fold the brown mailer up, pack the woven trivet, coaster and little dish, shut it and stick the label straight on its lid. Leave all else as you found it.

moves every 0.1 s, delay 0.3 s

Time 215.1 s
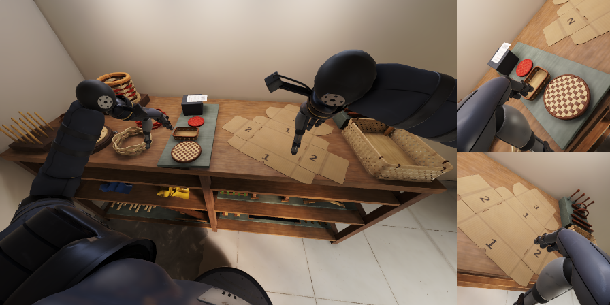C546 R547570332500600500540500592096t515488623i521606624m504606625r487607622l472604602e607535269 L433590356500600500460500408096t515512623i521394624m504394625r487393622l472396602e385593287

hold
R500498500 L500497500
R500491500e500491500 L500491500e500491500
R500483500e500482500 L500483500e500483499
R500476499e500477500 L500477499e500478500
R500473499e499477500 L500473499e499475502
R500475500e500477500 L500475500e499476502
R500479500e500479500 L500479500e500479500
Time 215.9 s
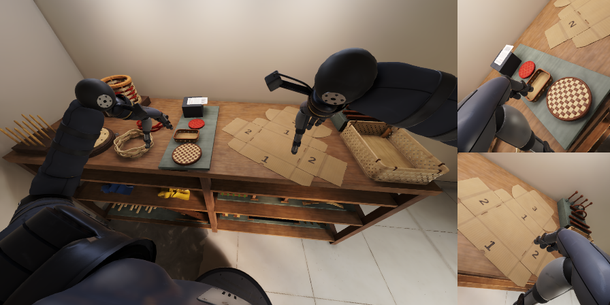C546 R547570332500600500540500592096t515488623i521606624m504606625r487607622l472604602e607536269 L433590356500600500460500408096t515512623i521394624m504394625r487393622l472396602e384594287

R500480500e500480500 L500480500e500480500
R500481500e500480500 L500480500e500481500
R500485500e501483500 L501485500e501484498
R500493500e501490500 L501493500e502491497
L500499500
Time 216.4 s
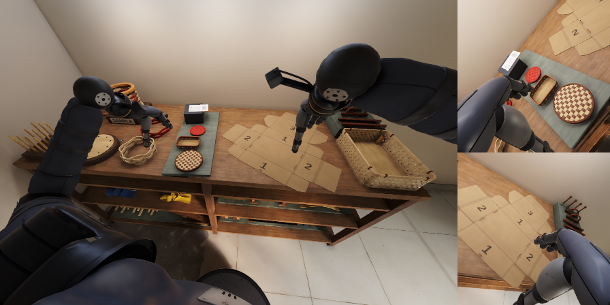C546 R547568332500600500540500592096t515488623i521606624m504606625r487607622l472604602e606535269 L433588356500600500460500408096t515512623i521394624m504394625r487393622l472396602e384593288

hold
hold
hold
hold
B500500507
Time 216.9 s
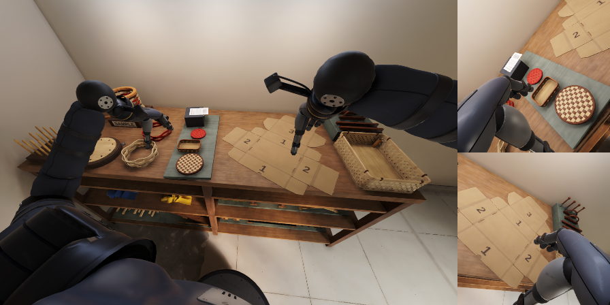C546 R547570332500600500540500592096t515488623i521606624m504606625r487607622l472604602e607535269 L433590356500600500460500408096t515512623i521394624m504394625r487393622l472396602e385593287

B500500519
L499500500 B500500535
R498499500 B500500548
L497500499 B500500558
R498499500 B500500565
B500500570
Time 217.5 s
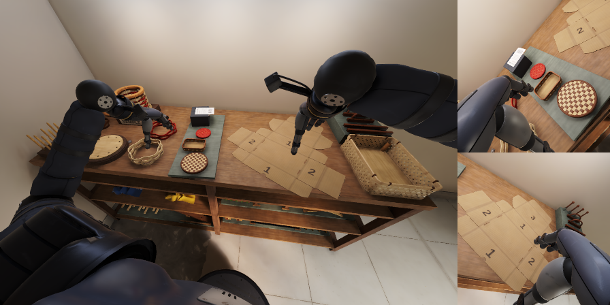C546 R547570332500600500540500592096t515488623i521606624m504606625r487607622l472604602e606535269 L433590356500600500460500408096t515512623i521394624m504394625r487393622l472396602e384593287

B500500572
B500500570
B500500565
B500500557
B500500547
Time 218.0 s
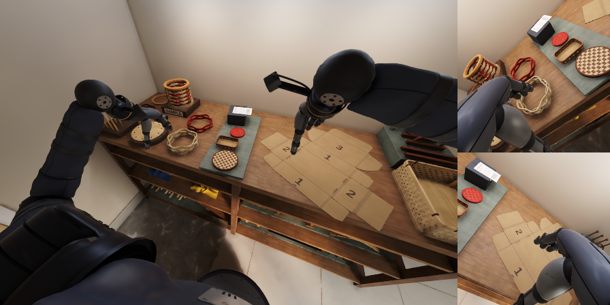C546 R546570332500600500540500592096t515488623i521606624m504606625r487607622l472604602e606535269 L433590356500600500460500408096t515512623i521394624m504394625r487393622l472396602e385593287

B500500534
B500500519
R502500499 L502500500 B502500506
R503500499 L503500500 B510500500
B523500499
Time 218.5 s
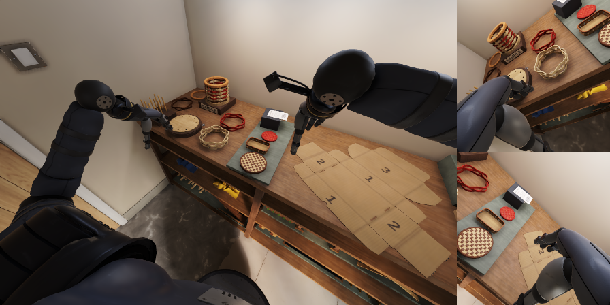C546 R546570332500600500540500592096t515488623i521606624m504606625r487607622l472604602e607535269 L433590356500600500460500408096t515512623i521394624m504394625r487393622l472396602e385593287

B537500499
B548500499
B556500500
L501500502 B560500500
B560500500
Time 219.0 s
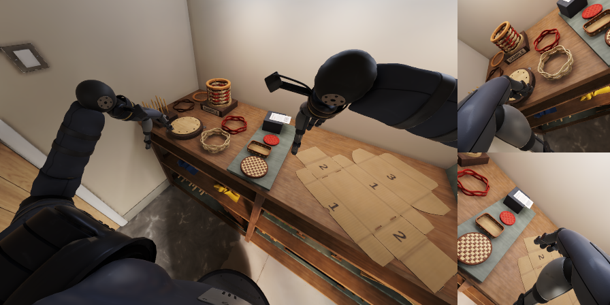C546 R547569332500600501540499592096t515488623i521606624m504606625r487607622l472604602e607535271 L434590357500600501460501408096t515512623i521394624m504394625r487393622l472396602e385593289

B558500500
B552500500
B543500500
B532500500
B519500500
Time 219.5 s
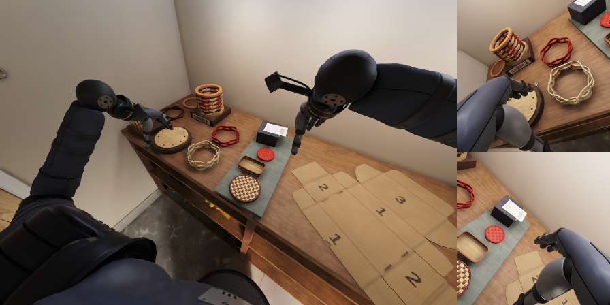C546 R547570332500600500540500592096t515488623i521606624m504606625r487607622l472604602e606535269 L433590356500600500460500408096t515512623i521394624m504394625r487393622l472396602e384593287

B506500498
R498498496 B499500491
B499500480
R501500499 B500500467
L503501502 B500500456
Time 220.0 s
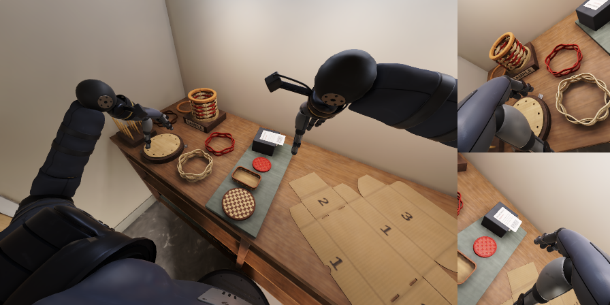C546 R547570331500600500540501592096t515488623i521606624m504606625r487607622l472604602e606535268 L433590356500600500460499408096t515512623i521394624m504394625r487393622l472396602e384593286

B500500446
R502499498 L502499499 B500500438
B500500432
B500500427
L501500501 B500500424
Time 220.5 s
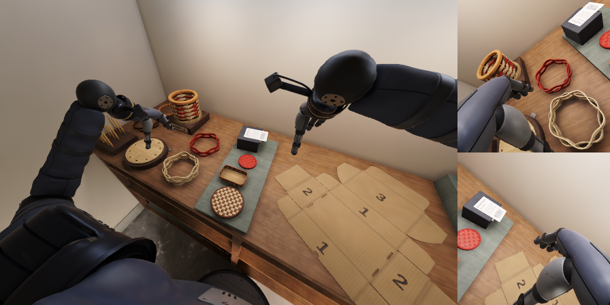C546 R547570331500600500540500592096t515488623i521606624m504606625r487607622l472604602e607535268 L434590356500600500460500408096t515512623i521394624m504394625r487393622l472396602e385593287

B500500423
B500500424
R500500499 B500500427
B500500431
B500500438
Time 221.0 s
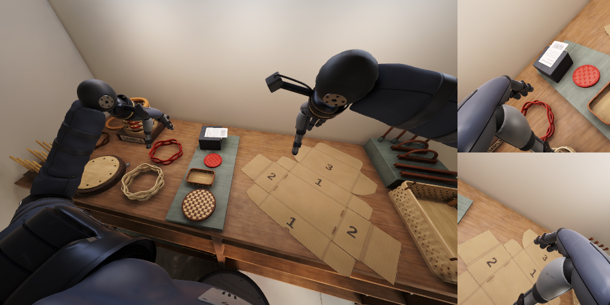C546 R547570331500600500540500592096t515488623i521606624m504606625r487607622l472604602e607535269 L434590356500600500460500408096t515512623i521394624m504394625r487393622l472396602e385592287

B500500446
L499500499 B500500456
B500500467
R498499500 B500500479
L498500500 B500500490
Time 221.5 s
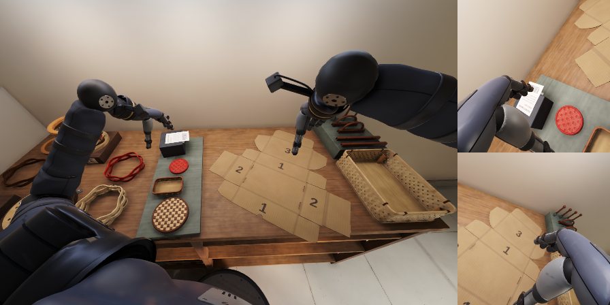C546 R547570331500600500540500592096t515488623i521606624m504606625r487607622l472604602e607535269 L434590357500600500460500408096t515512623i521394624m504394625r487393622l472396602e384592288

R498500501
hold
L499500499
L500500499
hold
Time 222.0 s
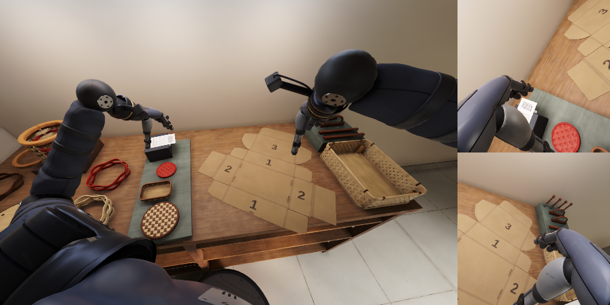C546 R547570332500600500540500592096t515488623i521606624m504606625r487607622l472604602e607535269 L434590356500600500460500408096t515512623i521394624m504394625r487393622l472396602e385593287

hold
hold
hold
Li499500500m500513500r500505501
Li497500500m500539491r500528499l501515506
Li495500500m501555468r501559478l505546502
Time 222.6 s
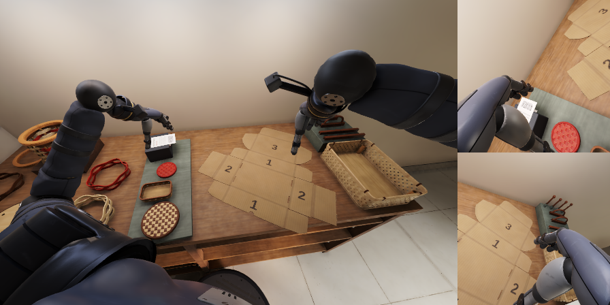C546 R547570332500600500540500592096t515488623i521606624m504606625r487607622l472604602e607535269 L433590356500600500460500408096t515512623i521394624m504394625r487393622l472396602e385593287

Li495500500m502544454r502557452l507562477
Lm502520462r503531449l505544453
Lm501505481r501506469l502515461
Ll500500480
hold
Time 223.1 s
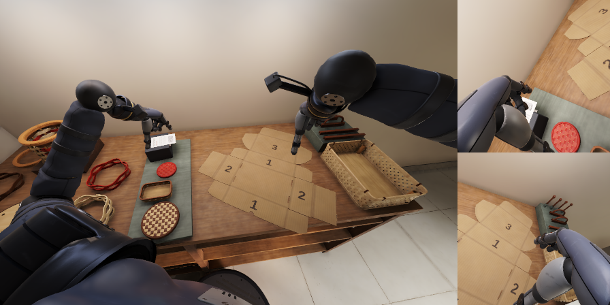C546 R547570332500600500540500592096t515488623i521606624m504606625r487607622l472604602e607535269 L433590356500600500460500408072t515512623i516395624m505455586r490459586l478456591e385593287

Ll501500498
Rm500497500 Ll501500499
Ri498500500m500480498r500487501l500497502
Ri496500500m500453483r500460494l502476507
Ri495500500m502446459r502440468l506444494
Rm503463455r503452451l507441464
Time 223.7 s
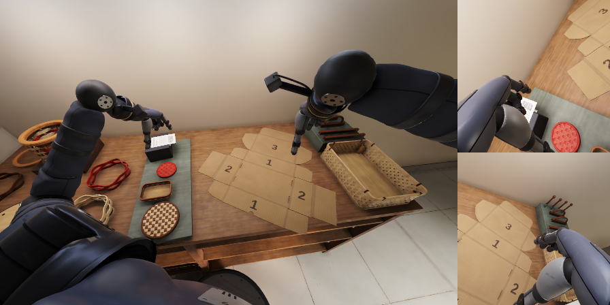C546 R547570332500600500540500592096t515488623i521606624m504606625r487607622l472604602e607535269 L433590356500600500460500408072t515512623i515395624m506457575r490460566l479461560e385593287

Ri498500500m502487470r502479456l504465454
Rr501496477l501494469
Rm500500496l500501487
hold
Rr500500498l501500498
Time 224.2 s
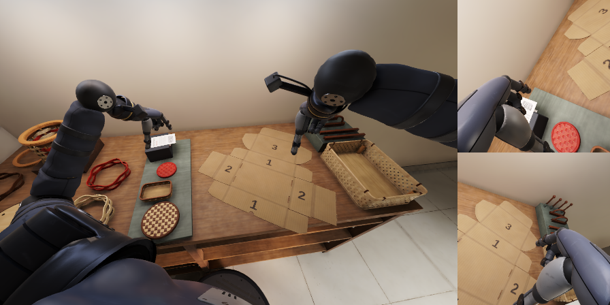C546 R547570332500600500540500592071t515488623i516604624m506544578r490540575l479537573e607535269 L433590356500600500460500408072t515512623i515395624m506457575r490460566l479461560e385593287

Rl500500499
R501503501498503505500 L504504498500504500500t500494502i500512502
R503512503493510518500 L515513494500514499500t500488501i500517498
R505520505490516528500 L525520491501523498500t500489501i500515496
R506523505488519532500 L530523490501526498500t500490499i500512486
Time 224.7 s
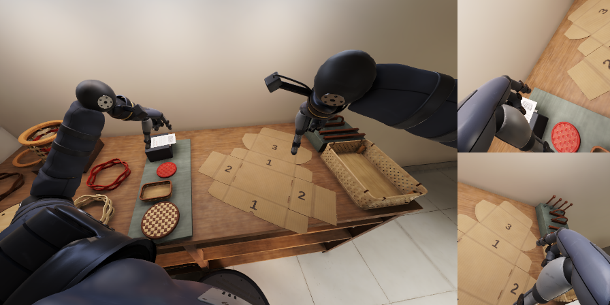C546 R547570332499600500540501591072t515488623i515606624m506544574r490540566l479539560e607535269 L434590356500600500460500409071t515512623i515395624m506457575r490460566l479461560e385593287

R505523504488521533500 L530524489501526498500t500491494i501511485
R503522504488521532500 L528524488501527498500t500489487i500504492
R501522504488521531500 L527524489501527498500t501489484i501502496
R501522503487522531500 L528524489500526498500t500494494
R501523503486522531500 L529523489500526498500t499494502i501509496m500500498r500500498l500500498
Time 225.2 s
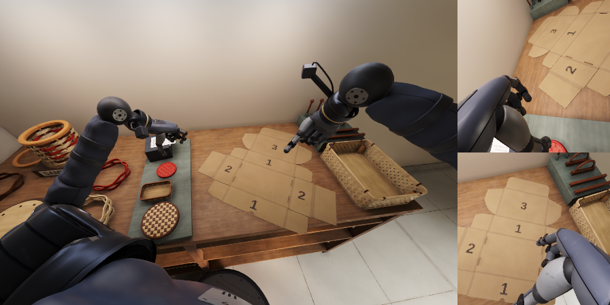C546 R546581334446583490555545570072t515488623i515606624m506544574r490540566l478539560e613549266 L447602351503600501425503434039t516493621i516422610m506457575r490460566l479461560e387599285

R501523503486522531500 L529523490501526497500t500499498i500500499m500500499r500500499l500500499
R500523503486523530500 L528523490501526497500t499497497i500503499
R498522503486524529500 L528524489501527498500t500501495i499496501m500500501r500500501e518511512
R498522503486524529500 L528524489501527498500t500501497
R497522502485524528500 L528526489501526498500
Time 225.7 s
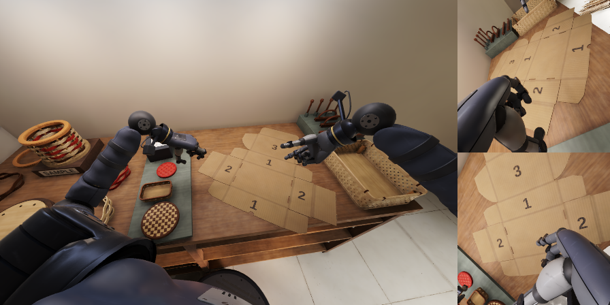C546 R545590336410543502541584536072t515488623i515606624m506544574r490540566l478539560e618569257 L462614346506600500404506474027t516483612i517427606m506457573r490460565l478461559e392603287

R497521502484524528500 L526530490501525498500
R495520502484524527500 L523535492500521498500
R495520503483524526500 L517537494500515499500
R494520503482525525500 L508533497501508499500
R494518502482525524500 L501524499
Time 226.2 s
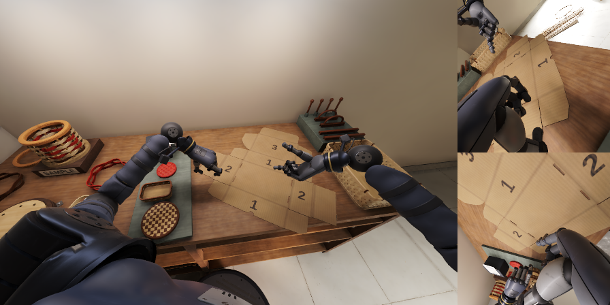C546 R544600339409497541496600498072t515488623i515606624m506544574r490540566l478539560e618587246 L477628340509600497403509524029t516484607i516423607m506457574r490460566l478461559e403609294

R494517502481525523500 L499512499500500500500
R494516503480525521500
R495514503481523519500
R495511502482520517500e496506500
R495511502481519516500e483524496
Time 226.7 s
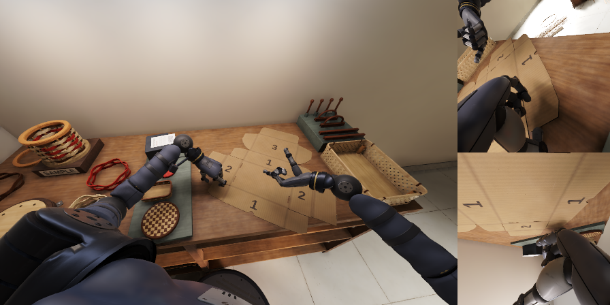C546 R542611343449484584442579480072t515488623i515606624m506544574r490540566l478539560e617597237 L482643338510599496408511538029t516484607i516423607m506457574r490460566l478461559e408613294

R496511503479521516500e475534496
R497511503477522516500e472532499
R497510503476523516500e470528504
R498510503474523516500e469522509
R498510502472522516500e473514515
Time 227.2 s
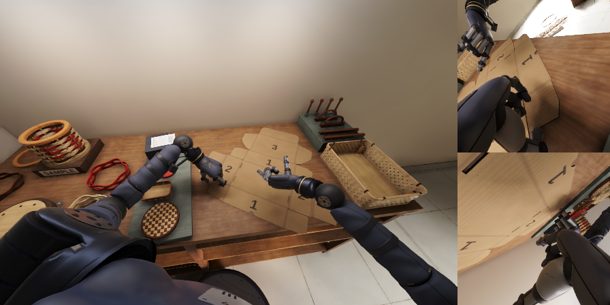C546 R541619345487509599415549484072t515488623i515606624m506544574r490540566l478539560e611605236 L482643339510599496408510538029t516484607i516423607m506457574r490460566l478461559e408613294

R499509502472522516500e480505521
R500508502471521515500e483500524
R501507501470520515500e483498524
R501507500470520516500e484496524
R502507499470519516500
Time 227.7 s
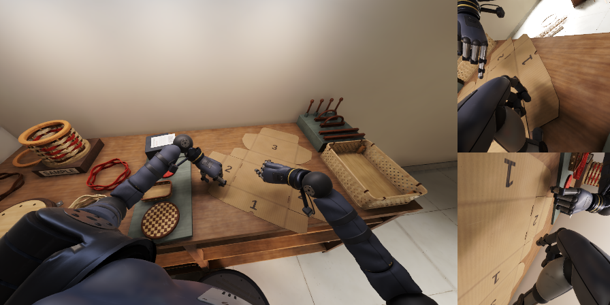C546 R541626345516557580402519506072t515488623i515606624m506544574r490540566l478539560e596615242 L482643338510599496408510538029t516484607i516423607m506457574r490460566l478461559e408613294

R503506498470518516500
R504506497469517517500e498484521
R506506497469516517500e501483519
R506510498476513513500e498492512
R502518498488506507500e495502502
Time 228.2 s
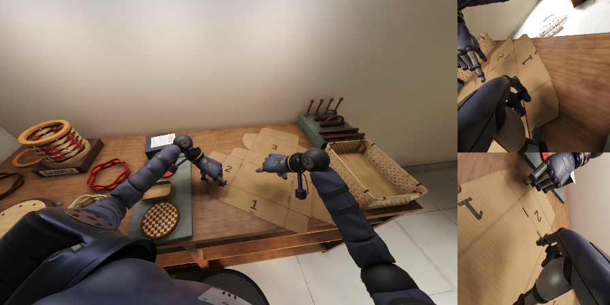C546 R542631343513595529407502536072t515488623i515606624m506544574r490540566l478539560e588613255 L482643338510599496408510538029t516484607i516423607m506457574r490460566l478461559e408613294

R500524499
R500528500
R500527500
R500521500
R501515499
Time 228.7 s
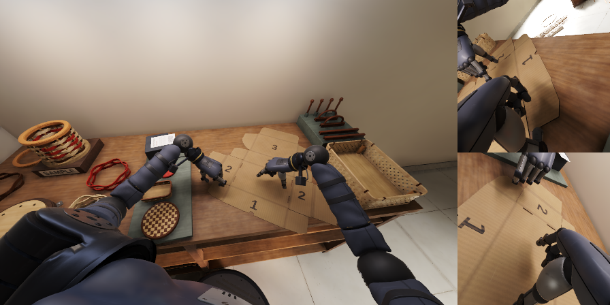C546 R543641341500600499413500549072t515488623i515606624m506544574r490540566l478539560e587610259 L482643339510599496408510538029t516484607i516423607m506457574r490460566l478461559e408613294

R501515499
Rt500504501
hold
R502515499t500505502
Rt500506502i500502499
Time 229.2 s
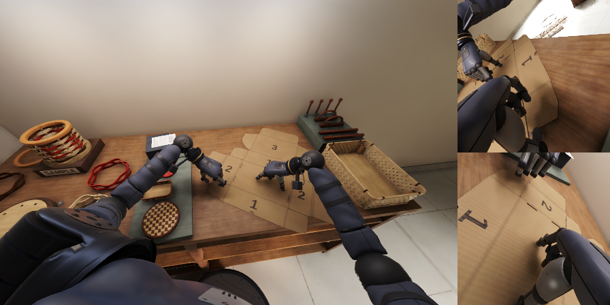C546 R543645342499600501413499548074t515485622i515605624m506544574r490540566l478539560e586611259 L482643339510599496408510538029t516484607i516423607m506457574r490460566l478461559e408613295

Ri501502499
Rt501507502 L501501504
L501501505
Rt501508503
L501501502
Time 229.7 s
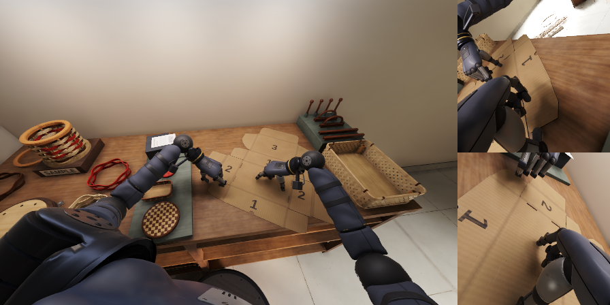C546 R543645342499600501413499549075t515485622i515606623m506544574r490540566l478539560e586611259 L482643339510599496408510538029t516484607i516423607m506457574r490460566l478461559e408613295

Rt500509503
hold
Rt500509503
Ri500499501
Rt501509503i501497501
Ri501496501
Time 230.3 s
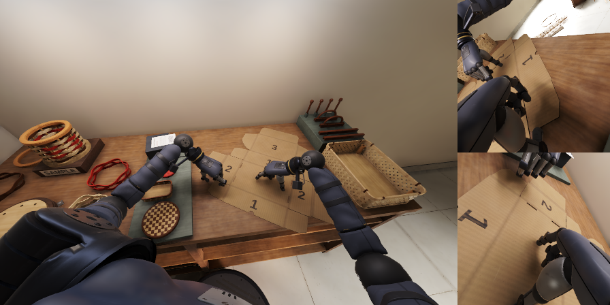C546 R543645342500600501413499549074t515486622i515606623m506544574r490540566l478539560e586611259 L482643340510599496408510538029t516484607i516423607m506457574r490460566l478461559e408613295

Rt501510503i501495501
Rt500510503i500494502
Rt500511503i500492502
Ri501491503
Rt500512503i501489503
Rt500513504i501488504
Ri501487503
Rt500514504i501486503
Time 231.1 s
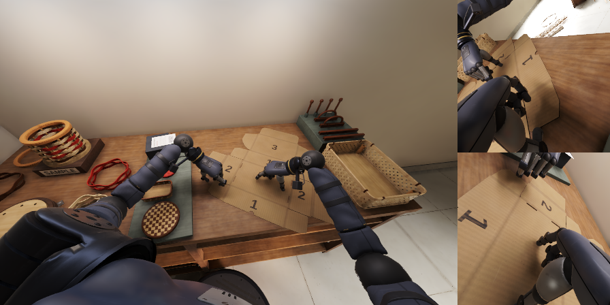C546 R543645342499600501413499549074t515485622i515605623m506544574r490540566l478539560e586611259 L482643339510599496408510538029t516484607i516423607m506457574r490460566l478461559e408613295

R502516499i501487503
R503517499t500515504 L501507501
R503519499498500498500 L500513500
R502520499t500516504 L500515499
L500513500
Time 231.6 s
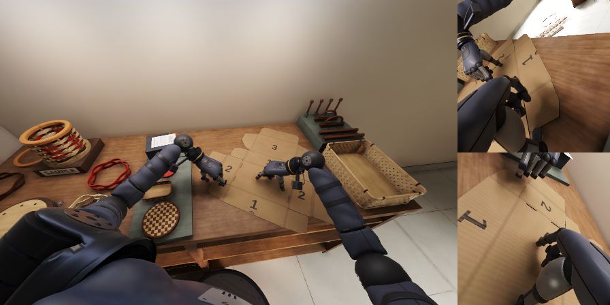C546 R543645342499600501413498549074t515485622i515604624m506544574r490540566l478539560e586611259 L482643340510599496408510538029t516484607i516423607m506457574r490460566l478461559e408613295

Rt501517504 L502510501
Rt501518505 L505505501
L510505498
L514505496
Rt501519505 L511504498
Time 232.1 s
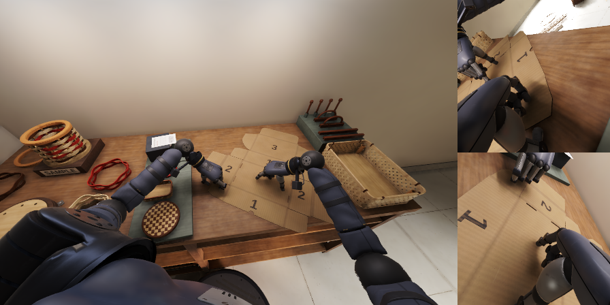C546 R543645343499600502413499549074t515485622i515604624m506544574r490540566l478539560e586612259 L482648339509600497408510538029t516484607i516423607m506457574r490460566l478461559e408614294

hold
Rt501519505 L506501500t500498499
Rt501520505 L506496499t500497499
L508488498
Rt500521505 L510480497t500495498
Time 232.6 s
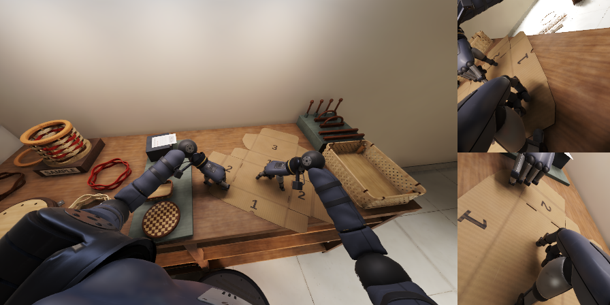C546 R543645343499600502413499549073t515486622i515604624m506544574r490540566l478539560e586612259 L485648338509600497408509537031t516486607i516423607m506457574r490460566l478461559e410615294

L514478496499500499500
L518479495t500493497e509502506
Rt501521505 L522482493e512504506
L525486491t499492496e514504506
L527493490t499493497
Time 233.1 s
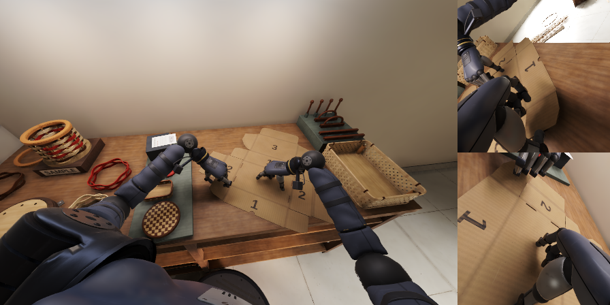C546 R544645343499600502413499549071t515487623i515603624m506544574r490540566l478539560e586611259 L488639336509600497408510537033t517487608i516423607m506457574r490460566l478461559e411614296

L528499489
Rt502520505 L528505490
Rt503520504 L526508492t500502501
L524511493t500505502
L523513494t500508503
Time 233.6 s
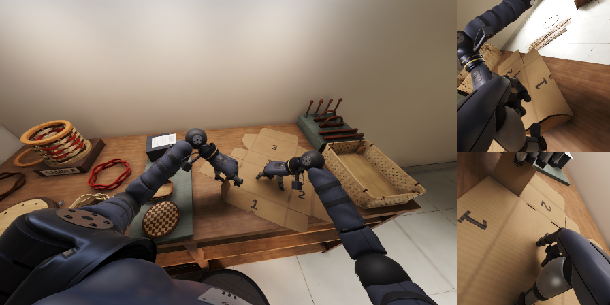C546 R543645343500600502413499549071t514488623i515604624m506544574r490540566l478539560e586612260 L499630331509600498408510537022t515477604i516423607m506457574r490460566l478461559e417615300

Rt503520504 L521515494t500508502
Ri501487503 L520515494t500505501
L517518495t501503501
L514521496
L511522498
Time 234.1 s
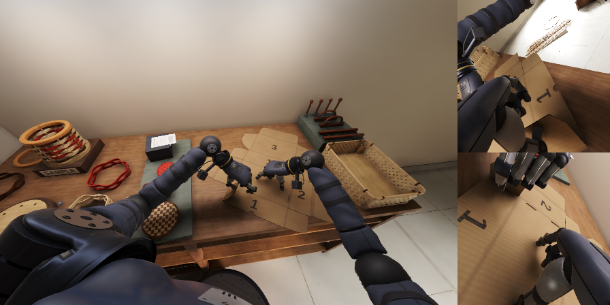C546 R543645343500600501413499549071t515488623i516604624m506544574r490540566l478539560e586611259 L511635326510599496408510537029t515483607i516423607m506457574r490460566l478461559e425618300

L508522500
L505516501
Lt500499499
L501492502499498500500
L502474502499496500500e503499505
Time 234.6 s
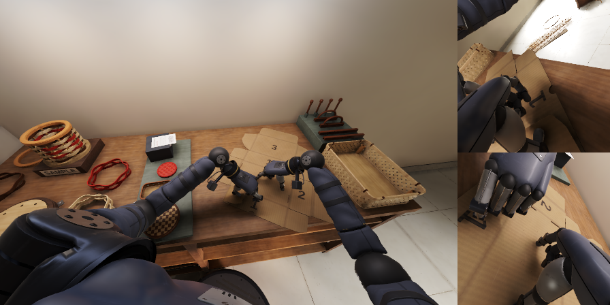C546 R543645343500600501413499548071t515487623i516604624m506544574r490540566l478539560e586611259 L517645323510599496408510537031t516486607i516423607m506457574r490460566l478461559e428622297

L501458505500494500500t499499499e505495511
Ri500487503 L500453509500493500500e506491516
L497462523499492500500
L494476539499492500500t500501500
Rt503519504 L493489550499493500500t500501500
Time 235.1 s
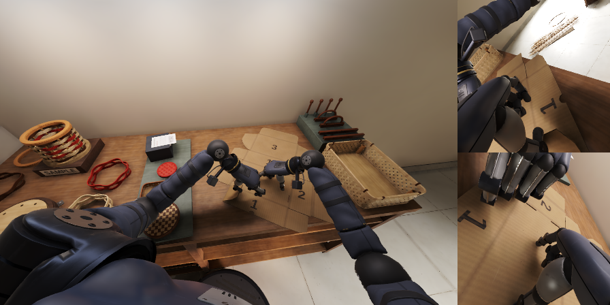C546 R543645343500600501413499549071t515488623i516604624m506544574r490540566l478539560e586611259 L517631324510599497405510531029t516483607i516423607m506457574r490460566l478461559e430621299

Rt503518504 L492497554500493500500
Rt502517504 L492501555500493500500
Rt502516504 L492502555500493500500
Rt502515504 L492503555500493500500
L492503555500493500500
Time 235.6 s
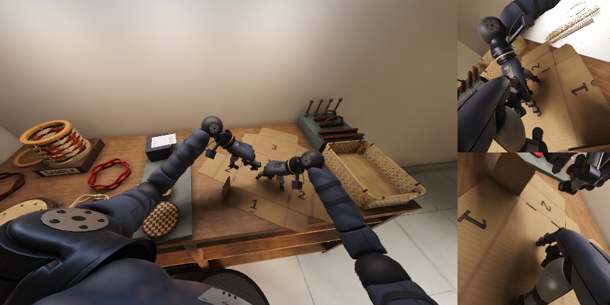C546 R543645343500600501412499548071t515487623i515604624m506544574r490540566l478539560e586611259 L513621345510599498402511517029t516484607i516423607m506457574r490460566l478461559e432614309

Rt502515504 L492502554500493500500
L493502554501493500500
L493507553501494501500
L493515550500494501500
L496529537500495500500
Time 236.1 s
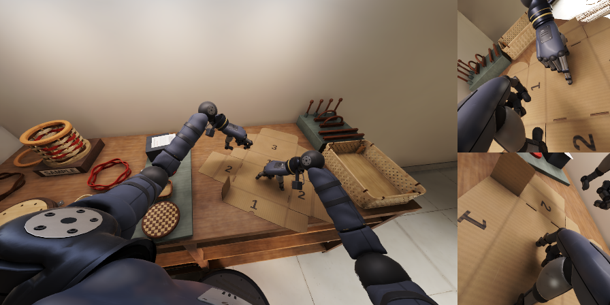C546 R543645343499600502412499548072t515487623i515603624m506544574r490540566l478539560e586611259 L508621374511599499401511504029t516484607i516423607m506457574r490460566l478461559e436605318

L498543521
L500546509
L500539504
L501525502
hold
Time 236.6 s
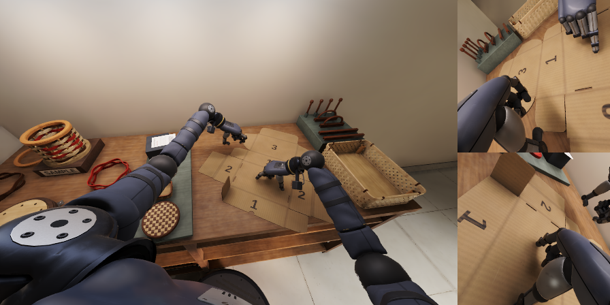C546 R543645343499600502412499548072t515487623i515603624m506544574r490540566l478539560e586611259 L505635392511599500401511497029t516484607i516423607m506457574r490460566l478461559e444598325

hold
hold
hold
hold
L501504503
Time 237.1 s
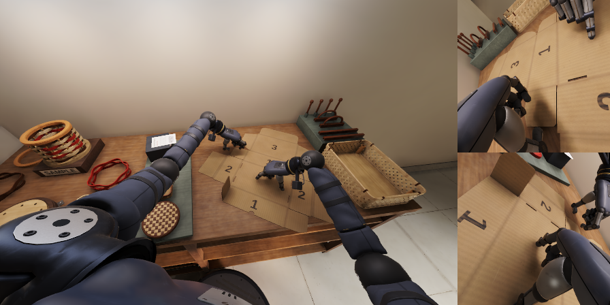C546 R543645343499600502412499548072t515487623i515603624m506544574r490540566l478539560e586611259 L505642392511599500401511497029t516484607i516423607m506457574r490460566l478461559e445601323

L501505504
hold
hold
hold
Rt503515504
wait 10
L501504503
L501509502
L500515502500499500500
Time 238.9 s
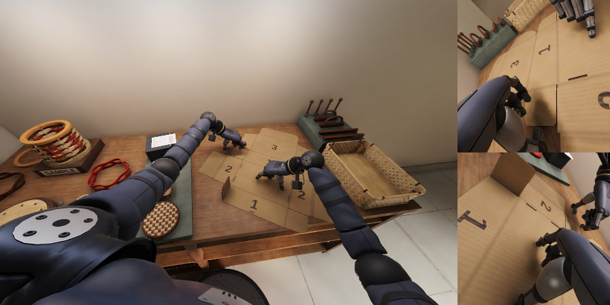C546 R543645343499600502412499548072t515487623i515603624m506544574r490540566l478539560e586611259 L505643392511599501401511497029t516484607i516423607m506457574r490460566l478461559e446600323

L500517502
L501514502
L504509501
L506507500
L511507498
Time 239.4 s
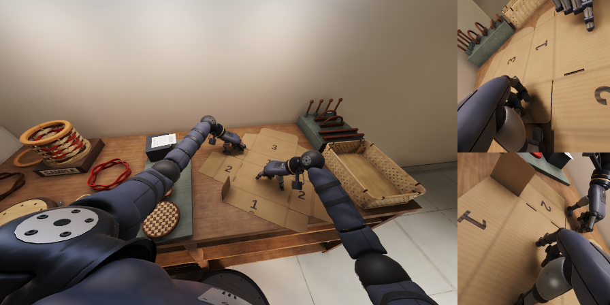C546 R543645343499600502412499548072t515487623i515603624m506544574r490540566l478539560e586611259 L505648392511599501401511496029t516484607i516423607m506457574r490460566l478461559e446602322

L514507496t501500500
L510506498
L508506499t503498500
R503520498t503516504 L508502499
L509496499t504497499
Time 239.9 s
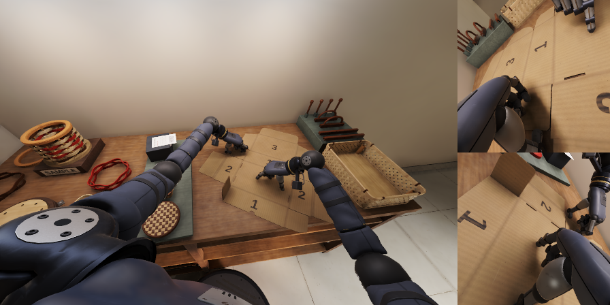C546 R543645343500600502412499548072t515487623i515603624m506544574r490540566l478539560e586611259 L508648391510599502401510496031t513485607i516423607m506457574r490460566l478461559e448602322

L511488498t505496498
R503520498 L513480496t506495497
L517479494
Rt502517504 L521481493t507495497
L525485491t507495497
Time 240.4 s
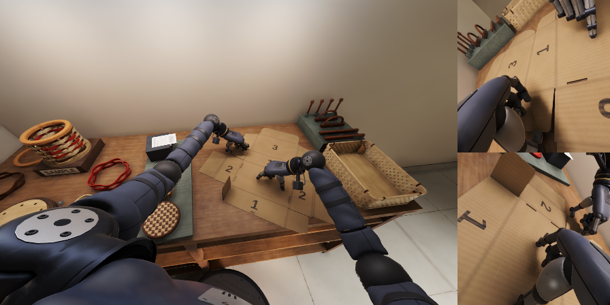C546 R544645342499600502412499548072t516487623i515603624m506544574r490540566l478539560e587611259 L509644390510599501401510496032t513486608i516423607m506457574r490460566l478461559e448602322

L526490490t507496498
Ri502489503 L528498489t506497498
R502520500 L527503490
Rt502517504i502488503 L526508490t503502500
Rt502517504 L525510491t502505501
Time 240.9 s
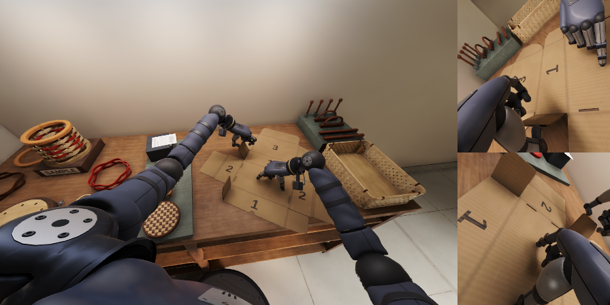C546 R544645343499600502413499549071t515487623i515603624m506544574r490540566l478539560e586612259 L518631387511599502401511496025t517480605i516423607m506457574r490460566l478461559e449601324

L523514491t501506502
R501520499 L522511493t499505501
Rt501518504 L520513494t499504501
L519516495t498503500
Rt500518504 L517520495t498502500
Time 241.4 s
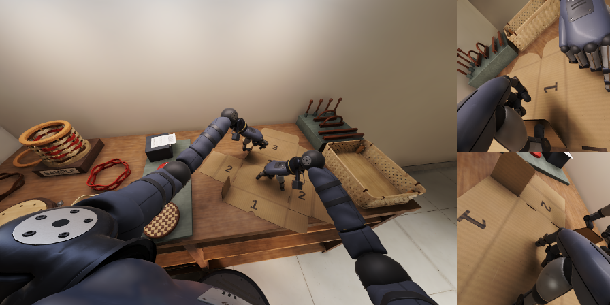C546 R543645343499600501413499549071t516487623i516603625m506544574r490540566l478539560e586611259 L529632381510599501401510496027t520481606i516423607m506457574r490460566l478461559e455602322

L514522497t498501500
Rt500519504 L510523499t498501500
R501520499 L507522500
L504516501t498500499
Rt500519504 L502506502
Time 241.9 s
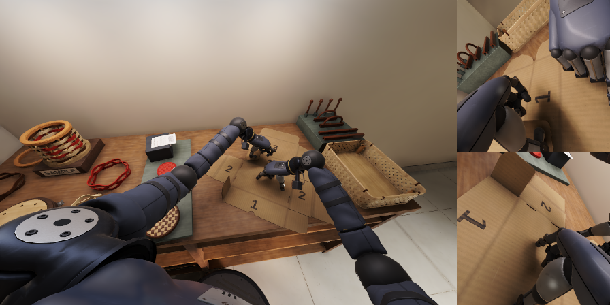C546 R543645343499600502413499549071t516487623i516603625m506544574r490540566l478539560e586611259 L539641377511599501401511496031t517485607i516423607m506457574r490460566l478461559e460605319

Rt500519504 L501490502499502500500
L501472503499504500500t500500499
Rt500520504 L499457504500505500500t500500499
Rt499519504 L494453503500506500500t501500500
L479463503499506500500t501500500
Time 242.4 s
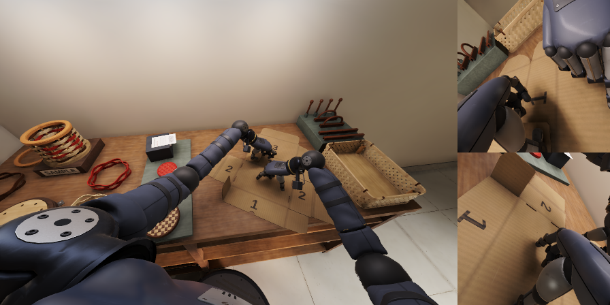C546 R543645343499600502413499549071t516487623i515603625m506544574r490540566l478539560e586611259 L540643376510599501401510497030t515484607i516423607m506457574r490460566l478461559e462605319

Rt499518504 L463476504499507500500
L453490504499507500500
Rt499517504 L449499503499506500500
L448504502499506500500
Rt499516504 L448503503499506500500
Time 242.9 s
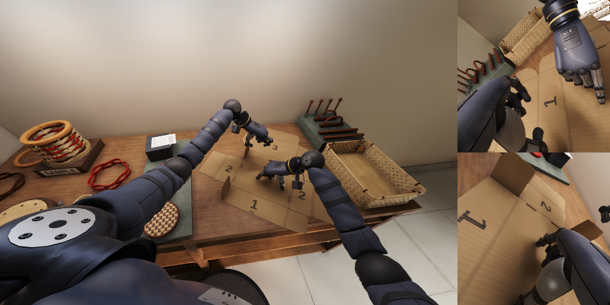C546 R543645343499600501413499549071t516487623i515603625m506544574r490540566l478539560e585611259 L529621376511599500401511509029t516484607i516423607m506457574r490460566l478461559e456599324

Ri500489503 L448503503499506501500
Rt498516504 L448503503499505501500
L448503503499505500500
R502520499i501490502 L449504503499506500500
Rt499517504i501491502 L452511503499506501500
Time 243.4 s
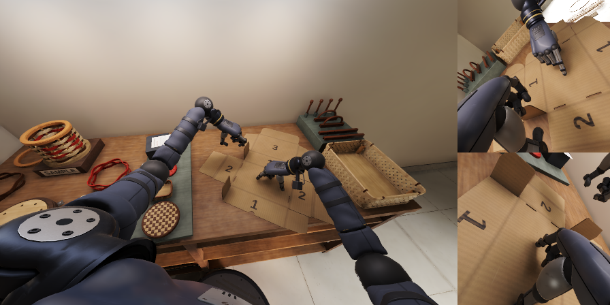C546 R543645343499600502413499549071t515487623i515602625m506544574r490540566l478539560e586611259 L500621376510599499403510520029t516484607i516423607m506457574r490460566l478461559e437601322

Ri501492502 L457520503499505501500
L472535503
L488545504
Ri502491502 L498544504
L501536503500501501500
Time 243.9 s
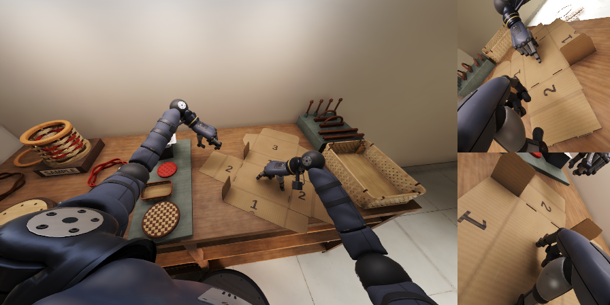C546 R543645343499600502413499549071t515487623i515603625m506544574r490540566l478539560e586612259 L474626375510599498405511529029t516484607i516423607m506457574r490460566l478461559e422600318

L501521503
L500508503
Rt499517504i501489503
Ri501488503
hold
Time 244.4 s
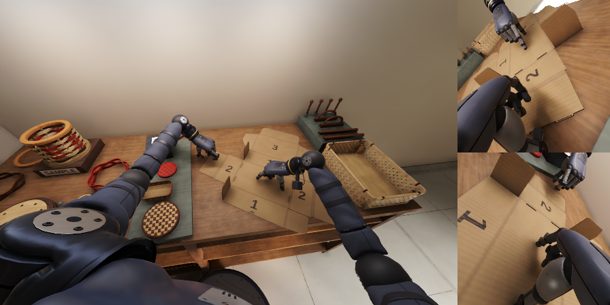C546 R543645343499600501413499549071t515487623i515603624m506544574r490540566l478539560e586611259 L472643375510599497405510530029t516484607i516423607m506457574r490460566l478461559e422604315

L501503503
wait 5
Rt500517504i502488503
hold
hold
hold
hold
L501509503
L502516503
L503517503499501500500
Rt499517504 L502514504
L502509503
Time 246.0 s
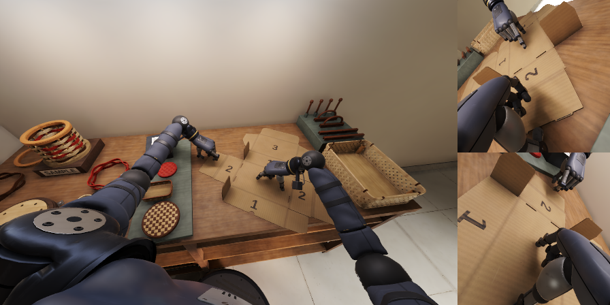C546 R543645343499600502413499549071t515487623i515603625m506544574r490540566l478539560e586611259 L472645375510599497405510530029t516484607i516423607m506457574r490460566l478461559e423605315

Ri501488503 L504507501
L509507499
L513507497
L510506498
L507505499t500499500
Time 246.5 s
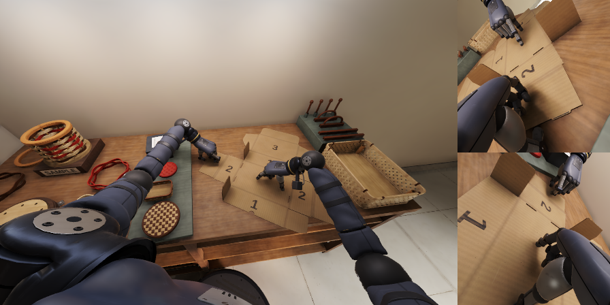C546 R543645343499600502413499549071t515487623i515603625m506544574r490540566l478539560e586612259 L474648376509600498405510531029t516484607i516423607m506457574r490460566l478461559e424605315

L506502500
L506496499t500497499
L508488499
L510481498t501495498
L514480497
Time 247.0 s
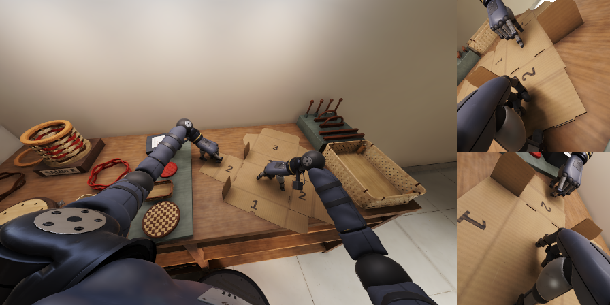C546 R543645343499600502413498549071t515487623i515602625m506544574r490540566l478539560e586612259 L476647374509600497405509531032t515486608i516423607m506457574r490460566l478461559e425606314

L517482495t501494497
Ri502490502 L521485493t501493496
L524488492t502492496
L526492490
Rt500518504i502489503 L529498489t501494497
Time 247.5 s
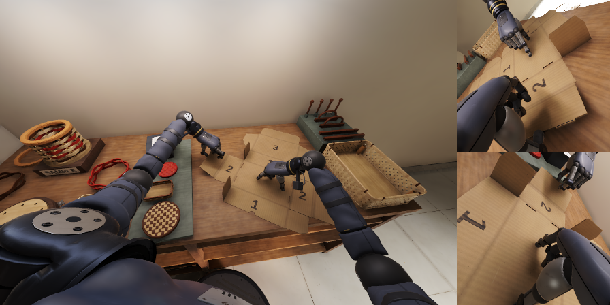C546 R544645343499600502413498549071t515487623i515602625m506544574r490540566l478539560e587612259 L479636373509600498405509530032t515487608i516423607m506457574r490460566l478461559e425605315

Ri502489503 L529503490
L524507492t501501500
L514509497t500504501
Lt500505502
Rt501516504 Lt500507503
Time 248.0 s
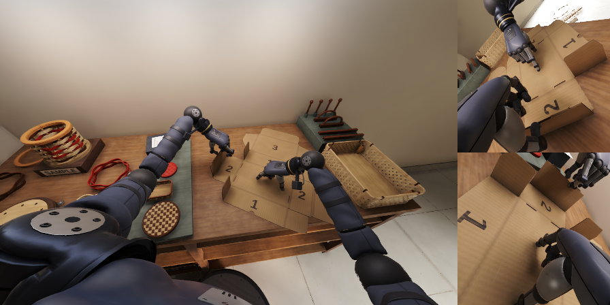C546 R543645343500600502413499549070t514488623i515603624m506544574r490540566l478539560e586612260 L491629368509600498405509531022t517477604i516423607m506457574r490460566l478461559e427605316

Rt501515503 Lt500508503
Lt500509502
Lt499508502
Lt499508502
Rt501514503
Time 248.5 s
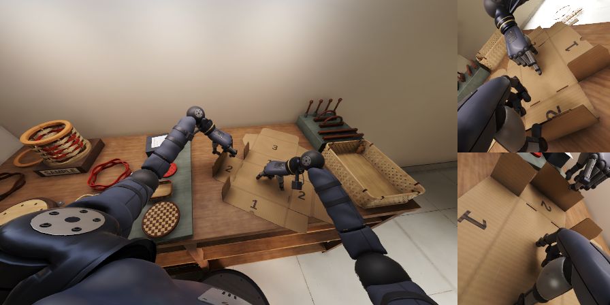C546 R543645343500600502413499549070t514488623i515603624m506544574r490540566l478539560e586611260 L493628368510600498405510531025t517480605i516423607m506457574r490460566l478461559e429606316

Rt501513503 Lt500506501
Rt502512503
hold
Lt501502500
Rt502512503i503489503
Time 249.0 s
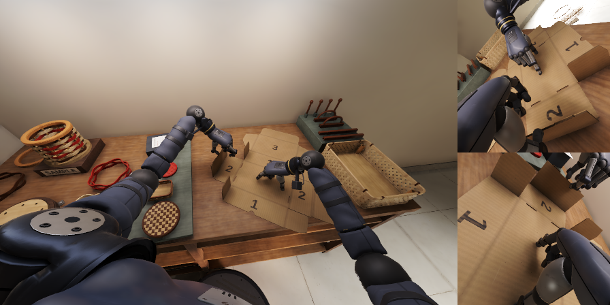C546 R543645343500600502413499549071t514487623i515603625m506544574r490540566l478539560e586612260 L493628368509600499405509531031t516486607i516423607m506457574r490460566l478461559e429606317

L501515502t501497499i501504500
Rt502512503 L500518503498501500500t502488499i502512500
L498520504t501488499i501512500
Rt502511503 L497522505498502500500t501491501i501512500
L496522506498502501500i501510500
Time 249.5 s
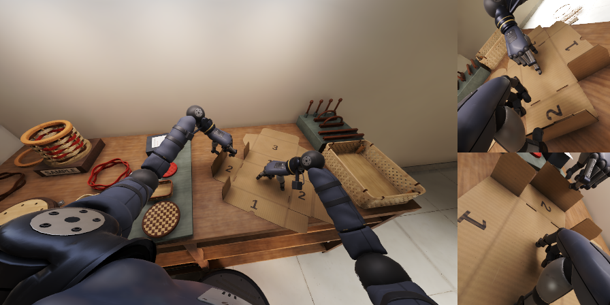C546 R543645343500600502413499549071t515487623i515602625m506544574r490540566l478539560e586612260 L492628368509600499405509531027t516482606i517425608m506457574r490460566l478461559e429606317

L497520506499502501500i501505500
Ri502490502 L498510505500501501500t499507500i500500499
Rt500511503 L498509503t499503499i500501499m500500499r500500501
Lt500494497i501508497m500500497r500500499l501499498
Lt501488496i502512495r500499498
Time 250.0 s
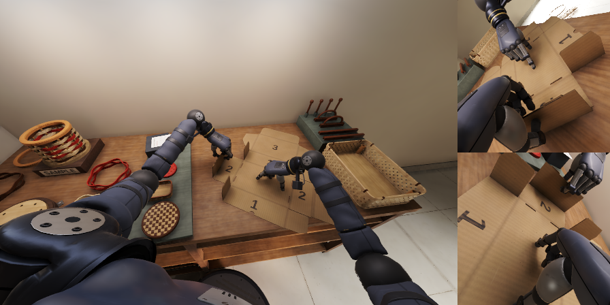C546 R543645343499600502413498549071t516486622i516602625m506544574r490540566l478539560e586611259 L491634368508600498406508534007t517471607i518441608m506457574r490460564l478461559e429606315

Ri501489503 Lm500500497r500499498l501499497
Rt500510502 Lt502490497i501506498m500500497r500499498
Lm500500497r500499498l500500498
Lt502493497i500501501m500500497r500499498l500500498
L503505501t502492496i501503500m500500497r500499497l500500498
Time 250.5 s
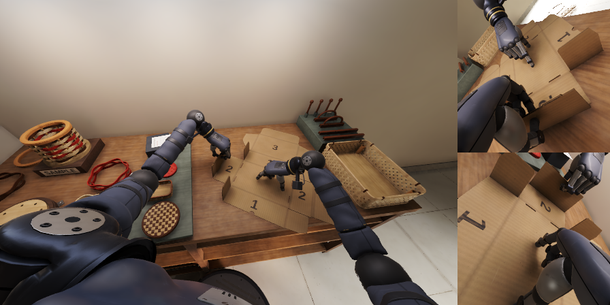C546 R543645343499600502413498549072t515486622i516602625m506544574r490540566l478539560e586612259 L490635369507600499406507534000t517469605i520451603m506456571r490458560l479460556e429606316

L505499500499500502500i501503499m500500497l500499498
Rt500509502i502490502 L507491499501500504500i500503498m500500497r500500498l500499498
L510483498502500506500l500499498
Rt499509502i501490502 L511480497502500507500m500500497
L514481496502500506500i500503497m500500497
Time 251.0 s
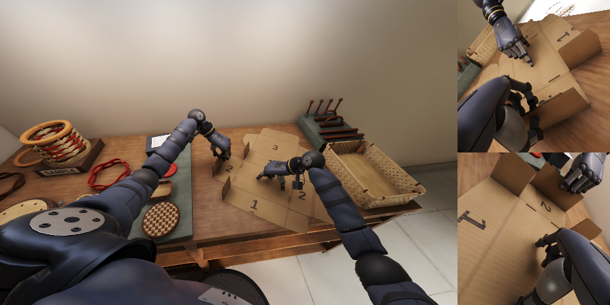C546 R543645343499600502413498549071t516486622i516602625m506544574r490540566l478539560e586611259 L490634369504600499406504534000t517466607i522452605m506453571r490457557l478459553e429605316

Rt499508502i501489503 L516482495502500506500
L517483494502500507500
L518485494502500507500e511490510
L520487493502500507500e509487511
Rt498508501 L521489492502499507500m500502499e511488510
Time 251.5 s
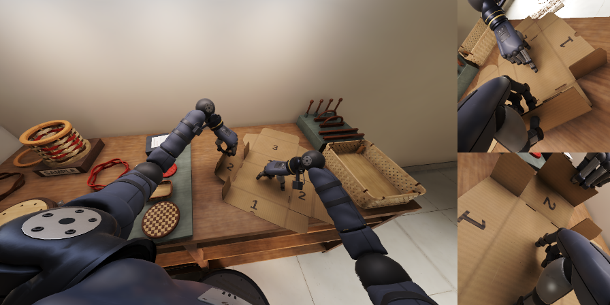C546 R543645343499600502413498549072t516486622i516602625m506544574r490540566l478539560e586611259 L496623366491599504407490534000t517466607i521452605m506451568r490457556l478459551e432602320

L523492492502500507500e513489509
Rt498508501 L524494491501500507500t501491495i500509496e513487510
Rt498507501i500490502 L524496491502500506500t501489494i500510495m500501499e515489509
L524499492502500506500
Rt498506501 L517501495501500505500m500501498
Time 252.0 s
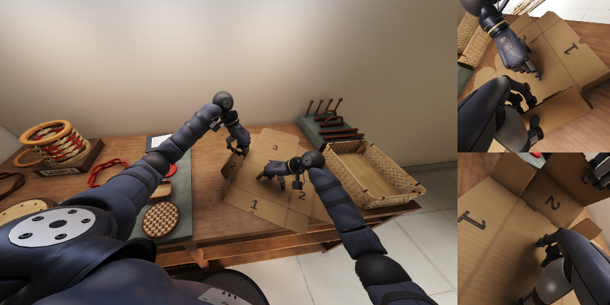C546 R543645343499600501413499549072t515486622i516602625m506544574r490540566l478539560e586611259 L506616361477597509409475533000t518465607i521451605m506452566r490457556l478459551e438596325

Ri501490502 Li502510493
Lm500501498
Ri501489502
Ri501489503
hold
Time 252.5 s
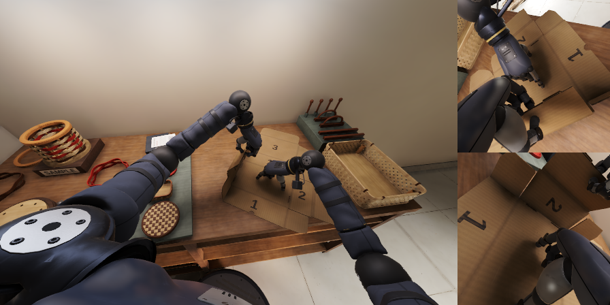C546 R543644343499600501413499549072t515486622i515602624m506544574r490540566l478539560e586611259 L513615358469594512411467532000t517466607i520451606m506454564r490457556l478459551e446592329

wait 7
Lt502490494i502510492m500501500
hold
hold
Ri502490502
hold
hold
hold
Ri501489503
hold
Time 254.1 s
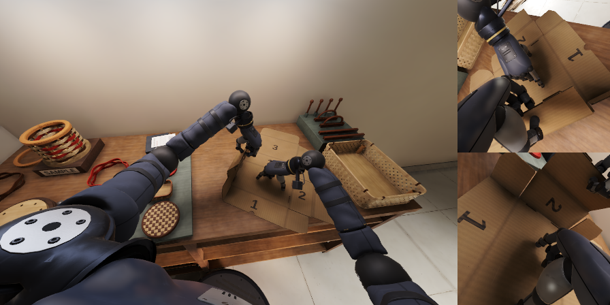C546 R543644343499600502413498549072t515486622i516602624m506544574r490540566l478539560e586611259 L513615358469594511411467532000t517466607i520451606m506455563r490457556l478459551e446592328

Lt501490495i502511491
Rt498507501
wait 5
Ri501490502
Rt497507501
hold
hold
Ri501489503
hold
hold
hold
Lt502491496i503512490
hold
hold
hold
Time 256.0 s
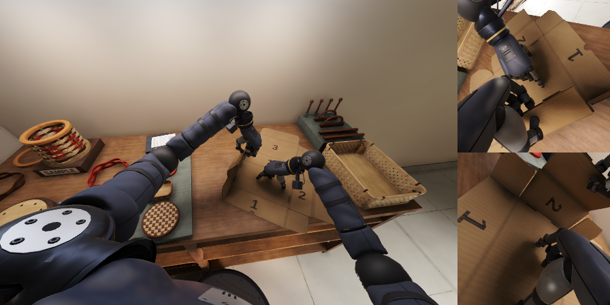C546 R543644343499600501413499549072t515486621i515602625m506544574r490540566l478539560e586611259 L513615358469594511411467532000t517466607i520451606m506455563r490457556l478459551e446592328

hold
hold
hold
Ri501490502
hold
hold
hold
Ri501489503
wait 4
Rt498512504i501487503 L502502503t501492497i503510491
Rt500519503i500485501 L502501502t500497499i501505497e497495502
Rt500522497i500486498 L503498502t500501500i500499500e496491504
R503518499498500498500t500521498i500485496 L503494502t500502500i499498501e498491504
R502502497501499498500t500520495i500481490 L505489502t500503500i499497501e501492504
R503485496505498498500t501519489i502478486 L507486501499500499500t500504501i499496500
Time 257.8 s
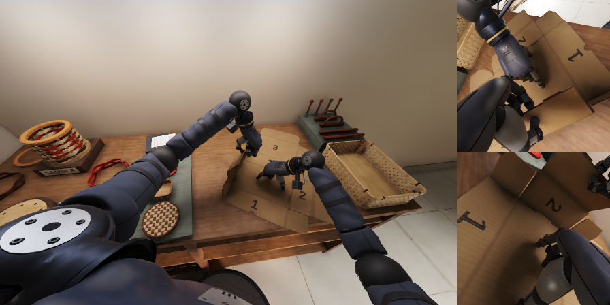C546 R543644343499600502413498549072t515486622i515602625m506544574r490540566l478539560e586611259 L513615358469594511411467532000t517466608i520451606m506455563r490457556l478459551e445591329

R506472492516495497500i501492493 L509484498498500496500t500509499i498486500m500502503r500501504l500501501
R508469484526491494500t501507491i501496494 L509484494498500493500t499515499i497479500m500502505l501503503
R508477480530489492500t500506497i500497500 L508488493497500491500t498515506i497476506m500501507r500503504l501502505
R508483482530489492500t500512498i501489498m500500497r500501498l501501498 L508494495497500491500t499516515i498475517m500500506r500501505
R509487484530490492500t500501500i500499499m500499500r500501500l501500500 L507498497497501492500t500523515i499474516m500499505r500501505l500500503
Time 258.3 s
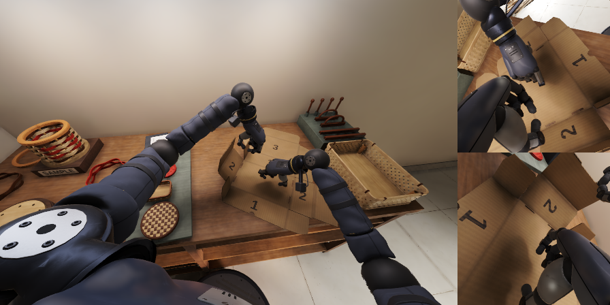C546 R544638339504599511411498545034t516512611i516579610m506544574r490540566l478539560e589612253 L516608356472595510410470533008t517473608i519444607m506456564r490458557l478459552e446587329

R510488485530490492500t501506497i501494496m500500498r500500499l500500498 L507500497497501492500t501523507i500477507m500499504r500500504
R510488484530490492500t500495499i499505499m500500502r500500501l500500501 L507503496496501491500t500516501l500500502
R509488484530490492500 L506507495497500491500i500494499m500500501
R509488485530489492500 L505516496497500493500r500500501l501500502
R509489486529490492500i500502500e523483463 L503522498498500495500
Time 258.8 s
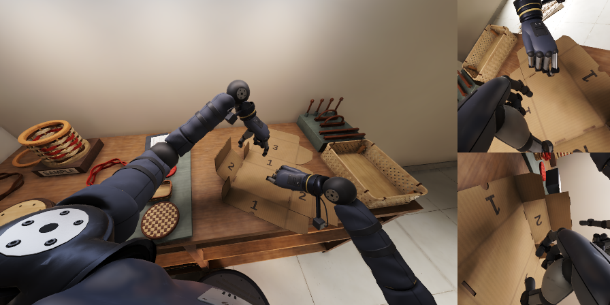C546 R550627332509576564403492523022t516521607i517573607m506543573r490540565l479539559e600617231 L521605354487599505407487535061t516505624i515401625m506456573r490460565l478461557e446589328

R508492490523493494500e521482474 L502520500
R507495493517495496500e515485484 L501514500500500499500
R505495494514496497500e516483490 L500512500
R504495494513497497500e517480494 L499511500
R505494494514499498500e509489491 L500513500
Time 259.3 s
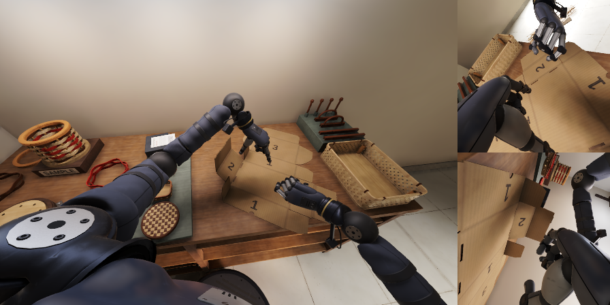C546 R554619326503532595400499503029t516516607i516577607m506544575r490541566l479539560e611612210 L524613352499600500407499535071t515512623i515394624m506456574r490460566l479461560e443596325

R507491492517506500500e485514477 L500517500
R508488490519513503500e455540464 L500521499
R508487490517520506500e442545463 L499523499
R508488492512526510500 L499525500
R507489494508528514500e447529483 L500526501
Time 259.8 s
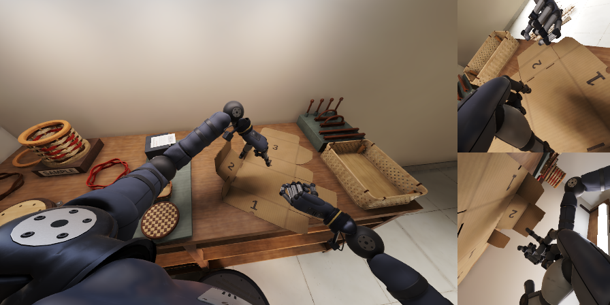C546 R557615323503505600400501503029t516516607i516577607m506544575r490541566l479539560e614608202 L524620352499600500407499536071t515512623i515395624m506456574r490460566l479461560e442599322

R506490496505529516500e451524492 L500527500
R505490496501528517500e459519502 L500526500
R504491494498526519500e462517508 L500526500
R505496491492520521500e476512511 L500524500
R506500489485513522500e496504512 L500521500
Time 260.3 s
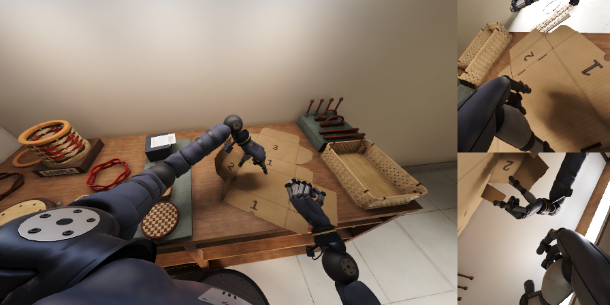C546 R563609318543491590411481541029t516516607i516577607m506544575r490541566l479539560e587626190 L524632352499600500407499536071t515512623i515395624m506456574r490460566l479461560e442604319

R504506488480501520500e524493511 L500517500
R502512487478490518500e550481508 L500515500
R502515487477484517500e563471507 L499517500
R502516490476482517500e564462507 L499520500
R502517492476482517500e560456507 L499521501
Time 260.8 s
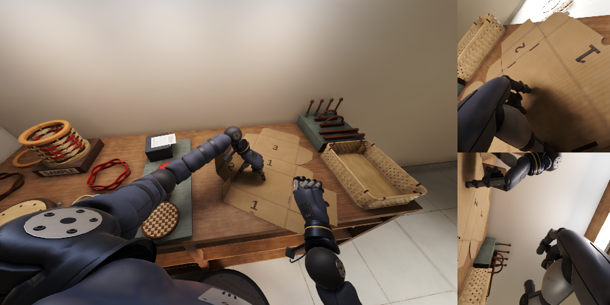C546 R567609313568530567443465574029t516516607i516577607m506544575r490541566l479539560e581629195 L525645352500600500407500536073t516513623i515394624m506456574r490460566l479461560e442607316

R502517492477482517500e554451506
R503517492477482517500e546451506 L498521500t499496501
R504516493477482517500e536455508 Li500498499
R504516495478483517500e525465510
R504517496478484516500e514479514 Lt499494502
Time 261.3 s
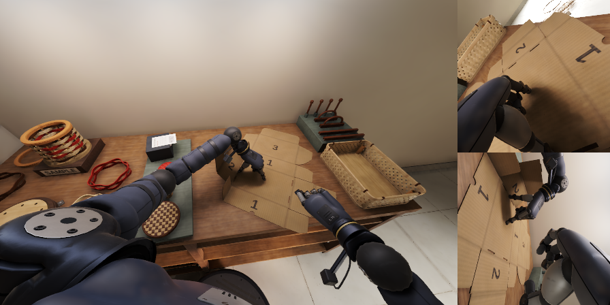C546 R566618306532574560428477566029t516516607i516577607m506544575r490541566l479539560e613608200 L525645354502600501407501536074t516515622i515395624m506456574r490460566l479461560e443608318

R503522496478484516500e504495517
R502529496478483517500 Lt500493502
R501533497483487513500
R501534500492494507500
R501526502 Lt499492502i501499499
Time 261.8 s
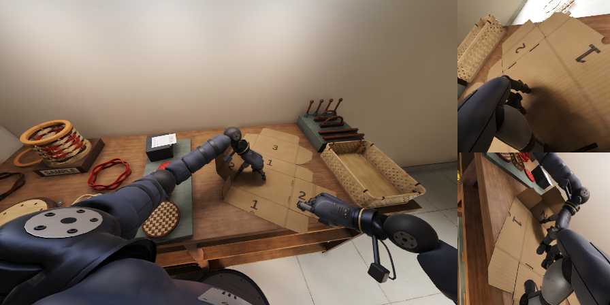C546 R566629299493596528416479550029t516516607i516577607m506544575r490541566l479539560e625594206 L525645353501600501407501536074t515514622i515394623m506456574r490460566l479461560e442608317

R501512503499500500500 Li501500500
R501503503 Li501502501
Lt499491503i501504502
Li501506502
Lt499490502i501507502
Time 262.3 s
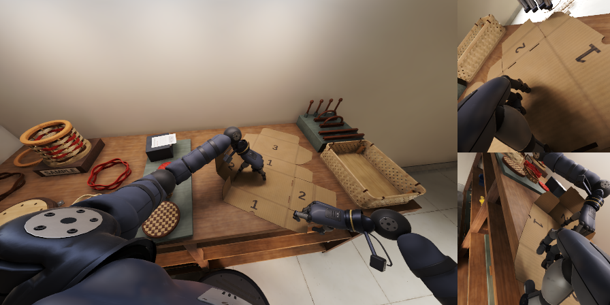C546 R566642297478597511413476543029t516516607i516577607m506544575r490541566l479539560e621599210 L525645354501600501407501536074t515514622i515394623m506456574r490460566l479461560e442608317

Lt499490502i501508502
R502502505 Li501509503
R502502506 Li501511503
R502502505 Lt499491502i501512503
Lt499493501i501514503
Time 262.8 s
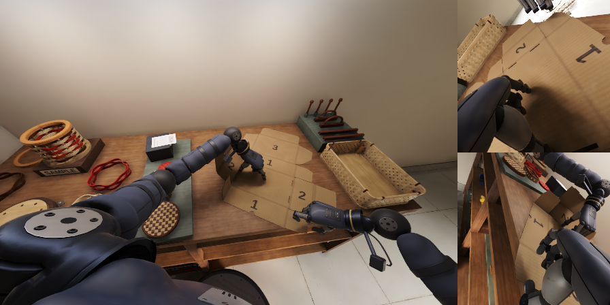C546 R566642297479597511413476543029t516516607i516577607m506544575r490541566l479539560e621599210 L525645353502600501407501536074t515515622i515395623m506456574r490460566l479461560e442608317

Lt498493501
hold
hold
hold
hold
hold
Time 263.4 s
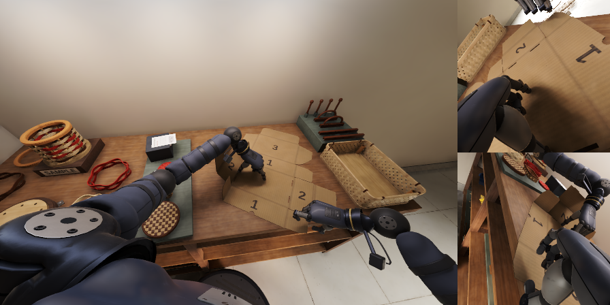C546 R566642298479597511413476543029t516516607i516577607m506544575r490541566l479539560e621599211 L525645353502600501407501536075t515515621i515395624m506456574r490460566l479461560e442608317

hold
hold
Lt497492502
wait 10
R501503503
R501510503
R501517502
R501518501
R500515501
R498509503
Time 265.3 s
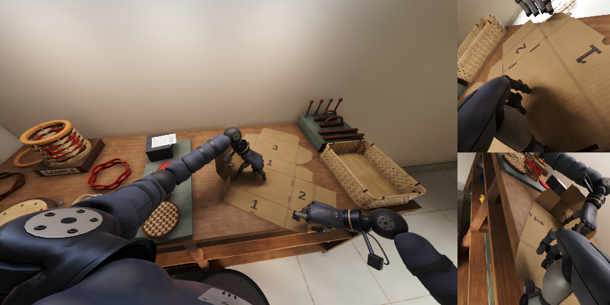C546 R566645298479597511413476543029t516516607i516577607m506544575r490541566l479539560e621600211 L525645353502600501406501535074t515515622i515395624m506456574r490460566l479461560e442608317

R496504506
R493501507
R491500507
R493496506
R497491505499500498500
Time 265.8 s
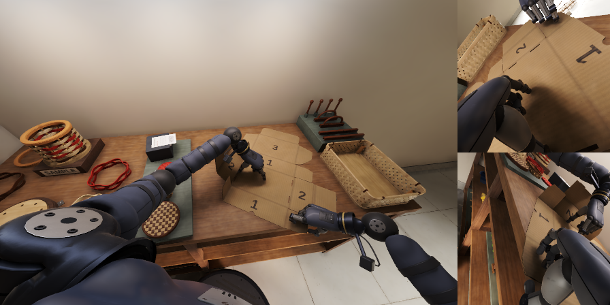C546 R564649298479597511413476543029t516516607i516577607m506544575r490541566l479539560e619602211 L525645353502600501406501535074t515515622i515395624m506456574r490460566l479461560e442608317

R497484505498500496500
R494479506497500496500
R490479508497500496500t500501499
R487480509497500495500
R485482511497500495500
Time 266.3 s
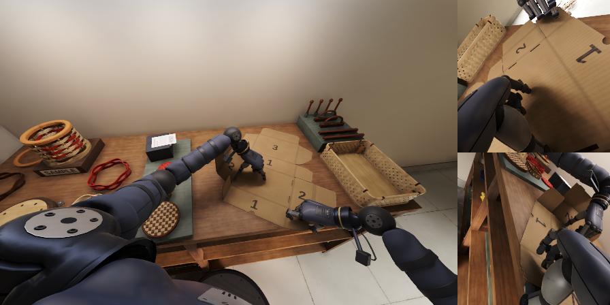C546 R561645299482598510412479543029t516516607i516577607m506544575r490541566l479539560e619602214 L525645353502600501407501535074t515515622i515395624m506456574r490460566l479461560e442608317

R483486512497500496500
R480490512
R480493513
R479496513
R479500513
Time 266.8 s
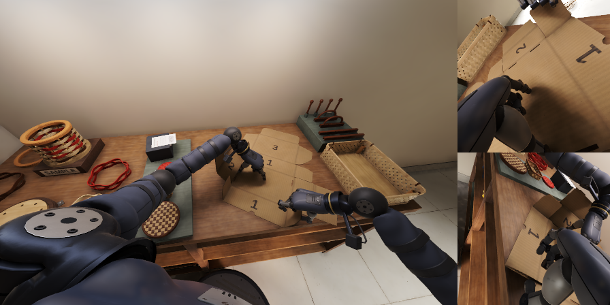C546 R553633303491599505411489544028t516517607i516577607m506544575r490541566l479539560e619601225 L525645353502600501406501535074t515515622i515395624m506456574r490460566l479461560e442608317

R479505513
R480509513
R481513512t500499500
R483516511
R486519510
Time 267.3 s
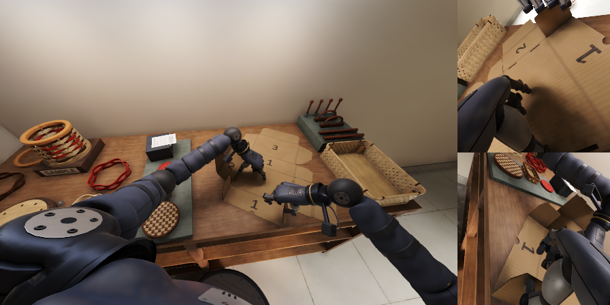C546 R541632309491599505411489544028t516517607i516577607m506544575r490541566l479539560e613604235 L525645353502600501406501535074t515515622i515395624m506456574r490460566l479461560e442608317

R488522509
R491523507
R495521506
R498514505 Lt497492501
R500506504500502500500
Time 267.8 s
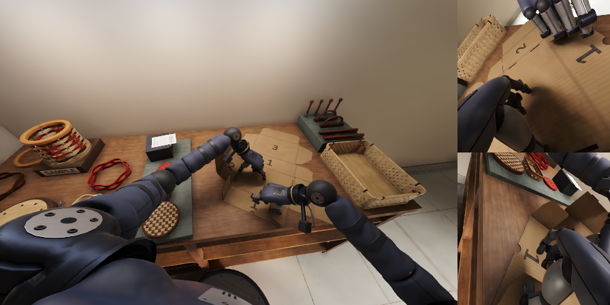C546 R532641312491599505411489544029t516516607i516577607m506544575r490541566l479539560e606609240 L525645353502600501406501535074t515515622i515395624m506456574r490460566l479461560e442608317

R500494503500511500500
R500482502499521500500 Lt496492501i502513504
R500474503499526500500 Lt497492501
R499474502500527500500
R496477503500528500500
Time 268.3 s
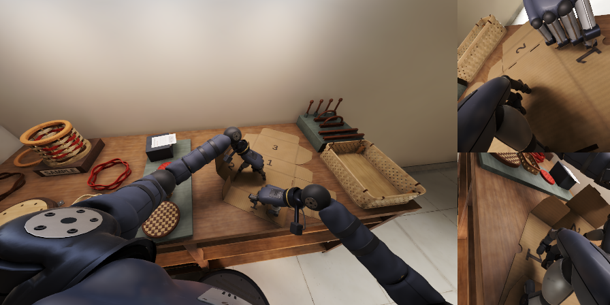C546 R531644313491599506414490550029t516516607i516577607m506544575r490541566l479539560e604611239 L525645353502600501406501535074t515515621i515395624m506456574r490460566l479461560e442608317

R492482504500528501500
R487487506500527501500 Lt498492502
R483491507499527500500
R478497507499527500500
R475504507500527500500 Li501513503
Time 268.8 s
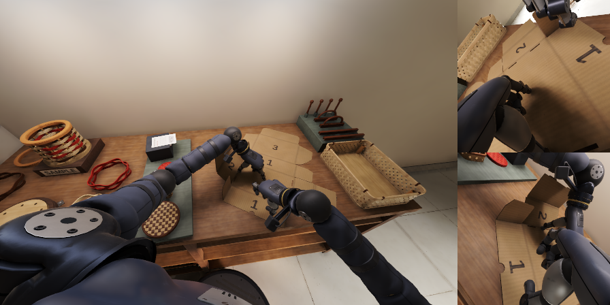C546 R528630313495599510454489588029t516516607i516577607m506544575r490541566l479539560e599616239 L525645353501600501406501535074t515515621i515395624m506456574r490460566l479461560e442608317

R475518507500524499500
R479529506500520499500e467511500
R489535505499512500500
R498534504
R502522503500500500500 Lt498492501
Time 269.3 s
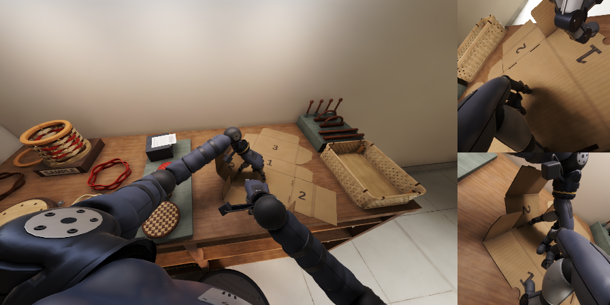C546 R516631315499599511496489599029t516516607i516577607m506544575r490541566l479539560e576624246 L525645353502600501406501535074t515516621i515396624m506456574r490460566l479461560e443608317

hold
hold
hold
hold
hold
hold
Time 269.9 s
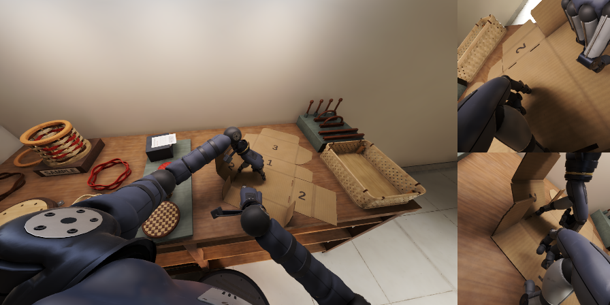C546 R513643315501599511507489599029t516516607i516577607m506544575r490541566l479539560e572627242 L525645353502600501407501535074t515515621i515395624m506456574r490460566l479461560e442608317

hold
hold
hold
Lt498492502
hold
hold
Lt498491502
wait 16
Lt498492501
hold
hold
Lt498492502
hold
Lt498491502
Li501513503
hold
hold
hold
R501509503
R502516503
R502516503
R502513504
R502509505
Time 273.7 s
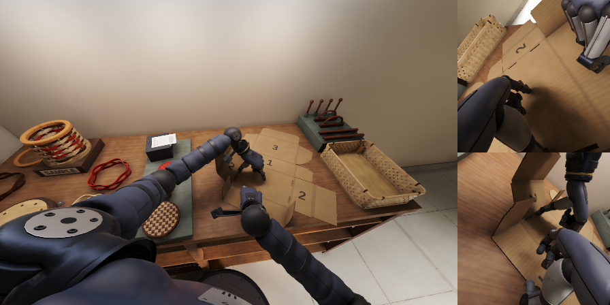C546 R513644316501599511507489599029t516516607i516577607m506544575r490541566l479539560e572628241 L525645353502600501407501536074t515515621i515395624m506456574r490460566l479461560e442608317

R504505507
R507505513
R508505517
R506505513
R505504510t500502499
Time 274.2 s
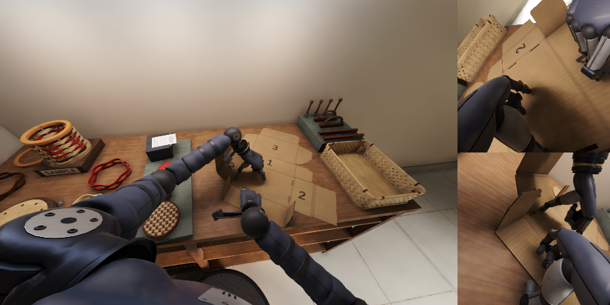C546 R514648317501599511507489599029t516516607i516577607m506544575r490541566l479539560e573628240 L525645354502600501407501535074t514515621i515395624m506456574r490460566l479461560e442608318

R505500509t499504499 Lt499491502
R504495509 Lt500491502
R505486511502500500500e504495510
R506479513503500500500t497506497 Lt500490502i503513503
R507477515508500499500t496507496
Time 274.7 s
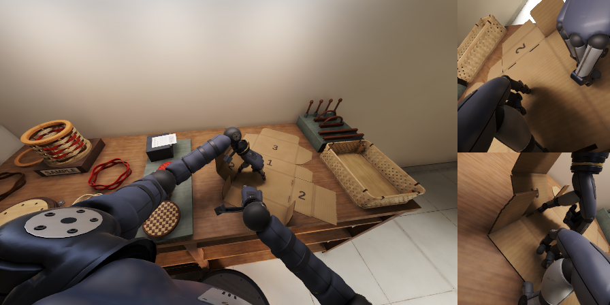C546 R515648320501600510506490599032t518513608i516577607m506544575r490541566l479539560e573627242 L525645354502600501406501535074t514515621i514395624m506456574r490460566l479461560e443608318

R508476517514500499500t495508496
R509478517517500499500t497505497
R508482515518500499500t500498500 Lt502491502
R507484515518500499500t501497501
R508488517518500499500t501497501
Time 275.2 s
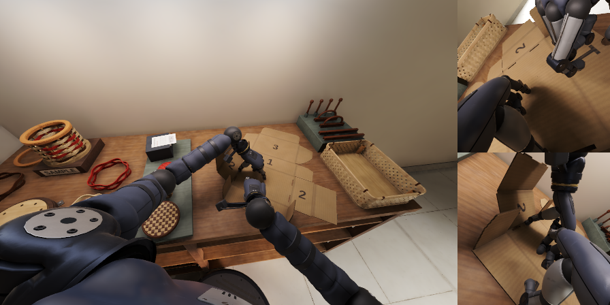C546 R517637324502597522506478597026t515519606i516577607m506544575r490541566l479539560e575625244 L525645354502600502406501535074t513515621i514395623m506456574r490460566l479461560e443608317

R509491519518500499500e511499493 Lt502491502
R510491517517500499500e511498494 Lt503491502i504514504
R510480506510500499500e510497497
R513470494502499500500e513494501
R526471490497495499500e531485499
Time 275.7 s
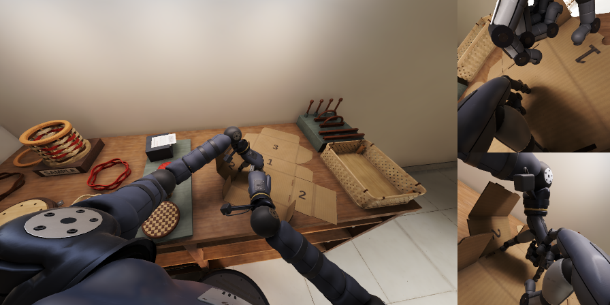C546 R520628332503586551505449586028t516517606i516577607m506544575r490541566l479539560e581625241 L525645354501600502406501535074t513515621i515395623m506456574r490460566l479461560e442608317

R541479490494490497500e551474492
R551488492492487497500e562464484 Lt504492502
R554495494491486497500e563456478
R555498495490486497500e559449473
R555498495490486497500
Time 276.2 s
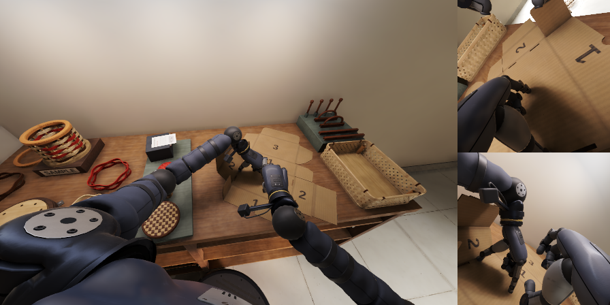C546 R533614330501581558497442581029t516517607i516577607m506544575r490541566l479539560e595618239 L525645354501600502406501535074t513514621i515395624m506456574r490460566l479461560e443608317

R554498495490485497500
R553500496490485497500 Lt504491502
R549505504490486497500e523449488
R543510512490486497500
R535516524490486497500 Lt505492502
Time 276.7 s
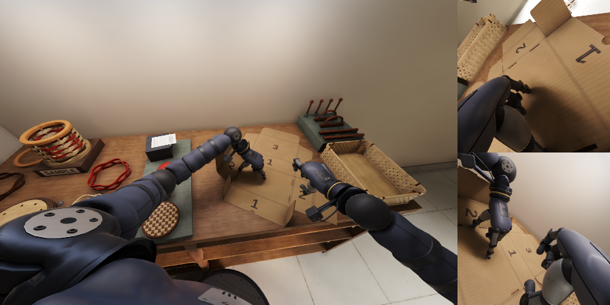C546 R562612325494590543471457586029t516517607i516577607m506544575r490541566l479539560e625591225 L525645354502600502406501535074t514515621i515395624m506456574r490460566l479461560e442608317

R526525536490485497500
R519531543490485497500
R517532545490485497500
R516533542491486497500 Lt506492502
R515536538493488497500
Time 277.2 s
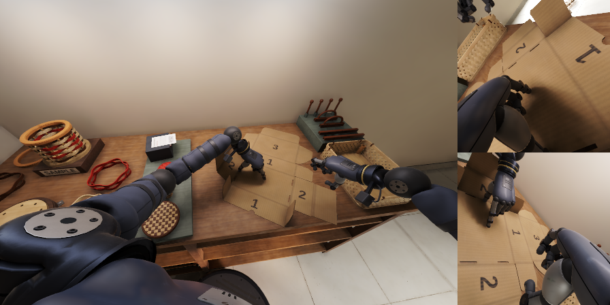C546 R582616331491596526449473582029t516517607i516577607m506544575r490541566l479539560e630575230 L525645354502600502406501535074t514515621i515395624m506456574r490460566l479461560e442608317

R511537528495492497500
R506536515498496498500
R504528505
R503515501
hold
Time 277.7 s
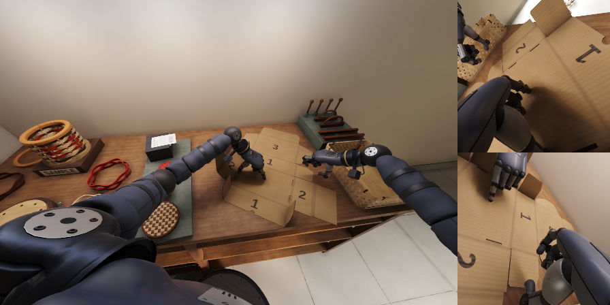C546 R590636352492599508428489568029t516517607i516577607m506544575r490541566l479539560e615582257 L525645354502600502407501536074t514515621i516395624m506456574r490460566l479461560e442607317

hold
hold
hold
hold
R500503501
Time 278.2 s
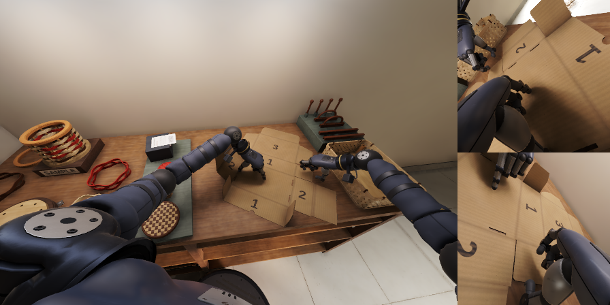C546 R591643353493599508427489567029t516517607i516577607m506544575r490541566l479539560e612585259 L525645354502600502407501536074t514515621i516395624m506456574r490460566l479461560e442607317

Lt506492502
hold
hold
hold
hold
Li502513503
hold
hold
hold
hold
Lt507492502
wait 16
Lt508492503i503513504
hold
hold
Li503512503
hold
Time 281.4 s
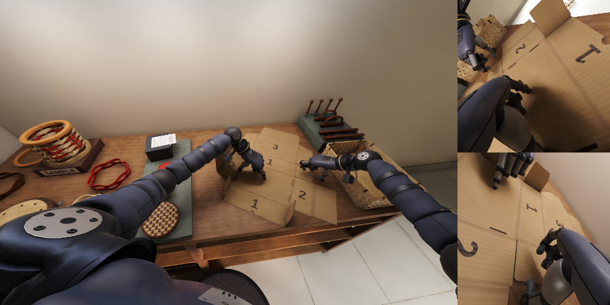C546 R591643353493599508427489568029t516517607i516577607m506544575r490541566l479539560e612585258 L525645354502600502407501536074t515515621i515396624m506456574r490460566l479461560e443607317

Lt507492502
Lt507493502
Lt507493501
hold
Lt509494501
Lt507494501
Lt506494502
Lt508494502
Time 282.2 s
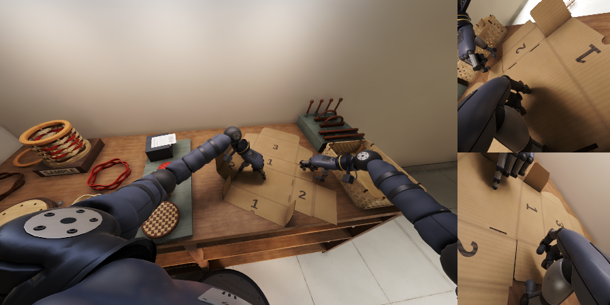C546 R591643353493599508427489568029t516517607i516577607m506544575r490541566l479539560e612585258 L525645354502600502407501536073t515514622i515396624m506456574r490460566l479461560e442607317

Lt506494502
Lt509494502
Lt506494502
Lt508494502
Lt504493502
hold
Lt501493502
Lt502493502
R501501502 L496521498t505494502
R501487502 Lt505494502
R500469502e510483498 Lt504494502
R494459495500499500500e516479491 Lt500493502
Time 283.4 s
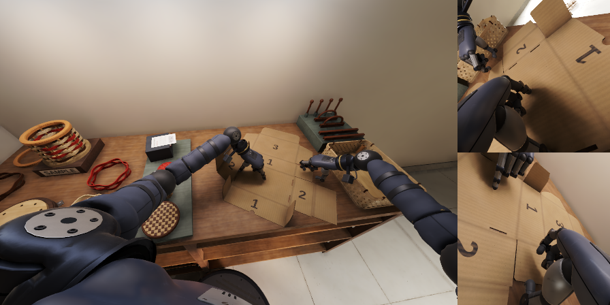C546 R591643353493599508427489568029t516517607i516577607m506544575r490541566l479539560e612585258 L525645354503600501407502535073t514515621i515396624m506456574r490460566l479461560e442608317

R487460484501497499500e520482482 Lt504494502
R478472473502496498500e521488474 Lt503494502
R471485465502495498500e519494471 Lt505494502
R467494461502494498500e516497470
R466496460503494498500e514497471 Lt501493502
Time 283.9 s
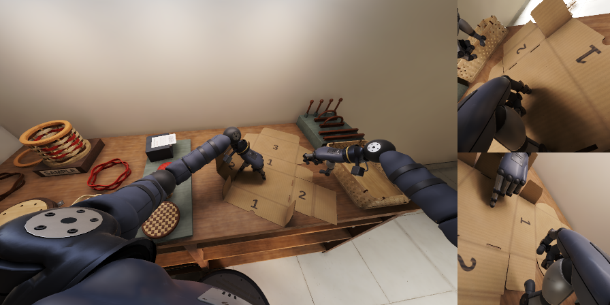C546 R588627349493599509426489566029t516517607i516577607m506544575r490541566l479539560e619578254 L525645354503600501407503535073t514515620i515396624m506456574r490460566l479461560e442608317

R465496459503494498500e512496474
R465496459503493498500e509496478 Lt503494503
R466496460503493498500 Lt504494503
R467498461502494498500
R470510466502495498500 Lt505494502
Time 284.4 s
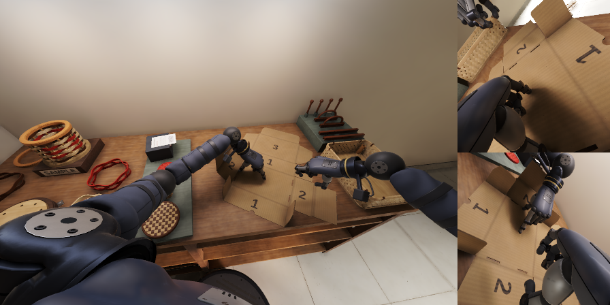C546 R570621327497599515419489558029t516517607i516577607m506544575r490541566l479539560e628574238 L525645354503600501407503535073t513514620i515396624m506456574r490460566l479461560e442608317

R476524473502495499500 Lt504494502
R486532485 Lt505494502
R496532496 Lt504494502
R500522502 Lt505494502
R501509503 Lt504494502
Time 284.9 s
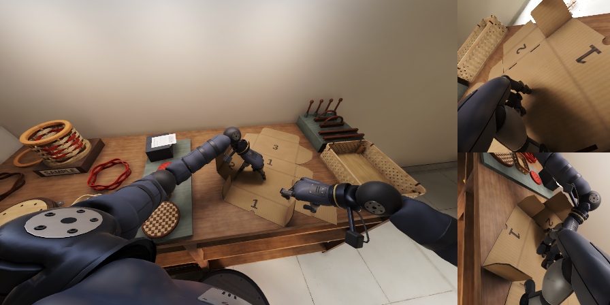C546 R555622308500598520413490549029t516517607i516577607m506544575r490541566l479539560e630576230 L525645354503600501406502535073t514515621i515396624m506456574r490460566l479461560e442608317

Lt505494502
Lt504494502
hold
Lt503494502
Lt502493502
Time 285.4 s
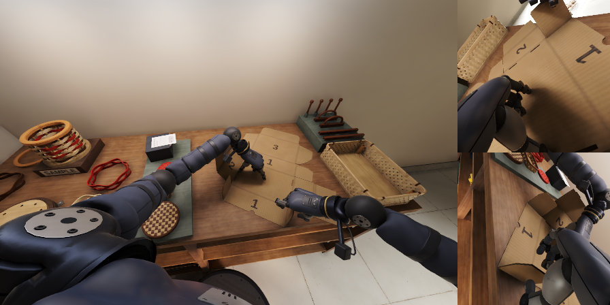C546 R552633305499598520412489547029t516517607i516577607m506544575r490541566l479539560e629580228 L525645354503600501407503536073t514515621i515396624m506456574r490460566l479461560e442608317

R501500503 Lt500493502
Lt504494502
Lt503494502
hold
Lt504494502
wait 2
Lt504494502
Lt501493502
hold
R501502502t501506500i500494500 Lt505494503
R501506502t502512500i501488501 Lt501493503
R501509503i501488501
R501510503t501507500i502488500 Lt504493502
R500509502t500504500i501494500 Lt506494502
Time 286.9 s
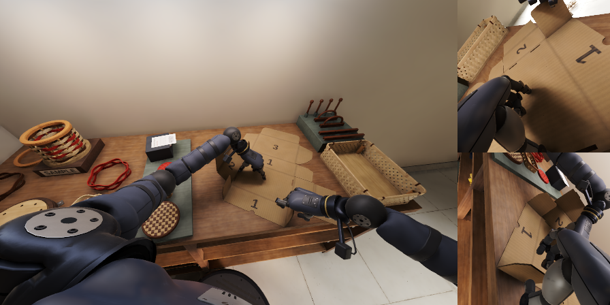C546 R552632305499598520412489547027t516518607i516576607m506544575r490541566l479539560e629580229 L525645354503600501406503535073t513515620i515396624m506456574r490460566l479461560e442608317

R500506502t500504500i501494500 Lt505494502
Rt500506500i500496500 Lt503494502
Rt500500499i500497498m500500499 Lt505494502
Rt500503496i501493495m500500497r500500498l500500498 Lt504494502
Rt501510493i503488492r500500497 Lt500493502
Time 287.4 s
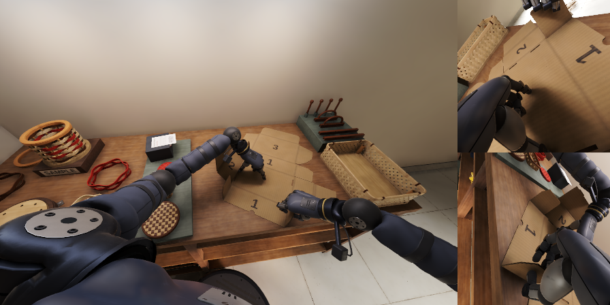C546 R552636305499598520412489547006t517531607i518560608m506544575r490541566l479539560e628582228 L525645354503600501407503535073t514515620i515396624m506456574r490460566l479461560e442608317

Rt502513493i503488493m500500497r500500497l501500497 Lt505494502
Ri502492496m500500497r500500497 Lt503494502
R500501502500500500500t502511495i501494500r500500497l501501497 Lt504494503
Rt501506497i500497501m500500497r500500497 Lt505494503
R500502503t500501499i499501503m500500497r500500497l500500498 Li504512503
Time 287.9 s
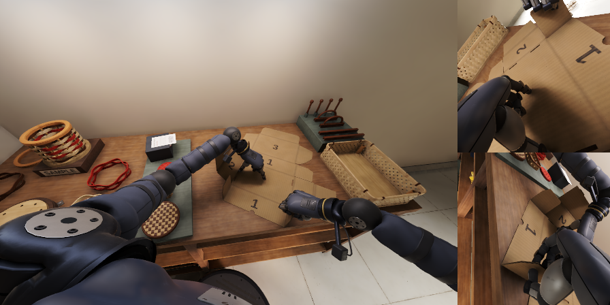C546 R553636305499598520412490547000t517534605i520549602m506545572r490540563l479539557e628582228 L525645354503600501407503535073t514514620i515396624m506456574r490460566l479461560e442608317

Rt500500499i500502502m500500497r500501497l500500498 Lt503493502
R500501504t500501499i500501501m500500497l500501498 Lt500493502
R502497508498500501500t501507496i501496497m500499498r499501500l500501500 Lt504494502
R505493513496500502500t502513493i502490494 Lt500493502
R506493514496500502500t501516490i502489492m500499498r500501499l500500499 Lt505494502
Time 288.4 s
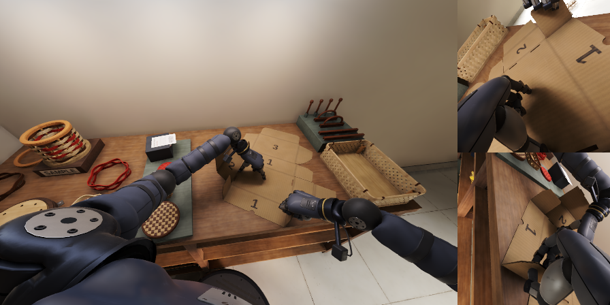C546 R552636305500598520412490547000t518534606i520550606m506546570r490541559l479540554e628582228 L525645354503600501407502535073t514515621i516396624m506456574r490460566l479461560e442608317

R504496510t501516490m500500497l500501498 Lt504494502i503512503
Rt501520489i503486491r500501498 Lt505494502
R501501503500500500500 L501502502500500500500t503494502
Rt501520488i503486490m500499498 Lt505494502
L500504502t504494502
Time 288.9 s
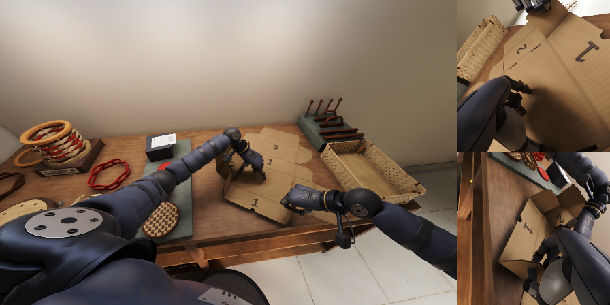C546 R554634308498599516412491547000t519535606i520549605m506547568r490542558l478541553e628580232 L525645354503600501406503535073t514515621i516396624m506456574r490460566l479461560e442608317

Lt501496502
Ri503485488m500499499r500501499 Lt500496501
Lt498496501i500505501
Lt502496501i499505501
R502497505498501501500m500499498 Lt500496501
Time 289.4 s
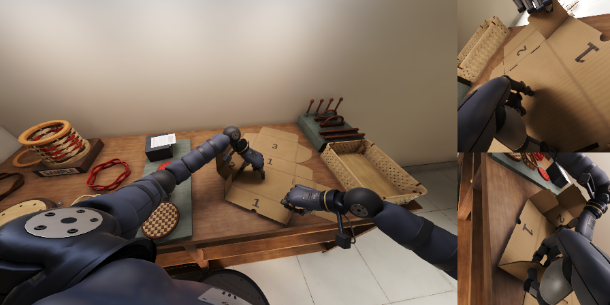C546 R554634308498599516412491547000t518535607i520549607m506547565r490542556l478542551e628580231 L526644354504600501406504535067t517512622i518403626m506456574r490460566l479461560e442608316

R504494510497501502500 Li498505501
R506494514496500502500 Lt501497501i499504501
R507495516496500502500
R507497518496500502500 Lt503498501i501504501
R507498519496500502500 Lt504498500i502503500
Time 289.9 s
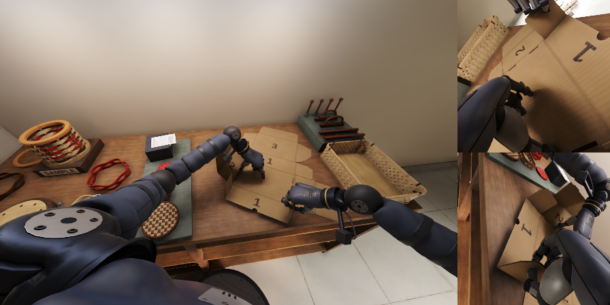C546 R555633309497599513413490548000t518535607i520549607m506546563r490543556l478542551e627580232 L525644354504600502406503535066t517511622i516402626m506456574r490460566l479461560e442608316

R507500519496501502500i504484486 Lt503498500i502501500
R506502519496501502500 Lt502498500i502500500
R506504519496501502500 Lt503497501
R506507518496500502500 Lt503497501
R508513518496500502500
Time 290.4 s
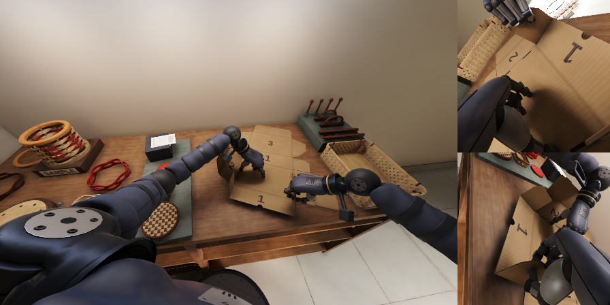C546 R558632317493600506413491548000t517535607i520549608m506545563r490543556l478542551e625580239 L525644354504600502406503535065t517510623i514404626m506456574r490460566l479461560e442608316

R509518519495501502500
R509523518495501502500 Lt503499500
R509527514495501501500t504518491i504483486
R508527508496501500500
Lt504498500
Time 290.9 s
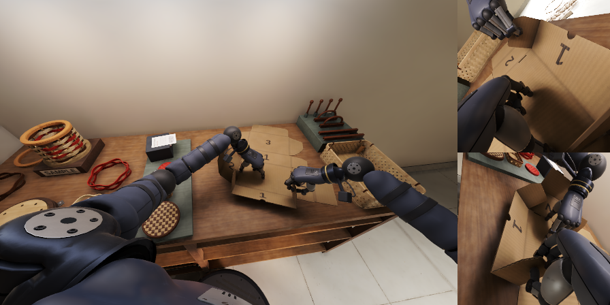C546 R561633325489599499413491548000t516536605i519551609m506546562r490543556l478542551e621582247 L526644354503600502406502535065t516510623i516403626m506456574r490460566l479461560e443608317

hold
hold
hold
hold
hold
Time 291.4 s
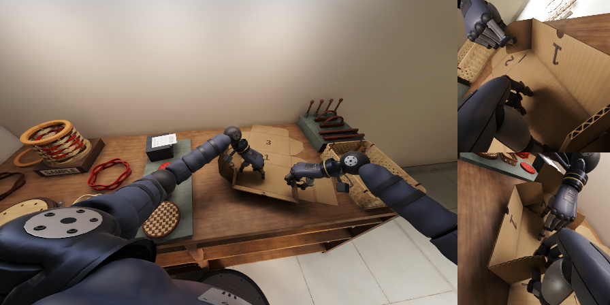C546 R563634331487599495413491549000t514537604i519551609m506547561r490543556l478542551e619583251 L526644354503600502407502535065t516509623i516403626m506456574r490460566l479461560e443608317

hold
hold
Li499500500
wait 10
Li500499500
hold
hold
hold
hold
Li500499499
Li500498499
hold
Li500496499
Li500495499
Li500495499
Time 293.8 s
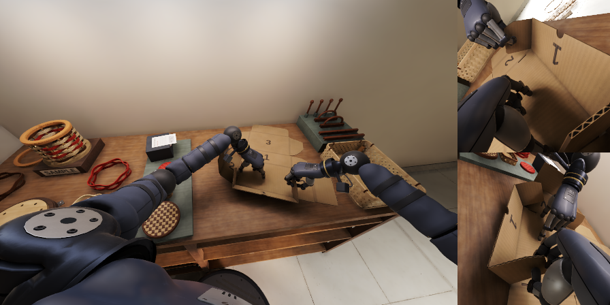C546 R563634331487599495413491549000t514537604i519551609m506547561r490543556l478542551e619583251 L526644354503600502407502535066t516509622i515400625m506456574r490460566l479461560e443608317

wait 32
R504518497 L501511501498500501500
R503512498499500500500e501500498 L500516500498500503500
R501506500 L499519500498500503500
R499502501501500500500 L498521500497500502500
R499501498507500499500
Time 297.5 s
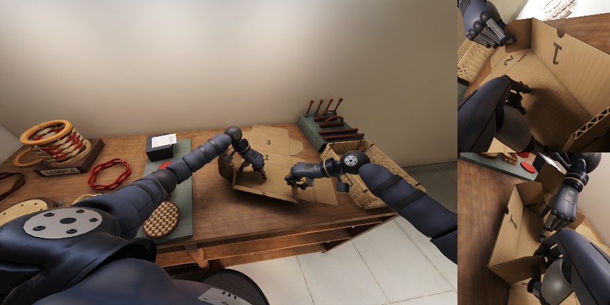C546 R563633331487599494413491549000t514537604i519551609m506546561r490543556l478542551e619583252 L526644354501600502407500536070t516510622i515394624m506456574r490460566l479461560e443607318

R500500494513500497500 L498521499498500501500
R500501491517501495500
R500502490519501495500 Lt502497501i501502501
R500503490519500496500
R500503491517500496500
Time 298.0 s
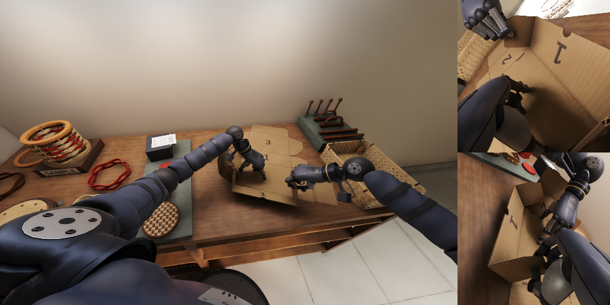C546 R562633328490599508413488547000t514537605i519551609m506545562r490543556l478542551e621582247 L526645354499600501407499536070t517510622i515394623m506456574r490460566l479461560e444607318

R501504493515500496500
R500504494512500497500
R500503497507500498500
hold
Lt501497501
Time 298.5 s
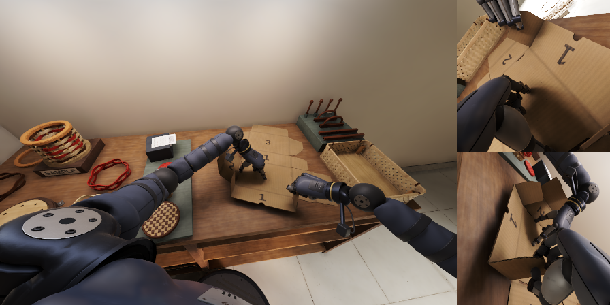C546 R562633323498592540411480542000t514537605i519551609m506545562r490543556l478542551e627584231 L526645354499600501407499536071t517511622i515394624m506456574r490460566l479461560e444607318

R501502503
hold
hold
L496522500t501496501
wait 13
Li502501501
hold
hold
hold
Lt500497501
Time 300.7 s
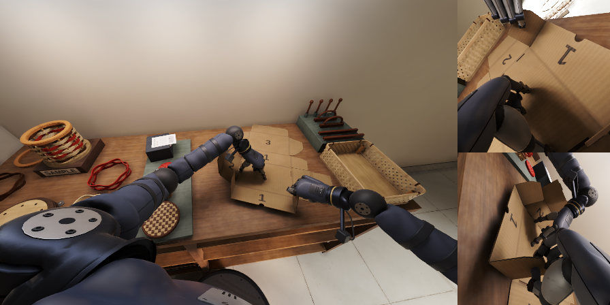C546 R562633323499590544411479541000t514538605i519551609m506545562r490543556l478542551e627584228 L526645354499600501407499536070t517510623i515394624m506456574r490460566l479461560e444607318

L496521499
L496517500497500497500
L496512501496500493500
L495509501496501491500t501496500
R499502502 L495507501496501491500t500496500i499498499
R498502500500502500500 L497508501496500493500t500496501
R496502497500504500500 Lt501496501
R493502493500505500500
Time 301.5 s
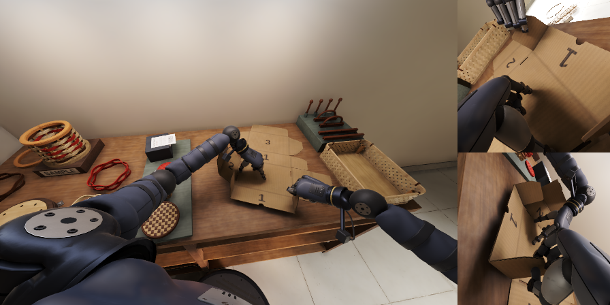C546 R562633322498590543411479541000t514538605i519551609m506545562r490543556l478542551e627584228 L525644354506600499407506536070t517511622i517397625m506456574r490460566l479461560e442608317

R490501491500506500500e500503495
R489501491500507500500
R489501491500507501500 L498511500
R490501492499506501500 Lt499497501
R492501493500506500500
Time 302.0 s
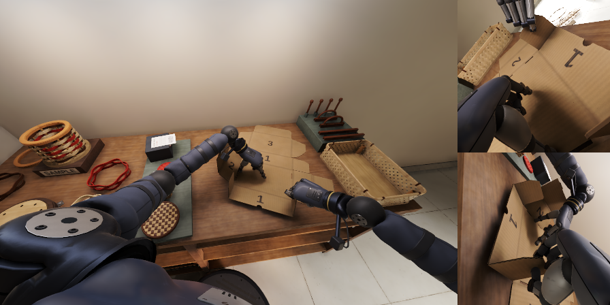C546 R559633318503590544415479548000t513537605i519551609m506545562r490543556l478542551e627585226 L525643354509600498407509536069t518511622i516398625m506456574r490460566l479461560e441608316

R493501496500505500500 L498511500
R495501498500503500500
R497501500500502500500
R499501501 Lt499496500
Lt498497500
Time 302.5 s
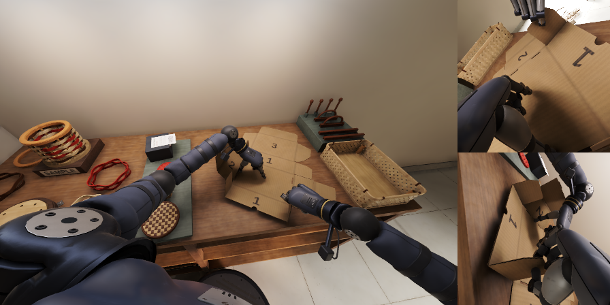C546 R555633314506590543420479556000t513537605i519551609m506545562r490543556l478542551e625590223 L525643354509600498407509536070t517512622i516398625m506456574r490460566l479461560e441608316

Lt498496501
Lt498496501
Rt506517489
hold
hold
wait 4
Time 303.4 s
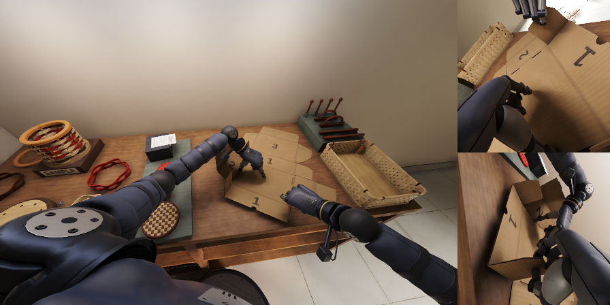C546 R554633314507590543421479557000t513537605i519551609m506545562r490543556l478542551e625591222 L525643354509600498407509536069t517511622i516398625m506456574r490460566l479461560e441608316

hold
Lt498496501
hold
Lt497496500
hold
hold
Lt497496501
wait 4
Ri504484487 L498512501498501498500
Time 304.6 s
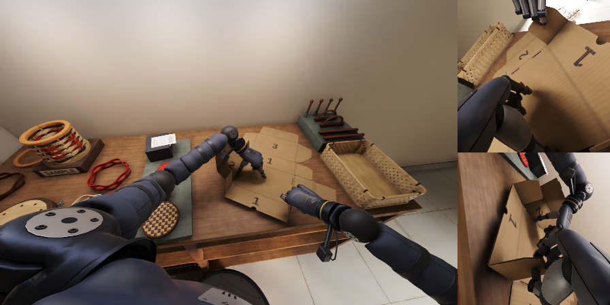C546 R554633314507590543421479557000t513537605i519551609m506545562r490543556l478542551e625591222 L525643354509600498407509536070t517512622i516397625m506456574r490460566l479461560e441608316

Rt503508495i502492494 L499516500499501501500t496495501
R500499501t500499500i501500500 L499521500501500505500
R499489497t500498500i500501500 L498524500501500506500
R496480492499501500500t500497500i500503501 L497524500500501504500t496495500
R485480493498508503500t500496501i499504501 L496523500499501501500t496496500
R475485499497515507500t501492501i499512499m500499503r500498502l500499502 Lt496496500i500499500
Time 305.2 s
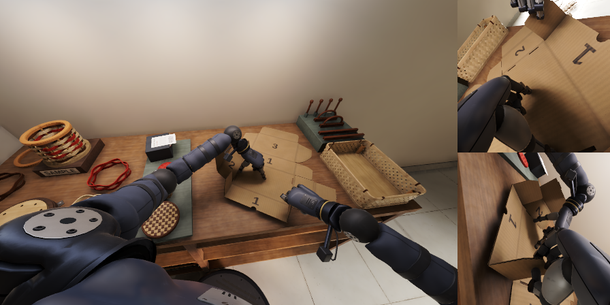C546 R554632313507590543421479557000t513537605i519551609m506545562r490543556l478542551e625591222 L525645354501600501406500535070t517512622i516396624m506456574r490460566l479461560e443607318

R469496506496520509500t502485500i498518498m500498507r500499504 Li501500500
R467505511496523509500t501484503i498521498m500498507r500497504l501498505 Lt496496501
R466509512496523509500t501490502i498514499m500500507r500499505l500499504
R466510513496523509500t501496500m500500505r500500504l500500503
R467510513496523510500r500500504l500500502e448535522 Li502501501
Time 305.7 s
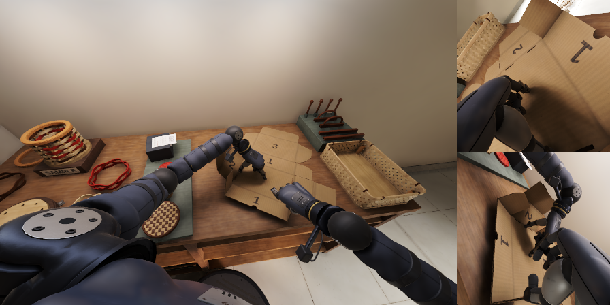C546 R543625311507592537439474575017t514523606i518567608m506544568r490542559l478541553e620599227 L526645354499600502407499536071t516510622i514393623m506456574r490460566l479461560e444607318

R467511512496523510500t501500499r500499503e446530519 Lt495496501
R467513512496523509500m500500501r500500502l500500501e444527515
R467518511496522509500l501500501e445522509
R476528510497516506500r500500501e461516499
R486537507498510504500e478511490
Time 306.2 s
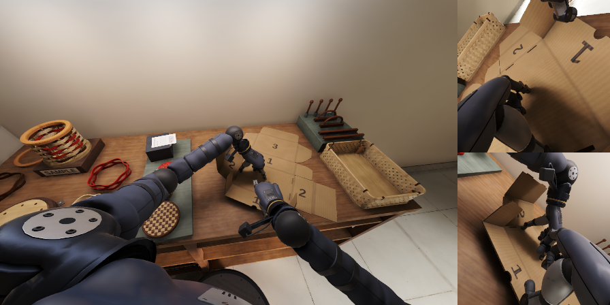C546 R524630315504596528482473595029t516517607i516578608m506543574r490540565l478540558e593620238 L526645354500600501407499536071t516511622i515394624m506456574r490460566l479461560e444607318

R494536505l500499501e492507488 Lt495496500
R499528504e500504490
R504517508500500500500e503500497 Li502501501
R506507513 Li503501501
R507502516 L498523501498501501500
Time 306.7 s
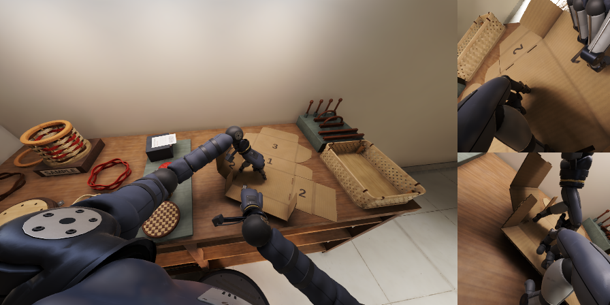C546 R514643317501597524506476597029t516517607i516578608m506543574r490540566l479540559e575629237 L526645354499600501406499535071t516511623i515394624m506456574r490460566l479461560e444607318

R506500515 Lt494497500i503502501
R504494511
R503487507
R503483507502500500500
R504482509504500500500 Lt493496500i502503501
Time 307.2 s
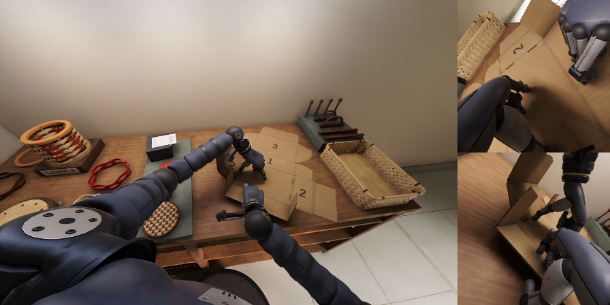C546 R516647322501597524506476597029t516517607i516578608m506543574r490540566l479539559e576628238 L526645354499600501406499535071t516511622i515393623m506456574r490460566l479461560e444607318

R505481511506500500500
R506482513508500499500
R507483515510500499500t500500499
R508484516512500499500e509497501 Lt492496500
R508487517513500500500e510497499 Li502504501
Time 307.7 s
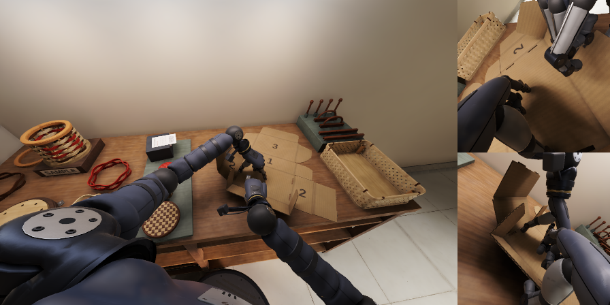C546 R518636326502595532506468595029t516516607i516578608m506543574r490540566l479539559e576627241 L526645354499600501406499535071t516511622i516393623m506456574r490460566l479461560e444607318

R508489518513500500500e509498498
R510492519513500499500 Lt492496500i502505502
R510495519513500499500t498502499 Li502507502
R507499514508500500500t498502498 Lt492496500i502509503
R504498507 Li502511503
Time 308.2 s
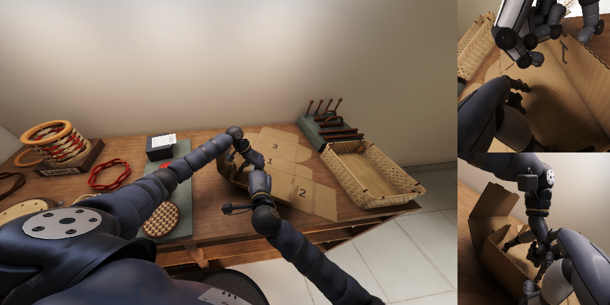C546 R521628334503584553505446584030t517515607i516578608m506543574r490540566l479539559e580625241 L526645354499600501406499535071t516511622i515393623m506456574r490460566l479461560e444607318

R506485499t498502498 Li502512504
R512472493498499500500 Li502514504
R527473491495495499500e532484501 Li502515504
R542481492493492498500t500499500e551474495 Lt491495500
R552490494491489497500t501498501
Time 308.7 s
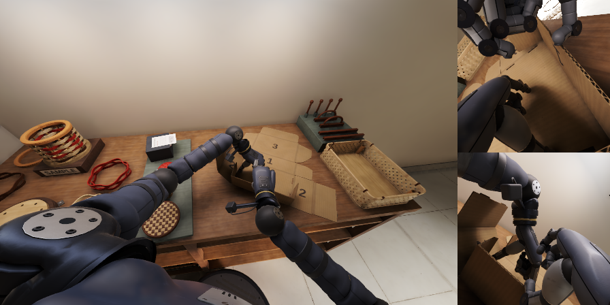C546 R525621336503578562505438578028t515518606i516578608m506543574r490540566l479539559e582625240 L526645354500600501406500535071t516512622i515394623m506456574r490460566l479461560e444607318

R554496495490488497500
R555498496490487497500
R555499496490487497500
R555499496490488498500
R554501499490488498500 Lt491494500
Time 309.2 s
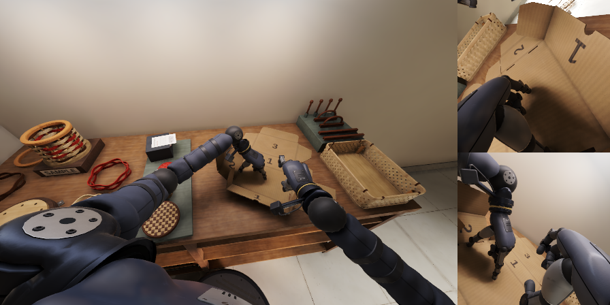C546 R548612330498586551487449585029t516516607i516578608m506543574r490540566l479539559e608610235 L526645354500600501406500535072t516512622i515395624m506456574r490460566l479461560e444607318

R551507508489486498500
R547514519488486498500 Lt491494500
R536522533489486497500
R524529543490486497500
R518532547490487497500
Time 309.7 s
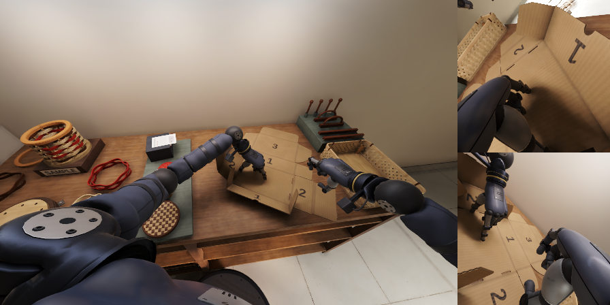C546 R577613329493594533463466587029t516516607i516578608m506543574r490540566l479539559e629583224 L526645354500600501406500535072t515512622i515395624m506456574r490460566l479461560e444607318

R517533546490488497500
R516536542492489497500
R514538536493490498500
R510538524495494498500
R505536512 Lt491494500
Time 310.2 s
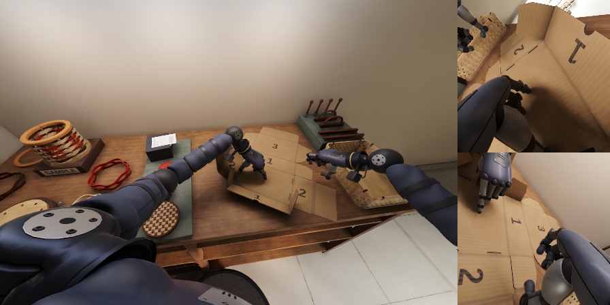C546 R589628349492599513441484579029t516516607i516578608m506543574r490540566l479539559e622582245 L526645354500600501406500535072t515512622i515395624m506456574r490460566l479461560e444607318

R503525504
Li503514504
hold
hold
Lt490494500
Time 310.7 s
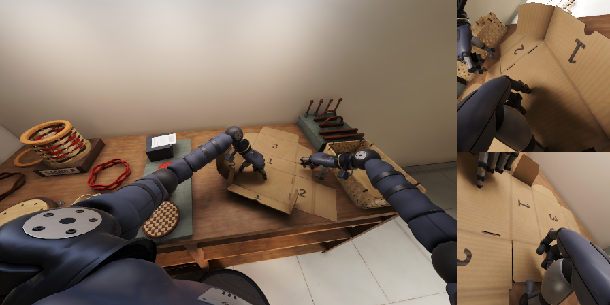C546 R592643356493599508435490575029t516516607i516578608m506543574r490540566l479539559e610587260 L526645354500600501406500535072t515512622i515395624m506456574r490460566l479461560e444607318

hold
R501504504
R501506504
hold
hold
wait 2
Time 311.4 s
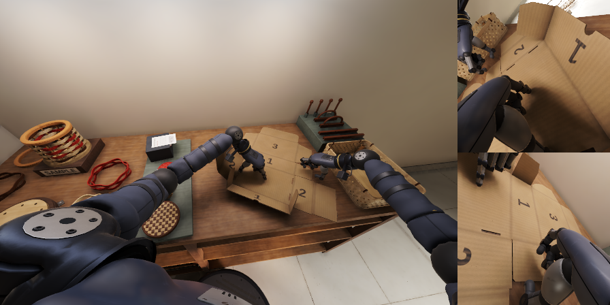C546 R592643356493599508435490576029t516516607i516578608m506543574r490540566l479539559e610587260 L526645354500600501406500534072t515512622i515395624m506456574r490460566l479461560e444607318

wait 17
Lt489494500
hold
hold
Li503513503
hold
hold
hold
hold
hold
hold
hold
hold
hold
hold
hold
hold
hold
R501510504
R501517504
R501518504e496503503
R501514504
R500509505
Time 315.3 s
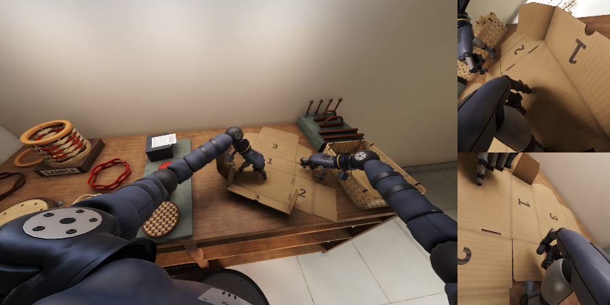C546 R592643356493599508435490576029t516516607i516578608m506543574r490540566l479539559e610588260 L526645354500600500406500534072t515513622i515395624m506456574r490460566l479461560e444607318

R496508505 Lt490494501
R491508508
R487508509
R488508508
R490507507t501503499
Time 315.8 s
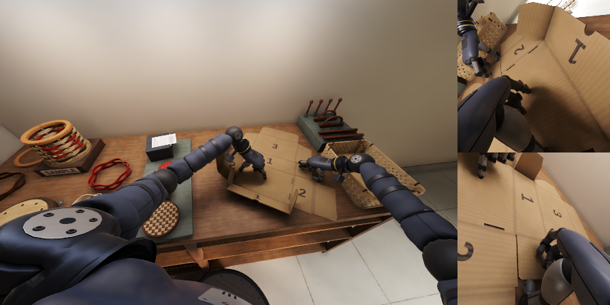C546 R592648357494599508436490576029t516516607i516578608m506543574r490540566l479539559e608589262 L526645354501600501406500534072t514513622i515396624m506456574r490460566l479461560e444607319

R491504508500499502500t502504499 L495524503
R490498508t503505498 Lt492493500
R488489509t504506498
R486480510t505507497 Lt490493500i504512503
R482478511t506507496
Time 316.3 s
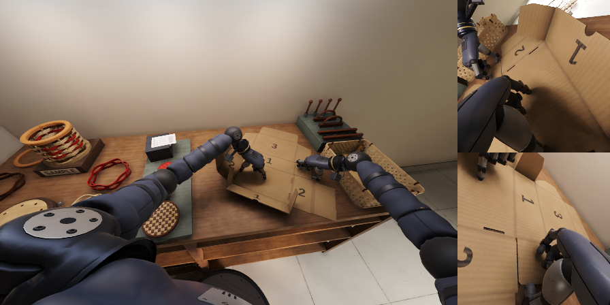C546 R589648358494600508435490576032t513513608i516578608m506543574r490540566l479539559e607588263 L526645355502600500406501534072t513514622i515397624m506456574r490460566l479461560e443608319

R479480511t506508496 L496523500t494493501
R476485511t507507496 Lt496493501
R473491513 Lt499494502
R471498514t506502498e492495511 Lt501494502
R472503514t504498500 Lt503494502
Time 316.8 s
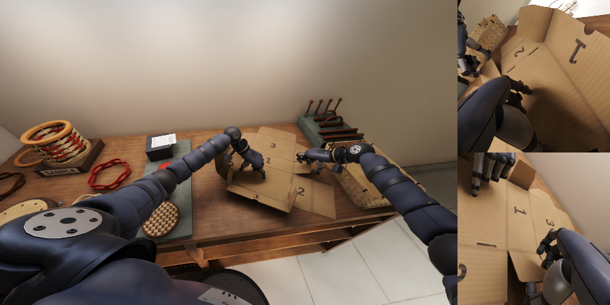C546 R586637360494599508435490575029t513517607i516578608m506543574r490540566l479539559e609584263 L525645355503600500406503535071t508513621i515398625m506456574r490460566l479461560e443608318

R475508513t503496501 L497523500
R477510512t502494502
R479513511t501493502 L497523499t504495502i504511503
R480510512t499494502 Lt504495502
R481513511
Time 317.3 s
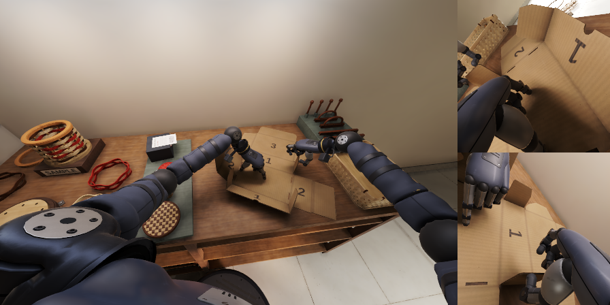C546 R573631365493599508435489575022t519523604i516578608m506543574r490540566l479539559e605581268 L526645355503600501406502535071t509513621i515398624m506456574r490460566l479461560e444608318

R482516511t498497500 Lt504495502
R485520510t498498500
R487522509 Lt502495502
R491523507t498500499 Lt504495502i503510503
R494522506
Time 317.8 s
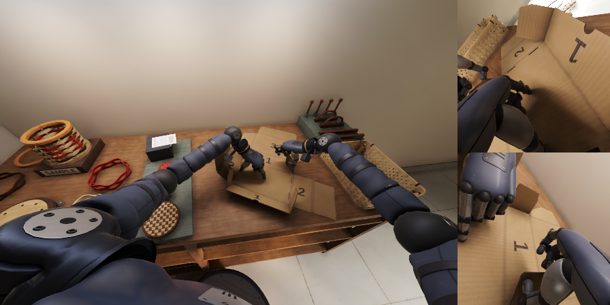C546 R562637370493599508435489575030t518515607i516578608m506543574r490540566l479539559e597584273 L526645355503600501407502535071t510513621i516398625m506456574r490460566l479461560e444607318

R497516504 Lt503495501i502510502
R500506503t499500499
R504496501 Li502509502
R509484500t500500499e516490496 Lt502494502
R517476497 Lt505495502
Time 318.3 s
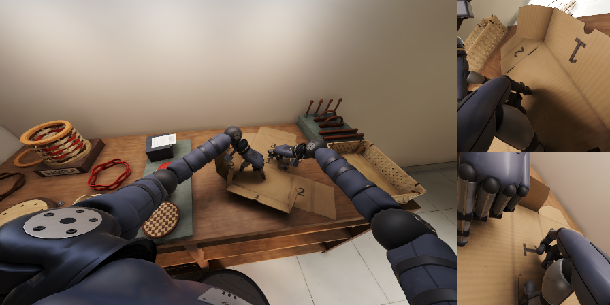C546 R557645372493599508435489575030t516516607i516578608m506543574r490540566l479539559e591588276 L526645355503600501407502536071t510513621i516399625m506456574r490460566l479461560e444607318

R521477494 Lt503495502i503510502
R524482492t501500500 Lt506495502
R524489492 Lt504495503
R516495496 L497523498t501495503
R506500501 Lt507495502
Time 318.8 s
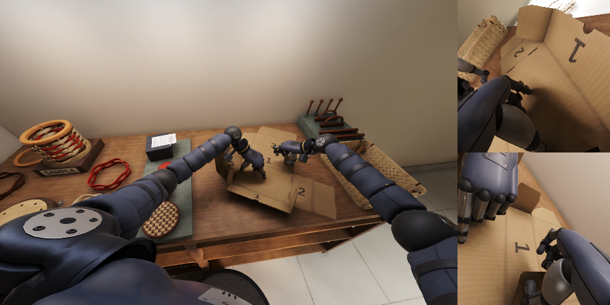C546 R563636369493599508435489575029t515517607i516578608m506543574r490540566l479539559e599583273 L526645355503600500407503536071t510513620i515398625m506456574r490460566l479461560e444607318

Lt505495502i502510503
Lt504494502
Lt502494502
Lt505495502
Lt502495502
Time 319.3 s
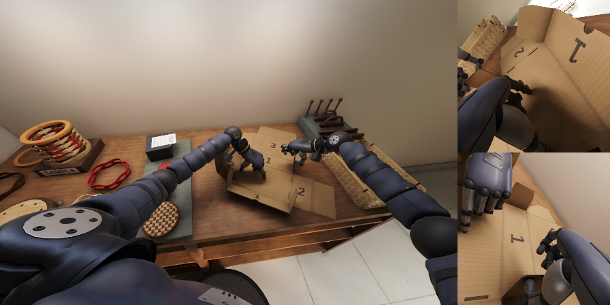C546 R569632366493599508435489575029t516517607i516578608m506543574r490540566l479539559e603582269 L526645355503600500407503536071t511513621i516398625m506456574r490460566l479461560e444607318

R502502502 Lt505495502
Lt503495502
Lt506495502
Lt503495502i502510502
Lt506495502
hold
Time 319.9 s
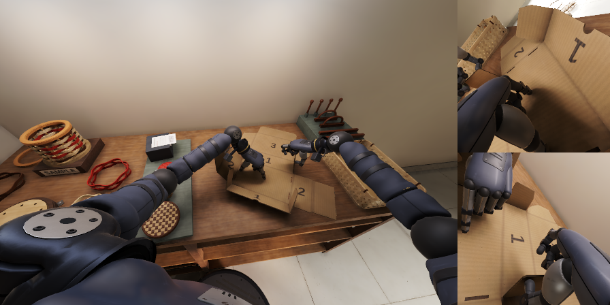C546 R569632366493599508435489575029t516517607i516578608m506543574r490540566l479539559e604582269 L526645355503600500407503536071t511513621i515398625m506456574r490460566l479461560e444607318

hold
Lt502495502
hold
Lt503495502
Lt506495502
Lt502495502
Lt503495502
Lt504495503
Lt506495502
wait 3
Lt501494502
hold
hold
Lt502495502
Lt506495502
Lt505495503
Lt501494502
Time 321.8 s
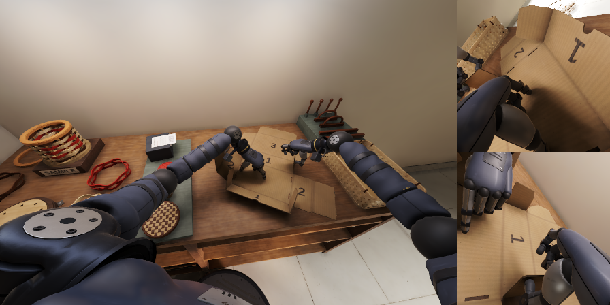C546 R569632366493599508435489575029t516517607i516578608m506543574r490540566l479539559e604582269 L526645355503600500407503536071t511513621i515398625m506456574r490460566l479461560e444607318

Rt500501500i500498500 Lt502495502
R504505504503496497500t501510500i501490500 L497524498499500505500
R509508506507491494500t501512500i501488500 L497524499499500503500
R512509508510489493500t501510500i501488500 L496524499499500503500t506495502
R512510508511488492500t501506500i502488500 Lt502493502
R512510508511487492500i501495500 Lt503494503
R512510507511487492500t500503500i500495500 Lt506494503
R513513507510488492500t500498498i501496498m500500501r500500499 Lt503494503
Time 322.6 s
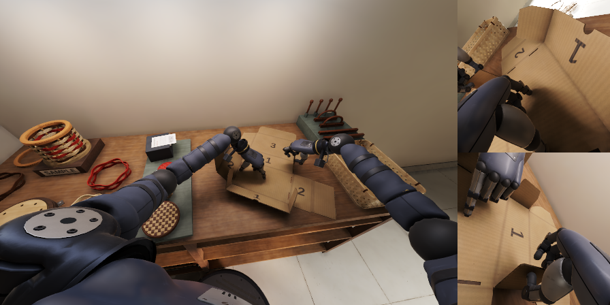C546 R573634368500598520425487565010t517528607i518564608m506543574r490540566l479539559e603583269 L526645355504600500407504536071t511514620i515399625m506456574r490460566l479461560e443608318

R515515507510488492500t501505496i502489495m500500499r500500497l500501498
R512515506507491494500t501513493i503485491m500501498l501500497 Lt506494502
Rt502516492i503486491m500500498r500500497l501501497 Lt503494502
R503513504t501513494i502489494m500501498r500500497l501501498 Lt506494502
Rt500509497i501492497m500500498r500500497l500500498 Lt504494503
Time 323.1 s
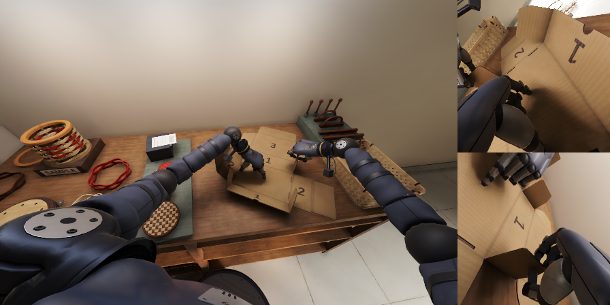C546 R579635372507591541410487542000t518533604i520552605m506543568r490540564l479539558e603586268 L526645355504600501407503536071t509514620i515399625m506456574r490460566l479461560e444608318

Rt500504499i500495500m500500497r500500497l500500498 L497524500
Rt500500501i500497500m500500497r500500497l500500498 Lt507494503
Rt500498501i500497499m500501498l500501498 Lt506494503
Rt500498501i500498499r500501498l500501498 Lt504494502
Rt500498501i500499500m500499502 Lt506494503i503510503
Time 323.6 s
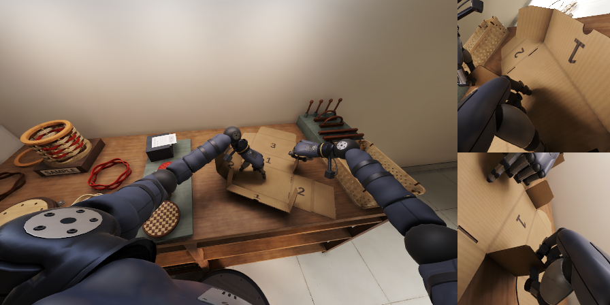C546 R579635372507590542409488541000t518536604i519551606m506545563r491540560l479540554e603587268 L526645355504600501407503536071t509514620i515399625m506456574r490460566l479461560e444608318

Rt500500501m500498505r499502500 Lt503494502
Rt500506498i501495498m500498506r499501502l500500502 L496525499
Rt501512494i502490494 L496526499
R502507500499500500500t502517491i503486490m500500504r500501500l501500500 L496527500i504509502
R500502495501501499500i503485489m500500502r500501498l500500498 Lt507495503
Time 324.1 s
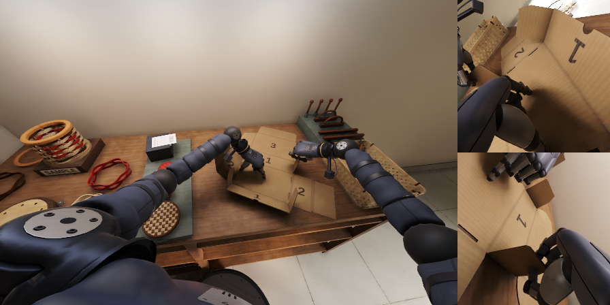C546 R579636372507590542409488541000t518534606i520550606m506545561r490541557l479541552e603587268 L526645355504600501407503536071t510514620i515399625m506456574r490460566l479461560e444608318

R496498490503501499500t502518489i504483486e518500482 L496527499t502494503i503508502
R494496486504500499500i504482485r500501498l500501499 Lt502494503
R493497485503500498500t503519488m500501500l500501499
R492499485503500498500t504519488 Lt502493502
R492501484503500499500 Lt503494502i501509502
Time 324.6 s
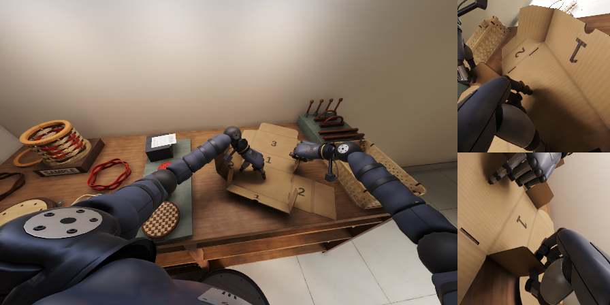C546 R578634369509588546409488541000t516536606i520550607m507545563r490542557l478541552e606587263 L526645355504600500407504536071t511514621i517399625m506456574r490460566l479461560e443608317

R492503482503500499500 L496527500498500503500t502493502
R491506482503499499500 Lt503494503
R491509482503499499500 L496527500t502493503i499509502
R492513483503500499500 Lt504493503
R492516483502500498500 Lt504493502
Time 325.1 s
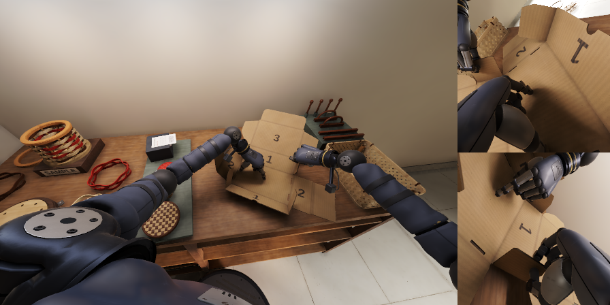C546 R575630361513583555409488540000t515536606i520549608m507546563r490543556l478542551e614588254 L526645355504600500407504536071t510514620i518399625m506456574r490460566l479461560e443608318

R492520484502500498500 Lt504493502i499509501
R493523485502500499500
R494527486502500499500i504483486r500500499 Li499509502
R495530487501500499500 Lt505493503
R496530491500499499500 Lt504493503
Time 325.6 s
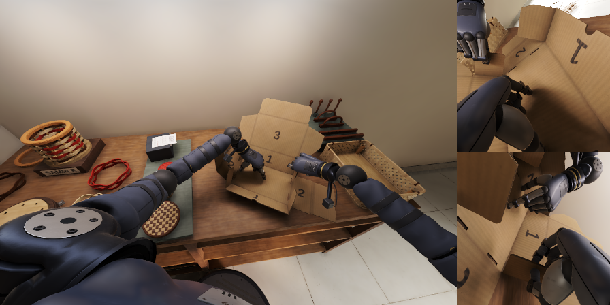C546 R571631352516576562409487538000t514536606i520549608m507546561r490543556l478542551e619590245 L526645355504600500407504536072t508514620i516399625m506456574r490460566l479461560e444608318

R499526498 Lt506494503
R501522503496500501500 Lt505494503
Lt506494503
Lt505494503
Lt506494503
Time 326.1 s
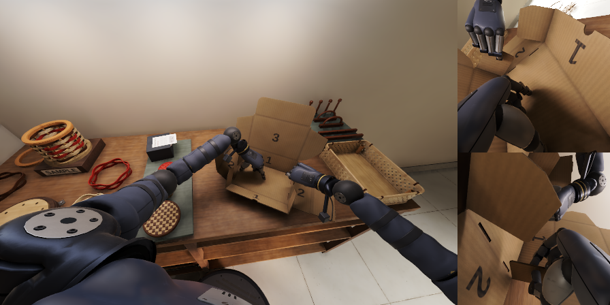C546 R569635347518571568408488537000t511535607i520548608m507546560r490543556l478542551e620595239 L526645355504600500407504536071t507514620i515399625m506456574r490460566l479461560e444608319

Lt505494503
Lt506494503i501508501
Lt505494503
Lt506494503i502508502
Lt505493503
Lt506494503i502509502
Lt505494503i502510502
Lt506494503
Lt504494503
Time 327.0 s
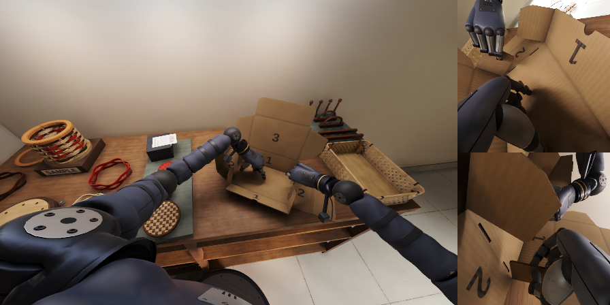C546 R569635347518571568408488537000t511535607i520548607m507546560r490543556l478542551e620595238 L526645355504600500407504536071t507514620i515399625m506456574r490460566l479461560e444608319

Lt506494503
Lt504493503
Lt506494503
Lt504493503
Lt506494503
Lt504493503
Lt506494503
Lt504493503
Lt505494503
R501521504 Lt504493503
R500522500 Lt505494503
R500522497 Lt504493503
R500520497 Lt505493503
R500517500
R501515502
Lt504493503
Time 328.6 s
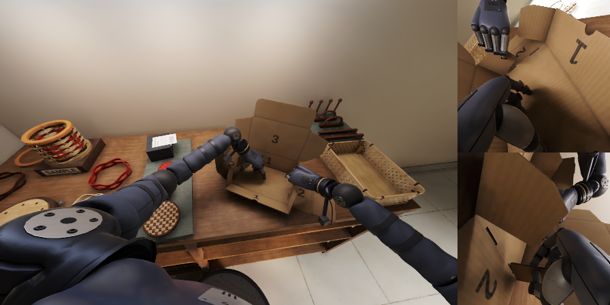C546 R569636344518572567408488537000t511535607i520548607m507546559r490543556l478542551e620596237 L526645355504600500407504536071t508514620i516399625m506456574r490460566l479461560e444608318

Lt505493503
Lt503493503i500510502
Lt505493503
Lt503493503
Lt505493503
hold
R502504505499500500500 Lt504493502
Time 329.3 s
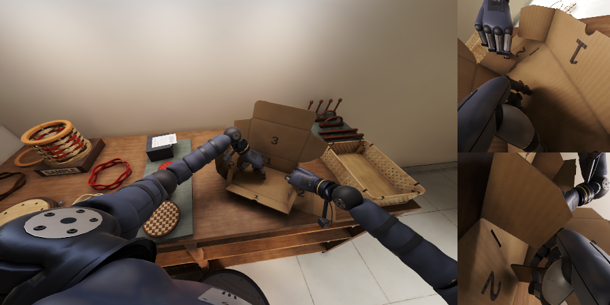C546 R568637343518572567408488537000t511535607i520547607m507546559r490543556l478542551e620596235 L526645355504600500407504536072t508514620i516399625m506456574r490460566l479461560e444608318

Lt505493503
R501505505
hold
Lt505494503
R501503504499500500500 Lt503493503
Lt505493503
Lt503493503i499509502
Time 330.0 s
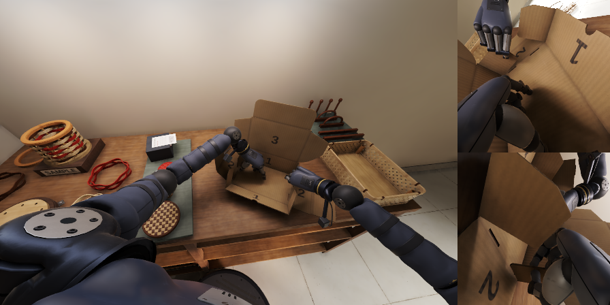C546 R568637343518572568408488537000t512535607i520548608m507546560r490543556l478542551e620596235 L526645354504600500407504536072t509514620i516399625m506456574r490460566l479461560e444608318

Lt504493503
Lt503493503
Rt504512494i502491493m500500501
Rt500501499i500499499 Lt504493503i499509502
Rt500499500i500501500
Rt501497500i500502501
Rt501496500i500504501
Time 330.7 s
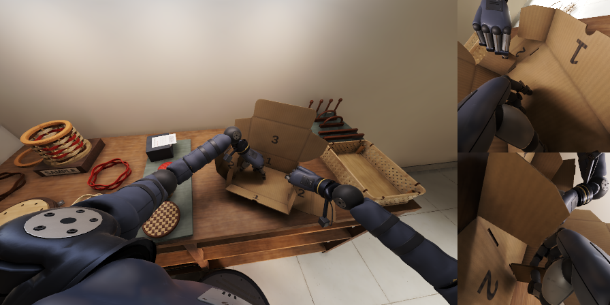C546 R568636343518572567408488537000t512535607i520548608m507546560r490543556l478542551e620596235 L526645354504600500407504536072t508514620i516399625m506456574r490460566l479461560e444608318

Rt502493499i499510500m500499502r500499502l500499501 Lt503493502
Rt502488499i498518499m500498507r500498504l501498503
Rt501483503i497523499m500498508r500499503l501498506 Li498509501
Rt501488502i497518499m500498508r500499506l500500504 Lt504493503
Rt501496499m500500506l500500502 Lt505493503
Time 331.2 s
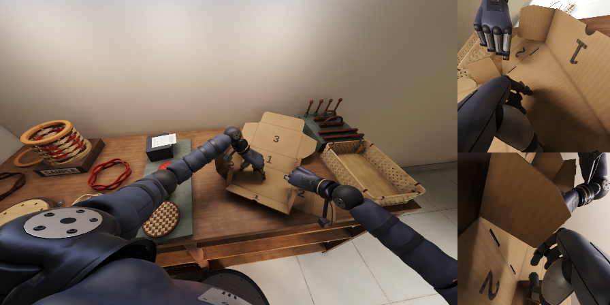C546 R568637343518572567408488537008t513528607i519556608m507545563r490542557l478541552e620596235 L526645354504600500407504536072t509515620i516400625m506456574r490460566l479461560e444608318

Rt501501498r500500503l500500502 Lt504493503
Rt501502498r500500502 L496527502i499509502
R500500499498500501500r500500502 Lt503493503
R498493488497500502500l501500501 Lt505493503
R498485487494500505500m500500501 Lt503493503
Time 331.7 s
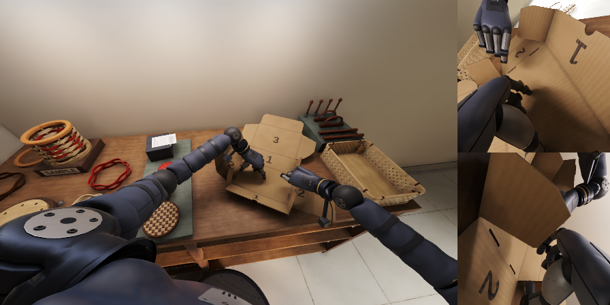C546 R568637343518572567408488537030t515515607i516578607m507544573r490541564l478540557e620596235 L526645354504600500407504537072t508515620i515400625m506456574r490460566l479461560e443608318

R500477498489498511500 Lt505493503
R504474512484497516500r500499501l500499501 Lt503493503
R507478523482496519500
R507483529482495520500 Lt505493503
R508485531482496520500
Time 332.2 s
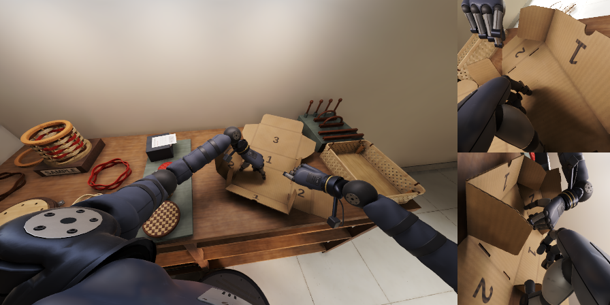C546 R567628338508581558409482537029t516516607i516578607m507544574r490541565l479540558e623591234 L526645354504600500407504537072t508514620i515399625m506456574r490460566l479461560e444608318

R508487531483496520500
R507488531483496519500 Lt503493503
R506492525486497515500 Lt504493503
R504497515493499508500
hold
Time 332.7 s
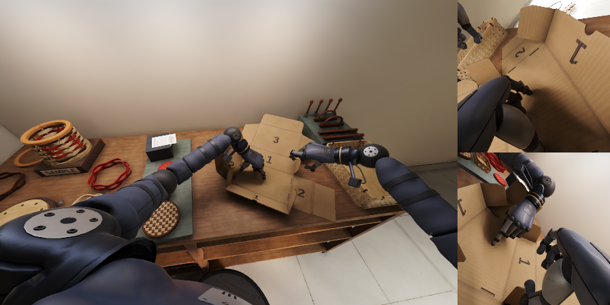C546 R569618350472592529416462539029t516516607i516578607m507544574r490540566l478539559e617586251 L526645354504600500407504537072t508514620i515399625m506456574r490460566l479461560e443608318

hold
hold
R501505505499500500500
hold
hold
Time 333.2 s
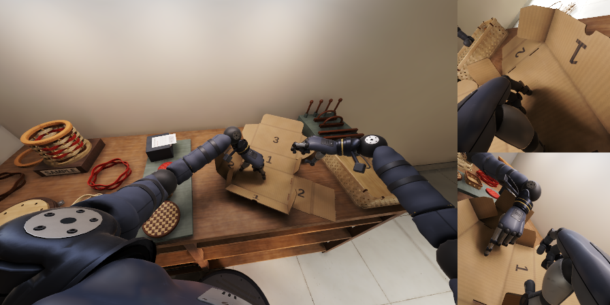C546 R569615354462590520420457541029t516516607i516578607m507544574r490540566l478539559e611585261 L526645354504600500407504537072t508515620i515399625m506456574r490460566l479461560e443608318

R502503504
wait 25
Li500509502
hold
hold
hold
hold
hold
Li499509502
hold
hold
hold
hold
hold
hold
hold
hold
hold
hold
hold
hold
hold
Li498509502
hold
Lt503493502
Lt504493502i499508501
Rt508505503i500506503m499500503 Lt504493503
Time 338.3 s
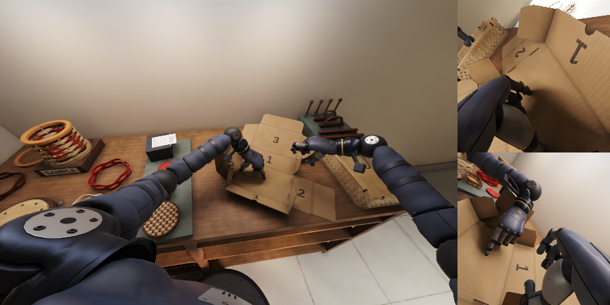C546 R570615354462590520419457541029t516516607i516578607m507544574r490540566l478539559e611585260 L526645354504600500407504536072t508514620i515400625m506456574r490460566l479461560e444608318

Rt534521503i501524508m498506525r500499511l500500502 Lt505493503i499507501
Rt549541493i503544504m497543549r497516541l498503523 Lt504493503
Rt542557477i506553487m492596531r493564551l489533544 Lt505493503i499508502
Rt514561468i508536483m496596500r493597521l485572530 Lt504493503
Rt490548472i508515490m504561477r496584487l483573503 Lt506494503i499509502
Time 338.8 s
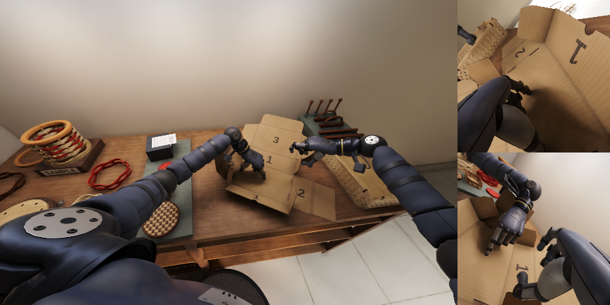C546 R570615354462590520419457541027t540529611i516595615m506546593r490538575l478538562e611585260 L526645354504600500407504537072t508514620i515399625m506456574r490460566l479461560e443608318

Rt483527483i505505495m505520484 Lt504493503
Rt488510495i502503497m504507493 Lt505494503
Rt494502500r500504496l499507493 Lt504493503
Rl499506494 Lt505494503
Lt503493503
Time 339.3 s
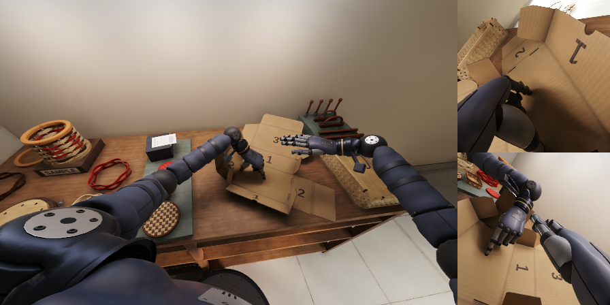C546 R570615354462590520419457541029t562602574i526641600m503651605r483641602l461615593e611585260 L526645354504600500407504537071t508514620i515399625m506456574r490460566l479461560e444608318

Rr499501498 Lt505493503
Rl500500499 Lt503493503
Rl500499500 Lt504493503
Rr500501498 Lt503493503
Rr500502497
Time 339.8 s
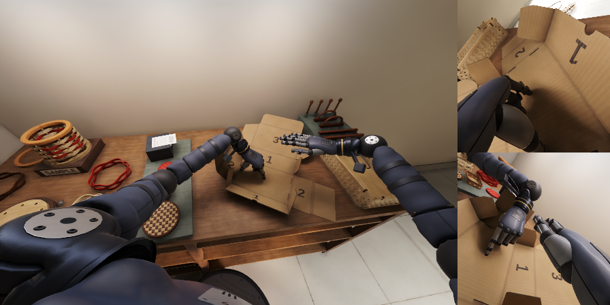C546 R570615354462590520419457541030t555604574i526643597m504654602r482645598l460623585e611585260 L526645354504600500407504537072t508514620i515399625m506456574r490460566l479461560e444608318

hold
Rr500503497 Lt504493503
hold
Rr500503497
Rr500502497
hold
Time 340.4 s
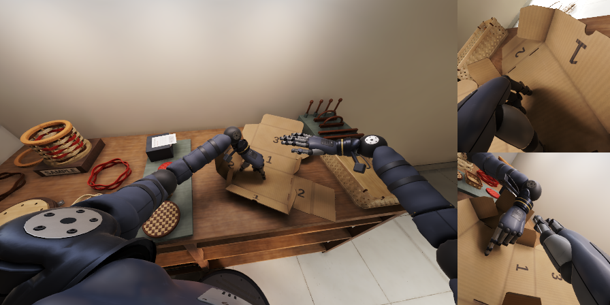C546 R570615354462590520419457541030t556604574i526643597m504654602r482644599l460622585e611585260 L526645354504600500407504537072t508514620i515399625m506456574r490460566l479461560e444608318

R501509509497504501500 Lt503493502
R501519516493511503500r500501498
R501527520490516505500r500501498
R501529522489518506500r500502497 Lt505493503i500508502
R502529522489518506500r500502497
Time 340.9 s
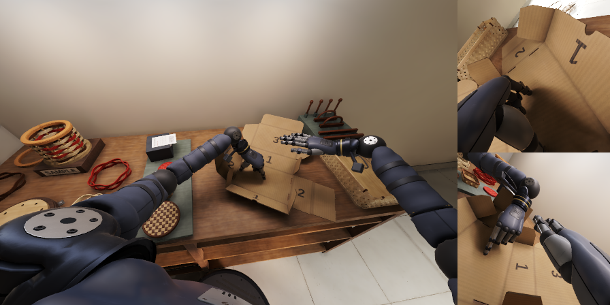C546 R570617355462591519422458546030t556604574i526643597m504654602r483644599l460622585e611585261 L526645354504600500407504537072t508515620i515399625m506456574r490460566l479461560e444608318

R501529522489518505500 Lt504493503
R501529522490518505500 Lt505493503
R501528521490518505500e490503508 Lt503493503
R500527513492513504500e493504504 Lt505493503i499507501
R497526501497504503500e496509497 Lt503493503
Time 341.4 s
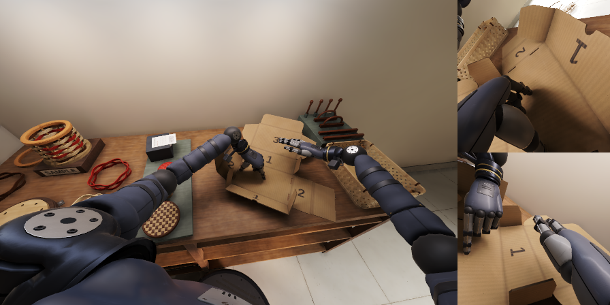C546 R569630363458590514444463574030t556604574i526643597m504654602r483642601l460622585e605589264 L526645354504600500407504536071t509514620i516399625m506456574r490460566l479461560e443608318

R494522489499496503500e499512492 Lt504493503i499506501
R493514481498490503500 Lt503493502i499507501
R493506479497487504500t498501500 Lt504493502
R493504477496486505500 Li499508502
R494504478497485505500t500500501l500501500 Li499509502
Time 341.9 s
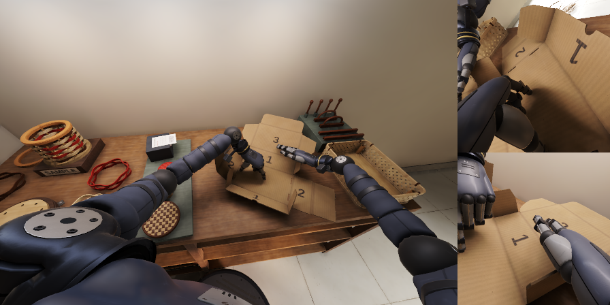C546 R567642364453588510457467584030t556604574i526643597m504654602r483642601l460622585e602593264 L526645354504600500407504536072t508514620i516399625m506456574r490460566l479461560e444608318

R495504481498485504500t501500500l499500500 Lt506494503i499510502
R495504483498486503500l499498503 Lt504493503
R495505483498488502500l499496504 Lt506494503
R496506483499489502500l500499500 Lt504493503
R496508483500488502500l500501499 Lt506493503
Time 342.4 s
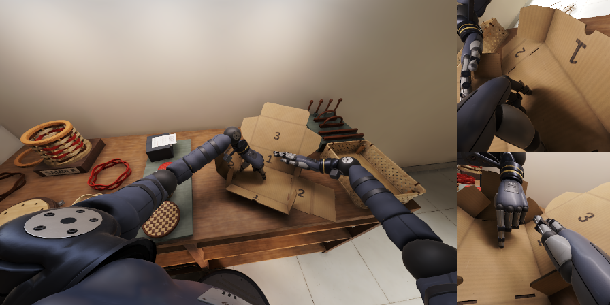C546 R563639351447585495439466572029t555604574i526643597m504654602r483642601l460624584e603594263 L526645354504600500407504537072t509514620i515399625m506456574r490460566l479461560e444608318

R496509484500488503500 Lt504493503
R496511484499489504500 Lt506493503
R497513484499490505500 Lt504493503
R498515485499490505500e497504499 Lt506494503
R498517486498491505500 Lt504493503
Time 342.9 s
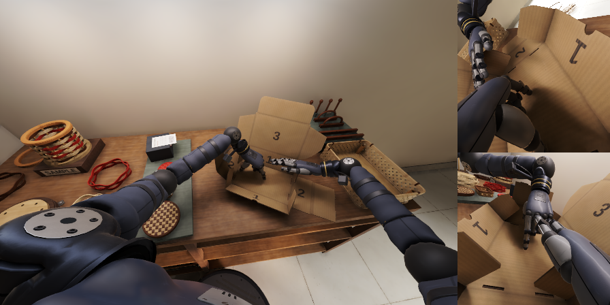C546 R561639342448585487427464557029t555604574i526643597m504654602r483642601l460623585e604595261 L526645354504600500407504537072t509514620i515399625m506456574r490460566l479461560e444608318

R499518487497493505500 Lt506494503i500510502
R499518491497495504500 Lt504493503
R500516497 Lt506494503
Lt504493503
Lt506494503
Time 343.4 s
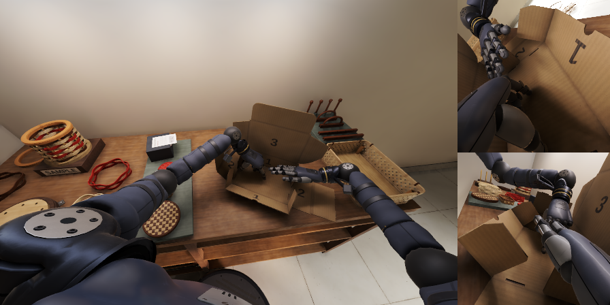C546 R560641333446583483420457542029t555604574i526643597m504654602r483642601l460623585e605597260 L526645355504600500407504537072t508514620i515399625m506456574r490460566l479461560e444608318

Lt504493503
Lt506494503
Lt504493503i501510502
Lt506494503
Lt504493503
Lt506494503
Lt504493503
Lt506494503
Lt504493503
Lt506494503
Lt504493503
Lt506494503
Lt504493503
Lt506494503
Lt504493503
Lt506494503
Lt504493503
Lt506494503
Lt504493503
Lt506494503
Lt504493503
Lt506494503
Lt504493503
Lt506494503
Lt504493503
Lt506494503
Lt504493503
Lt506494503
Lt504493503
Lt506494503
Lt504493503
Lt506494503
Lt504493503
Lt506494503
Lt504493503
Lt506494503
Lt504493503
Lt506494503
Lt504493503
Lt506494503
Lt504493503
Lt506494503
Lt504493503
Lt506494503
Lt504493503
Lt506494503
Lt504493503
Lt506494503
Lt504493503e496499500
Lt506494503e490491507
Lt504493503e488486510
Lt506493503e490485511
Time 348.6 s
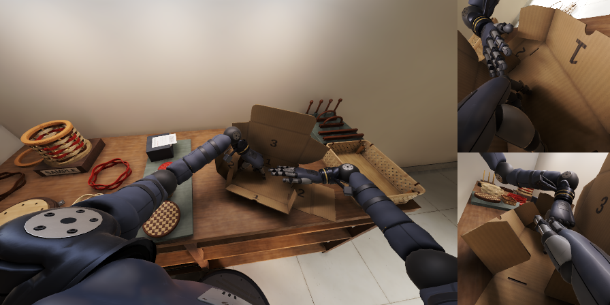C546 R559641332446583484420456540029t555604574i526643597m504654602r483642601l460623585e605597259 L526645355504600500407504536072t508514620i515399625m506456574r490460566l479461560e444608318

Lt504493503e491485510
Lt506493503e493484510
Lt504493503e495484509
Lt506493503e497484509
Lt504493503e498484508
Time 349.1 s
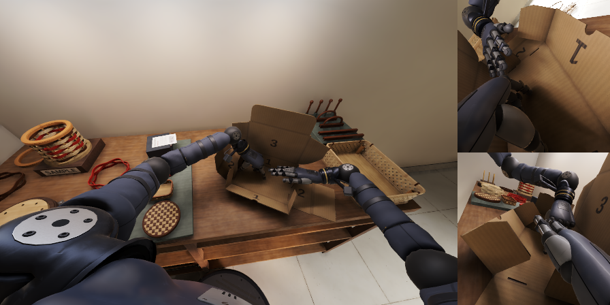C546 R560641332446583484420456540029t555604574i526643597m504654602r483642601l460623585e605597259 L526645355505600500407504536072t508515619i516399625m506456574r490460566l479461560e438598325

Lt506493503e500484508
Lt504493503e501488506
Lt506493503
Lt504493503
Lt506493503
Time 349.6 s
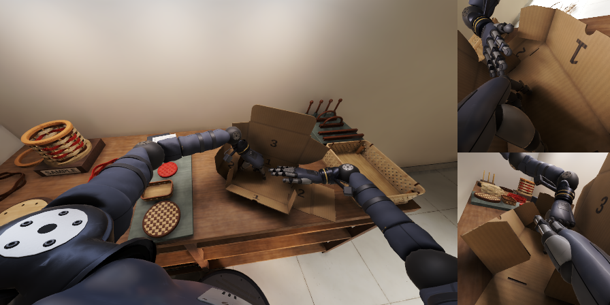C546 R560641332446583484420456541029t555604574i526643597m504654602r483642601l460623585e605597259 L526645355505600500407504536072t509515619i516399625m506456574r490460566l479461560e436586331

Lt504493503
Lt506493503
Lt504493503
Lt506493503
Lt504493503
Lt506493503i499510502
Lt504493503
L496523501t505491505i499514502
L494507502t506486505i499516495
L493487504i500515495
L493466505i501515488e489479505
L497451502500498500500t502492499i501510486e490473507
R501513497492499503500 L501452493500494498500t501491494i502510490
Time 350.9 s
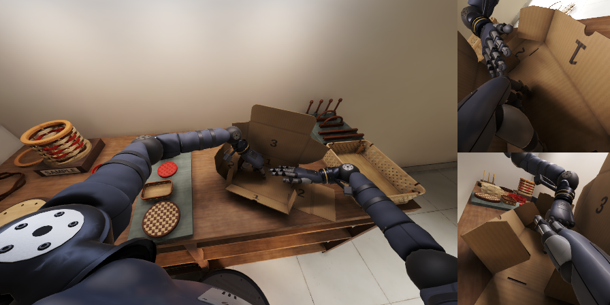C546 R559641332446583484420456540029t555604574i526643597m504654602r483642601l460623585e604597258 L525644354503600500407503536066t509511622i514404624m506456574r490460566l479461560e434583332

L506459483500487496500t500489487i501509496
L511476474501480494500t501488484i501506499
L515491466502476492500t501489488i501506499
L516499462502476491500t501490494i501505500e486512492
R501514498 L517500462501477490500t501490498e494523491
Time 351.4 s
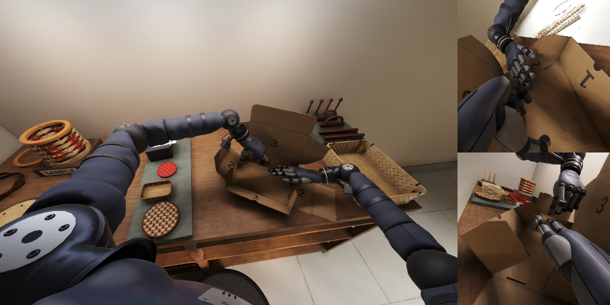C546 R559641332447583484419456540029t555604574i526643597m504654602r483642601l460623585e605597258 L524624351504600500405504530037t515493621i516425608m506456574r490460566l479461560e426572332

L517500463501476490500t500498499i500502499e503530491
L518500463502476491500t500503500i500501500
L519500463502475491500t501498500
L520500463502474490500
L519503463502473490500t500496500
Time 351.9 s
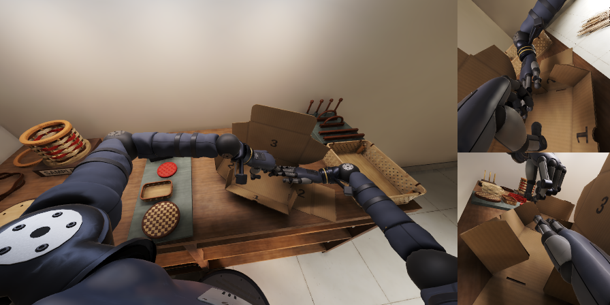C546 R559641332447583484419456540029t555604574i526643597m504654602r483642601l460623585e605597258 L533618329519598510404521484016t517476606i518434608m506456574r490460566l479461560e421579328

L518509463502474490500i500502499
L514524472502480493500t500493497i501508496m500500498r500500498l500499498e536542471
L509540484501488496500t500499500i500501500m500500501r499500500l500499500e514528475
L504543495501495499500t500499500i499497501m500500501l500500501e498518482
L501536501i499496502r500500501e492510489
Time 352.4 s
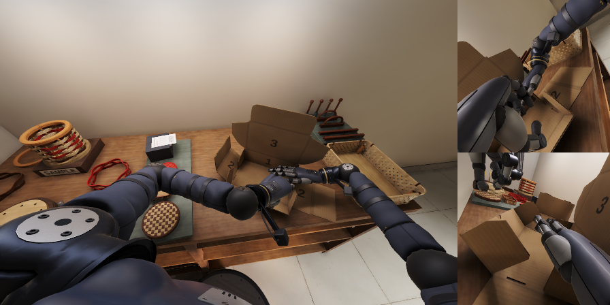C546 R559641332447583484419456540029t555604574i526643597m504654602r483642601l460623585e605597258 L543619308529592525427538443014t517474606i518434608m506456574r490460566l479461560e441606318

L503526507t500500501e493503495
L506518512e497499500
L507513515e499498502
L507511516e499498503
L505507512e500498502
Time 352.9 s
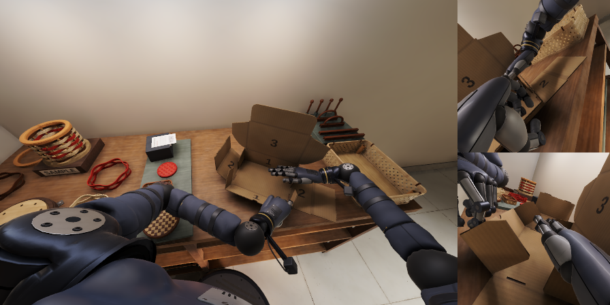C546 R559641332447583484419456540029t555604574i526643597m504654602r483642601l460623585e605597258 L545636304529591530435542436011t517471606i517435608m506457574r490460566l479461560e442615310

Le500499501
hold
hold
hold
hold
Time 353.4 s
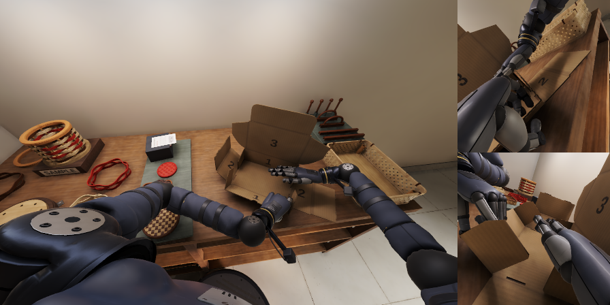C546 R559641332447583484419456540029t555604574i526643597m504654602r483642601l460623585e605597258 L547641309529591530435542437011t517471607i517435608m506457574r490460566l479461560e442614311

L501501502
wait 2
L503495506500499498500t500497500i500503500
L505489510502499496500t500497499i500503499l500500499
L506487513505499494500t501492497i501508497m500500498r500500498l500500498
L506487514507500493500t500498499i500503499m500500499r500500499l500500499
L506489515508500492500t501493497i501506498m500500498r500500498l500500498
L507491516509500491500t501489495i502508496m500500497r500500497l501500497e496498501
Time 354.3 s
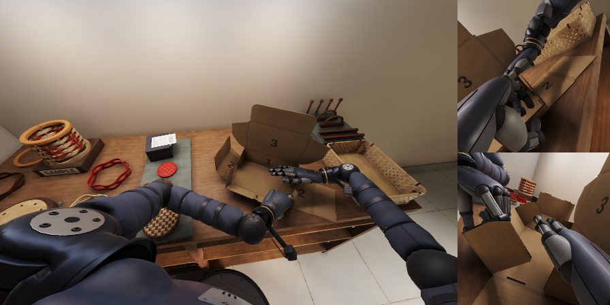C546 R559641332447583484419456540029t555604574i526643597m504654602r483642601l460623585e605597258 L548638311532590531437544437008t517470607i518436608m506457574r490460566l479461560e442614311

L507494516508500491500t499500500i500498502m500500502r500500501l501500501e496498501
R501514498493500503500 L507496516507500493500t499502501m500500503l500500502
R502516498496498502500 L506498513504500496500i498494503l500500502
R503518498500496501500 L504500511l500500501
R502520500503497499500 L503501508i499499500
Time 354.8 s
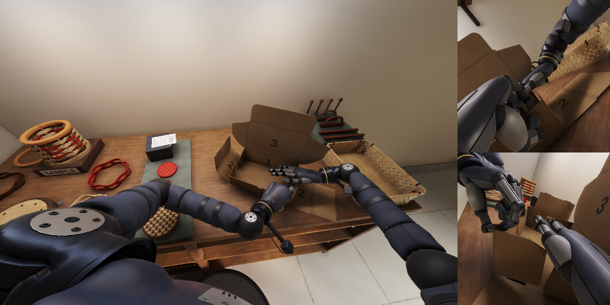C546 R559641332447583484419456540029t555604574i526643597m504654602r483642601l460623585e605597258 L552631319546577545446564446003t518467606i519442607m506457573r490460564l479461558e440613312

R501520501505499498500 Li500500499
R500519500504499498500 L502502504500499500500t499499499
R500517500502499499500 L500500503t499498499
L493488498499501501500
R499514498497500501500 L485475494498503503500e488487511
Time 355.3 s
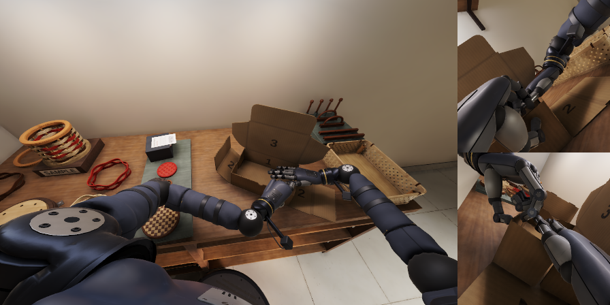C546 R560643333452587494416456531029t555604574i526643597m504654602r483642601l460623585e605598256 L553630322547574547447567447007t518469607i518438608m506456574r490460566l479461559e439613312

Rt501499501 L473470499495508507500e473470522
R499514497 L464471507492514511500
Rt502499501 L462474515491517514500
L463477520491518515500
L460479519491519513500
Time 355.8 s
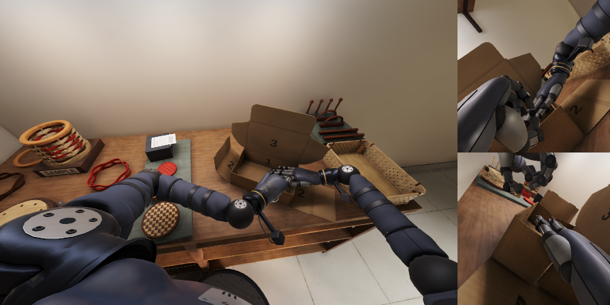C546 R560644334454589499415456528029t555604574i526643597m504654602r483642601l460623585e605598255 L544619320546580540439560449005t517467606i518438607m506456574r490460566l479461559e433606316

Rt501499501 L456481517492518511500
L460486518495515507500
L468491521497513503500e465458484
L473494523498512501500e476462486
L477495524498510500500e481475487
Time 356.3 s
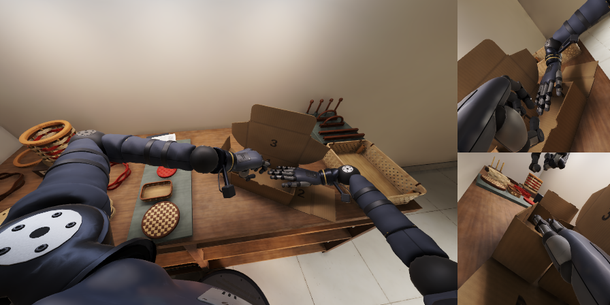C546 R560644334454589499415456528030t557603574i526643597m504654602r483642601l460623585e605598255 L521608327534593514413537467005t517467606i518438607m506456574r490460566l479461559e405572322

L479496523499509499500e487490488
L480497523499509499500e490499490
L479497525499510500500e492509491
Rt499500500 L475497528500513500500e493513492
L470496532500514499500
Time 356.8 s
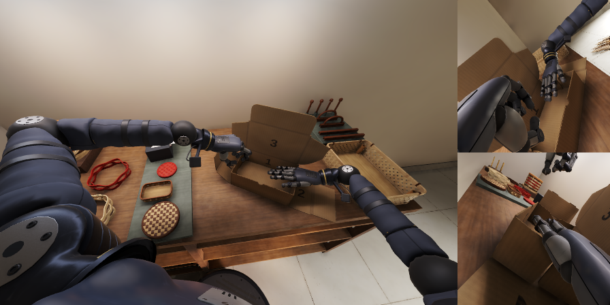C546 R560644334454589499415456528030t557603575i526643597m504654602r483642601l460623585e605598255 L506604338536593506408536484005t517467606i518438607m506456574r490460566l479461559e392557314

Rt499500500 L467494535500515498500
L466493537500516498500
Rt500501500 L466493537499517498500
L468494536499516498500
Rt501499500 L472495532500514499500
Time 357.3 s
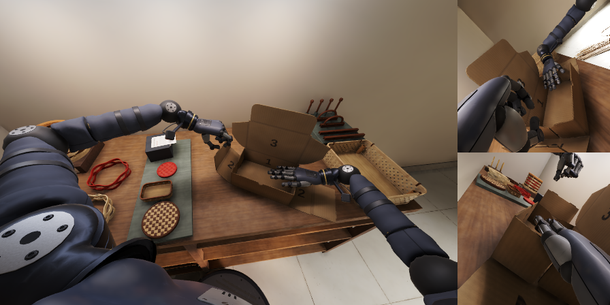C546 R560644334454589499415456528029t554604574i526643597m504654602r483642601l460623585e605598255 L492601352538593498407538504005t517467606i518438607m506456574r490460566l479461559e389561311

Rt499500501 L478497525500511500500e517500514
Rt501499501 L489499514e510496509
Rt497501501 L498501506500502501500e504498503
Rt499500501
hold
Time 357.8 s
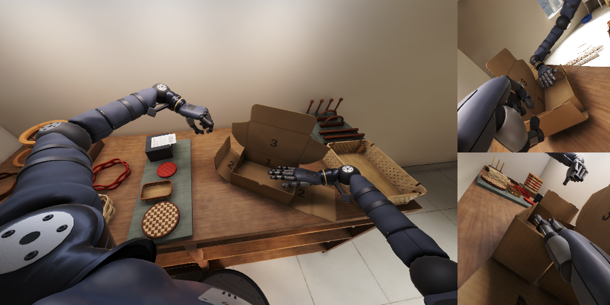C546 R560644334454589499415456528029t557604574i526643597m504654602r483642601l460623585e606598255 L474597369539591487414542529005t517467606i518438607m506456574r490460566l479461559e397563318

Rt501499500 Li500500501
Rt499499500 Lt501504505i499496506m500500504r500500502
Rt501499500 Lt501516515i498482516m499496522r500503513l501503506
Lt501532517i501466516m498474543r498486542l500498529
Rt505498501 Lt498535510i503465507m498451542r497450552l497472546
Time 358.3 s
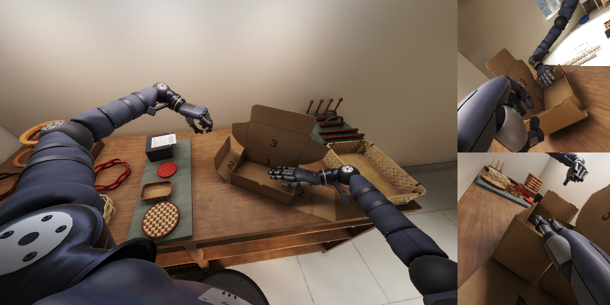C546 R560645334454589499415456528029t554605574i526643597m504654602r483642601l460623585e605598255 L474597369539591486414541529005t517467606i518438608m506456575r490460566l479461559e398563319

Lt499526502i505478500m499444524r497434536l493439535
Lt498513499m500469507r499450511l494442512
Lt498506499i502497499m500484500r501481499
Rt500499501 Lr501493499l499489496
Lt499502500m500495500l499494497
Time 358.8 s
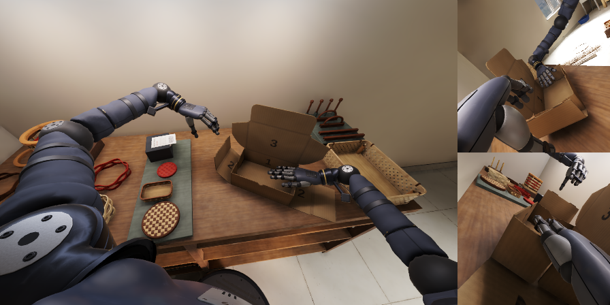C546 R560644334454589499415456529029t556604574i526643597m504654602r483642601l460623585e605598255 L474597370539591487414541529087t517506624i519397625m504410625r487416623l476432608e398563319

Rt500500501 Lt500501500i500497499m500498500
hold
L500503502t500495501i500503500m500505500r500505500l500505503
Rt501499500 L499510506499500497500t500488502i500512501m500512500r500512500l501509505
Rt502499500 L497518510498500494500t500488501i500510500m500512500l501509504
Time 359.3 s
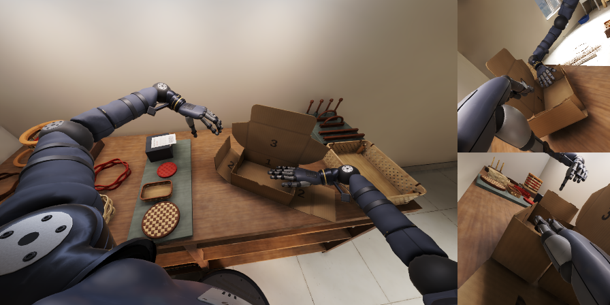C546 R560644334454589499415456529029t555604574i526643597m504654602r483642601l460623585e605598255 L474597370539591487414541529096t515512623i521397625m504394625r488393622l472396603e398563319

L497524511497500493500t500488500i500507499m500512500r500511500l501509504
Rt502499501 L498528509497501494500t500490500i500507499m500512500r500511500l500507503
L501530505498501496500t500489500i500510500m500512500r500511500l500513502
L504530502t500489500i500511500m500512500r500511500l500513501e508521500
Rt502499500 L505529501t500490500i500511500m500512500r500512500l500510499e507521499
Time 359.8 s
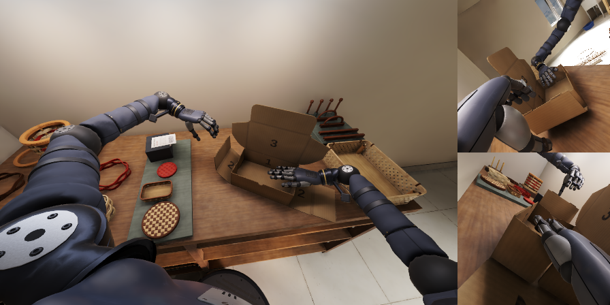C546 R560645334454589499415456528029t556604574i526643597m504654602r483642601l460623585e605598255 L473605372546587484417549528072t515496625i521409626m504410625r488408622l473408608e400567320

L505528500500500500500t500491500i500506500m500505500r500506500l500502499
Rt501499500 L505523500t500498500i500506500m500504500r500506500l500503500
L507518499499500499500t500497500
Rt501499501 L515508495498500496500t500497499i500503499e505513498
Rt500500501 L524501491497500493500t501489498i500506499m500504499e504516496
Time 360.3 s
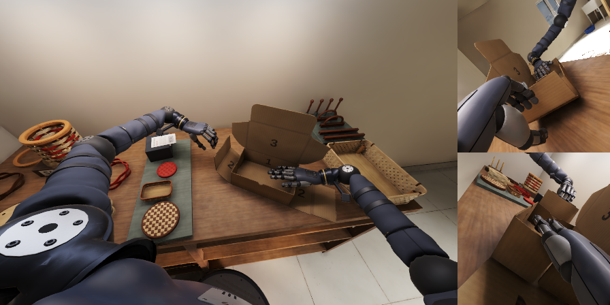C546 R560644334454589499415456528029t556604574i526643597m504654602r483642601l460623585e605598255 L475620372549586483419552528041t515481625i521425626m504426625r488424622l473422609e405576321

L528500489497500491500t500499500i500499500m500501500e505519494
Rt501499501 L530502489496500490500i500498500m500499500e510524494
Rt502499501 L531505489496500489500e513528493
L531507489496499490500e514528492
L530507488497500493500
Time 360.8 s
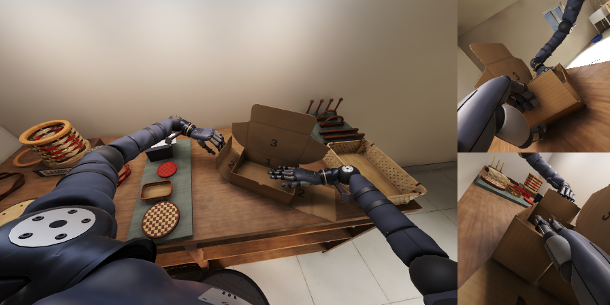C546 R560644334454589499415456528029t555604574i526643597m504654602r483642601l460623585e605598255 L484622369557580480425560527030t515475624i521430625m504430625r488427622l473425609e408584320

Rt499500500 L529506489499500497500i500500501
Rt497501500 L527505490500500501500
L524505491502500506500
Rt499500501 L520506493505500515500
Rt500499501 L516507495507501523500
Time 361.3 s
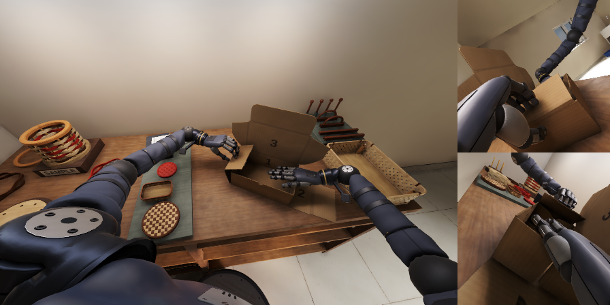C546 R560644334454589499415456528030t558603574i526643597m504654602r483642601l460623585e605598255 L502624361568570476434572523036t515479624i521427626m504428625r488427622l473425609e414596317

Rt501499500 L512509495506502529500
Rt501499500 L509510496504503529500t501498500m500501501e510475519
L505507499502502518500
Rt503499501
Rt504498501
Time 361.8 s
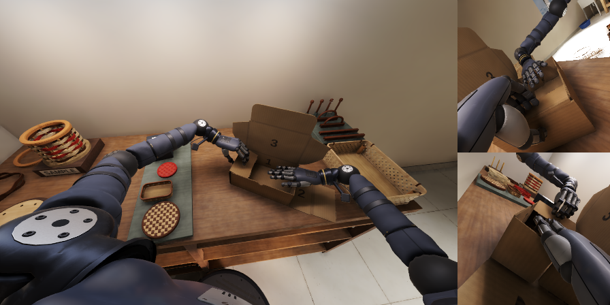C546 R560644334454589499415456528029t554604574i526643597m504654602r483642601l460623585e605598255 L509628357542589482416545529038t514480625i521428626m504427625r488427622l473425609e416590321

Rt502499501 Lt501497500
Lm500502499
L501505500498501505500t501497499m500503499
L502512498496504513500
L502517498494506517500
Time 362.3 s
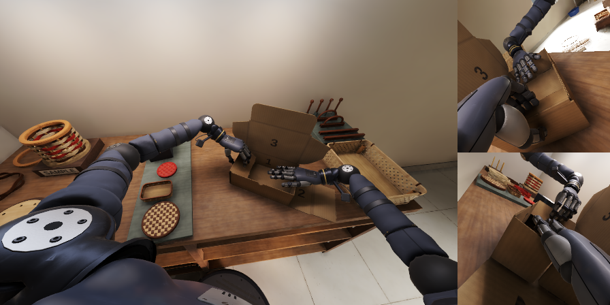C546 R560644334454589499415456528030t556604575i526643597m504654602r483642601l460623585e605598255 L509629357527595483410531532037t515479625i521428626m504426626r488427622l473425609e418586324

Rt499500500 L502519498491506515500
L500516499491505510500t500499500m501503499r499500499
L499510500
Lt500500501
Rt500500501 Lt500501501m500502500
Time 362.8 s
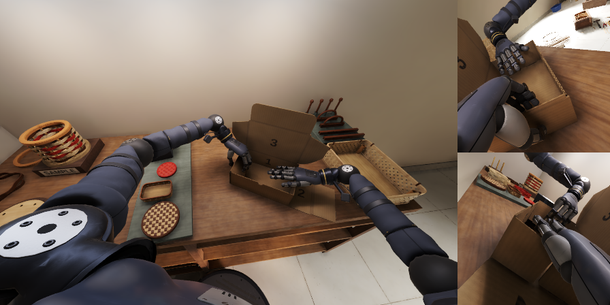C546 R560644334454589499415456528029t555604574i526643597m504654602r483643601l460623585e605598255 L508635355504596471408515537035t515477624i521428626m504428625r488427622l473425609e427584328

Rt499500500 Lt500502500r500501500
Rt501499501 L500500502499500500500t500493500i500509500m500500501r500499500l500507500
L497499503497500498500t500488500i500514500m500499500l500511500
R499513497t501499501 L495498504496499497500t500488500i500506500l500511500
R499509497t501500500 L493499504496499497500t500496498i500507497m500503499l500501500
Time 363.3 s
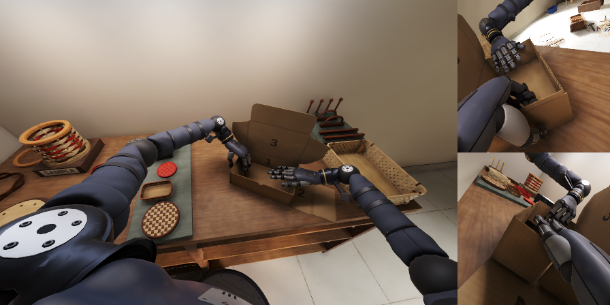C546 R560644334454589499415456528029t555604574i526643597m504654602r483643601l460623585e605598255 L508636354502595469408514538035t515478625i521428626m504428625r487427621l473425609e430585329

R499506497 L494502504496499497500t502485494i499513495m500506499r501502500l501504499
R499502497t502499500 L495505504t503474489i499520493m500509498r501503500
R500501498 L498507502t504472488i499521493m500508498r501504500
R500501499 L499509501t503473489i499521493m500508498r500504500
L500509500t502476490i499521493m500507498l501504499
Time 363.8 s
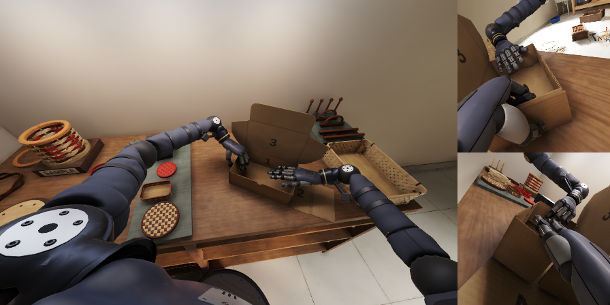C546 R560644333454589498415456529029t556604574i526643597m504654602r483643601l460623585e605598255 L506636355507593463409521536022t515469623i521433626m504431625r488427621l472431610e429586328

Rt499500500 L502508500t502479492r500503499l501504499
Rt499501500 Lt501480492r500503499
L502507499
hold
L502509499t500484494i499516494m500503499
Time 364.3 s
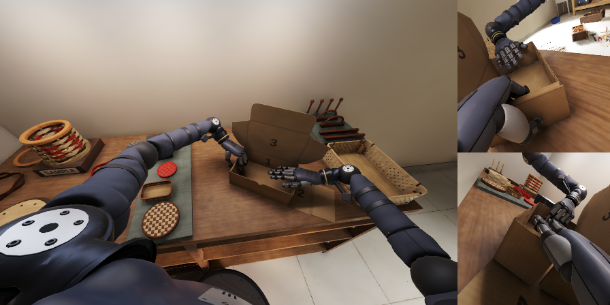C546 R560643333453588497415456529030t556603574i526643597m504654602r483643601l460623585e606598255 L505638356507593463409521536011t517463621i521438625m504436624r488432621l473435609e430587328

Rt501500500 L502514499t499487496i499514495m500502499
L502519499t499489496i499513495m500501499r500500501
Rt499500500 L502522499t500487496i499510497l499500500
Rt497501500 L501523499t500487495i499509497
Rt496501500 L500524499t499487496i499507498m500499501r500501500
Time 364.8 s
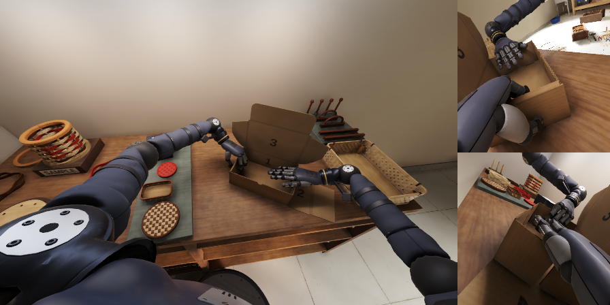C546 R560643333453588497415456529030t557604574i526643597m504654602r483643600l460623585e606598255 L505639356508593464409522536011t517464622i522439625m504437623r488434620l473436608e431587328

Rt499500500 L500526499t499488496
Rt502499500 L499526498495499503500t499489497i500505499m500501501r500501500
L499525498m500501500r500501500
Lt498489497
Rt499500500 L498524497r500501500
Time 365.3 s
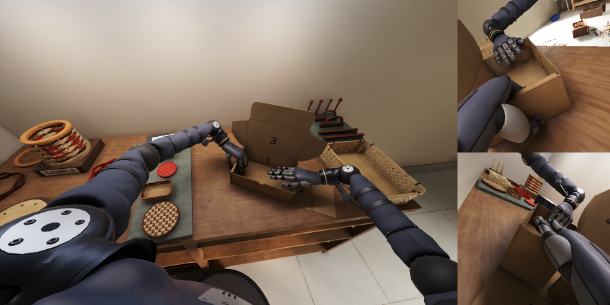C546 R560643333453588497415456529029t554604574i526643597m504654602r483643600l460623585e606598256 L506642357509594468410522538009t519463622i521443624m504436624r488434621l471435609e431589328

Rt499500500 Le510505500
Rt501500500 Lr500501500
Rt503499500
Rt502500500 Lr500501500
Rt500500501 Lt498490497i499504498
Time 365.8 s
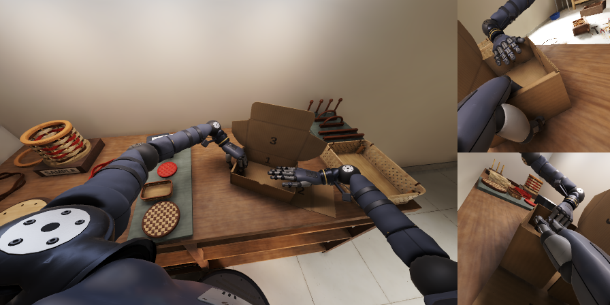C546 R560643333453588496415456529029t554604574i526643597m504654602r483643600l460623585e606598256 L506642358510595470410521538008t519463622i521443624m504437624r488436621l471436609e431588328

R501491504 L498517497t499496499i500502499l501500500
R501474504e511488498 L498509497t500501500i500499500r500499500l500499500
R506461502500501499500t499501500e518482495 L498502497t500502500i500498500m500498500r500497500l500498500
R514456497500502497500e522479490 L498497498t500502500i500497500m500496500r500496500l500497500
R525462492500504493500t501500499 L499494498t501503500i500496500m500495500r500495500l500496500
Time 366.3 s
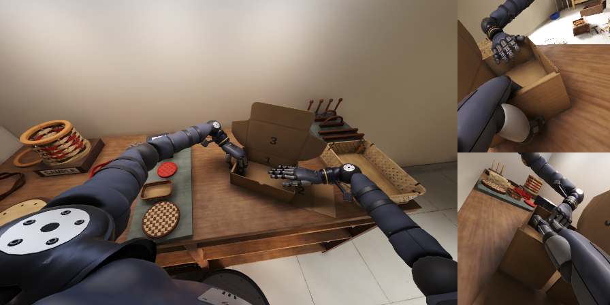C546 R560640333453588496415456529030t556603575i526643597m504654602r483643600l460623585e606598255 L506642357509595469410521538009t519464623i521443624m504437624r488437621l471436609e430588328

R536472489500506490500 L500490499t499511501i500487501m500490501r500491500l499491501
R543480487500507488500t499500500 L501478498504499500500t498517501i500482501m500487501r500488500l501487500
R546484486501508487500t499500500r499503497 L501463498513498501500t497515501i500485501r500490500l501488500
R545485485501508487500 L503453496519497501500t498509501m500495501l502493500
R543485485501508487500e517478477 L508451494522497501500e476472502
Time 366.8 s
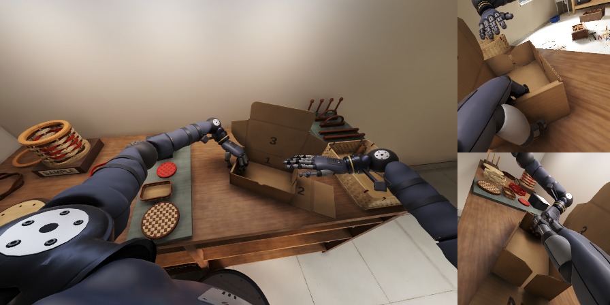C546 R573621329464593500413467535030t557604574i526643597m504654602r483643600l460623585e618587247 L505637355507593465409520536028t518473623i521432625m504428624r488428621l470427609e430587327

R539487488500507489500r500501499 L524466492518498503500t499502500i500499500
R534490490500505491500 L543488490510499504500t499501500l501500500
R522495495500503494500r500499501 L549511491504500505500
R509498499 L543527493502500504500
R501500500 L526539495501500502500
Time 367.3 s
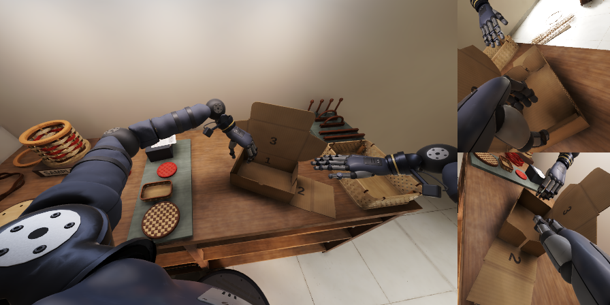C546 R595614323485599505413485547030t556604574i526643597m504654602r482646597l460623585e628576235 L511617354504600496407506536050t516485624i521421625m504421625r488420621l472417609e420575329

L509547497e511517496
L500544499
L499534500
L500521500
hold
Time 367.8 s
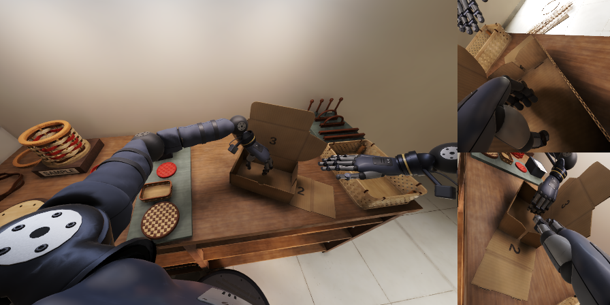C546 R601612321491599505414489549030t556604574i526643597m504654602r482645598l460623585e629574232 L528635351498600500407498536050t515486624i521421625m504421625r488420621l472417609e436581331

L499501500
hold
hold
hold
hold
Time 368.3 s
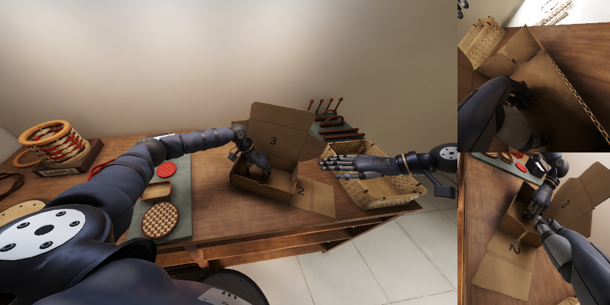C546 R601612321490599505414489549030t556604574i526643597m504654602r482645598l460623585e629574232 L528642351499600500407499536051t515486624i521421625m504421625r488420621l472417609e436585329

R499499498 L500499498
R498498498 L499498498
R499498498
hold
hold
hold
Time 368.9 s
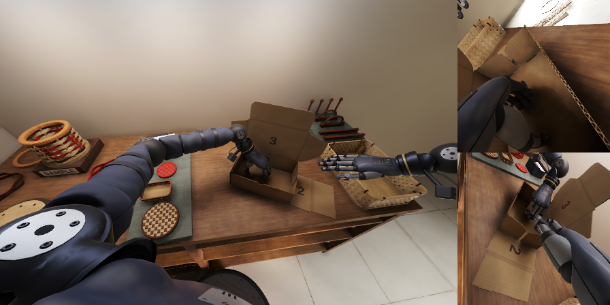C546 R601612320490599505414489549030t556604574i526643597m504654602r482645598l460623585e629574231 L528642350499600500407499536051t515486624i521421625m504421625r488420621l472417609e436585329

Rt502499501i500499501m500499501l500502498
Rt517484510i496492509m499480515r500496504l500500499
Rt522456528i493484515m499436523r502455523l502483513
Rt502428542i491469522m501403493r506411507l510442517
Rt460412540i493476515m503419457r507409467l517421487
Rt442427521i496481510m502460456r505449449l514441460
Rt455459505r502486464l512478463
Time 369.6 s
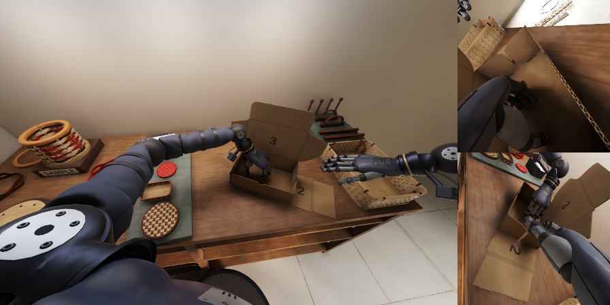C546 R601612320490599505414489549028t572586586i522635606m503625621r483631610l461619590e629574231 L528642350499600500407499536051t515486624i521421625m504421625r488420621l472417609e436585329

Rt478481497m500498493l505498483
Rt492493498m500500495r500499495l501500495
R501505503500499500500t497508500i500492502l501501497 L500504500
R502514509500497500500t498512501i500488502 L500513501500498500500
R502526511500497500500t499513501i500488501l500500499 L499519502500497500500
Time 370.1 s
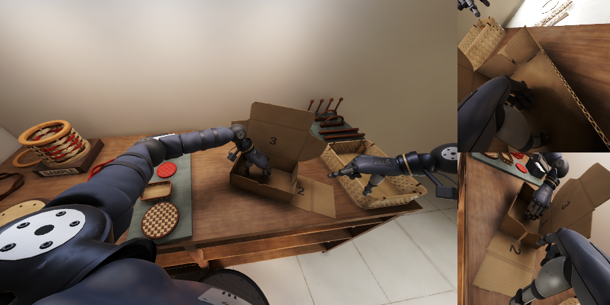C546 R601612320490599505414489549069t519491624i515606623m506543578r490540568l478538563e629574231 L528642350499600500407499536051t515486624i521421625m504421625r488420621l472417609e436585329

R501538507i500488494 L498521502500498501500m499498500
R501546504t500504500i500489488 L497525502500498502500i499498500
R502548504i501488483e494515502 Li499497501m499497501
R501544504t500500497i500497492 L496525503
R501536504t500505493i500497494 Li498495502
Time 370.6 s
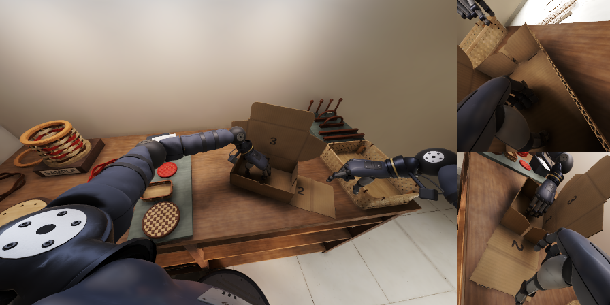C546 R602620324490599505412489546052t515501625i515592625m506544575r490540566l479539560e627579236 L529644351500600500406500534049t515486624i522422625m505422625r488420621l472417609e437587330

R501529503t501511485 Lt501498501m500496501
R502522504t501510485i500500499 Lt501498501i498494501m500496501
R502518504t500507498i501495498m500500499r500500499l501500499 Lt501498501m500496501
R501515504t499496503i500499500r500501500 Li497493500
R500512504t499499499i500499500r500501500
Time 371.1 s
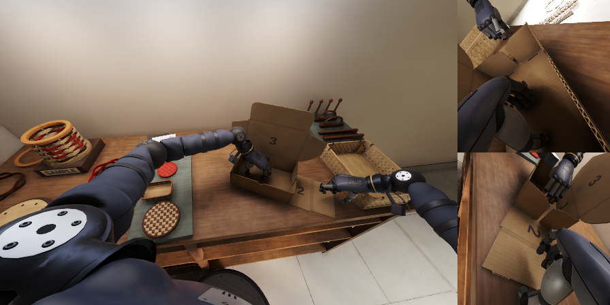C546 R602643324490599505412489546035t516511618i516578608m506544575r490540566l478539560e624587238 L529644352500600500406500533050t514487624i522423625m504421625r488420621l472417609e437587330

R499511504t499505496i501495499m500500498r500500499l500500499 Lt501498501i497493501
R497510505t500512496i502489497m500500497r500500497l500500497
R491507508t500500497i499503500m500500501r500500501l500500501
R488505508 Lt501498500i500497500m500498501
R490505508t501498499i499508502r500500502l500500502 Lt500493499i501503500m500501500
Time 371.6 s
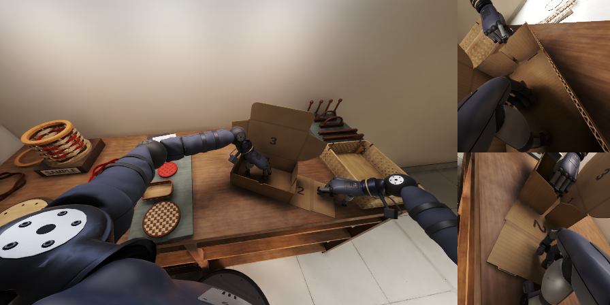C546 R602648325491599505412490546027t516516609i516574607m506544573r490541565l479539559e622589239 L529644352500600500406500533052t515486625i520420625m504420625r488420621l472417609e438587331

R492502507499499501500 Lt500486498i501508500m500503500
R492498506t501502498 L494525502t501477496i501512499m500505499
R491491506t501504498 Li500512499
R490483507 Lt500481497
R487479508t501506497e504490502 Lt500491499i500510500m500500501
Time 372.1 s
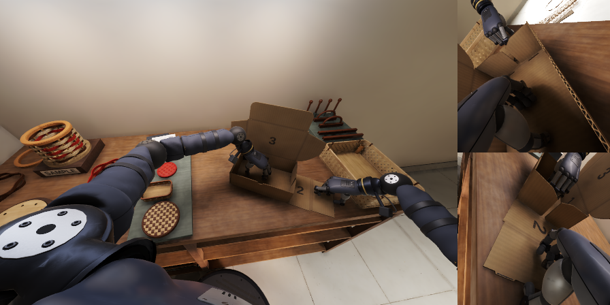C546 R599648326492600505412490546032t515513608i516577608m506544574r490540566l479539560e621589240 L529644352500600500406500533055t516489624i520417625m504420625r488420621l472417609e437587331

R486479509 Lt500501501i500505501m500498501
R483481510t500505497 L494524501t500505502i500502501
R481483510 Lt499507502i500499501m500496501
R479486511t500503498 Lt499507502i500497501
R477490512t500503498 Lt499507501i500496501
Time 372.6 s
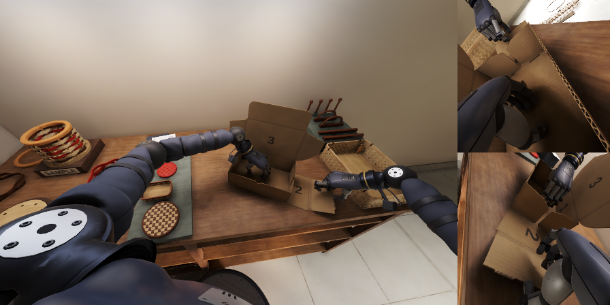C546 R596639327491600505412490546030t517515607i516578608m506544574r490540566l478539560e623586240 L529644352501600500405501533034t516474622i521424624m504425624r488420621l472417609e436587330

R475495512 Lt499508501i500495501
R475500513 Lm500496501
R479504511t500499500 Lt499508502
R489507507t500497501
R497509504t499496501 Lt499509502
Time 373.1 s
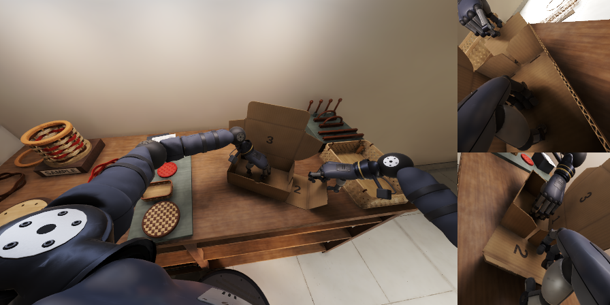C546 R587630331492599505412490546026t516520605i516578608m506544574r490540566l478539560e622583243 L529644353501600500405500532036t516476623i520427624m504425624r488420621l472417609e437587331

Rt500495501 Li501495501
Rt500495501
Rt500495501
Rt500495501
hold
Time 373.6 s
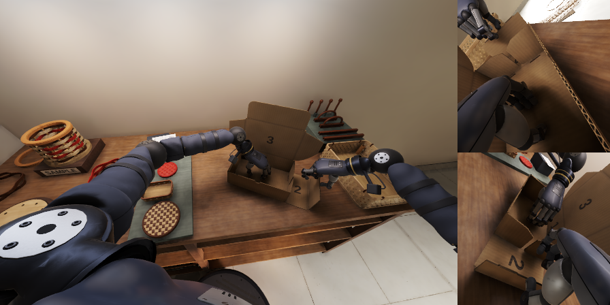C546 R582628333491599505412490546026t516520605i516578608m506544574r490540566l478539560e622583246 L529644353501600501405500532036t516476623i520426624m504424624r488420621l472417609e437587331

hold
hold
hold
R500514503499499501500t500501500i500497500
R500518503499498500500t501511500i501488500 Lt499510502
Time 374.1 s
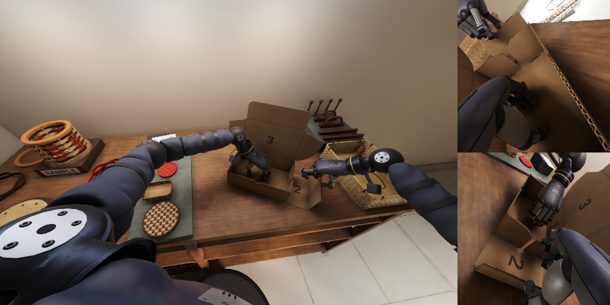C546 R582628333492600505412490546030t516516607i516578608m506544574r490540566l478539560e622583246 L529644353500600501405500532036t516476623i521426624m505424624r488420621l472417609e437587331

R499521503498498500500t501512500i501488500
R499523504497498500500t501510501i502488500
R501524504t500503502i501490500
R503523503498499500500t500499504i501495500
R501511504t499493501i500500499
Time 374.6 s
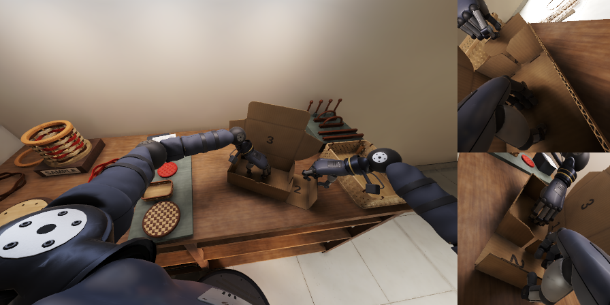C546 R582629333493600505411491545013t517527605i517568608m506544574r490540566l478539560e621583247 L529644353501600501405500532036t516476623i520426624m504424624r488420621l472417609e437587331

Rt499496498i500499498m500500499r500500501l500500499
R501505503499500500500t500501497i501495497m500500497r500500498l501500497
Rt501508497i502491496r500500497
Rm500500497r500500497l501501497
Rt501510497i501492498m500500497r500500497l501501497
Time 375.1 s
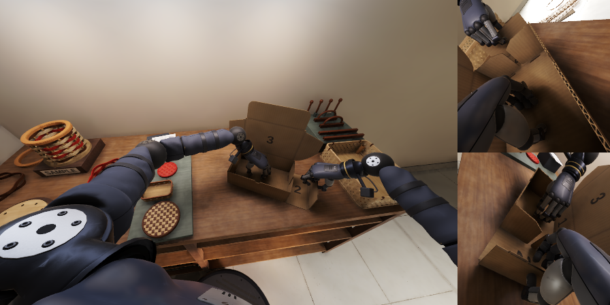C546 R582635333494600504410493544011t517526606i518560607m506544573r490540565l478539559e620585247 L529644352500600500405500532036t516476623i521426624m505424624r488420621l472417609e437587330

Ri500496500m500500497r500500497
Rt501509496i500496500m500500497l500500498
R498503504499500501500m500500497r500500497l500500498
Rm500500497l500500498
Rt501507495m500500497r500501497l500501498
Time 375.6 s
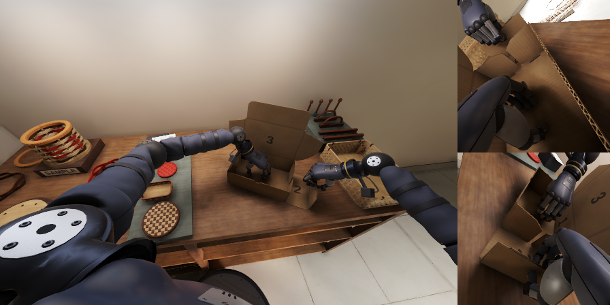C546 R582635332495600504410493543000t517532607i520549604m506546571r490541560l479540554e620585247 L529644353500600500405500532036t516476623i521426624m505424624r488420621l472417609e437587330

Rm500500497
R497499505499500500500i501498498m500500497l500501499e501495503
R494490506498500497500m500500497r499501499l500501499
R491482507497500495500
R489479508496500494500
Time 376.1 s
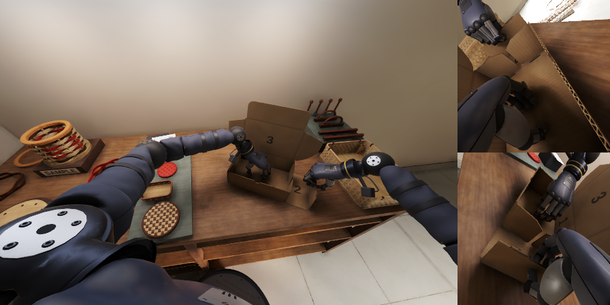C546 R582635332495600503410494543000t518534607i520549604m506548570r490542557l479541551e620585247 L529644352500600500405500532036t516476623i521427624m505424624r488420621l472417609e437587330

R487481509496500494500m500499498
R485482510497501494500
R483483511497501494500
R481484511496500494500
R480486512496500494500
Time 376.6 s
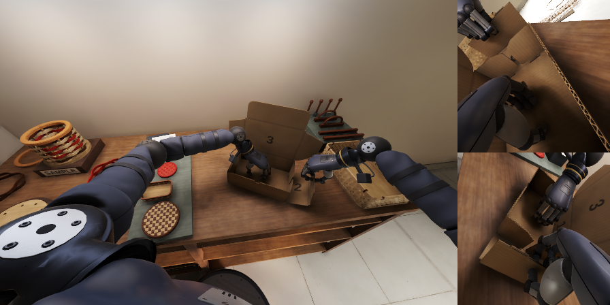C546 R579626334505600498410506543000t518534607i521549604m506550569r490542556l478542551e619578252 L529644352500600500405500532036t516476623i521427624m505424624r488420621l472417609e437587330

R479489512496500494500
R478492513496500494500
R477494513497500494500r500501500
R476496514497501494500e483488521
R475499514496501494500
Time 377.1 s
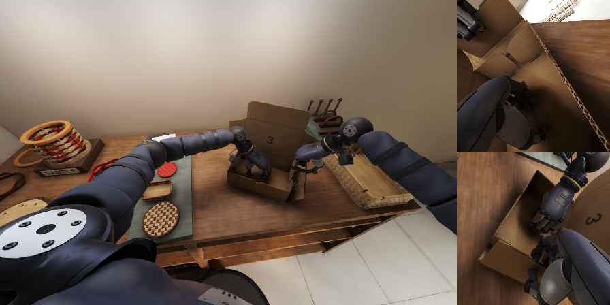C546 R569617338519598491412521542000t518534607i521549604m506550569r490542556l478542551e614572263 L529644352500600500405500532036t516476623i521427624m505424624r488420621l472417609e437587330

R481501512497500496500
R491502508
hold
hold
hold
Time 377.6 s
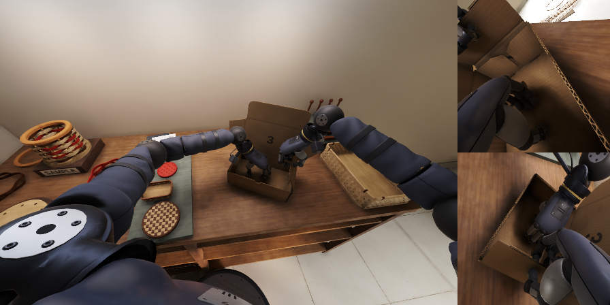C546 R558614342529595486415532541000t518534607i521549604m506550569r490543556l478542551e605567274 L529644352500600500405500532036t516476623i521426624m505424624r488420621l472417609e437587330

R500503504499501500500t501505498i499498500m500498499
Rt502498506i497507512m500496509r500499502l500500501
Rt499481517i498529522m499505534r500493523l503494511
Rt495467517i500547519m498532551r498515556l503498538
Rt497465509i502545506m498559542r495554561l497528554
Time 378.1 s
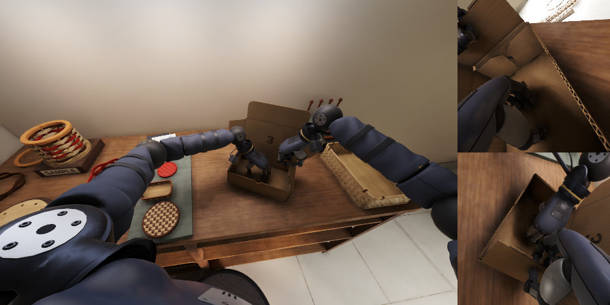C546 R558614342530595486415533541000t518534607i521549604m506550569r490543556l478542551e604567274 L529644352500600500405500532036t516476623i521426624m505424624r488420621l472417609e437587330

Rt496475500i503526497r498568537l487564538
Rt501487498i502510497m500522503r500548508l491561511
Rt501493498m500508499l499530497
Ri500501500r500506498l502509496
Rt500499500l501504498
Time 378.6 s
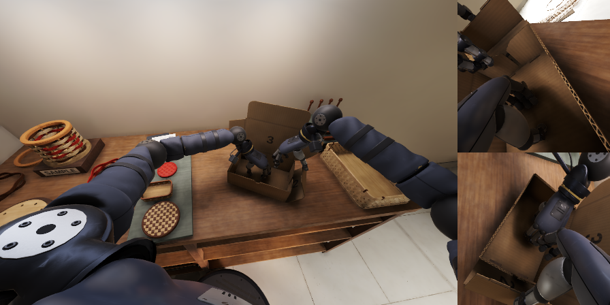C546 R558615342529595486415533542096t514492624i521603625m504602626r487596624l471583610e604567274 L529644352500600500405500532036t516476623i521426624m505424624r488420621l472417609e437587330

Rl500505497
Rl500503499
R501501503i500495501m500497500r500497500l500501500
R501488503i500486501m500489500r500488500l500493504
R503472503500500501500i500486500m500488500r500487500l500492504
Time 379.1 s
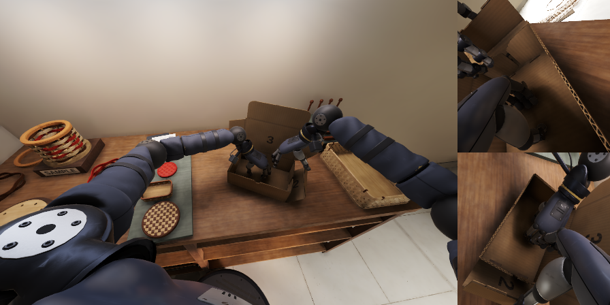C546 R558615342529595486415533542096t515487623i521606624m504606625r487607621l472603603e604567274 L529644352500600500405500532036t516476623i521426624m505424624r488420621l472417609e437587330

R515469497503500507500i500489500m500488500r500488500l501490504
R531476489506500513500i500488500m500488500r500488500l501491503
R544490482508500519500i500487500m500488500r500488500l500490502
R550504479510500522500i500489500m500488500r500488500l500485501e539521444
R551511478510500523500i500495500m500488500r500488500l500487500
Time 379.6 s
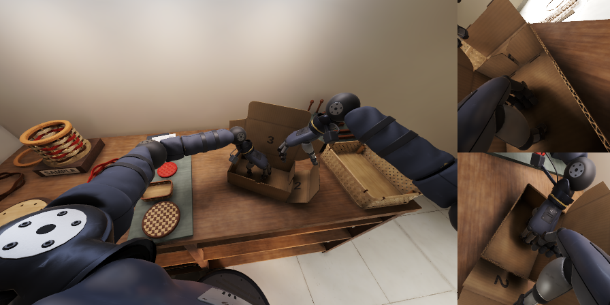C546 R562603340523597489413525542087t515488623i521588625m504592625r487591621l472593607e608563272 L529644352500600500405500532036t516475623i521426624m505424624r488420621l472417609e438587330

R551512479510500523500i500495500m500495500r500495500l500495500
R550514479510500522500m500495500r500496500l500497500
R549516480510500522500t500512503i500497500m500499500
R539527484509500519500t500506501i500499500m500499500
R526540491506500514500t500511501m500499500e496521484
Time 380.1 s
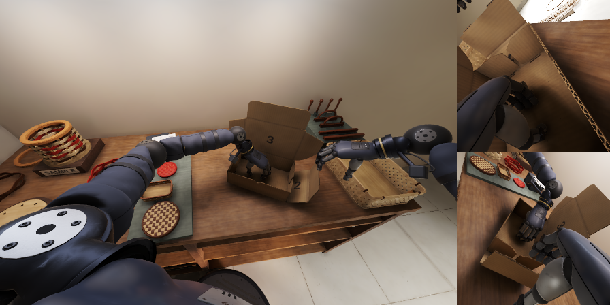C546 R586604328482598509412480543071t515488623i521574625m504575625r487575622l472577609e626574243 L529644352500600500405500532036t516476623i521426624m505424624r488420621l472417609e437587330

R510545499503499507500t500510499e493518496
R498541504t500510500e492515503
R487525508500500502500t500510500m500499500e493512504
R479506512501500505500t500512500e495508505
R475497514503500506500t500512500e495509505
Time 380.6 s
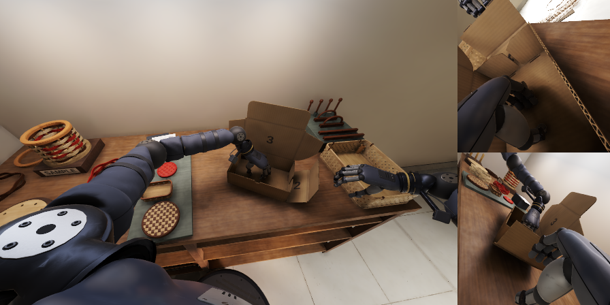C546 R600619321458588521421453538056t515501625i521572625m504573625r487573621l472575609e626586230 L529644352500600500405500532036t516476623i521426624m505424624r488420621l472417609e437587330

R474496514503500507500t500506500i500497500m500499500e493511505
R473499515504500509500t501517497i500491498m500495499e491513505
R472501516505500510500t500502500i500501500m501500500
R471505515504500511500t500501500m500502500
R471507516504500511500m500504501
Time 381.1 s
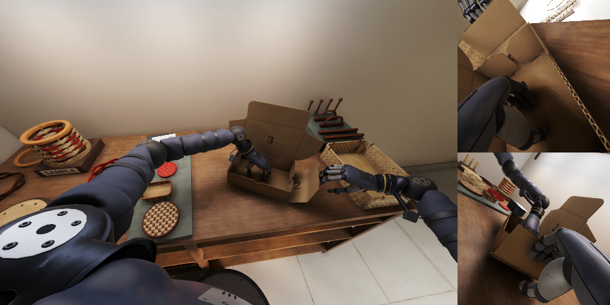C546 R587622326449582525426443535038t515518625i521570625m504571625r487573621l472575609e622592232 L529644352500600500405500532036t516476623i521426624m505424624r488420621l472417609e437587330

R471508515503500507500t500499500
R472507515502500504500i500501500m500501500
R474506514500500500500m500499500e492504509
R476505513498501497500m500499500e497499509
R480505512494500489500
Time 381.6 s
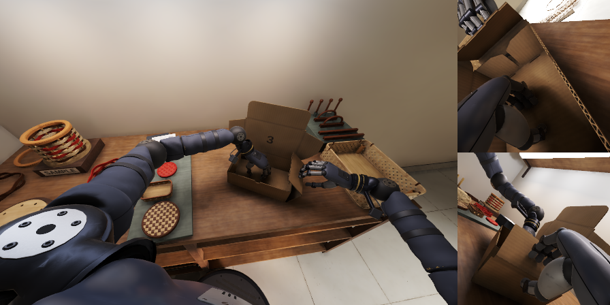C546 R570623333436570531437429530036t515522624i521572625m504573626r487573621l472575609e615601237 L529644352500600500405500532036t516476623i521426624m505424624r488420621l472417609e437587330

R485507510490500480500
R489509507485498476500
R492512505480497476500
R495510504485498483500
R499506504494499493500
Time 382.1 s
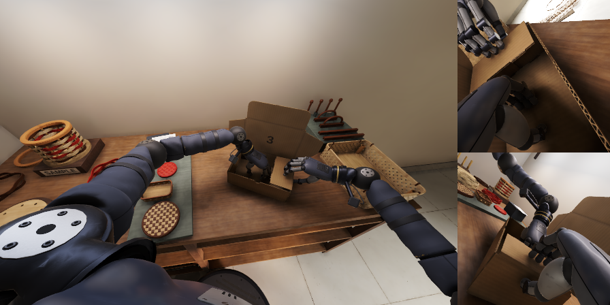C546 R560626337452584523424447537036t515521624i521572625m504573625r487573621l472575609e614598243 L529644352500600500405500532036t516476623i521426624m505424624r488420621l472417609e437587330

Rm500499500
hold
Rt500502500m500498500
R500504503497500499500
R499510502490497495500
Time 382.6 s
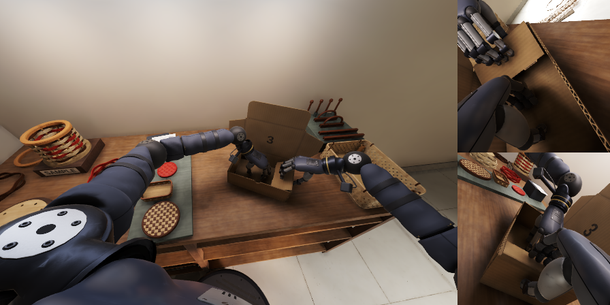C546 R559629337469595507414469541037t515520624i521572625m504573625r487573621l472575609e615589252 L529644352500600500405500532036t516476623i521426624m505424624r488420621l472417609e437587330

R497517502484494492500e488488526
R497520502483494495500e484492527
R498518501485495499500m501498499
R499512501491497501500t501502500
hold
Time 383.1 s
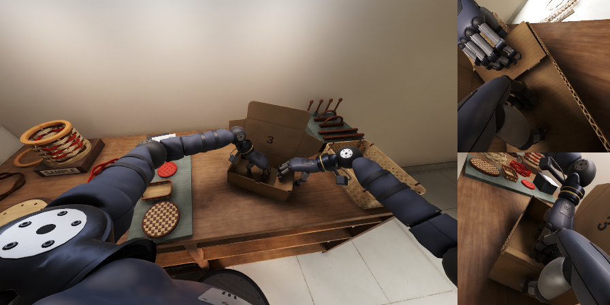C546 R558633336477597490410483540036t515521624i521572625m504573626r487573621l472575609e613586257 L529644352500600500405500532036t516476623i521426624m505424624r488420621l472417609e437587330

Rm500499500
hold
R502502502500500501500t500501500i500495500m499500500l500495500
R504500501500500503500i500488500m499501500l500488500
R506499501499501504500i500488500l500488500
R508501500499501505500t501508499i500498499m500498500r500499500l500499500
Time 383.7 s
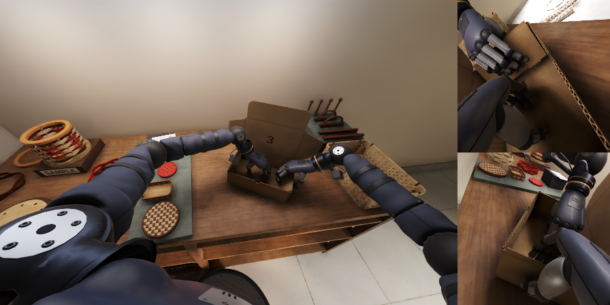C546 R557636335477595479409486538036t515521624i521572625m505572625r487573622l472575609e608586263 L529644352500600500405500532036t516476623i521426624m505424624r488420621l472417609e437587330

R508503500499501505500t502521495i499494497m501495499r500498500
R506506501t503530490i499488495m501492498r500496499
R503508502t502526490i499484495m500493498r500496499l501497500
R502510503t502524490i500481493m500490497r500496499
R500512503i500481493l501496500
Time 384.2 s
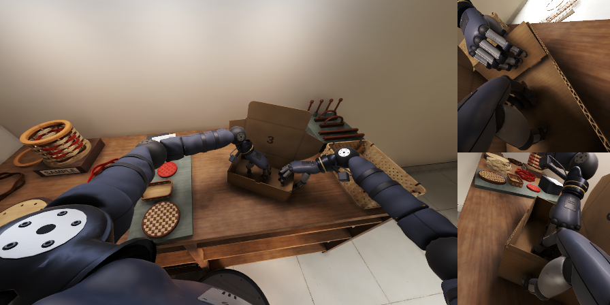C546 R559635333470593479410479539024t516530623i521568626m504571625r487572622l472569609e609587261 L529644352500600500405500532036t516476623i521426624m505424624r488420621l472417609e437587330

Rt501520492i499482494m500492498r500498500l500496499
Rt500518493r500498500l500496499
R498509504
Rr500498500l500497500
hold
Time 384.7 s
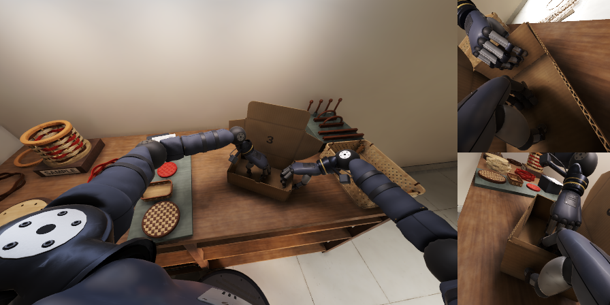C546 R560637333469593480411479539011t518538620i521564624m504565624r487567620l473566609e608588261 L529644353500600501405500532036t516476623i521427624m505424624r488420621l472417609e437587331

hold
R498513504499500500500t499516495i500486496m500496499r500498500l501496499
R498518504t498512496i500488496m500497499
R498522504t498510497i500491497m500499500l500498500
R498523503t498510497i499493498m500501500
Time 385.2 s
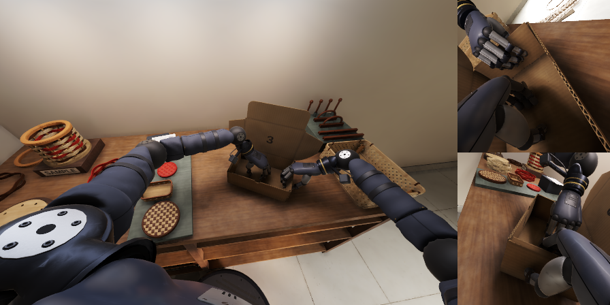C546 R560637333469593479410479539010t517538621i521562624m504564624r487565621l472564609e608588261 L529644353500600501405500532036t516476623i521426624m505424624r488420621l472417609e437587331

R499523502t500512496i499494498l500501500
R500524502t500512496i499496499
R500526501t500511496
R499526501i500499500
Rt499511497
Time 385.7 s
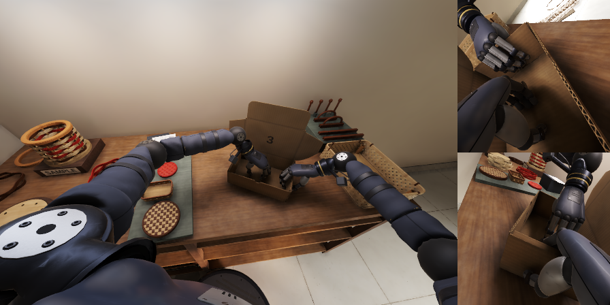C546 R560640335470594482410479538010t517535622i521558623m504563623r487563621l472562609e607590262 L529644353500600501405500532036t516476623i521426624m504424624r488420621l472417609e437587331

R499523500t498510497
hold
hold
R499514499t498508498i500502501m500502501r500501501l501502501
R499505499t497498500i500510501m500507501r500506501l500506501e499499502
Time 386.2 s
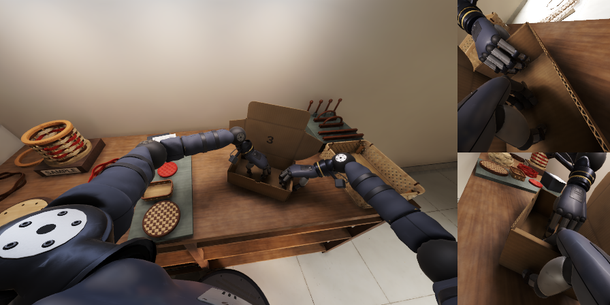C546 R561642335472595485409479537010t519535622i520556623m504563623r487563621l472563609e607590262 L529644353500600501405500532036t516476623i520426624m504424624r488420621l472417609e437587331

R499500500t497486502i501518502m500512502r500512501l501513501e500496502
R499495501t498483502i501518502m500511501r500511500l501510500
R500492502t499485502r500508500l501509500
R500488503t500493500i500504500m500503500l501507499 L495522500
R500480503l500504499 L495510500
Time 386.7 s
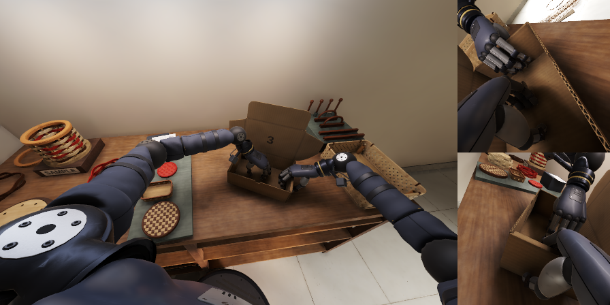C546 R560641333471594481410480538030t516527624i521570625m504573625r487573622l472573610e608589261 L529644352500600500405500532036t516476623i521426624m505424624r488420621l472417609e437587330

R501470503l500501500 L495494500
R502459500500501500500 L496473500
R503452495501503500500l500499500e517479491 L498454499t500503500i500498500m500499500e492477508
R508452486503509498500e526479477 L492449494
R513458478504515496500e533480460 L482455489500499500500
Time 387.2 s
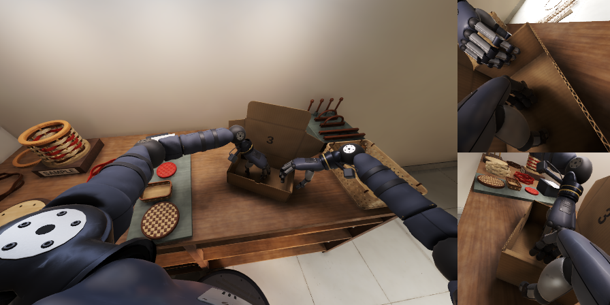C546 R560628332469593479410480540046t515516624i521577625m504577625r487578622l472581609e610585259 L527641351498600499405498533048t515484624i521422625m504421625r488420621l472417609e435586328

R518465472506520496500 L470472483
R520472469507522495500 L460487478500499499500
R519476467507523495500 L454496475499498499500
R518476467507523495500 L454499475499498499500
R519477467507523495500 L454501475499498499500
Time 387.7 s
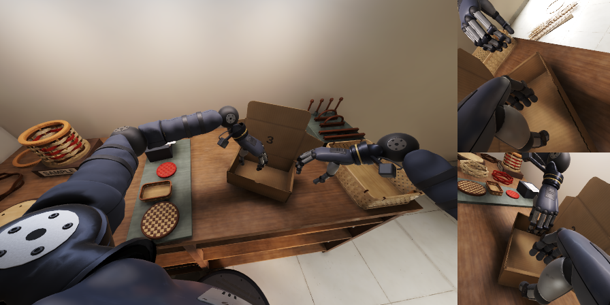C546 R567605323472596494422481560046t515516624i521577625m504577625r487578622l472580609e624574243 L517620345499600500405499532051t515486624i521420625m504420625r488420621l472417609e424575330

R519479468507522495500 L454502475
R517481471507520496500 L454502475499498500500
R513484476505517496500 L455501474499498499500
R507491486503510498500 L455501475499498499500
L454501476
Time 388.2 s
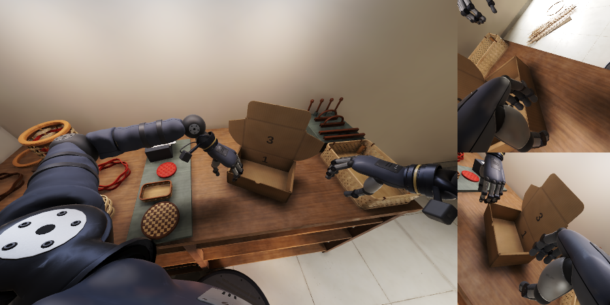C546 R578593307484597518452476584046t515516624i521577625m504577625r487578622l472580609e634563211 L492619331501600500404501528051t515486624i521420625m504420625r488420621l472417609e398571317

L454502476499498500500
R501502501499500500500 L455502475499498499500
L455501474500498499500
L454500475500498500500e484462450
L454501475499498500500e489467449
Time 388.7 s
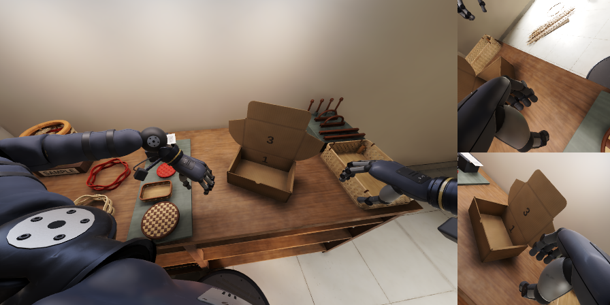C546 R581589302489596524462474589046t515516624i521577625m504577625r487578622l472580609e634559199 L470619319502600499403502525051t515486624i521420625m504420625r488420621l472417609e377556294

L455503476499498499500
L460512478
L467522482500499500500
L481528490
L493527498
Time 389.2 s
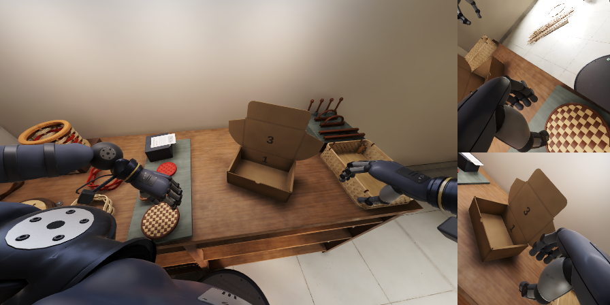C546 R581589302489597524462474589046t515516624i521577625m504577625r487578622l472580609e634559200 L443620303505600499402505520051t515486624i521420625m504420625r488420621l472417609e369536266

L499517501
L500506500
hold
hold
hold
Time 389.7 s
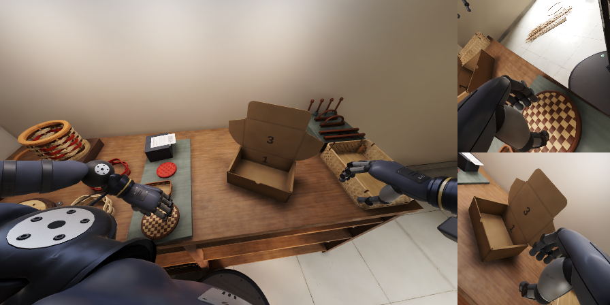C546 R581589302490597523462474589046t515516624i521577625m504577625r487578622l472580609e634559199 L436632299505600499402505520051t515486624i521420625m504420625r488420621l472417609e369535263

hold
Lt500502500i500497500
Lt500513501i500484499m500491500r500496500
Lt500531496i500468493m499476497r499482499l499491498
Lt500541486i500461486m500460488r500468493l498477492
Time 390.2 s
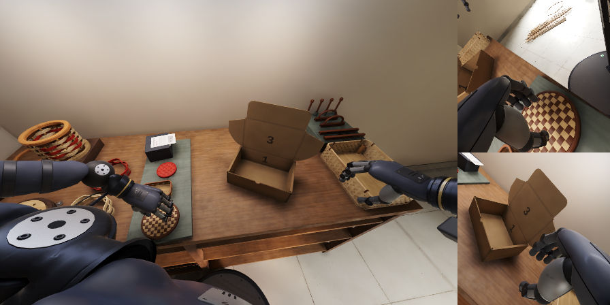C546 R581589302490597524462474589046t515516624i521577625m504577625r487578622l472580609e634559200 L436632299504600499402505520051t515486624i521420625m504420625r488420621l472417609e369535264

Lt500533483i500468484m500463485r500459485l498470485
Lt498519487m500478489l499472481
Lt500507493m500489493l499482484
Lt500503496r500493496l499490489
hold
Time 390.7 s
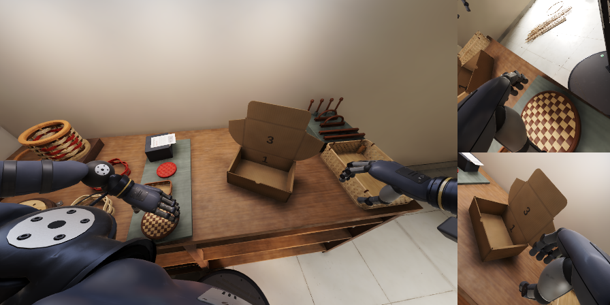C546 R581589302490597524462474589046t515516624i521577625m504577625r487578622l472580609e634559200 L436632299504600499402505520096t515529614i521377612m504381615r488386614l471395601e369535264

L499507500t500501499
L498519500r500500499
L498525500
L498523500
L499516499
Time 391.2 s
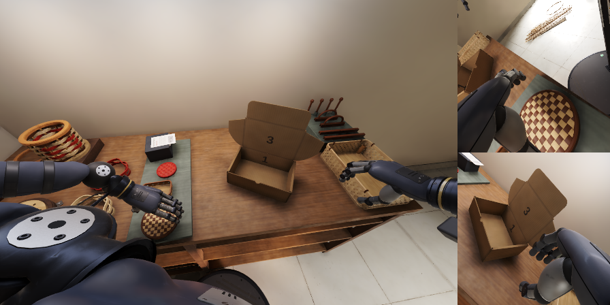C546 R581589302489597524462474589046t515516624i521577625m504577625r487578622l472580609e634559200 L436634299504600499402505520096t515536606i521371607m504370608r487369605l470377586e369536264

L500507499
hold
hold
hold
Lt500493506i500508507m500508507r500508507l502508509
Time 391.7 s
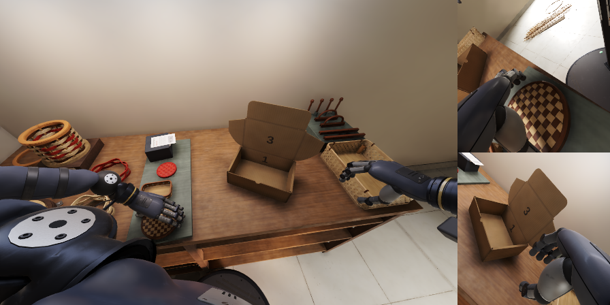C546 R581589302490597524462474589046t515516624i521577625m504577625r487578622l472580609e634559200 L435643299504600499402505520096t515536606i521371607m504370608r487369604l470377586e369540270

Lt500488510i500512510m500512510r500512510l502512511
L500500500i500513510m500512510r500511509l501512510
Lt500498503i500513509m500512509r500512508
Lt500500499i500503501m500500499r500504503l499496497
Lt500498500
Lt500493503i500505501m500501499r500501500l500496497
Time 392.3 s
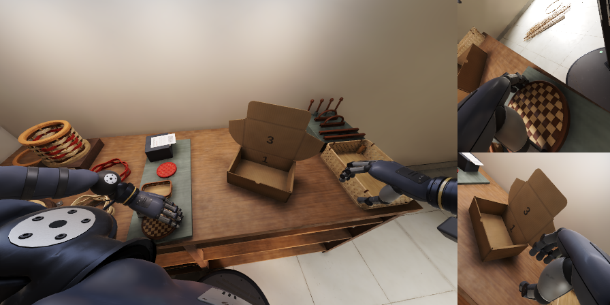C546 R581589302490597524462474589046t515516624i521577625m504577625r487578622l472580609e634559200 L435642299504600499402504520096t515529613i521379615m504379617r487380613l472391599e369540270

Lt500489506i499505502m500505502r500505503l500502501
Lt499492505r500501501
Li499506503m500505502r500502501
Lm500506502r501505502
Lt497495502i500507504
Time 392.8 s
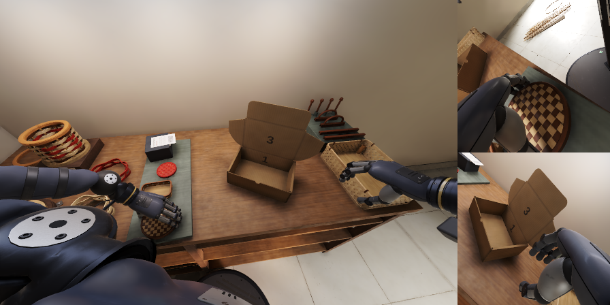C546 R581589302490597524462474589046t515516624i521577625m504577625r487578622l472580609e634559200 L435642299504600499402504520096t516527614i521382617m504381618r487385617l472391599e369540270

L501502500499500499500
Lt496494501i500509504m500507502r501506502
L501502499
L501502499t495494502i500510505m501508503
hold
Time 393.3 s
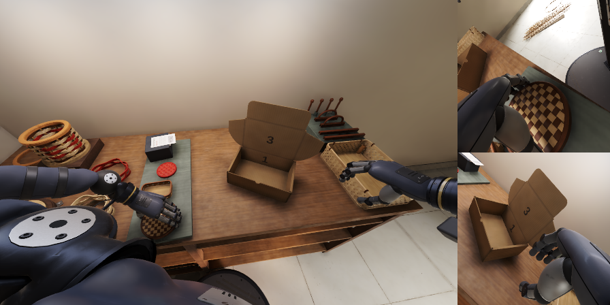C546 R581589302490597524462474589046t515516624i521577625m504577625r487578622l472580609e634559200 L435642299504600499402504520096t517524617i521381617m504381618r487385617l473395602e369540270

Lt494493502i500512505m501510503r501508503
hold
L501501500
L501499500
L501496500
L500492500
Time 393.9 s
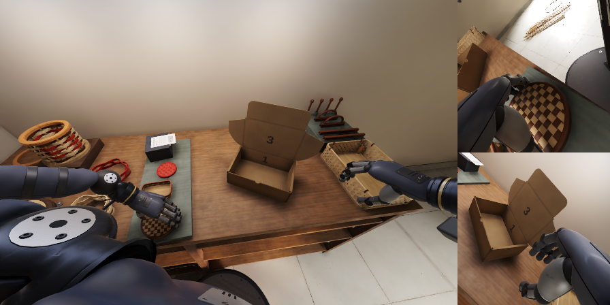C546 R581589302489597524462474589046t515516624i521577625m504577625r487578622l472580609e634559200 L435642299504600499402504519096t516524617i521381617m504381619r487385618l473395602e369540270

L500485499t494493502m500510503r501509503
L501477499
L503468501
L508459505t495494502r502510503
R500500500 L518462510
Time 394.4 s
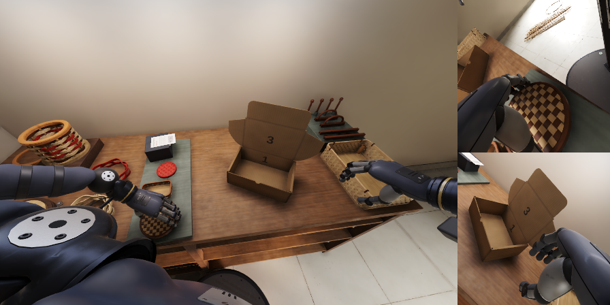C546 R581589302490597523462474589046t515516624i521577625m504577625r487578622l472580609e634559200 L435638299504600498402505520096t515523617i522381617m504381619r487385617l473395602e369538267

L532474517
L542487523
L546496525
L547500525
L547500524
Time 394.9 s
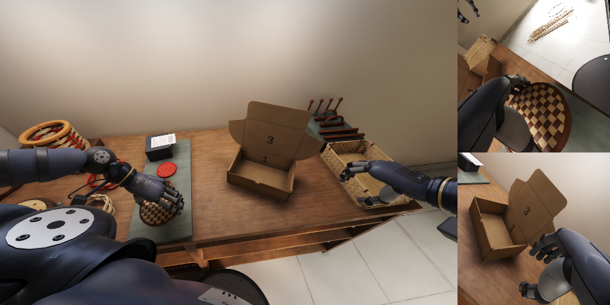C546 R581589302490597524462474589046t515516624i521577625m504577625r487578622l472580609e634559200 L443620304504600499402504520096t515524617i522382617m504381619r488385617l473395602e369535265

L547499524t497493502i499510504
L547499524
L547500524m500511503r501511504
L547500524e533529541
L547499524
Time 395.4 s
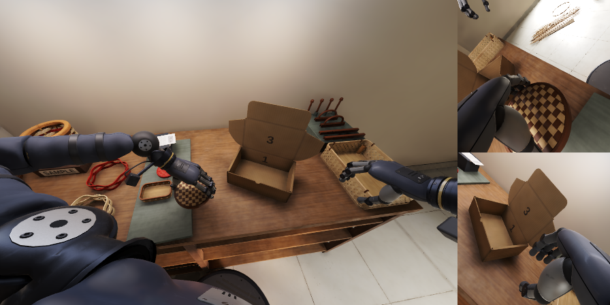C546 R581589302490597524462474589046t515516624i521577625m504577625r487578622l472580609e634559200 L469620317504600498402505520096t515524617i522382617m504381619r488385617l473395602e375554291

L547499524
L546500524
L546500525
L546500524
L547499524
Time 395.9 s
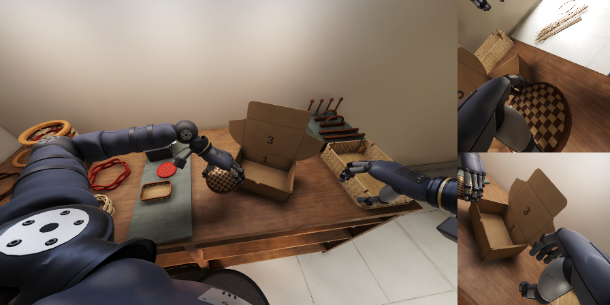C546 R581589302490597524462474589046t515516624i521577625m504577625r487578622l472580609e634559200 L495620331504600498402505520096t516524617i521382617m504381619r487385618l473395601e395571314

L546502524
L545506523e546504516
L538518519
L527533514
L514543508
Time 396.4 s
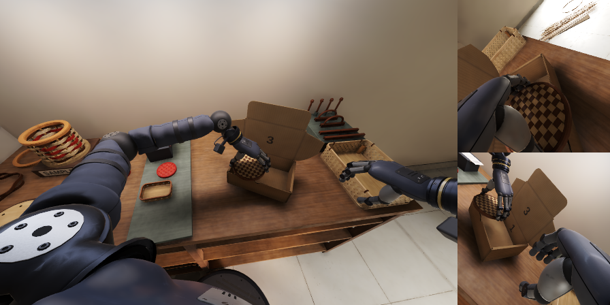C546 R581589302490597524462474589046t515516624i521577625m504577625r487578622l472580609e634559200 L520620345504600498402505520096t516524617i521382617m504381619r487385618l473394601e420578328

L505545504
L500538503t495494502m501511503r502512504
L500527503
L501515503
L501506501
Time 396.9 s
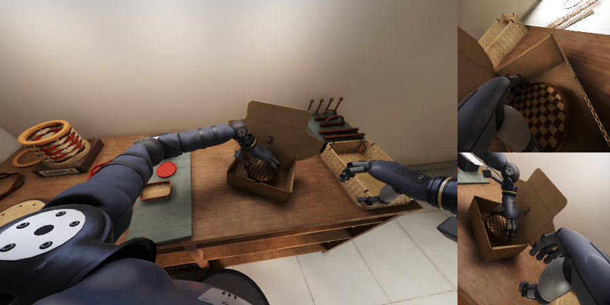C546 R581589302490597524462474589046t515516624i521577625m504577625r487578622l472580609e634559200 L533638352504600498402505520096t516524617i521382617m504381619r487385618l472394601e436586329

L499503500
hold
hold
L500500501
hold
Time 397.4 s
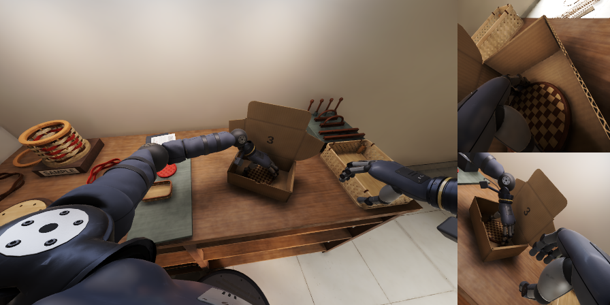C546 R581589302490597524462474589046t515516624i521577625m504577625r487578622l472580609e634559200 L534645353504600498402505520096t516525617i522382617m504382620r487386618l472394601e438589328

hold
hold
L500500500
hold
Lt494493502i499509504m501511503
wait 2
Lt498496502i500504502m501506502r501506502l500499499
Lt500501500i500501500m500501500r500501500l500500501
Lt501502499i500499499m500499499r500499499l500498499
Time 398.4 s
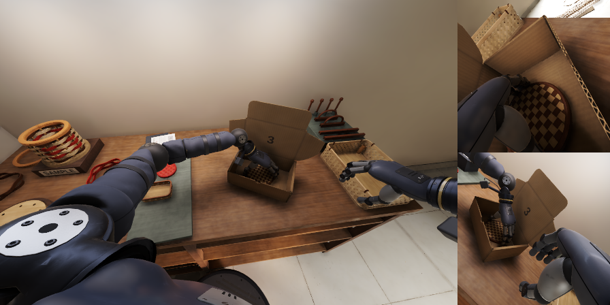C546 R581589302489597524462474589046t515516624i521577625m504577625r487578622l472580609e634559200 L534645353504600498402504520096t516524617i522382617m504382620r487386618l472394601e438589328

Lt502502498i500497498m500497498r500497498l500496497
Lt501503497i500496497m500496497r500496498l500495497
Lt499506495i500493494m500493493r500491493l500492494
Lt497508491i499492492m500492491r500489491l497484485
Lt497506493r501492493
Lt498502497r500494494
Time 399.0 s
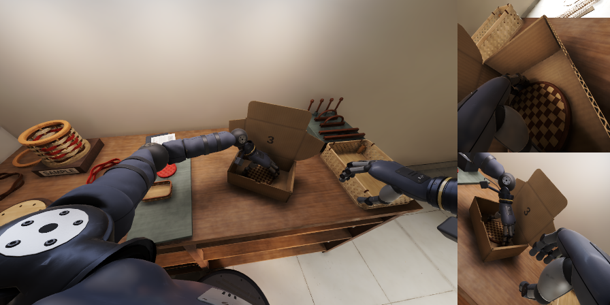C546 R581589302489597524462474589046t515516624i521577625m504577625r487578622l472580609e634559200 L534645353504600498402505520096t518528615i522379616m504379618r487383617l473393600e438589328

Lr500497497
L499493500l499497496
L498481500
L498467500i500500501
L498455499
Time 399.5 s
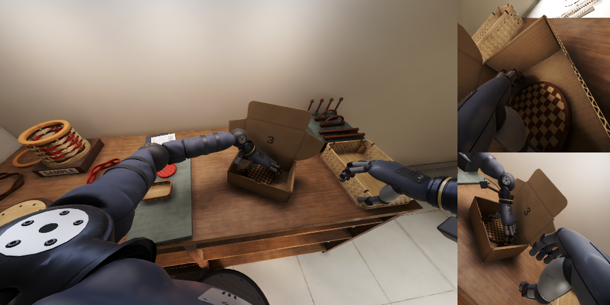C546 R581589302489597524462474589046t515516624i521577625m504577625r487578622l472580609e634559200 L534645353505600498402505520096t515536607i521371607m504370609r487370606l471379588e438589328

L489453500
L475459501
L462472502e465483497
L453486502
L448496502500500501500
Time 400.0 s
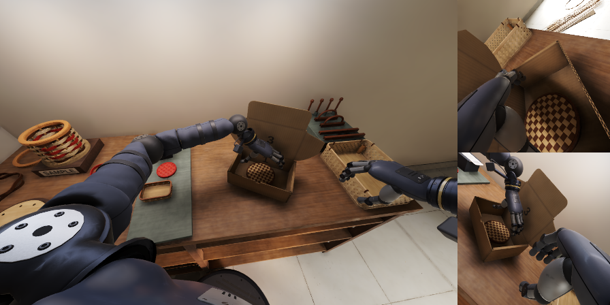C546 R581589302489597524462474589046t515516624i521577625m504577625r487578622l472580609e634559200 L531626353505600499402505520096t515536607i521371608m504370608r487370605l470378587e433582330

L447499502
L448500502
L448500502
L447500502
L447500502500500501500
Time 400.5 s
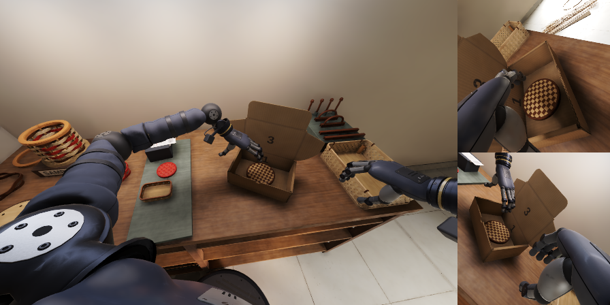C546 R581589302489597524462474589046t515516624i521577625m504577625r487578622l472580609e634559200 L506618354504600499402504519096t515536607i521371608m504370608r487370605l470378587e412576325

L448499502
L448499502e472483478
L448500502499500501500e475483478
L448500502e478484478
L448499502500500501500e481482480
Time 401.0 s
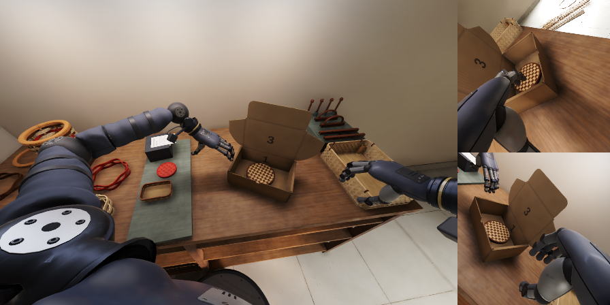C546 R581589302489597524462474589046t515516624i521577625m504577625r487578622l472580609e634559200 L477618355504600500402504519096t515536607i521371608m504370608r487370605l470378587e393570312

L447500503
L448500503500500501500
L448502502
L453510502
L463524501
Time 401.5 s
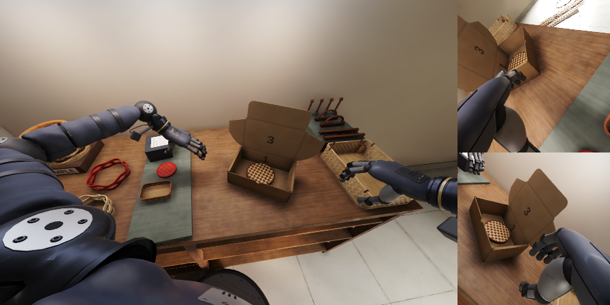C546 R581589302489597524462474589046t515516624i521577625m504577625r487578622l472580609e634559200 L448618356503600499402503519096t515536607i521371608m504370608r487370605l470378587e381560300

L477532501500500501500
L491531501
L499523500
L501511499
L500502499
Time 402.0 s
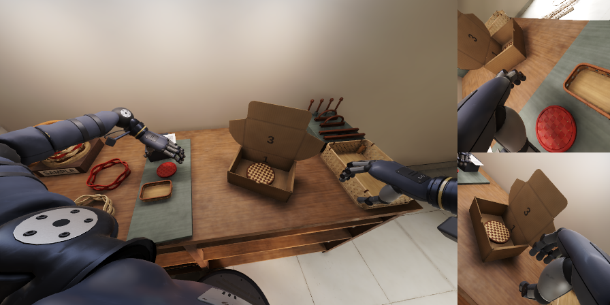C546 R581589302489597524462474589046t515516624i521577625m504577625r487578622l472580609e634559200 L427625356502600499402503519096t515536607i521371608m504370608r487370605l470378587e377557295

hold
hold
L498503499t500493506i500511508m500508507r500509507l501508508
L496507497t500487510i500514511m500511510r500513510l501512511
L497510497i500514510m500512509r500513509l501511510
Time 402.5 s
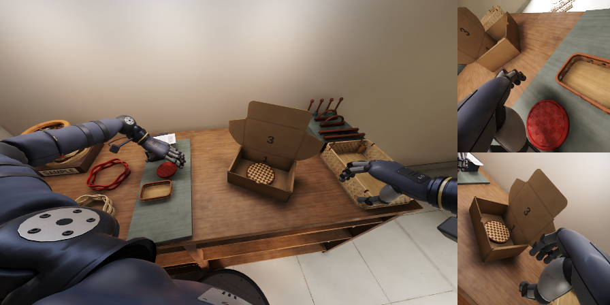C546 R581589302490597524462474589046t515516624i521577625m504577625r487578622l472580609e634559200 L426633356502600499402502519096t515536607i521371608m504370608r487370605l470378587e378559296

L498511498t500492505i500507504m500513508r500511508
L499512499i500507504m500506504r500505503
L500511499t500497502m500505503r500504503
L501508500t500496503r500502501
L500505500t500498502
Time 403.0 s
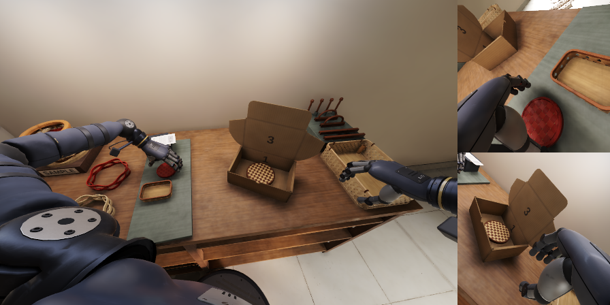C546 R581589302490597524462474589046t515516624i521577625m504577625r487578622l472580609e634559200 L425637355502600499402502519096t515523617i521386620m504385620r488385617l472392600e378560295

L500503500t500499499i500504501m500503501
Lt500499500i501500500m500500501
Lt500498501i500499499
Lm499499500
Lt500497502i500503502m499505502r500504502l500506504
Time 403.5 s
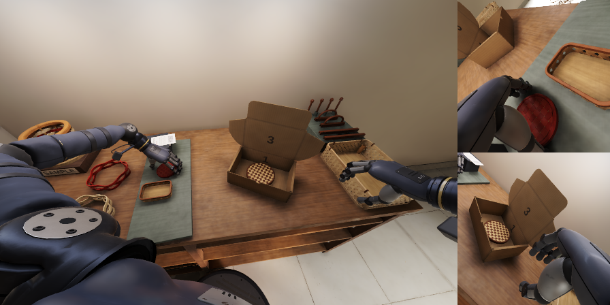C546 R581589302490597524462474589046t515516624i521577625m504577625r487578622l472580609e634559200 L425641355502600499402502519096t515518620i521392623m504390623r488389619l472392600e378561296

Lt500489504i500509504m500513502r500512502l500511507
Lt500487503i500512503r500512502
Lt500488502i500510501m500511501r500511501l501506503
Lt500494500i500511499m500512500r500512500l501507503
Lt500498500i500510500m500512500r500511500l501508503
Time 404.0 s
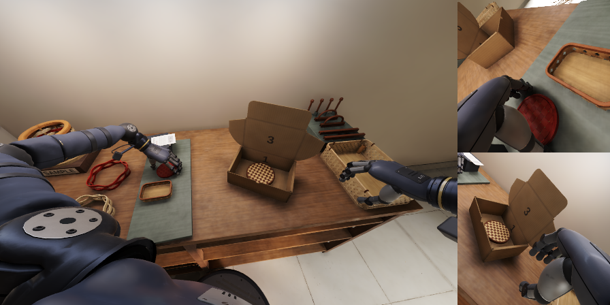C546 R581589302489597524462474589046t515516624i521577625m504577625r487578622l472580609e634559200 L425641355502600499402502519096t515513622i521394624m504393625r488394621l472398604e378561296

Lt500504500i500506500m500506500r500505500l500509502
Lt500495502i500506500r500501500
Lt500487503i500507500m500504500
Lt500483503r500501500
Lt500485503m500503500r500502500
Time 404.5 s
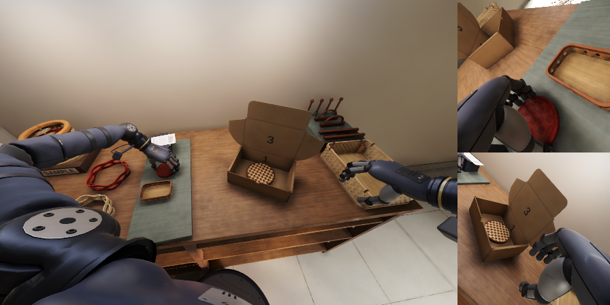C546 R581589302489597524462474589046t515516624i521577625m504577625r487578622l472580609e634559200 L425640355502600499402502519086t515509623i521410625m504407625r488411622l473411609e378561296

Lt500484503i500507500m500504500l500501500
Lt500486503
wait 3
L500499500
L500495500
L500484500
L501472500
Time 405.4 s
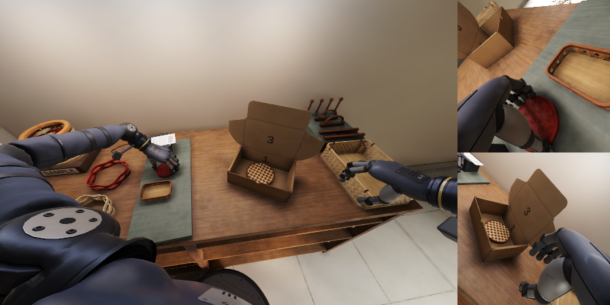C546 R581589302489597524462474589046t515516624i521577625m504577625r487578622l472580609e634559200 L424640355501600500402501519084t515507624i522410625m504407625r487410622l472415609e378561296

L505460499
L513454499
L529463499
L545478498
L553490498
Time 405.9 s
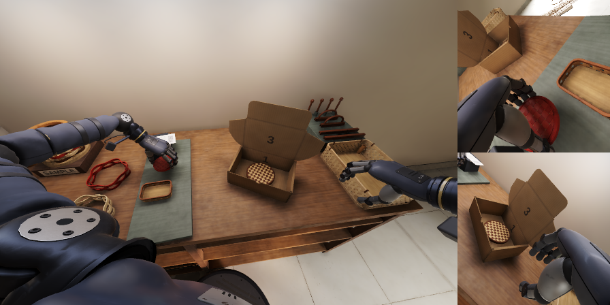C546 R581589302490597524462474589046t515516624i521577625m504577625r487578622l472580609e634559200 L426626355502600500402502519084t515507625i522410625m504407625r487410622l472415609e377557294

L555497498
L556500498i499508500
L556500497e520516524
L555500497e523514525
L556499497
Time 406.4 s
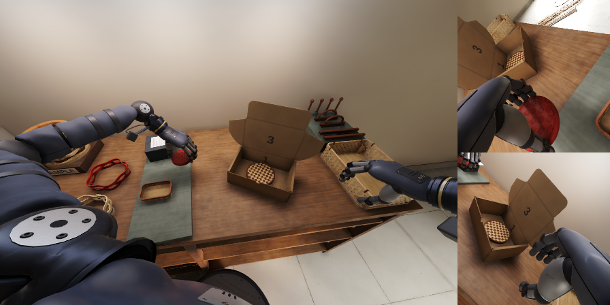C546 R581589302490597524462474589046t515516624i521577625m504577625r487578622l472580609e634559200 L452618354501600499402501519084t515507625i522410625m504407625r487410622l472415609e380561299

L556500497
L555500497
L555499498
L555500498e538510524
L555500497e540507523
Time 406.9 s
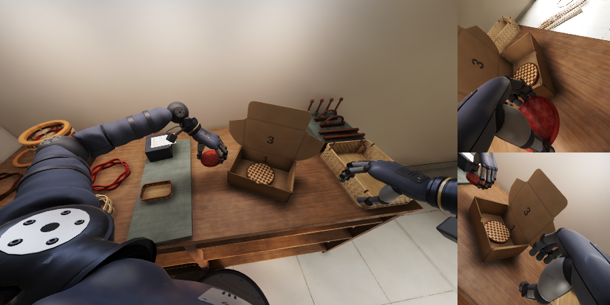C546 R581589302490597524462474589046t515516624i521577625m504577625r487578622l472580609e634559200 L482618353501600499402501519084t515507625i521410625m504407625r487410622l472415609e394570313

L555499497
L555500497
L555503497
L550515497
L541527498
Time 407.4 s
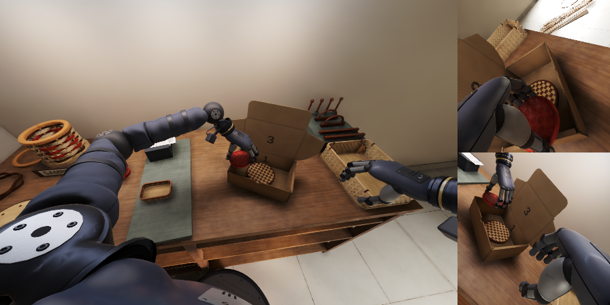C546 R581589302490597524462474589046t515516624i521577625m504577625r487578622l472580609e634559200 L513617352501600499402501519084t515507625i521410625m504407625r487410622l472415609e415576326

L524538499t499487502m501505500r501502500
L508543499e509516495
L500536500
L499525500
L499513499
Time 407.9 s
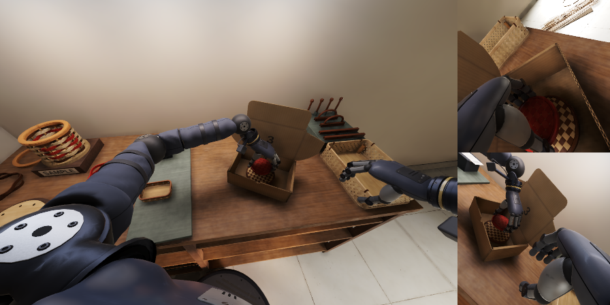C546 R581589302489597524462474589046t515516624i521577625m504577625r487578622l472580609e634559200 L534631351501600499402501520084t515507624i521410625m504407625r488410622l472415609e436583330

hold
hold
hold
Lt500490502i499506500m500503500
Lt500497501i500502500m500501500r500501500
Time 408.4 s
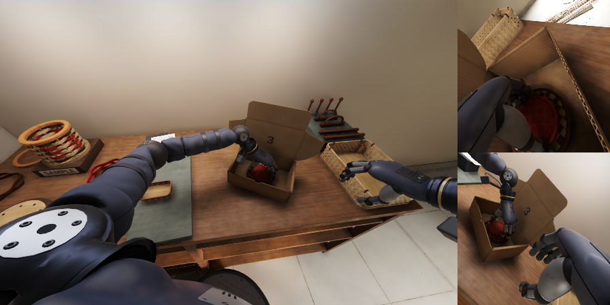C546 R581589302489597524462474589046t515516624i521577625m504577625r487578622l472580609e634559200 L534640351502600499402502519084t514507624i521410625m504407625r488410622l472415609e437587329

Lt500501500i500499500m500499500r500499500l500499500
Lt500501500i500498500m500498500r500497500l500497500
Lt500502499i500496500m500496500r500496500l501499500
Lt500503499i500496500m500495500r500495500l500496500
Lt500512494i500483498m500484499r500486499l500487496
Lt501515492i500476493m500479495r500477494l500477488
Lt501520487i500476488m500471486r500477490l499473481
Lt498513490m500485490
Lt500506495i500492493m500492493r500491494
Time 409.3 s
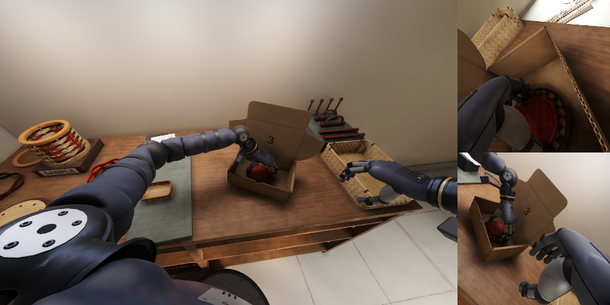C546 R581589302490597524462474589046t515516624i521577625m504577625r487578622l472580609e634559200 L534640351502600499402502519096t514518620i521395624m504395624r488397621l472403606e437587329

Lt500501499m500499499r500494496l499496496
L501497500l499497497
L501484500
L499469500m500501500
L492457499500499500500
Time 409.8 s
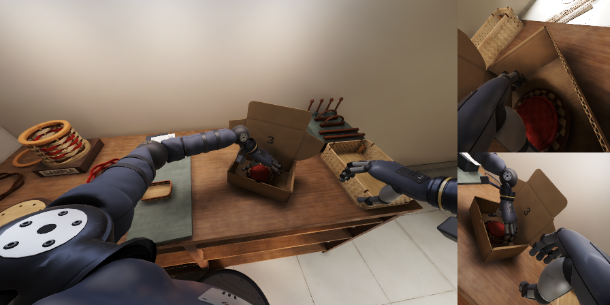C546 R581589302490597524462474589046t515516624i521577625m504577625r487578622l472580609e634559200 L534640351502600499402502519096t514533610i522376612m504374612r488376610l471381591e437587329

L483455497500498500500
L467467493500497500500
L453482490499495500500e453487491
L446493488499494500500e446489484
L445497488500494500500e445489478
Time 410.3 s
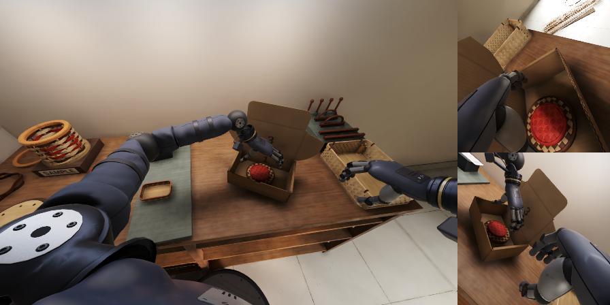C546 R581589302489597524462474589046t515516624i521577625m504577625r487578622l472580609e634559200 L529621350502600500402502517096t515532611i522376611m504375613r488374609l471379588e432581330

L446499488500495500500
L446499488499495500500
L446499488499494500500
L445499488499494500500
L445499488499495500500
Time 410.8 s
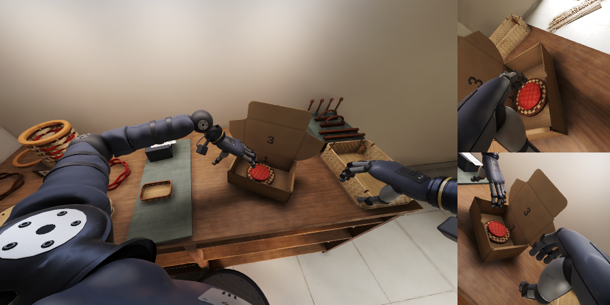C546 R581589302489597524462474589046t515516624i521577625m504577625r487578622l472580609e634559200 L500618343502600500400502507096t515532611i522376611m504375613r488374609l471379588e404574320

L446499488500495500500
L446499488500494500500
L446499488500494500500
L446499488499494500500
L445499488499494501500e486465456
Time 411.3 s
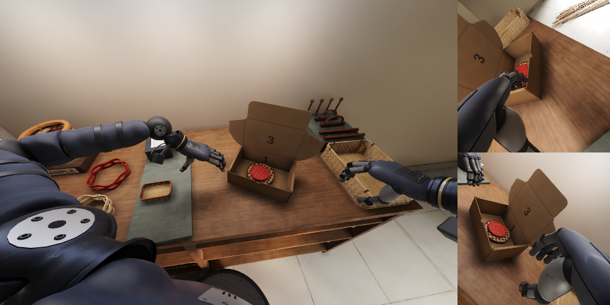C546 R581589302489597524462474589046t515516624i521577625m504577625r487578622l472580609e634559200 L470617336503600500400503496096t515532611i522376611m504375613r488374609l471379588e380561299

L445499489500494501500
L447500489500495500500
L450509489499495500500
L457519491499496500500
L474526495500498500500
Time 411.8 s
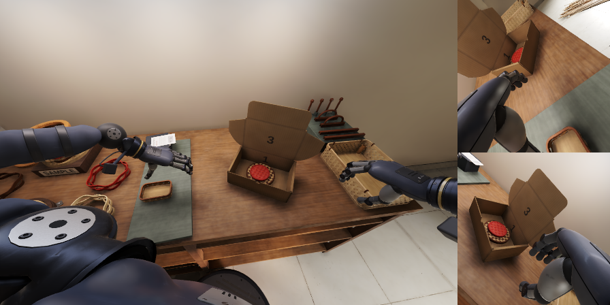C546 R581589302489597524462474589046t515516624i521577625m504577625r487578622l472580609e634559200 L443617330503600501401503486096t515532611i521376611m504375613r488374609l471379588e370540274

L492528498
L500519500
hold
hold
hold
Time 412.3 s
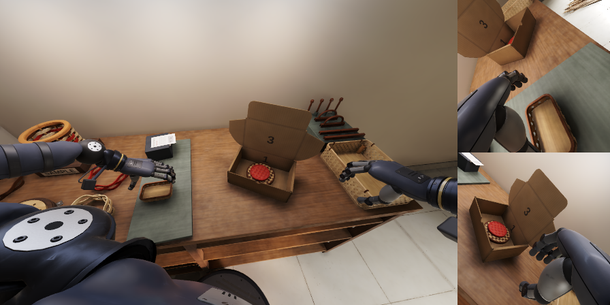C546 R581589302490597524462474589046t515516624i521577625m504577625r487578622l472580609e634559200 L425628326504600500402504480096t515532611i522376611m504375613r488374609l471379588e369537265

hold
L497512499
L494524498
L496526498
L498521499
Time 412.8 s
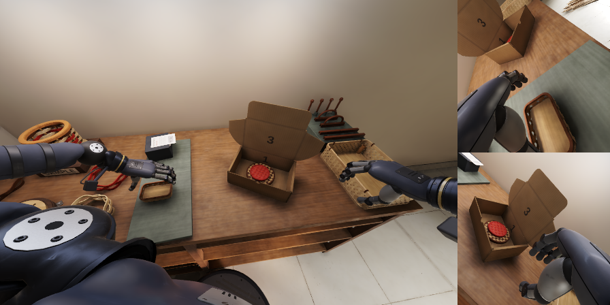C546 R581589302490597524462474589046t515516624i521577625m504577625r487578622l472580609e634559200 L425629326504600501402504480096t515532611i521376611m504375613r488374609l471379588e369538266

L500512500
hold
hold
hold
Lt500496503i500503503m500504504r500504503l501504504
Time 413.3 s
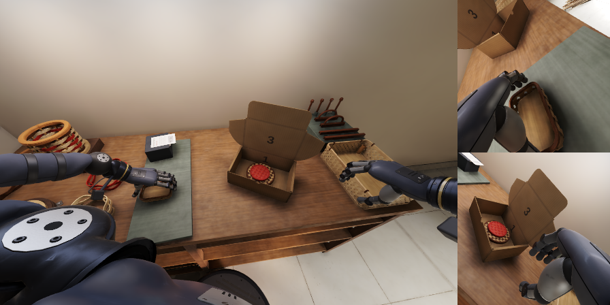C546 R581589302490597524462474589046t515516624i521577625m504577625r487578622l472580609e634559200 L424639325504600500402504480096t515532611i521376611m504375613r488374609l471379588e369542270

Lt500490507i500510508m500512509r500512509l501511510
Lt500489507i500511508m500512508r500512509l501511509
Lt500492505i500513508m500513508r500513508l501511508
Lt501498502i500506504m500503501r500506503l500507505
Lt500503498i500501500m500500499r500502501l500501501
Lt500498500i500502500r500501500
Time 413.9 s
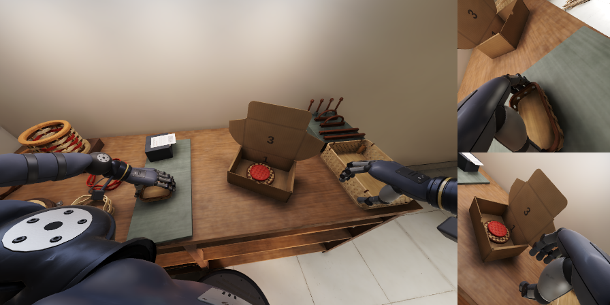C546 R581589302490597524462474589046t515516624i521577625m504577625r487578622l472580609e634559200 L424639325504600500402504480096t515524617i521383618m504385620r488384617l472389597e369542271

Lt499494502m500501500
Lt499494502i500501500r500502501
Lt499491503i500506503m500506503r500503501l500504503
Li500507503r500504501
Li500508503m500506502r500505501
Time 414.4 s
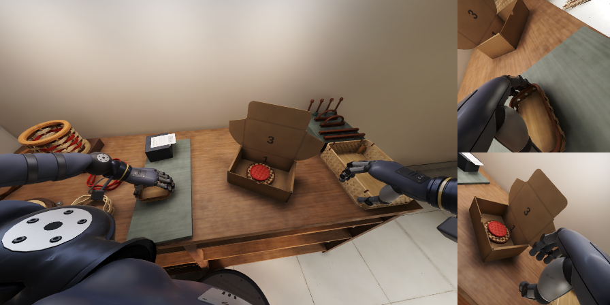C546 R581589302490597524462474589046t515516624i521577625m504577625r487578622l472580609e634559200 L424639325504600500402504480096t515523617i521387620m504387621r488388619l472393600e369542270

Lr500504501
hold
Lt497494501
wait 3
L500499500
L500496500
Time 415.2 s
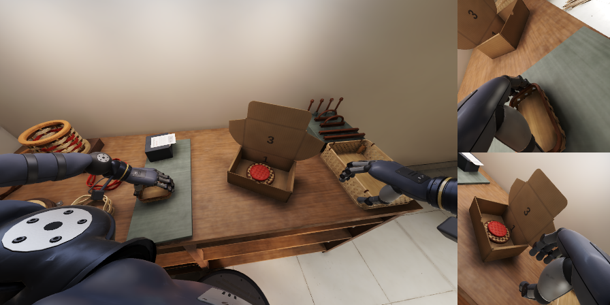C546 R581589302490597524462474589046t515516624i521577625m504577625r487578622l472580609e634559200 L424639325504600500402504480096t515520618i521387620m504389623r487389619l472397603e369542271

L500492500t497495502i500506503r501504501
L500488500
L500481500
L501472500
L507462501500501500500
L516457504500502500500
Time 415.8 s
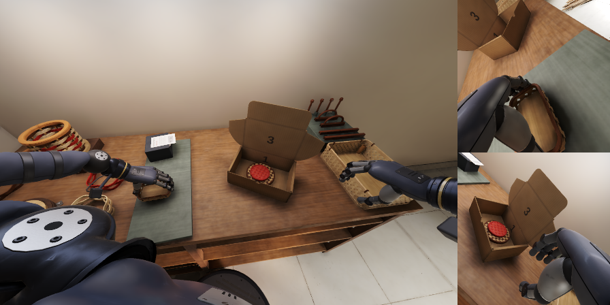C546 R581589302490597524462474589046t515516624i521577625m504577625r487578622l472580609e634559200 L424636326504600500402504480096t515520618i522387620m504389623r488389619l472397603e369540269

L532468507499503500500
L546483510499505500500i499505502
L553494513500506500500
L554499513500505500500
L554500512500505499500
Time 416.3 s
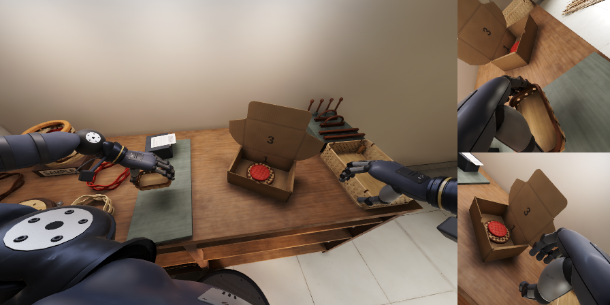C546 R581589302490597524462474589046t515516624i521577625m504577625r487578622l472580609e634559200 L431618328503600500402503483096t514520618i522387620m504389623r488389619l472397603e369536266

L554499511500506499500
L554499511501506500500
L555500512501505500500
L555500512500505499500
L554499512500505499500
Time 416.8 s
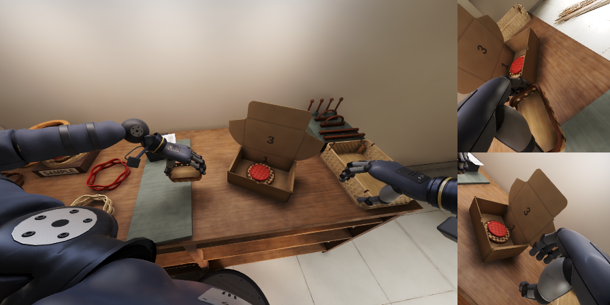C546 R581589302490597524462474589046t515516624i521577625m504577625r487578622l472580609e634559200 L461616334503600499400503494096t514520618i521386620m504389623r488389619l472397603e374551289

L554499512501505500500e542526539
L554500511501506500500e546520537
L554500511500506500500
L554500511500506500500
L554500511500505499500
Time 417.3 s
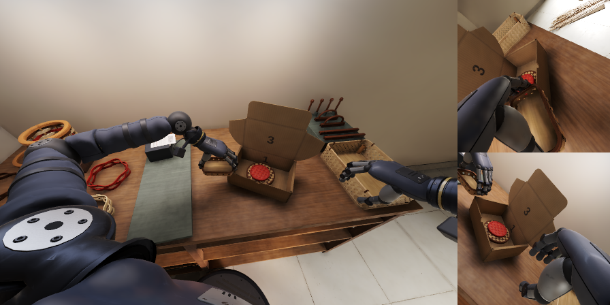C546 R581589302490597524462474589046t515516624i521577625m504577625r487578622l472580609e634559200 L490616341503600499400503504096t514520618i521386620m504389623r488389619l472397603e393571312

L553501512501505499500
L551508511501505499500
L546518509501505500500
L530532506
L513540503500501499500e513515496
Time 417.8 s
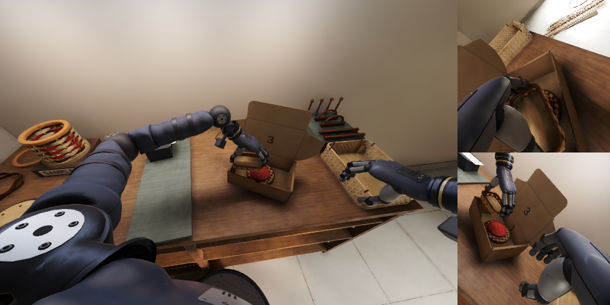C546 R581589302490597524462474589046t515516624i521577625m504577625r487578622l472580609e634559200 L520616348503600498401504514096t514520618i521386620m504389623r488389619l472397603e421578328

L502536501
L498524500501500499500
L498513499
hold
hold
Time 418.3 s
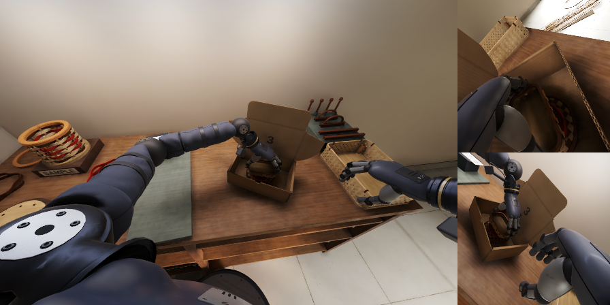C546 R581589302489597524462474589046t515516624i521577625m504577625r487578622l472580609e634559200 L534633351503600498402504519096t514520619i521386620m504389623r488389619l472397603e436586329

hold
Rt500501500r500499500l500499500 Lt502497502i500504502m501504501r500503501
Rt500505500i500497500m500499500 Lt499499500i500501500m500501500r500501500
Rt500500501i499500500m501500500 Lt499500499i500500499m500499499r500499500
Rt500499500i499500500m500499500 Lt496501499i500498499m500498499r500498499l500498499
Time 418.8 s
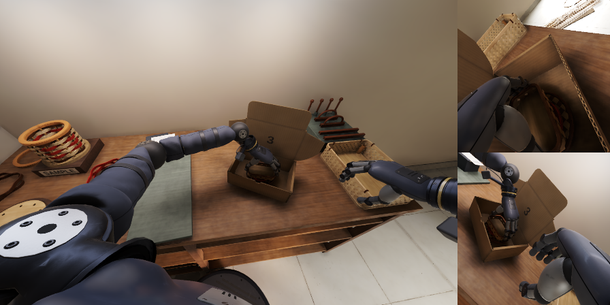C546 R581589302489597524462474589046t515516624i521577625m504577625r487578622l472580609e634559200 L534636351504600499402504519096t514520618i521386620m504389623r488389619l472397603e436587329

Ri500501500 Lt501503498i500497498m500497498r500497498l500497498
Lt503504498i500496497m500496497r500497497l500496497
Lt500509494i500492493m500490492r500490493l499486488
Lt499505497i500494495
Lt499503498
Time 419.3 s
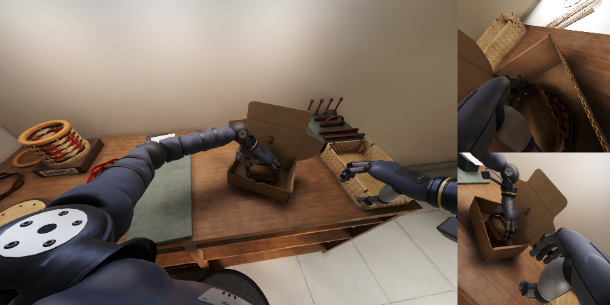C546 R581589302489597524462474589044t515517624i520576625m504577625r487577622l472579609e634559200 L534636351504600499402504519096t513522618i521384619m504387622r488387618l472396602e436587328

hold
R499498502500501500500 L500498501
R496489513500505500500 L500487501
R493478526501509500500 L500475500l500496497
R491471534501512500500 L499463501
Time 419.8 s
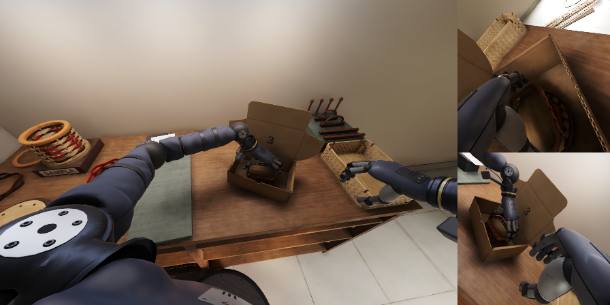C546 R581589302489597524462474589044t515517624i521577625m504576625r487577622l472579609e634559200 L534636351504600499402504519096t515530613i521377613m504376614r488376611l472384593e436587328

R490468537501514499500 L495458501499501500500
R489467538501514499500 L483461502499503498500l500499499
R488467538501514500500 L470470503499505496500
R487469539501514500500 L458483504498507495500e466493494
R484472540501514499500 L453495505498509495500
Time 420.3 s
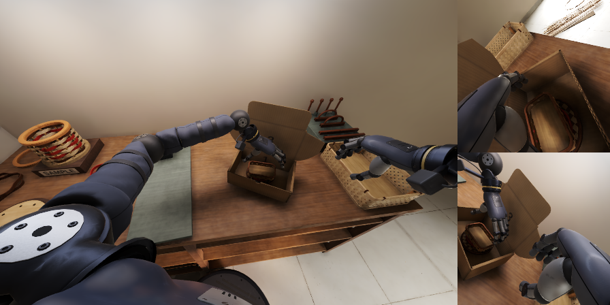C546 R578578316494596526478473594044t515517624i521577625m504576625r487577622l472579609e634559219 L533621351504600499402504520096t515530613i521377613m504376614r488376611l471381590e435581331

R480478542502515499500e476481553 L452501506498509495500
R477484543502515500500 L454506505498508495500
R474490542501515500500 L465519503498506496500
R471494542501514499500 L479531502499503498500
R471499542502514499500 L491533501
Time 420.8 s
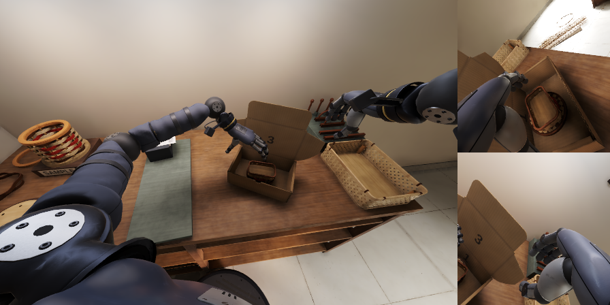C546 R571563335500596528501472596044t515517624i521577625m504576625r487577622l472579609e625552250 L514612353511599496406512531096t515530613i521377613m504376614r488376611l471380590e418579326

R473504540502513500500 L498527501500501500500
R479518531501510500500e467501527 L501515500
R486531520501507500500e481509515
R494534509 L501500499
R499528502
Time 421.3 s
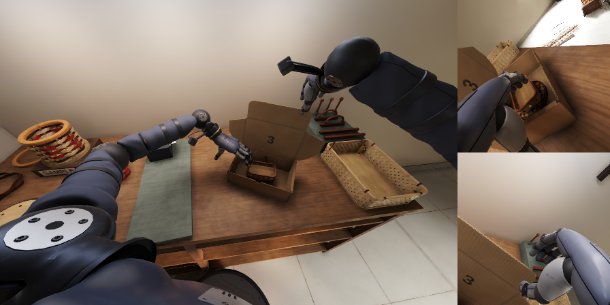C546 R557559358509595528527470591044t515517624i521577625m504576625r487577622l472579609e603546274 L501625354516598493409518538096t515530613i521377613m504376614r488376611l471380590e411584321

R501516499500500500500
R500505499
hold
hold
hold
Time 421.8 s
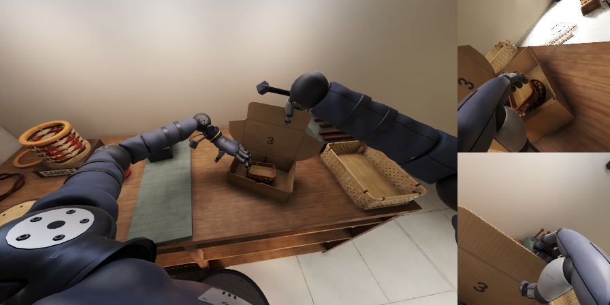C546 R551574366511595528535470588044t515517624i521577625m504576625r487577622l472579609e598552279 L501629354516598493409518538096t515530613i521377613m504376614r488376611l471380590e411585321

hold
R501499500
hold
hold
hold
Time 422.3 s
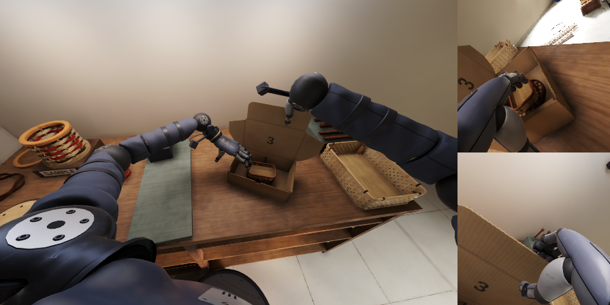C546 R551574366511595528535470589044t515517624i521577625m504576625r487577622l472579609e598552279 L501628354516598493409518538096t515530613i521377613m504376614r488376611l471380590e412585321

Rt500508500i500492500m500492500r500491500l500491500 Lt500493504i500508506m500508506r500509506l501507506
Rt500512500i500488500m500488500r500488500l500488500 L500502500t500488507i500512508m500512508r500512508l501510509
Rt500511500i500488500m500488500r500488500l500488500 L499503500i500513508m500512508r500512508l500510508
Rt500510500i500488500m500488500r500488500l500489500 Li500512507m500512506r500512506l500510508
Rt500509500i500495500m500495500r500494500l500495500 L500503500t500497501i500510505m500511504r500512503l500510506
Rt500503500i500495500m500495500r500495500l501496500 L500505500t500496502i500512503m500511502r500511501l501509505
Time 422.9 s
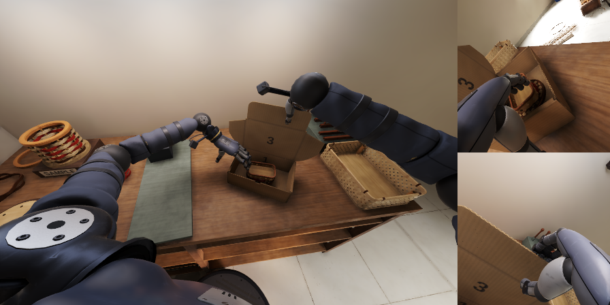C546 R551574366511595528535470589036t515521624i521572625m504572625r487572622l472573609e598552278 L501628354516598493409518538096t515526615i521381616m504381617r488381614l472385594e412585321

Rt500503500i500497500 L500505499t500494503i500510501m500511501r500512500
R499500500t500502499i500497499m500498499 L500505500t500490504i500512500m500512500r500512500l500503502
Rt501511497i500494498m500497499l500499500 L500505500t500488503i500512500m500512500r500512500
Rt502517494i499491497m500495498 L500505500t500490501i500512500m500512500r500512500l500502501
Rr500498500l500498500 Lt500489500i500512500m500512500r500512500l500507503
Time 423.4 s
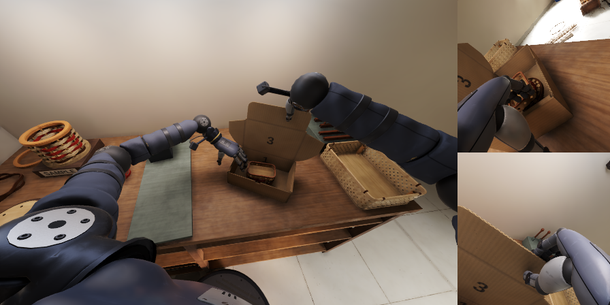C546 R551574366511595528535470589009t515534624i521558626m504558626r487558622l472561609e598552278 L501631354516598493409518538096t515515622i521403626m504402625r488403621l472401605e412586320

Rt501509497i500494498r500494500l500493500 Lt500490500i500512500m500512500r500512500l500509503
Rt500506498i500495498m501498499l500497500 Lt500489500i500512500m500512500r500512500l500508502
Rt500505499i500497499r500497499l501498499 Lt500490500i500512500m500512500r500512500l500512501
Rt500503499i500498499m500499500r501497499l501498499 Lt500490500i500512500m500512500r500512500l500513500
Rt500502500i500499500m500500501l501499500 Lt500494500i500509500m500509500l500507500
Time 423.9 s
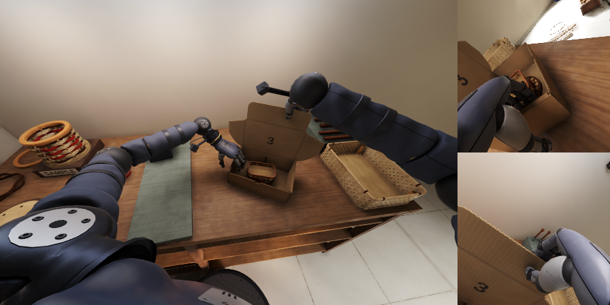C546 R551574366511595528535470589000t516541623i520554625m504555624r487556622l472559610e598552279 L501633354516598493409518538063t515498625i521420625m504420625r488421622l472406608e412586320

R500501498506500497500t501511496i500495498m500498499 Lt500496500i500506500m500506500r500505500l500505500
R499502495516500493500t502522490i499489495m500495497r500496498l500498499 Lt500495500i500506500m500506500r500505500l500505500
R498502492520501492500t503526487i499487494m500494497r500495498 Lt500494500i500506500m500506500r500505500
R496503490519501493500l501497499 Lt500493500i500507500m500506500r500505500l500505500
R495503489518500493500t503525488i499486494m501494497r501495498e505507496 Lt500492500i500507500m500506500r500505500l500505500
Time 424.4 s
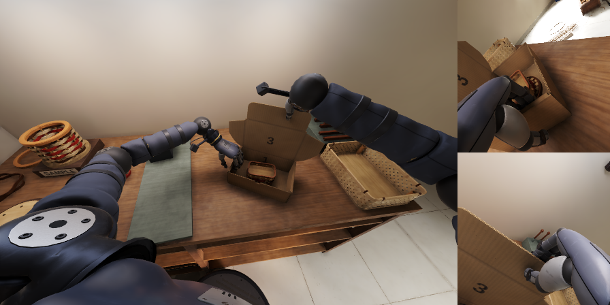C546 R551574366513594532534466588000t516539623i521554625m504554625r488554623l473558610e598553278 L501633354516598493409518538031t515484625i521439626m504438626r488439622l472423609e412586320

R495503489518500493500 Lt500492500m500506500r500505500l500505500
R495505488518501493500i500485493 Lt500492499r500504500l501505500
R495506486518501493500 Lt500493499l501505500
R494509485517500493500 Lt501491498i500506498m500503498r500502499l500511500
R494511485517500493500 Lt502480494i499512495m500506496r501504498l500516500
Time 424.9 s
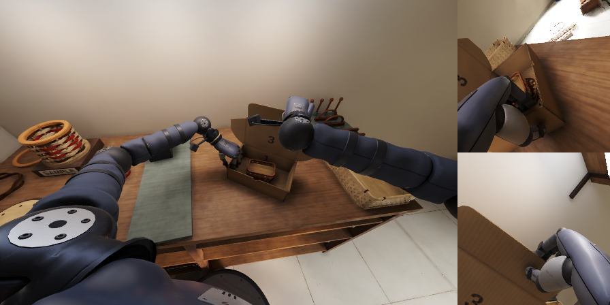C546 R550574362524575562527434570000t515541623i519554625m505553624r487553622l472557609e602557275 L501632354516598493409518538011t515474625i521448626m504447626r488447622l472432609e412586320

R495515486518500493500e495515501 Lt504470488i498517492m501509495r501506497
R496518489518501494500e494515502 Lt504469487i498517492
R498521492517501494500 Lt504468487m501509496
R500525494517501493500 Li498517492l502505498
R501526497516501494500t502522489i499483493m500493497r501493497l499497499e491532497 Lm500509495l503505498
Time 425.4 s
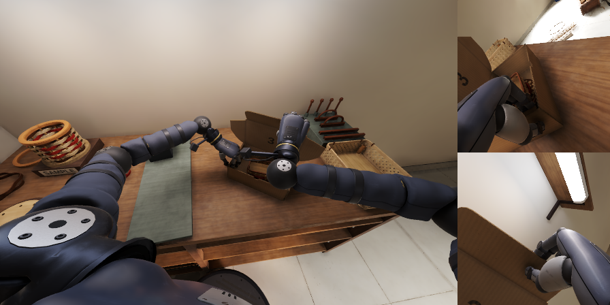C546 R546577354532547582517412544000t516541622i521554625m505554624r487553622l473557609e602565275 L501632354516598493410518539005t515470624i521452625m504450625r488448622l471446610e412586321

R503526500515501494500e492537493
R503525503514501494500e491534493
R503524505514500494500e489531493
R503521506513500495500t501524488i494486493e489528493
R503519506511500496500e489525493
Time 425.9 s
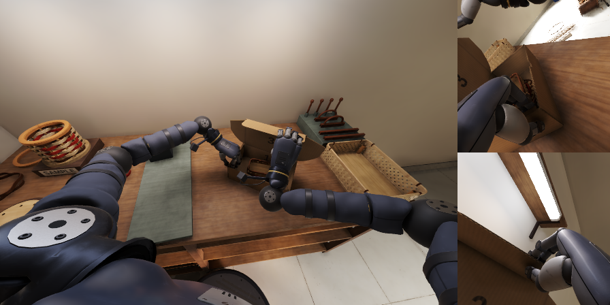C546 R545585351536515592505401514000t517542622i525554625m505554624r487554623l473555609e598578274 L501632354516598493410517539004t515470624i521451625m504450625r488448622l471447610e412586321

R503514505507501497500e492518495
R504509504
R503507503
R503506503498500501500
hold
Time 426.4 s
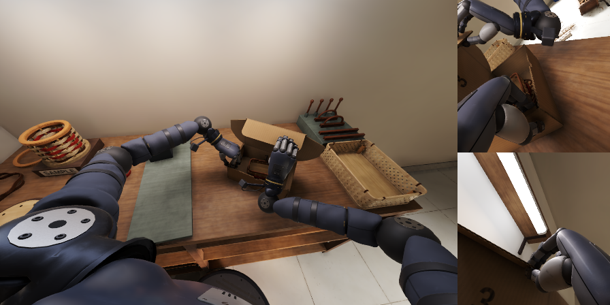C546 R545592353536489593496401490000t515540623i518553624m505555625r487554623l472555609e592591271 L501632354516598493410517539004t515470624i521451625m504450625r488448622l471447610e413586321

Rt502523489i502486494m500493497 Lt504469488i498516493m500508496l502504499
R503500501494501503500t501512496i501493498m500497499r501497499 Lt502485496i499508497m500504498r500502499l501502499
R502490499489501505500t500499500i499500500m500501500r500501500 Lt500501500i500499500m501500500r500499500l500499500
R502483500485501506500t500499500i498501500m500502500r500502500l500502500 Lt500501500i500498500m501498500r500498500l500498500
R503479502483500507500t500498500i499503500m500503500r500503500l500503500 Lt500502500i500496501m500497500r500497500l500497500
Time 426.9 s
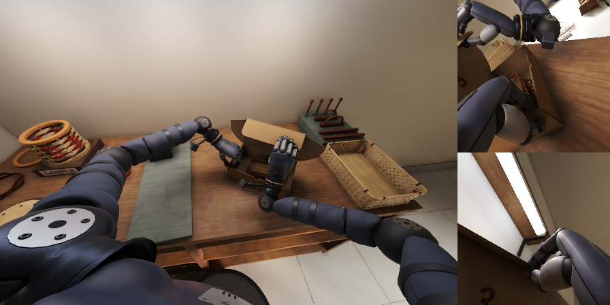C546 R545592353536488593495401489000t515540623i519553624m505555625r487554623l472555609e592592272 L501632354516598493410517539004t515470624i521451625m504450625r488448622l471447610e412586321

R503479504483500507500t500496500i499503499m500504500r500504500l500505500e512484500 L500491500t500503500i500495501m500496500r500496500l500497500
R503482506484500506500t500490500i500509499m500508500r501507499l500510500e509484502 L500476500500499500500t501506499i500487500m500489499r500492499l500489500e496488503
R503484507485500506500t499482501i501519500m500514500r500518499l499516501e507486502 L497465501499494499500t501512499i501474498m500481500r500482500l500482499e489483501
R503486508485500506500t499480501i501517501m500517501r501515499l500520501e505487502 L492461502497487498500t501516500i500476499m500479500r500478500l500481499
R506487496489500505500i502513501m500513500r500510500l500515500e509490497 L488466505496479497500t500509500i500482499m500484500
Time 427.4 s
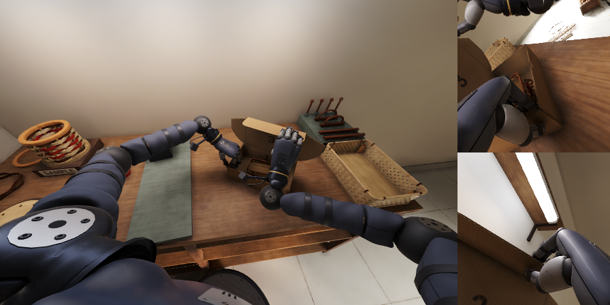C546 R546584353536515592506401514005t516537623i517558625m505559625r487558623l472558609e598586270 L501630354516598493409517538011t514474625i521450626m504447626r487445622l471443610e412586321

R511487477t500493500i502506500r500507500e518493488 L486476507495474497500t500501500i500493500r500492500l501492499
R520491466498499505500i502503500e526497477 L485486506495472497500
R529495465498497512500e532499467 L485491506495472496500
R533502473497495519500e532501461 L485493506495471496500l500499500
R533509486496494525500i501500500e529503459 L485494507495471497500
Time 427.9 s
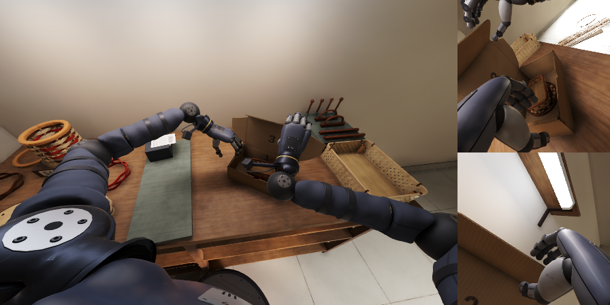C546 R549578351534538586514407535048t515515624i519578625m504578625r487576622l472581609e604580268 L497613356522597493403522509051t515488624i521421625m504422625r487421622l472421609e401577317

R531513496496493528500e525502459 L485494508494472496500
R530515501496493528500e522499460 L486494508494472495500
R529516503495493528500e518497462 L487494509493472494500
R529517503495493529500e516496463 L488494510491473492500
R529518503495493529500e514495464 L490494512489475489500
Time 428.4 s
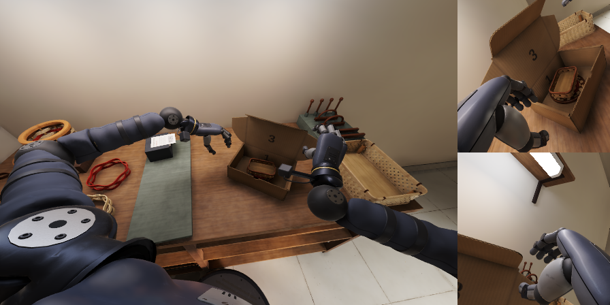C546 R565580340508552585543421544050t515514624i521579625m504579625r487579622l472582609e621580248 L488609360531595498414527456050t515486624i521421625m504421625r487420622l472418609e387568307

R529518503495493529500e511495466 L492494515488477487500
R529517504496493528500e508495470 L494494517488479484500
R529519504496493528500e506495475 L496495518487481481500
R528519503495493528500 L498495519486484479500
R526518503495493527500 L501496520487486478500
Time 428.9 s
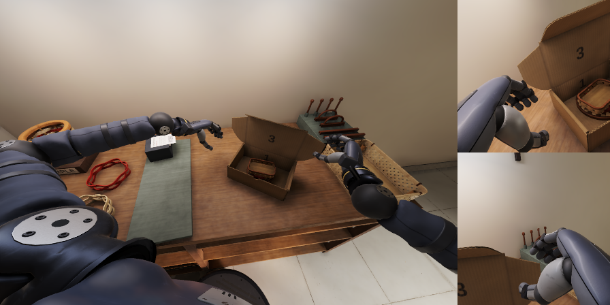C546 R579590341467553578570458558050t515514624i521579625m504579625r487579622l472582609e629578228 L483605367547588501451527417050t515486624i521421625m504421625r487420622l472418609e382564301

R519512503497495520500 L502496520487487477500
R508505501499497509500 L502496520487488477500
L502496520487488477500
L503497519488488476500
L502498514491491482500
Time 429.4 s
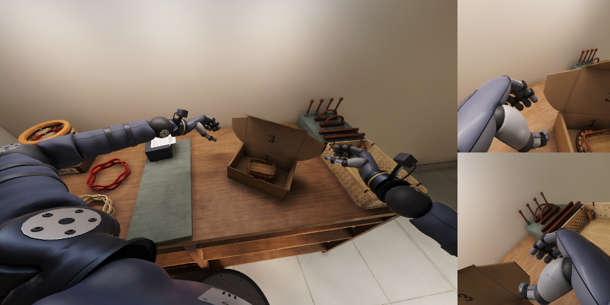C546 R592598343436535569573499568050t515514624i521579625m504579625r487579622l472582609e631576218 L483601377578563500487516402050t515486624i521421625m504421625r487420622l472418609e382566301

R500500500
hold
L499499499500500500500
hold
R500500500 L500500500
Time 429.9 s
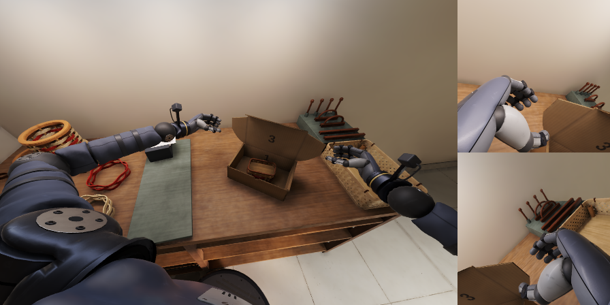C546 R592599343435534568572500569050t515514624i521579625m504579625r487579622l472582609e631575218 L485599385594534506506500400050t515486624i521421625m504421625r487420622l472418609e385574302

hold
hold
L501500500
hold
hold
hold
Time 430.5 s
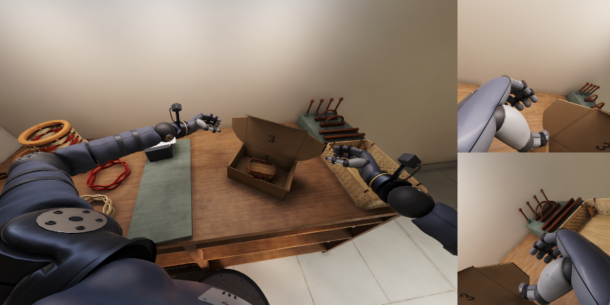C546 R592599343435534568572500569050t515514624i521579625m504579625r487579622l472582609e631575218 L485599385594534506506500400050t515486624i521421625m504421625r487420622l472418609e385574302

Lt500501500i500498501m500501500
Lt499507501i498491502m500512495r500507498l500502500
Lt500516501i496482501m501526479r501527486l503518497
Lt500521499i495482499m502530462r502536466l506536483
Lt500518498i496485497m501521462r502528453l506537462
Lt500511498m501508474r501512465l502522459
Lr501502484l501506473
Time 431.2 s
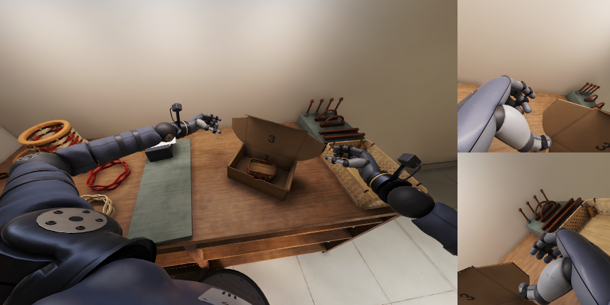C546 R592599343435534568572500569050t515514624i521579625m504579625r487579622l472582609e631575218 L485599385594534506506500400059t515498625i518406627m505443610r488441612l475431607e385574302

Lm500500495l501500491
Lr500500498l501500498
Rt500499501i499502501m500499500 Lr500500498l501500498
Rt500493501i498509501m500488495r500493498l501498500 Lr500500498
Rt500484501i496518501m500474480r501473485l503482497 Lr500500498
Rt500478499i495520499m501470462r502464465l506464483 Ll500500499
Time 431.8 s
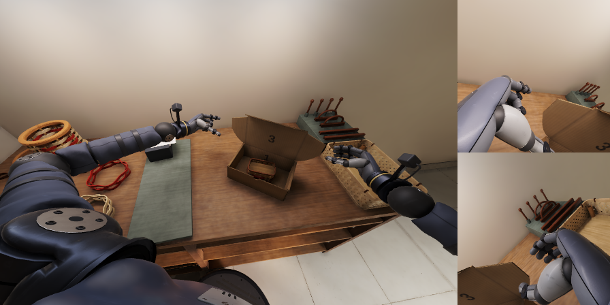C546 R592599343435534568572500569050t515514624i521579625m504579625r487579622l472582609e631575218 L485599385594534506506500400072t515512623i515395624m506456575r490460569l479462563e385574302

Rt500481498i496515497m502479462r503472453l505463462 Lr500499499
Rm501492473r501488466l502478459 Lr500499499l500499499
Rr501498485l501494473
Rm500500495l501500491
Rr500501496l501501495
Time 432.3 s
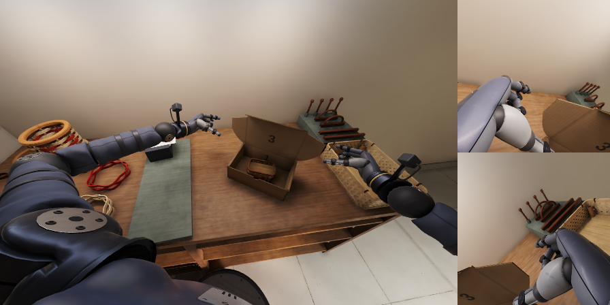C546 R592599343435534568572500569067t515492624i516602625m506546587r489541585l478544589e631575218 L485599385594534506506500400072t515512623i515395624m506456575r490460567l479462561e385574302

Rr500501496
Rl500500498
Rl500500499
hold
hold
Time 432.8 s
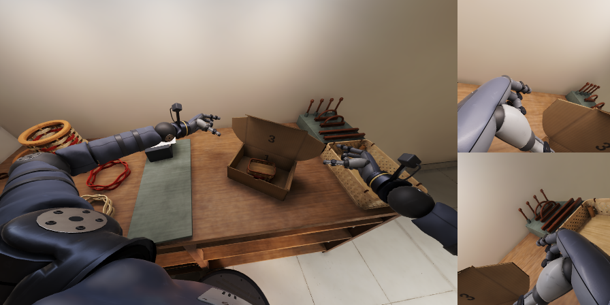C546 R592599343435534568572500569072t515488623i515605624m506544575r490540568l479539561e631575218 L485599385594534506506500400072t515512623i515395624m506456575r490460566l479461560e385574302

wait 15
R500499500 L500499500
R500493500e500493500 L500493500e500495500
R500485500e500484500 L500485500e500486500
R500479499e500479500 L500479499e500480500
R500480499e500480500 L500479499e500480500
R500484500e500484500 L500484500e500483500
Re499491500 Le500491500
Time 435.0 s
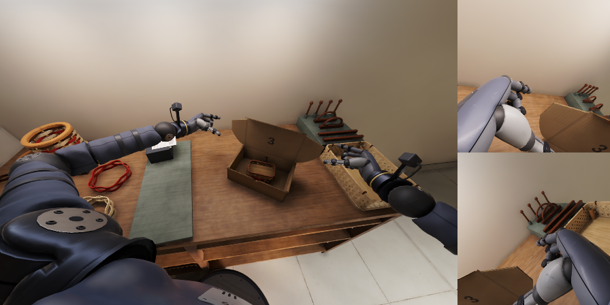C546 R592598343435534568572500569072t515488623i515605624m506544575r490540566l479539560e631576218 L485599385594534506506499400072t515512623i515395624m506456575r490460566l479461560e385576302

R500499500
R500500500 L500500500
hold
hold
hold
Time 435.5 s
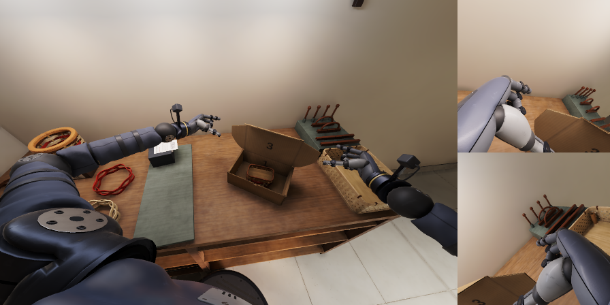C546 R592599343435534568572500569072t515488623i515605624m506544575r490540566l479539560e631575218 L485600385594534506506500400072t515512623i515395624m506456575r490460566l479461560e385575302

hold
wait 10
R498506501500502500500t500511502i500495502 L505505503500499500500t500494501i500505501
R496513502500503500500t500517502i500488502 L509511506500498500500t500488501i500511501
R494519504500504500500t500515501i500489501 L513518509500498500500t500487501i500513501
R492522506500505500500t500510500i500489500 L516520512500497500500t500487500i500513500
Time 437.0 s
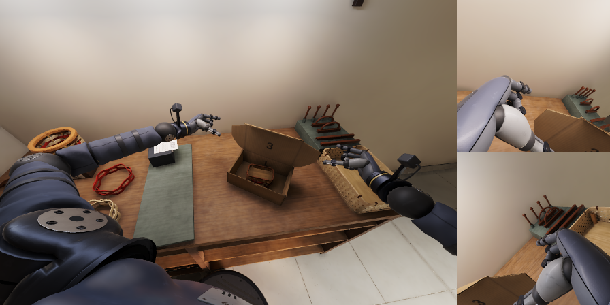C546 R592599343435534568573500569071t515488623i515605624m506544575r490540566l479539560e631575218 L486599385594534506506500400071t515512623i515395624m506456575r490460566l479461560e385575302

R490522509500505500500t500509499i500490499 L520520511t500487500i500513500
R489518511500504500500t500513500i500489500 L521518509500498500500t500487500i500512500
R489512512t500512500i500488500 L520514506t500488500i500512500
R490508512t500510500i500488500 L518510504t500490500i500512500
R492505510t500508500i500488500 L514505502t500491500i500512500
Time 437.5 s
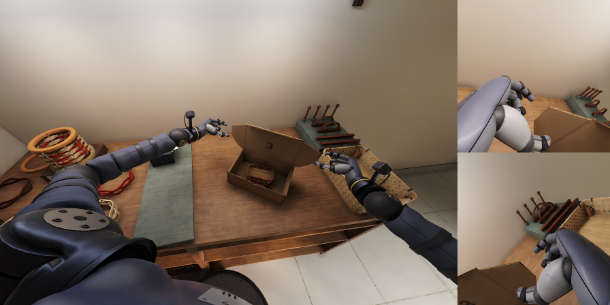C546 R588610346441534573578500563040t515510624i515586625m506544575r490540566l479539560e627586221 L494609390594534509510500401040t515491624i515417625m506456575r490460566l479461560e394589305

R494503507t500509500i500488500 L510504501t500491500i500512500
R497501503t500510500i500488500e499500505 L506502500t500491500i500512500
Rt500511500i500488500e501498502 L502500500t500490500i500505500
Rt500505500i500494500 Lt500489500i500506500
Rt500505500i500496500 Lt501496499i501506499m500500499r500500499l500500499
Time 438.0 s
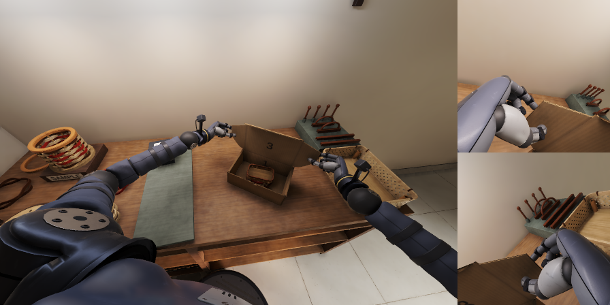C546 R583613351442534574578500562014t515526625i515567626m506544574r490540566l479539560e623592227 L502613392593534510511500401015t515475624i516436626m506456575r490460566l479461560e403597306

Rt501503499i501495499 Lt500498500i500503500r500500499l500500499
Rt501509497i502490497m500500498r500500498l500500498 Lt500496499i501504499
R500500500t500502500i500501500m500499500r500500499l501500500 Lt501489497i502510496m500500498r500500498l500500498
Ri499504501m500500501r500500501l500500501 Lt500499500i500501500m500500501r500500501l500500501
Rm500500501r500500501l500500501 Li499496501l500500501
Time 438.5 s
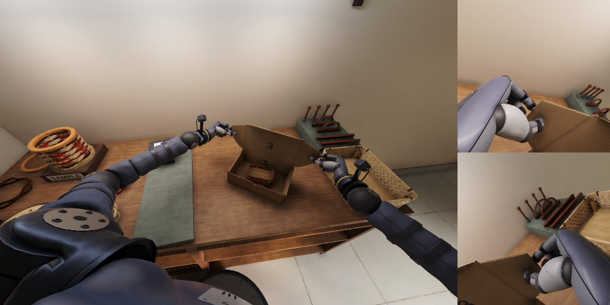C546 R584613351442534574578500562000t515536624i516555625m506544574r490540566l479539559e623592228 L502613392593534510511500401001t515466624i516444625m506456574r490460565l479461559e403598307

L499499500t500499500i499500500m500500501r500500501
Lt501494498i501506498m500500497r500500498l500500498
Li501507498r500500497l501500497
Lt500495499i501505499m500500497r500500497
Lt500497499i500503499m500500497r500500497l501499497
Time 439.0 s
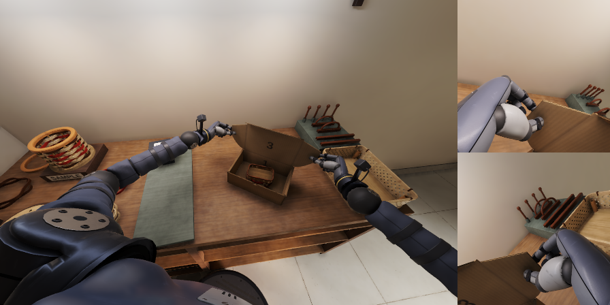C546 R584613352442534574578500562000t515537625i516557626m506544575r490540566l479539560e623592228 L502613392593534510511500401000t515463624i516444625m506456574r490460566l478461559e403598307

Rt500506500i501494500 Lt501492497i501507497m500500497
Lt502485495i503514494m500500497r500499497l500499498
Rt500503499 Lt502482493i503516493m500500497l500500498
Rt501509496i502490496m500500498r500500499l500500499 Lm500500497r500499497l500500498
Rt502517493i503484493m500500497r500500497l501500497 Li502517493m500500497l500499498
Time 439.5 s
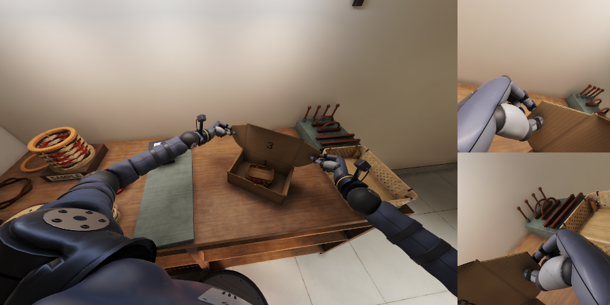C546 R584613352442534574578500562000t515538625i516556627m506544575r490540566l479539560e623592228 L502613392593534510511500401000t515462623i517447625m506456569r490460561l479460555e403597307

Rt502523490i503482491m500500497 Lm500500497r500499498l500499498
R498500496501503500500t502521491m500500497r500500497l501501497 L499500495501498500500
R493500490501508500500m500500497r500500497 L497500488501494499500i501517492m500499498r499499498l500499499e502523481
R488501486501512501500i502482492m500500497r500500497l500500498 L496501482500491499500
R485500486502513501500t503519493m500500497r500500497l500500498 L497500480500490498500
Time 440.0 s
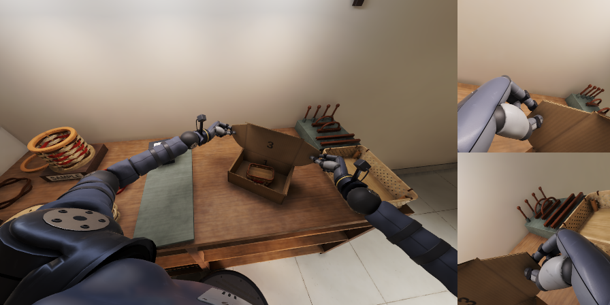C546 R583613351442534574579500562000t515540624i518553625m506544571r490540563l479539557e623592228 L502613392593534510511500401000t516460623i519447625m506456564r490458557l478459552e403597307

R482500488502512501500e481527499 L499501480500490498500
R480501490502512501500t504518493m500500497r500501497l500501498e477529501 L503502480501490498500t505485495r500499500
R479502492502512501500e475527506 L506502480501491498500
R477502494502511501500t505515493m500500497l500501498 L509502479500491498500
R477502497501511501500i504480491r499501499 L512503480500491498500
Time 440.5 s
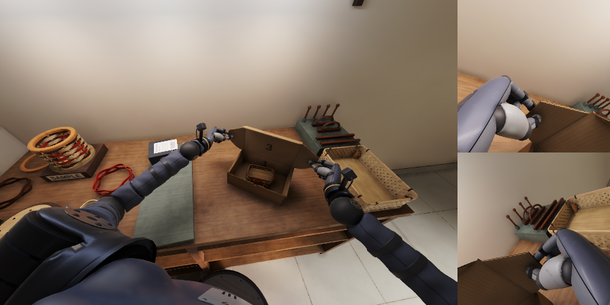C546 R578613345459532585590500543000t514543623i516555626m506544567r490540559l479540554e617602225 L500613384591532526528500404000t514458622i516446625m506455563r490458556l478458551e407613293

R477503499501512500500 L513504482501491498500
R478503501502512500500t503518493m500501498r500501499l500501499 L514504484501491499500
R478503503502512501500 L516504485500491499500
R478503505501511501500 L517503487500491498500e538514477
R478503507501511500500i503482492r499501499 L518504489500491498500e532510482
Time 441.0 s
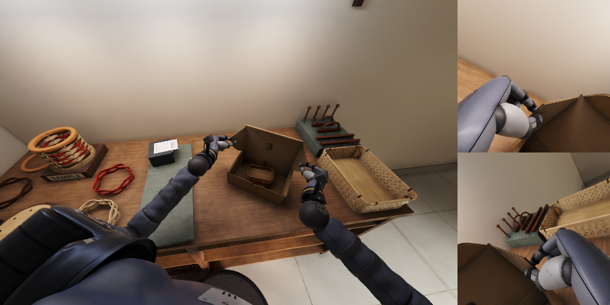C546 R570614342477529593597500524000t516540624i516553625m506544564r490541557l478541551e603615230 L503614376586529541543500410000t516459623i517446625m506455563r490457556l478458551e421628277

R480505504501508500500 L514505489500493499500e518505488
R484509498501503500500 L507509488500497499500e498501492
R487512493t498520492i500479491r500501500 L501513487t501482492e488499492
R489514491 L499516487e489500488
R490517492 L500519487e492500485
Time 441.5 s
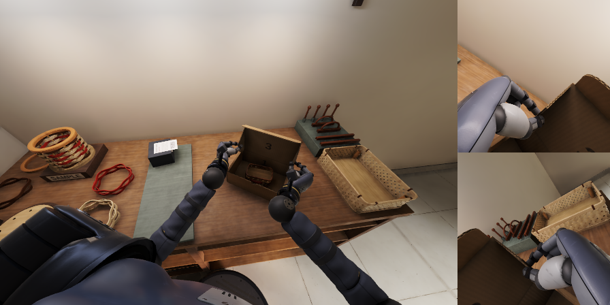C546 R561615343499526596600500501000t519540624i520555626m506545562r490542556l478542551e586623239 L508615369578526556559500419000t517462624i517447625m506455563r490457556l478458551e438634266

R491519493t502520492 L501520489
R492520495e500502493 L501520491e493499489
R493519497e500501495 L501519493e491499493
R496516497498497501500e502502493 L500516496499503501500e489498498
R501512497498495501500e505501488 L497512500499505501500
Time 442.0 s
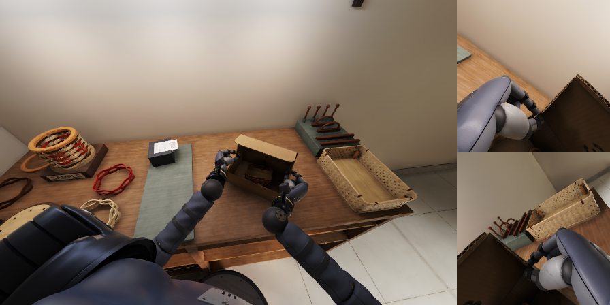C546 R558623338500525597600499500000t515540624i519556626m506545562r490543556l478542551e584625234 L506623363578525558560500420000t516463624i517446625m506455563r490457556l478458551e434634259

R503508499498495501500e506500489 L498507502499505500500
Rt505519492e504500494
L503504500
hold
R500503501
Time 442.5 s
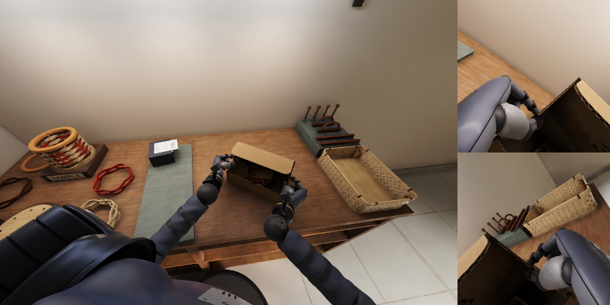C546 R558628335497525597600500503000t515540624i519556626m506545562r490543556l478542551e586626230 L504628362579525555557501418000t516462624i517447625m506455563r490457556l478458551e429633257

Rt502510497i500489496
R500503501499498500500t499500500i500501500
Rt500499500i500502500
Rt500498500i500503500
Rt500497500i500503500
Rt500492500i499507500m500499503r500499502l500499501
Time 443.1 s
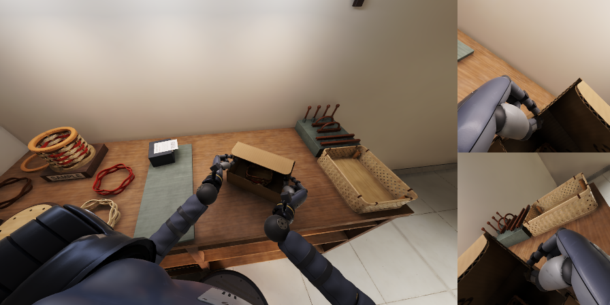C546 R558628335496525597600500504000t516538625i518557626m506545562r490543556l478542551e586626229 L504628362580525555557501418000t516462624i517447625m506455563r490457556l478458551e428633257

Rt499491500i498510499m500499506r500500504l501497503
Rr500499504l500499504
Ri498503499m500500506l500499503 L503502499499502501500
Ri499499500m500500506r500497504l501499505
R499500498i499498500m500500505r500498504
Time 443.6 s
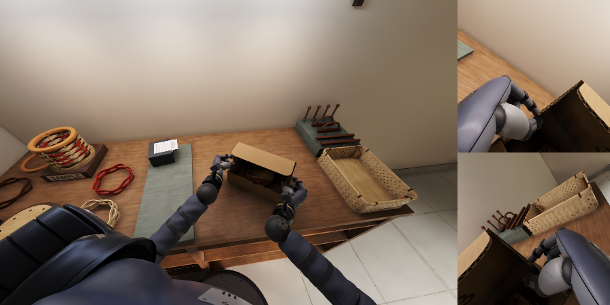C546 R558628335495526596600500505011t515529625i517566626m506544567r490543559l478540553e586626229 L504628362580526555557501418000t516462624i517447625m506455563r490457556l478458551e428633257

R496499492m500500502r500498503l501500504
R493499486m500500501r500500502
R490498483m500500501r500500502l500500501
R489497482
R490497482e499502492
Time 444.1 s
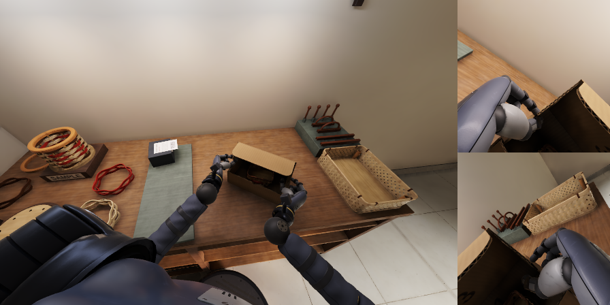C546 R556628333495526596600500505013t515527625i515567625m506544573r490540564l479539559e586626228 L504628362580526554556501417000t516462624i517447625m506455563r490457556l478458551e427633257

R499494481
R515488479
R529478482497498499500
R536469488492494497500e542477489
R536461499487489495500e549468500
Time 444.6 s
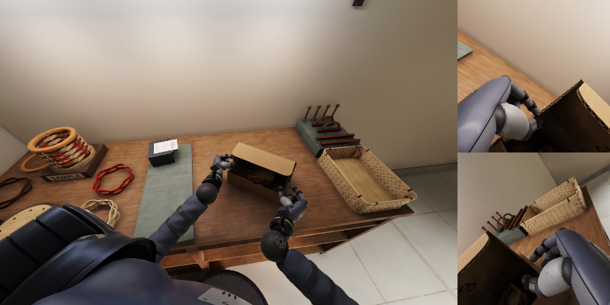C546 R554626322495526596600500505013t515527625i515567625m506543574r490540566l479539560e586628222 L504628362580526554556501417000t516462624i517447625m506455563r490457556l478458551e428633257

R532457510482485493500e548461512
R526456518480483492500e542457524
R519457524478482492500e534455534
R506462530477481492500e520459546
R491468536477481492500e504463559
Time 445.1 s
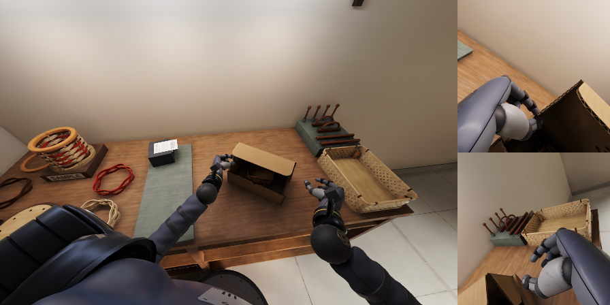C546 R569609320484544588598495521013t515527625i515567625m506543574r490540566l479539560e607614220 L504628362580526554556501417000t516462624i517447625m506455563r490457556l478458551e427633257

R477475540477481492500e491466566
R468481541478481492500e480466567
R462489537478482491500e473467562
R457499532478482491500e466470556
R454506529479482492500e461473550
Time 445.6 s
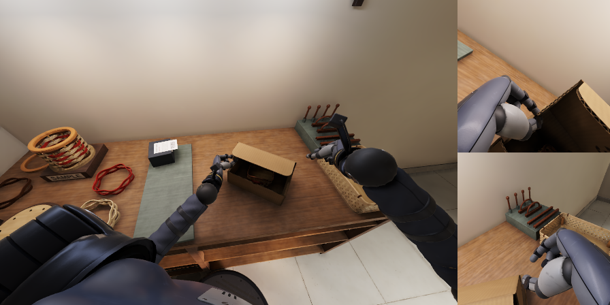C546 R567590338468581549582498558013t515527625i515567625m506543574r490540566l479539560e615593247 L504628362580526554556501417000t516462624i517447625m506455563r490457556l478458551e427633257

R453509528479482492500e459468545
R453510527480483492500e459457540
R455510526481484493500e453458535
R462509522483486494500e450467528
R470508517487489495500e455473520
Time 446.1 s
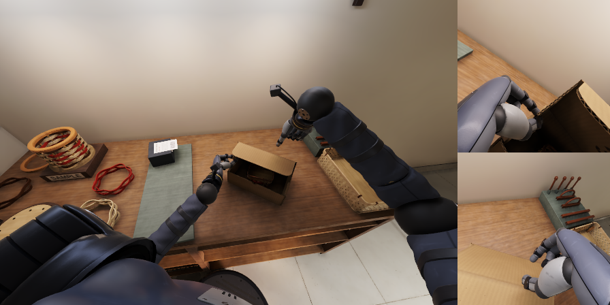C546 R543592353474597500558515580013t515527625i515567625m506543574r490540566l479539560e595575277 L504628362580526554556501417000t516462624i517447625m506455563r490457556l478458551e427633257

R481506512492493496500e467483511
Re486493504
R500501501
Lt503482493i503516493
hold
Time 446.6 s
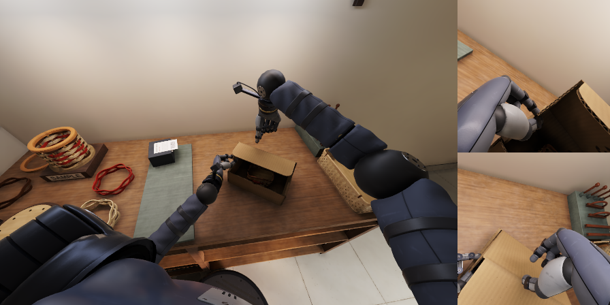C546 R527596361487595472543531585013t515527625i515567625m506543574r490540566l479539560e572558290 L504628362580526554556501417000t516462624i517447625m506455563r490457556l478458551e428633257

Rt500499500i500502500m500500501
Rt500491502i500511502m500499510r500499505l500500501
Rt500477502i500525502m498513534r499503527l502497513
Rt500467499i503528500m497542546r496529551l499509538
Rt500471497i502522497m498555537r498557547l493541546
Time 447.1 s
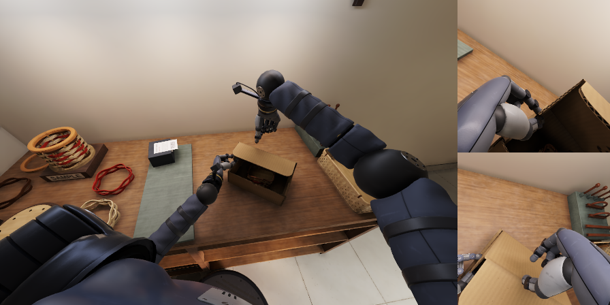C546 R527596361487595472543531585013t515527625i515567625m506543574r490540566l479539560e571557290 L504628362580527554556500417000t518462624i521447625m506455563r490457556l478458551e427633257

Ri505514497m500542515r499555525l491562527
Ri504508498m501522501r501533504l495552503
Rm500512499r500516498l499526492
Rr500510498l500509495
Rl500505497 Lt502481493i499517492
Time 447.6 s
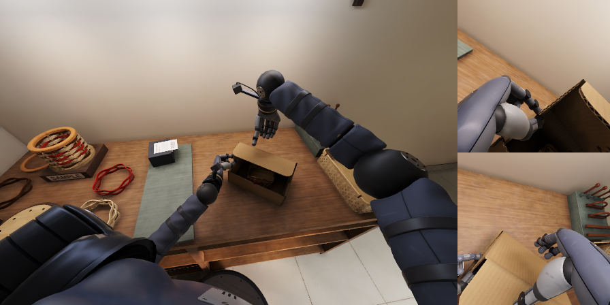C546 R527596361486595472543531585096t515489623i519604625m504597626r488594624l472588609e571558290 L504628362580527554556500417000t518462624i521447625m506455563r490457556l478458551e427633257

hold
hold
Li503515493
hold
hold
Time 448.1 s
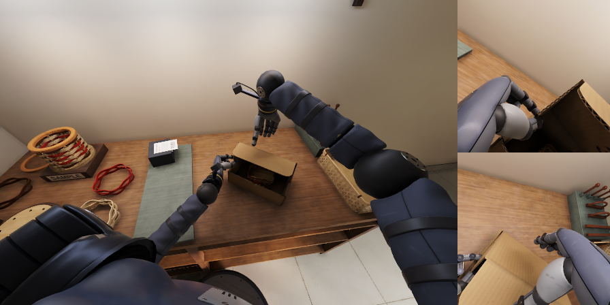C546 R527596361486595472543531585096t515488623i521606624m504606625r488607621l472602603e571558290 L505628362580526554556501417000t517462624i517447625m506455563r490457556l478458551e427633257

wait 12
R500519491500501500500t500511502i500495501m500494500r500494500l500495503e511504497
R501536483500502500500t500517502i500488501m500488500r500488500l500490505e520509494
R501530484t500515501i500486501m500489500r500488500l500490505e516509495
R498514490500501500500t500510500i500489500m500489500r500488500l500489503
R496508494504500498500t500510500i500489500m500488500r500488500l500489501 Lt501482492i502516493
R497509495510500495500t500498500i500489500m500488500r500488500l500487500
R499510497518500490500i500489500m500488500r500488500l500495500
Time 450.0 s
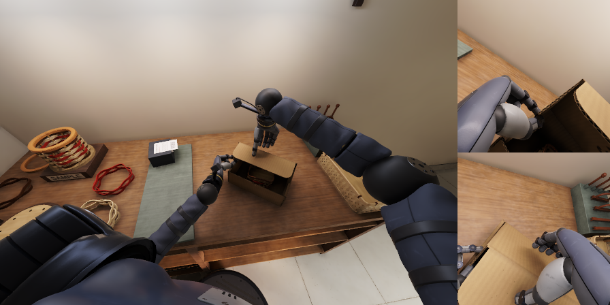C546 R526606356486595473545531584077t515502625i521593626m504596625r488596622l472593608e577560288 L504628362580527554556500417000t518461624i518447625m506455563r490457556l478458551e427633257

R501510499524500487500t500502500i500501500m500501500r500496500l500501500 Li493516492
R501510500524500487500t501514500i500503500m500503500
R501508502521500488500t500512500i500502500
R501505503513500493500 Lt504480492i499515493
hold
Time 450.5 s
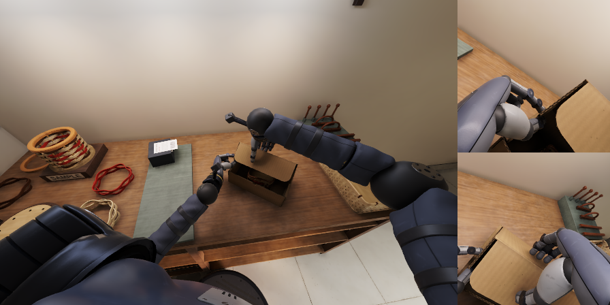C546 R526610355498600497547504588062t515503624i521579626m504580626r488579622l472580609e581562286 L505629362580527554556500417000t519463624i525449624m506455563r490457556l478458551e427633257

hold
R501501501
R500500500500500500500 L500500500500500500500
Rt501504500
Rt501507499i500496499m500496499r500496500l500497500
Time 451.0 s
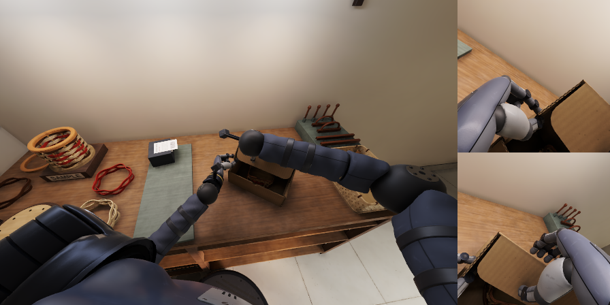C546 R527612356509598516546482587057t514511624i521582626m504584626r488580622l472582609e581564286 L505628362580526554556500417000t518462624i521448625m506455563r490457556l478458551e428633258

hold
Rt501507500i500497500l500497500
Rm500499500
hold
R502501503501500499500 Lt504480492i498516493
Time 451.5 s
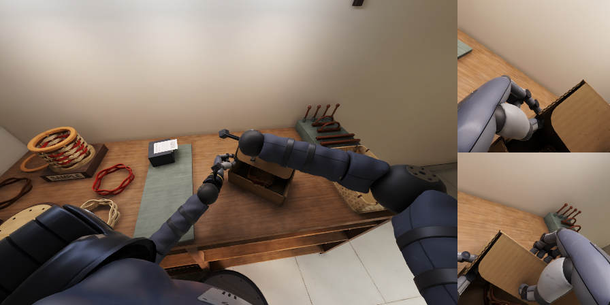C546 R526612356508598516546482587051t514513624i521578625m504581625r488577622l472579609e581564286 L505628362580526554556500417000t518462624i522448625m506455563r490457556l478458551e428633257

R503501504
hold
hold
hold
hold
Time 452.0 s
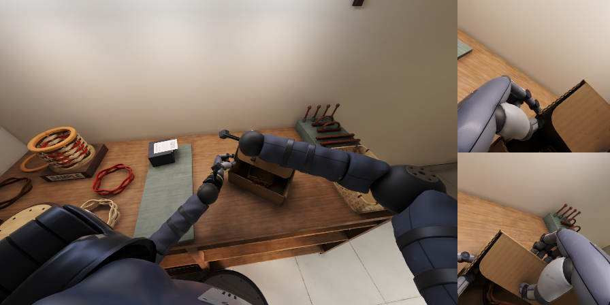C546 R527612356509598516546481587049t514514624i521578625m504580625r488576622l472578609e581564286 L505628362580526554556500417000t519462624i522448625m506455563r490457556l478458551e428633257

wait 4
Lt505480492i498517492
hold
Li500516493
Li502512495
hold
hold
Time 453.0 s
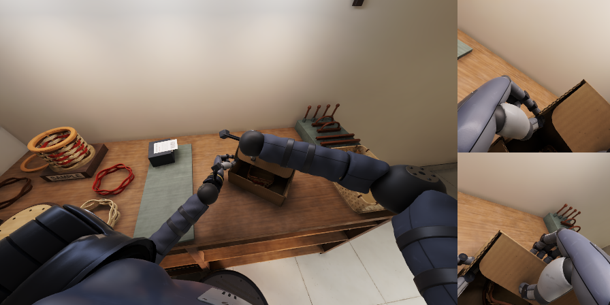C546 R527612356509598516546481587049t515514624i521577625m504580625r488576622l472578609e581564286 L505628362580526554556500417000t519462624i517448624m506455563r490457556l478458551e428633257

hold
Lt503480492i502513494
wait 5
Lt501490497i501507498
Lt500499500i500501500
Rt501507499i500496499m500497500r500497500l500497500 Lt500501500i500499500
Lt500502499i499497499
Ri500497500r500497500l500497500 Lt500503499i499496499
Lt499508500i499491500m500500502r500501502l500501501
Lt498508500i499490501m500503504r500500504l501502505
Rt500507500i500496500m500498500l500498500 Lt497505500m500500505r500501503l500501503
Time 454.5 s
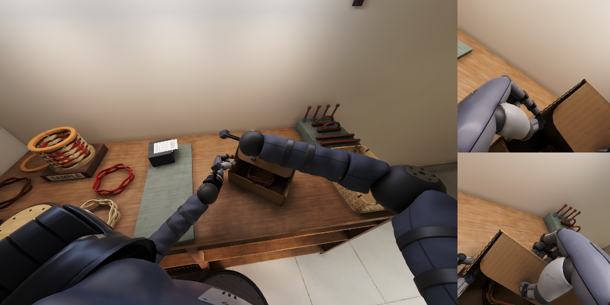C546 R527612356509598517546481587045t515516624i521576625m504578625r488574622l472576609e581564286 L505628362580526554556500417000t519464624i516446625m506455563r490457556l478458551e428633258

Li499496501m500502505r500503504l501502503
Lm500500507r500502504l501502503
L499499498r500502504
L496499492t499501501r500500502
Rr500498500 L493499486m500499502r500500502l500500502
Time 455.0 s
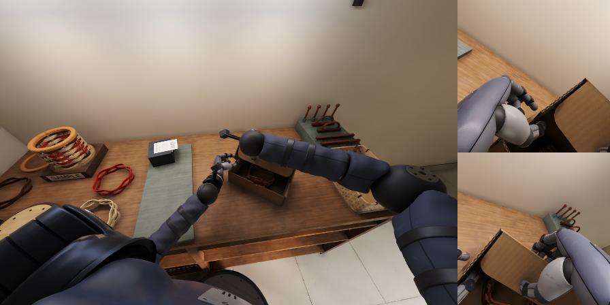C546 R527612357509598517546481587042t515518624i521575625m504576625r488573622l472573609e581564286 L505628362580526554556500417012t516472624i515434625m506457568r490459560l478460555e428633258

Rt501505499 L491498482
Rt501507499i500495499m500497500l500498500 L490497482
L490497482r500499501l500499501e488495483
R499503499502500499500m500498500 L484494490e482493491
R497506495506500497500 L473490503e472489504
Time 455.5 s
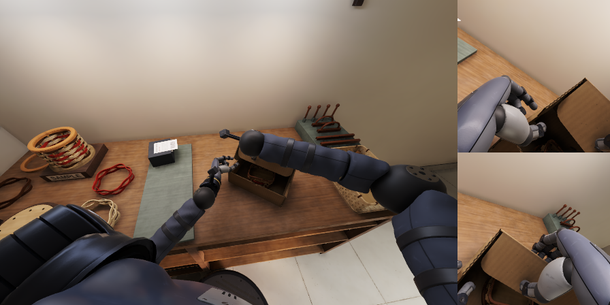C546 R527612357509598517546481587042t515518624i521575626m504575625r488573622l472573609e581564286 L502627356580526554556500417013t515473625i515433626m506456574r490460565l479462559e425632252

R495511492509501495500r500498499 L464486514500503504500e453480523
R494514490511501494500 L461482521500508512500e435463543
R494516489512500493500t500505500i499497500r500499500 L467481523500512519500e431446557
R494518490513500492500t500504500m500499500 L478484522501515524500e439434562
R495518490513500493500t501503500e491523498 L488487519501517526500
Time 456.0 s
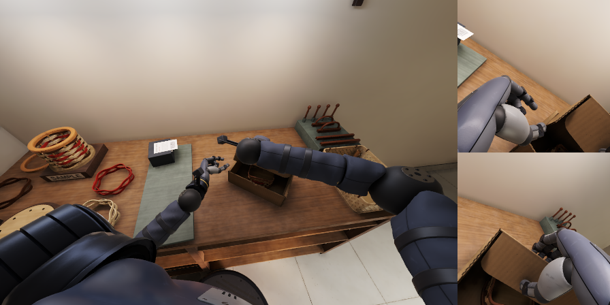C546 R526614355513596525545472585040t515519624i521574625m504574625r488572622l472571609e580565286 L490623354580528552554502416013t515473625i515434626m506456574r490459566l478461560e410626252

R496519491513500493500t501502500i500498500e491531495 L492489517500518527500
R496518493512500493500m501500500e491530494 L494489517500517527500
R497515495510500494500t500502500i500499500e492527493 L494490517501517527500
R498511497507500497500t500502500e495521494 L494490516501517527500
R500507499503500499500m499500500 L495490516500517527500
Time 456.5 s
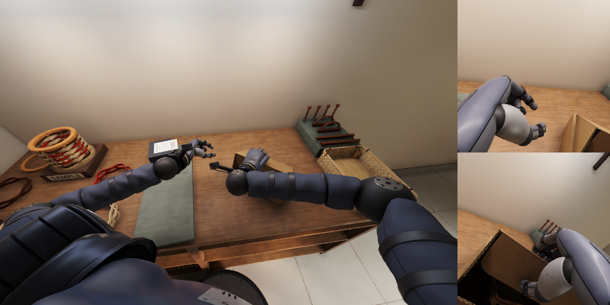C546 R524622351526585547540447575041t515518625i521574625m504574625r488572622l472571609e577575286 L479616364572562530523519405013t515473625i515434626m506456574r490459566l478461560e382591283

Rt501502500 L496491515500517527500
L498491515501518526500
L499492514501518526500
L498492514501518527500
Rt501504499i500497499 L499494511500514521500
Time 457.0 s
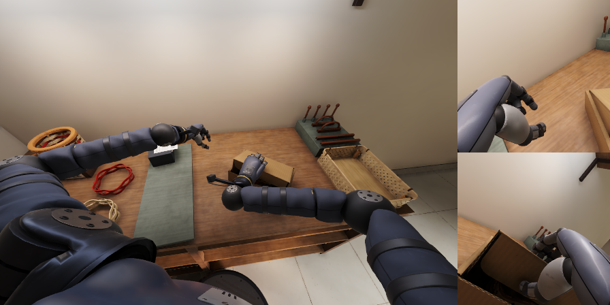C546 R523625349530577556536437568042t515517625i521575626m504575625r488572622l472571609e574583284 L474612372539591513482521404013t515473625i515434626m506456574r490459566l478461560e382572299

Rm500499500 L500497505500507510500
Rt501505499i500497500
Rt501509499i500496500m500498500
hold
R500502500497501502500t500504500i500498500m500499500r500499500
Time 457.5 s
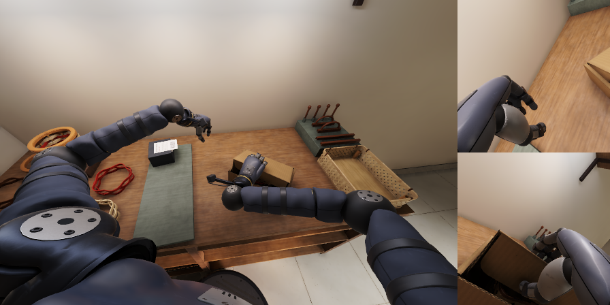C546 R523626349530578555536437569042t515517624i521574625m504575625r488572622l472571609e574583283 L471609378504600507451508413013t515473625i515434626m506456574r490459566l478461560e391575309

R499505499493501505500t500499500i500500499m500501500r500499500e502512494
R498507497488501507500t500497500i500502500m500502500r500501500l500502500e504515492
R498508495485501508500t500497500i500503500m500503500r500503500l500503500e504509494
R498507495484500510500t500498500i500503500m500503500r500504500l500505500e505503497
R498507496483500511500t500498500i500505500m500504500r500507500l500508500
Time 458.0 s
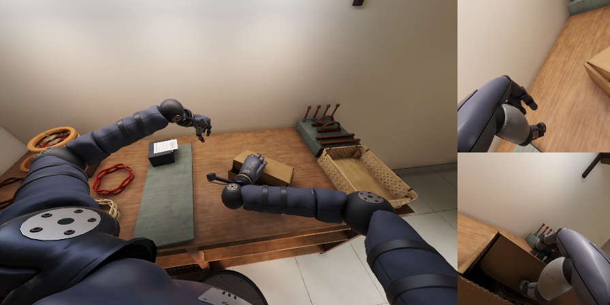C546 R522626349528581552539441571043t515517625i521575625m504575625r488573622l472571609e575585282 L471609378504600507451508413013t515473625i515434626m506456574r490459566l478461560e391575309

R499506497482500510500i500504500m500503500r500508500l500511500e505497500
R500506499482500510500i500503500r500505500e504494501
R500505500483500509500i500501500e503496501
R501505501484500509500t500501500l501501500e502499500
R501504501485500509500i500499500m500498500e501500500
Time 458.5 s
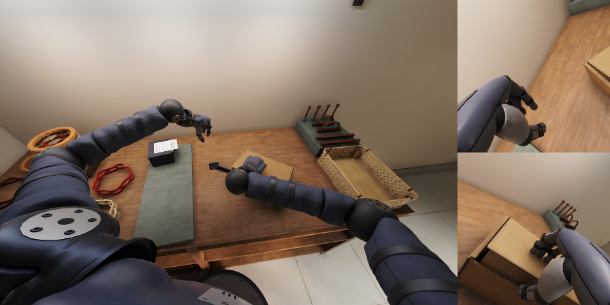C546 R521630345514596524547472584056t515511625i521582625m504583625r488581622l472581609e577587281 L471609378504600507451508413013t515473625i515434626m506456574r490459566l478461560e391575309

R501503501488500508500
R500503501491500505500m501497500
R500503501495500503500m501497500
Rm500497500
Rm500497500
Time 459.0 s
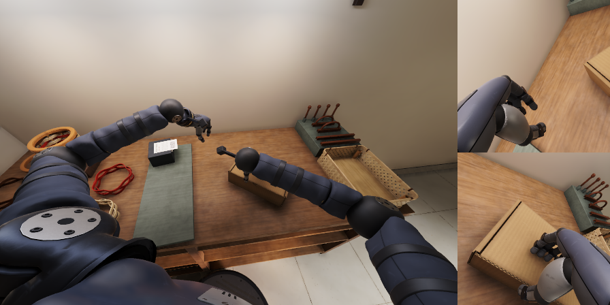C546 R520632344498600496548504587057t515512625i521582625m504584625r488583622l473585609e578586281 L471609378504600507451508413013t515473625i515434626m506456574r490459566l478461560e391575309

R500504499499500500500
hold
Rm500501500
R500495499
R501479499499499500500m500502500
R510467495501496500500
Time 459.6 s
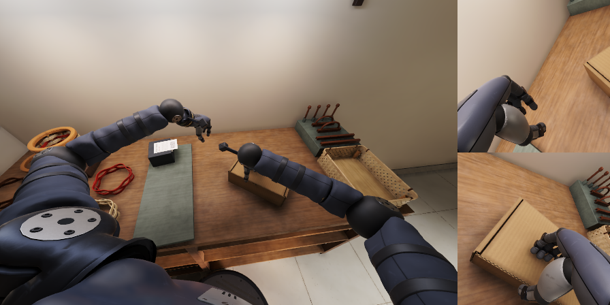C546 R520632345495600492548509587055t515512625i521583625m504580625r488583622l473585609e578586281 L471609378504600507451509413013t515473625i515434626m506456574r490459566l478461560e391575309

R524467487502490499500
R535474480503485499500e548486481
R541481477504482500500
R543486476504482500500
R542489476504482499500
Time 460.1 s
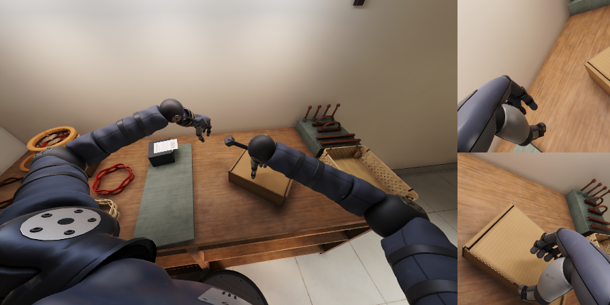C546 R527620341497600493539507592055t515512625i521582625m504582625r488583622l473585609e586581280 L472609378505600507451509413013t515473625i515434626m506456574r490459566l478461560e391575309

R542489476505481499500
R542489476504481500500e545489448
R543488476504482500500e539486446
R542488476504482499500e534484444
R538490478504483499500
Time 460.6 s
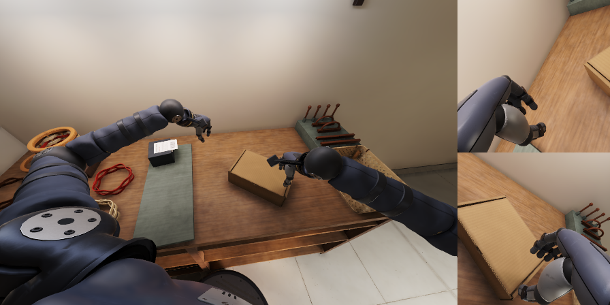C546 R550612328499600502505498600055t515512625i521582625m504582625r488583622l473585609e614577259 L471609378505600507451508413013t515473625i515434626m506456574r490459566l478461560e391575308

R533491482503486500500
R522494488502490500500
R510497495
hold
hold
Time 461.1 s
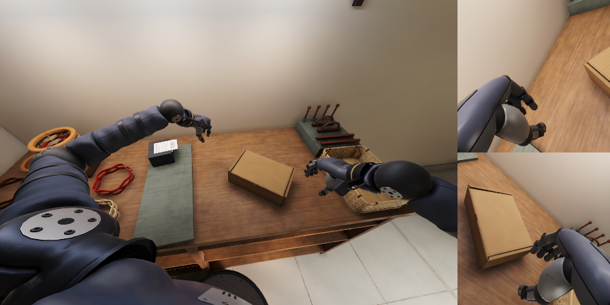C546 R571607317498600509475491596055t515512625i521582625m504582625r488583622l473585609e630570231 L471609378505600507451509413013t515473625i515434626m506456574r490459566l478461560e391575309

hold
hold
hold
R500501500
hold
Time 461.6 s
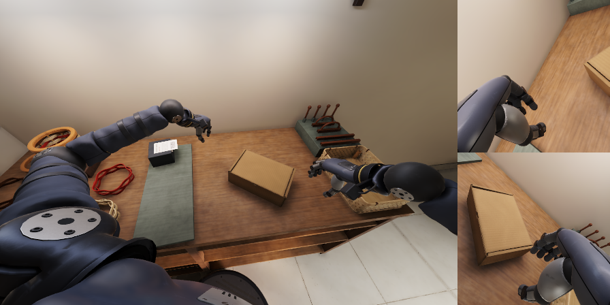C546 R572607317498600509473491596055t515512625i521582625m504582625r488583622l473585609e631569228 L471609378504600507451508413013t515473625i515434626m506456574r490459566l478461560e391575309

hold
hold
L487502497509493499500t500503500i500497500
L475505494518486498500
L471505491521484498500
L472505491521484497500
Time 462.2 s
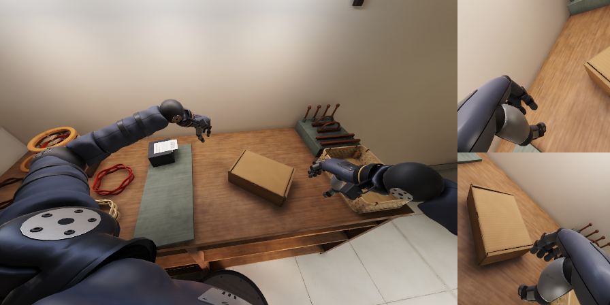C546 R572607317498600509473491596055t515512625i521582625m504582625r488583622l473585609e631569228 L471609378504600507451508413013t515473625i515434626m506456574r490459566l478461560e391575309

R500500500 L473506492520485497500
L474506493520485497500
L474505494521484497500
L474506493522484497500
L473506493521484498500
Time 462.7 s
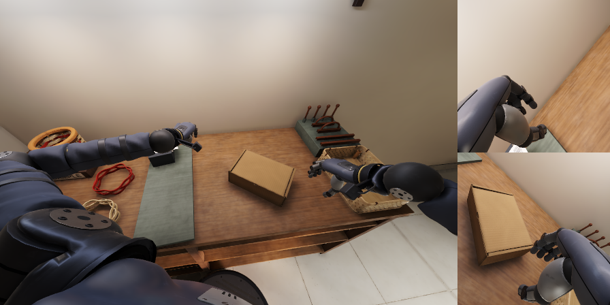C546 R572607317498600509473491596055t515512625i521582625m504582625r488583622l473585609e631569228 L457612375501590543477542412018t515476625i515431626m506456574r490459566l478461560e379567296

L473506494521484498500
L474506495521484497500
L477506495519485497500
L486504497512491499500
L495502499
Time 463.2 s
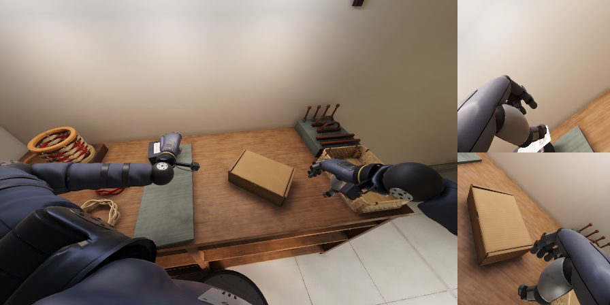C546 R572607317498600509473491596055t515512625i521582625m504582625r488583622l473585609e631569228 L443614372489570571501571430018t515476625i515431626m506456574r490459566l478461560e378572292

hold
hold
L499513504
L498528509
L497537512
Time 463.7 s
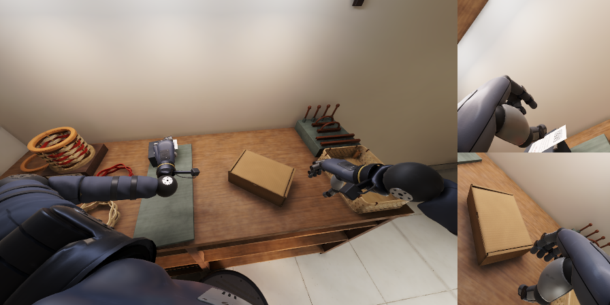C546 R572607317498600509473491596055t515512625i521582625m504582625r488583622l473585609e631569228 L435616371478553582513585449018t515476625i515431626m506456574r490459566l478461560e380580290

L496538515
L495528522
L494516526
L494506523
L495501517e504500507
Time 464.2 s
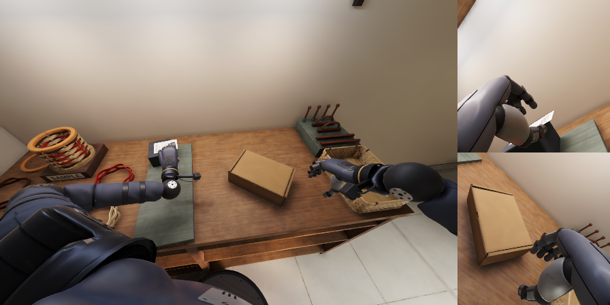C546 R572607317498600509473491596055t515512625i521582625m504582625r488583622l473585609e631569228 L433630376478553582513585449018t515476625i515431626m506456574r490459566l478461560e384589289

L497499509
L499499503
hold
hold
Lt500493500i500505500
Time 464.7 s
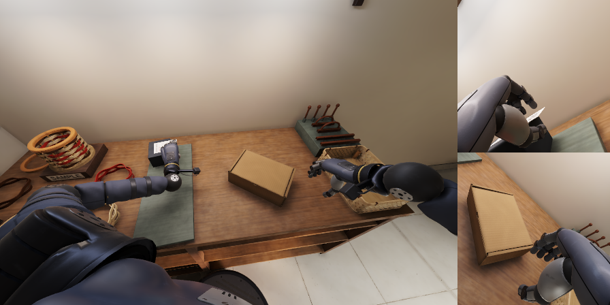C546 R572607317498600509473491596055t515512625i521582625m504582625r488583622l473585609e631569228 L431634386478553582513585449018t515476625i515431626m506456574r490459566l478461560e387592292

Li500506500
Lt500493500i500506500
Lt500494500i501507500
Lt500494500i501506500
Lt500494500i501507500
Lt500494500i501506500
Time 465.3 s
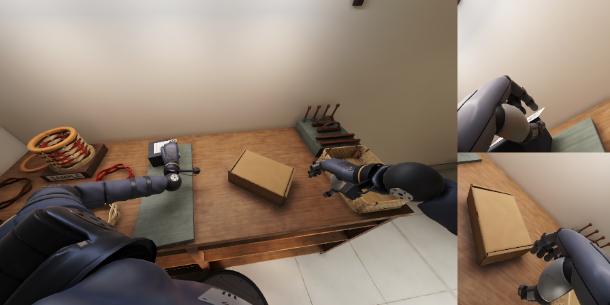C546 R572607317498600509473491596055t515512625i521582625m504582625r488583622l473585609e631569228 L431634387478553582513585449008t515470625i515436626m506456574r490459566l478461560e387592292

Lt500494499i501507499
Lt500498499i500504499
Lt500495498i500507498m500500499r500500499l501500499
Lt500492497i501510496m500500497r500500497l501500497
hold
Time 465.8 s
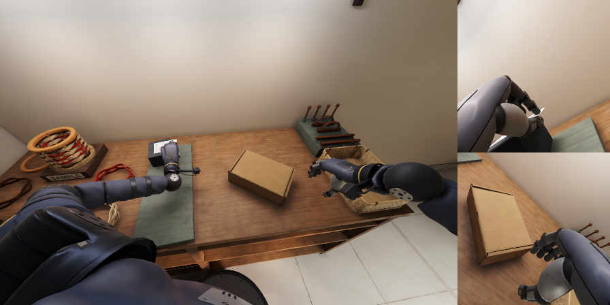C546 R572607317498600509473491596055t515512625i521582625m504582625r488583622l473585609e631569228 L431634387478553582513585449000t515461625i517445626m506456574r490459566l478461560e387592292

Lm500500497r500500497l501500497
Rt500504500i500496500m500496500r500496500l500496500 L500500499t501494498m500500497r500500497
Rt500511500i500489500m500489500r500489500l500489500 L498493498m500500497r500500497l500500498
Rt501505500i500497500m500499500r500494500l500494500 L495485497m500500497r500500497l500500498
Rt500501500i500498500m500499500l500499500 L492477496t499494498m500500497l500500498
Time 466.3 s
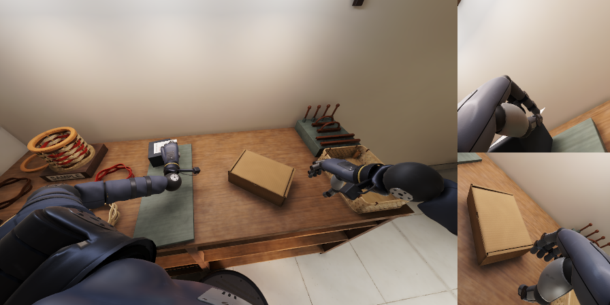C546 R572607317498600509473491596055t515512625i521582625m504582625r488583622l473585609e631569228 L431634387478553582513585449000t515459624i516446626m506456571r490459563l479461557e387592292

Rt500500499i500499500m500499500r500497500l500497500 L490473495m500500497r500499497l500499498
Rt500509499i500494500m500495500 L488473495m500500497l500499498
Rt500502500i500497500m500497500l500498500 L487474495m500500497
Rt500503500i500498500l500499500 L487473496m500499498r499499498l500499499
Rt501510498i500494499m500497499 L488475496
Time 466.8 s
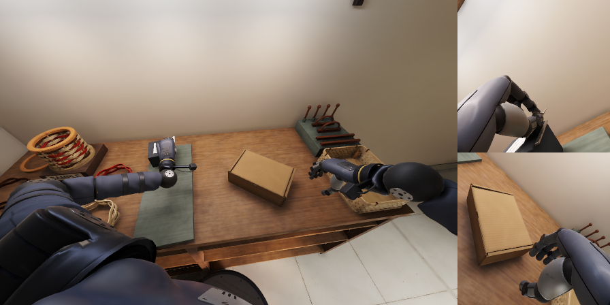C546 R572607317498600509473491596043t515518624i521575625m504576625r488575622l473577609e631569228 L428625386479553582513585448000t517459624i516447625m506456566r490459559l479460553e382585291

Rt500502500i500498500m500499500 L488475496
Rt500507499i500496499m500497500 L495476492499500500500
Rt499494501i500503500m500499500 L532482471491505500500
L567489452481510501500
Ri500503501m500501501 L561491467477513502500
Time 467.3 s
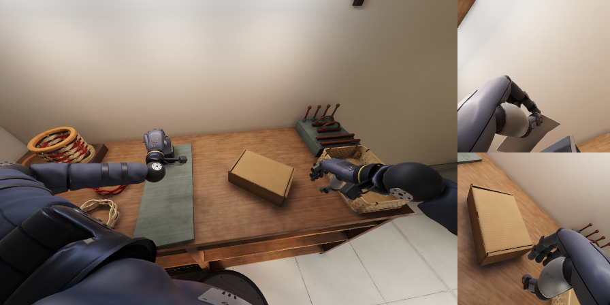C546 R572607317498600509473491596027t516528623i521568625m504572625r488572622l472574609e631569228 L421612383479553582513585448000t516459624i517447625m506455563r490458556l478459551e376568291

L539492493477514502500
L529493505477514501500
L530494504477515500500
L534494499478516499500
L538493494480518499500
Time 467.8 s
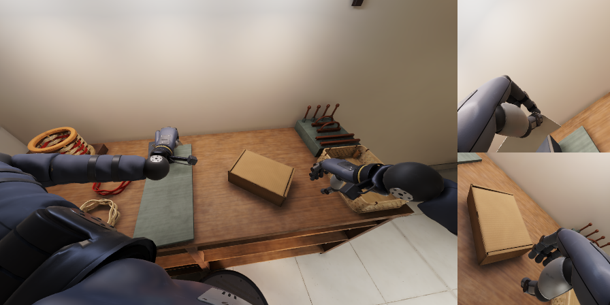C546 R572607317498600509473491596034t515523624i521571625m504572626r488572622l472574609e631569228 L444606369490576564501564423000t516459624i517447625m506455563r490458556l478459551e376562292

L542494489484521498500
L543496487487523495500
L542497484490524493500
L541498482493525492500e507507508
L540499480497525491500
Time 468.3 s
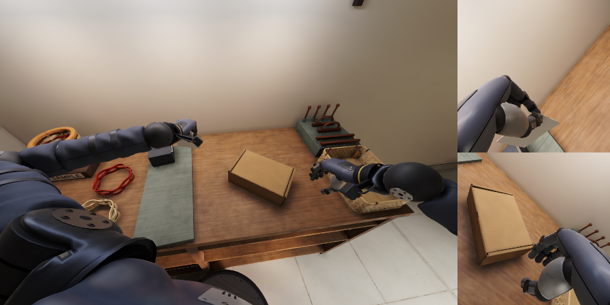C546 R572607317498600509473491596034t514522624i521571626m504572626r488572622l472574609e631569228 L464603367506595531473532409000t516459624i517447625m506455563r490458556l478459551e380568297

L539500479499525489500
L538501478500524488500
L536502478502523488500
L535503476503523487500
L534502476504523486500
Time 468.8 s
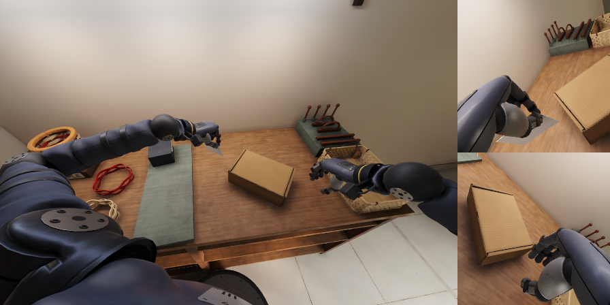C546 R572607317498600509473491596034t514522624i521571626m504572626r488572622l472574609e631569228 L488602356531594513438530427000t516459624i517447625m506455563r490458556l478459551e384573301

L533502475505523486500
R499500502500498500500 L533502475505522486500
R494500514499489499500 L533502474505522486500
R488499528497480498500 L532502474505523486500
R485498535497475498500 L531502474505523486500
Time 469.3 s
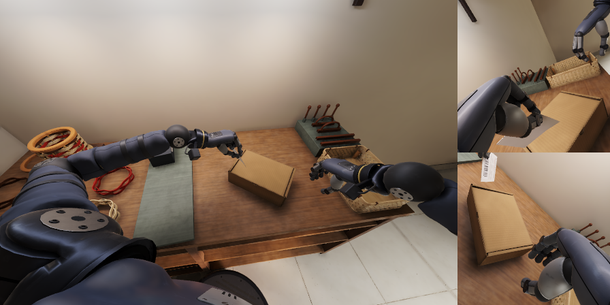C546 R572607317498600509473491596034t514522624i521571626m504572626r488572622l472574609e631569228 L508602343555583499423551461000t516459624i517447625m506455563r490458556l478459551e390582304

R484498537498473498500 L530502475505522485500
R484498536498473498500 L529502474505522485500
R484498534498474498500 L527501473505523486500
R486498531498477498500 L525501475505522486500
R488499525499481498500 L522501479505519488500
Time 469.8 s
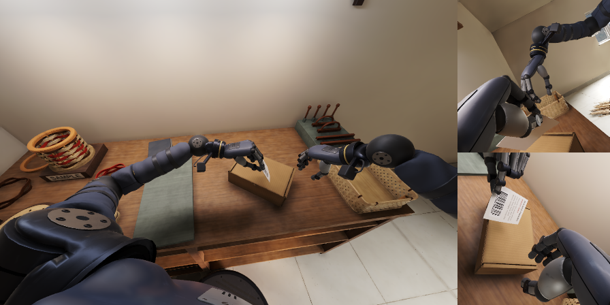C546 R566606330499600504440496580034t514522624i521571626m504572626r488572622l472574609e626569244 L526603328571567479431573498000t516459624i517447625m506455563r490458556l478459551e408604304

R493499514500489499500 L513500487503512493500
R498499504500496500500
L500500498
hold
L499501503500499500500
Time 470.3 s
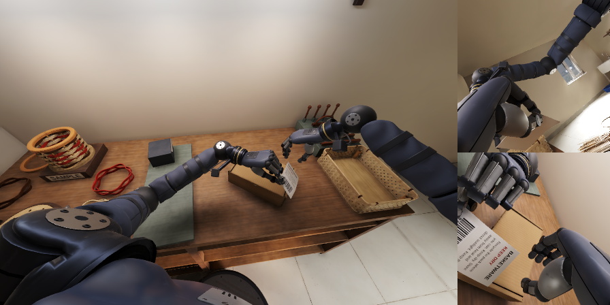C546 R558606345500600500415500552034t514522624i521571626m504572626r488572622l472574609e613568263 L539602316574553458454585526000t516459624i517447625m506455563r490458556l478459551e429616304

L493504517500495500500
L486508533500491500500e489496500
L481510543500489500500e488495500
L480511546500488500500e490497500
L483510541500489500500e493498500
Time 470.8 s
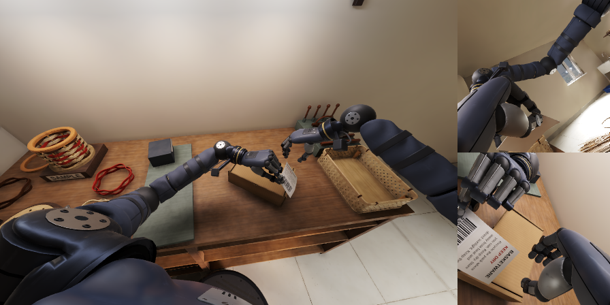C546 R558605345500600500414500552034t514522624i521571626m504572626r488572622l472574609e612568264 L538603319575553460453585525000t516459624i517447625m506455563r490458556l478459551e428616304

L487508533500491500500
L493504518500495500500
L498501505
hold
L500500500
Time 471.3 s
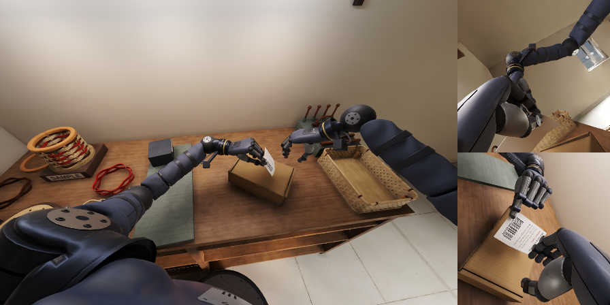C546 R559605345500600500415500552034t514522624i521571626m504572626r488572622l472574609e613568264 L528608341581553475449585515000t516459624i517447625m506455563r490458556l478459551e424614304

L500501500
R500503500 L500505500502502500500
R500506500 L501509499504504499500
R501508500e501500499 L501511499504504498500
R501508500 L500512500504505498500
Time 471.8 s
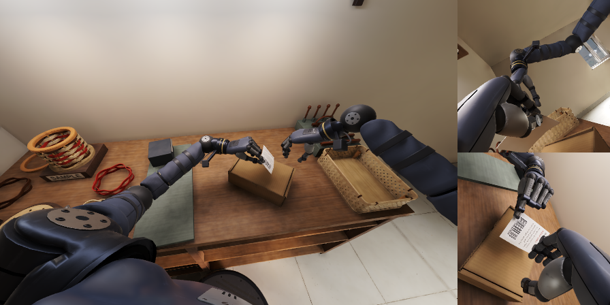C546 R559605345500600500415500552034t514522624i521571626m504572626r488572622l472574609e613568264 L528609343582553476449585514000t516459624i517447625m506455563r490458556l478459551e424614304

R500508500 L500511500504505498500
R500510500 L500511499504504498500
R500510500 L500513499503503499500
R500509500 L500513500t498494498m500500499r500499499l500499499
R500508500 L500513500
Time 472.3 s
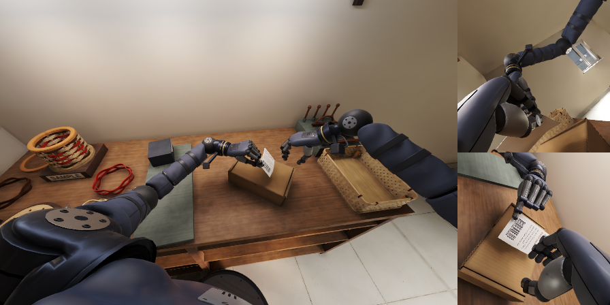C546 R559609345500600500415500552034t514522624i521571626m504572626r488572622l472574609e613569263 L528615342581552474453585524000t516459624i517447625m506455563r490458556l478459551e429615305

R500508500 L499514500
R500507500 L496513503499500500500
R499506499 L492511505499500498500
R499505499 L491511506499500497500
R500505500 L491513505499500497500
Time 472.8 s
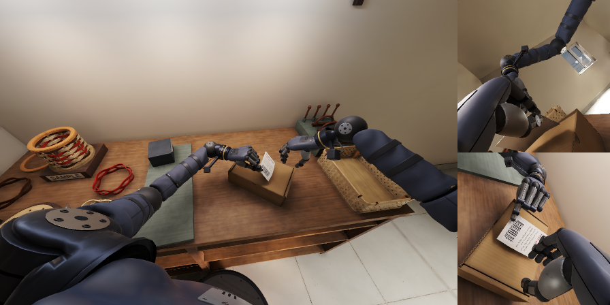C546 R559614345500600500415500552034t514522624i521571626m504572626r488572622l472574609e612572263 L528622342581552473455585528000t515459624i517448625m506455563r490457555l478458551e431616304

R501504500 L492514504499500497500
R500504500 L494514503499501498500e503499502
L497508502e502498503
L499502501500500500500e501499501
Lt501494498i501506498
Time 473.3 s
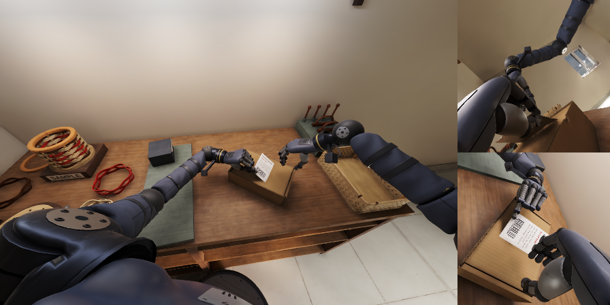C546 R559617345500600500415500552034t514522624i521571626m504572626r488572622l472574609e612573263 L523629345584547472459588526000t514459624i517448625m506455562r490457555l478458551e433618303

hold
R498500501
R488504510
R476507521
R467510529
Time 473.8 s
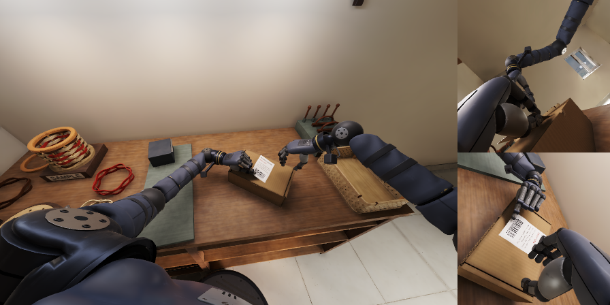C546 R559618345500600500415500552034t514522624i521571626m504572626r488572622l472574609e612574263 L523631346584546471460588526000t514459624i517448625m506455562r490457555l478458551e434617304

R464512531
R469518526
R478525519e471506517
R489526511
R497522504
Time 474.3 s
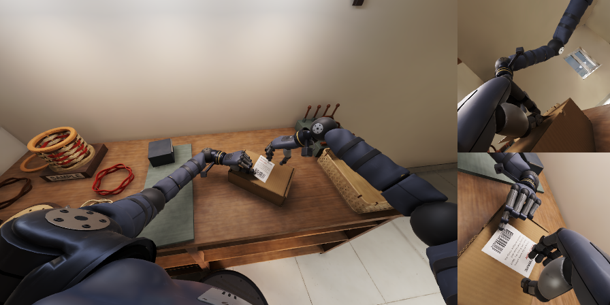C546 R546622356500600500414501552034t514522624i521571626m504572626r488572622l472574609e599575274 L523631345584546471460588526000t515459624i517448625m506455562r490457555l478458551e434617304

R500516500
R502511499 Lt502492498i501507498
Ri500501500
Ri500501500m499501500
hold
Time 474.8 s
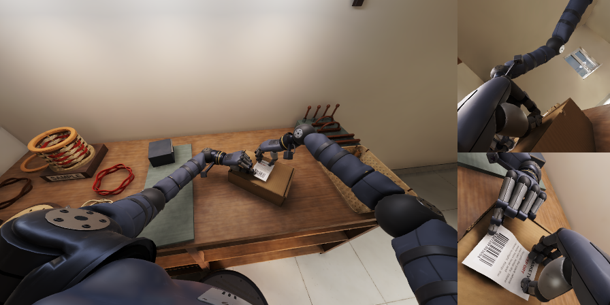C546 R539633362500600500414500552033t515522624i521570625m504570625r488572622l472574609e589579279 L523631346584547471460588526000t514459624i517448625m506455562r490457555l478458551e434617304

Rt501500501m499502501
Ri500502501 Lt502494498i501506498
Rt501500501 Lt501498499i500502499
R502512499m500502501 Lt500501500i500499500
Ri500502500 Lt500502500i500498500
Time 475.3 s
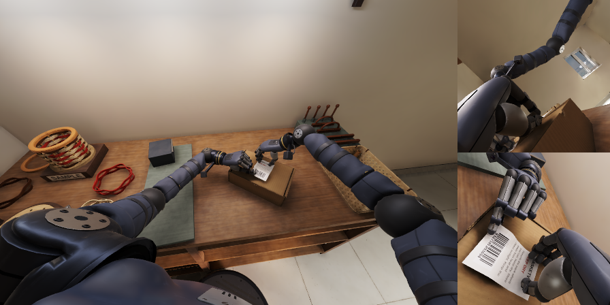C546 R539633363500600501414500552033t514522624i521570625m504571625r488572622l472574609e589579279 L523631346584547471460588526000t513459624i516448625m506455562r490457555l478458551e434617305

Lt500503500i499496500
Ri500502500 Lt500504500i499495500
Rt501499500 Lt501508500i499492500m500501505r500501504l501502503
Lt502508500m500501504l501503504
Rm501502501 Lt502507500m500501507r500502507l500501504
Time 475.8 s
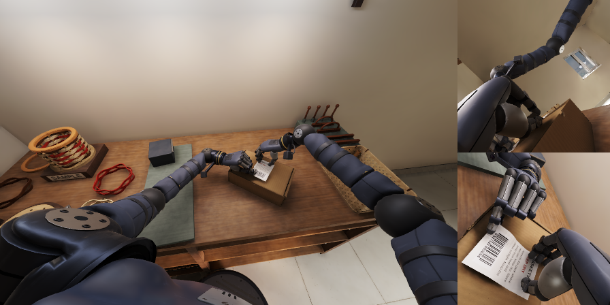C546 R539633363500600501415500552033t515523624i521571625m504571625r488572622l472574609e589579280 L523631346584547471460588526000t513462624i516446625m506455562r490457555l478458551e434617305

Rt502499501 Lt503504500m500500504r500501503l500501502
Lm500499504r500500502l500500502
L498502499m500500502r500500502
Rm500502501 L497502497m500500502l501500502
L496502495m500500502r500500502
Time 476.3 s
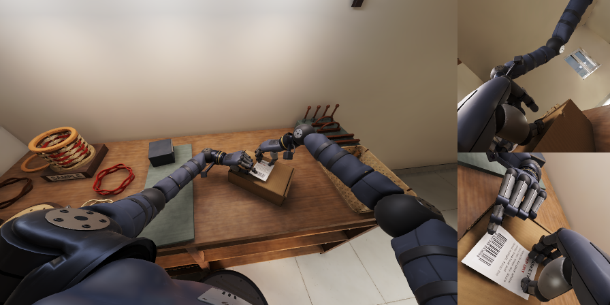C546 R539633363500600501415500552033t515523624i521571625m504571625r488572622l472574609e589579280 L523631346584546471460588526007t514469624i515438625m507456570r490460562l478460555e434617305

L495502494t505502501m500500502r500500502l501500502
L494502494t507502501r500500502
Rt501498500m499502501 L494502494t510501501m500500501l500500502
L494502493t512500501
Rt499498500 L493502493t513499501
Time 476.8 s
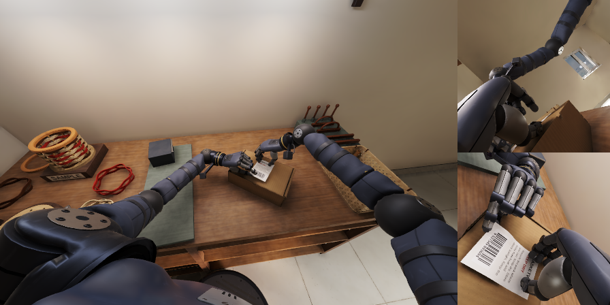C546 R539633363501600501414500552033t515523624i521572625m505571625r488572622l472574609e589579279 L522631344584546472460588526009t509471624i515438625m507456573r490459565l479461558e432618303

Ri500500501 L494502492t515499501
L494501496t508500500
Rt497498501m500503502 L489498502
Rt497499501 L482493510500500501500t504501500
Ri500501500 L482489520502501508500t499500500
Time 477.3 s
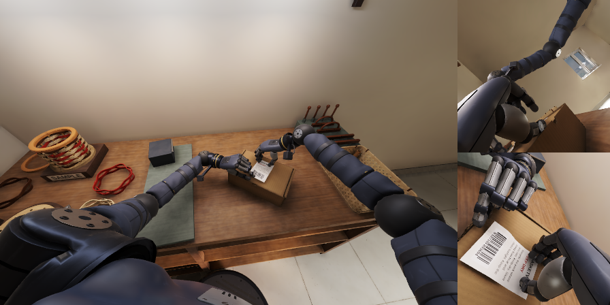C546 R539633363500600501414500552033t517522624i521572625m504571625r488572622l472574609e589579280 L520630340584546471460588526007t519468625i515438625m507456574r490460566l478461560e429619300

Rt496498501 L487488529505501517500t494499500e488475528
Rt496498500m500503501 L498491532507502523500t493499500e495469534
L507495530507502525500
Rt495498500 L511497529508502525500
L511499528508502525500
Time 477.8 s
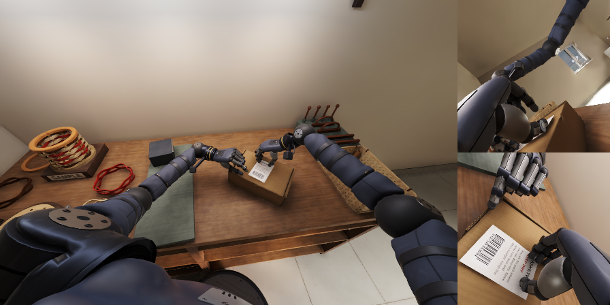C546 R539632363500600501415500552033t517523625i521571626m504571626r488572622l472574609e590579280 L512626347577558473450581530007t519469625i515438625m507456574r490460566l478461560e423613306

L510505527508502524500
Rt494498500 L509512525507501521500
Ri500500499 L506519516504501513500
L502521507
Rt493498500i500499500 L500515502
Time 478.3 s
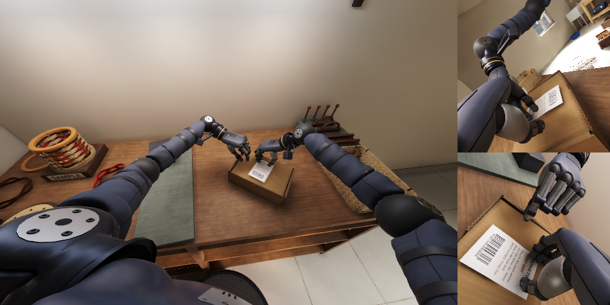C546 R539632363500600501415500552034t517523625i521572626m504571625r488572622l472574609e590579280 L514626361545587480423549541007t515468625i515438625m507456574r490460566l478461560e431597323

Rm501503501 Lt499502500
Lt499505501
Rm501503501 Lt500506501
R503512500 Lt500507502
R501510496m500502501
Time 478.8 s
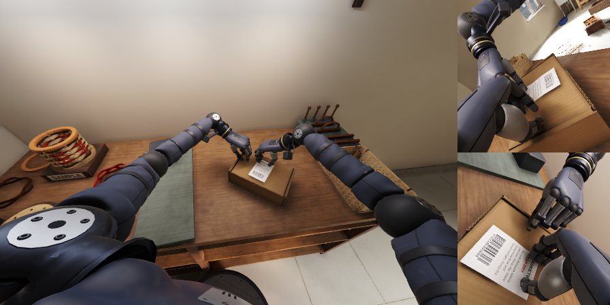C546 R539633363500600501415500552034t516523624i521571625m504571625r488572622l472574609e590579280 L515632367530594484417534544003t515465624i515438625m507456574r490460566l478461560e437595326

R497509491t494498500 Lt500508502
R494509486 L502508500t499508502
R492509481t500497500 Lt498509502
R490509479t503498500m500501501 Lt497510502
R490509479t504499500
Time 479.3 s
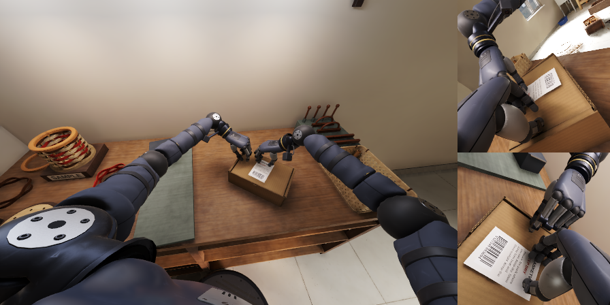C546 R538632361501600501415500552033t510523624i521571625m504572625r488572622l472574609e591580278 L515632366530594484417534544003t516465623i515438625m507456574r490460566l478461560e437595325

R490508479t506500501i501501501e510501493 Lt497511502
R490508480t507500501i501501500
R490508480t507500501m501501501 Lt497511502
R491508482i500501500 Lt496512502
R499507495t506501500m500500501 Lt496512503
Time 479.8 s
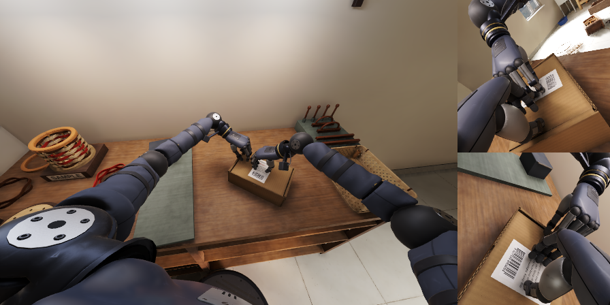C546 R533633351500600502415499552035t510521624i521571625m504572625r488572622l472574609e597581274 L515632366530594484417534544004t516466623i515438625m507456574r490460566l478461560e437595325

R507507509t506501500
R511507517 Lt496513502
R513507520 Lt497513502
R514506521t499501500i499500500
R514507521t497501500m499503501 Lt498513502
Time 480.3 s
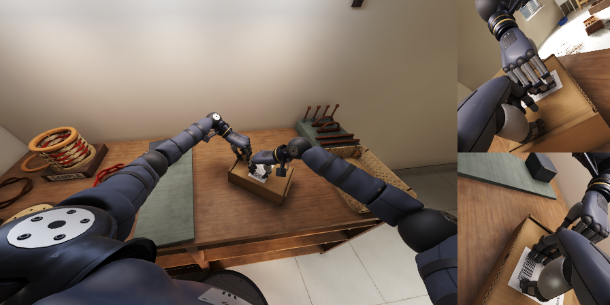C546 R530633347500600501414500552035t518521624i521572626m505570625r488572622l473574609e599581273 L515632366530594484417534544005t515467624i515438625m507456574r490460566l478461560e437595326

R514507521t496500500i500499500 Lt498514502
R514507521t495500500m499504501
R515507521
R514507520t495499500
R510507514
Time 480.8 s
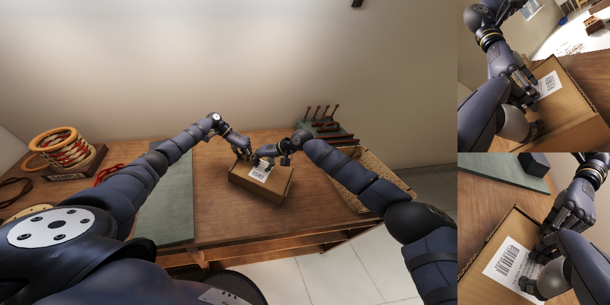C546 R535633357500600501414499552032t519523624i521571625m504570625r488572622l473574609e593581277 L515632366530594484417534544006t514467624i515438625m507456574r490460566l478461560e437595326

Rt496499501i499501500 Lt499515502
Rt496499501
hold
R503505502t496494500i500504500m500506501r500503500l500504500 L500507502t499520501i500496500
R505490500t495483500i501512500m501515501r500512500l500512500e509492498 L499495502499499500500t499530500i499487500
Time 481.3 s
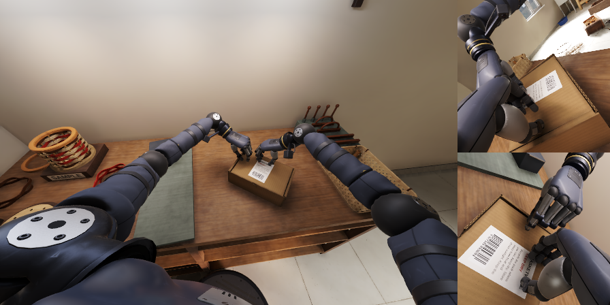C546 R539633364500600500414500552032t516523624i521570625m504571625r488572622l473574609e588580280 L516632366530594484417534544006t515467624i515438625m507456574r490460566l478461560e437595326

R508473494501502500500t496472498i501519500m501525500r500517500l500519498e522485493 L495479501500498500500t500541498i500480500
R513465479503506502500t501473499i500524500m500524499r500517500l500521495 L483469499500495500500t500544493i500475500
R521469462504509504500t503479498i500522499m500520499r500523499l500517493 L470466496500490501500t501527495i500475500e459489495
R526475453504510505500t503490498m500511499r500518499l500510495 L463469494501487502500t502508499i500479498
R527480452504511505500t502497499i500505499m500504500 L460474495501487502500t502496502i500488497
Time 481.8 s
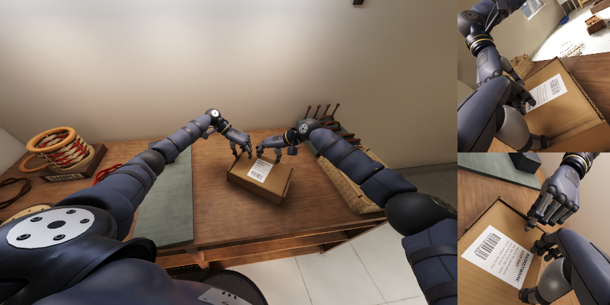C546 R541625360500600501416499554072t511502624i521588626m504592626r488587622l472591608e592576277 L514626365530594485416533542048t515501624i515421626m507456574r490460566l478461560e434594324

R527484454503511505500 L458479497500486502500t499493502
R527485454503511505500 L458479498500486502500t499495502
R527484453504511504500e531491444 L458479497500486502500
R527484452504511504500 L460479496500487502500
R527484453504511505500 L466482496500489502500
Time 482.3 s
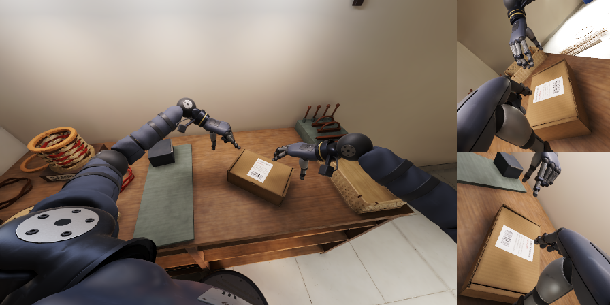C546 R556613337493599510429488569096t515488623i521606624m504606626r488607621l472603603e619574253 L492611364529596493407529520072t515514622i515399625m507456574r490460566l478461560e409588318

R526485455503510504500 L474486498500491502500
R523487461503509504500 L485493500500495501500
R519489469503507503500
R511494483501504502500 L500501500500500500500
hold
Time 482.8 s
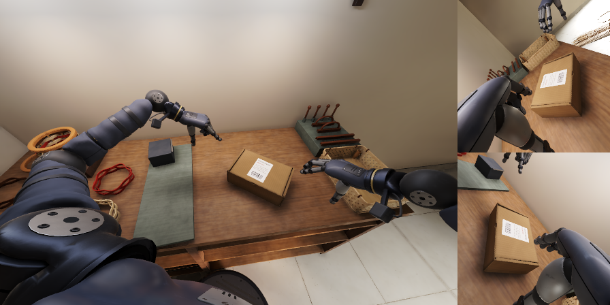C546 R570604312488597521446476581096t515488623i521605624m504606626r488607621l472603603e633569220 L474601363526597500403526500070t515512623i515399625m507456574r490460566l478461560e390577308

hold
hold
hold
R500500499
hold
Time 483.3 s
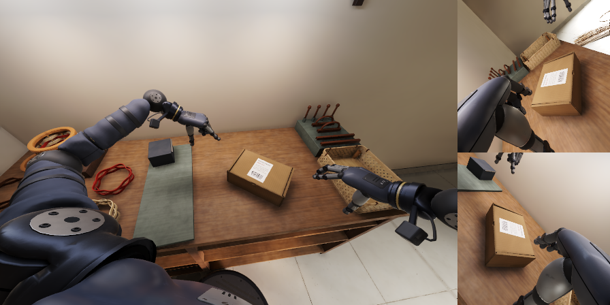C546 R574602306487596523451474583096t515488623i521605624m504606626r488607621l472603603e634565207 L474601363526597500403526500070t515512623i515399625m507456574r490460566l478461560e389576306

hold
hold
hold
hold
hold
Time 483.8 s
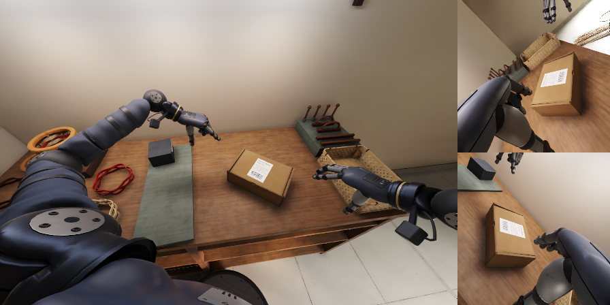C546 R574602306487596523451474583096t515488623i521605624m504606626r488607621l472603603e634565207 L474601363526597500403526500070t515512623i515399625m507456574r490460566l478461560e389576306

hold
hold
hold
hold
hold
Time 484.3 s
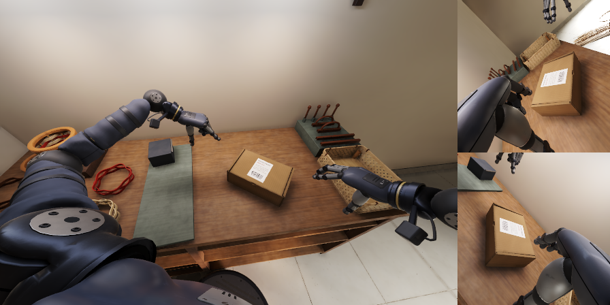C546 R574602306487596523451474583096t515488623i521605624m504606626r488607621l472603603e634565207 L474601363526597500403526500070t515512623i515399625m507456574r490460566l478461560e389576306

hold
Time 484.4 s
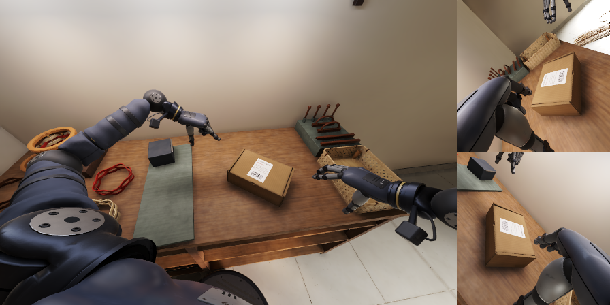C546 R574602306487596523451474583096t515488623i521605624m504606626r488607621l472603603e634565207 L474601363526597500403526500070t515512623i515399625m507456574r490460566l478461560e389576306

hold
hold
hold
hold
hold
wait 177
done
